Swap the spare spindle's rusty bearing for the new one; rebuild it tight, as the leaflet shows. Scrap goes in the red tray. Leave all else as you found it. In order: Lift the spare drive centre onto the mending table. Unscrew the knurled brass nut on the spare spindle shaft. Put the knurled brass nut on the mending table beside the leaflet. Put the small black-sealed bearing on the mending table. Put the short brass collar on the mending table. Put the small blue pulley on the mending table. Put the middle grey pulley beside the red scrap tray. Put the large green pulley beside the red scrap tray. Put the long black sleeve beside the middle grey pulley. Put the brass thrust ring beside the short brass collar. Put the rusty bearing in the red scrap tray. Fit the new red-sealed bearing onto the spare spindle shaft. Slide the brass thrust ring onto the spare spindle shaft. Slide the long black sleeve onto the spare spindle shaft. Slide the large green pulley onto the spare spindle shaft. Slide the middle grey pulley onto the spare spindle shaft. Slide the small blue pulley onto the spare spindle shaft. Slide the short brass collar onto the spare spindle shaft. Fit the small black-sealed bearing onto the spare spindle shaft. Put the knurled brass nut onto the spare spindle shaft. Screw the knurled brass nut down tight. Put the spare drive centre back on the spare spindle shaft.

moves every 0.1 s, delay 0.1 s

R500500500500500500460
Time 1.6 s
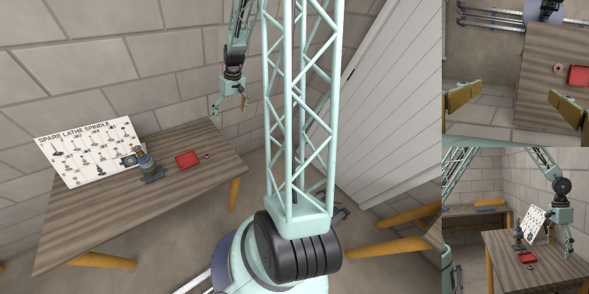C548 R514641442500600500412500453176e526469364

R497494498500500500460
R492485495500500500460
R482478488500500500460
R471476480500500500460
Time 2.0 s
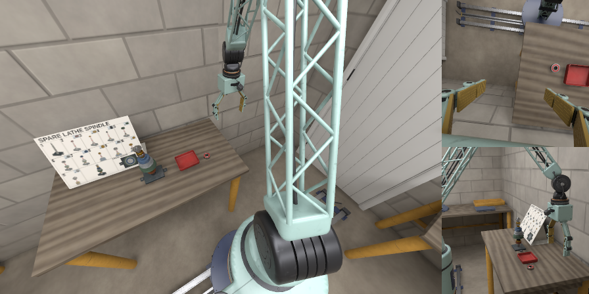C548 R512637440500600500412500453153e525467361

R461477474500500500460
R458480471499500500460
R456484471499500500460
R456486471499500501460
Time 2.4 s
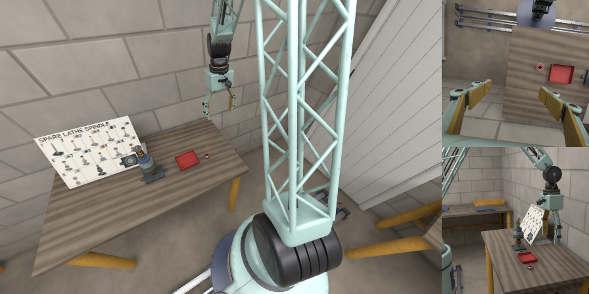C548 R496628429501600501412501453136e519460349

R455487470499500501460
R455489470498500501460
R454490470498500501460
R455490469498500502463
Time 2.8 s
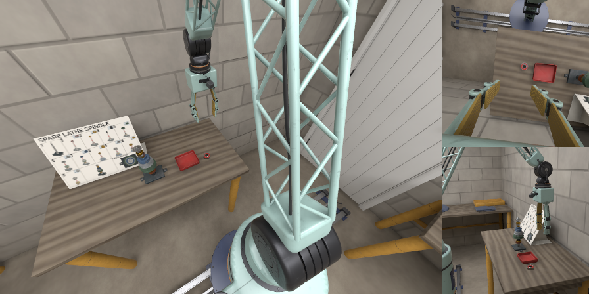C548 R476622416502600501411502454084e511456338

R455492469
R454493469
R454493469
R454494469
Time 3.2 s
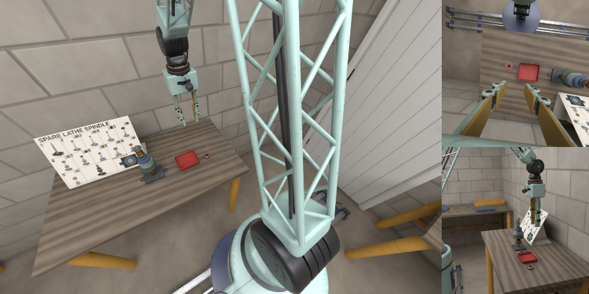C548 R457618403501600501411502454055e503454330

R454496470
R454497469
R454498469
R454498469
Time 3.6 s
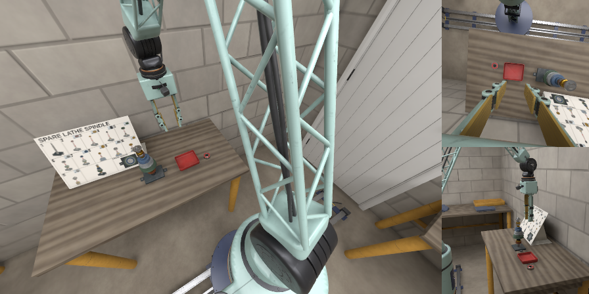C548 R437616390501600501411502454055e495453323

R453500470
R453501469
R453505469
R454507470
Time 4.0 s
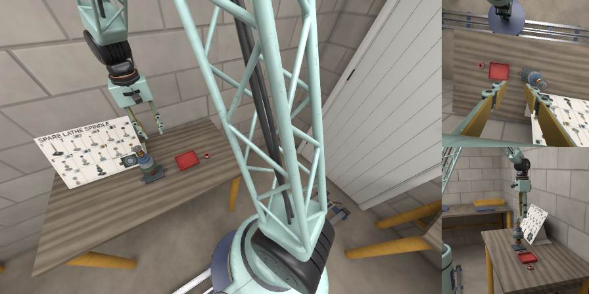C548 R417616376501600501411502454055e485454317

R459513474
R468520479
R480523487
R491523495
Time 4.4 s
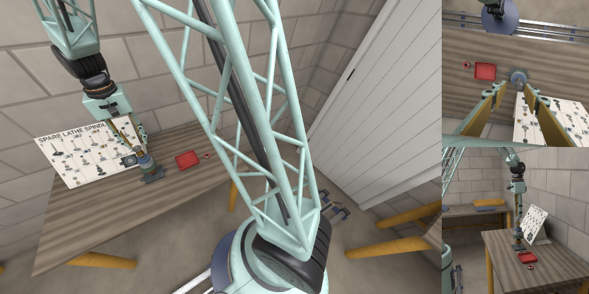C548 R402622366502600501411502454055e474458315

R498517500
R500508501
hold
hold
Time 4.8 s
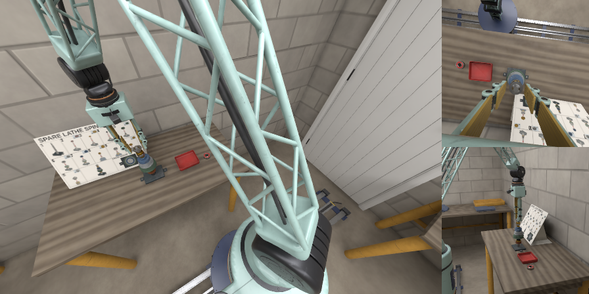C548 R401628365500600500411500454055e470461317

hold
R500501499
R499501498
R499500499500499500460
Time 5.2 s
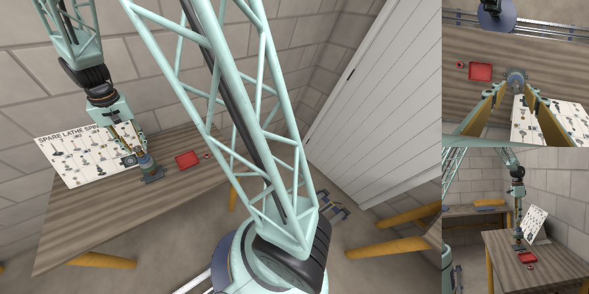C548 R401628365500600500411500454055e470461317

R500500500500499500460
R500500500500500500460
R500500500500501500460
R500500500500500500490
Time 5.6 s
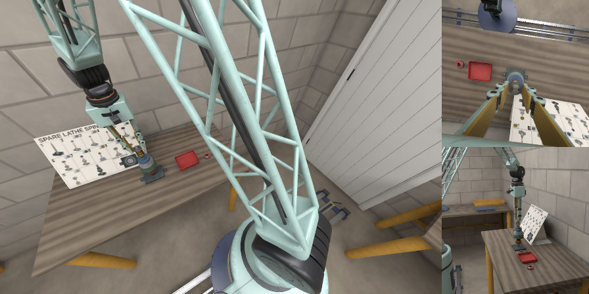C548 R400628365500600500412500453038e470461317

R500500500500500500490
R500498500500501500490
R500494500
R500489500
R500483500
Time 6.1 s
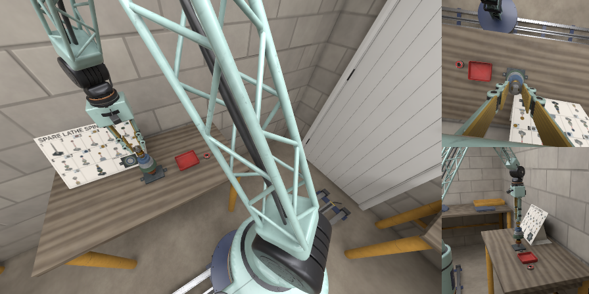C549 R401628365500600500412500453038e470461316

R500485499
R500495500
hold
hold
hold
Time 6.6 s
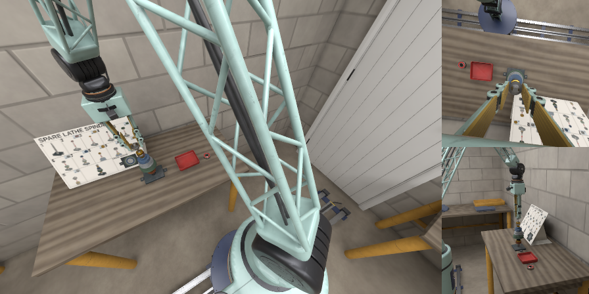C548 R401623365500600500412500453038e472459315

R500493506
R499488514
R500496527
R500512539
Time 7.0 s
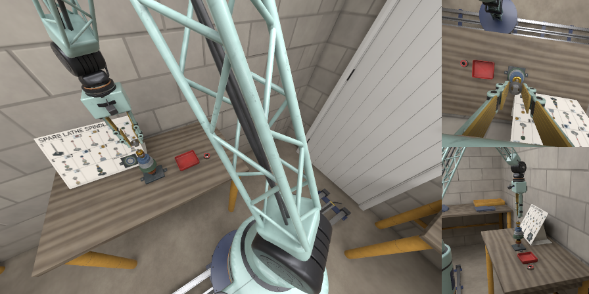C548 R400620369500600500412500453038e473459316

R499525546
R499531546
R500536545
R501538543
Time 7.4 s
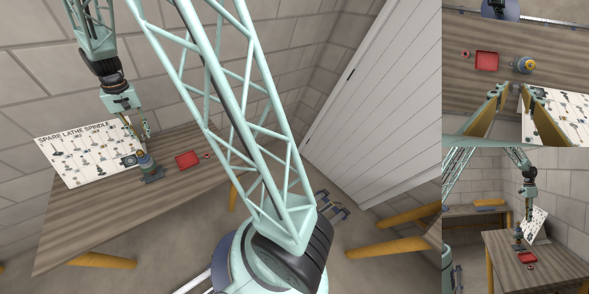C548 R400633390500600498412499453038e466470333

R500539541
R499540539
R500543537
R500544536
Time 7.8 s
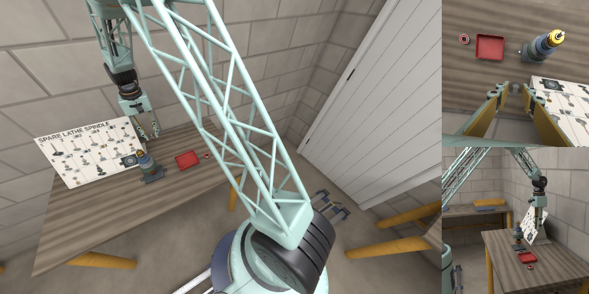C548 R400650407501600498412499453038e459484349

R500546534
R500547530
R499549525
R500547519
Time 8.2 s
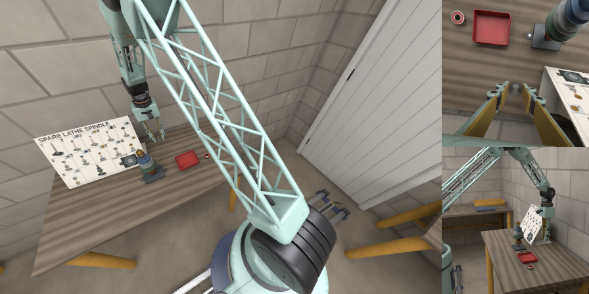C548 R400670420501600498412499453038e454499362

R500538510
R500527503
R500514500
R500507499501500500516
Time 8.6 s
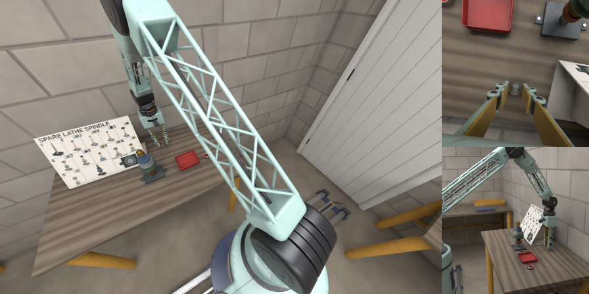C548 R400682423500600499412500453038e451507367

hold
hold
hold
R500500500
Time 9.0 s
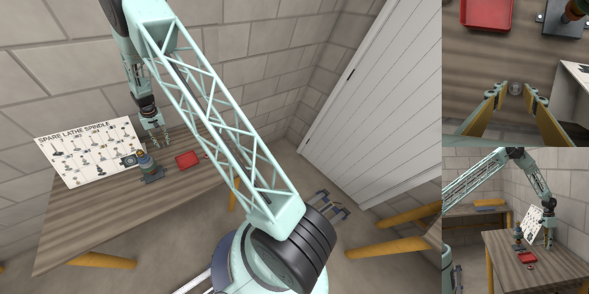C548 R400683423500600500412500453053e450507367

hold
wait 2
R500489500500513500500
R500475499500526500486
R500460494500530500500
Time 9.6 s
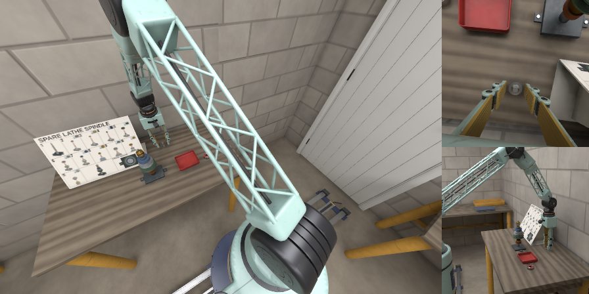C549 R400682423500600500408500460054e451506366

R500453489500530500500
R500449481500530499500
R500449475499529499500
R500453470499528499500
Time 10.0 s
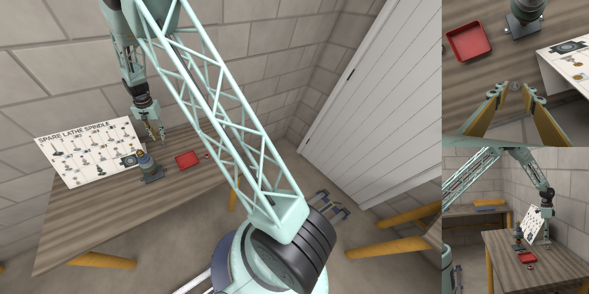C548 R400660417500600501401499510040e458489354

R501455467499528500500
R501458463499527500500
R501459461498527499500
R500461458498527499500
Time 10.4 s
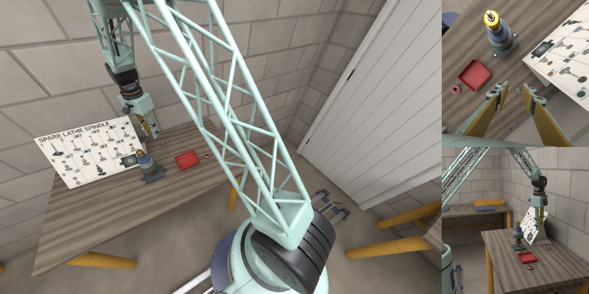C548 R400643404499600502411498545040e463477343

R500464457498526499500
R501467454498526499500
R500472453498525499500
R500481451498525499500
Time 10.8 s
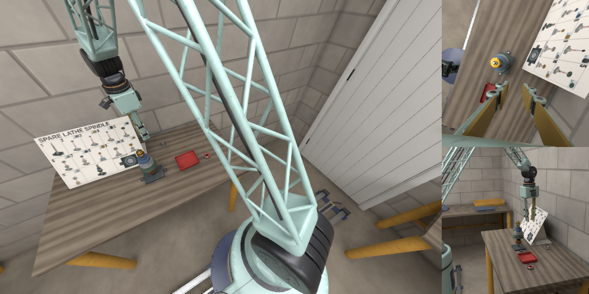C548 R400625383499600502440498580040e471463323

R500493453498525499500
R500512465497527500500
R500527479497528500500
R500532492498530500500
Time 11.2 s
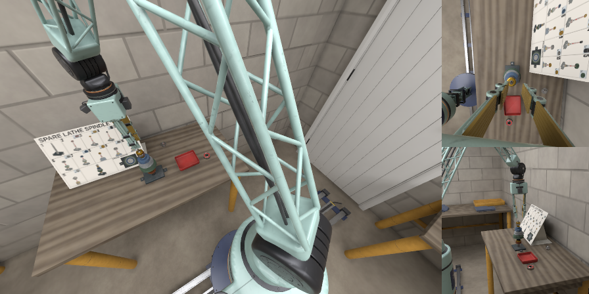C548 R400624367500600502470498595040e472459316

R500525497498529500500
R501513500499518500500
R500504501
hold
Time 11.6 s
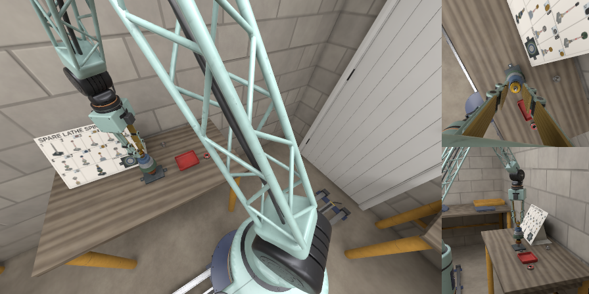C549 R400634365500600500509500600040e467463318

hold
R500501500500500500460
hold
hold
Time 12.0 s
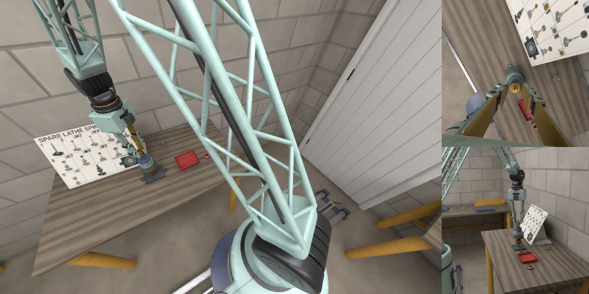C548 R400634365500600500509500600040e467463319

hold
hold
hold
R500500499500497500500
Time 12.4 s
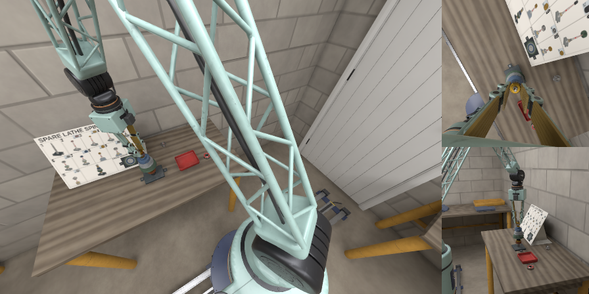C548 R400634365500600500509500600030e467463319

R500499499500483500500
R500499500500467500500
R500499500499459500500
R500499499500457500500
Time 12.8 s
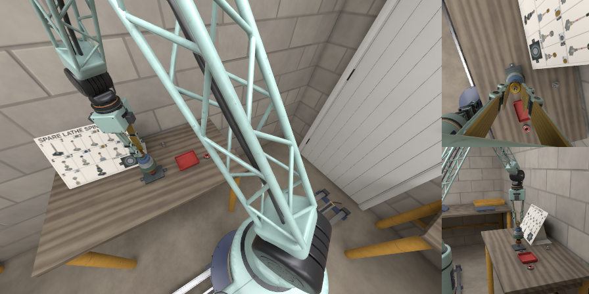C548 R400634365500600500485500599030e467463318

R500499499500458500500
R500499499500459500500
R500499499500459500500
R500499499500459499500
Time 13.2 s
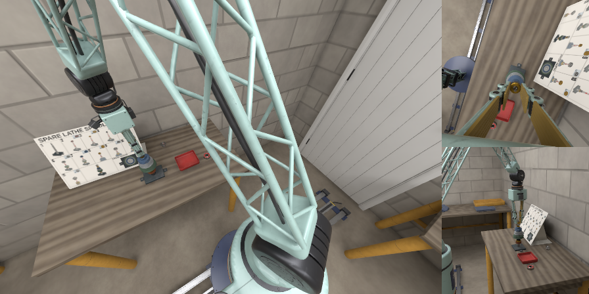C549 R400634365500600500429499571030e467463318

R500499499500459499500
R500499499500459500500
R500499499499459500500
R500499499499459499500
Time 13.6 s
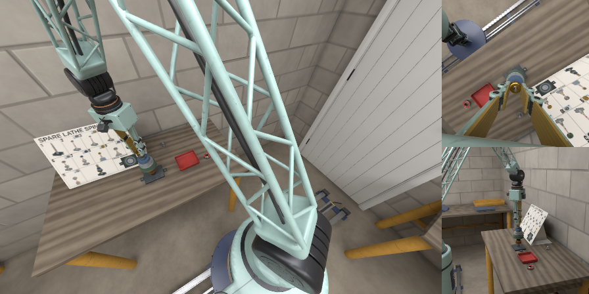C548 R400634365500600501401500516030e467463318

R500499499500459499500
R500499499500459500500
R500499499500459500500
R500499499500459499500
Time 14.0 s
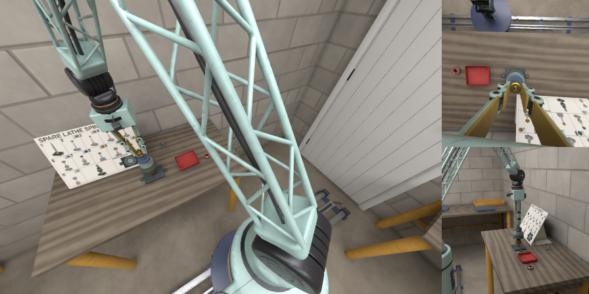C548 R400634365500600500410500456030e467463319

R500499499500459499500
R501499499500459500500
R501499499500459500500
R501499499500460499500
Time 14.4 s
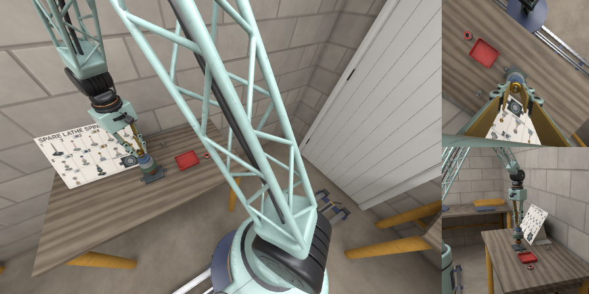C548 R400634365500600500453500412030e467463319

R500499499500459499500
R501499499500459500500
R501499499500459500500
R501499499500459499500
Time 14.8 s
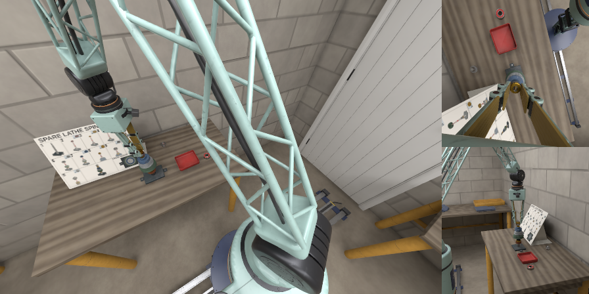C548 R400634365499600500520500402030e467463319

R501499499500459499500
R501499499500459500500
R501499499500459500500
R501499500500459500500
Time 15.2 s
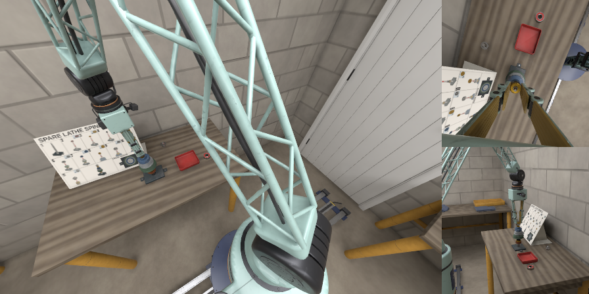C548 R400634365500600500573500432030e467463318

R501499500500459500500
R500499500500459500500
R500500499500459500500
R500499500500459500500
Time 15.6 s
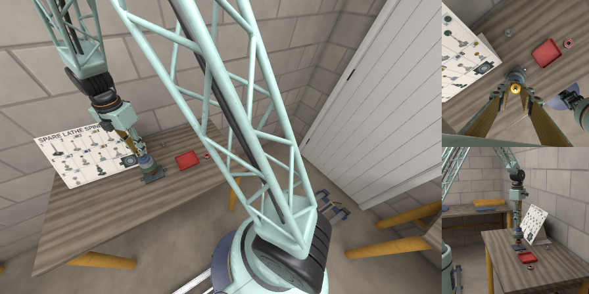C548 R400634365500600500599500487030e467463319

R500499500501459500500
R500499500500465500510
R500499500500480500500
hold
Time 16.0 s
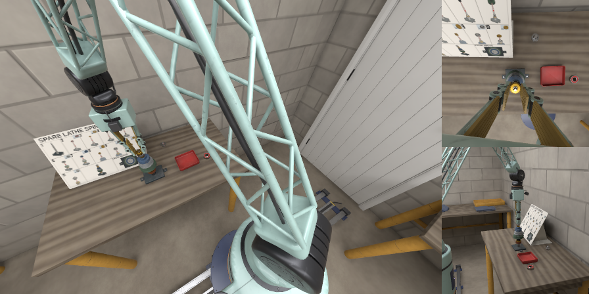C548 R400634365500600500593500538030e467463319

hold
R500501500
hold
hold
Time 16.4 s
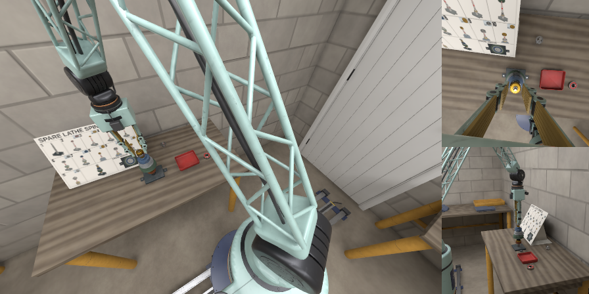C548 R400634365500600500591500542040e467463319

R500500500500517500500
R500500500500534500500
R500500500500540500500
R500500500500541500500
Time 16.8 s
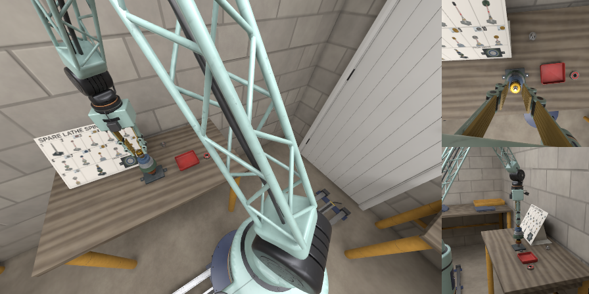C548 R400634365500600500598500519040e467463319

R500500500500541500500
R500500500500541500500
R500500500500540500500
R500500500500540500500
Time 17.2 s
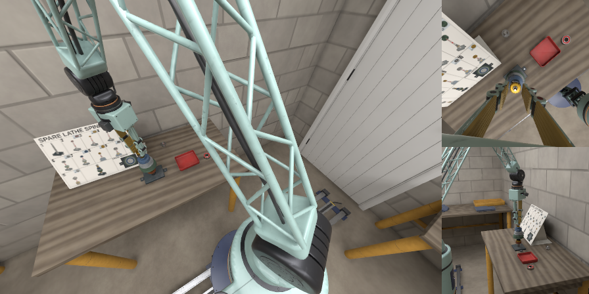C548 R400634365500600500591500459040e467463319

R500500500500540500500
R500500500500541500500
R500500500500541500500
R500500500500540500500
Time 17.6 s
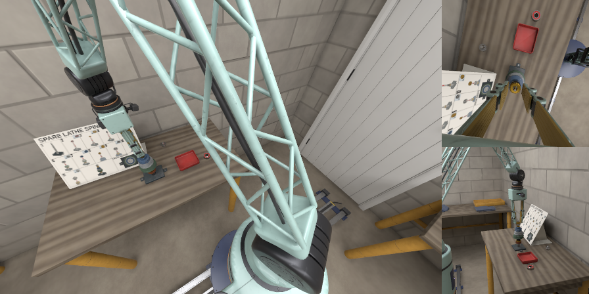C548 R400634365500600500544500410040e467463318

R500500500500540500500
R500500500500541500500
R500500500500540500500
R500500500500540500500
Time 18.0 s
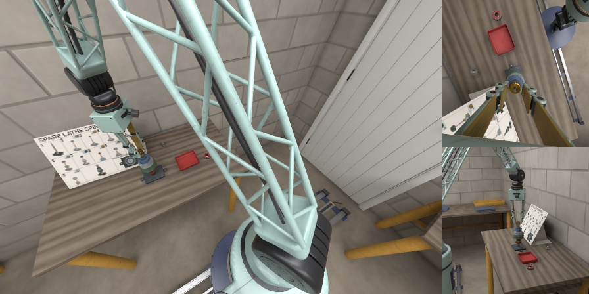C548 R400634365500600500484500401040e467463318

R500500500500541500500
R500500500500541500500
R500500500500540500500
R500500500500540500500
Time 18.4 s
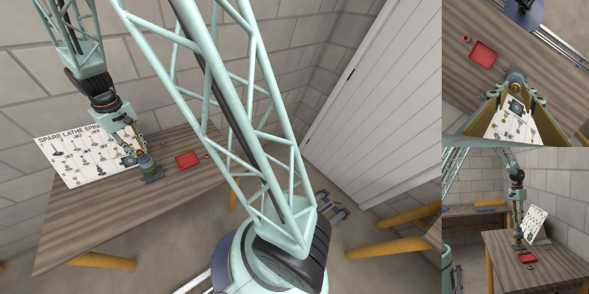C548 R400634365500600500436500423040e467463318

R500500500500541500500
R500500500500541500500
R500500500500540500500
R500500500500540500500
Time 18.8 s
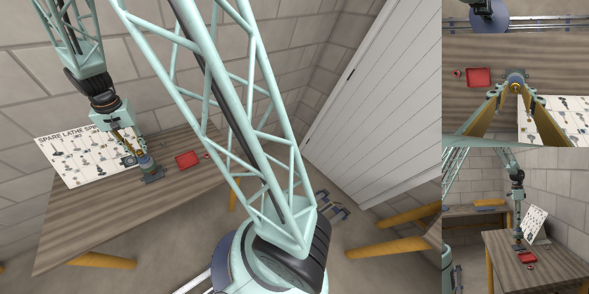C548 R400634365500600500403500474040e467463318

R500500500500540500500
R500500500500540500500
R500500500500541501500
R500500500500541501500
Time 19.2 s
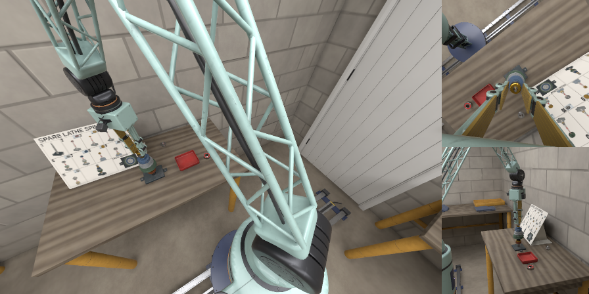C548 R400634365500600500409500541040e467463318

R500500500500540500500
R500500500500540500500
R500500500500541500500
R500499500500541500500
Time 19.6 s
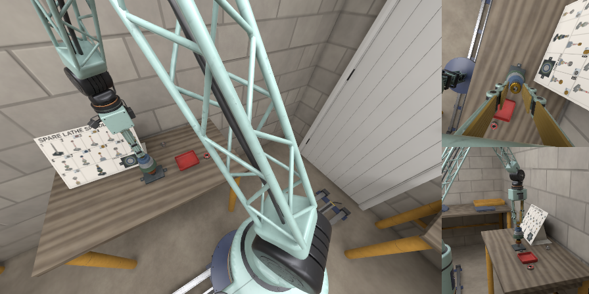C548 R400634365500600500443500582040e467463318

R500500500500540500500
R500500500500536500460
R500500500500524500500
R500500500500511500500
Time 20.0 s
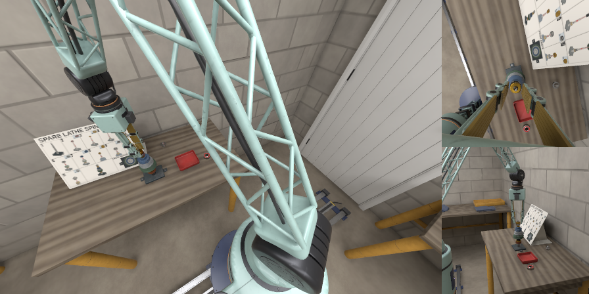C548 R400634365500600500503500600036e467463318

R500500499500503500500
hold
hold
hold
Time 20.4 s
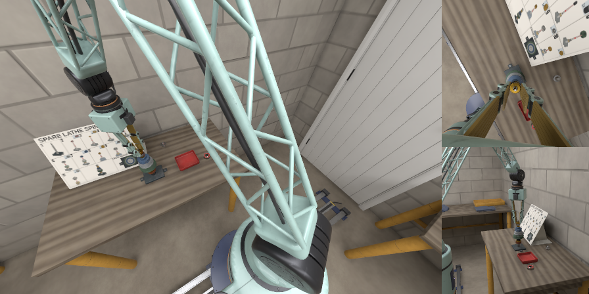C548 R400634365500600500509500600030e467463318

hold
R500500499500483500500
R500500499500465500500
R500500499500458500500
R500500499500458500500
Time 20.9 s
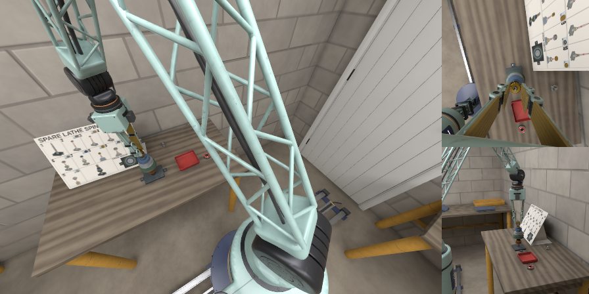C548 R400634365500600500469500595030e467463318

R500500499500458500500
R500500499500458500500
R500500499500458500500
R500500499500458500500
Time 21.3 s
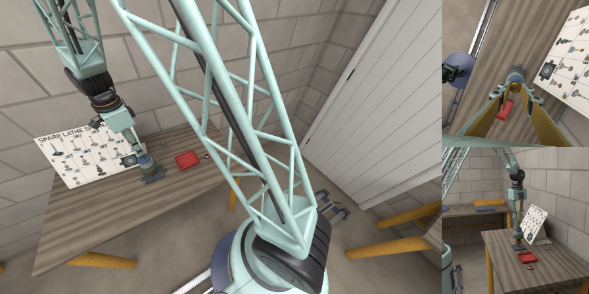C548 R400634365500600500420500560030e467463318

R500500499500458500500
R500500499500458500500
R500500499500458500500
R500500499500458500500
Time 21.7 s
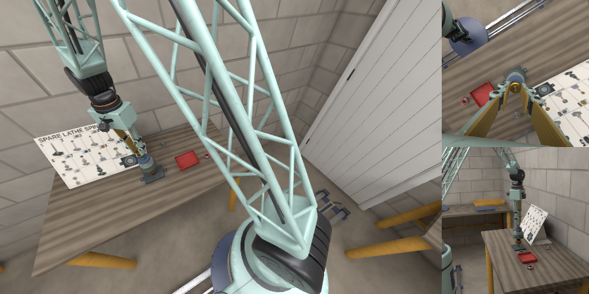C548 R400634365500600500400500510030e467463318

R500500499500458500500
R500500499500458500500
R500500499500458500500
R500500499500458500500
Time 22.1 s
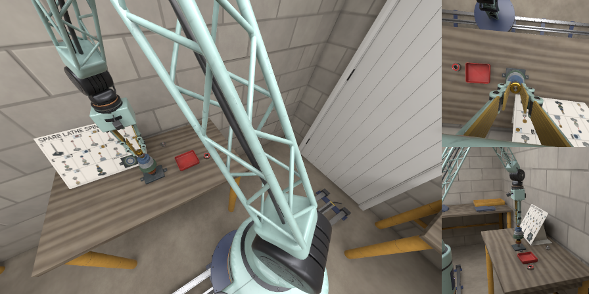C548 R400634365500600500413500450030e467463318

R500500499500458500500
R500500499500457500500
R501500499500457500500
R501500499500458500500
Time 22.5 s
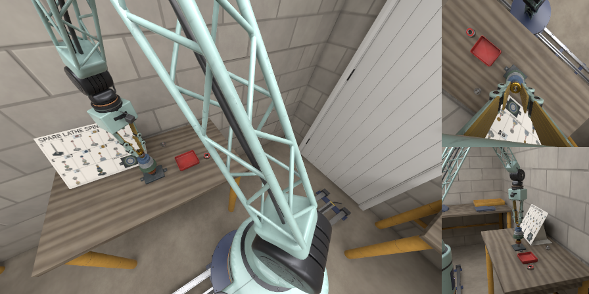C548 R400633365500600500459500409030e467463318

R501500499500458500500
R500500499500458500500
R500500499500458500500
R501500499500458500500
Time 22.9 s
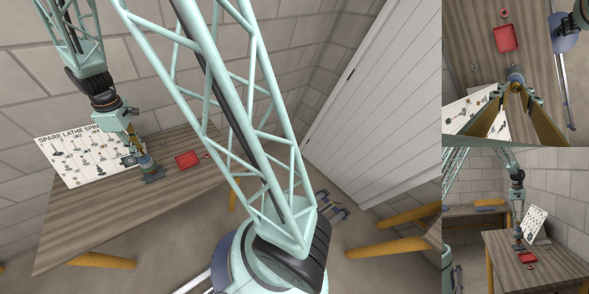C548 R400633365500600500519500402030e467463319

R501500499500458500500
R501500499500458500500
R500500499500458500500
R500500499501458500500
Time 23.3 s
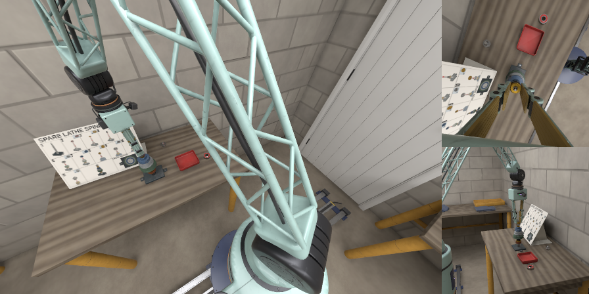C548 R400633365500600500572500431030e467463319

R500500499501458500500
R501500500500458500500
R501500500499458500500
R500500500500458500500
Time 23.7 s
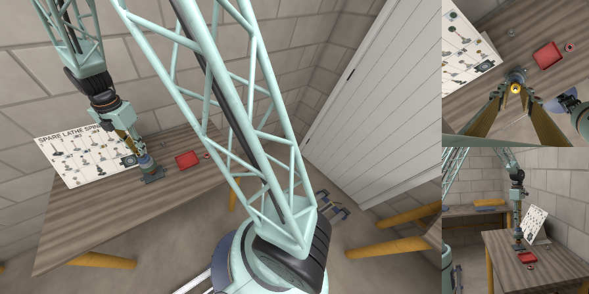C548 R400633365500600500600500494030e467463319

R500500499500458500500
R500500499500463500510
R500500500500479500500
hold
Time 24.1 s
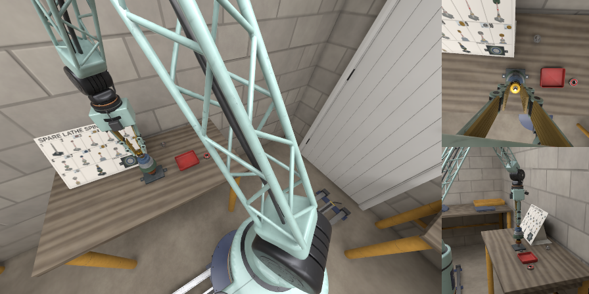C548 R400633365500600500591500541031e467463318

hold
hold
hold
R500500500500517500500
R500500500500534500500
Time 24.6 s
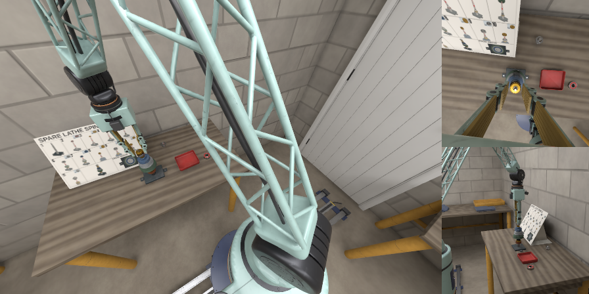C548 R400633365500600500592500540040e467463318

R500500500500541500500
R500500500500541500500
R500500500500541500500
R500500500500540500500
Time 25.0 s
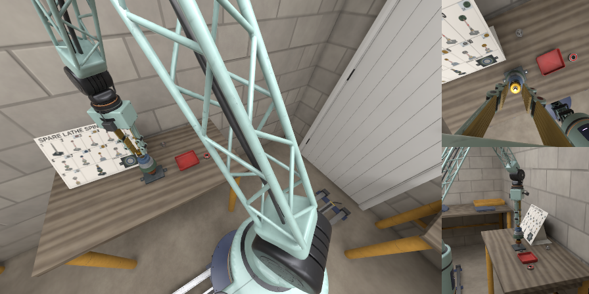C548 R400633365500600500598500481040e467463318

R500500500500540500500
R500500500500541500500
R500500500500541500500
R500500500500540500500
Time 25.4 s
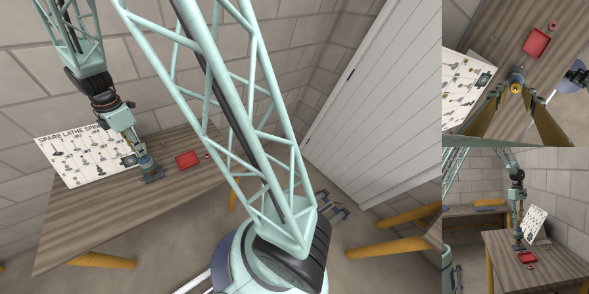C548 R400633365500600500574500433040e467463318

R500500500500540500500
R500500500500540500500
R500500500500541500500
R500500500500541500500
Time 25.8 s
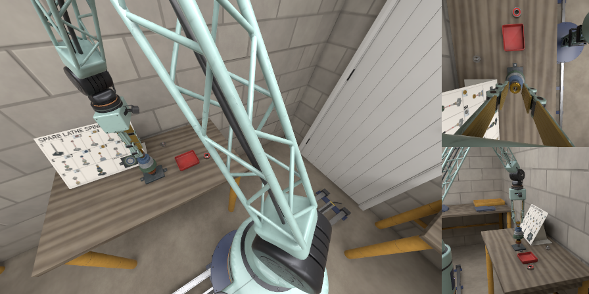C548 R400633365500600500523500403040e467463318

R500500500500540500500
R500500500500540500500
R500500500500541500500
R500500500500541500500
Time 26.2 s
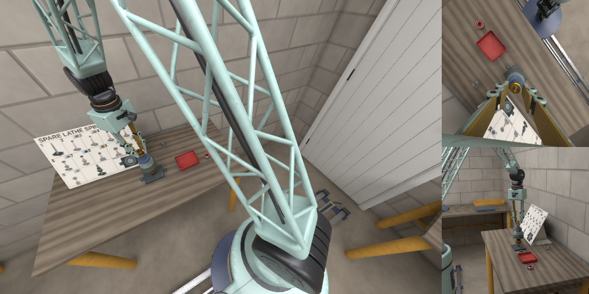C548 R400633365500600500462500407040e467463318

R500500500500540500500
R500500500500540500500
R500500500500540500500
R500500500500540500500
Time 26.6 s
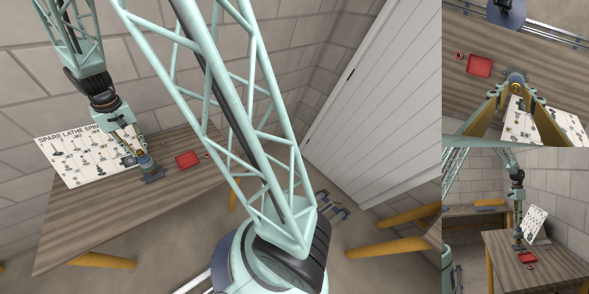C548 R400633365500600500416500446040e467463318

R500500500500541500500
R500500500500541501500
R500500500500540501500
R500500500500540500500
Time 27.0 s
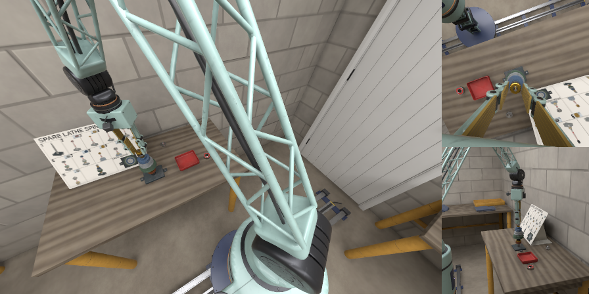C548 R400633365500600500400500505040e467463318

R500500500500541500500
R500500500500541500500
R500500500500540500500
R500500500500540500500
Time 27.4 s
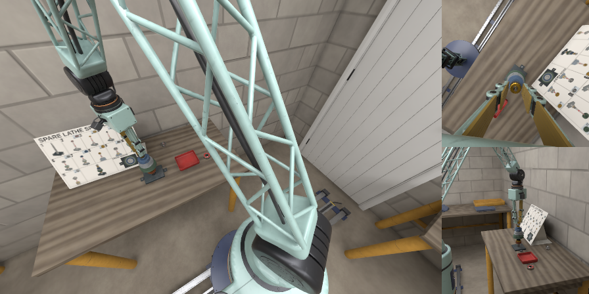C548 R400633365500600500426500567040e467463318

R500500499500540500500
R500500499500540500500
R500500500500541500500
R500500501500537500460
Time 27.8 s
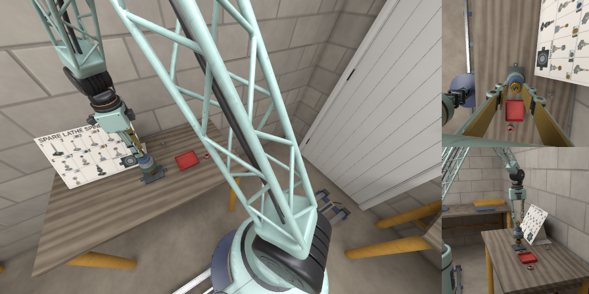C548 R400633365500600500470500595040e467463318

R500500500500524500500
R500500500500511500500
R500500500
hold
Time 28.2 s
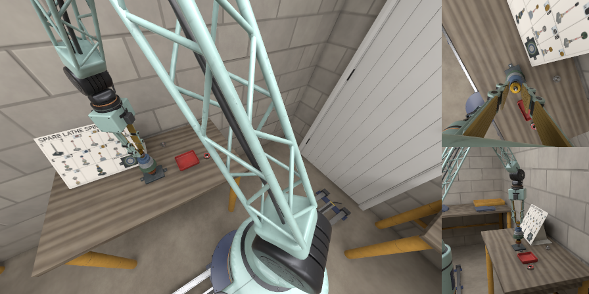C548 R400633365500600500508500600031e467463318

hold
hold
hold
R500500499500483500500
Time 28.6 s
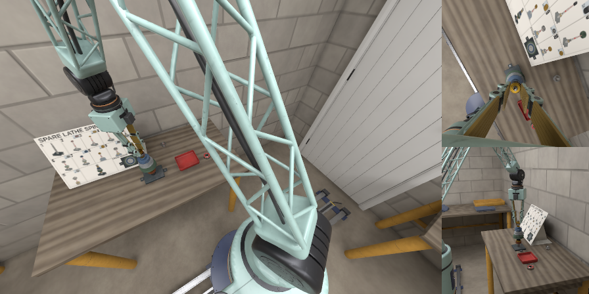C548 R400633365500600500508500600030e467463318

R500500499500466500500
R500500499500459500500
R500500499500458500500
R500500499499458500500
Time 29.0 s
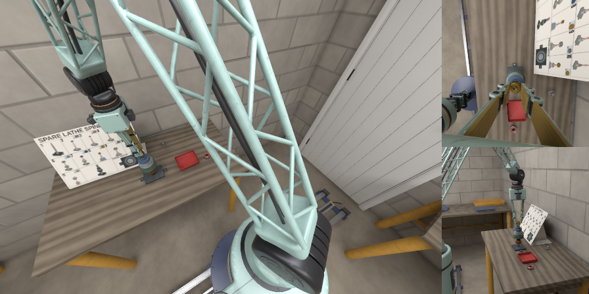C548 R400633365500600501462500592030e467463318

R500500499500459500500
R500500499500459500500
R500500499500458500500
R500500499499458500500
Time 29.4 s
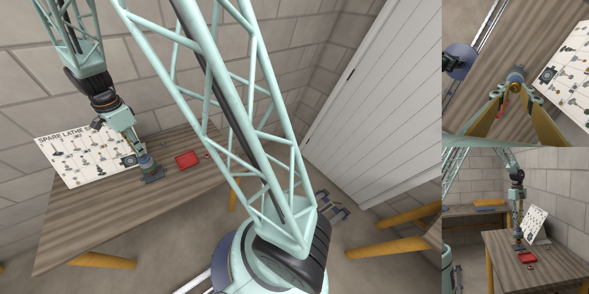C548 R400633365500600500415500553030e467463318

R500500499500459499500
R500500499500459500500
R500500499500458500500
R500500499500458499500
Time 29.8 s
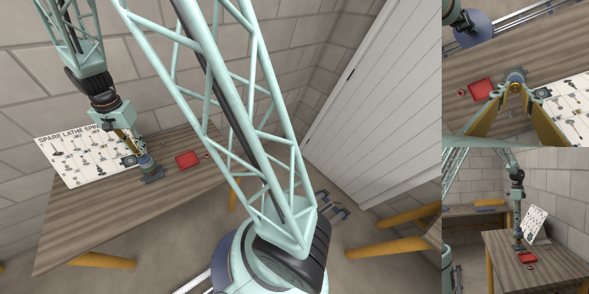C548 R400633365500600500401500486030e467463318

R500500499500459499500
R500500499500459499500
R501500499500459499500
R501500499500459500500
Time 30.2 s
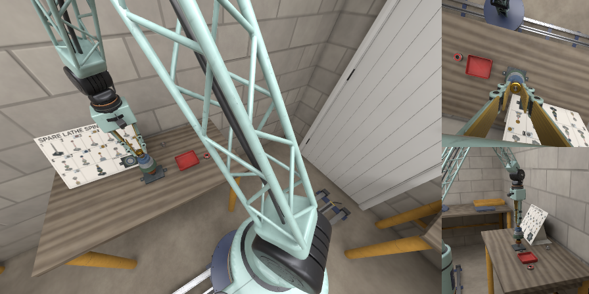C548 R400633365500600500428500431030e467463318

R501500499500459499500
R501500499500459499500
R501500499500459499500
R501500499500459500500
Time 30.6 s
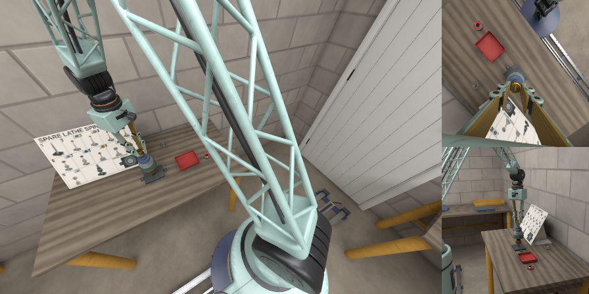C548 R400633365500600500474500403030e467463318

R501500499500459500500
R501500499500459500500
R501500499500459499500
R501500499500459500500
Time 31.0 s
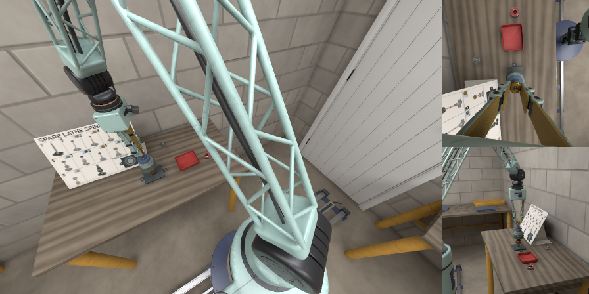C548 R400633365500600500542500409030e467463318

R501500500500459500500
R501500500500459500500
R501500500501459500500
R501500500500459500500
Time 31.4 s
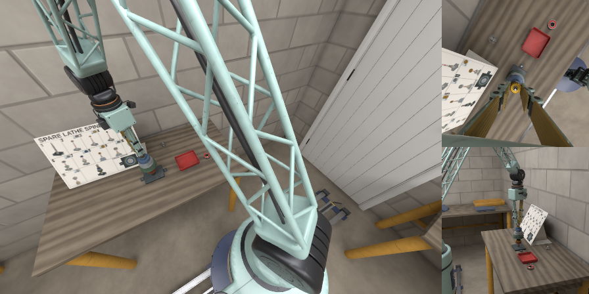C548 R400633365500600500583500444030e467463318

R500500500500459499500
R500500500500459500500
R500500500501459500500
R500500500500459500500
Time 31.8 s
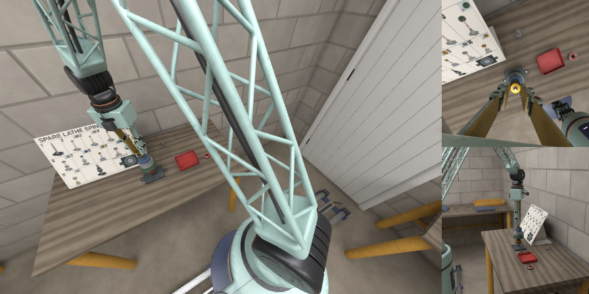C548 R400633365500600500599500510030e467463318

R500500500500464500510
R500500500500480500500
R500500500500494500500
hold
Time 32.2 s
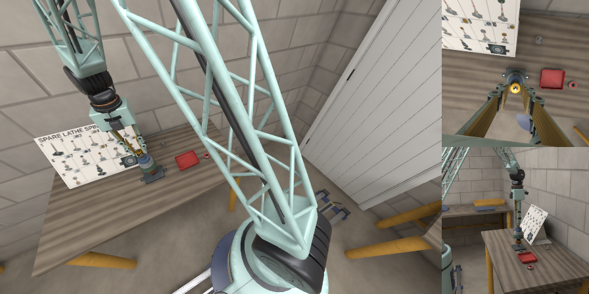C548 R400633365500600500590500543040e467463318

hold
hold
R500500500500517500500
R500500500500534500500
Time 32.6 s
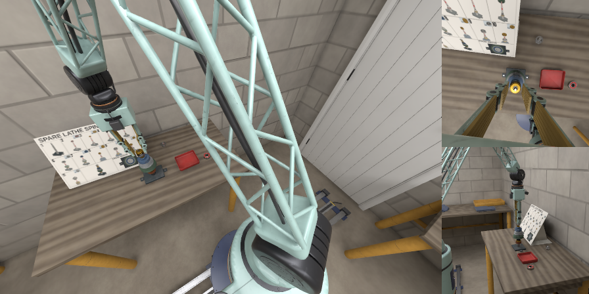C548 R400633365500600500594500534040e467463318

R500500500500541500500
R500500500500541500500
R500500500500540500500
R500500500500540500500
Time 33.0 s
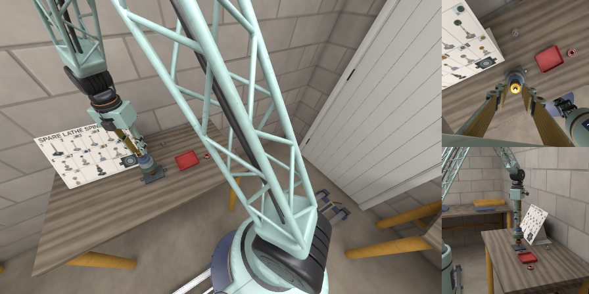C548 R400633365500600500598500481040e467463318

R500500500500541500500
R500500500500541500500
R500500500500540500500
R500500500500540500500
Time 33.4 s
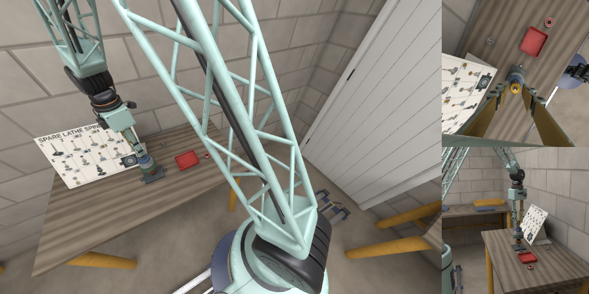C548 R400633365500600500569500428040e467463318

R500500500500541500500
R500499500500541500500
R500500500500540500500
R500500500500540500500
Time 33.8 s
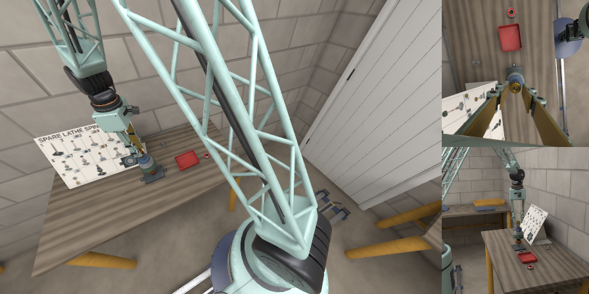C548 R400633365500600500515500401040e467463318

R500500500500540500500
R500500500500541500500
R500500500500541500500
R500500500500540500500
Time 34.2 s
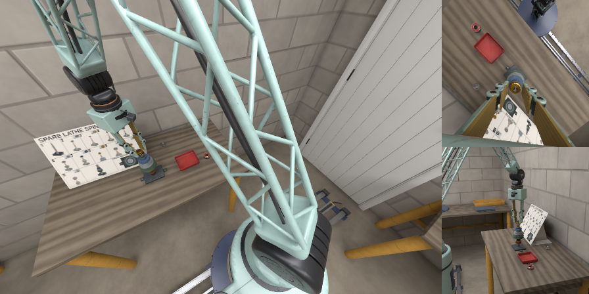C548 R400633365500600500455500411040e467463318

R500500500500540500500
R500500500500540500500
R500500500499541500500
R500500500500541500500
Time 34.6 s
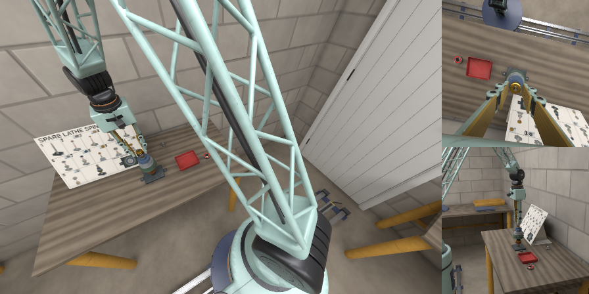C548 R400633365500600500409500460040e467463318

R500500500500540500500
R500500499500540500500
R500500500500541500500
R500500500500540500500
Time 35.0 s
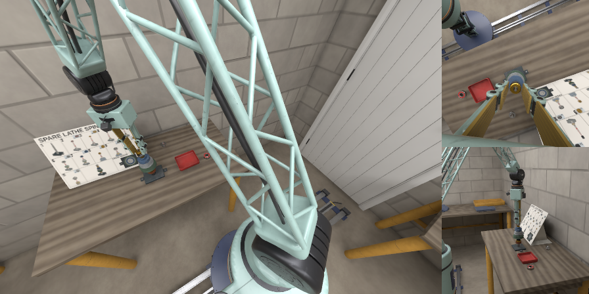C548 R400633365500600500401500512040e467463318

R500500500500540500500
R500500500500541500500
R500500500500541500500
R500500500500540500500
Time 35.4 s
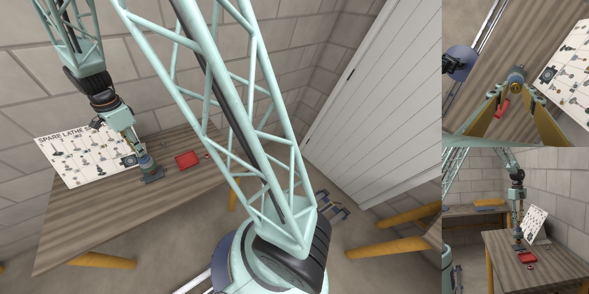C548 R400633365500600500431500573040e467463318

R500500500500540500500
R500500500500540500500
R500500500500541500500
R500500500501536500460
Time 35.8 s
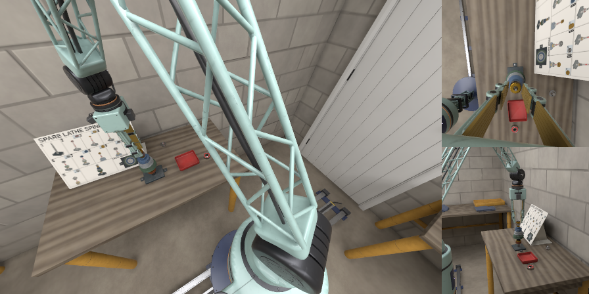C548 R400633365500600500478500597040e467463318

R500500500501523500500
R500500500500511500500
hold
hold
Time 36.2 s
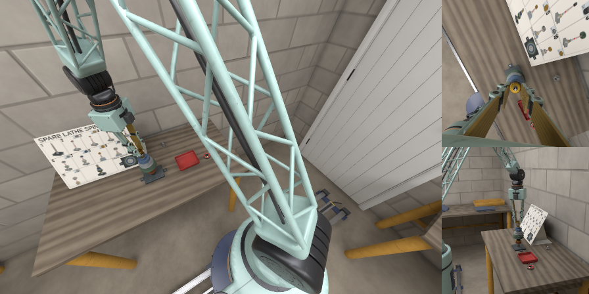C548 R400633365500600500508500600030e467463318

R500500499500500500500
hold
hold
R500500500500483500500
R500500499500465500500
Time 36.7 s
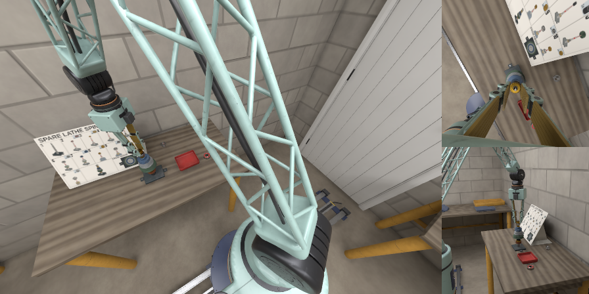C548 R400633365500600500509500600030e467463318

R500500499500459500500
R500500499500459500500
R500500499500458500500
R500500499500458500500
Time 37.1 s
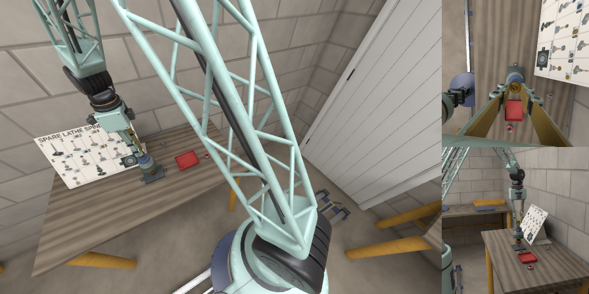C548 R400633365500600500448500585030e467463318

R500500499500459500500
R500500499500459500500
R500500499500459500500
R500500499500459500500
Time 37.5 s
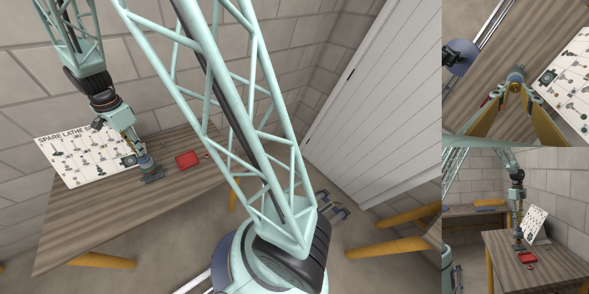C548 R400633365500600500411500546030e467463318

R500500499500458500500
R500500499499458500500
R500500499500459500500
R500500499500459500500
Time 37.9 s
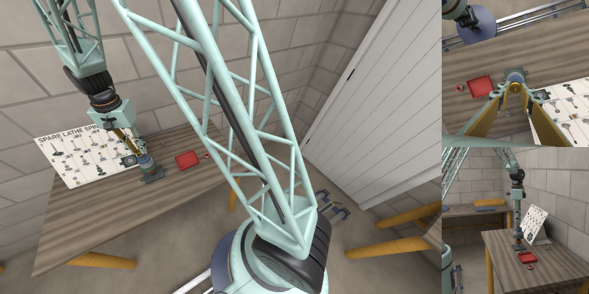C548 R400633365500600500401500485030e467463318

R500500499500459500500
R501500499499459499500
R501500499500459499500
R501500499500459500500
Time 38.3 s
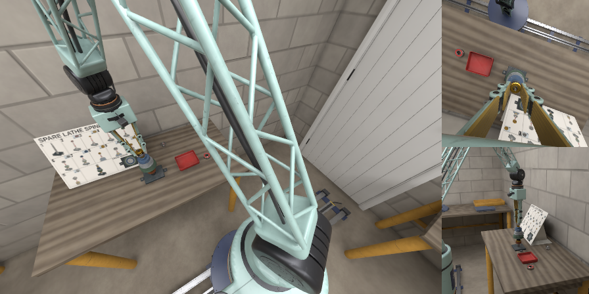C548 R400633365500600500433500426030e467463318

R501500499500459500500
R501500499500459499500
R501500499500459499500
R501500499500459500500
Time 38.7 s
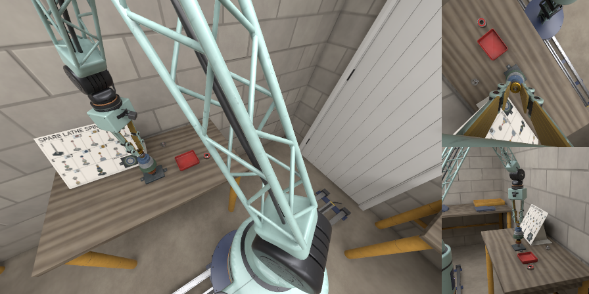C548 R400633365500600500481500402030e467463318

R501500499500459500500
R501500499500459499500
R501500499500458499500
R501500500500458500500
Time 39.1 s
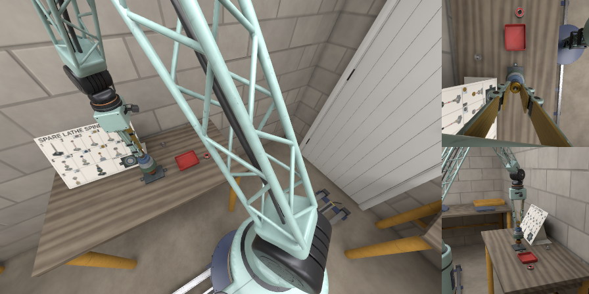C548 R400633365500600500542500409030e467463318

R501500500500459500500
R501500500500459500500
R501500500500459500500
R501500500500459500500
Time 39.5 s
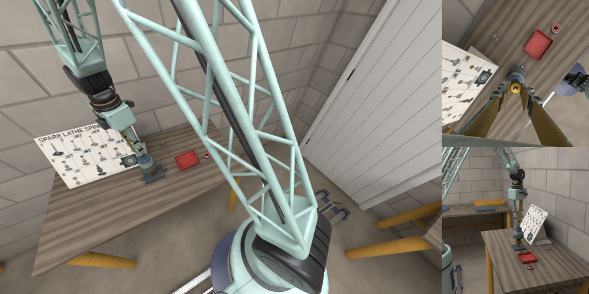C548 R400633365500600500591500458030e467463318

R500500500501459500500
R500500500500459500500
R500500500500459500500
R500500500500464500510
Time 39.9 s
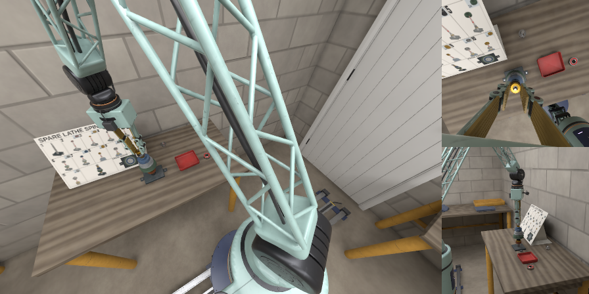C548 R400633365500600500599500511030e467463318

R500500500501480500500
R500500500500494500500
hold
hold
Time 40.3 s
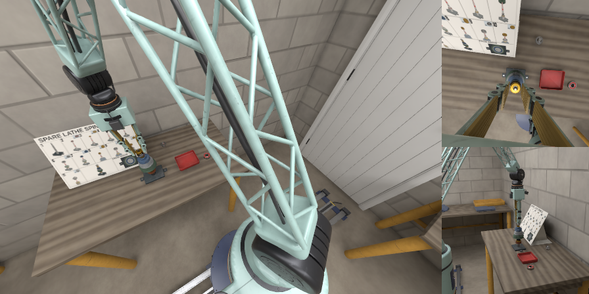C548 R400633365500600500590500543040e467463318

hold
hold
hold
R500500500500517500500
R500500500500534500500
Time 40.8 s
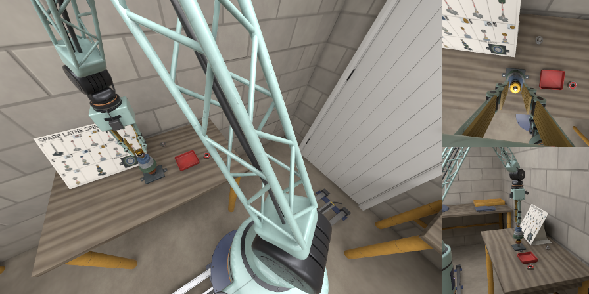C548 R400633365500600500592500540040e467463318

R500500500500541500500
R500500500500541500500
R500500500500541500500
R500500500500540500500
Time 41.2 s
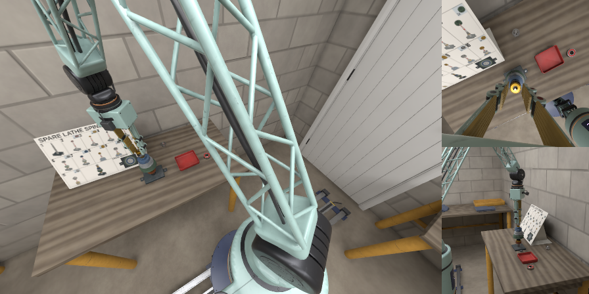C548 R400633365500600500596500473040e467463318

R500500500500540500500
R500500500500541500500
R500500500500541500500
R500500500500540500500
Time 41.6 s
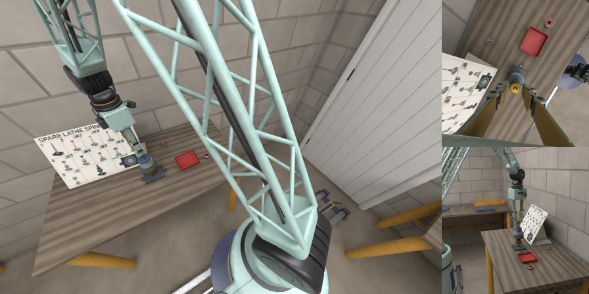C548 R400633365500600500563500422040e468463318

R500500500500540500500
R500500500500540500500
R500500500500541500500
R500500500500541500500
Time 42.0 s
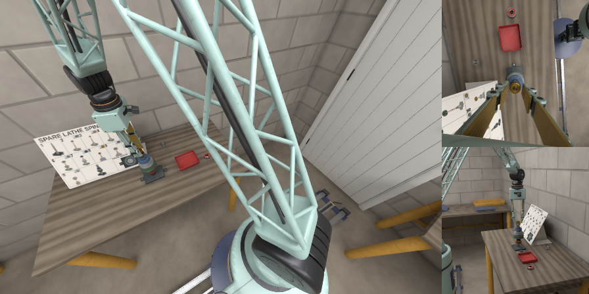C548 R400633365500600500515500401040e468463318

R500500500500540500500
R500500500500540500500
R500500500500541500500
R500500500500541500500
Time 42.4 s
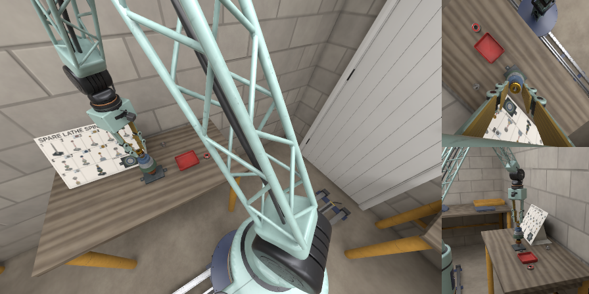C548 R400633365500600500455500411040e468463318

R500500500500540500500
R500500500500540500500
R500500500500540500500
R500500500500541500500
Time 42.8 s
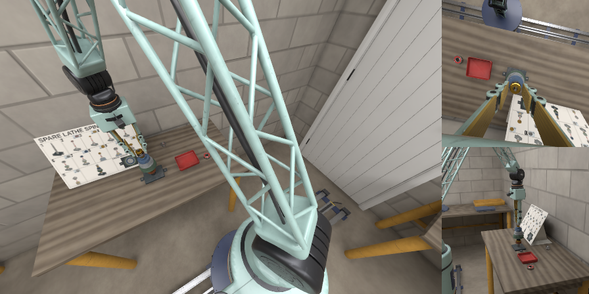C548 R400633365500600500412500453040e467463318

R500500500500541500500
R500500500500540500500
R500500500500540500500
R500500500500540501500
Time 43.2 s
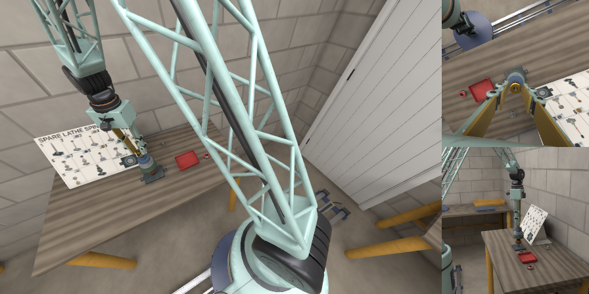C548 R400633365500600500401500512040e467463318

R500500500500540501500
R500500500500541500500
R500500500500541500500
R500500500500540500500
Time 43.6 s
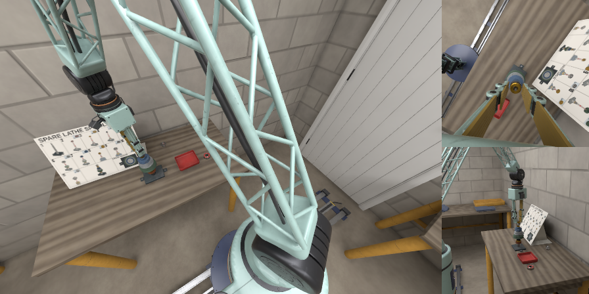C548 R400633365500600500426500567040e467463318

R500499500500540500500
R500500500500541500500
R500500500500541500500
R500500500500536500460
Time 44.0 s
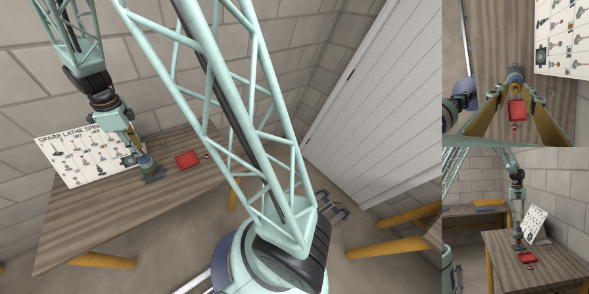C548 R400633365500600500478500598040e467463318

R500500500500523500500
R500500500500511500500
hold
hold
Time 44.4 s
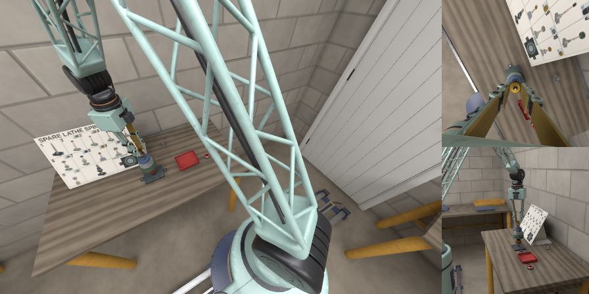C548 R400633365500600500509500600030e467463318

hold
hold
R500500499500483500500
R500500499500466500500
R500500499500459500500
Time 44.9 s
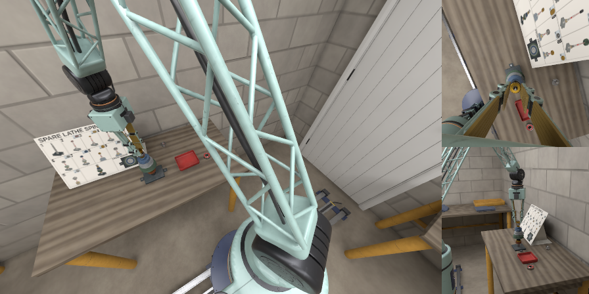C548 R400633365500600500484500599030e467463318

R500500499500459500500
R500500499500458500500
R500500499500458500500
R500500499500458500500
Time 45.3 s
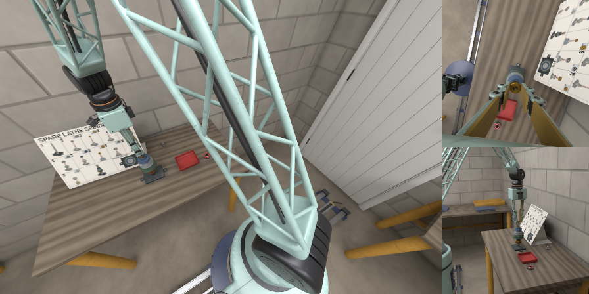C548 R400632365500600500435500576030e468463318

R500500499500458500500
R500500499499459500500
R500500499500459500500
R500500499500458500500
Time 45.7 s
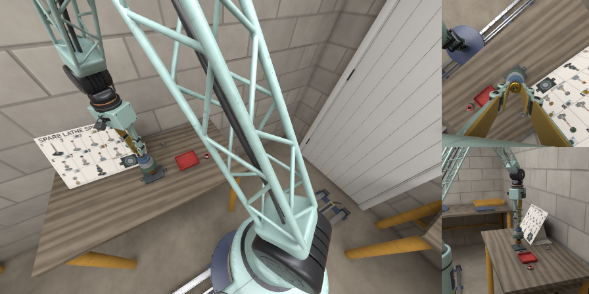C548 R400632365500600500403500525030e468463318

R500500499500458500500
R500500499499459499500
R500500499500459499500
R500500499500458500500
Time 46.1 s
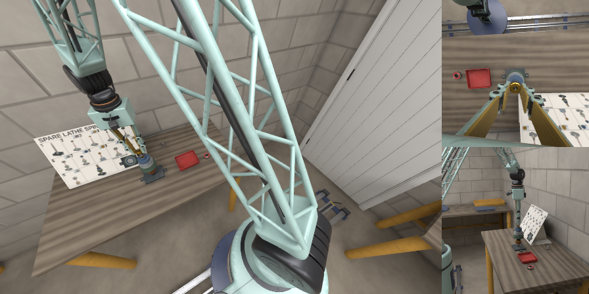C548 R400632365500600500410500456030e468463318

R501500499500458500500
R501500499500459500500
R501500499500459500500
R501500499500459499500
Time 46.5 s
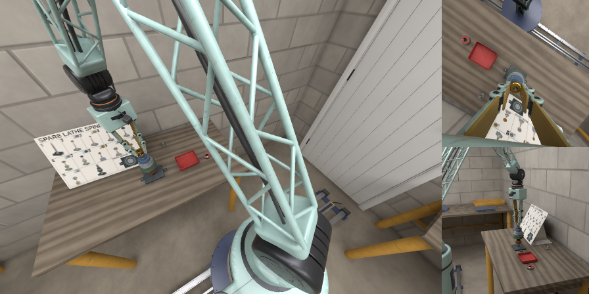C548 R400632365499600500452500412030e468463318

R501500499500459499500
R501500499500459500500
R501500499500458500500
R501500499500458499500
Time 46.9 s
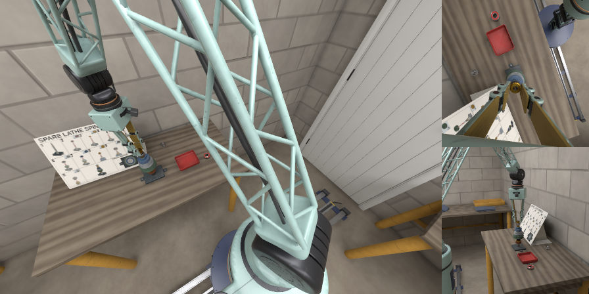C548 R400632365499600500512500401030e468463318

R501500499500459499500
R501499499500459500500
R501499499500459500500
R501499500500459500500
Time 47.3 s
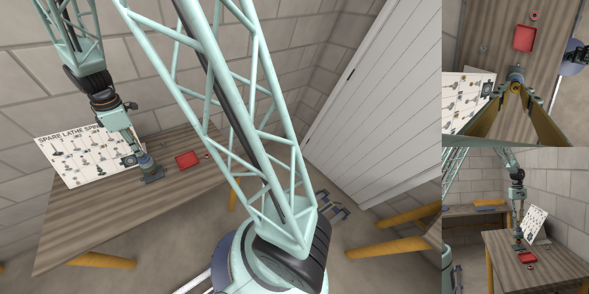C548 R400632365500600500562500421030e468463318

R501498500500458500500
R501498500500458500500
R500498500501459500500
R500498500501459500500
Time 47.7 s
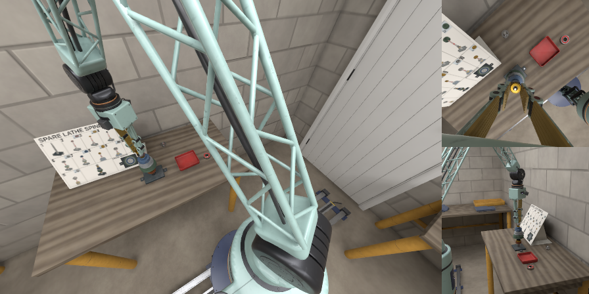C548 R400632365500600500598500479030e468462318

R500499500500459500500
R500498500500459500500
R500499500500465500500
R500499500500480500500
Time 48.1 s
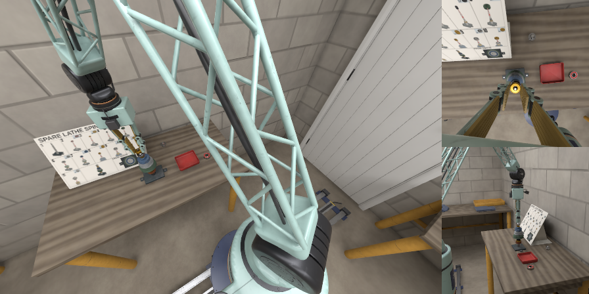C548 R400631365500600500593500537030e468462318

R500500500
hold
hold
R500492500500516500500
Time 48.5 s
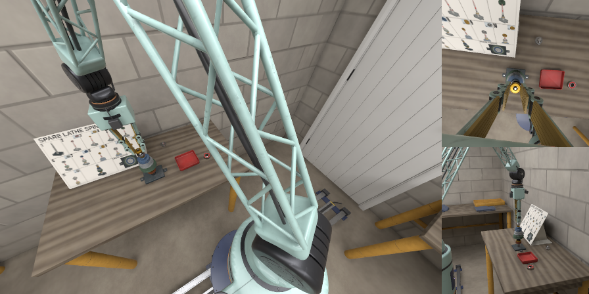C548 R400631365500600500591500542030e468462318

R499484500500532500500
R497478500500538500500
R493481500500537499500
R485492500499537499500
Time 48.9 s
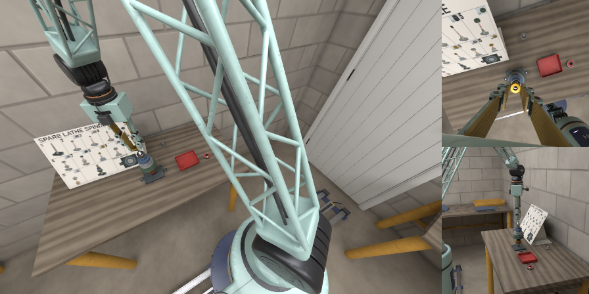C548 R399624365499600501600501499030e471460315

R476505501500536500500
R471520501500536500500
R470528500500536501500
R471533500501536501500
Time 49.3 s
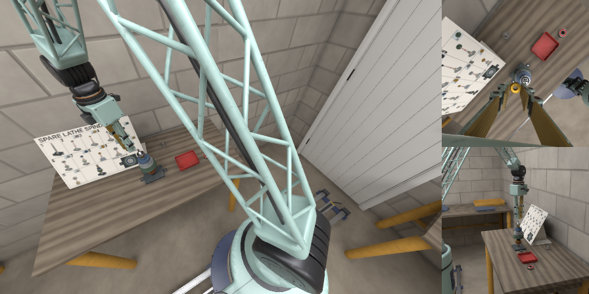C548 R388630365502600500581499441030e461466318

R473535500501536502500
R475537500501536502500
R477538501501536502500
R479539501501537502500
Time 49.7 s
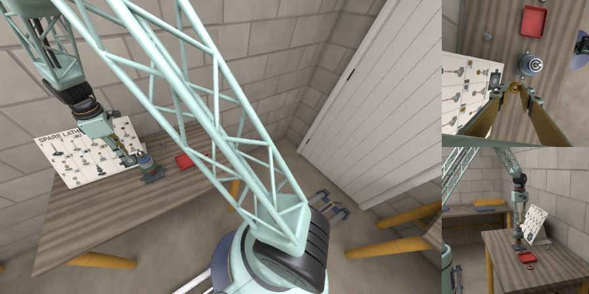C548 R378643365502600500545499411030e450475321

R481540500501537502500
R483541500500537502500
R484541500500537501500
R487542500501537501500
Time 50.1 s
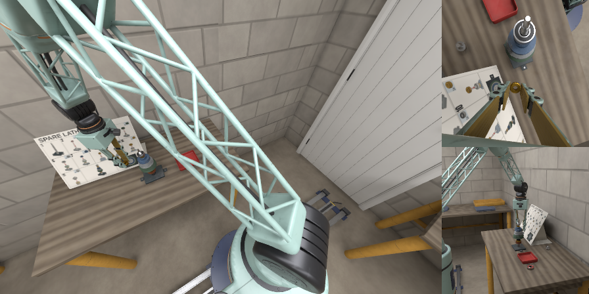C548 R369663365501600499483499401030e436490327

R489542500501537502500
R493540500501538502500
R496536501501538501500
R499527500501538501500
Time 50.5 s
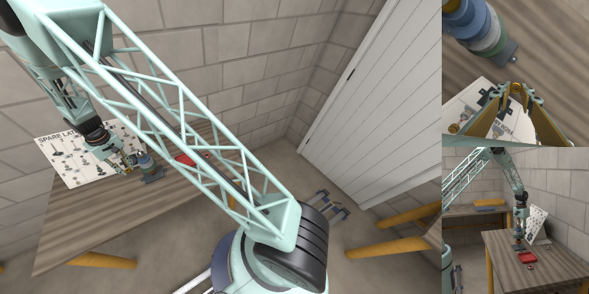C548 R366678365501600499438500422030e429499330

R500518500501535501500
R501509500500522501500
R500504500500508501510
R500501500
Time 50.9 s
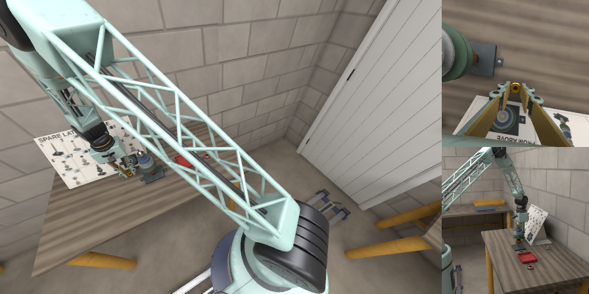C548 R365685365500600500412500453030e425504332

hold
hold
hold
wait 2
R500489500
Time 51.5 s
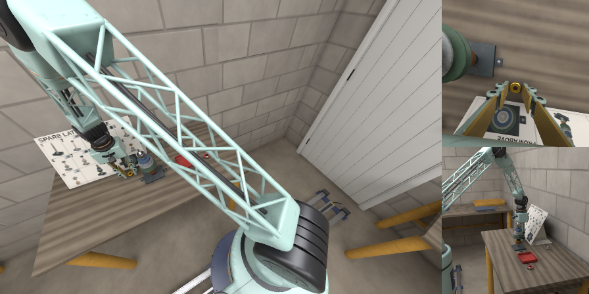C548 R365686365500600500412500453040e425504332

R500477500500500500509
R501463500
R503455500
R504449500
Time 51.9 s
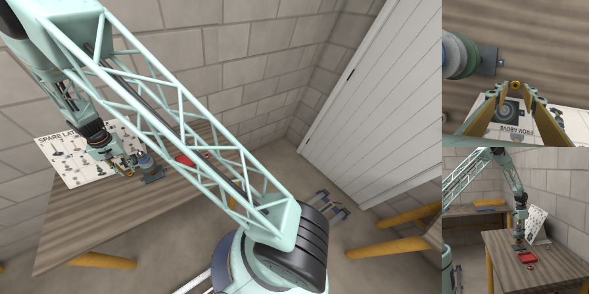C548 R366677365499600500412500453049e429498330

R506447500
R508448500
R511448499
R514449499
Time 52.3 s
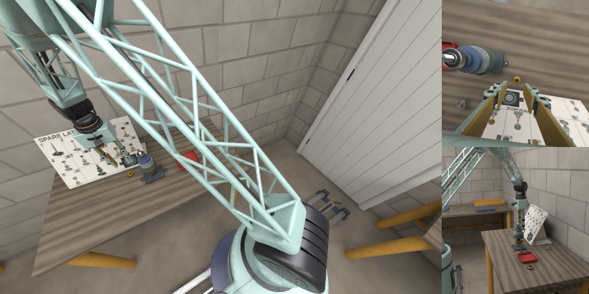C548 R369651365499600501412499453049e443481323

R517451500
R523453500
R529457499499500498500
R537464499
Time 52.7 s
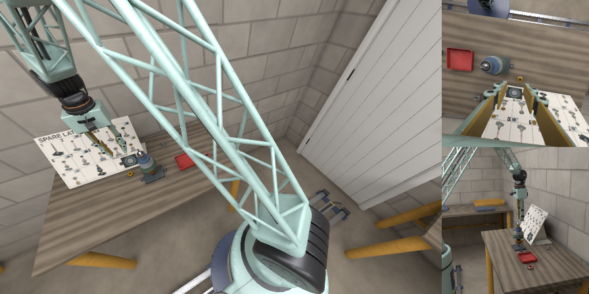C548 R375633365498600501412499453049e454471319

R543474500
R545491500
R541509500
R527526499
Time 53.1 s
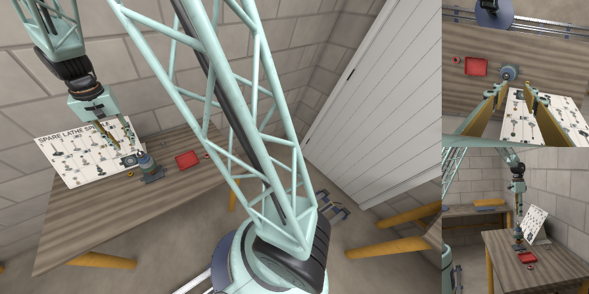C548 R392621365498600501412499453049e469461315

R513535500
R504533500
R502525500
R501511499
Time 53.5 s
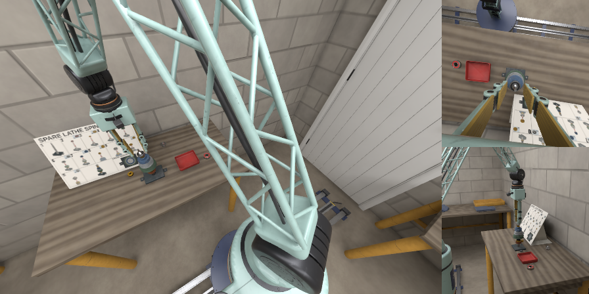C549 R400634365500600500412499453049e467463318

R500504500
hold
hold
R499500500500500500460
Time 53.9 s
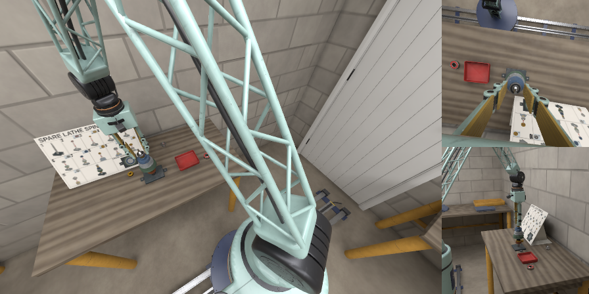C548 R400637365500600500412500453049e465465320

R500500500500500500460
R500500500500500500460
R500500500500500500460
R500500500500500500466
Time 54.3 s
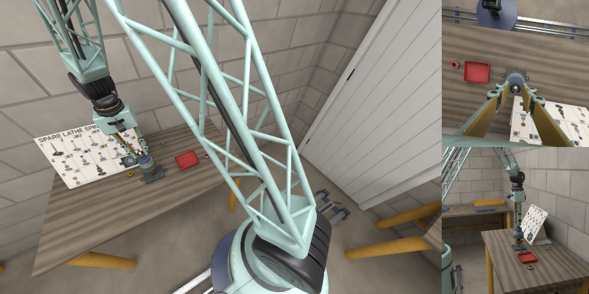C548 R400637365500600500412500453034e465465320

hold
R500499500
R500496500
R500491500
R500487500
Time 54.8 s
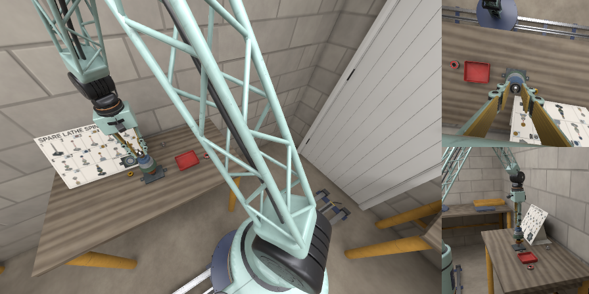C548 R401637365500600500412500453033e465465320

R500483500
R500486500
hold
hold
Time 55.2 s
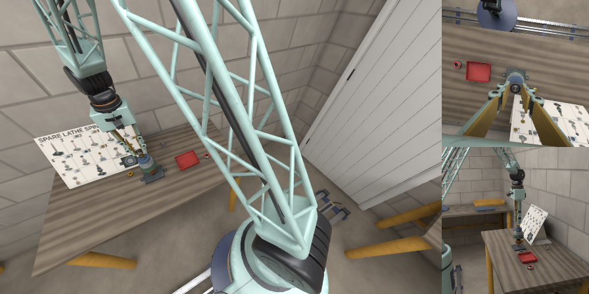C548 R400632365500600500412500453033e467463318

hold
R500490500
R499480500
R498471498
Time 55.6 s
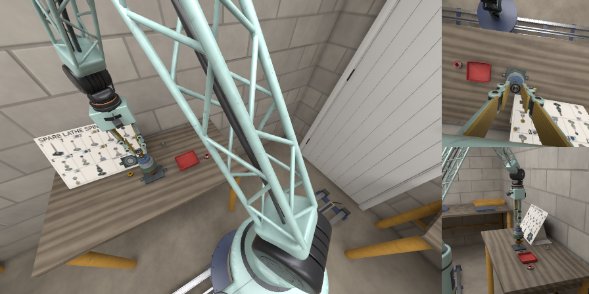C549 R400630365500600500412500453033e470461316

R493472496
R485485492
R478503489
R472523487
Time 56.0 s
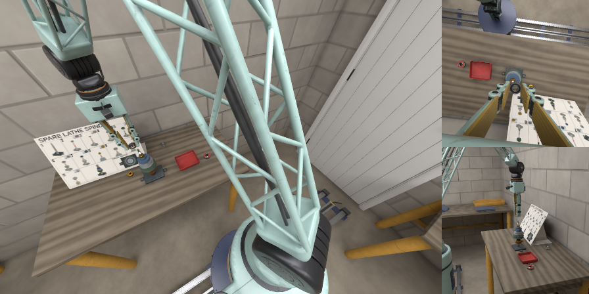C548 R397620363500600500412500453033e471459313

R471534485
R473542486
R476544487
R477545488
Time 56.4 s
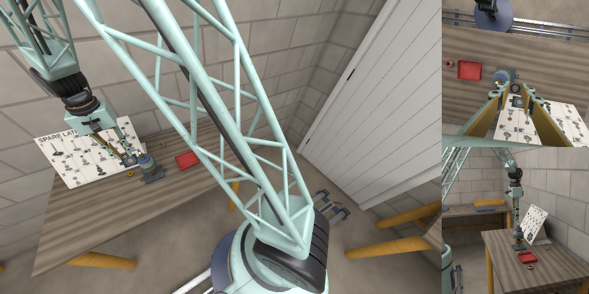C548 R386633357502600500412502453033e458467315

R479546489
R481547490
R483548491
R485549492
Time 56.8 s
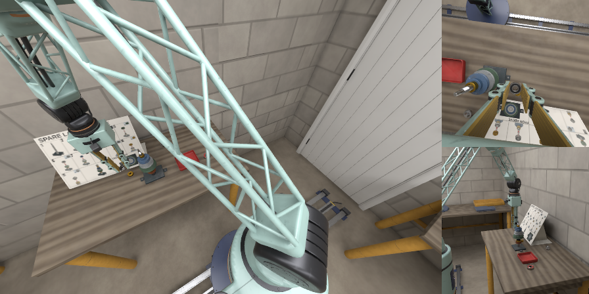C548 R376653352502600500412501453033e443479317

R488549493
R491548495
R494545497
R497536498
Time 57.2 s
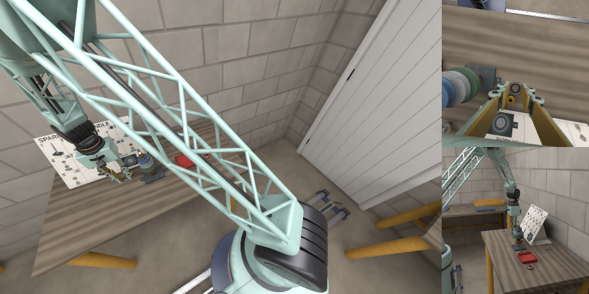C548 R371674349501600500412501453033e430492320

R499524499
R500512500
R501506500500500501516
hold
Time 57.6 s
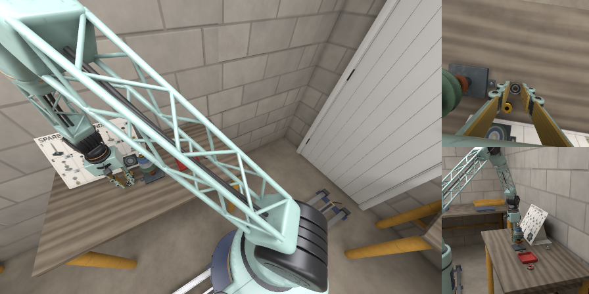C548 R370685349500600500412500453033e424499323

hold
hold
hold
hold
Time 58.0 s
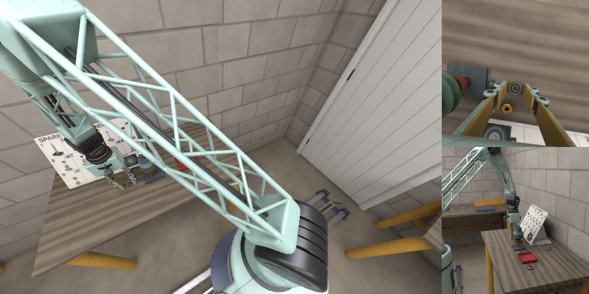C548 R370686349500600500412500453049e424500323

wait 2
R500489500
R500476501500500500489
R501461501
R502453501
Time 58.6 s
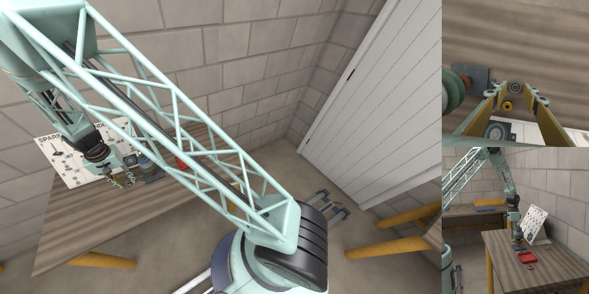C548 R370679349499600500412500453049e429493321

R504447501
R506446503
R508447504
R510447505
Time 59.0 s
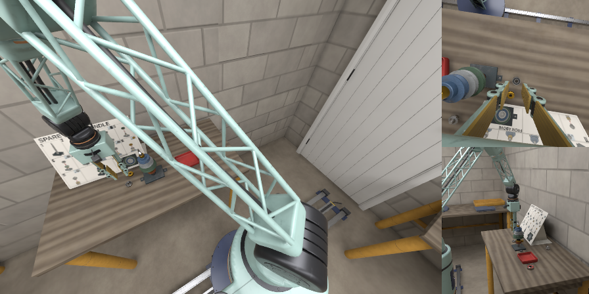C548 R371659350499600500412499453038e439482317

R513448507
R517450509
R522453512
R528457515
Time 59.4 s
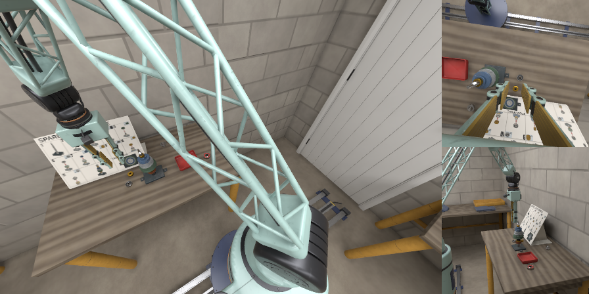C548 R378634353499600500412499453038e457467312

R535467518
R540479521
R538499521
R532517517
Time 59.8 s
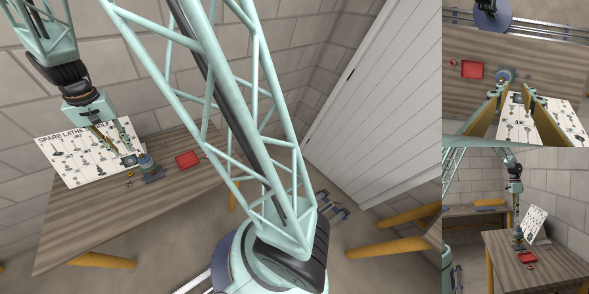C548 R391622360498600500412498453038e468460312

R519533511
R508541505
R502537501501500498500
R500525500
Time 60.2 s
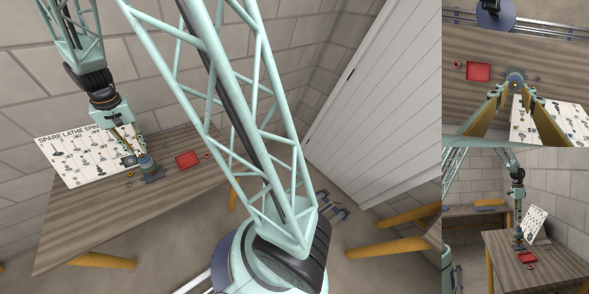C548 R400633365499600499412499453038e467463319

R500512499
hold
hold
hold
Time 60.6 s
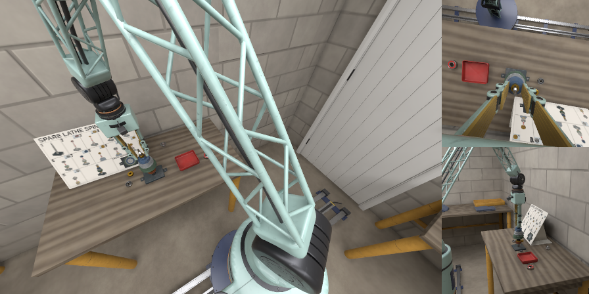C548 R400640365500600500412500453038e463466321

R500500500500500500462
hold
hold
hold
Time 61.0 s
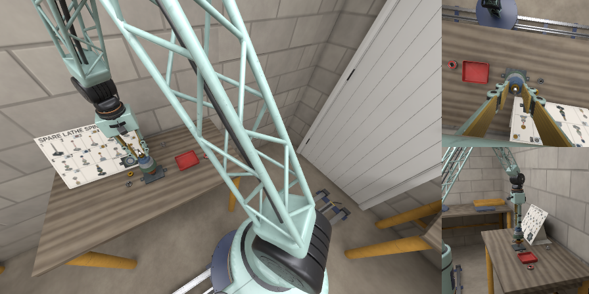C548 R400640365500600500412500453032e463466321

hold
hold
R500499500
R500490500
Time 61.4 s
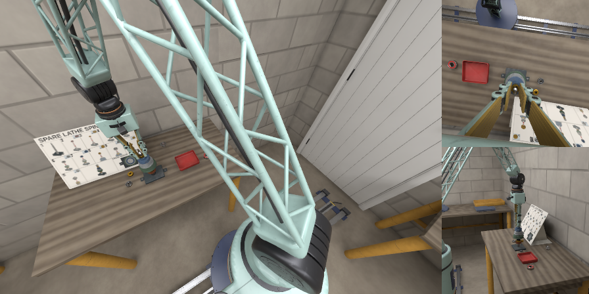C548 R400640365500600500412500453022e463466321

R500479500
R500465500
R500457499
R503461493
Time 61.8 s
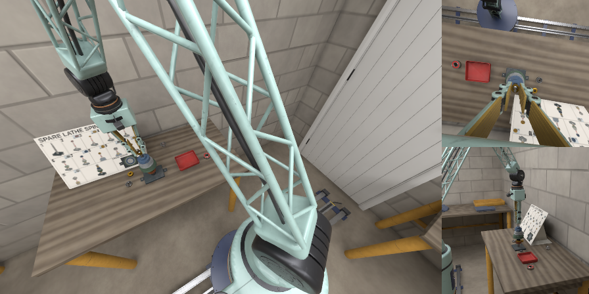C548 R400632365500600500412500453022e468462317

R505474485
R507495474
R509513466
R509527464
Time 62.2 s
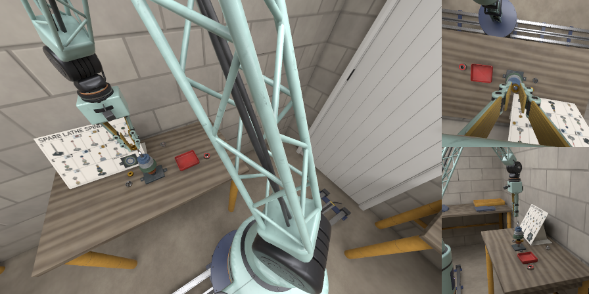C548 R402621358500600500412500453022e475456310

R510534464
R509538466
R509540468
R508541471
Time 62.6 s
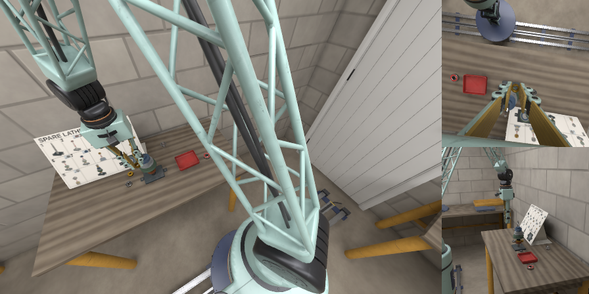C548 R406635343500600501412501453022e470457306

R508543473
R508544475
R507545476
R506546479
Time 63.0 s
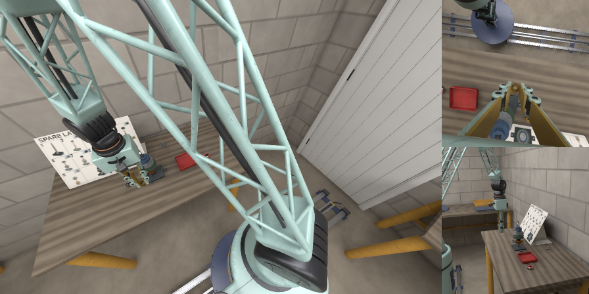C548 R410656330500600501412501453022e455466307

R505547482
R504547487
R502544491
R502534495
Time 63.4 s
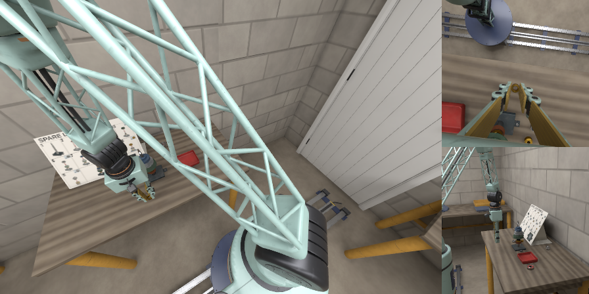C548 R412674323501600500412501453022e443476310

R501523498
R500511500
R500505500500500501516
R500501500
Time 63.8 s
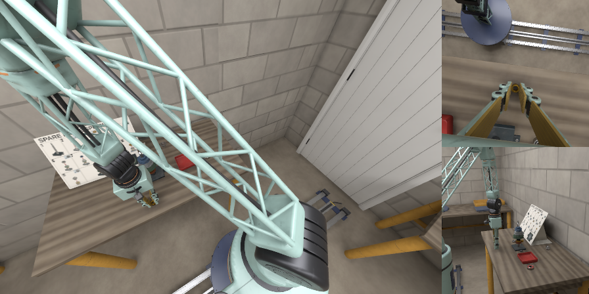C548 R412685322500600500412500453022e434485313

R499501500500500500500
hold
hold
hold
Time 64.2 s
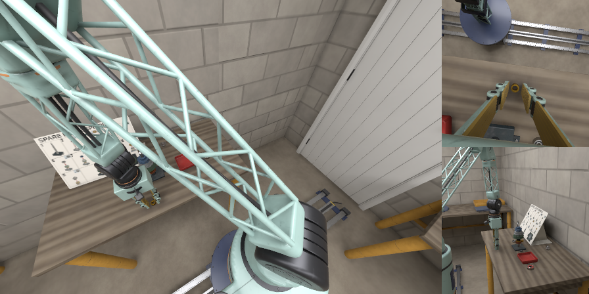C548 R412685322500600500412500453038e434485313

hold
hold
R500489500
R500477501500500500534
R500463505
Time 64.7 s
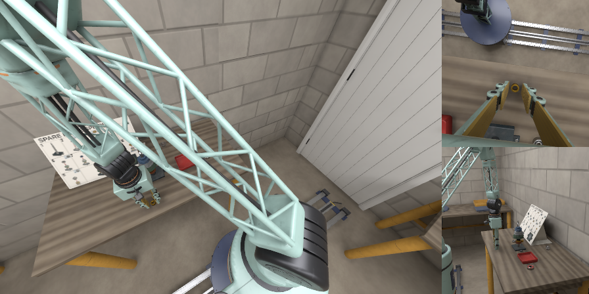C549 R412682322500600500412500453038e438481311

R499455509
R498450514
R497451520
R495454526
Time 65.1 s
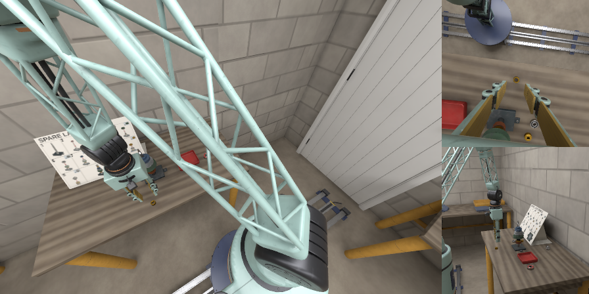C548 R411663327499600500412499453068e454467308

R494455529
R493460534
R491466539
R489476545
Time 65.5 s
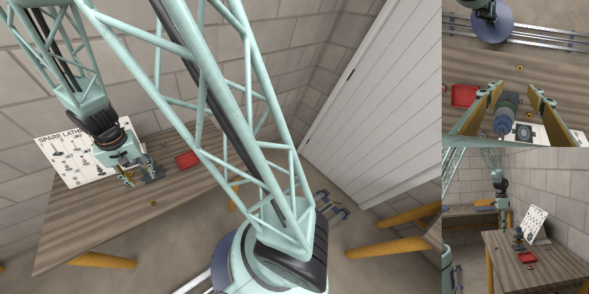C548 R409644340499600499412499453072e466460310

R487487548
R485505546
R485518540
R489523527
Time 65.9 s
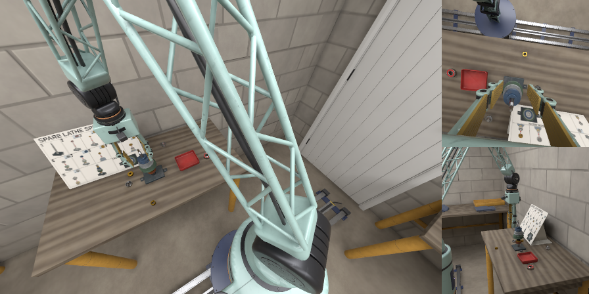C548 R404640357500600498412499453072e465463317

R494520515
R497511506
hold
hold
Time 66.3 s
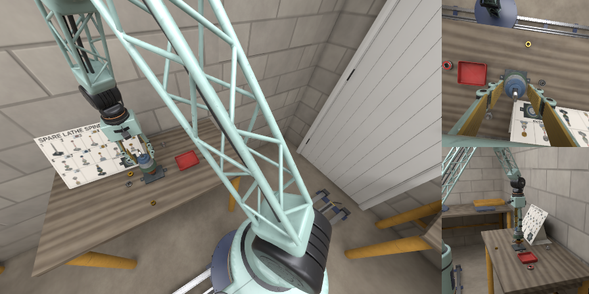C548 R400647365500600499412500453072e460470324

hold
R500501500501500500460
R500501500500500500460
R500500500500500500460
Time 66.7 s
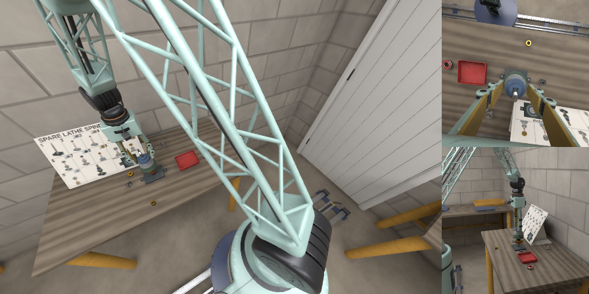C548 R400648365500600500412500453072e460469323

R500500501500500500460
R500500500500500500490
R500500500500500500490
R500498500500500500490
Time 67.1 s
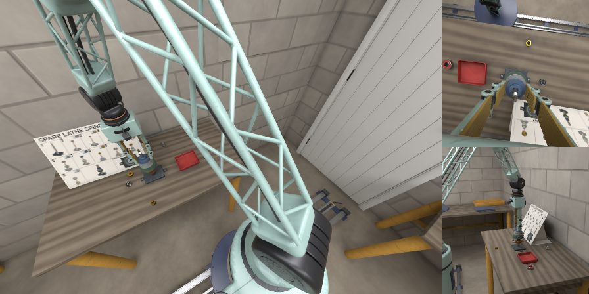C548 R400648365500600500412500453056e460470324

R500489500
R500478500
R500463500
R500453500
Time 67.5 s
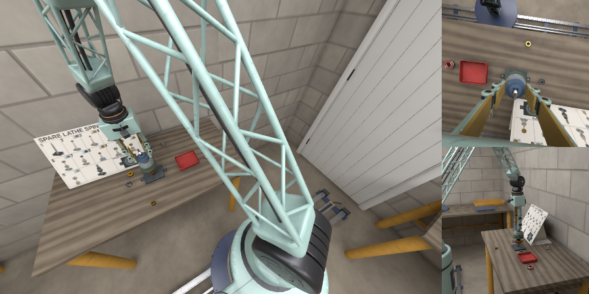C548 R400641365500600500412500453056e465465320

R500449498
R498454495
R493471487
R488490479
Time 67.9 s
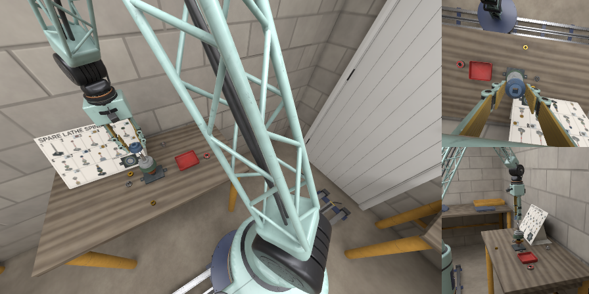C548 R400623364499600501412500453056e472459314

R483513472
R482529468
R483540469
R486543472
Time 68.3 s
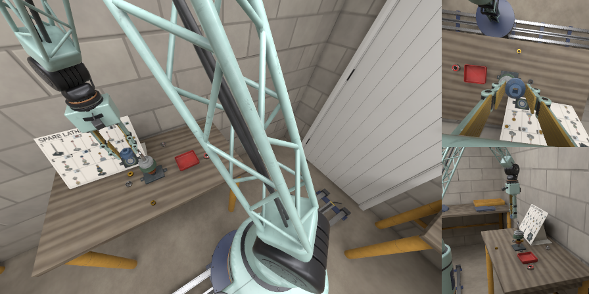C548 R393628351501600501412501453056e464462309

R487546476
R488547478
R490549480
R491550482
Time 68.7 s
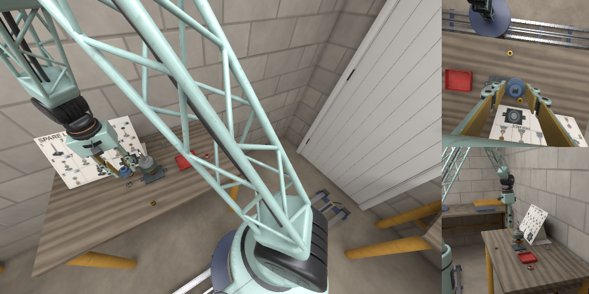C548 R388646342501600501412501453056e453468309

R492551486
R494551488
R496551492
R497548495
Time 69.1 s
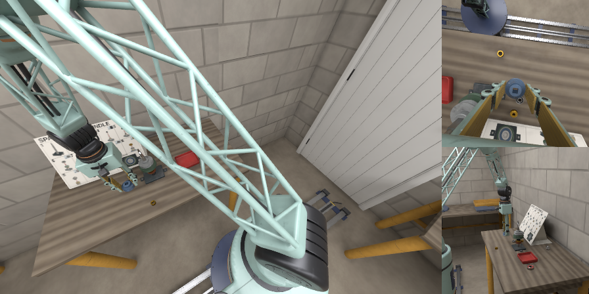C548 R384667335501600500412501453056e438481312

R499537497
R500525499
R500513500
R500506501500500500516
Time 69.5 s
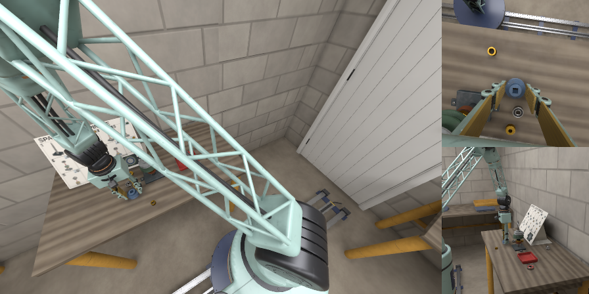C548 R383684334500600500412500453056e428492315

hold
R500501500
hold
hold
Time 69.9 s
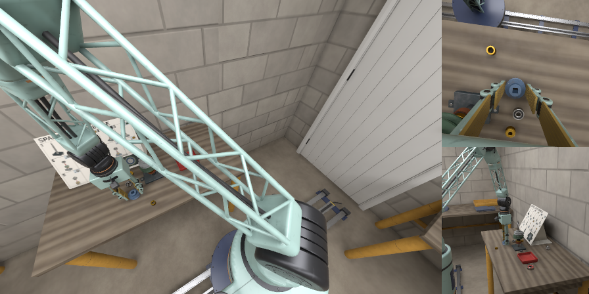C548 R384686334500600500412500453072e427493315

hold
hold
hold
R500490500
R500479500500500500514
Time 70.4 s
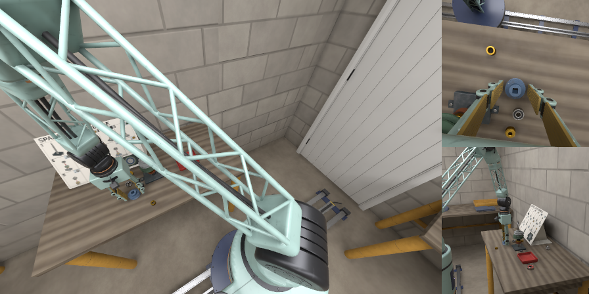C548 R384685334500600500412500453072e427493315

R502466501
R505459503
R509453507
R513453510
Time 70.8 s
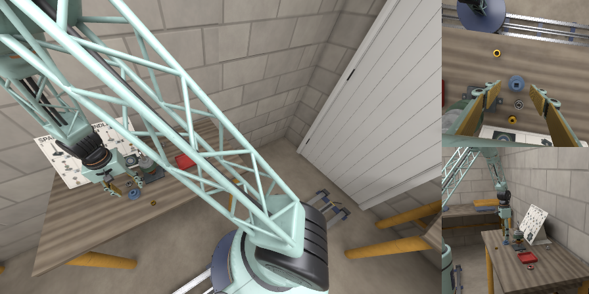C548 R385667335500600500412500453087e439480312

R517456515
R521459519
R524464525
R525471530
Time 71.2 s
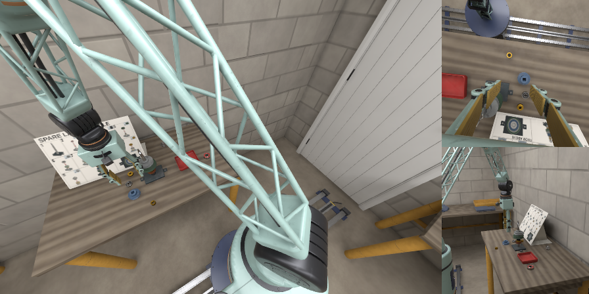C548 R394649343499600500412499453086e455468312

R523484536
R518498539
R509514538
R502525532
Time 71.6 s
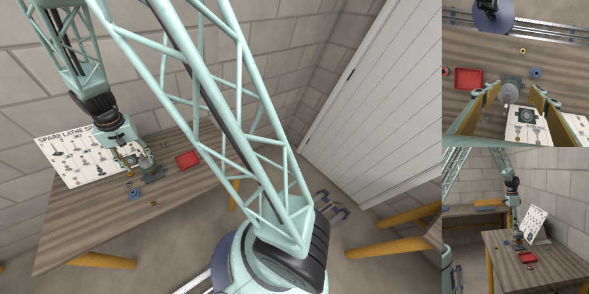C549 R401646356499600499412499453086e461466317

R498526522
R497520513
R499510505
hold
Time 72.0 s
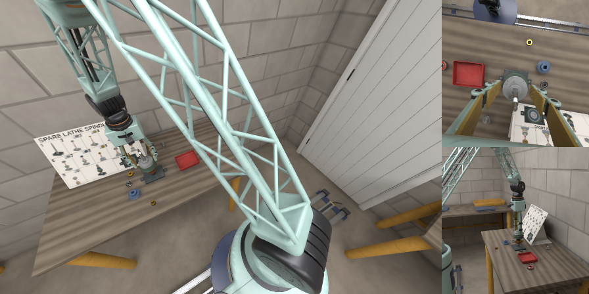C548 R400655365500600499412500453086e456473326

R500500500
hold
R500501500500500500460
R500500500500500500460
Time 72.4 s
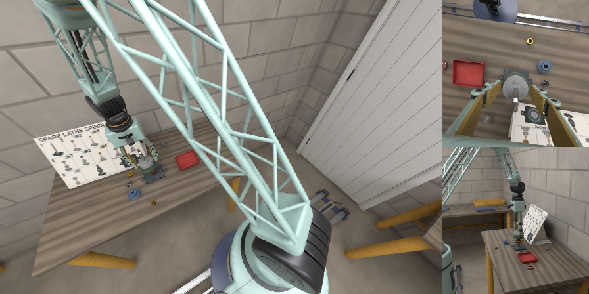C548 R400655365500600500412500453087e455474327

R500500500500500500460
R500500500
R500500500500500501460
R500500500500500500490
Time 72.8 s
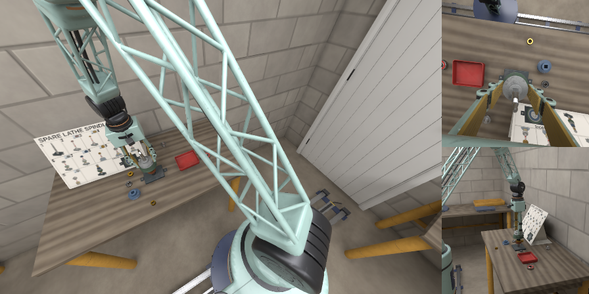C548 R400655365500600500412500453071e456473326

R500499500500500500490
R500489500500500500490
R500477500
R500462500
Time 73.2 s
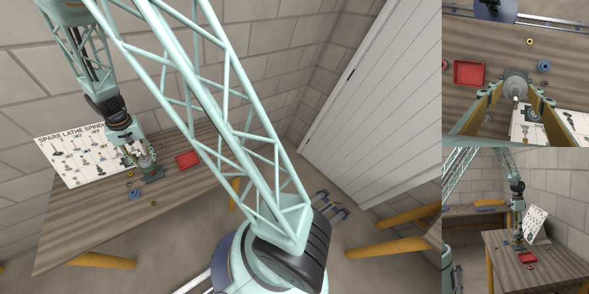C549 R401652365500600500412500453070e456473326

R500452500
R500445500
R501445500
R506450499
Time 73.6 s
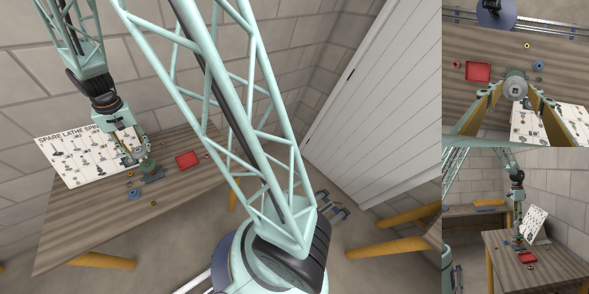C548 R400631365499600500412500453070e467463319

R514458497
R527476495
R537496493
R541516493
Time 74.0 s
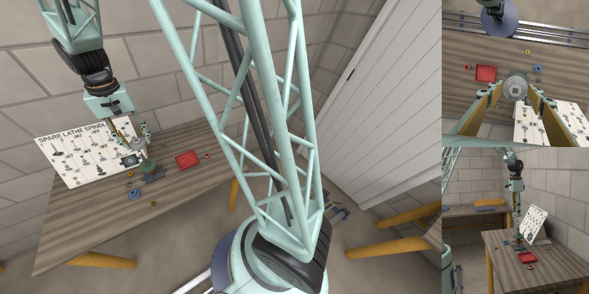C548 R411618363499600500412499453070e482454311

R540530493
R535540494
R530544494
R524547495
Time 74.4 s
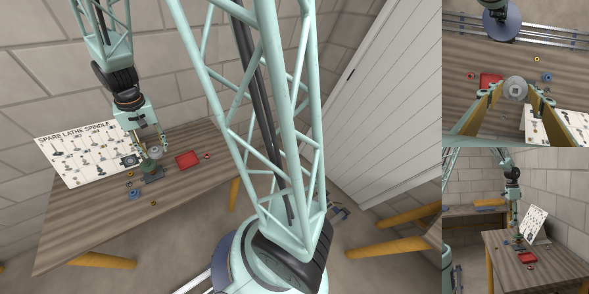C548 R425631360499600500412499453070e483454313

R521549496
R518551497
R514551497
R511552497
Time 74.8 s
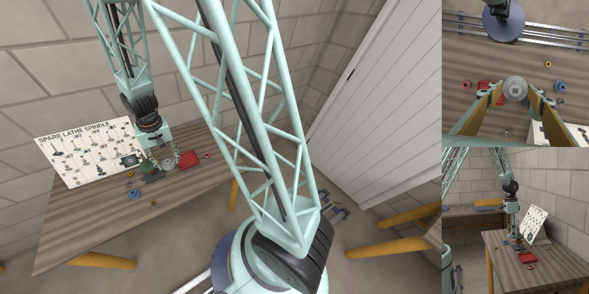C548 R434653359500600499412499453070e475461324

R508552498
R506551499
R504547499
R502537500
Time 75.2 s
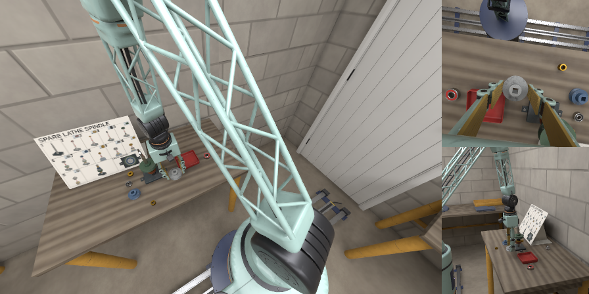C548 R437679358500600499412500453070e458479340

R501524500
R500512500
R500505500501500500516
hold
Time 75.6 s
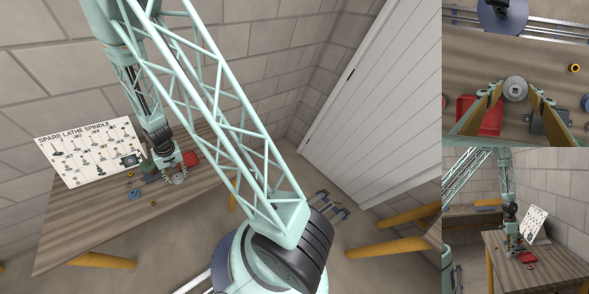C548 R437686358500600500412500453070e453485344

R500501499
hold
R500500500
hold
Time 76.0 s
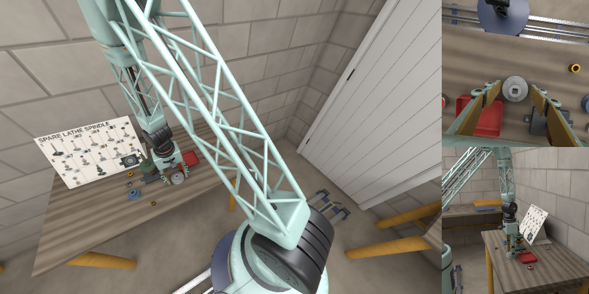C548 R437686358500600500412500453087e453485344

hold
hold
R500490500
R500479500500500500514
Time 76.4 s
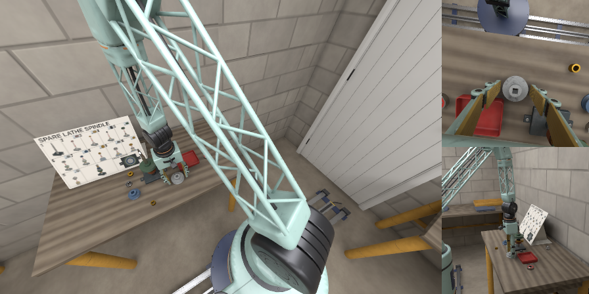C548 R437686358500600500412500453087e453485344

R499466498
R495459497
R489454495
R483455493
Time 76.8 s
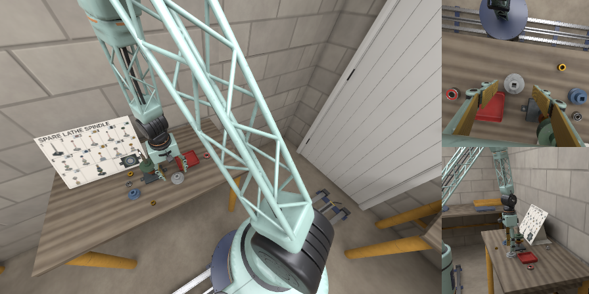C548 R436670357500600501412500453101e461475336

R476460491
R469464491
R461473494499500500500
R455483499
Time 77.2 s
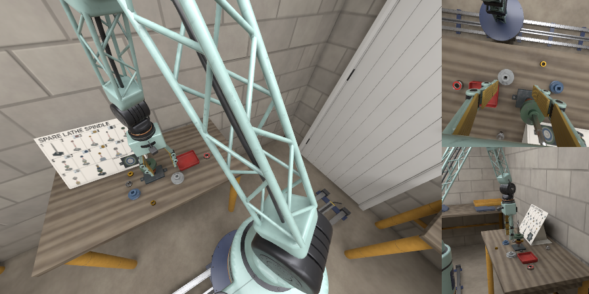C548 R425653354500600501412501453101e468464322

R455500508
R458514516
R465523522
R473526523
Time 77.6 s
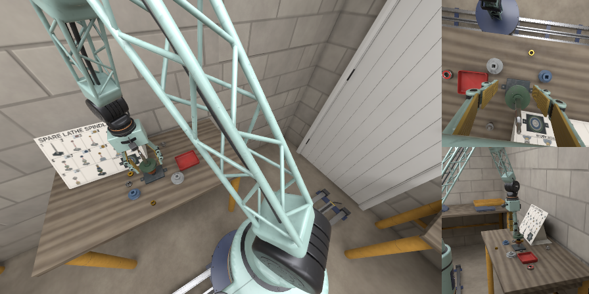C548 R405655359502600500412502453101e457471324

R484523519
R492518513
R497509506
hold
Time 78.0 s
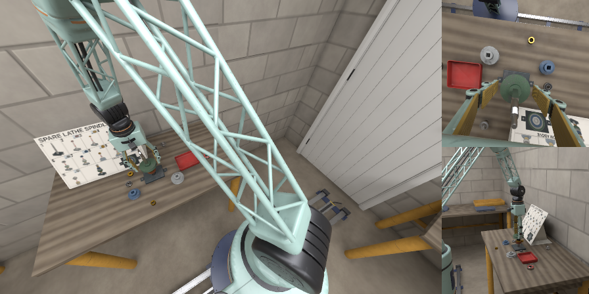C548 R400663365501600499412501453101e451478329

hold
hold
R500500500500500500460
R500500500500500500460
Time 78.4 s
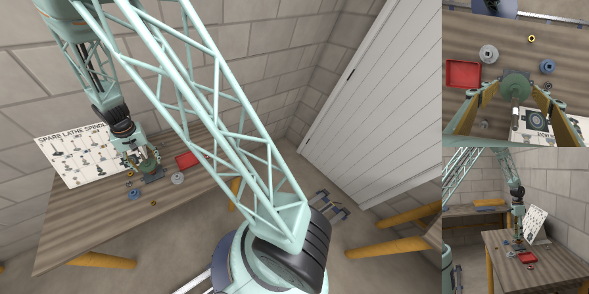C548 R400663365500600500412500453101e451478329

R500500501500500500460
hold
R500500500500500500460
R500500500500500500490
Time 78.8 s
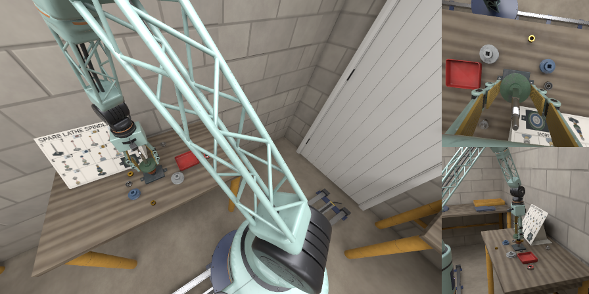C548 R400663365500600500412500453085e451478329

R500498500500500500490
R500490500500500500490
R500478499
R500463499
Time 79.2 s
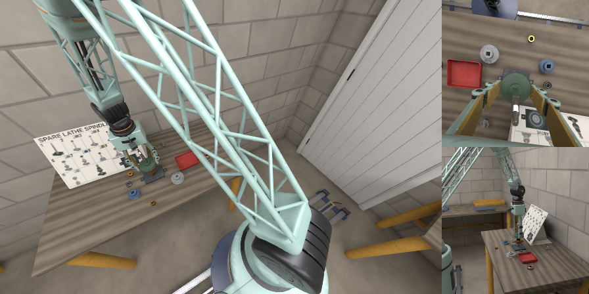C548 R400658365500600500412500453084e454475328

R500453500
R500448500
R500447500
R500447501
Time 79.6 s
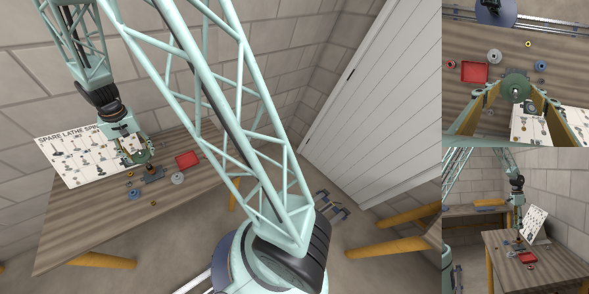C548 R400637365500600500412500453085e465464319

R501449502
R503459510
R506472519
R510491530
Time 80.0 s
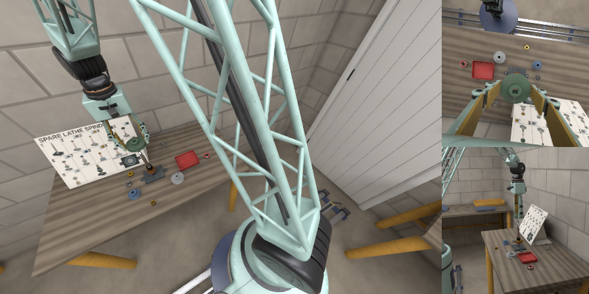C548 R402619369500600500412500453084e475458315

R513509538
R513526540
R513533537
R512539533
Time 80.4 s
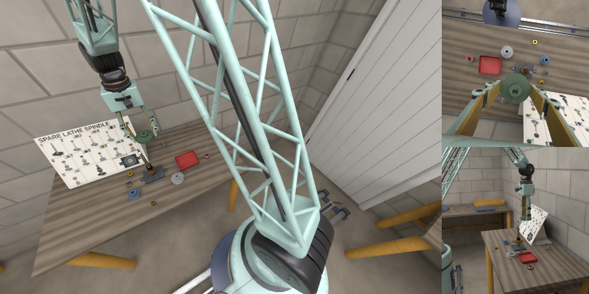C548 R407628385500600498412499453084e473464328

R511542530
R509545526
R508546523
R507548519
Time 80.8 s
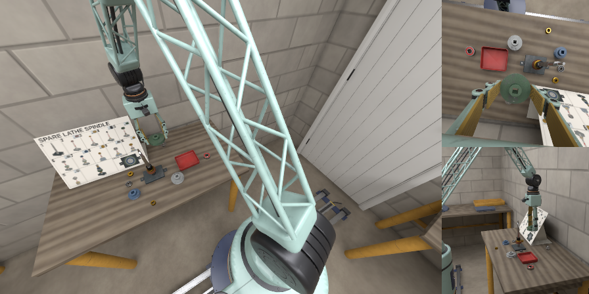C548 R412647396500600499412500453084e467474342

R506549517
R505550513
R503551510
R502550507
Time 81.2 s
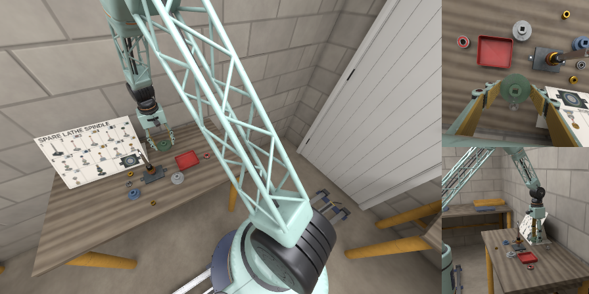C548 R414666402501600499412500453084e462484351

R502546504
R501535502
R500524500
R500512499
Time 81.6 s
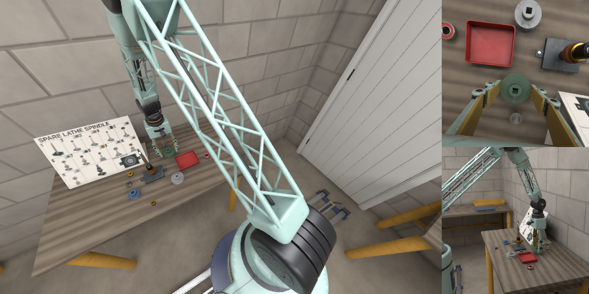C548 R414684404500600500412500453084e455496360

R500505499501500500516
R500501500
hold
hold
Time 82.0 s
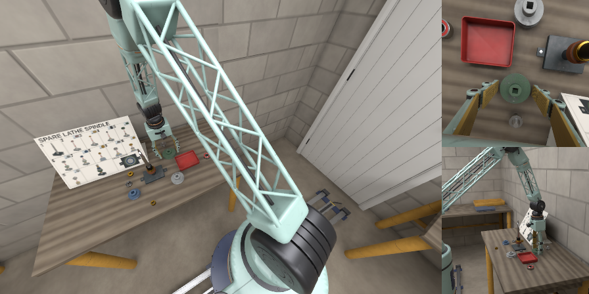C548 R414686404500600501412500453101e453498361

hold
hold
R500490500
R500478499500500500460
R500463498500500500460
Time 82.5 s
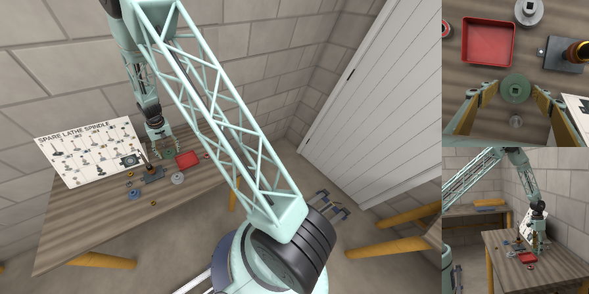C549 R414685404500600501412501453101e454497360

R499455498499500500460
R498450495499500500460
R497449492499500500470
R496449488
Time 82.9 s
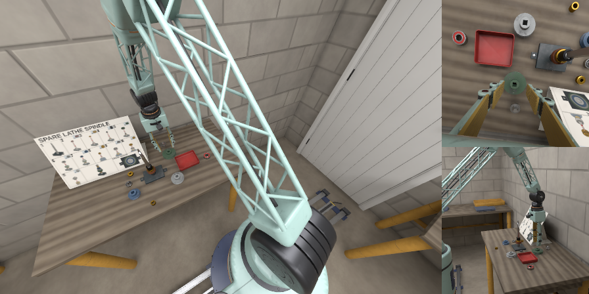C548 R414667403499600501412500453059e461485352

R495450485
R492452480
R491454476
R490457472
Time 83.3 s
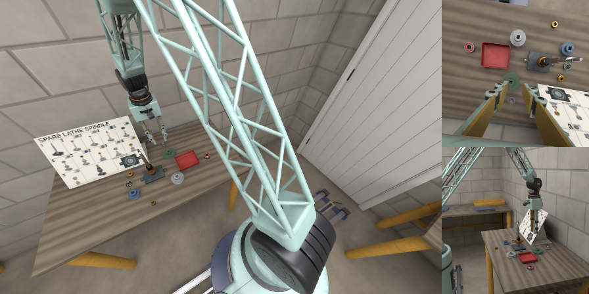C548 R411642395499600501412500453044e470470336

R488460469
R486464465
R486470460
R485481458
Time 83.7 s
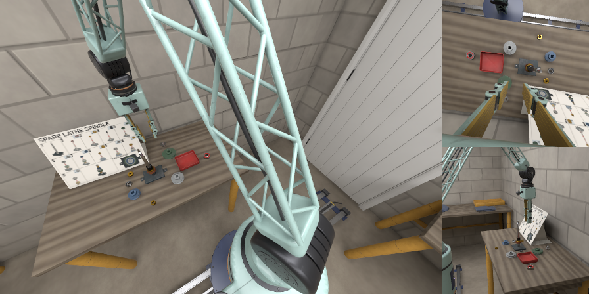C548 R406626381499600501412500453044e474461322

R485494459
R488512469
R492528480
R496542492
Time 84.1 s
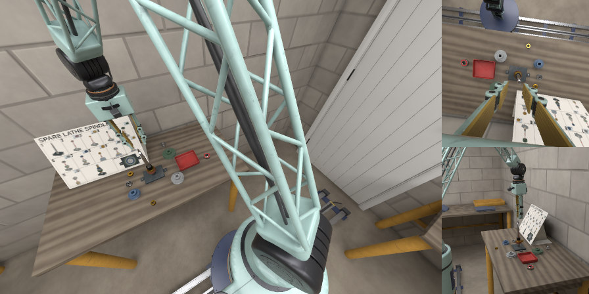C548 R401626366500600502412501453044e470461317

R499550497
R500552500
R500552500
R500550500
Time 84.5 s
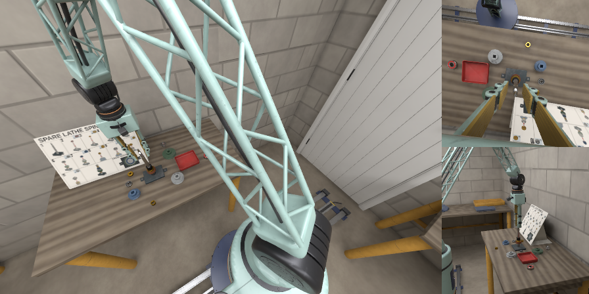C548 R400644365501600500412500453044e461468322

R500546500
R500536500
R500524499
R500511499
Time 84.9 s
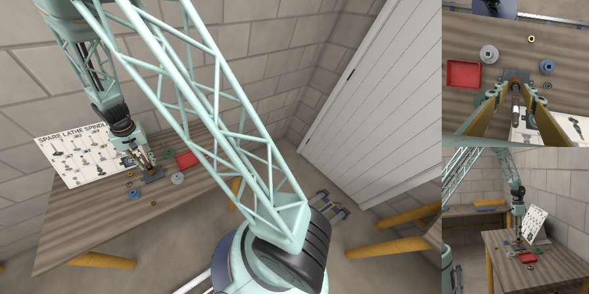C548 R400665365500600499412500453044e450480331

hold
hold
hold
R500500500500500500460
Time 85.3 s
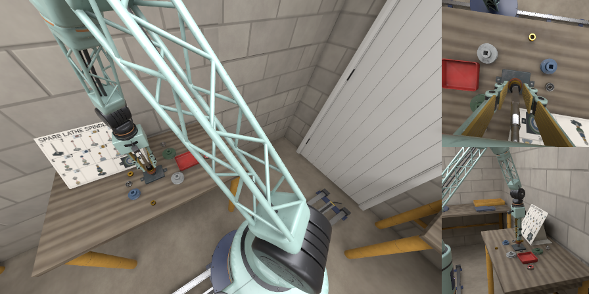C548 R400667365500600500412500453044e449480331

R500500500500500500460
R500500500500500500460
R500500500500500500469
hold
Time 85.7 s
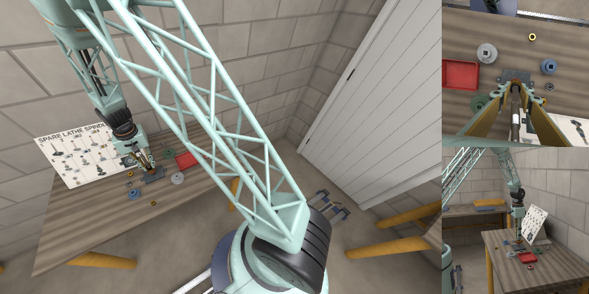C548 R400667365500600500412500453028e449480331

hold
R500498500
R500489500
R500476500
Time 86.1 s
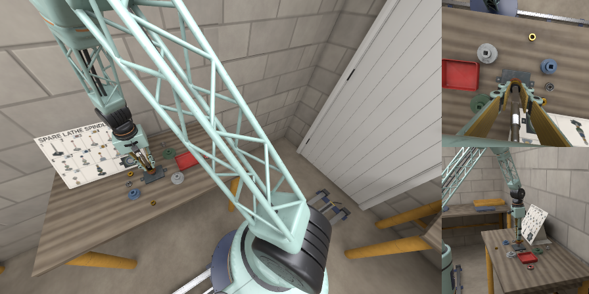C548 R400666365500600500412500453028e450480331

R500460500
R500450500
R501445500
R500444500
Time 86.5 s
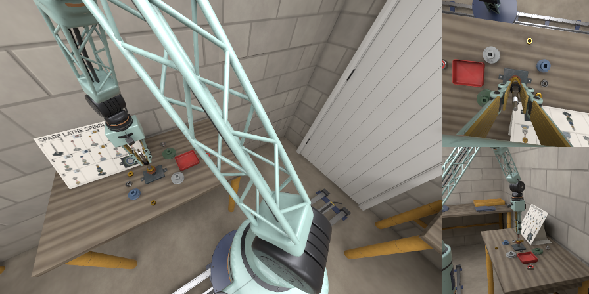C548 R400648365499600500412499453028e461468322

R500444500
R501445499
R506450495
R513457489
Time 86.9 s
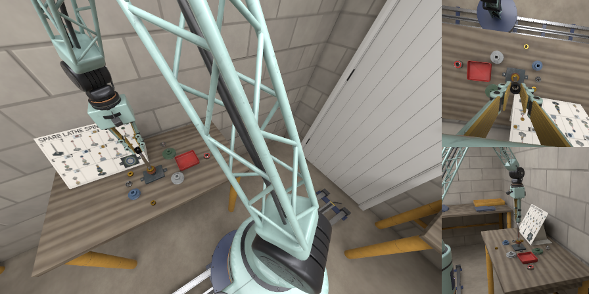C548 R401624364499600500412499453028e474458313

R523476479
R532496471
R535516469
R534528470
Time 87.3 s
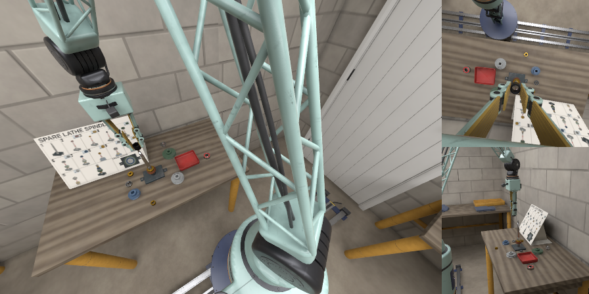C548 R412616355499600501412499453028e485451305

R530539473
R527543476
R523547480
R520549483
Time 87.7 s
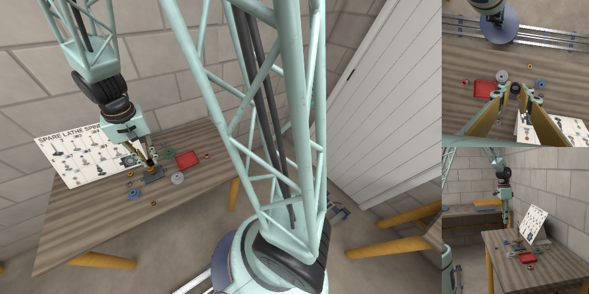C548 R423631345499600501412500453028e483452305

R516551486
R513552488
R511553491
R508554493
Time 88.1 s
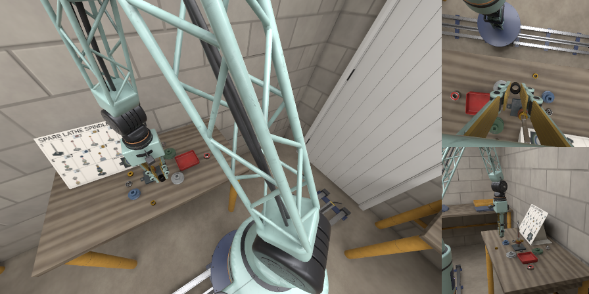C548 R431656338500600500412500453028e465463316

R505553496
R504549497
R502538498
R500526499
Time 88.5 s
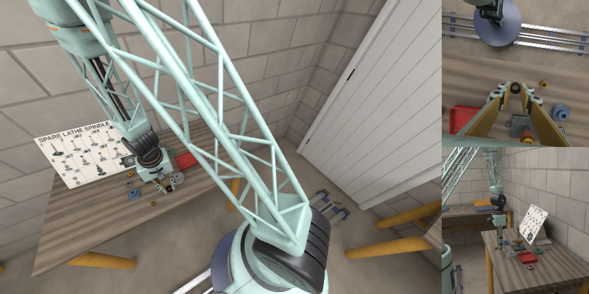C548 R433676336500600499412500453028e451476325

R500513500
R500505501501500500516
R501501500
R500501500500500500500
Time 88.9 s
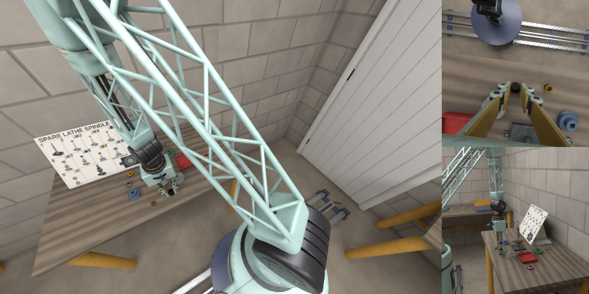C548 R433684336500600500412500453028e445482328

hold
hold
hold
hold
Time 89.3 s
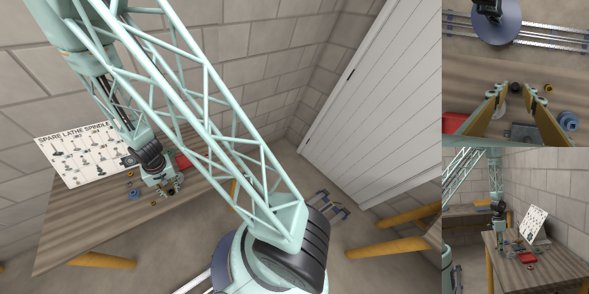C548 R433684336500600500412500453044e445482328

hold
R500489500
R497476502500500500508
R488465507
R477462515
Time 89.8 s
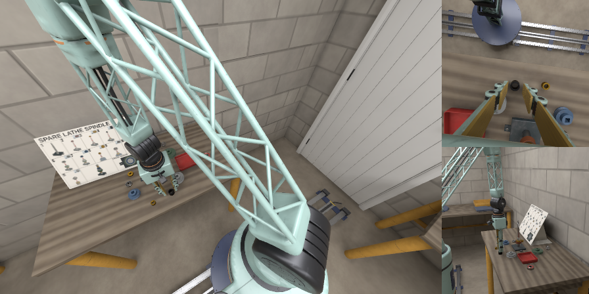C548 R432677337500600500412500453045e449478326

R467466522
R461475528
R457487534
R457496536
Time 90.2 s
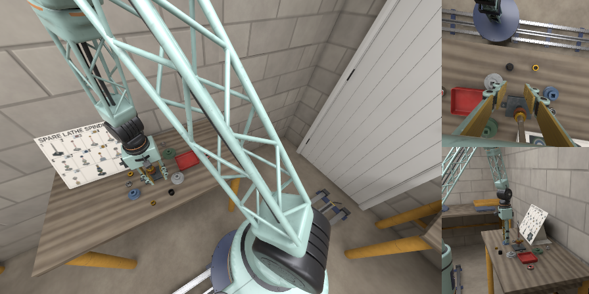C548 R418664347500600500412500453052e456471321

R461506537
R467515536
R477518528
R487516518
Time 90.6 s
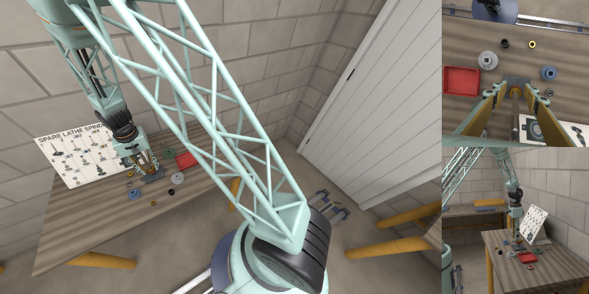C548 R402667362502600499412501453052e450479329

R495509508
hold
hold
hold
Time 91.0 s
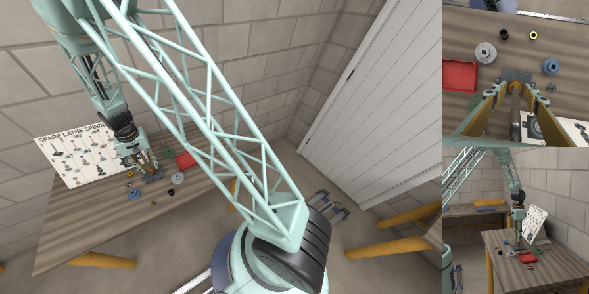C548 R400670365500600499412500453052e447483333

R500501500501500500460
R500501500500500500460
R500500500500500500460
R500500501500500500460
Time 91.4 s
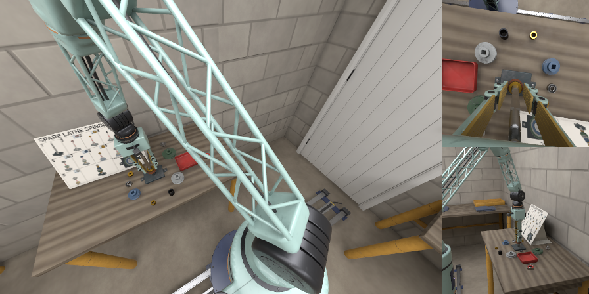C548 R400671365500600500412500453039e447483332

R500500500500500500490
R500500500500500500490
R500498500500500500490
R500490500
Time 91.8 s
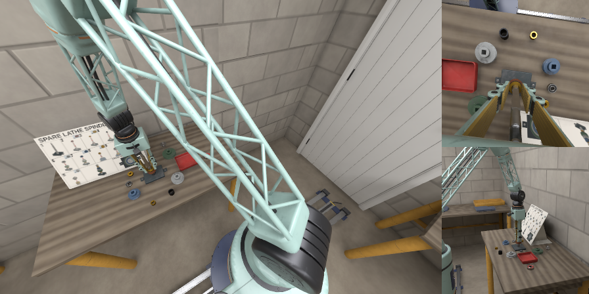C548 R400670365500600500412500453036e447483332

R500478500
R500464500
R500454500
R500449500
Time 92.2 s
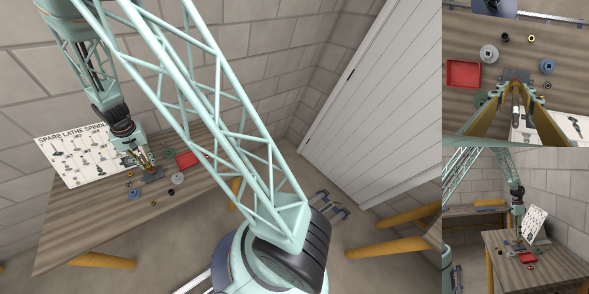C548 R400657365500600501412500453036e455474327

R500448499
R500448500
R500448500
R501450498
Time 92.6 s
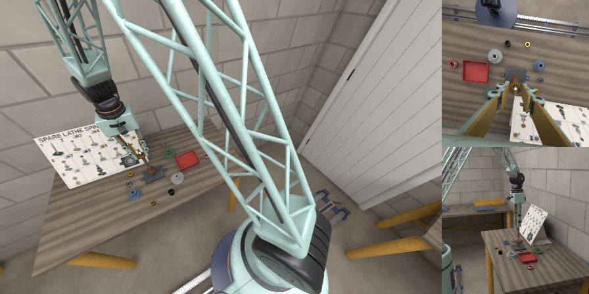C548 R400637365499600501412500453036e464465320

R502457495
R507471487
R512489478
R516511470
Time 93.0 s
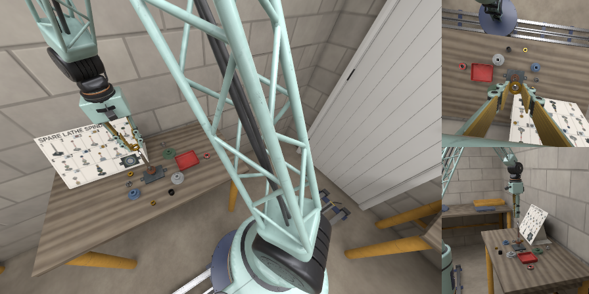C548 R403621361500600501412500453036e474457312

R518526468
R516538470
R515543474
R511547479
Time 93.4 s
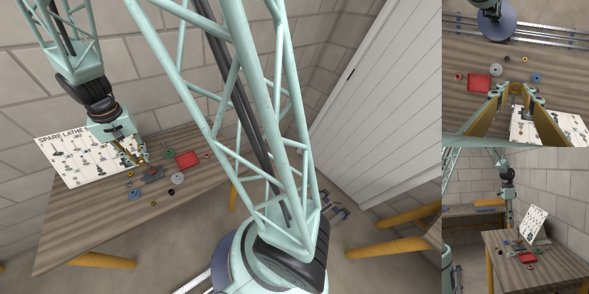C548 R409633348500600501412500453036e474456308

R510548483
R508548486
R507549488
R505550491
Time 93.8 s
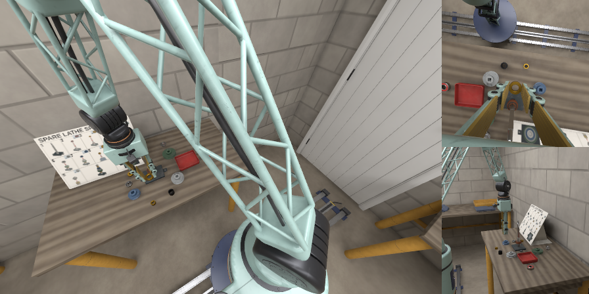C548 R414657340501600500412501453036e458466314

R504551493
R502549495
R501545497
R501535499
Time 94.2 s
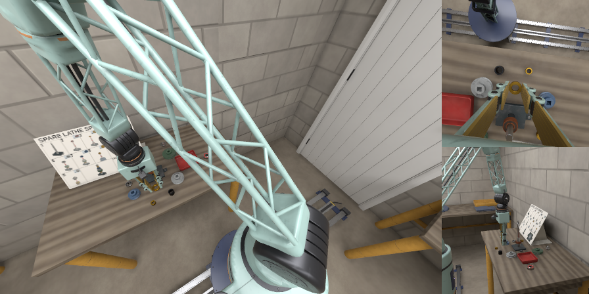C548 R415679338501600500412501453036e443481322

R501524500
R501512500
R500505500500500501516
hold
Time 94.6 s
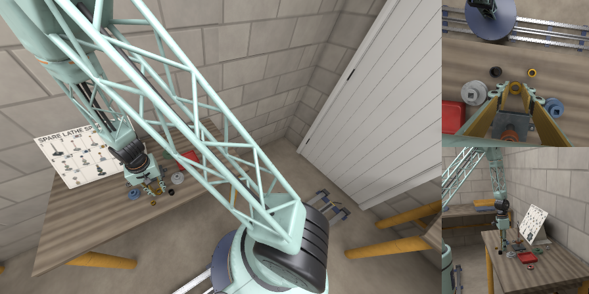C548 R415686338500600500412500453036e439486325

hold
hold
hold
hold
R500489500
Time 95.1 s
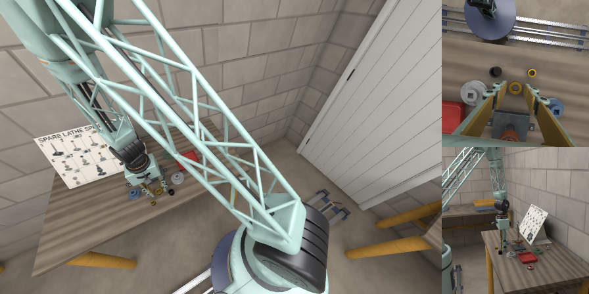C548 R415686338500600500412500453052e439486325

R499477502499500499509
R495464509497500498500
R490459518496500497500
R485459527494500497500
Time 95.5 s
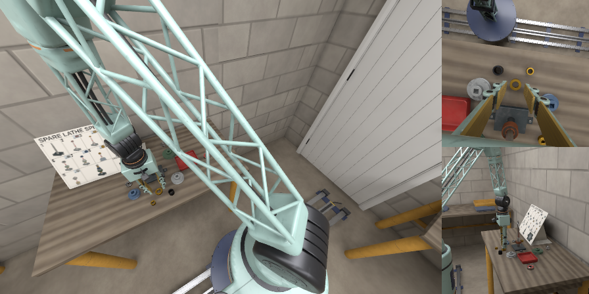C548 R414674340501600498412500453060e448477323

R481464534493500497500
R478474542493500496500
R476482544494500496500
R477496543495500497500
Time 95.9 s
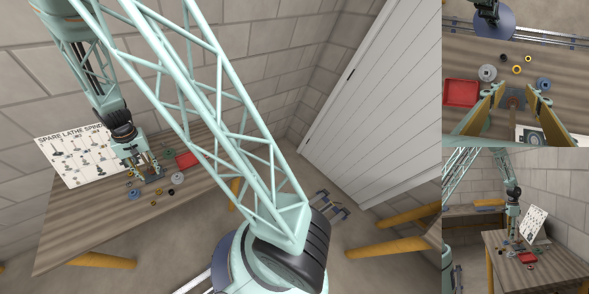C548 R407661353505599489412500453061e452476328

R480509537496500498500
R488524522497500499500
R496534506
R502532496500501500500
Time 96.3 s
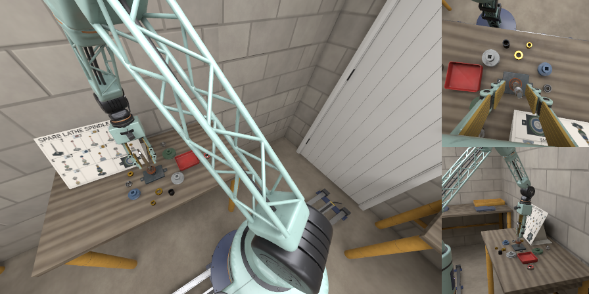C549 R399664368510598482412500453061e447487339

R504522494
R503512496501500501500
hold
R500500499
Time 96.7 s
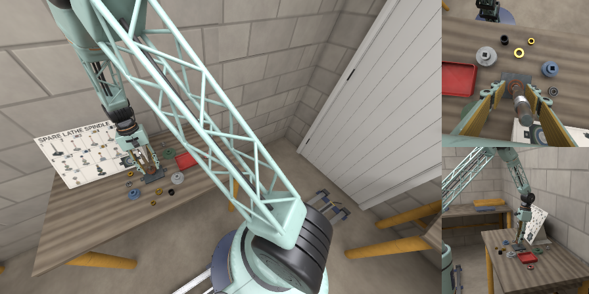C548 R400674366510598481412500453061e443493342

hold
hold
hold
R500500500500500500460
R500500500500500500460
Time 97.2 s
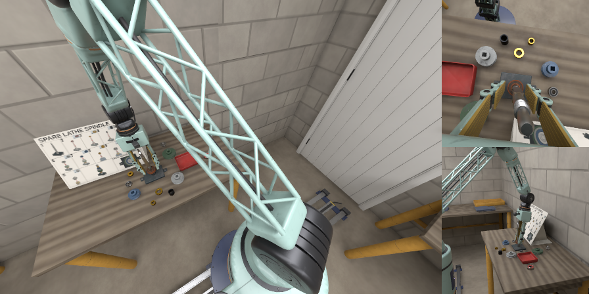C548 R400674366510598482412500453061e443492342

R500500501500500500460
R500500501500500500460
R500500500500500500460
R500500500500500500490
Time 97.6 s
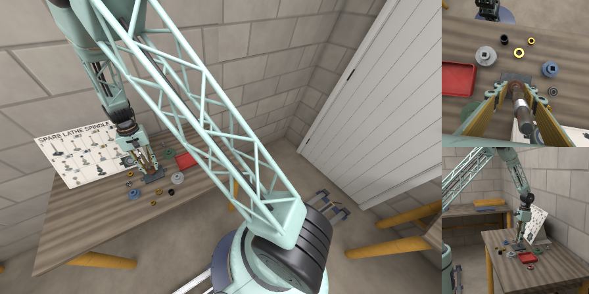C548 R400674366510598482412500453045e443492342

R500496500500500500490
R500490500500500500490
R500483500
R500477500
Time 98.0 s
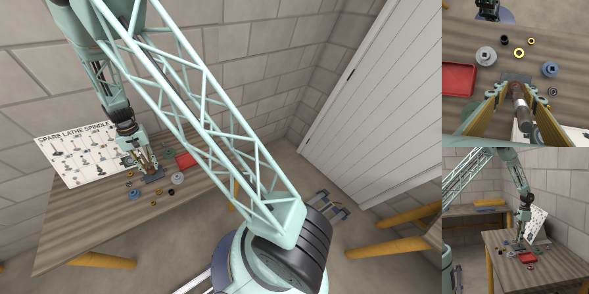C549 R400673366510598482412500453045e444492342

R499471501
R499472501
R499474501
R500477500
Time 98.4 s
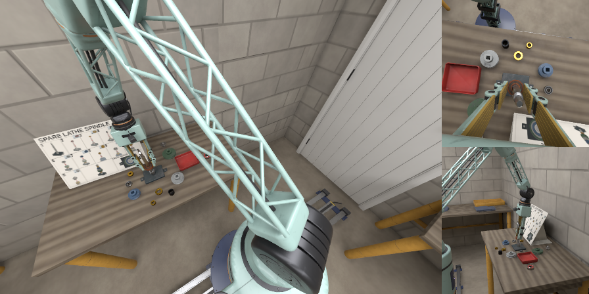C548 R400664366509598482412500453045e447486339

R500481500
hold
hold
hold
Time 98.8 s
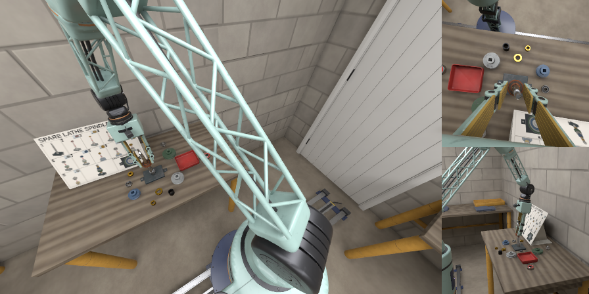C548 R400658366510598482412500453045e450483337

R500500500
R500494500
R500484500
R500471500
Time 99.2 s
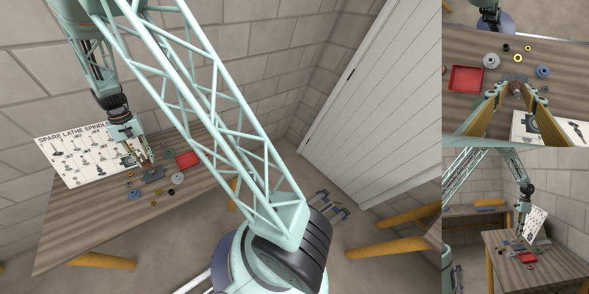C548 R400656366510598482412500453045e451482336

R500459500
R500457500
R500454500
R501451500
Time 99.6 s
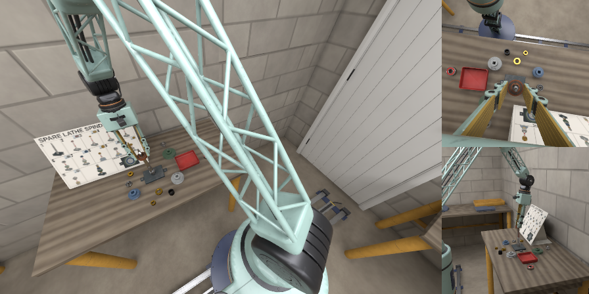C549 R400637366509598482412500453045e460472329

R503447501
R509454505
R519464511
R531479517
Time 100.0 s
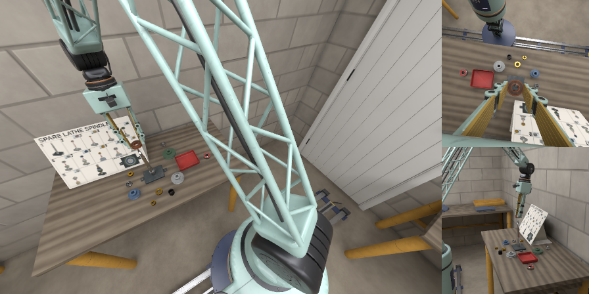C548 R402619367509598483412500453045e467465324

R540494522
R543508524
R542518524
R540527522
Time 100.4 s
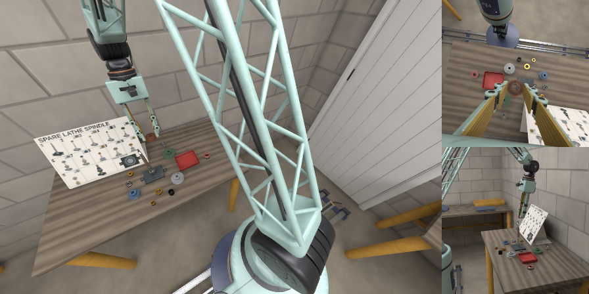C548 R419618377508598481412498453045e477461327

R537532520
R532536518
R529541516
R525545514
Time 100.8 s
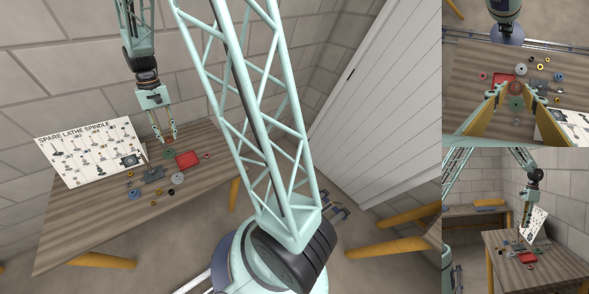C548 R434632385509598480411498454045e481464337

R522547512
R518548510
R514550508
R510550506
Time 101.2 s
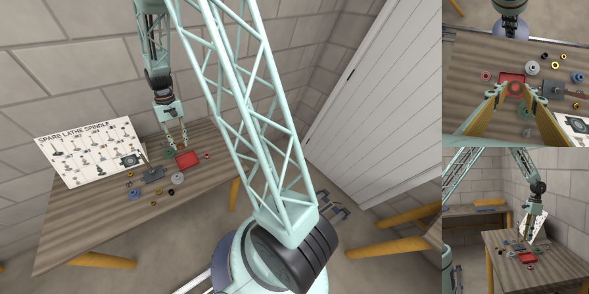C548 R444655390509598480412499453045e477476352

R506549503
R503542501
R501530501
R500517501
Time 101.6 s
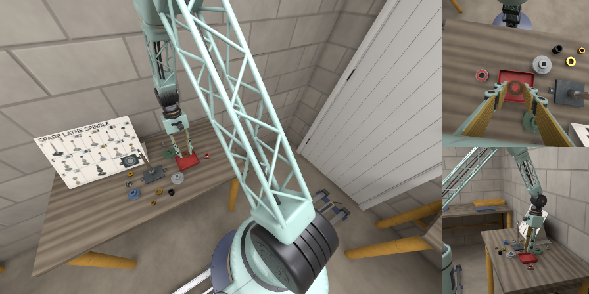C549 R446673391510598481412500453045e471486362

R500506500
hold
hold
hold
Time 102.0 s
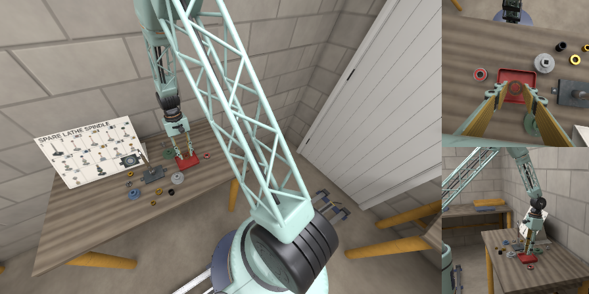C548 R446674391510598482412500453045e470487363

R500509499
R501518499
R500522500
R500517500
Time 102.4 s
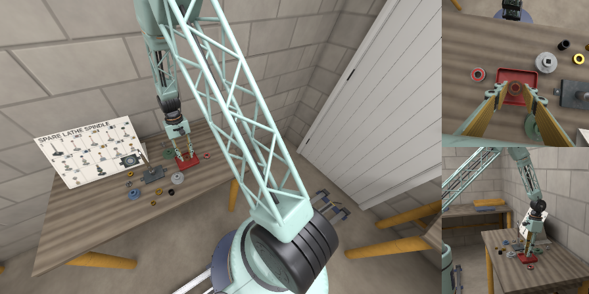C549 R446680391510598481412500453045e469490364

R500511500
R500505500501500500510
R500501500
hold
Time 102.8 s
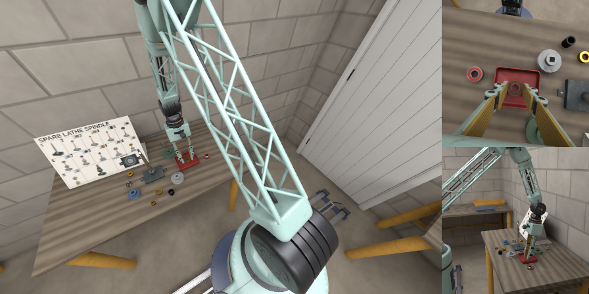C548 R446684391510598482412500453045e467494367

hold
hold
hold
R502491500
R506481501502500501506
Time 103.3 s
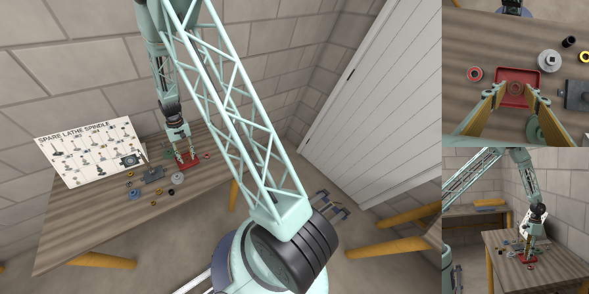C548 R446684391510598482412500453055e467493367

R518474505504500503500
R531475509507500504500
R542482512508500504500
R545489512509500504500
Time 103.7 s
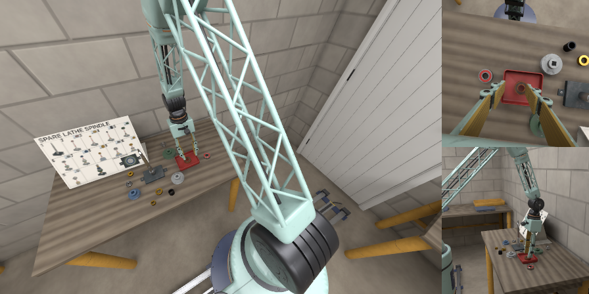C549 R456673394505599490412500453061e480481361

R545498513508500503500
R542503511506500502500
R530508508
R517511504501500499500
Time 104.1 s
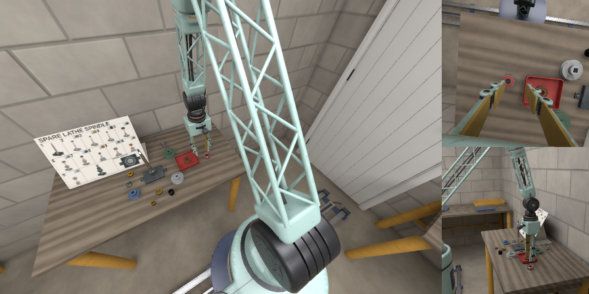C548 R472672398499600499412499453061e491477363

R506508502
hold
R500500500
hold
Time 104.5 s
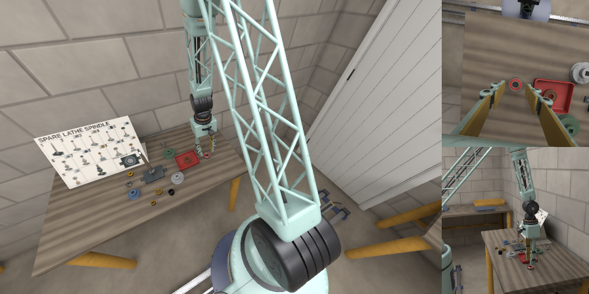C548 R477675400499600500412500453061e493479366

R500502500
R500509500
R500518500
R500521499
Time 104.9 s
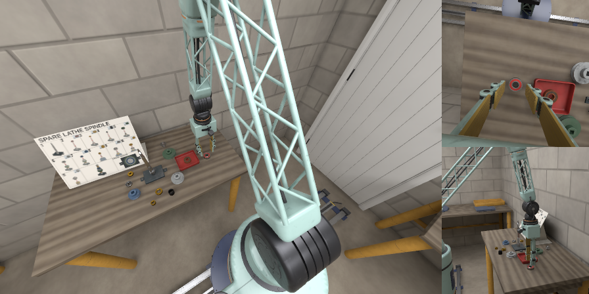C548 R477677400500600500412500453061e492480367

R499518500500500500460
R500511500500500500460
R500505500501500500460
R500501499501500501460
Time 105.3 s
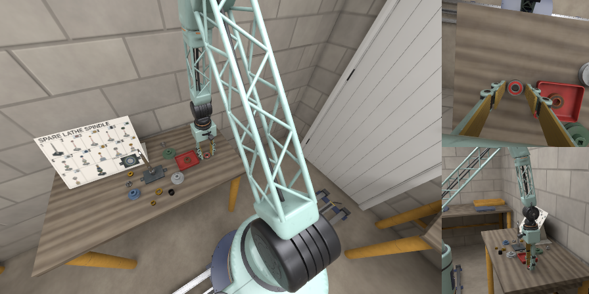C549 R477684399500600500412500453054e490486372

R500500500500500501490
R500500501500500500490
R500500500500500500490
hold
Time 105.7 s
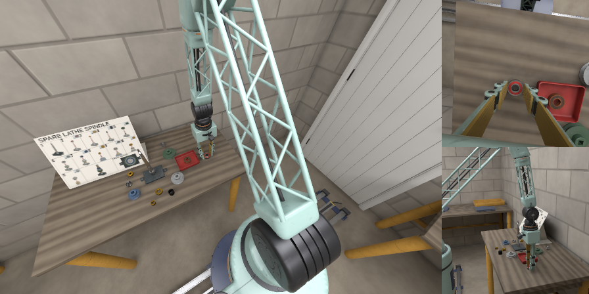C548 R477685399500600500412500453045e490486373

hold
hold
hold
R499490499
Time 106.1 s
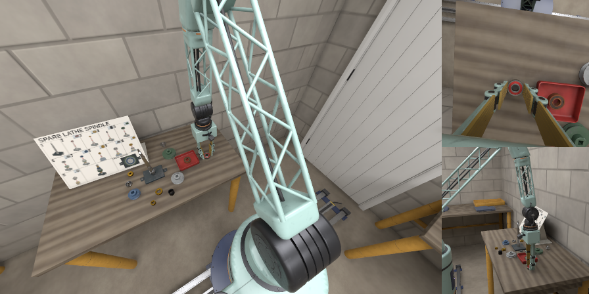C548 R477685399500600500412500453045e490486373

R497477498
R490464495
R483458493
R476456489
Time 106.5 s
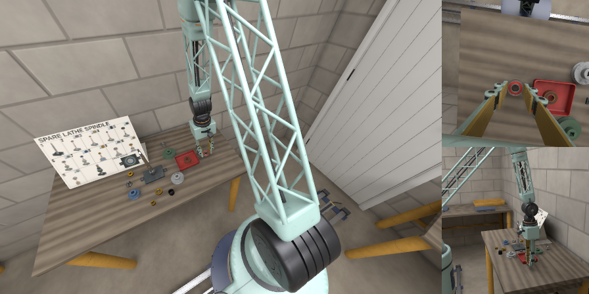C548 R475676398499600501412500453045e491479365

R470457487
R466461485499500500500
R464463484
R462465483
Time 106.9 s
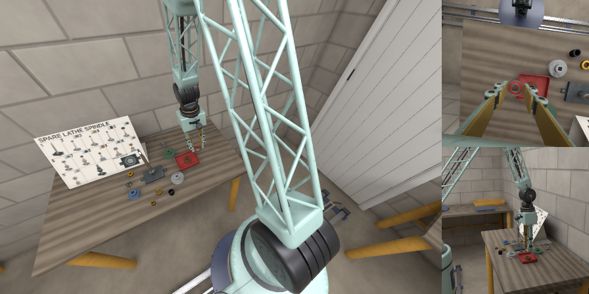C548 R463658393501600501412501453045e490467348

R460467483
R459469482
R458470482
R458472481
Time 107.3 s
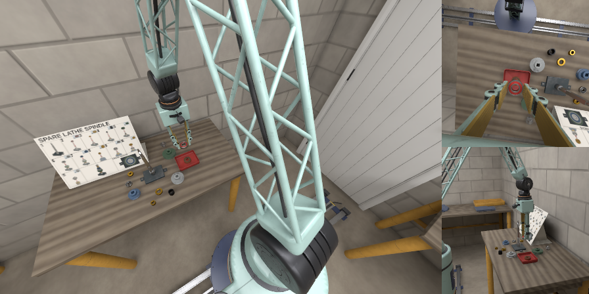C548 R447643386501600501412502453045e487460333

R457473481
R456475480
R455476480
R454478480
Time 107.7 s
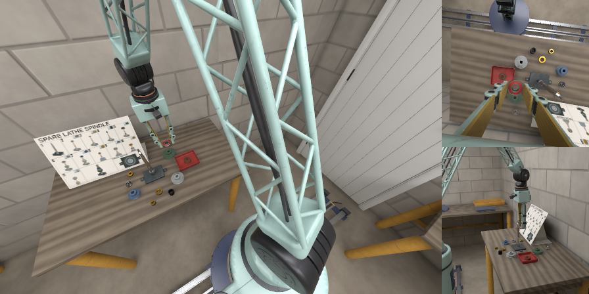C548 R429631377501600501412502453045e483457323

R453480479
R454485480
R458491482
R470501487
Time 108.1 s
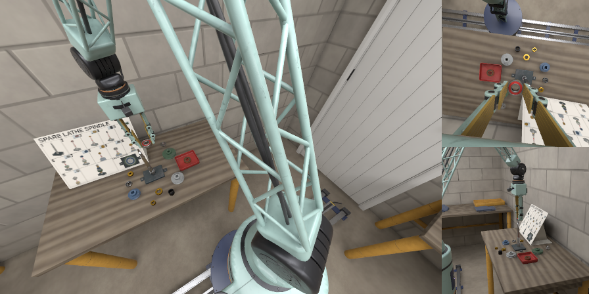C548 R409622369501600501412502453045e477457316

R483509492
R492509497
hold
hold
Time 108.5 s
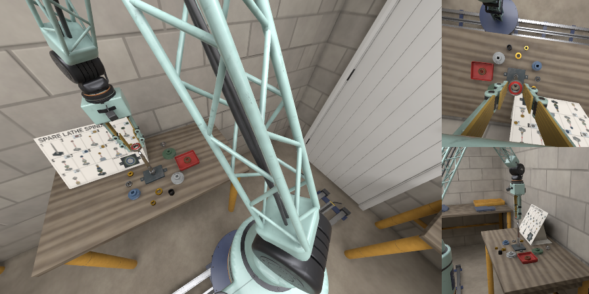C548 R400624365500600500412501453045e472460315

R501510501
R500521500
R500533500
R500538500
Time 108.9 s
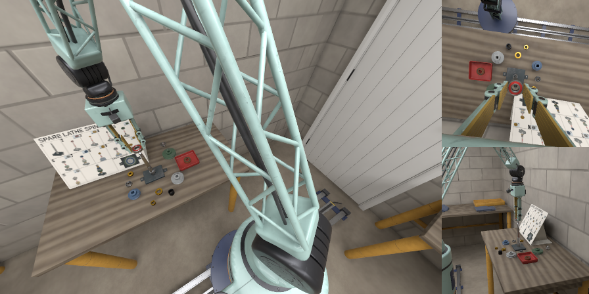C548 R400628365500600500412500453045e470461317

R500539500
R500537500
R500539499
R500542500
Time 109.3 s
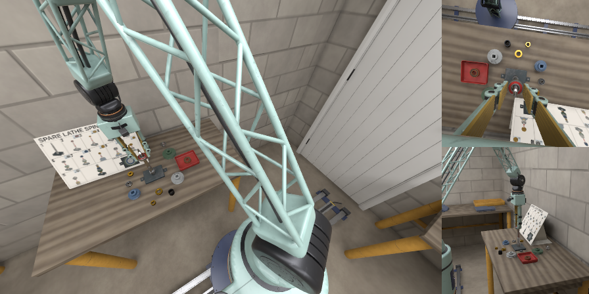C548 R400645365500600500412500453045e461468323

R500536500
R501525500
R501517500
R500514500
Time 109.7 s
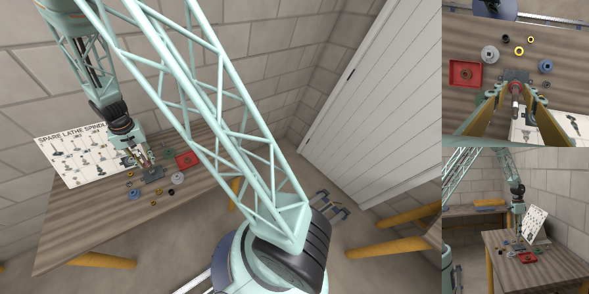C548 R400661365500600500412500453045e452477329

R500512500
R500513499
R500518499
R500519500
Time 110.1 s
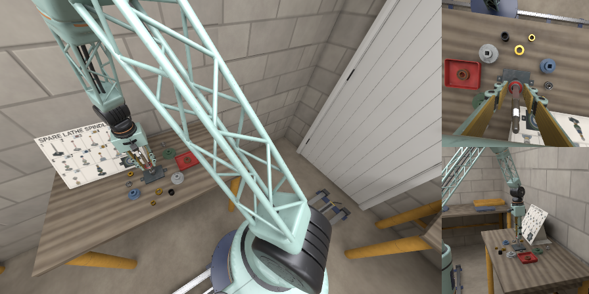C548 R400665365499600501412500453045e450479330

R501520500
R501520500
R500515500
R500510500
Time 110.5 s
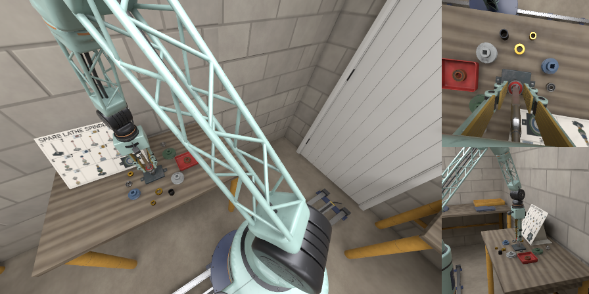C548 R400669365500600500412500453045e448482332

hold
hold
R500504500
R500501500500500500513
R500500500
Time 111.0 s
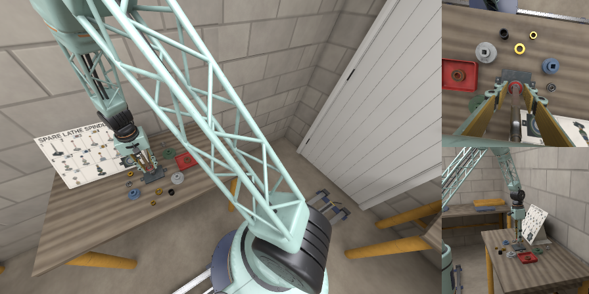C548 R400670365500600500412500453045e448482332

hold
hold
R500498500
R500493500
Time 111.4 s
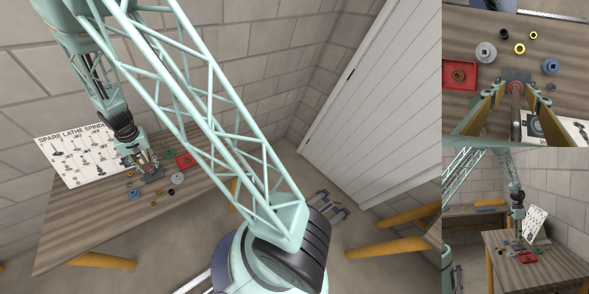C548 R400669365500600500412500453058e448482332

R500487499500500500469
R500488499
R500494500
hold
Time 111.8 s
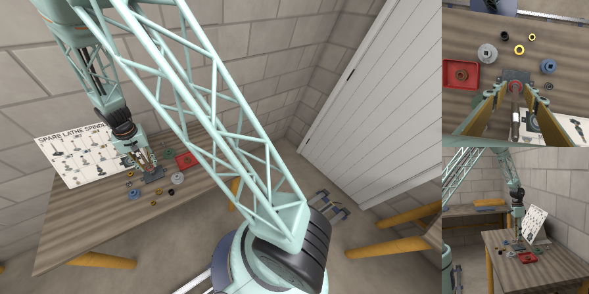C548 R400665365499600501412500453044e450479330

hold
hold
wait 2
R500504500
R500508500
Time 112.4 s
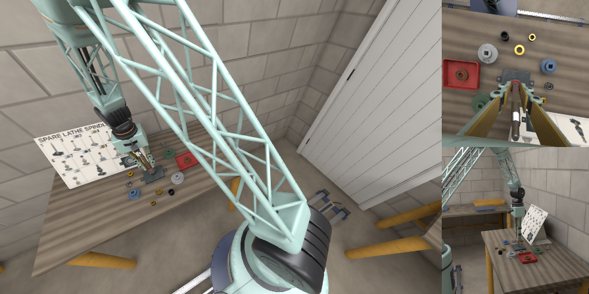C548 R400665365500600500412500453027e450479330

R500511500
R500510500
R500513500
R500516500
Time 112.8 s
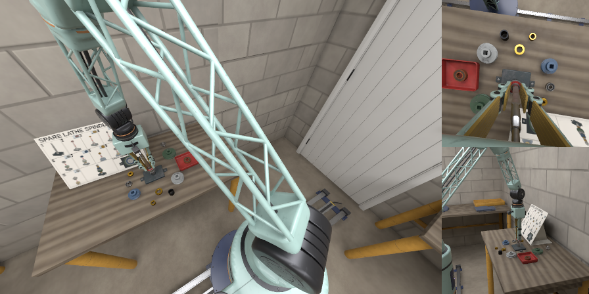C548 R400667365500600500412500453027e449481331

R500515500
R500515500
R500514500
R500514500
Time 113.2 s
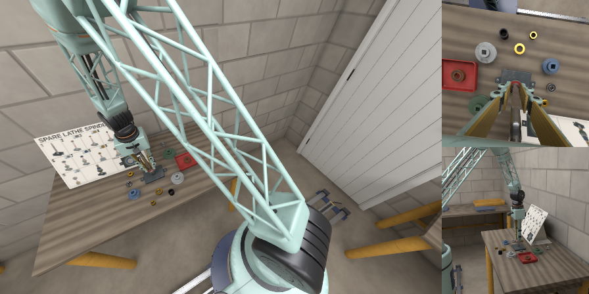C548 R400671365499600500412500453027e447483332

R500512500
hold
hold
R500498500500500500524
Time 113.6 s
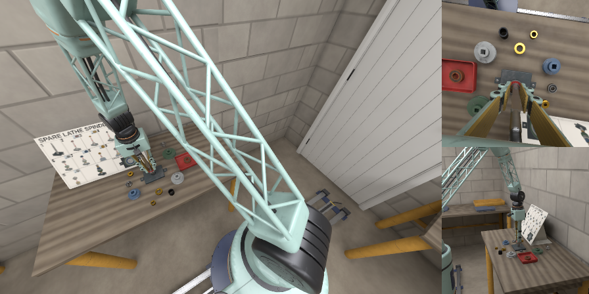C548 R400672365500600500412500453027e446483333

R500485500
R501466500
R500452500
R500446500
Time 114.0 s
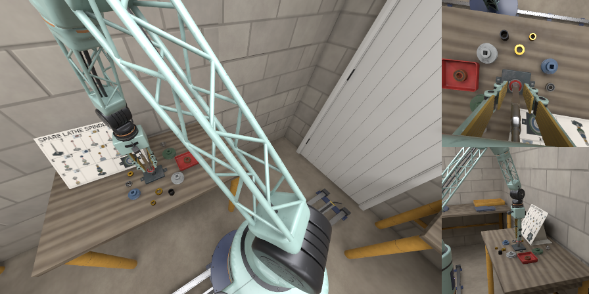C548 R401662365499600501412500453051e454475328

R500445500
R500446500
R500449500
R500458499
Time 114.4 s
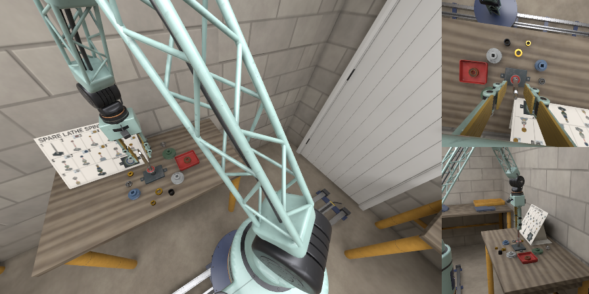C548 R400639365499600501412499453051e466464319

R501471497
R504493492
R508514485
R513531477
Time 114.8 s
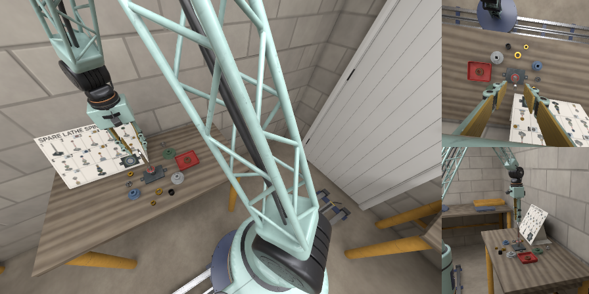C548 R401629363499600501412500453051e470461316

R515539472
R516541471
R515542472
R515544473
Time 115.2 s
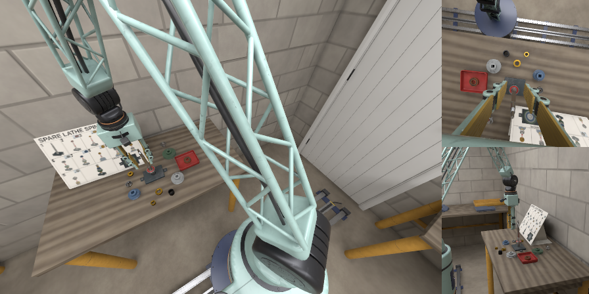C548 R408647351500600501412500453051e462465316

R514545474
R513545477
R511543481
R507534488
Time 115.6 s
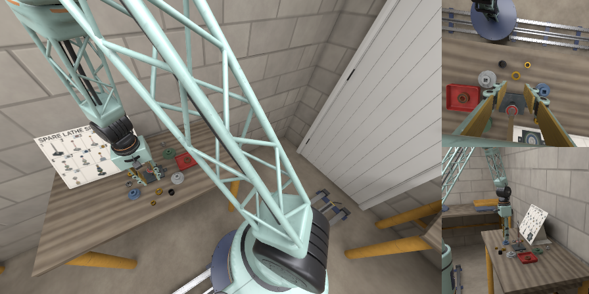C548 R413664341500600501412500453051e453471318

R503523494
R502511498
hold
hold
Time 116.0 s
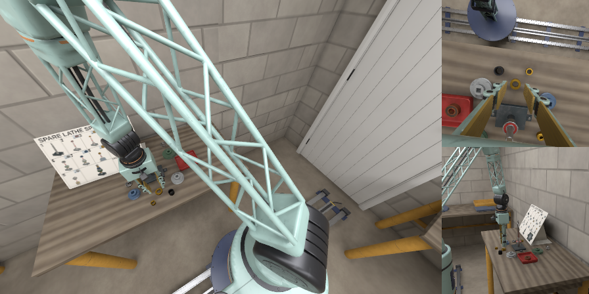C548 R415676338500600501412500453051e446478320

hold
R500511500
R500520500
R500523500
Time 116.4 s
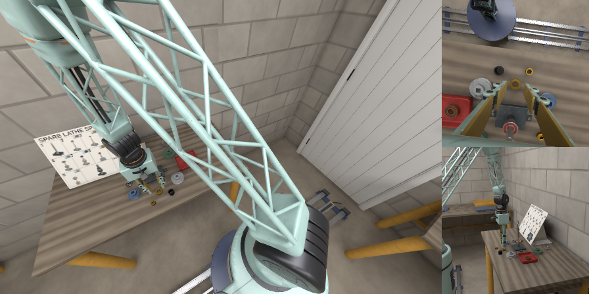C548 R415678338500600500412500453051e442481322

R500518500500500500460
R500512500500500500460
R500507501500500500460
R500501500500500500460
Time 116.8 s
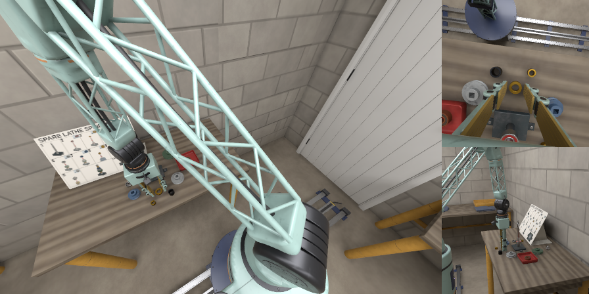C549 R415685338500600500412500453038e439486325

R500500500500500500490
R500500500500500500490
R500500500500500500490
R500500500
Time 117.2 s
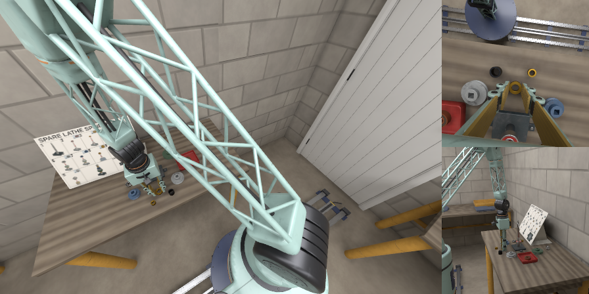C548 R415685338500600500412500453036e439486325

hold
hold
R500489500
R500476500
R500461501
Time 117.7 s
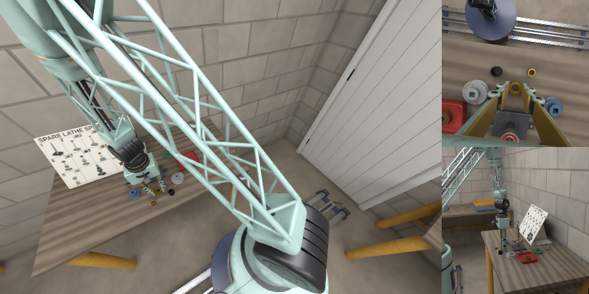C548 R415681338500600500412500453036e442482323

R499453502500500500500
R498447503
R497445505
R496446508
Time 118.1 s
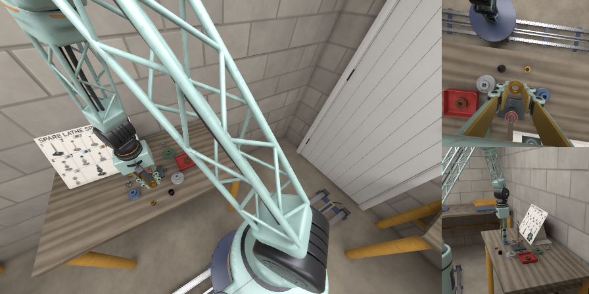C548 R415662339499600501412500453036e454471317

R494447511
R491448514
R489450519
R486454525
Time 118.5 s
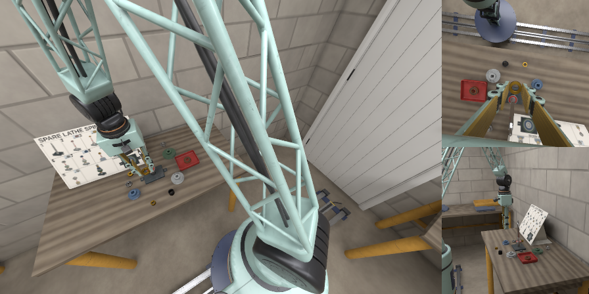C548 R411636345500600500412500453036e472457309

R483460531
R480471536
R479484539
R482498532
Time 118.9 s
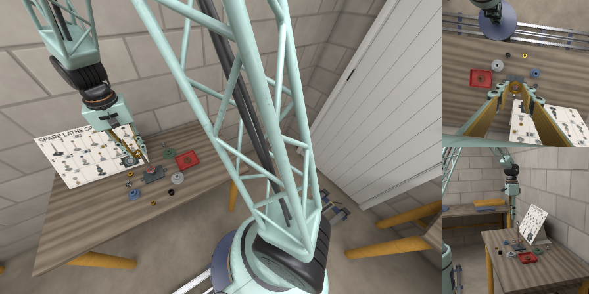C548 R405623358500600499412500453036e475456310

R488506520
R495507509
hold
hold
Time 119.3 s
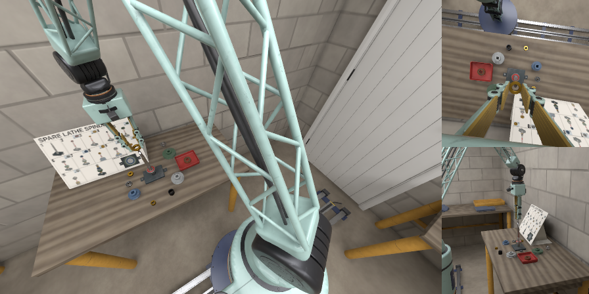C548 R401625365501600499412500453036e471460316

hold
R500511500
R500524500
R499536501
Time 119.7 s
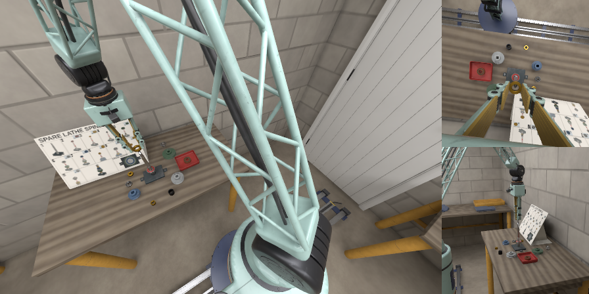C548 R400629365500600500412500453036e469462317

R500541500
R500542500
R500542500
R500544500
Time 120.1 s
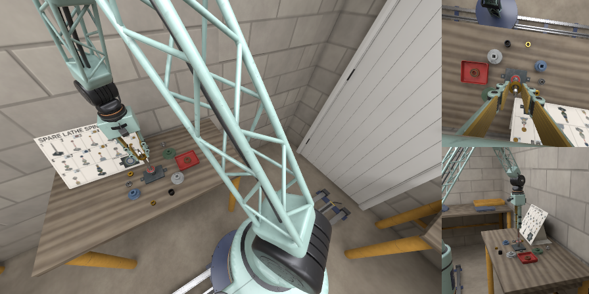C548 R400645365501600500412500453036e462468322

R500545500
R500539500
R500530500
R500524500
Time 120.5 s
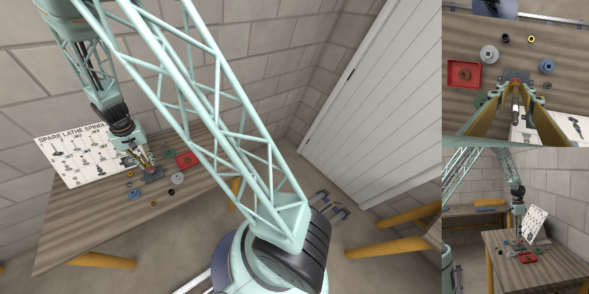C548 R400665365500600500412500453036e450479330

R500520500
R500513500
R500506500500500501516
hold
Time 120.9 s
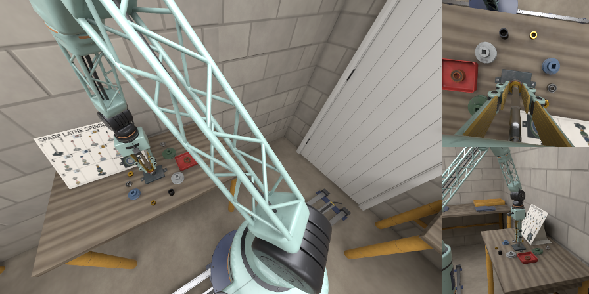C548 R400671365500600500412500453036e447483332

R500500500500500500500
hold
hold
hold
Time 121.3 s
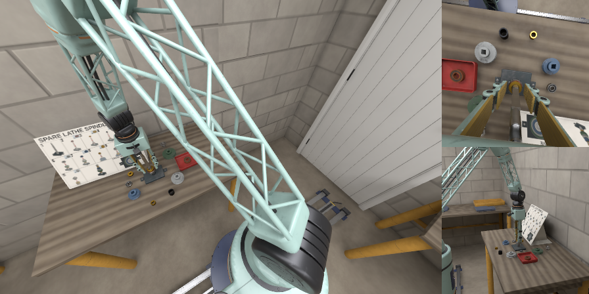C548 R400671365500600500412500453052e447483332

R504494494
R508488488
R517483478
R525485470500500500492
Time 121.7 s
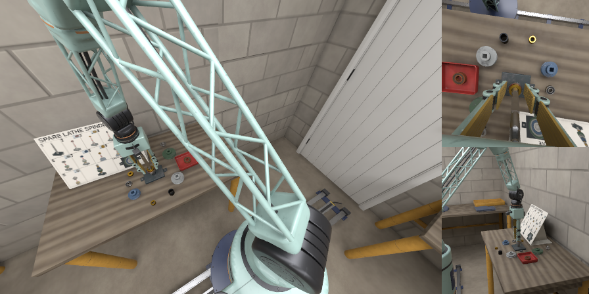C548 R403667362500600500412500453052e449480330

R532491466
R536498467
R538506469
R539511470
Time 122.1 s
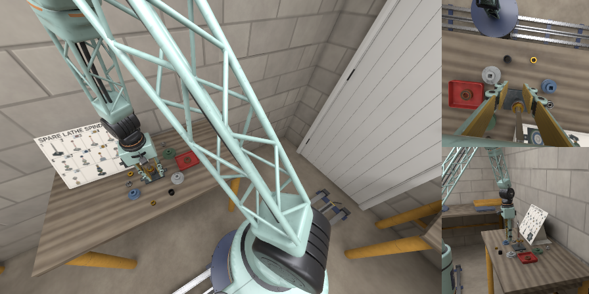C548 R419665346498600501412499453044e456471322

R536518475
R532521479
R521521487
R511517493
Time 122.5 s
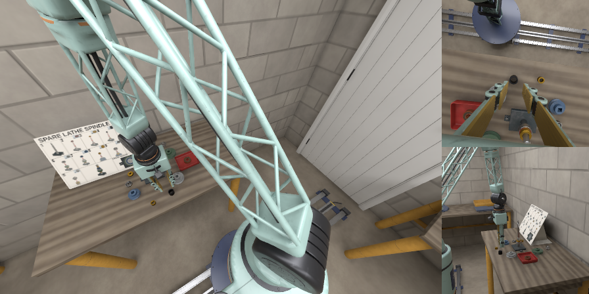C548 R431672337498600501412499453044e455472322

R504510498
hold
hold
hold
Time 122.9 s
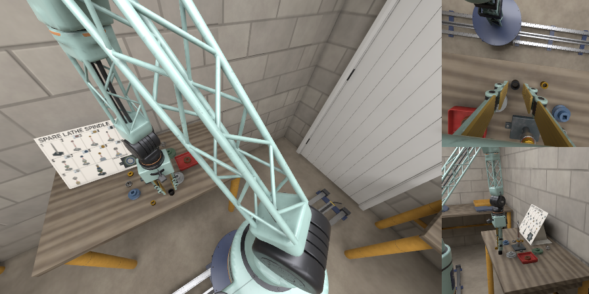C548 R433676336499600500412500453044e452475324

R500508500
R500516500
R500519500
R500515500500500500460
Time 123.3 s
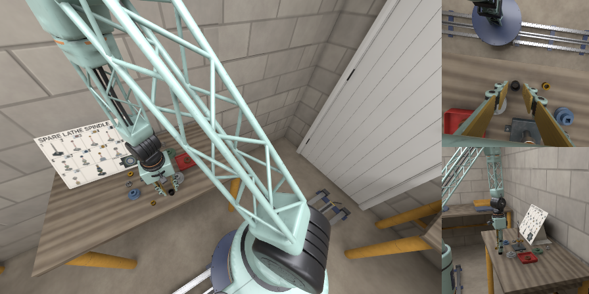C549 R433681336500600500412500453044e448479327

R500510500500500500460
R500506500500500500460
hold
R500500500500500500466
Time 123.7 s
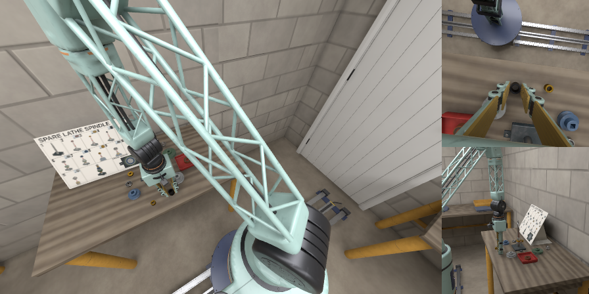C548 R433684336500600500412500453029e445482329

hold
hold
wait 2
R500490500
R499479501
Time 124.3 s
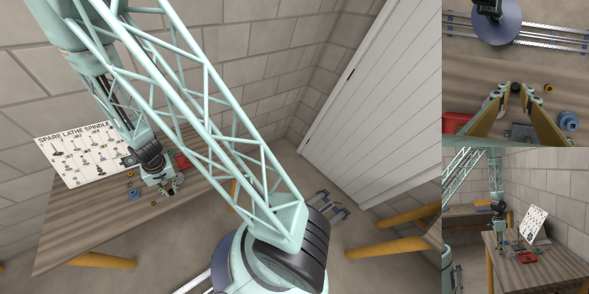C548 R433684336500600500412500453028e445482328

R498465502
R495458505500500500500
R492453508
R488453510
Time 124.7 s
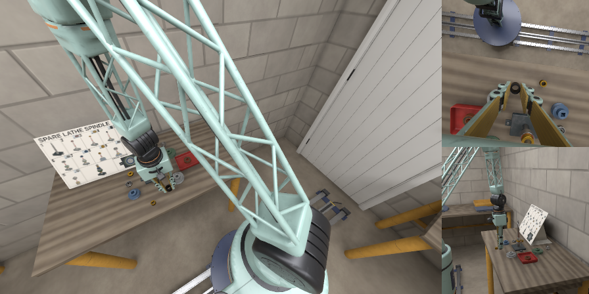C548 R432671337500600500412500453028e456471322

R485454513
R482455515
R479457518
R477459520
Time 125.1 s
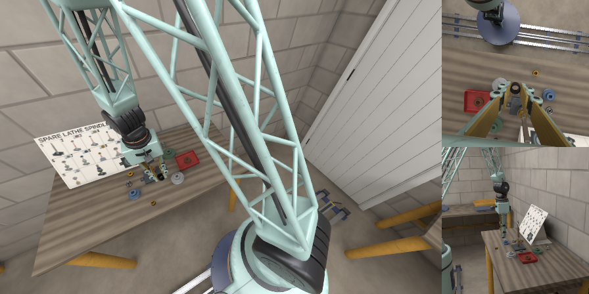C548 R426650343500600500412500453028e470460314

R475461521
R474464523
R472466525
R470469526
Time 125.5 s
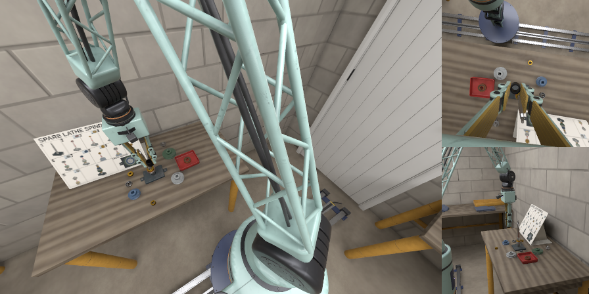C548 R416633351500600499412500453028e476456311

R470475525
R472483524
R480495518
R487504511
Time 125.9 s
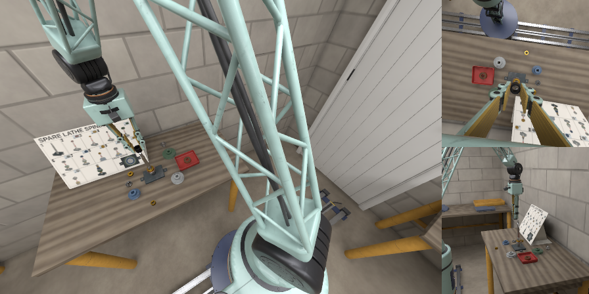C548 R403621363501600499412500453028e473458314

R494506505
hold
hold
hold
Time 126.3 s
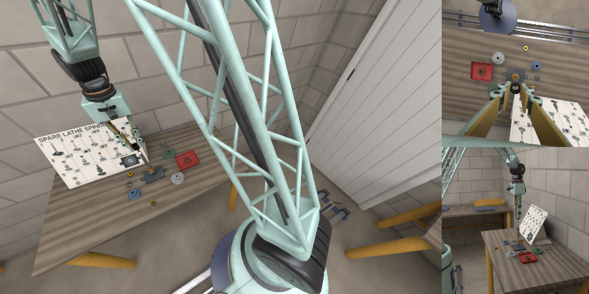C548 R401623365500600500412500453028e472459315

R499511500
R499522500
R499534500
R501538499
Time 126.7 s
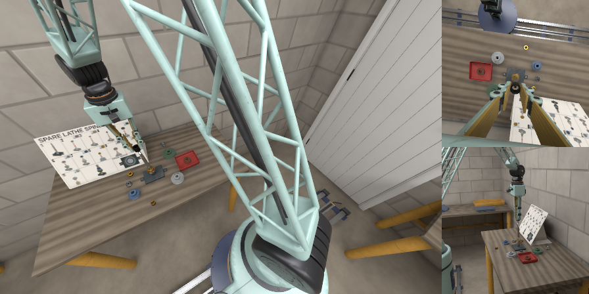C548 R400628365500600500412500453028e470461316

R500540500
R500538500
R500541500
R500544500
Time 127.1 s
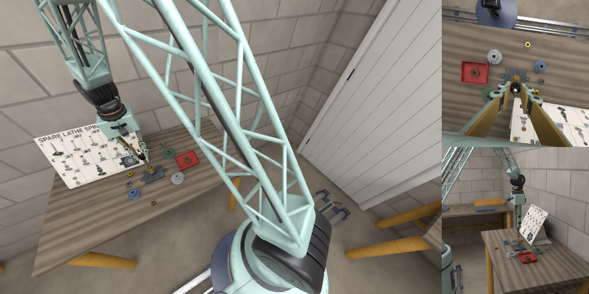C548 R400644365501600499412500453028e461468323

R500539500
R501530500
R500523500
R500519500
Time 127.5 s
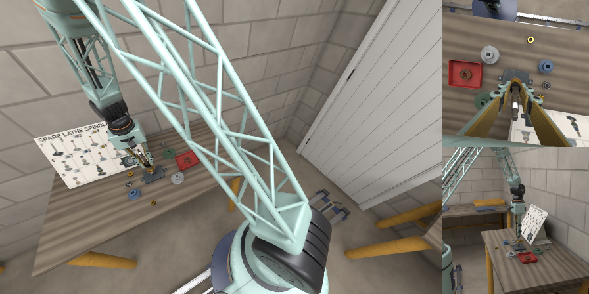C548 R400661365500600500412500453028e452477329

R500511500
R500505500501500500516
hold
R500500499500500500500
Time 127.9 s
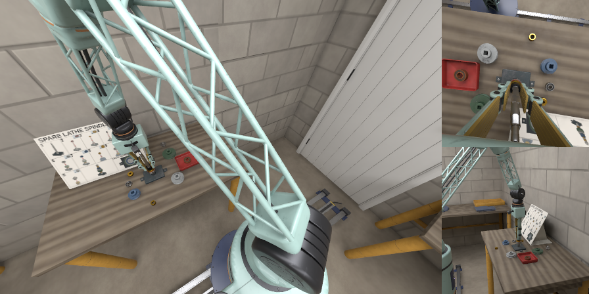C548 R400667365500600500412500453029e449480331

hold
hold
hold
R500490500
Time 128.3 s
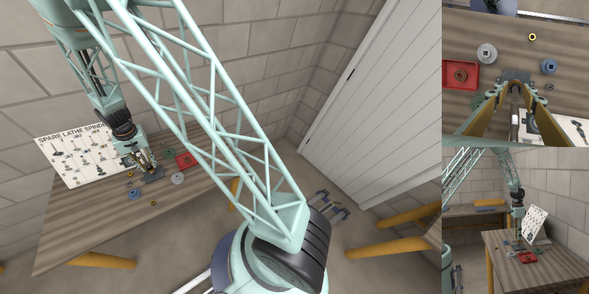C548 R400667365500600500412500453044e449480331

R500477500
R501462500
R500454501
R500449500
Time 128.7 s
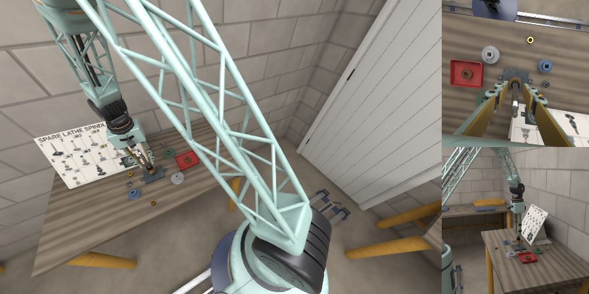C548 R400655365500600501412500453044e454475327

R500448500
R500447500
R500448501
R502457506
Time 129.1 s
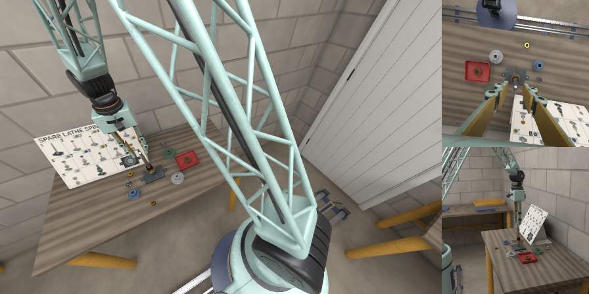C548 R400632365499600501412500453044e466463319

R504469515499500499540
R509490526499500499540
R512508535500500500540
R514525539500500500540
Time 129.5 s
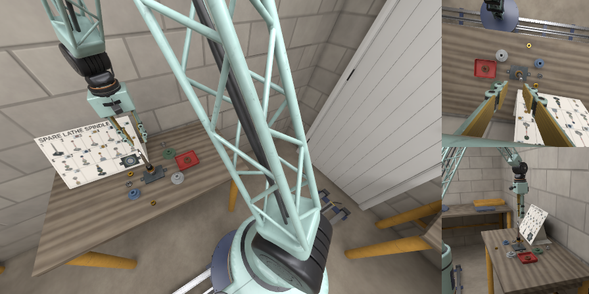C548 R404623375500600500412500453056e474460320

R513533538500500500540
R512539535501500500531
R512543532
R511544530
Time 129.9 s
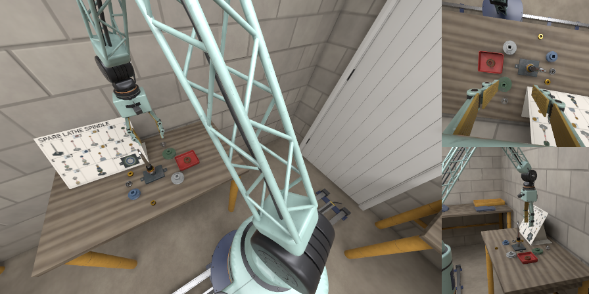C548 R409639390500600499412499453101e469469335

R509546528
R508548524
R508550521
R506550516
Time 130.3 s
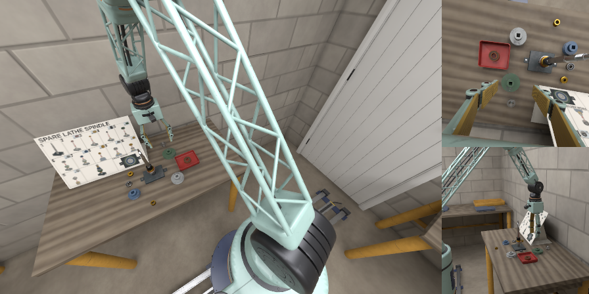C548 R413656399500600499412499453101e465478345

R504547512
R503537507
R502525503
R500512500501500500500
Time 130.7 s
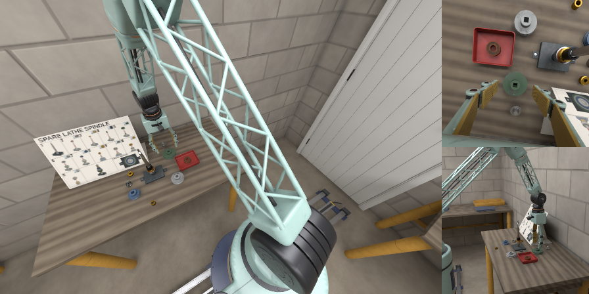C548 R414675404500600499412500453101e458491357

hold
hold
hold
hold
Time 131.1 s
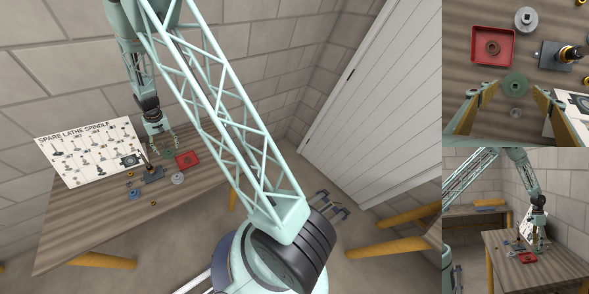C548 R414676404500600500412500453101e457492357

R500510500
R500519500
R500524500
R501520500500500500460
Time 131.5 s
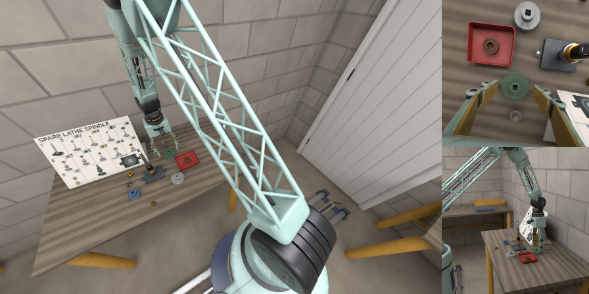C549 R414681404500600500412500453101e456494359

R500512500501500500460
R500506500501500500460
R500501499500500501460
R500501500500500500460
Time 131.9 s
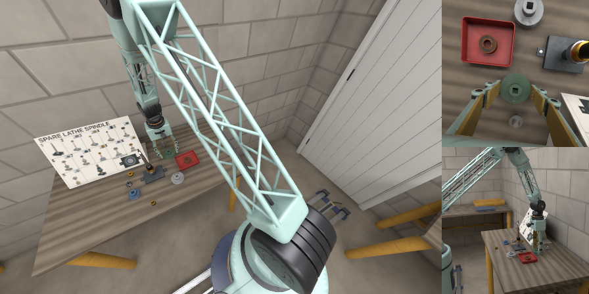C548 R414686404500600500412500453085e453499361

R500501500500500500490
R500501500500500500490
R501501501500500500490
R500501500
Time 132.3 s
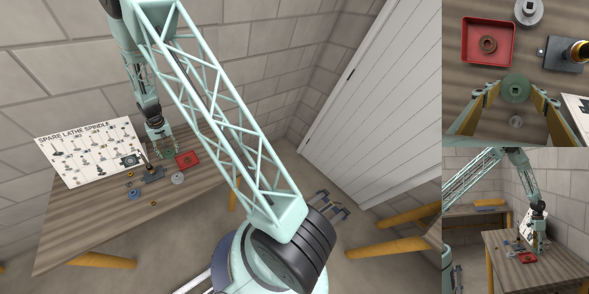C548 R414686404500600500412500453084e453498361

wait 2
R500490500
R500478500
R500462498
R499452497
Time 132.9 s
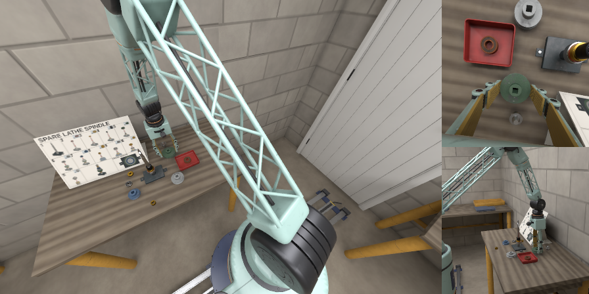C548 R414680404500600501412500453084e457492357

R498446495
R497446494
R497447491
R496447487499499500500
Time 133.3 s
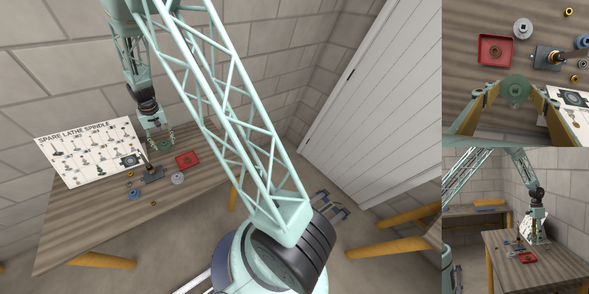C548 R413660402500600501412500453084e463482349

R493449483
R492451479
R490455474
R488458468
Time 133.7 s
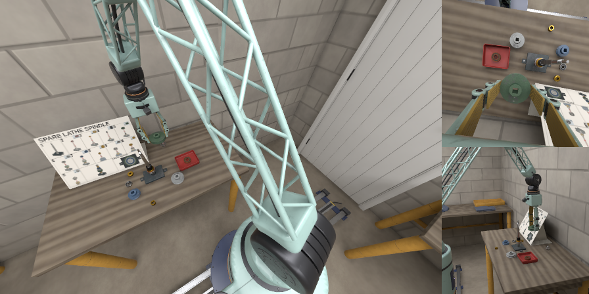C548 R411638395499600501412500452084e471469336

R486466462
R485473457
R484485455
R484496456
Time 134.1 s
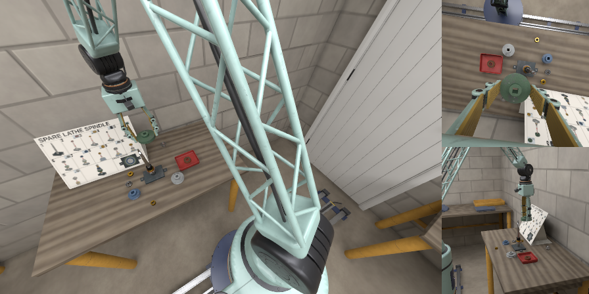C548 R406623379500600501412500452084e474461322

R488506468498499500500
R493510481
R496508493
R499503498
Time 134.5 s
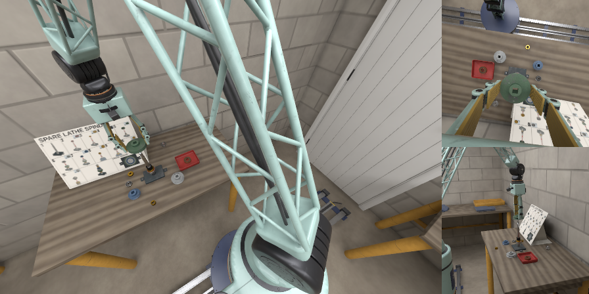C548 R401624365501600501413501452084e472460315

hold
R500499500
R499501500
R499509500
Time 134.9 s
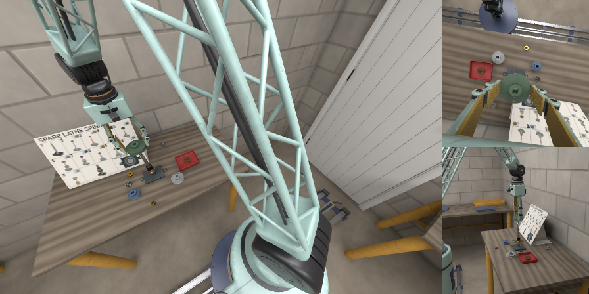C548 R400625365500600500412500452084e471460316

R500519500
R500526499500501500500
R500527499
R500525500
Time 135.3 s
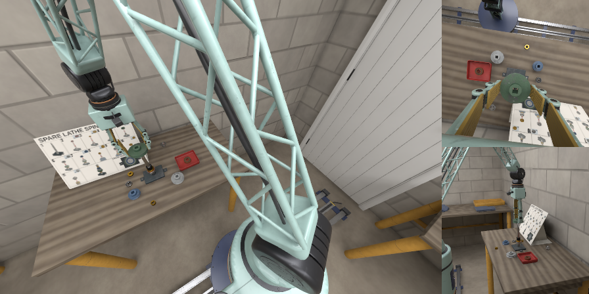C548 R400633365500600500412500452084e467463318

R500524500
R500524500
R501527500
R500534500
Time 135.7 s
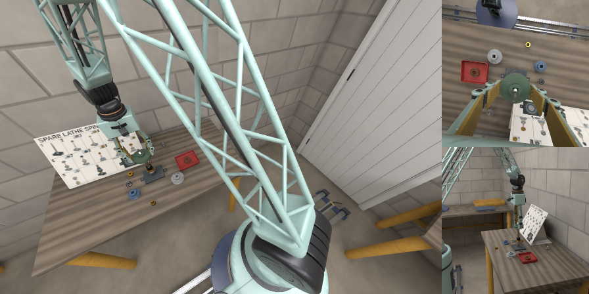C548 R400645365500600499412500452084e460469324

R500539499
R500535500
R500524500
R500512500
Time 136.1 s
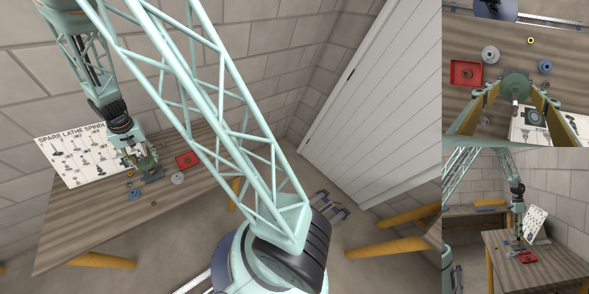C548 R400660365501600500412500452084e452477329

R500506500501500500516
hold
hold
hold
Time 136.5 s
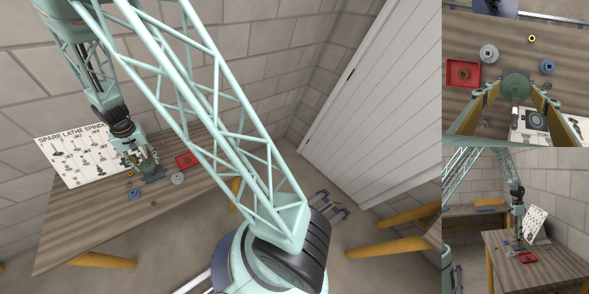C548 R400663365500600501412501452086e451478329

hold
hold
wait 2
R503493495
R507485490
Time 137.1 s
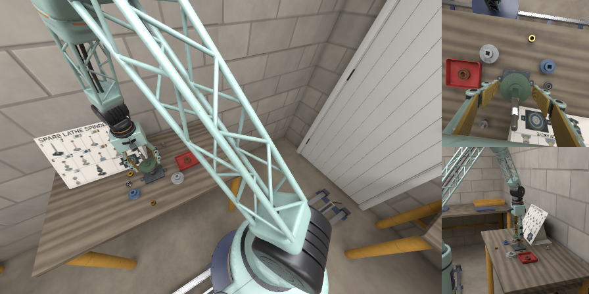C548 R400663365500600500412501452101e452477328

R515478482
R523477477499500500486
R533481477
R539489483
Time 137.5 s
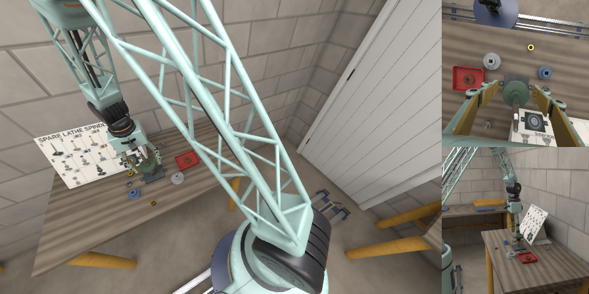C548 R408654357499600501412500452101e461467321

R543503492
R544515500499501499500
R539527507
R534533509
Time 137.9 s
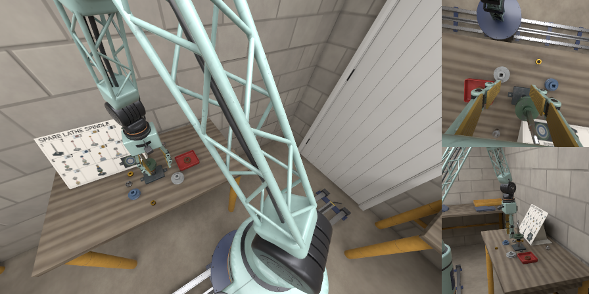C548 R424655354498600501412499453087e467464322

R526537510
R519537508
R510530505
R504520502
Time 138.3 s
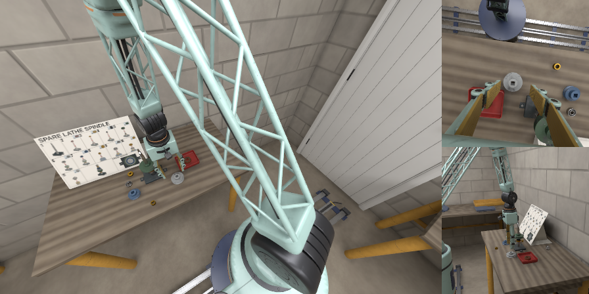C549 R436672358499600499412499453087e462475337

R502509500
hold
hold
hold
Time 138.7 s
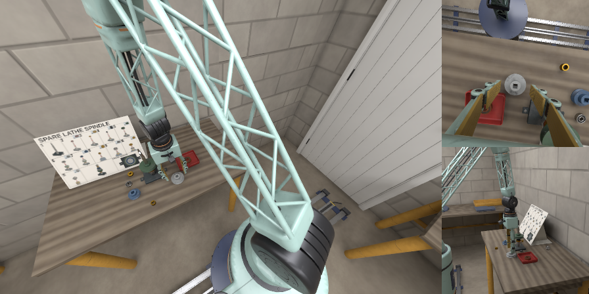C548 R437676358500600500412500453087e460477339

R500510500
R500520500
R500524500
R500519500500500500460
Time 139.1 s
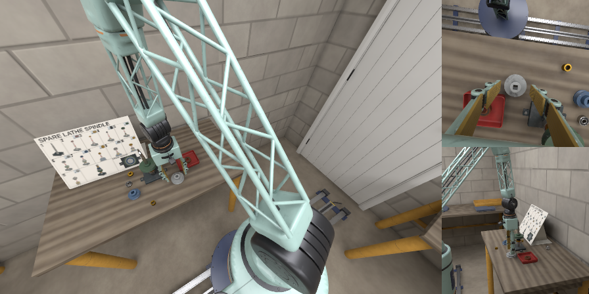C549 R437681358500600500412500453087e456482342

R500511500500500500460
R500506500500500500460
R500501500501500500460
R500500500501500500460
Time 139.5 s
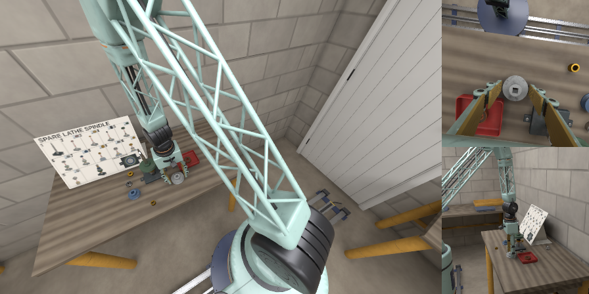C548 R437686358500600500412500453071e453485344

R500500500500500500490
R500500500500500500490
R500500500500500500490
hold
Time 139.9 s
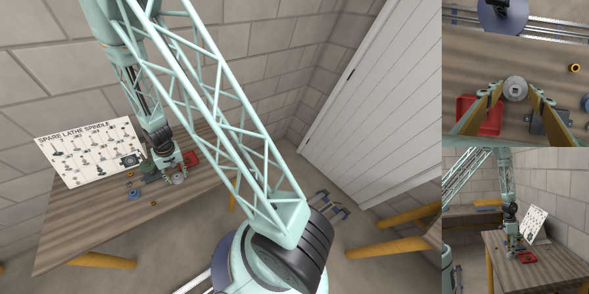C548 R437686358500600500412500453070e453485344

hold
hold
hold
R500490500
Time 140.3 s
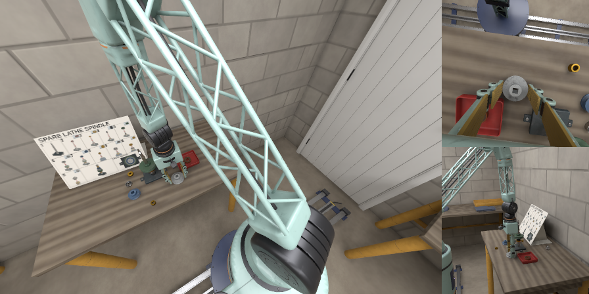C548 R437686358500600500412500453070e453485344

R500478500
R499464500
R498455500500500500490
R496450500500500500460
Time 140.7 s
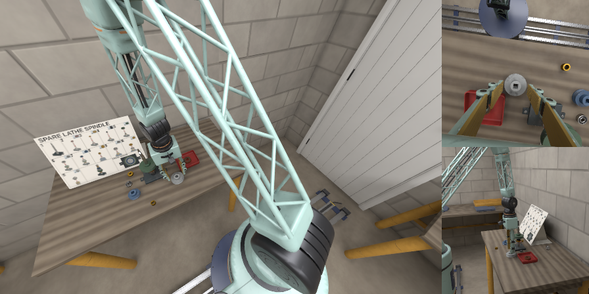C549 R437672358500600501412500453072e462474336

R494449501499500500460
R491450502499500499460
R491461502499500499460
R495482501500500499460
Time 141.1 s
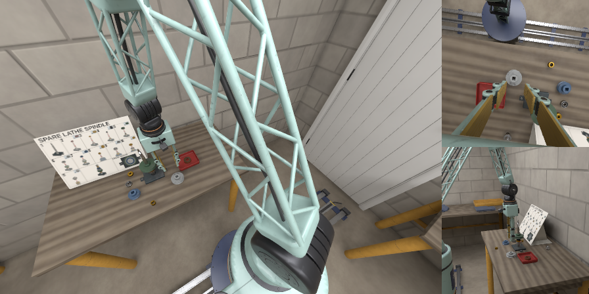C548 R434653359500600501412500453046e472463326

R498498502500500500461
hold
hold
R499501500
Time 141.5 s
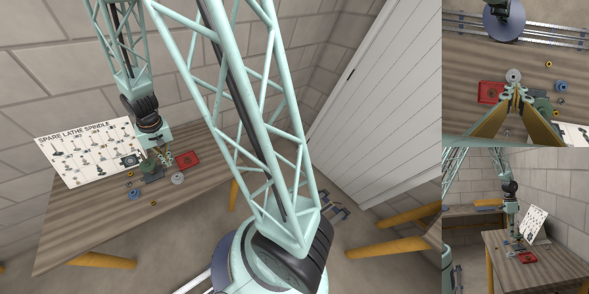C548 R433650359500600501412500453000e475461323

R501503500500500500540
R503510499500500500540
R504521499500500500540
R505532499500500500540
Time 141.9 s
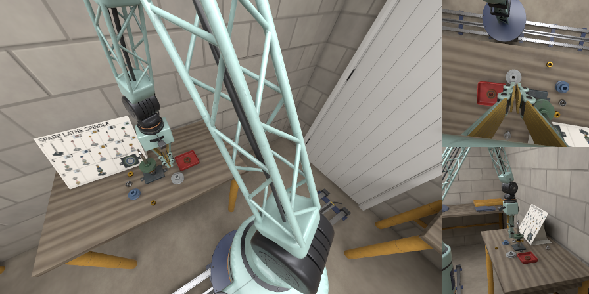C548 R434655359500600500412500453016e472463326

R506538498500500500540
R506539498500500500540
R505535498500500500540
R503526500500500500527
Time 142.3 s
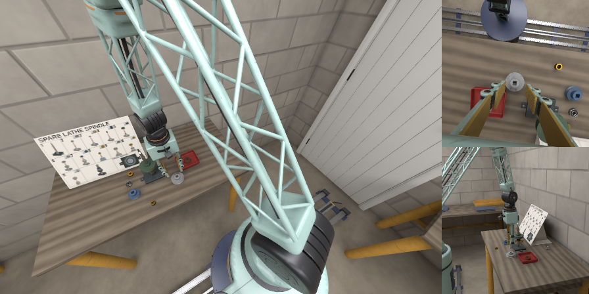C548 R437670358500600500412500453067e465471333

R502516500
R501506500
R500502500
hold
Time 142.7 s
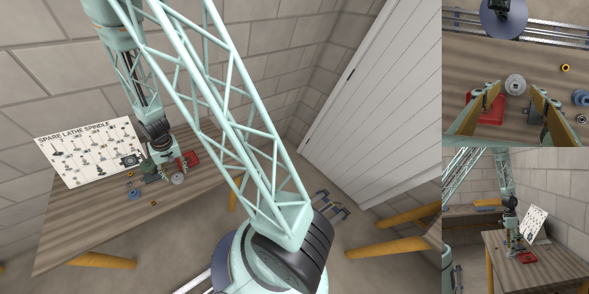C548 R437676358500600500412500453086e460477338

hold
R500509500
R499519500
R499523500
R500519499500500501460
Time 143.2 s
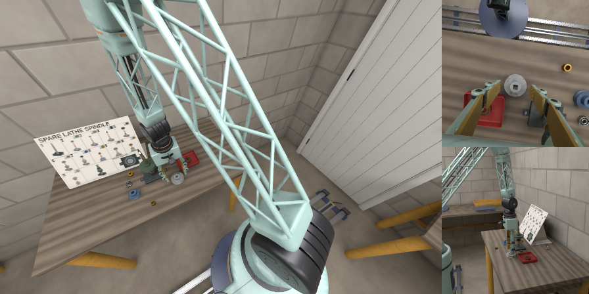C548 R437680358500600500412500453086e457480340

R500512500501500501460
R500506501501500500460
R500501499500500500500
R500500500500500500460
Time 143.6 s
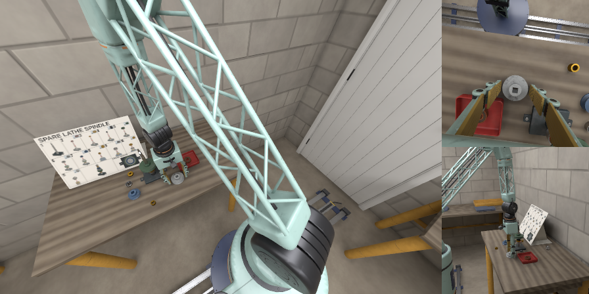C548 R437686358500600500412500453077e453485344

R500500500500500500490
R500500500500500500490
R500500500500500500490
hold
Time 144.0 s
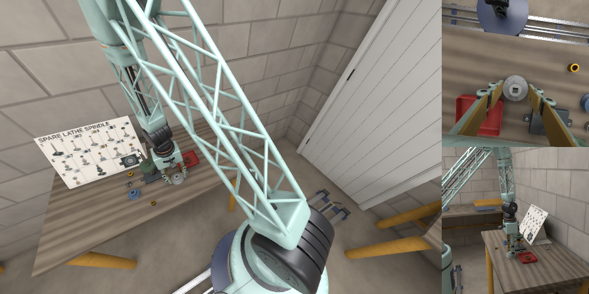C548 R437686358500600500412500453070e453485344

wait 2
R500490500
R500478500
R500464500
R498455501
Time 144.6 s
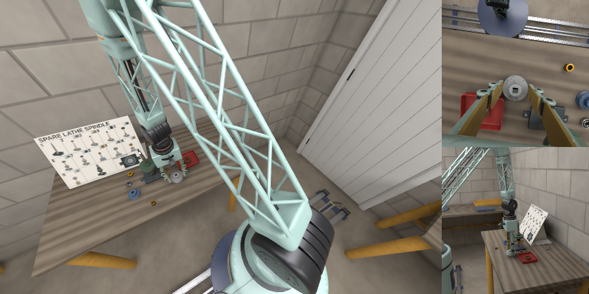C548 R437679358500600500412500453070e456481341

R496449500
R494448501
R491449502
R488449503
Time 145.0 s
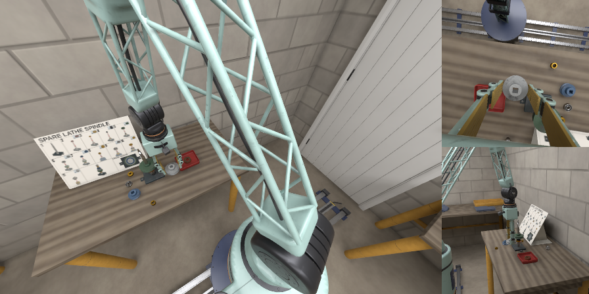C548 R435658358500600501412500453070e469466329

R484451503
R481452504
R476455505
R471458506
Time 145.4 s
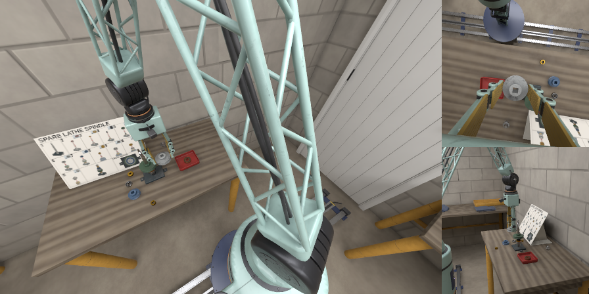C548 R428636360500600501412500453070e480456317

R463465507
R458472508
R454484509
R455495509
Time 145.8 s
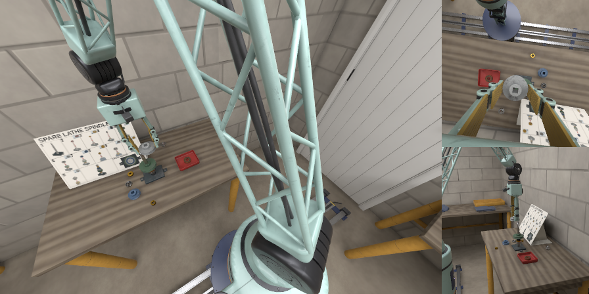C548 R413622362501600500412501453070e481454312

R467506507
R481512504
R492509502
hold
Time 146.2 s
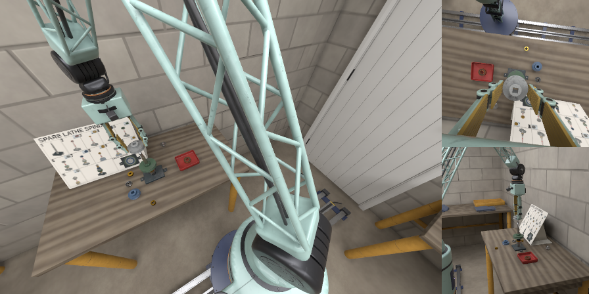C548 R401625365501600500412501453070e471460315

hold
R500510500
R500522500500499500500
R500530500
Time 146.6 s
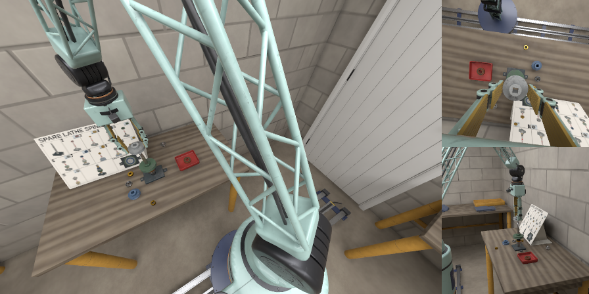C548 R400628365500600500412500453070e471460316

R501529500
R500526500
R500524500
R500527500
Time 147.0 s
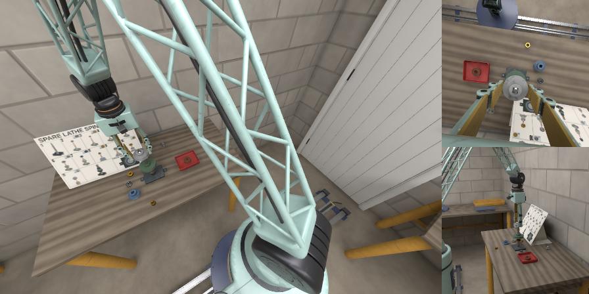C548 R400640365500600500412500452070e464465320

R500531500
R500529500
R500523499
R500513500
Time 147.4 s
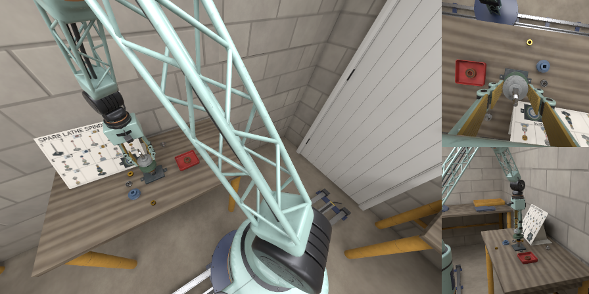C548 R400652365500600500412500452070e458471325

R500506500500500500516
hold
hold
R500500500
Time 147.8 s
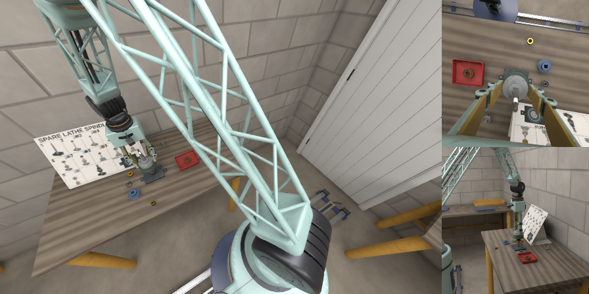C548 R400655365500600500412500452087e456473326

hold
hold
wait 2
R502491495
R504482489
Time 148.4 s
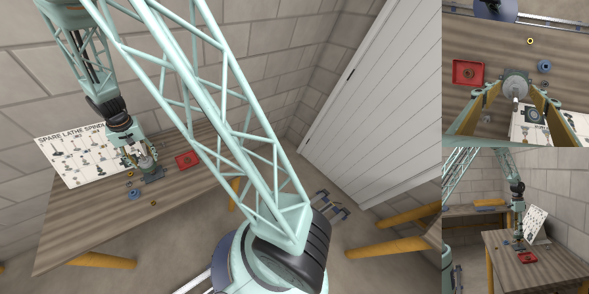C548 R400655365500600500412500452087e456472325

R503473478
R499473469500500500486
R490482461
R481497459
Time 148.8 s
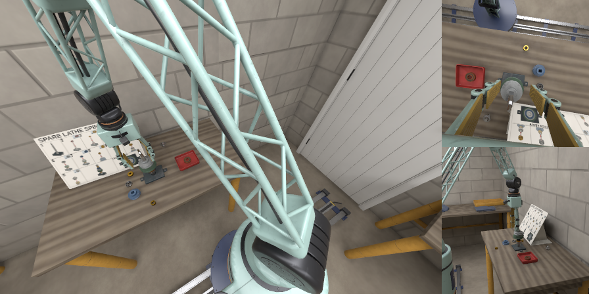C548 R401644354499600501412500453085e461465315

R473516463
R472528468
R474539475
R478544481
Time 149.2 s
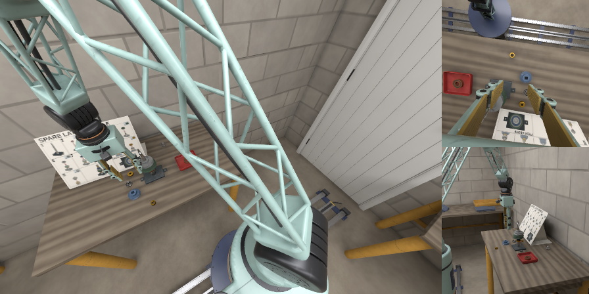C548 R391650341500600501412501453073e453469310

R484546487
R489545492499501502500
R494537496
R497525499
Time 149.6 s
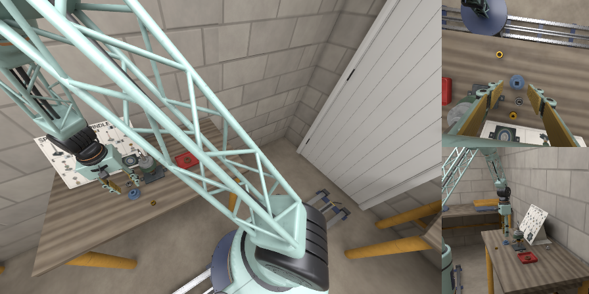C548 R384671334501600500412501453073e435483312

R499512500
R500504500
hold
hold
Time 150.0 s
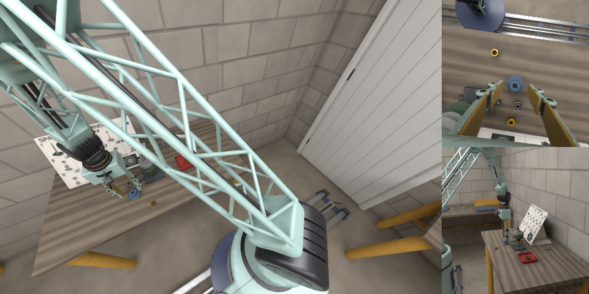C548 R383675334500600500412500453073e433485313

R500510500
R501520500
R500524500
R500519500500500500460
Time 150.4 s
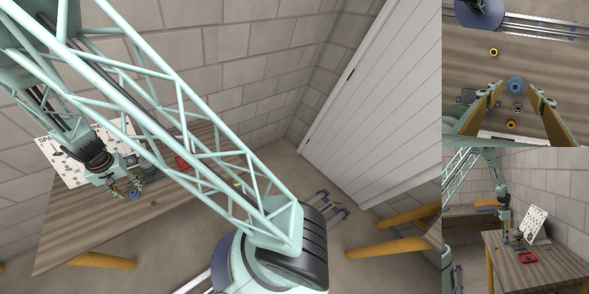C548 R384681334500600500412500453073e429490314

R500512500500500500460
R500507500500500500460
R500501500500500500460
R500500500500500500490
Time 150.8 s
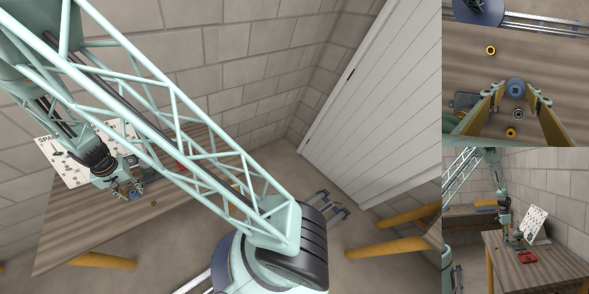C548 R384685334500600500412500453057e427493315

R500500500500500500490
R500500500500500500490
hold
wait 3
R500490500
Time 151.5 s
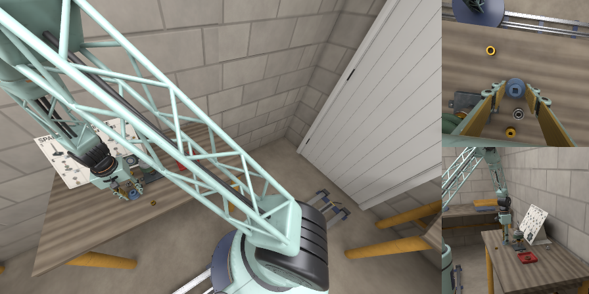C548 R384685334500600500412500453056e427493315

R500478500
R501464501500501500500
R501456502
R502450503500501500500
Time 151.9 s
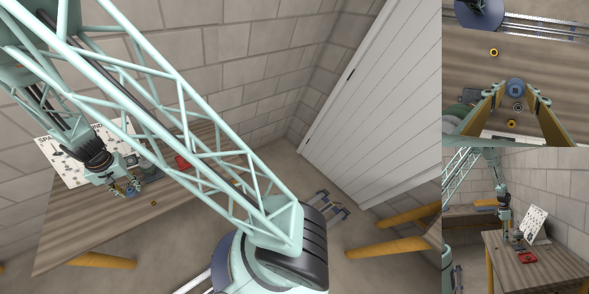C548 R384675334499600500411500454056e432486313

R503449505500502500500
R504450507500502499500
R505450510499502499500
R506451513500502499500
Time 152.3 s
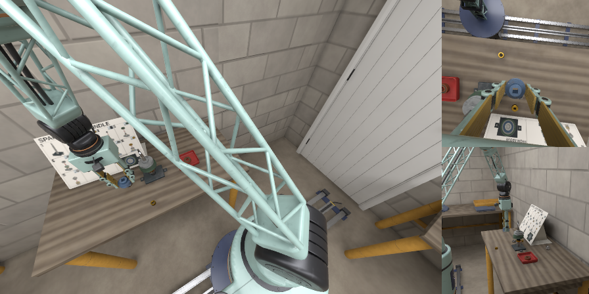C548 R385653336499600500410499456056e446473309

R508452515500502499500
R510454519500502499500
R513457524500502499500
R517464530500502499500
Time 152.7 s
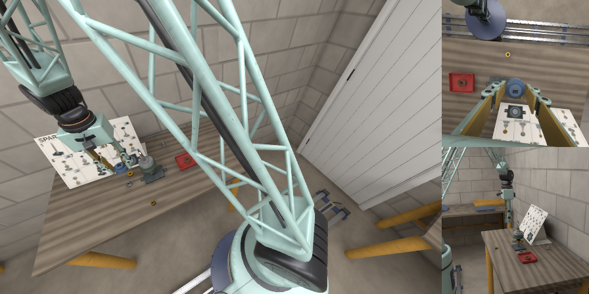C548 R389632344499600500409499459056e461463307

R519471535500502499500
R520483539
R520495538
R515506528
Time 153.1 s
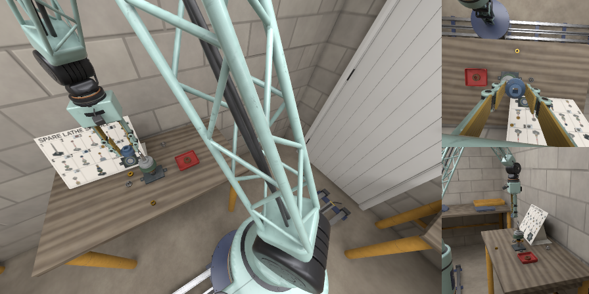C548 R397621358499600499408499461056e471458311

R509511516
R503509506
hold
hold
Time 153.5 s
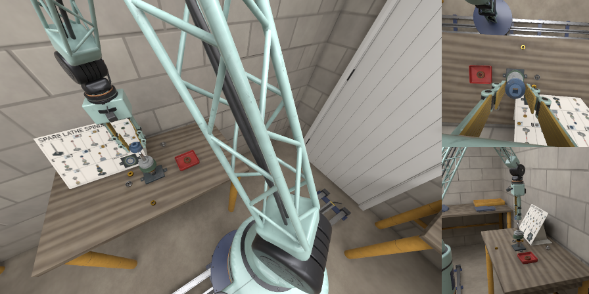C549 R401625365500600499408500461056e472460315

hold
R500508501
R501517501
R500524501500501500500
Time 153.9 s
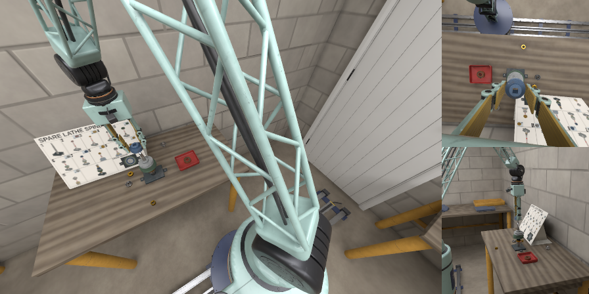C548 R400627365500600500408500461056e471460316

R500525500
R500524500
R500522500
R500520500
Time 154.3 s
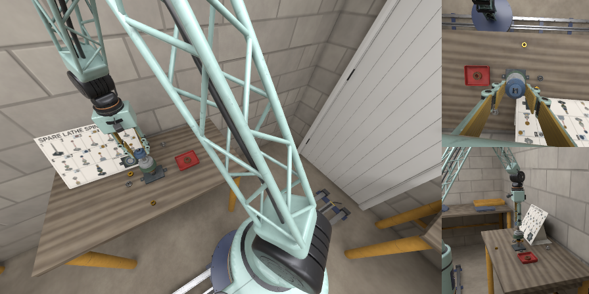C548 R400639365500600500408500461056e464465320

R500518499
R500517499
R500516500
R500510500
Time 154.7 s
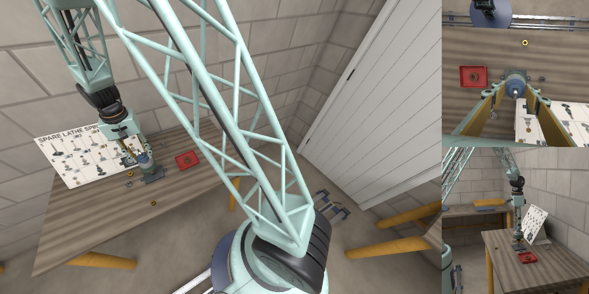C548 R400646365500600500408500461056e461468322

R500505500500500500516
hold
hold
hold
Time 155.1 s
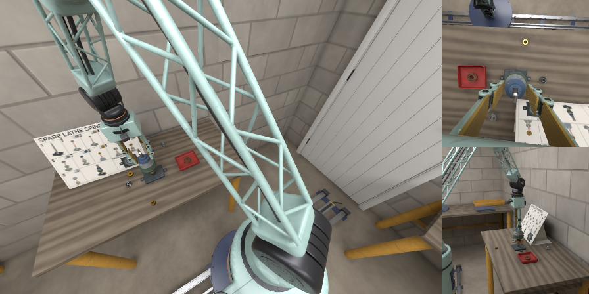C548 R400648365500600500408500461072e460470323

hold
hold
R502491495
R505483488500499500500
R509480475
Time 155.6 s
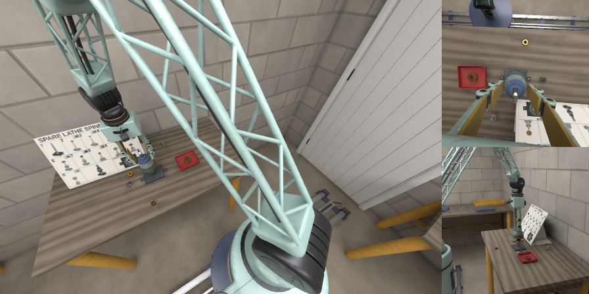C549 R401645363500600500408500461073e462467321

R512487464500498500466
R513501457500497500500
R513515455
R511528458499497499500
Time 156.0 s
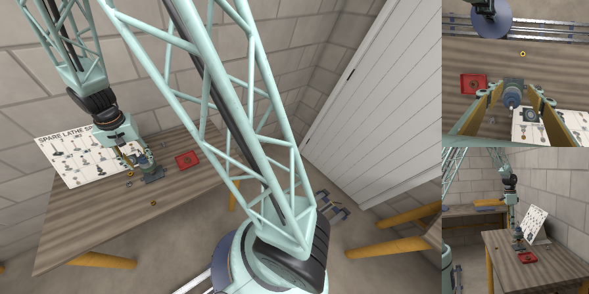C548 R405642350499600501409500459070e465462313

R511535461498497499500
R509540465498497500500
R507542468
R506542472499498500500
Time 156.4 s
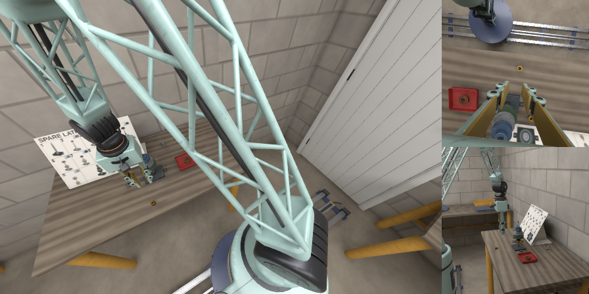C548 R410656333500600501411500455038e457465309

R505541477
R504532484
R502522492
R501511497
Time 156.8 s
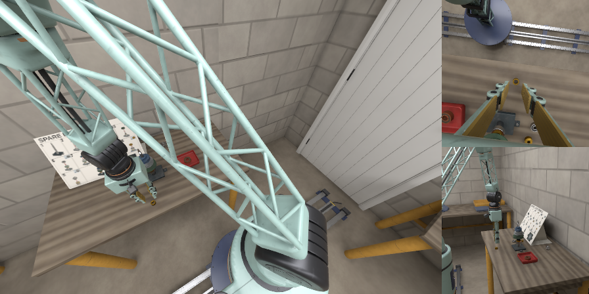C548 R412673323500600501412501453038e444475309

hold
hold
hold
R500510500
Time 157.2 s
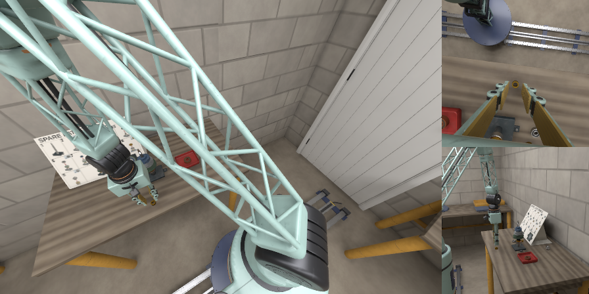C548 R412676322500600501412500453038e441477310

R500519500
R500522500
R500518500500500500462
R500511500
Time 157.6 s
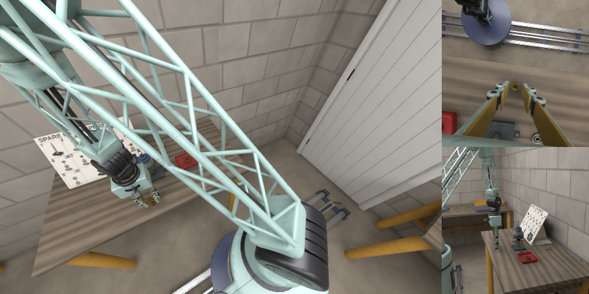C548 R412683322500600500411500454038e435484312

R500506500
hold
hold
hold
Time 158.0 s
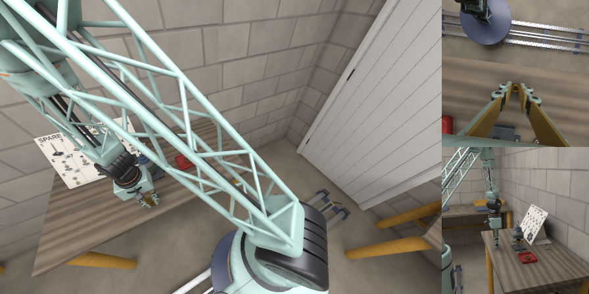C548 R412685322500600500411500454022e434485313

hold
hold
hold
R500490500
R500479501
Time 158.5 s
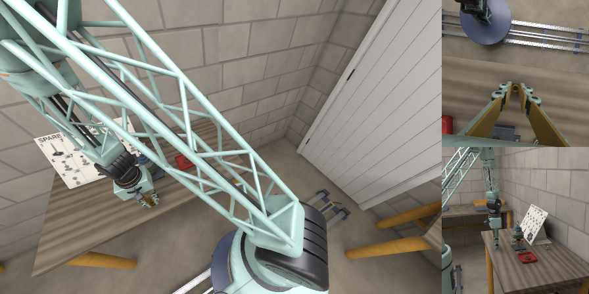C548 R412685322500600500411500454022e434485313

R499465503
R498458507
R498453512
R496453516
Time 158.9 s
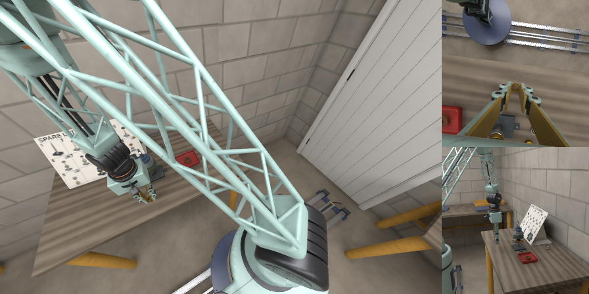C548 R412669324499600501412500453022e449471308

R494454520
R493455523
R493458527
R492460529
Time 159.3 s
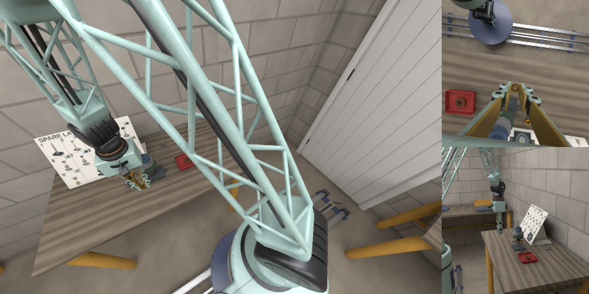C548 R410652332499600500412499453022e460463307

R491461532
R490463535
R490466537
R489470539
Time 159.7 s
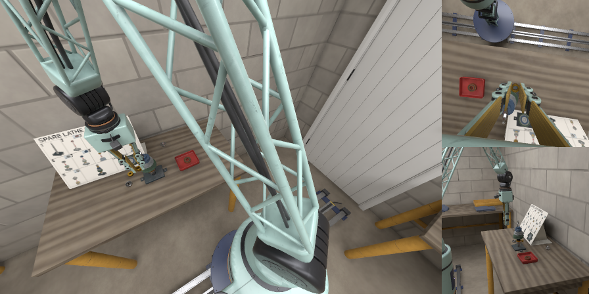C548 R406634345500600499411499453022e470458308

R489476538
R490483536
R493495527
R496504516
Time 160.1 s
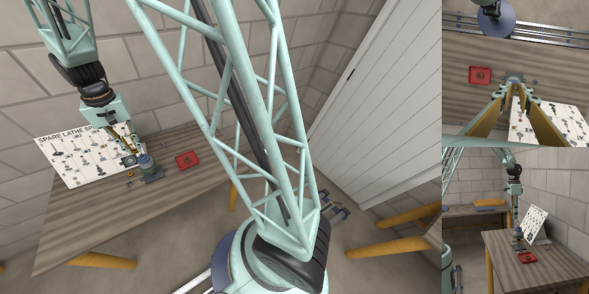C548 R402623361500600499411499453022e473458313

R498506507
hold
hold
hold
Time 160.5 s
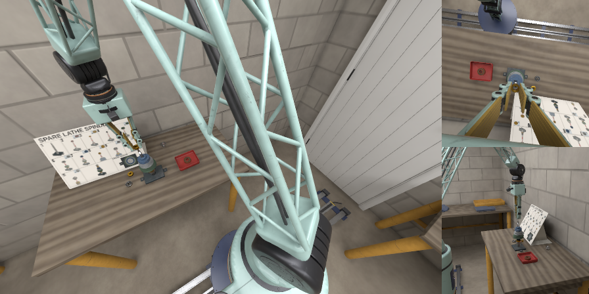C548 R400624365500600500411500454022e472460315

R500511500
R500521500
R499527500
R500525500
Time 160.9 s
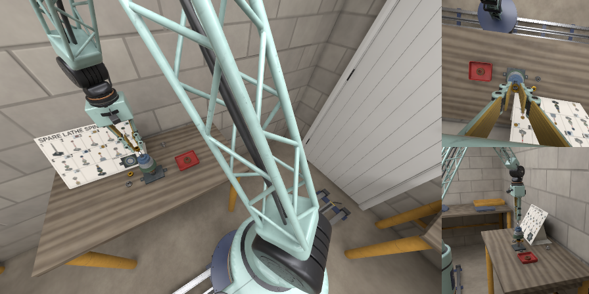C548 R400629365500600500411500454022e470461317

R500523500
R500520500
R500513500
R501505500500500500516
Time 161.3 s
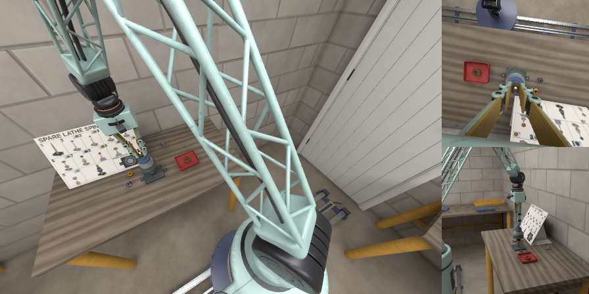C548 R400639365500600500411500454022e464465320

R501501500
R500501500
hold
hold
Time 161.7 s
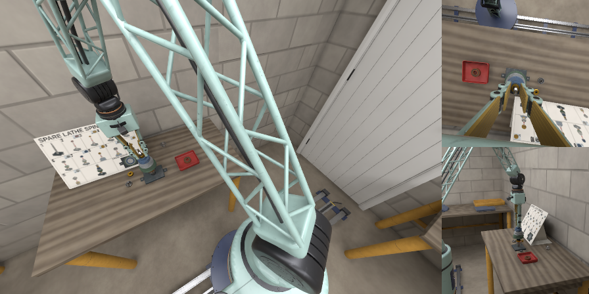C548 R400640365500600500411500454034e463466321

hold
hold
hold
R500489500
R500476500
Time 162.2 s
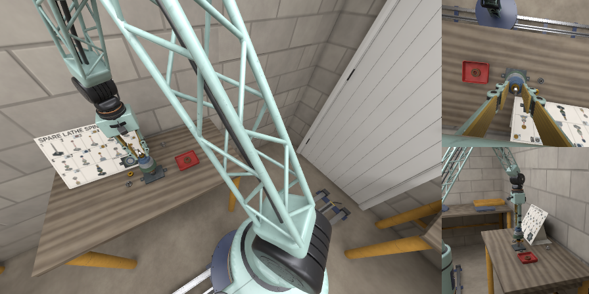C549 R401639365500600500411500454038e465465320

R498463499
R493459497500500500511
R481466490
R469479483
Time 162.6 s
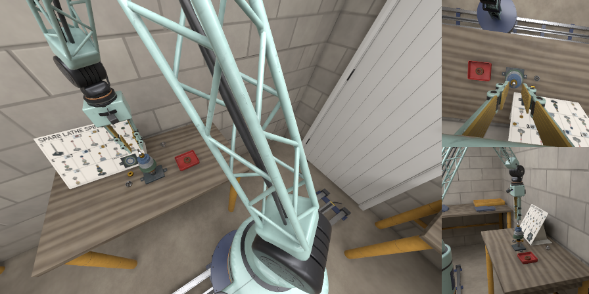C548 R398625364499600501411500454042e470461316

R458501480
R457519478
R461535480
R469544483
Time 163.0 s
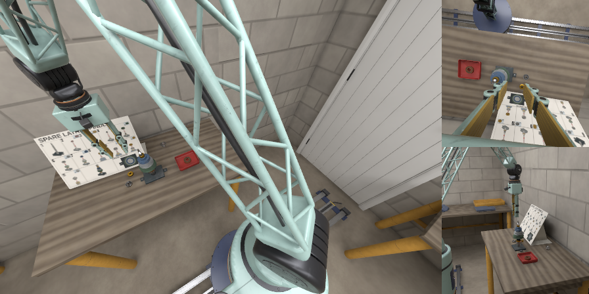C548 R380629354502600500411502454049e457466312

R476550488
R482553491
R487555493
R490556494
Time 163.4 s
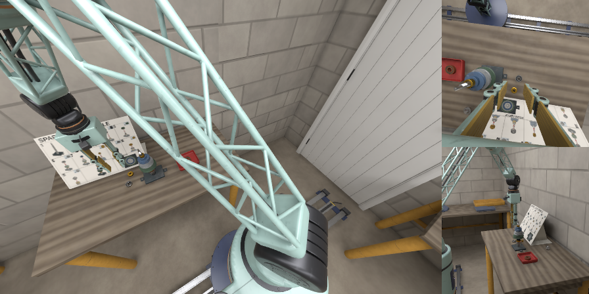C548 R372651350502600500411502454049e442479315

R493556496
R497552498
R499540499
R500528500
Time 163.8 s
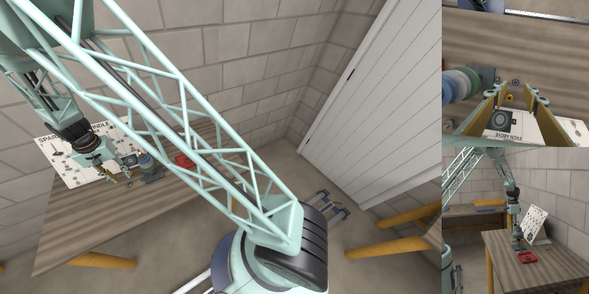C548 R370670349501600500411501453049e432489319

R500514500
hold
hold
hold
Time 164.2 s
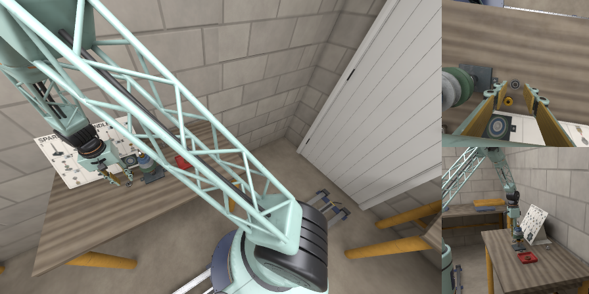C548 R369675349500600500411500454049e429493320

hold
R501510500
R500520500
R500524500
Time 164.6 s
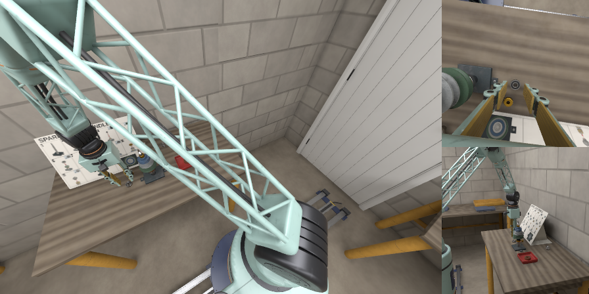C548 R370678349500600500411500454049e428494321

R500520500500499500460
R500512500500499500460
R500506500500500500460
R500501500500500501460
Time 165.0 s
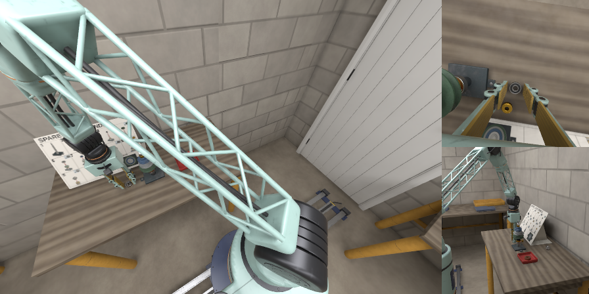C549 R370686349501600500412501453042e424499323

R500500500500500501465
hold
R500500500
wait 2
R500489500
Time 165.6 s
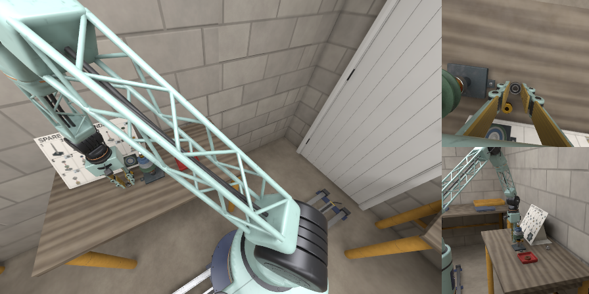C548 R370686349500600500412500453033e424500323

R501476500
R502460501
R503452502
R506446503
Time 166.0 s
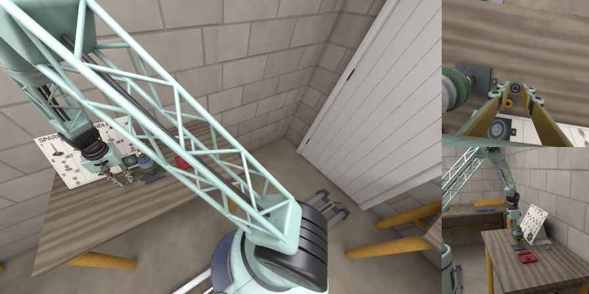C548 R370676349499600500412499453033e429493321

R508445504
R512447506
R515447507
R519449510
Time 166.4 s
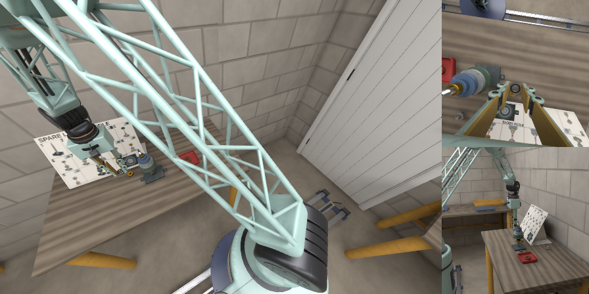C548 R373653351499600500412499453033e443478316

R524452512
R529457516
R534461518
R538470520
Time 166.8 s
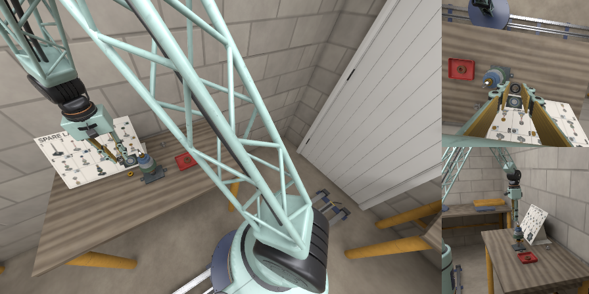C548 R383632356498600500412499453033e459466314

R539481520
R529495516
R519505510
R508506505
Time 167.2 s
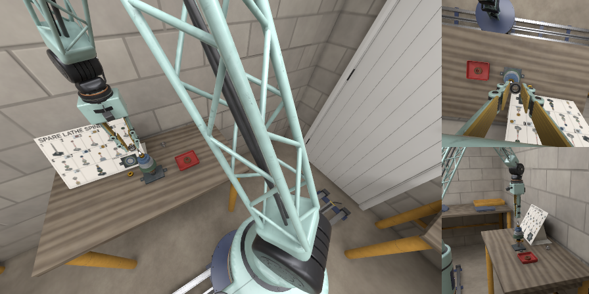C548 R398623363498600499412498453033e471459315

hold
hold
R500501500
R500502500
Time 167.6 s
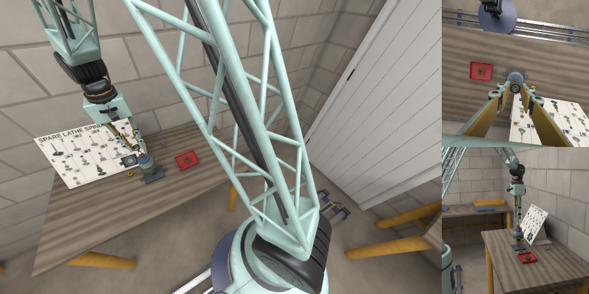C548 R400625365500600500412500453033e472460315

R500509500
R500517500
R500520500
R500518500
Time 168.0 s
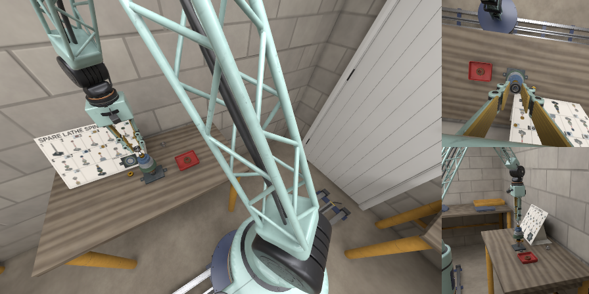C548 R400628365500600500412500453033e470461317

R500514500
R500511500
R500509500
R500508500
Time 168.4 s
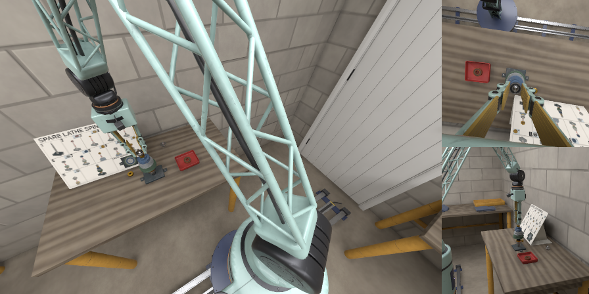C548 R400635365500600500412500453033e466464319

R500507500
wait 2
R500503500
R500501500500500500513
hold
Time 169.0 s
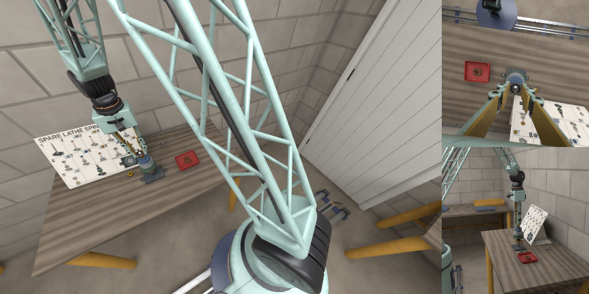C548 R400636365500600500412500453033e466464319

hold
R500500500
R500498500
R500493500
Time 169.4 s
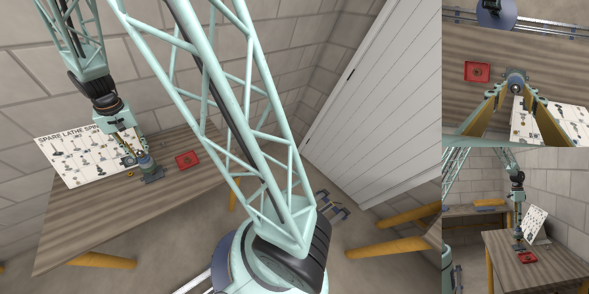C548 R400636365500600500412500453046e466464319

R500489500500500500473
R500491500
R500496500
hold
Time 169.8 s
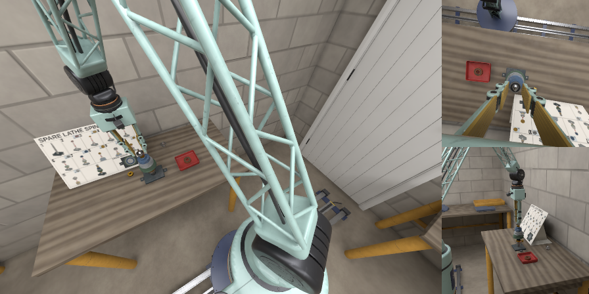C548 R400633365500600500412500453032e467463318

R500499500
hold
hold
hold
hold
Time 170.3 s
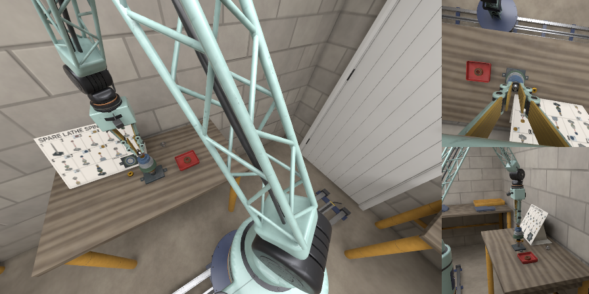C548 R400632365500600500412500453019e468463318

R500503500
R500507500
R500508500
R500506500
R500507500
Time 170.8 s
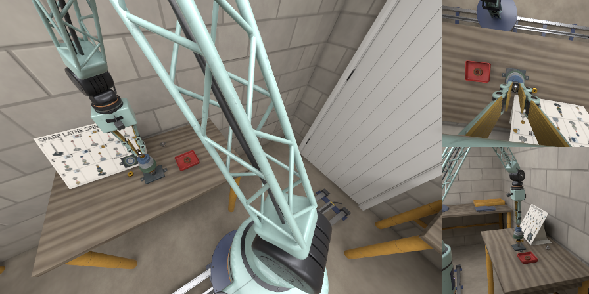C548 R400634365500600500412500453019e467463319

R500509500
R500511500
R500513500
hold
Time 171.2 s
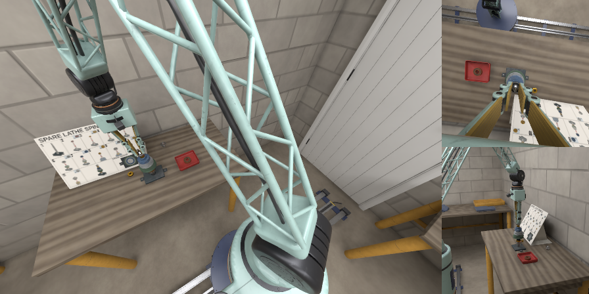C548 R400635365499600500412500453019e466464319

hold
hold
R500498500500500499520
R500486500
R496469499500500500500
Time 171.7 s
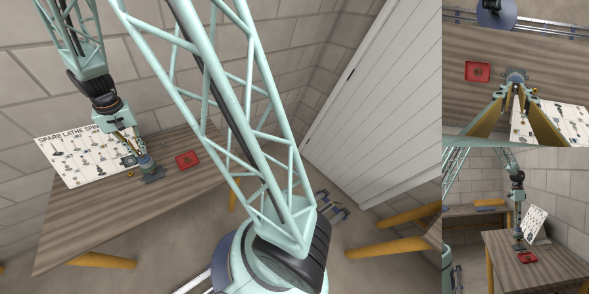C549 R400634365500600500412500453021e467463318

R490460500
R477470500
R463487501
R455509501
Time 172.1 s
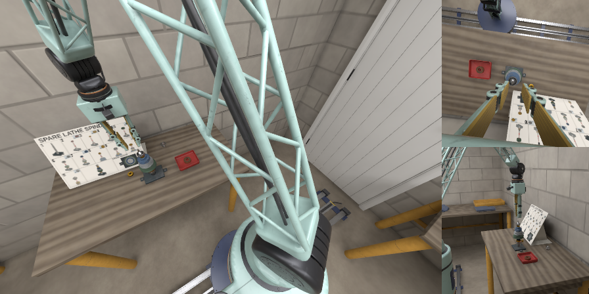C548 R395621365499600500412500453039e470460315

R455525500
R460538500
R467545500
R474550500
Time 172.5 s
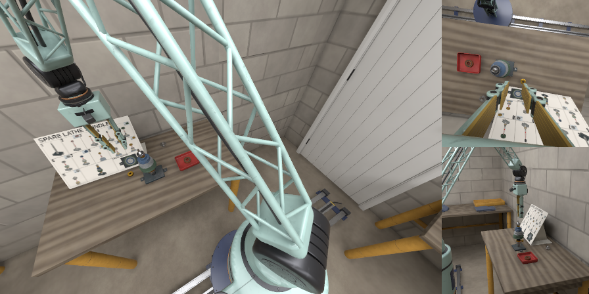C548 R376632365502600500412501453039e451474320

R479553501
R485554500
R489554499
R492554499
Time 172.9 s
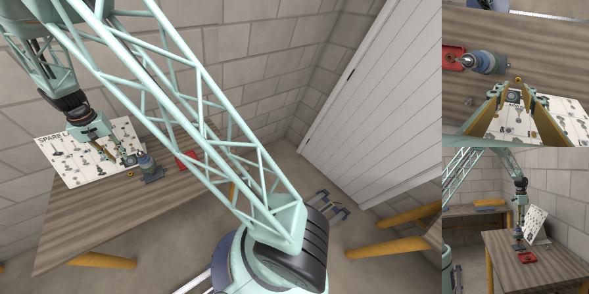C548 R368651365502600499412501453039e440484324

R495551500
R498540501
R500527500
R500513500
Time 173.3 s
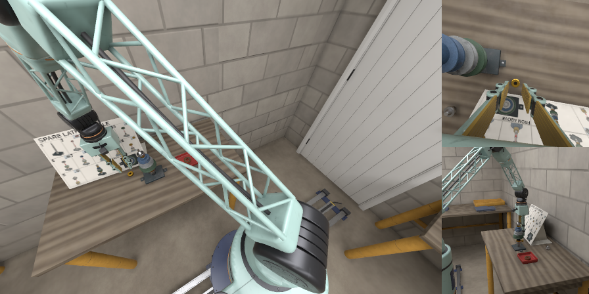C548 R366672365501600499412501453039e430496329

hold
hold
R501510499
R500520499
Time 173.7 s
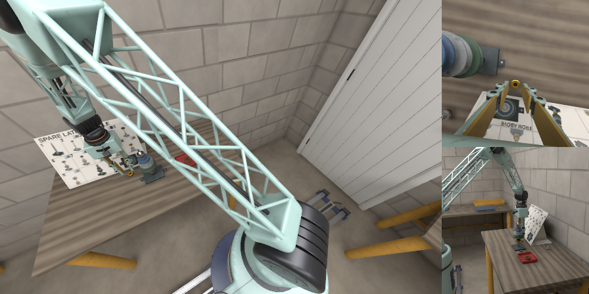C548 R365676365500600500412500453039e428499330

R500524500
R500519500500500500461
R500512500
R500506500
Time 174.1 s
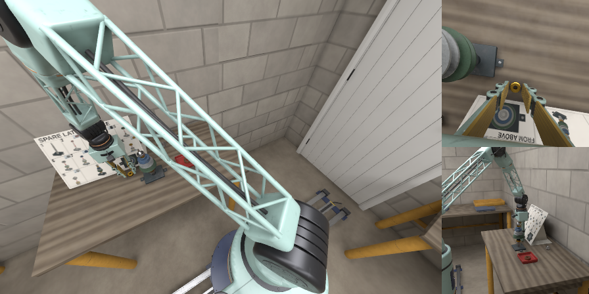C548 R366684365500600500412500453039e425504332

hold
hold
hold
hold
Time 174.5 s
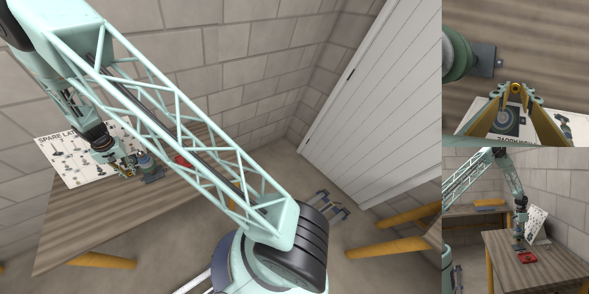C548 R366686365500600500412500453030e425504332

hold
R500493500500484500500
R500485500500468500500
R501475500500462500500
R501469500500462500500
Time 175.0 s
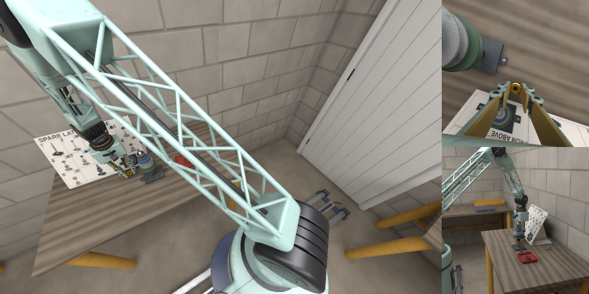C548 R366682365500600500425500434030e426502331

R502464500500462500500
R504461500500462499500
R506460500500462499500
R507460500499463499500
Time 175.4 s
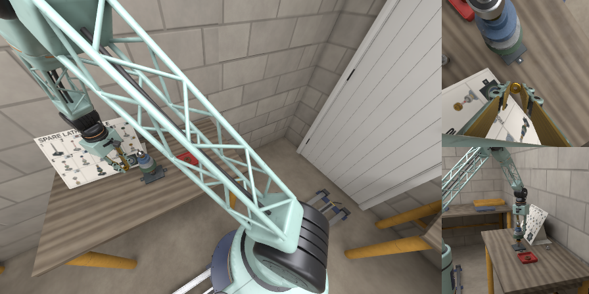C548 R367668365499600501474500404030e433492327

R509461500499463499500
R511462500500463499500
R513462500500462499500
R515463500500462499500
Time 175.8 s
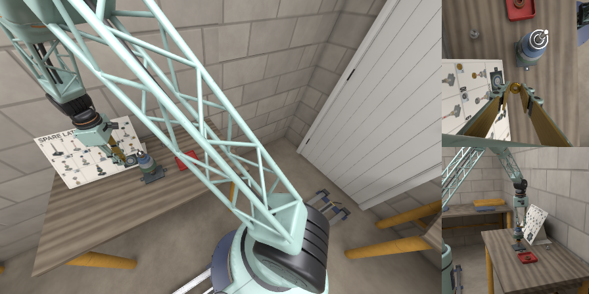C548 R371648365499600500536501407030e446479322

R518465500499463499500
R521466500500464499500
R525469500500464499500
R528472500500464498500
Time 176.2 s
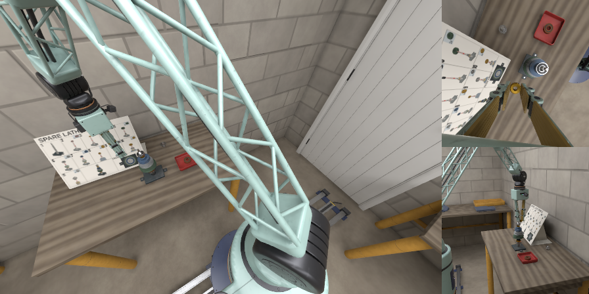C548 R378635365499600500576501435030e454471319

R531476500500464498500
R533480500499465498500
R532487500499465499500
R528495500500464499500
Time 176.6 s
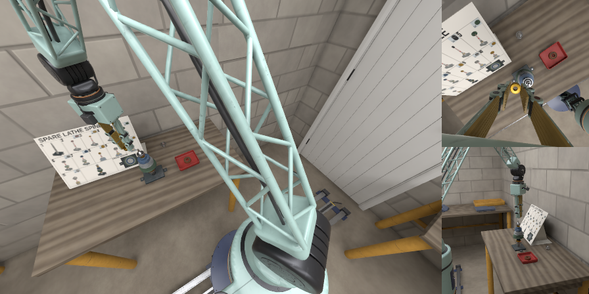C548 R391624365499600500599501483030e467462316

R519503500500463498500
R511506501500465498500
R504506501500478499500
hold
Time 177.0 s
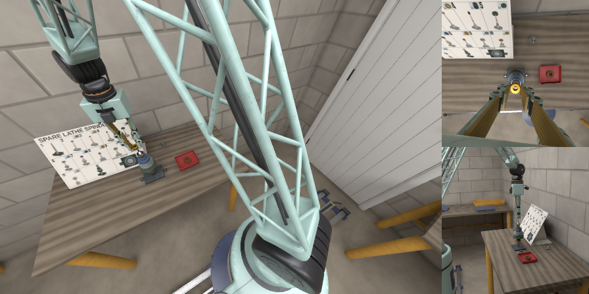C549 R401625365500600500591500540030e472460316

hold
hold
R500507500
R499515500
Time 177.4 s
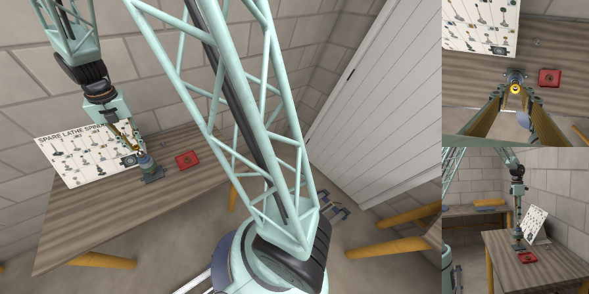C548 R400625365500600500591500542030e471460315

R499516500
R500512499
R501509500
R500509500
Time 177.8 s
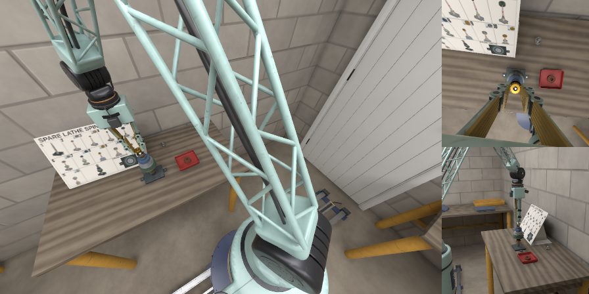C548 R400631365500600500591500542030e468462318

R500506500
hold
hold
R500503499500517500500
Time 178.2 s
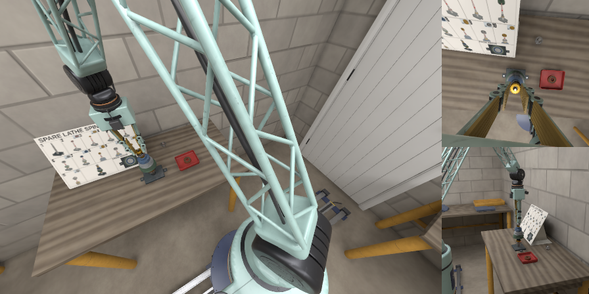C548 R400632365500600500591500542030e468463318

R500503499500534500500
R500503499500541500500
R500503499499542500500
R500503499499541500500
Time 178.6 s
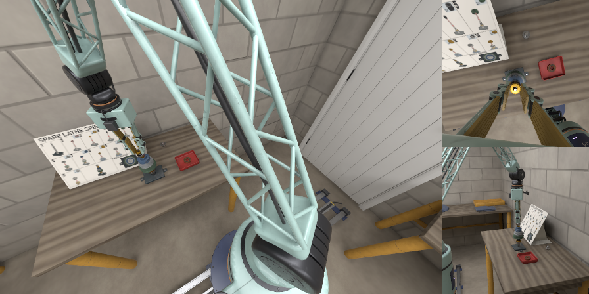C548 R400632365500600501600500496030e467463318

R500503499499541500500
R500502499500542500500
R500502499500542500500
R500502499499542500500
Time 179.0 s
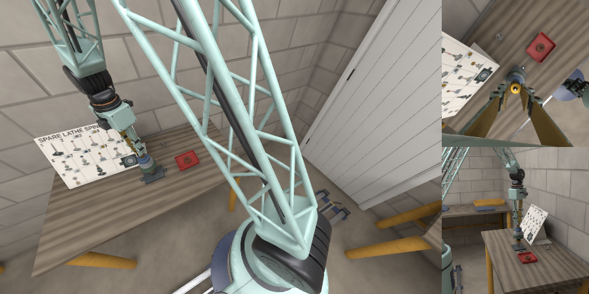C548 R400632365500600501579500439030e467463318

R500502500499541500500
R500502500500541500500
R499502499500542500500
R499502499500542500500
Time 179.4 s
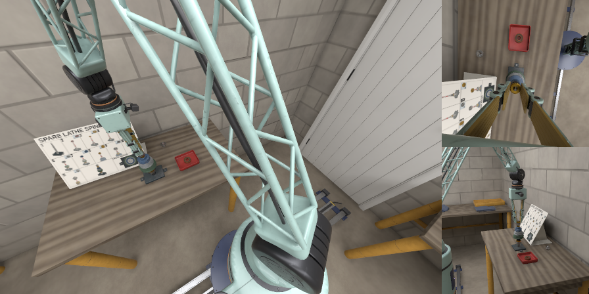C548 R400633365500600500536500407030e467463318

R499502500500542500500
R500502500500542501500
R500502500500541501500
R499502500500541500500
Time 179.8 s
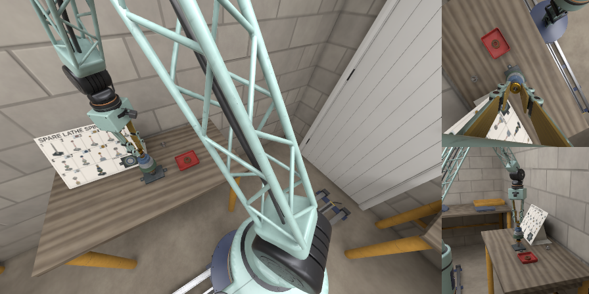C548 R400633365500600500475500403030e467463318

R499502500499542500500
R499502500500542500500
R500502500500542500500
R500502500500541500500
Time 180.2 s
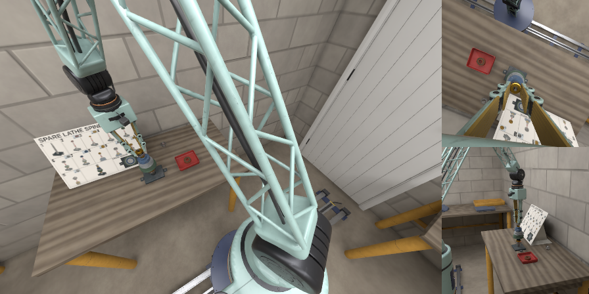C548 R400633365500600500419501442030e467463318

R500501500500541501500
R500501500500542500500
R500501500500542500500
R500501500500541501500
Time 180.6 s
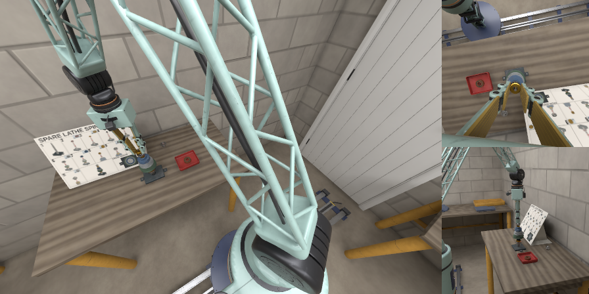C548 R400633365500600500400500492030e467463318

R500501500500541501500
R500501500500542500500
R500501500500542500500
R500501500500541501500
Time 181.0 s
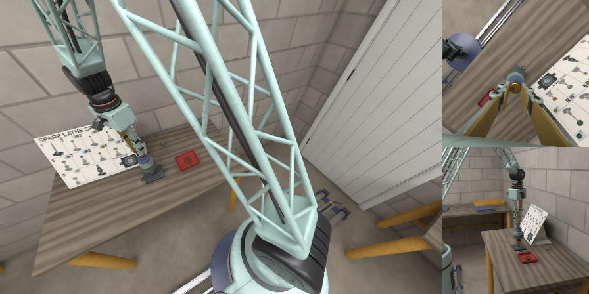C548 R400633365500600500414500552030e467463318

R500501500500541501500
R500501500500541500500
R500501500500541500500
R500501500500541500500
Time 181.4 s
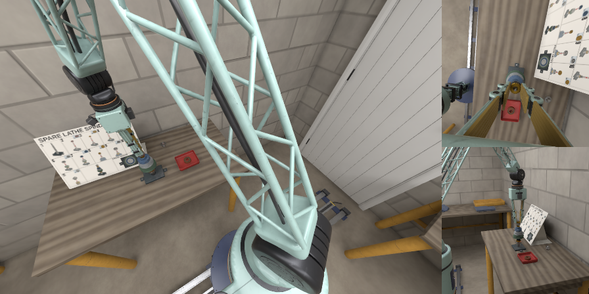C548 R400633365500600500467500595030e467463318

R500501500500536500510
R500501500500520500500
R500501500500506500500
hold
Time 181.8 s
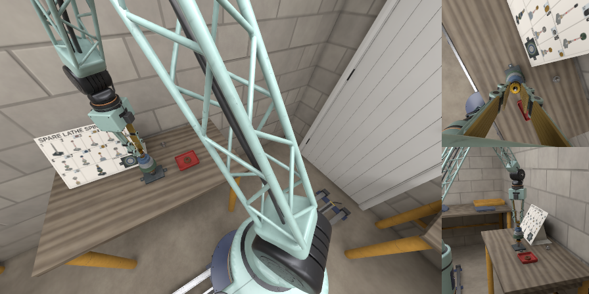C548 R400633365500600500508500600034e467463318

hold
hold
R500500500500483500500
R500500500500466500500
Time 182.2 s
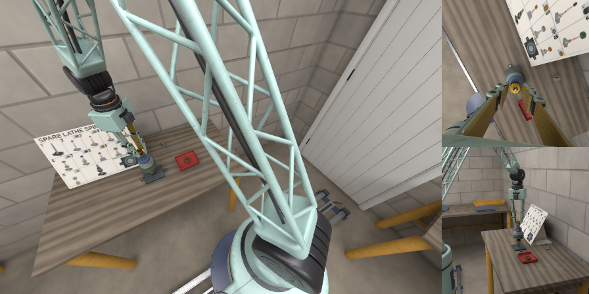C548 R400633365500600500506500600040e467463318

R500500500500459500500
R500500500500459500500
R500500500500459500500
R500500500500460500500
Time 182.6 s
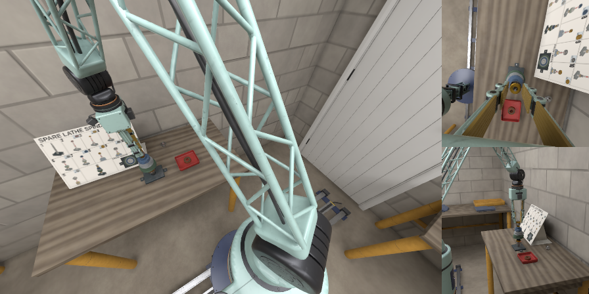C548 R400633365500600500441500581040e467463318

R500500500500460500500
R500499500500459500500
R500499500500459500500
R500500500500460500500
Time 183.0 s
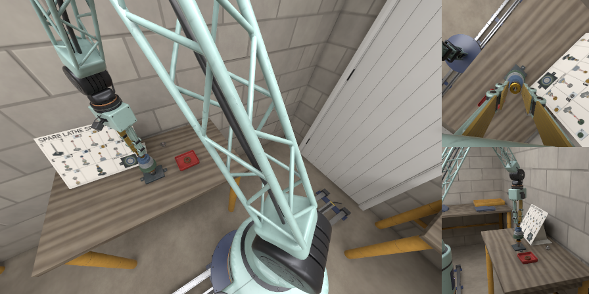C548 R400633365500600500408500539040e467463318

R500500500500460500500
R501500500500460500500
R501500500500460500500
R500500500500459500500
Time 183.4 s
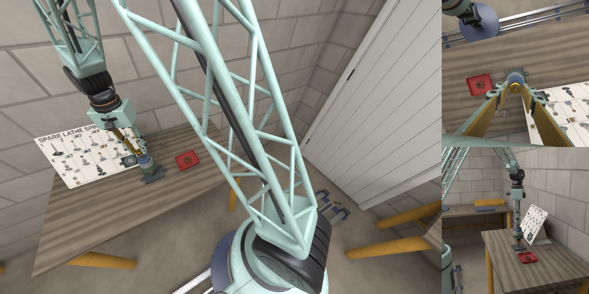C548 R400633365500600500404500473040e467463318

R499500500500459500500
R500500500500460500500
R500500500500460500500
R500500500500459500500
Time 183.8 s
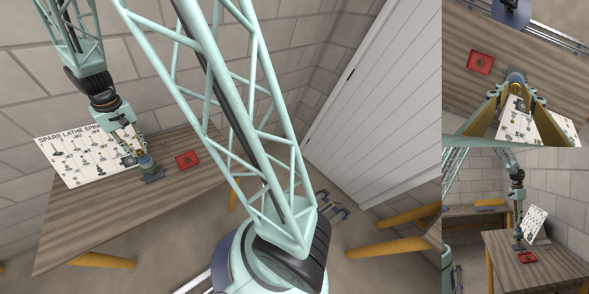C548 R400633365500600500437500422040e467463318

R500500500500459500500
R500500500500460499500
R500500500500460499500
R500500500500460500500
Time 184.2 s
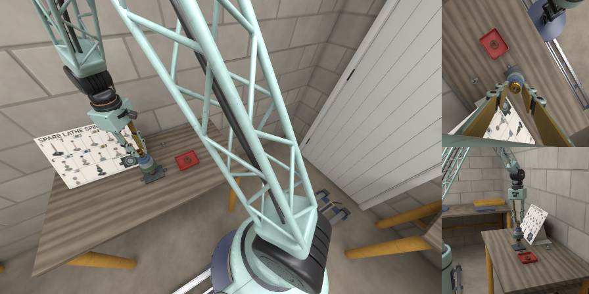C548 R400633365500600500494500400040e467463318

R500500500500460500500
R500499500500459500500
R500500500500459500500
R501500500500460500500
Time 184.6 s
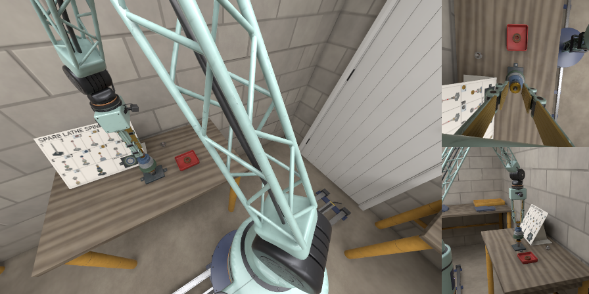C548 R400633365500600500553500415040e467463318

R500500500500460500500
R500500500500459500500
R500500500500459500500
R500500500500460500500
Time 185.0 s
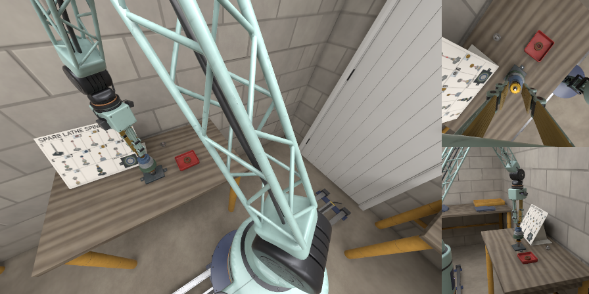C548 R400633365500600500592500461040e467463318

R500500500500460500500
R500500500500460500500
R500500500500459500500
R500500500500463500460
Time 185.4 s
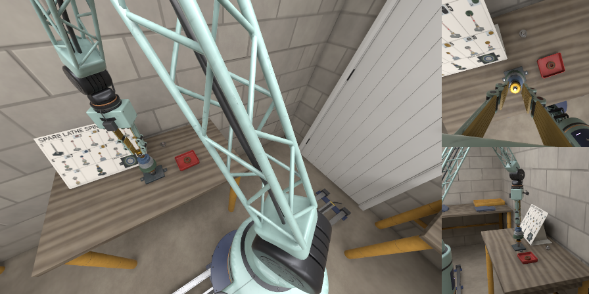C548 R400633365500600500598500521040e467463318

R500500500500477500500
R500499500500489500500
hold
hold
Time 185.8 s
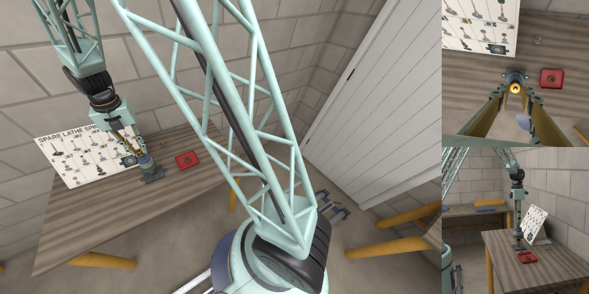C548 R400633365500600500590500543030e467463318

hold
hold
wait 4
R500499500500517500500
R500499500500535500500
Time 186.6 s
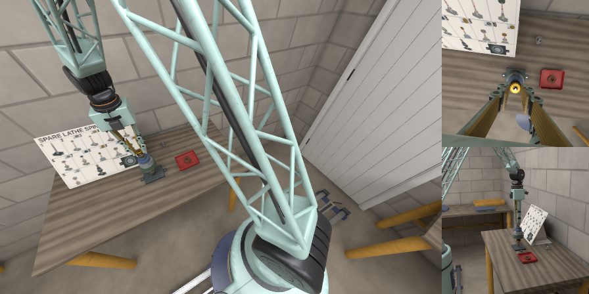C548 R400633365500600500592500540030e467463318

R500499500500541500500
R500499500500541500500
R501499500500541500500
R501499500500541500500
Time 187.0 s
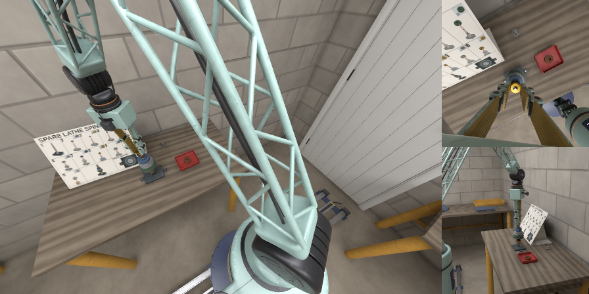C548 R400633365500600500598500480030e467463318

R501499500500541500500
R501499500500541500500
R501499500500541500500
R501499500500541500500
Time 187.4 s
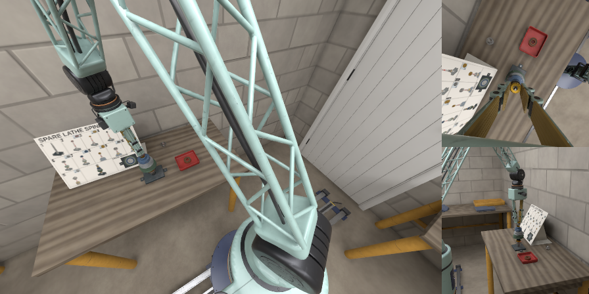C548 R400633365500600500568500427030e467463318

R501499500500541500500
R501499500500541500500
R501499500500541500500
R501499500500541500500
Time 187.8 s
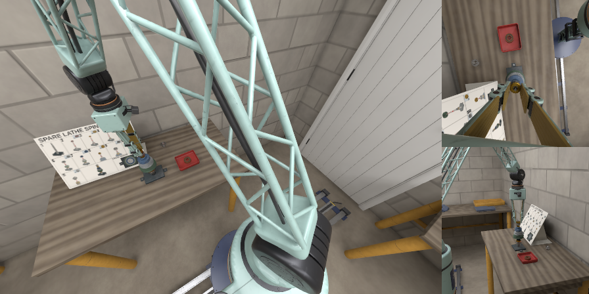C548 R400633365500600500505500400030e467463318

R501499500500541500500
R501499499500541500500
R501499499500541500500
R501499499500541500500
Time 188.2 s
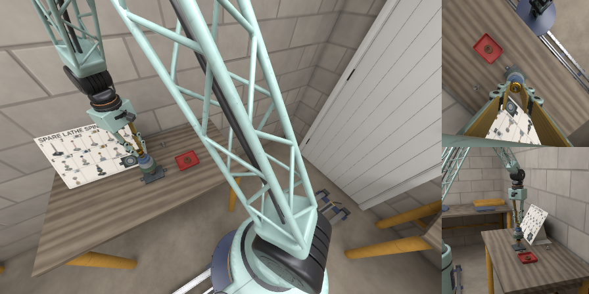C548 R400633365500600500453500412030e467463318

R501499499500541500500
R501499499500541500500
R501499499500541500500
R501499499500541500500
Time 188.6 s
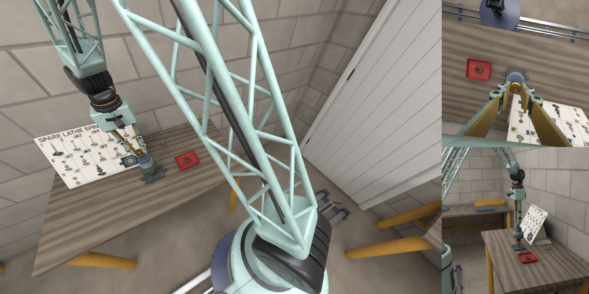C548 R400633365500600500410500456030e467463318

R501499499500540500500
R501499499500540500500
R501499499499541500500
R500499499499541500500
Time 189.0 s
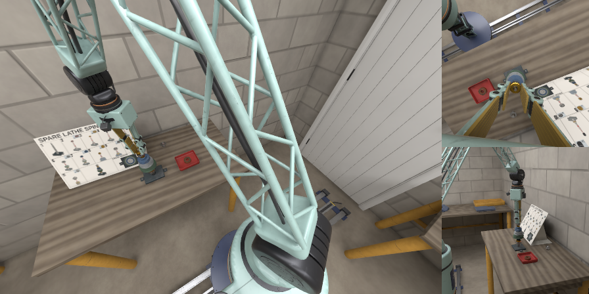C548 R400633365500600500403500523030e467463318

R500499499500541500500
R500499499500541500500
R500499499500541500500
R500499499500541500500
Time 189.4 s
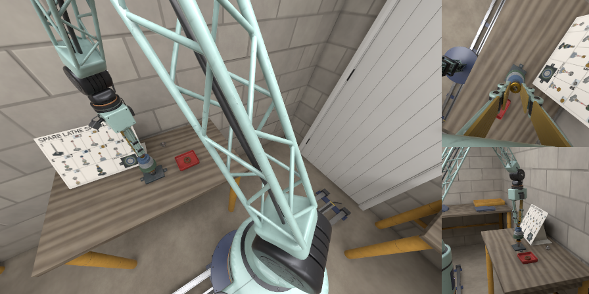C548 R400633365500600500429500570030e467463318

R500499499500541500500
R500499499499541501500
R500499499500541501500
R500499500500536500510
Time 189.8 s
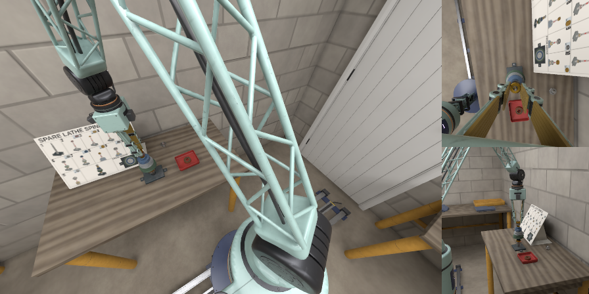C548 R400633365500600500483500598030e467463318

R500499500500520500500
R500499500500506500500
R500499499
hold
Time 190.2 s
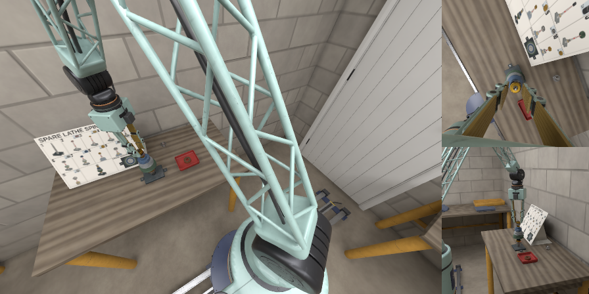C548 R400633365500600500509500600040e467463318

hold
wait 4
R500501500
hold
hold
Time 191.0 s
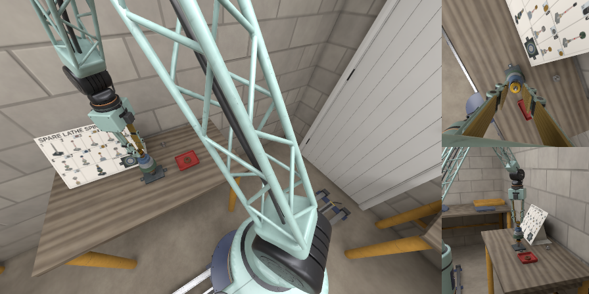C548 R400633365500600500508500600040e467463318

hold
R500500500500483500500
R500500500500466500500
R500500500500460500500
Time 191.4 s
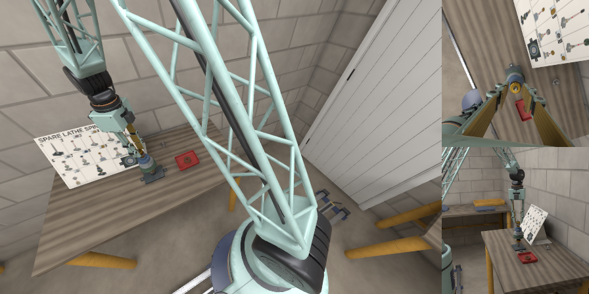C548 R400633365500600500491500600040e467463318

R500500500499460500500
R500500500499459500500
R500500500500459500500
R500500500500459500500
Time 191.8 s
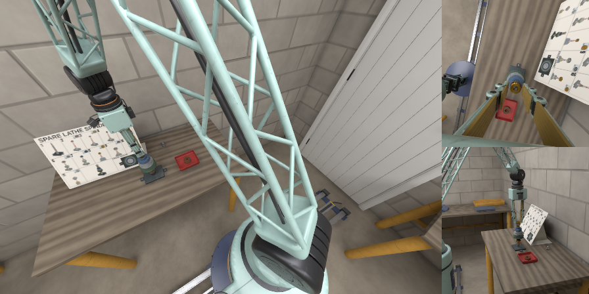C548 R400633365500600500435500576040e467463318

R500500500500460500500
R500500500500460500500
R500500500500460500500
R500500500500459500500
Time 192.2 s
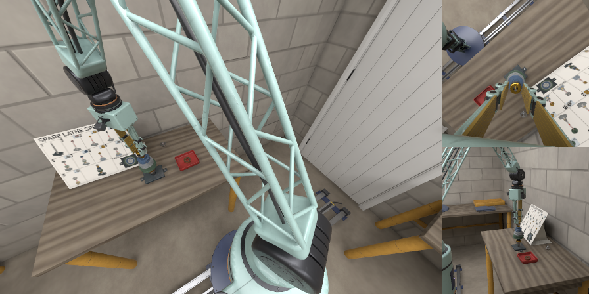C548 R400633365500600500403500525040e467463318

R500500500500459500500
R500500500500460500500
R500500500500460500500
R500500500500459500500
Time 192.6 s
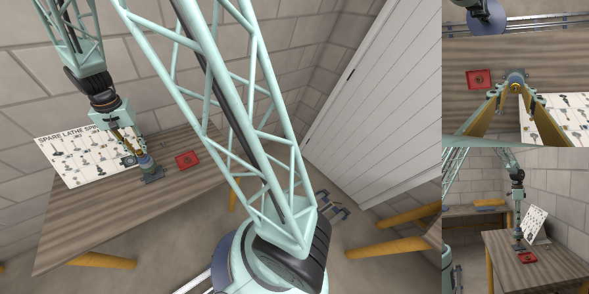C548 R400633365500600500406500465040e467463318

R500500500500460500500
R500500500500460500500
R500500500500459500500
R500499500500459500500
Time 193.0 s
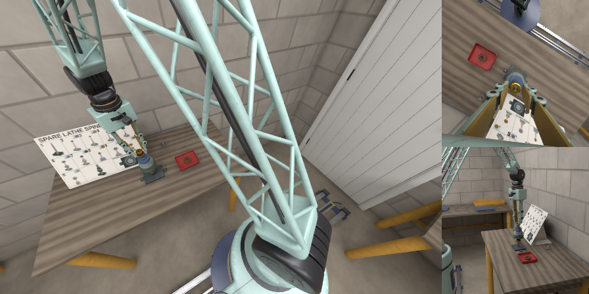C548 R400633365500600500450500413040e467463318

R500500500500460500500
R500500500500460500500
R500500500500460500500
R500500500500459500500
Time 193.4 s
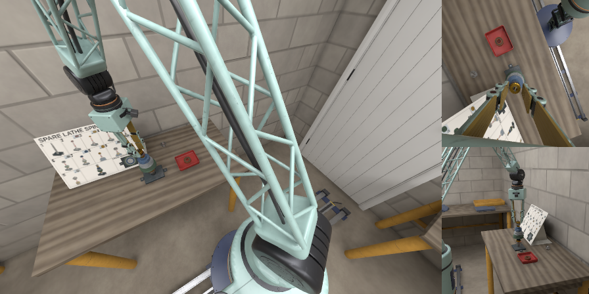C548 R400633365500600500509500400040e467463318

R500500500500459500500
R500500500500460500500
R500500500500460500500
R500500500500460500500
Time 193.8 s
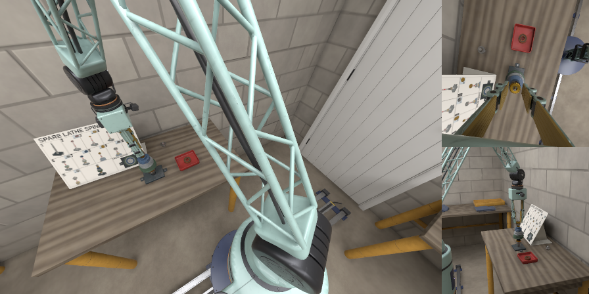C548 R400633365500600500559500419040e467463318

R500500500500459500500
R500500500500459500500
R500500500500460500500
R500500500500460500500
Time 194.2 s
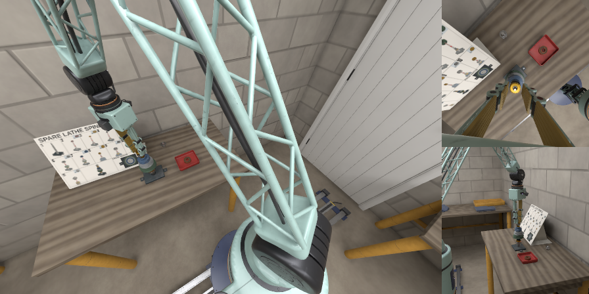C548 R400633365500600500597500475040e467463318

R500500500500460500500
R500500500500460500500
R500500500500464500460
R500500500500476500500
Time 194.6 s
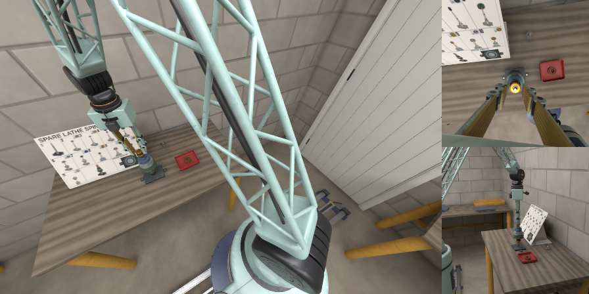C548 R400633365500600500594500533040e467463318

R500500500500489500500
R500500500500496500500
hold
hold
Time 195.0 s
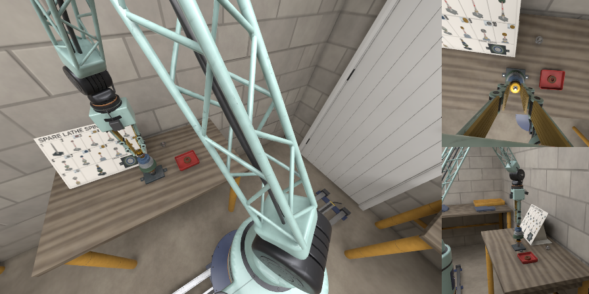C548 R400633365500600500590500543030e467463318

hold
hold
R500500500500518500500
R500500500500535500500
R500500500500541500500
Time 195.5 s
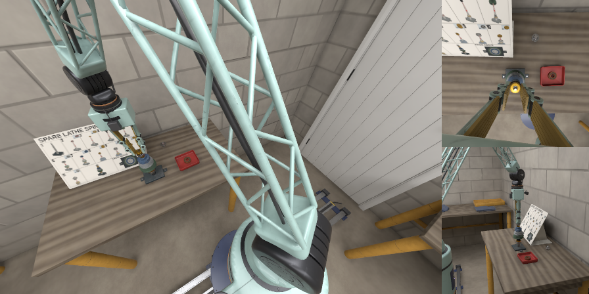C548 R400633365500600500597500526030e467463318

R500500500500541500500
R500500500500541500500
R501500500500541500500
R501500500500541500500
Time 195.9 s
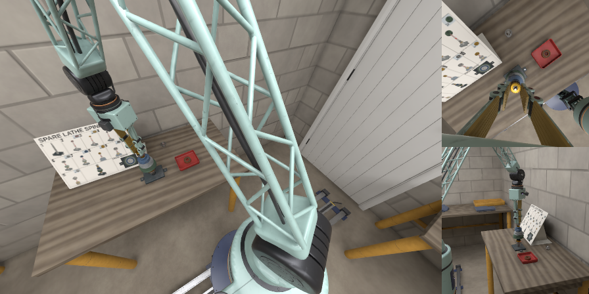C548 R400633365500600500591500458030e467463318

R501500500500541500500
R501500500500541500500
R501500500500541500500
R501500500500541500500
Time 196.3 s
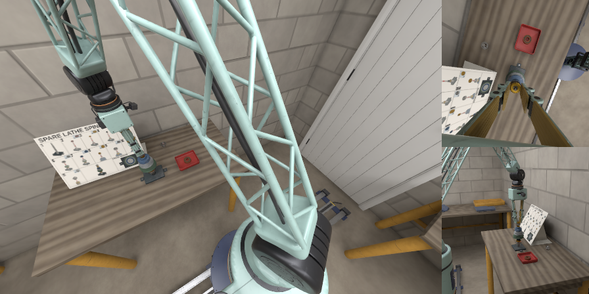C548 R400633365500600500549500413030e467463318

R501500500500541500500
R501500500500540500500
R501500500500540500500
R501500499500541500500
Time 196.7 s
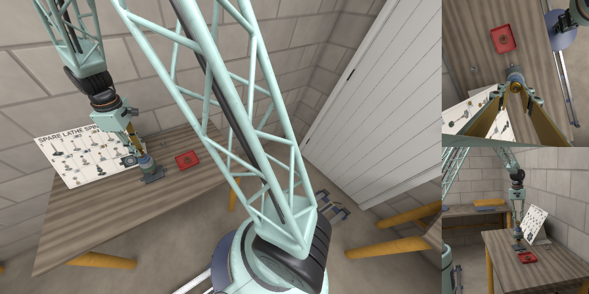C548 R400633365500600500498500400030e467463318

R501500499500541500500
R501500499500541500500
R501500499500541499500
R501500499499541499500
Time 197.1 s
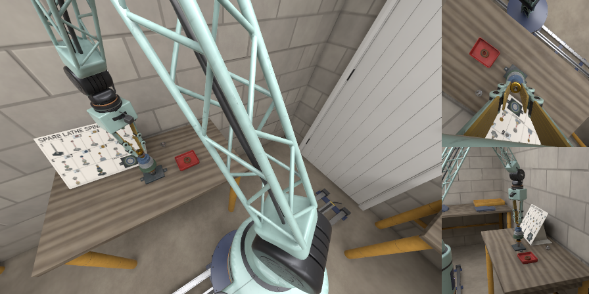C548 R400633365500600500440500420030e467463318

R501500499499541500500
R501500499500541500500
R501500499500541500500
R501500499499541500500
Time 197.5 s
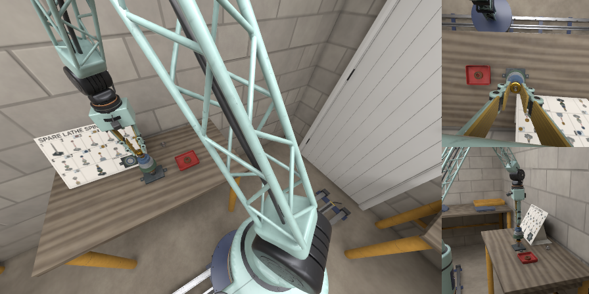C548 R400633365500600501405500470030e467463318

R501500499499541500500
R501500498500541500500
R500500498500541500500
R500500499499541500500
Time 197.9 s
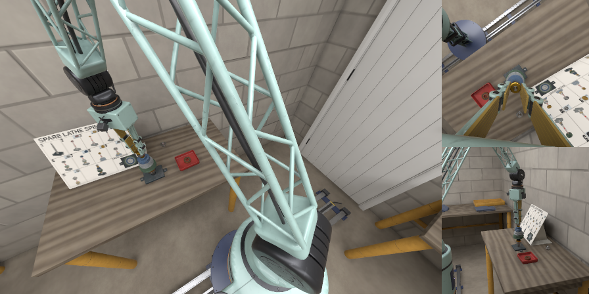C548 R400633365500600501408500538030e467463318

R500500499499541500500
R500500499500541500500
R500500499500541500500
R500500499500541500500
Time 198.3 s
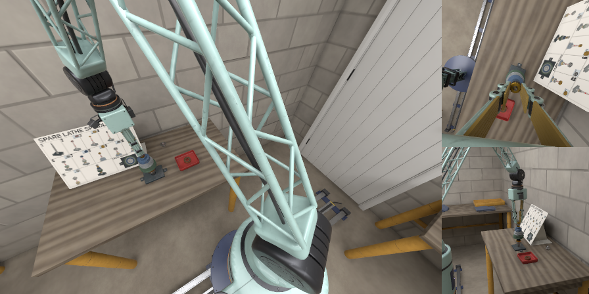C548 R400633365501600500441500580030e467463318

R500500499500540501500
R500500499500540501500
R500500499500536501510
R499500499500521500500
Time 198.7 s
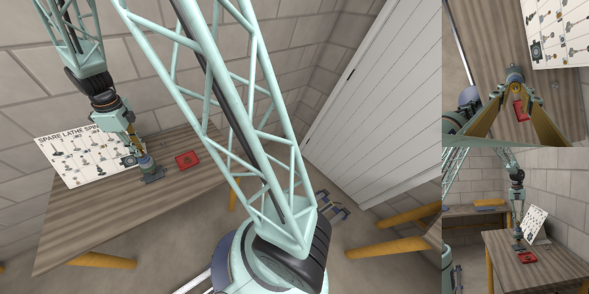C548 R400633365500600500497500600030e467463318

hold
R500500500
hold
hold
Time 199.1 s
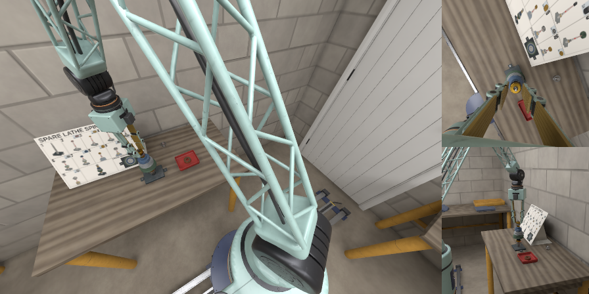C548 R400633365500600500509500600040e467463318

hold
R500500500500483500500
R500500500500466500500
R500500500500459500500
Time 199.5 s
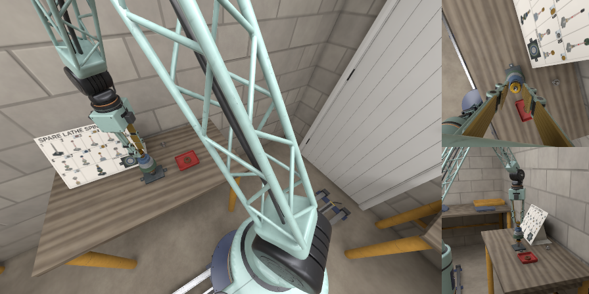C548 R400633365500600500484500599040e467463318

R500500500500459500500
R500500500500460500500
R500500500500460500500
R500500500500459500500
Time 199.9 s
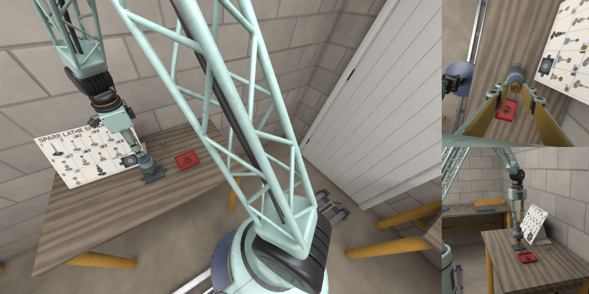C548 R400633365500600500436500577040e467463318

R500500500500459499500
R500500500500460499500
R499500500500460500500
R500500500500459500500
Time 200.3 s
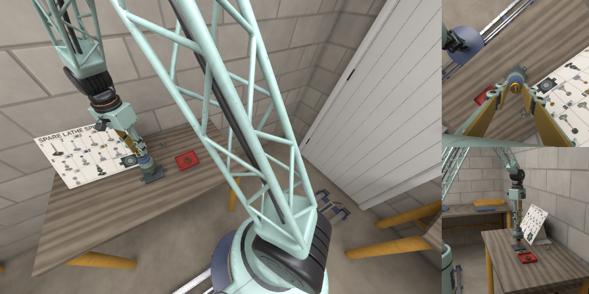C548 R400633365500600500403500525040e467463318

R500500500500459500500
R500500500500460500500
R500500500500460500500
R500500500500459500500
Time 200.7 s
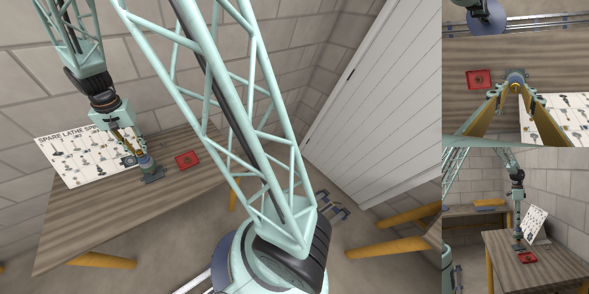C548 R400633365500600500409500458040e467463318

R500500500500459500500
R500500500500460500500
R500500500500460500500
R500500500500460500500
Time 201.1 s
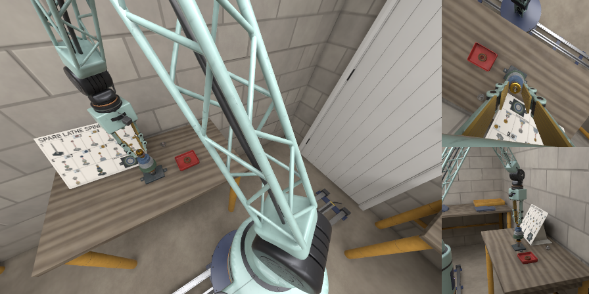C548 R400633365500600500450500413040e467463318

R500500500500459500500
R500500500500459500500
R500500500500460500500
R500500500500460500500
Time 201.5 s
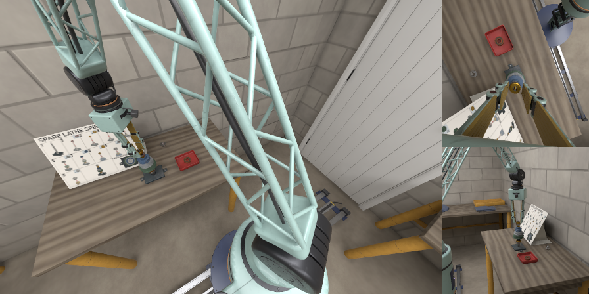C548 R400633365500600500502500400040e467463318

R500500500500460500500
R500500500500460500500
R500500500500459500500
R500500500500459500500
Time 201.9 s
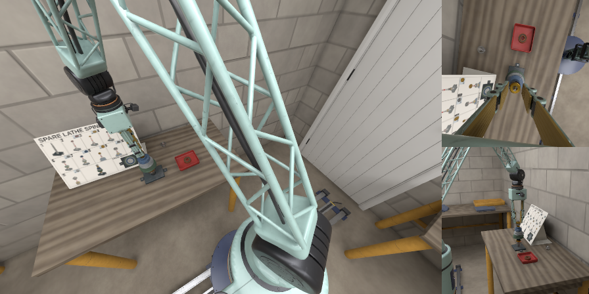C548 R400633365500600500559500419040e467463318

R500500500500460500500
R500500500500460500500
R500500500500459500500
R500500500500459500500
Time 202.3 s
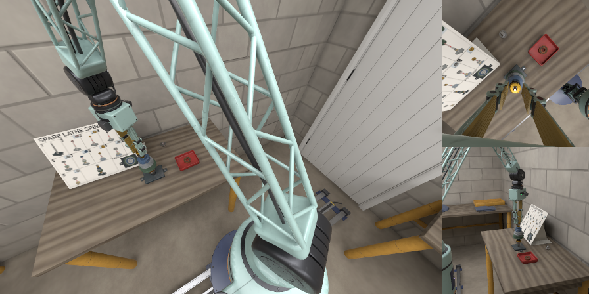C548 R400633365500600500595500468040e467463318

R500500500500460500500
R500500500500460500500
R500500500500464500460
R500500500500476500500
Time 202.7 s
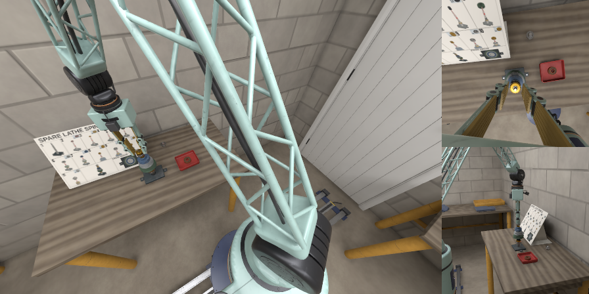C548 R400633365500600500596500527040e467463318

R500500500500489500500
R500500500500497500500
hold
hold
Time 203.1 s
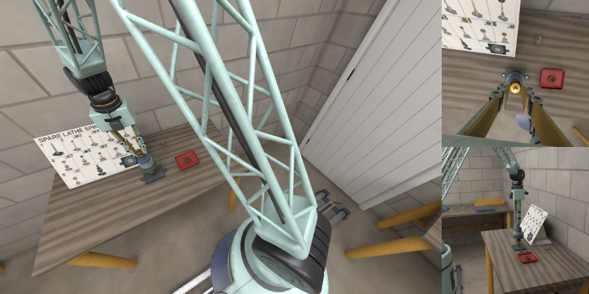C548 R400633365500600500591500542030e467463318

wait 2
R500500500500517500500
R500500500500534500500
R500500500500541500500
R500500500500541500500
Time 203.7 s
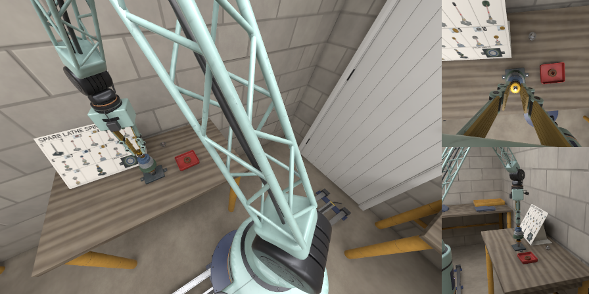C548 R400633365500600500598500519030e467463318

R500500500500541500500
R501500500500541500500
R501500500500541500500
R501500500500541500500
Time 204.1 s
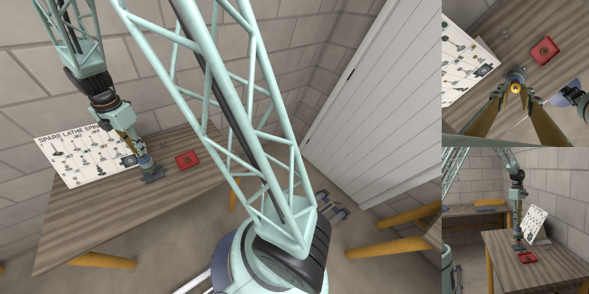C548 R400633365500600500591500458030e467463318

R501500500500541500500
R501500500500541500500
R501500500500541500500
R501500500500541500500
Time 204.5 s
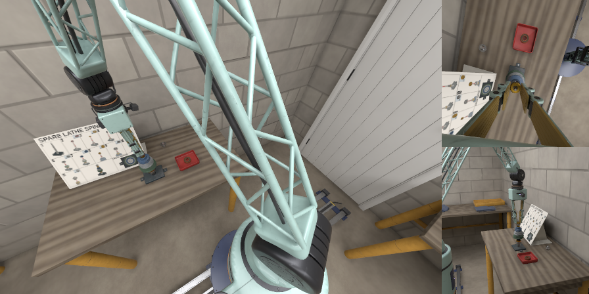C548 R400633365500600500549500413030e467463318

R501500500500541500500
R501500500500541499500
R501500499500541499500
R501500499500541500500
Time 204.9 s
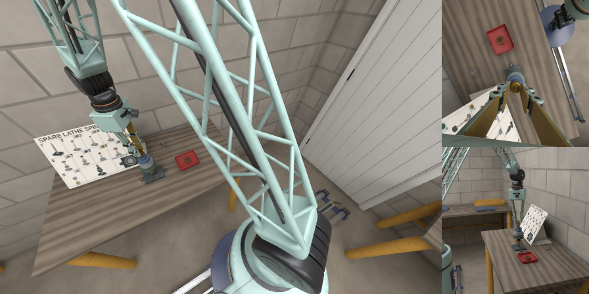C548 R400633365500600500490500401030e467463319

R502500499500541500500
R501500499500541500500
R501500499499541499500
R501500499499541500500
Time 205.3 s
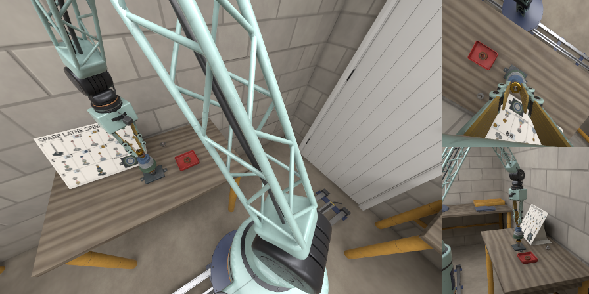C548 R400634365499600501428500430030e467463318

R501500499499541500500
R501500499500541500500
R501500499500540500500
R501500499500541500500
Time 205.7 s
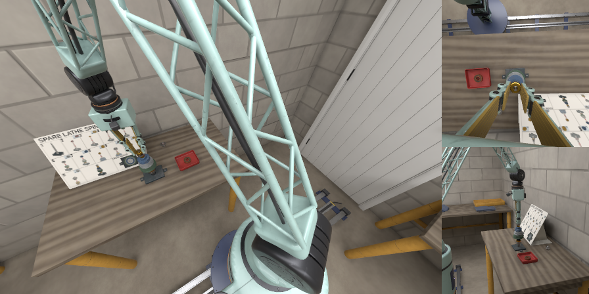C548 R400634365500600500403500477030e467463318

R500500499499541500500
R500500499499541500500
R500500499499541500500
R500500499500541500500
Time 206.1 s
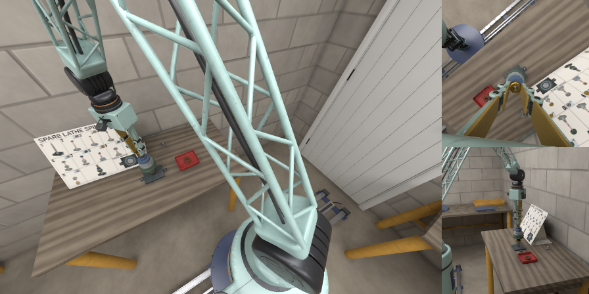C548 R400634365500600500408500538030e467463318

R500500499500541500500
R500500499500541500500
R500500499500541500500
R500500499500540500500
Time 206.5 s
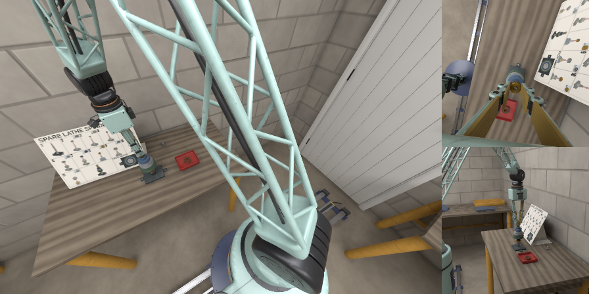C548 R400634365500600500447500585030e467463318

R500500499500540500500
R500500499500536501510
R500500499500521500500
hold
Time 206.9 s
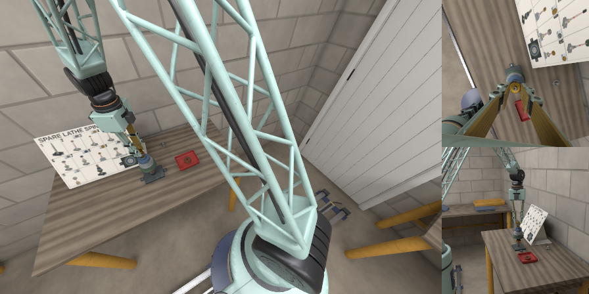C548 R400634365500600500507500600030e467463318

R499500500
hold
hold
hold
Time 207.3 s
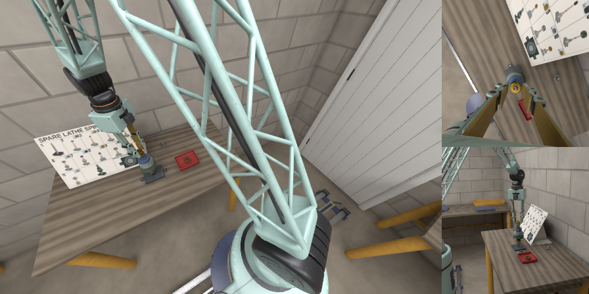C548 R400634365500600500509500600040e467463318

R500500500500483501500
R500500500500466500500
R501500500500459500500
R500500500500459500500
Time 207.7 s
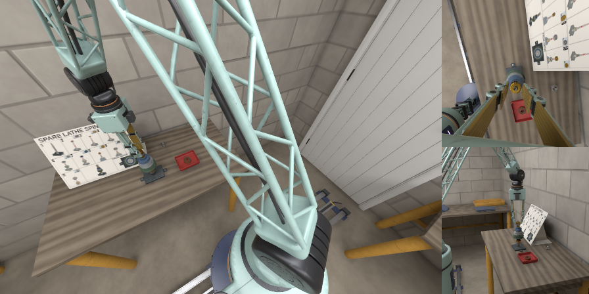C548 R400634365500600500469500595040e467463318

R500500500500459500500
R500500500500460500500
R500500500500460500500
R500500500500459500500
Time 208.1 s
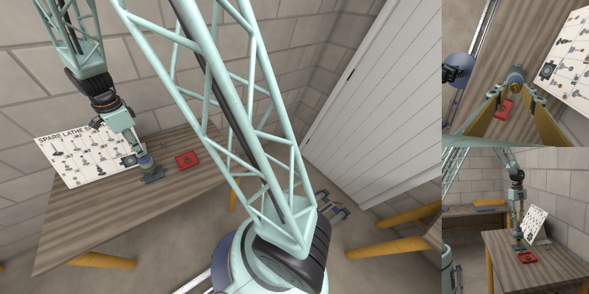C548 R401634365500600500425500566040e467463318

R500500500500459500500
R500500500500460500500
R500500500500460500500
R500500500500460499500
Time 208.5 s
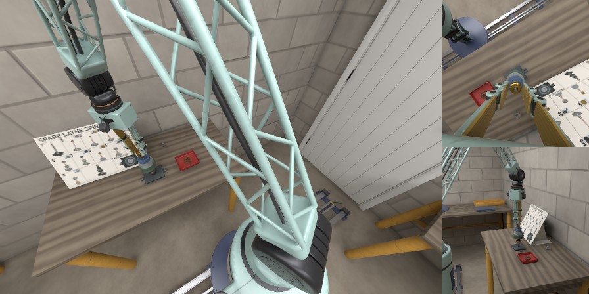C548 R400634365500600500401500510040e467463318

R500500500500459499500
R500500500500459500500
R500500500500460500500
R500500500500460500500
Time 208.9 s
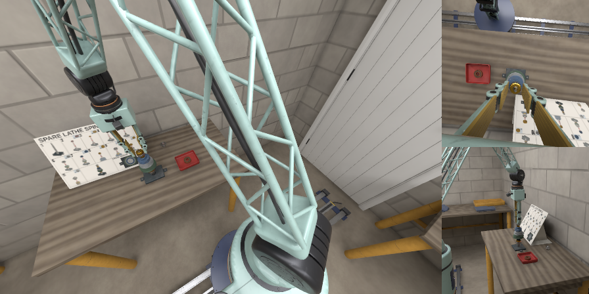C548 R400634365500600500413500451040e467463318

R500500500500460500500
R500500500500459500500
R500500500500459500500
R500500500500460500500
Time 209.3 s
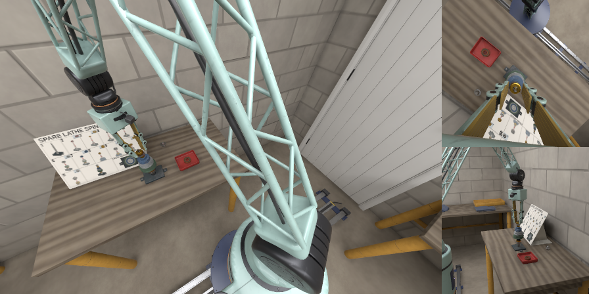C548 R400634365500600500457500410040e467463318

R500500500500460500500
R500500500500459500500
R500500500500459500500
R500500500500460500500
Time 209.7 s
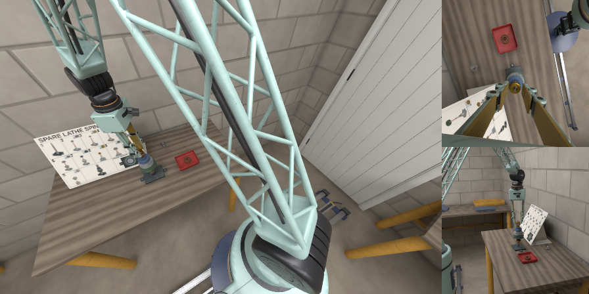C548 R400634365500600500525500403040e467463319

R500500500500460500500
R500500500500460500500
R500500500500459500500
R500500500500459500500
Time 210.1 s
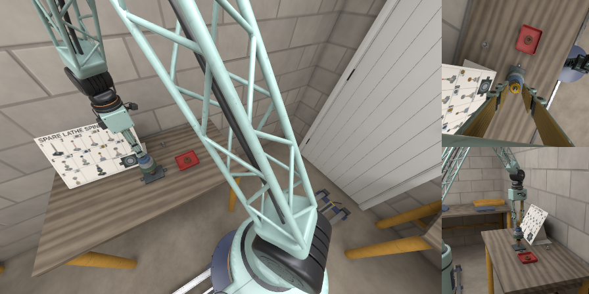C548 R400634365500600500570500429040e467463319

R500500500500460500500
R500500500500460500500
R500500500500459500500
R500500500500459500500
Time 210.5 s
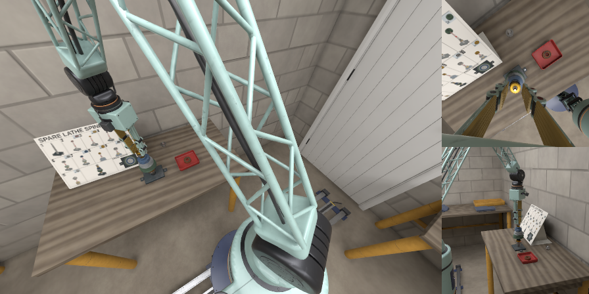C548 R400634365500600500600500490040e467463319

R500500500500460500500
R500500500500464500460
R500500500500476500500
R500500500500489500500
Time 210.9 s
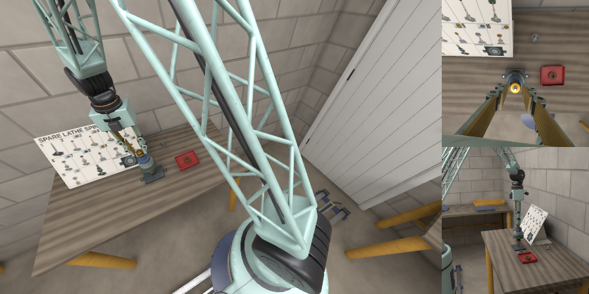C548 R400634365500600500592500540038e467463318

hold
hold
hold
R500500500500500500500
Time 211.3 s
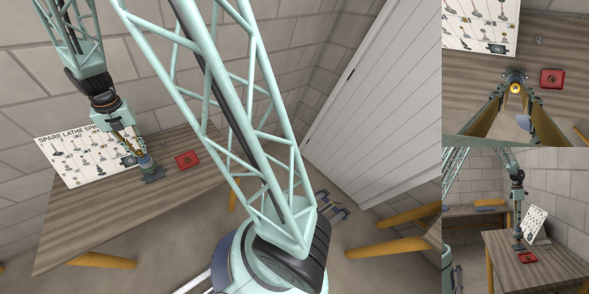C548 R400634365500600500591500542030e467463318

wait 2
R500500500500517500500
R500500500500534500500
R500500500500540500500
R500500500500540500500
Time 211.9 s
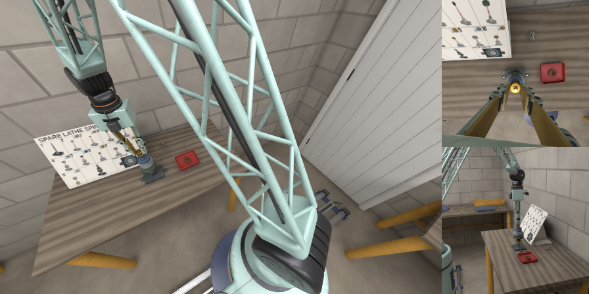C548 R400634365500600500599500511030e467463318

R500500500500540500500
R501500500500540500500
R501500500500540500500
R501500500500540500500
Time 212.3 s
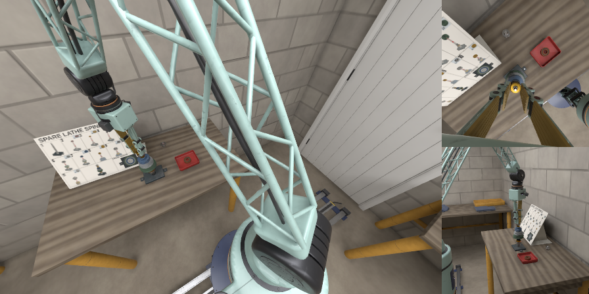C548 R400634365500600500592500460030e467463319

R501500500500540500500
R501500500500540500500
R501500500500540500500
R501500500500540500500
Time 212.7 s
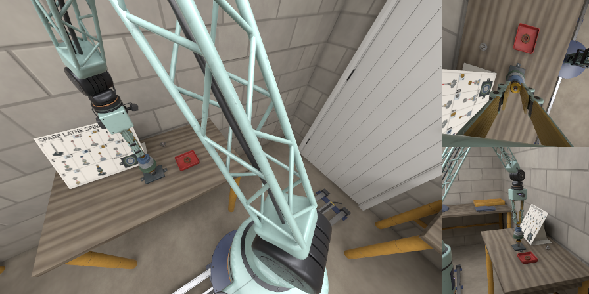C548 R400634365500600500546500411030e467463319

R501500500500540500500
R501500500500541500500
R501500499500541499500
R501500499500540499500
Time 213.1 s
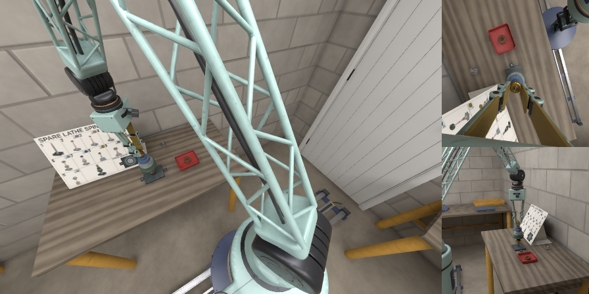C548 R400634365500600500486500401030e467463319

R501500499500540500500
R502500499500540500500
R501500499500540500500
R501500499499540499500
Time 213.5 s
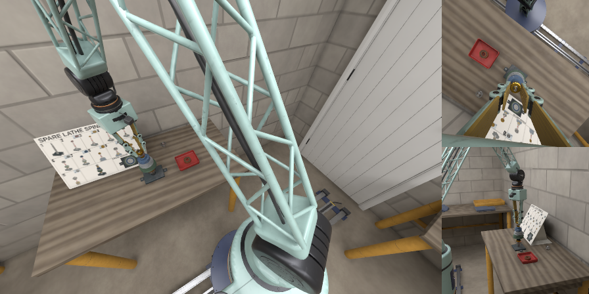C548 R400634365500600501432500426030e467463318

R501500499499540500500
R501500499499540500500
R501500499500540500500
R501500499500540500500
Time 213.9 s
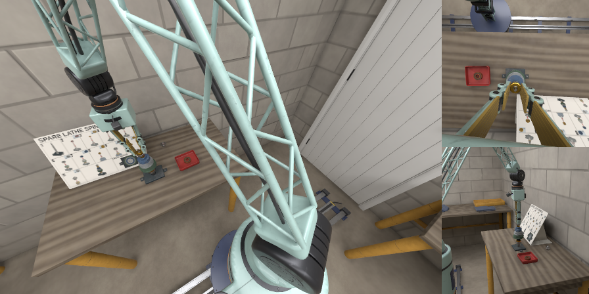C548 R400634365500600500404500471030e467463319

R501500499500540500500
R500500499499540500500
R500500499499539500500
R500500499500531500500
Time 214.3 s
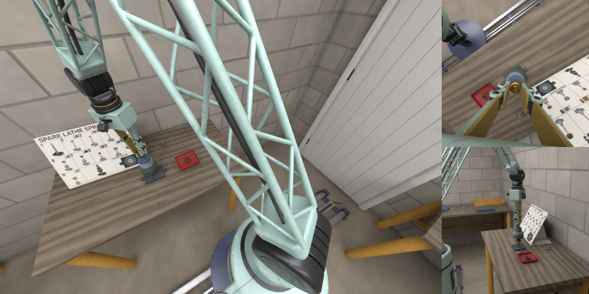C548 R400634365500600500405500530030e467463319

R500500499500523500500
R500500499500519500500
R500500499500518500500
R500500499499519500500
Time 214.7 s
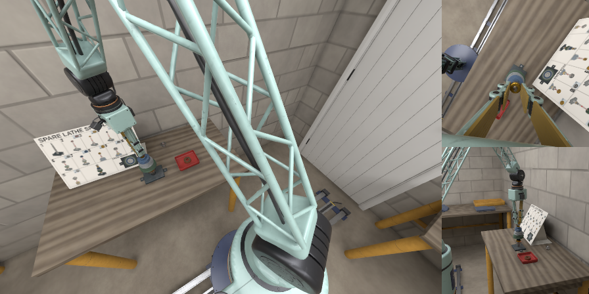C548 R400634365500600500425500566030e466463318

R500500500500499500500
hold
hold
hold
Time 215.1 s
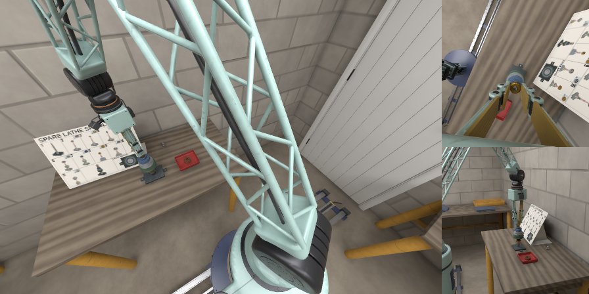C548 R400634365500600501427500568030e467463318

hold
R500500500500504500500
R500500500499507500500
R500500500499506500500
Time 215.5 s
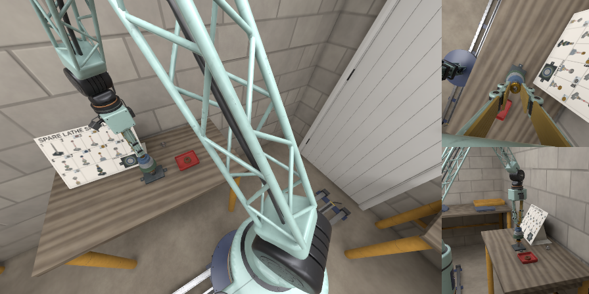C548 R400634365500600501427500569030e467463318

R500500500500504500500
hold
hold
R500500500500502500510
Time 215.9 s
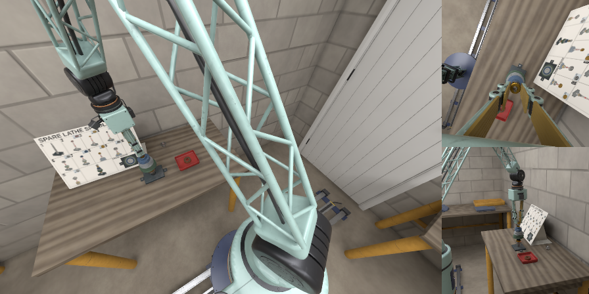C548 R400634365500600500430500572030e466463319

R500500500500502500509
hold
hold
hold
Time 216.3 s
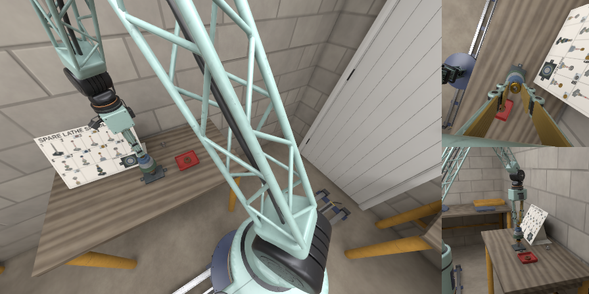C548 R400634365500600500431500572040e466463319

hold
hold
hold
R500490500500491500500
R500480501500483500500
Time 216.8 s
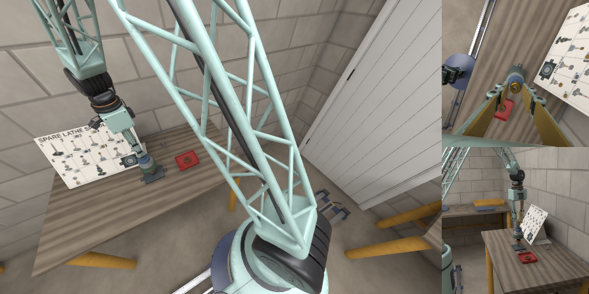C549 R400633365500600500428500569040e467463318

R501474507500481500500
R500477515500482500515
R500489529499483500500
R499503541499485500500
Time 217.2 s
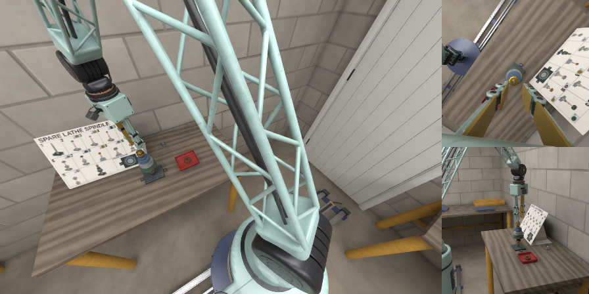C548 R400624369500600500413500550040e471460317

R499516548500486500500
R500522547501485500500
R500526545501485500500
R500531545501485500500
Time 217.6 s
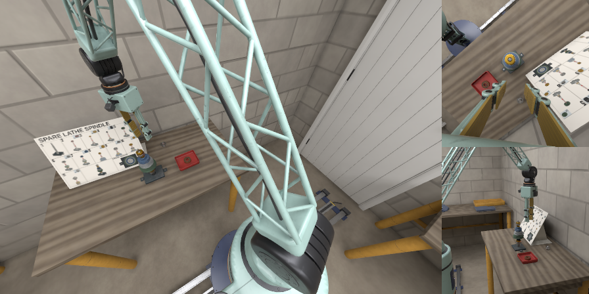C548 R400630389500600499404501529055e468467329

R500533542502485500500
R500534540502484501500
R500537538502484501500
R500540536502483501500
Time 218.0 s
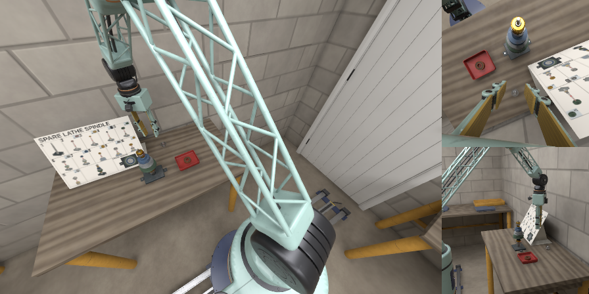C548 R400644406501600498400501506055e462479344

R500543533502483501500
R500544529502483501500
R500545522502482501500
R500544516502481501500
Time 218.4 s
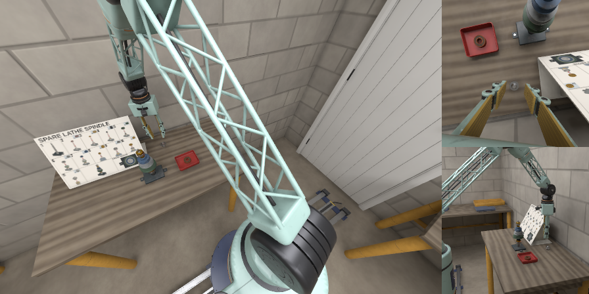C548 R400664421501600498403500476055e456496360

R500536509502481501500
R500525504502482501500
R500511501502488501500
R500504500
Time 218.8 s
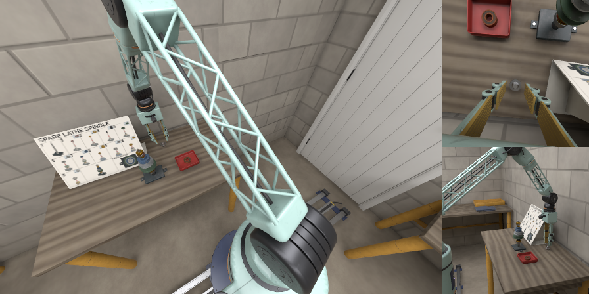C548 R400675423500600499412500453055e453503365

hold
hold
R500508499
R500515499
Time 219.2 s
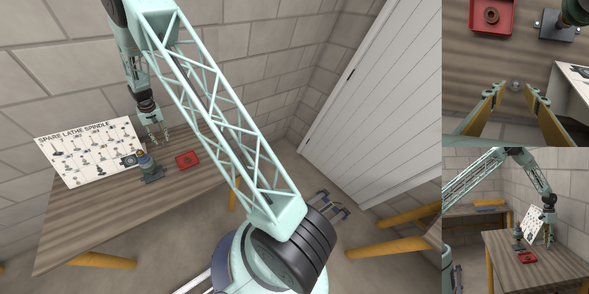C548 R400675423500600500412500453055e453503365

R500518500
R500515500500500500460
R500510500501500500460
R500506500501500500460
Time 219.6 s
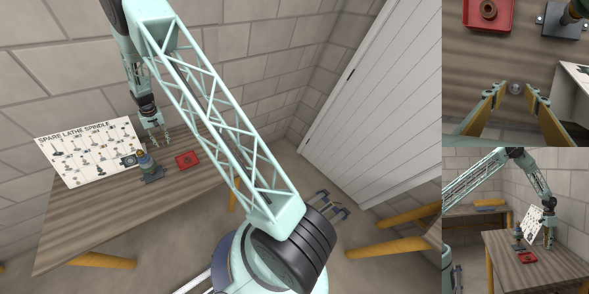C548 R400682423500600500412500453055e451507367

R500501499500500500460
R500500500500500500461
hold
hold
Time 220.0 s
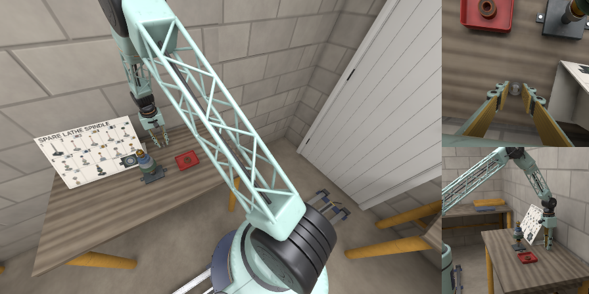C548 R400683423500600500412500453038e450508367

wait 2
R500488499
R500475497
R500460491
R500454485
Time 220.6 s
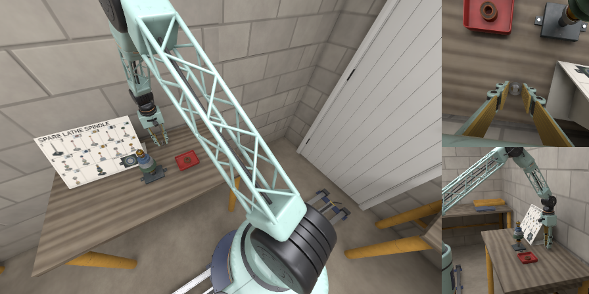C548 R400678422500600500412500453038e451504365

R501450477
R501451472
R500454469
R500455465
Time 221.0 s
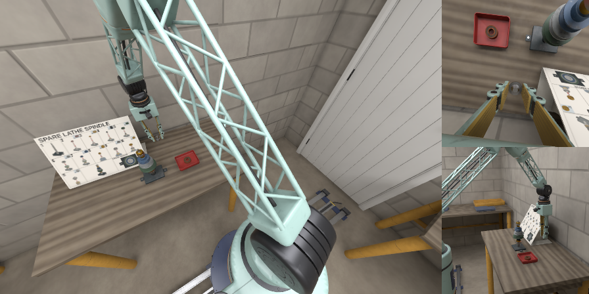C548 R400658413499600502412500453038e458488353

R500458463
R500460461
R501462459
R501463457
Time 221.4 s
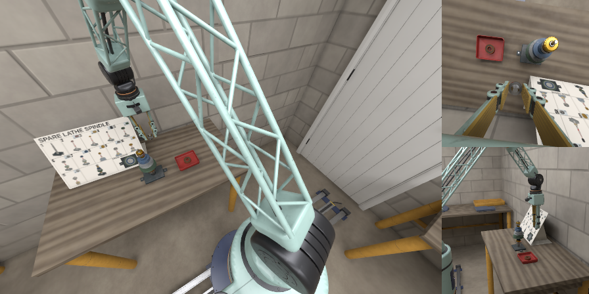C548 R400638396500600502412500453038e466471334

R501465455
R500469454
R500474455
R500482458
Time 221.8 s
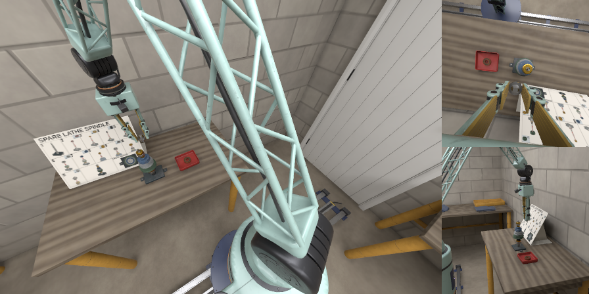C548 R400625379500600502412501453038e471463322

R501495468
R500506482
R500509493
hold
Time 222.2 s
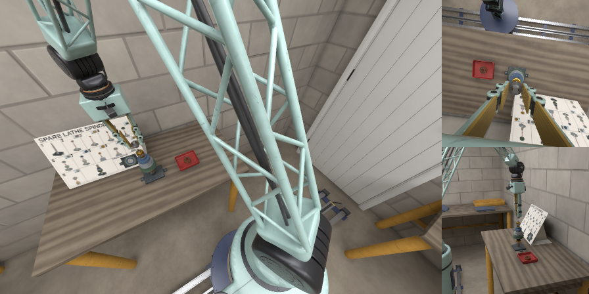C548 R401621365500600502412501453038e473458314

hold
hold
R500504499
R499509499
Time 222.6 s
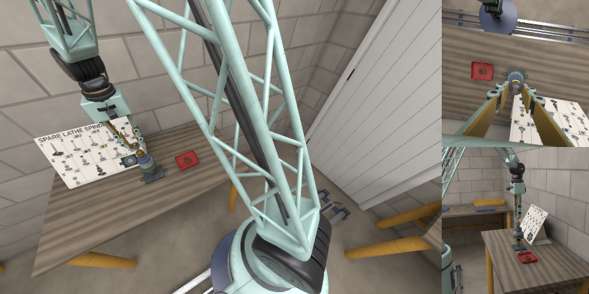C548 R401622365500600500412500453038e473459315

R499512500
R500510500
R500509500500500501500
R500507500
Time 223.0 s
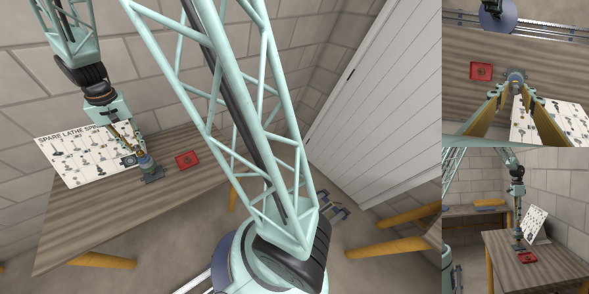C548 R400627365500600500412500453038e470461316

R500506500
R500508500
R500511500
R500513500
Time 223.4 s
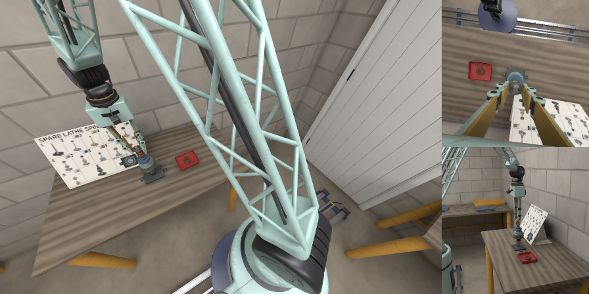C548 R400628365500600500412500453038e470461317

hold
hold
hold
R500506499
R500501499
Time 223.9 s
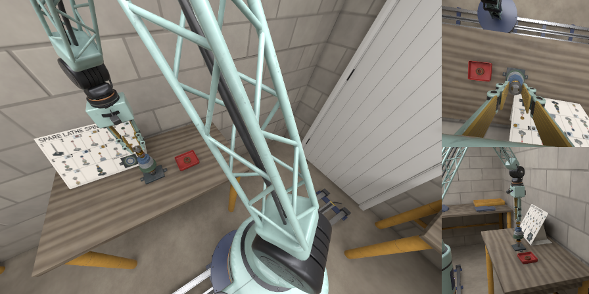C548 R400628365500600500412500453038e469461317

R500499499
R500497500
hold
hold
R500499500
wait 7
R500500500500500500522
hold
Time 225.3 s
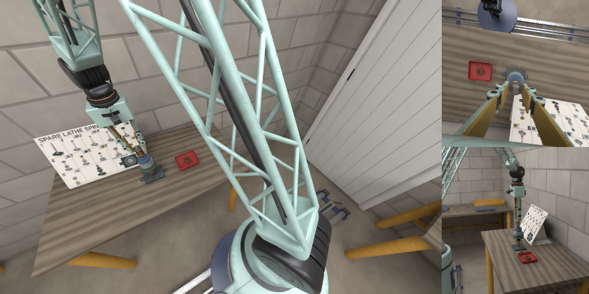C548 R400628365500600500412500453038e470461316

hold
hold
hold
hold
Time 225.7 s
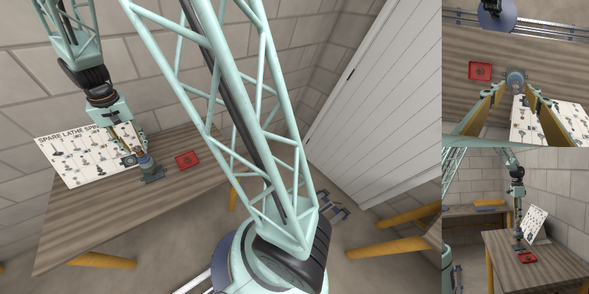C548 R400628365500600500412500453060e470461316

R500497500500500500540
R501486500
R501473499
R502459498
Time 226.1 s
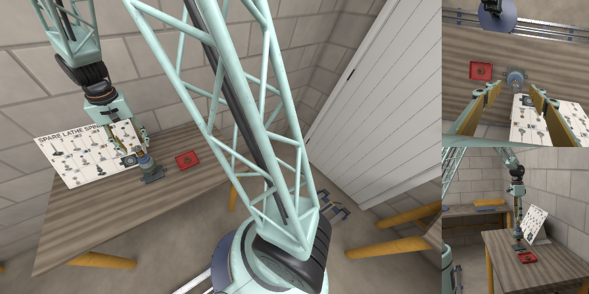C548 R401624365499600500412500453090e471460315

R504451496
R510449493
R514454491
R514467491
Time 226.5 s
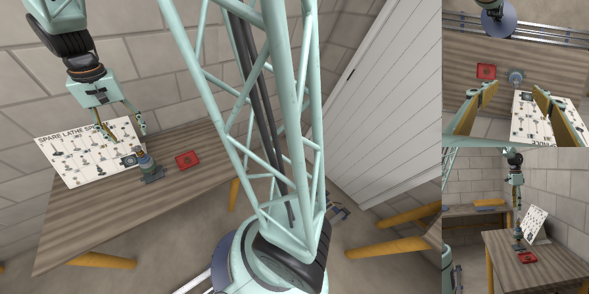C548 R404601362499600501412499453100e486451305

R512481492
R507492495
hold
hold
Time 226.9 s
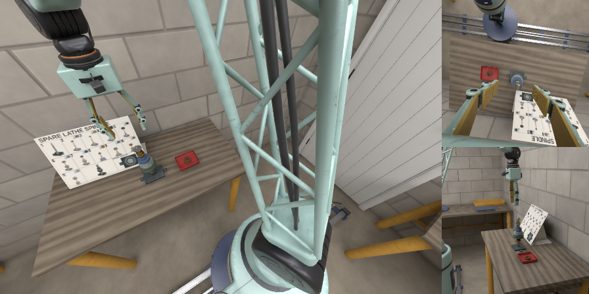C548 R408596360499600501412499453100e490448302

hold
hold
hold
hold
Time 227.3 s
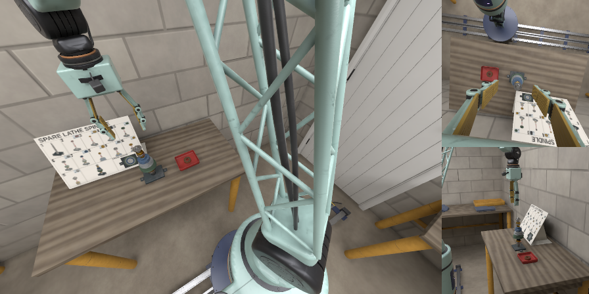C548 R408596360499600500412500453100e490448302

hold
hold
hold
hold
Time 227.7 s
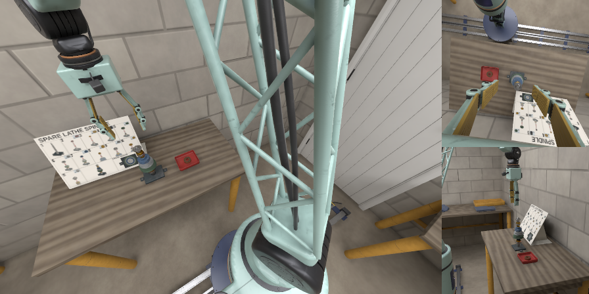C548 R408596360500600500412500453100e490448302

hold
hold
hold
hold
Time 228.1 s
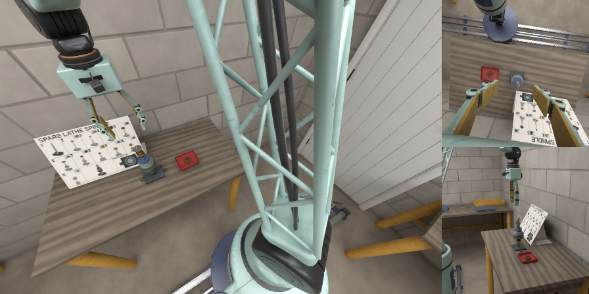C548 R408596360500600500412500453100e490448302

done
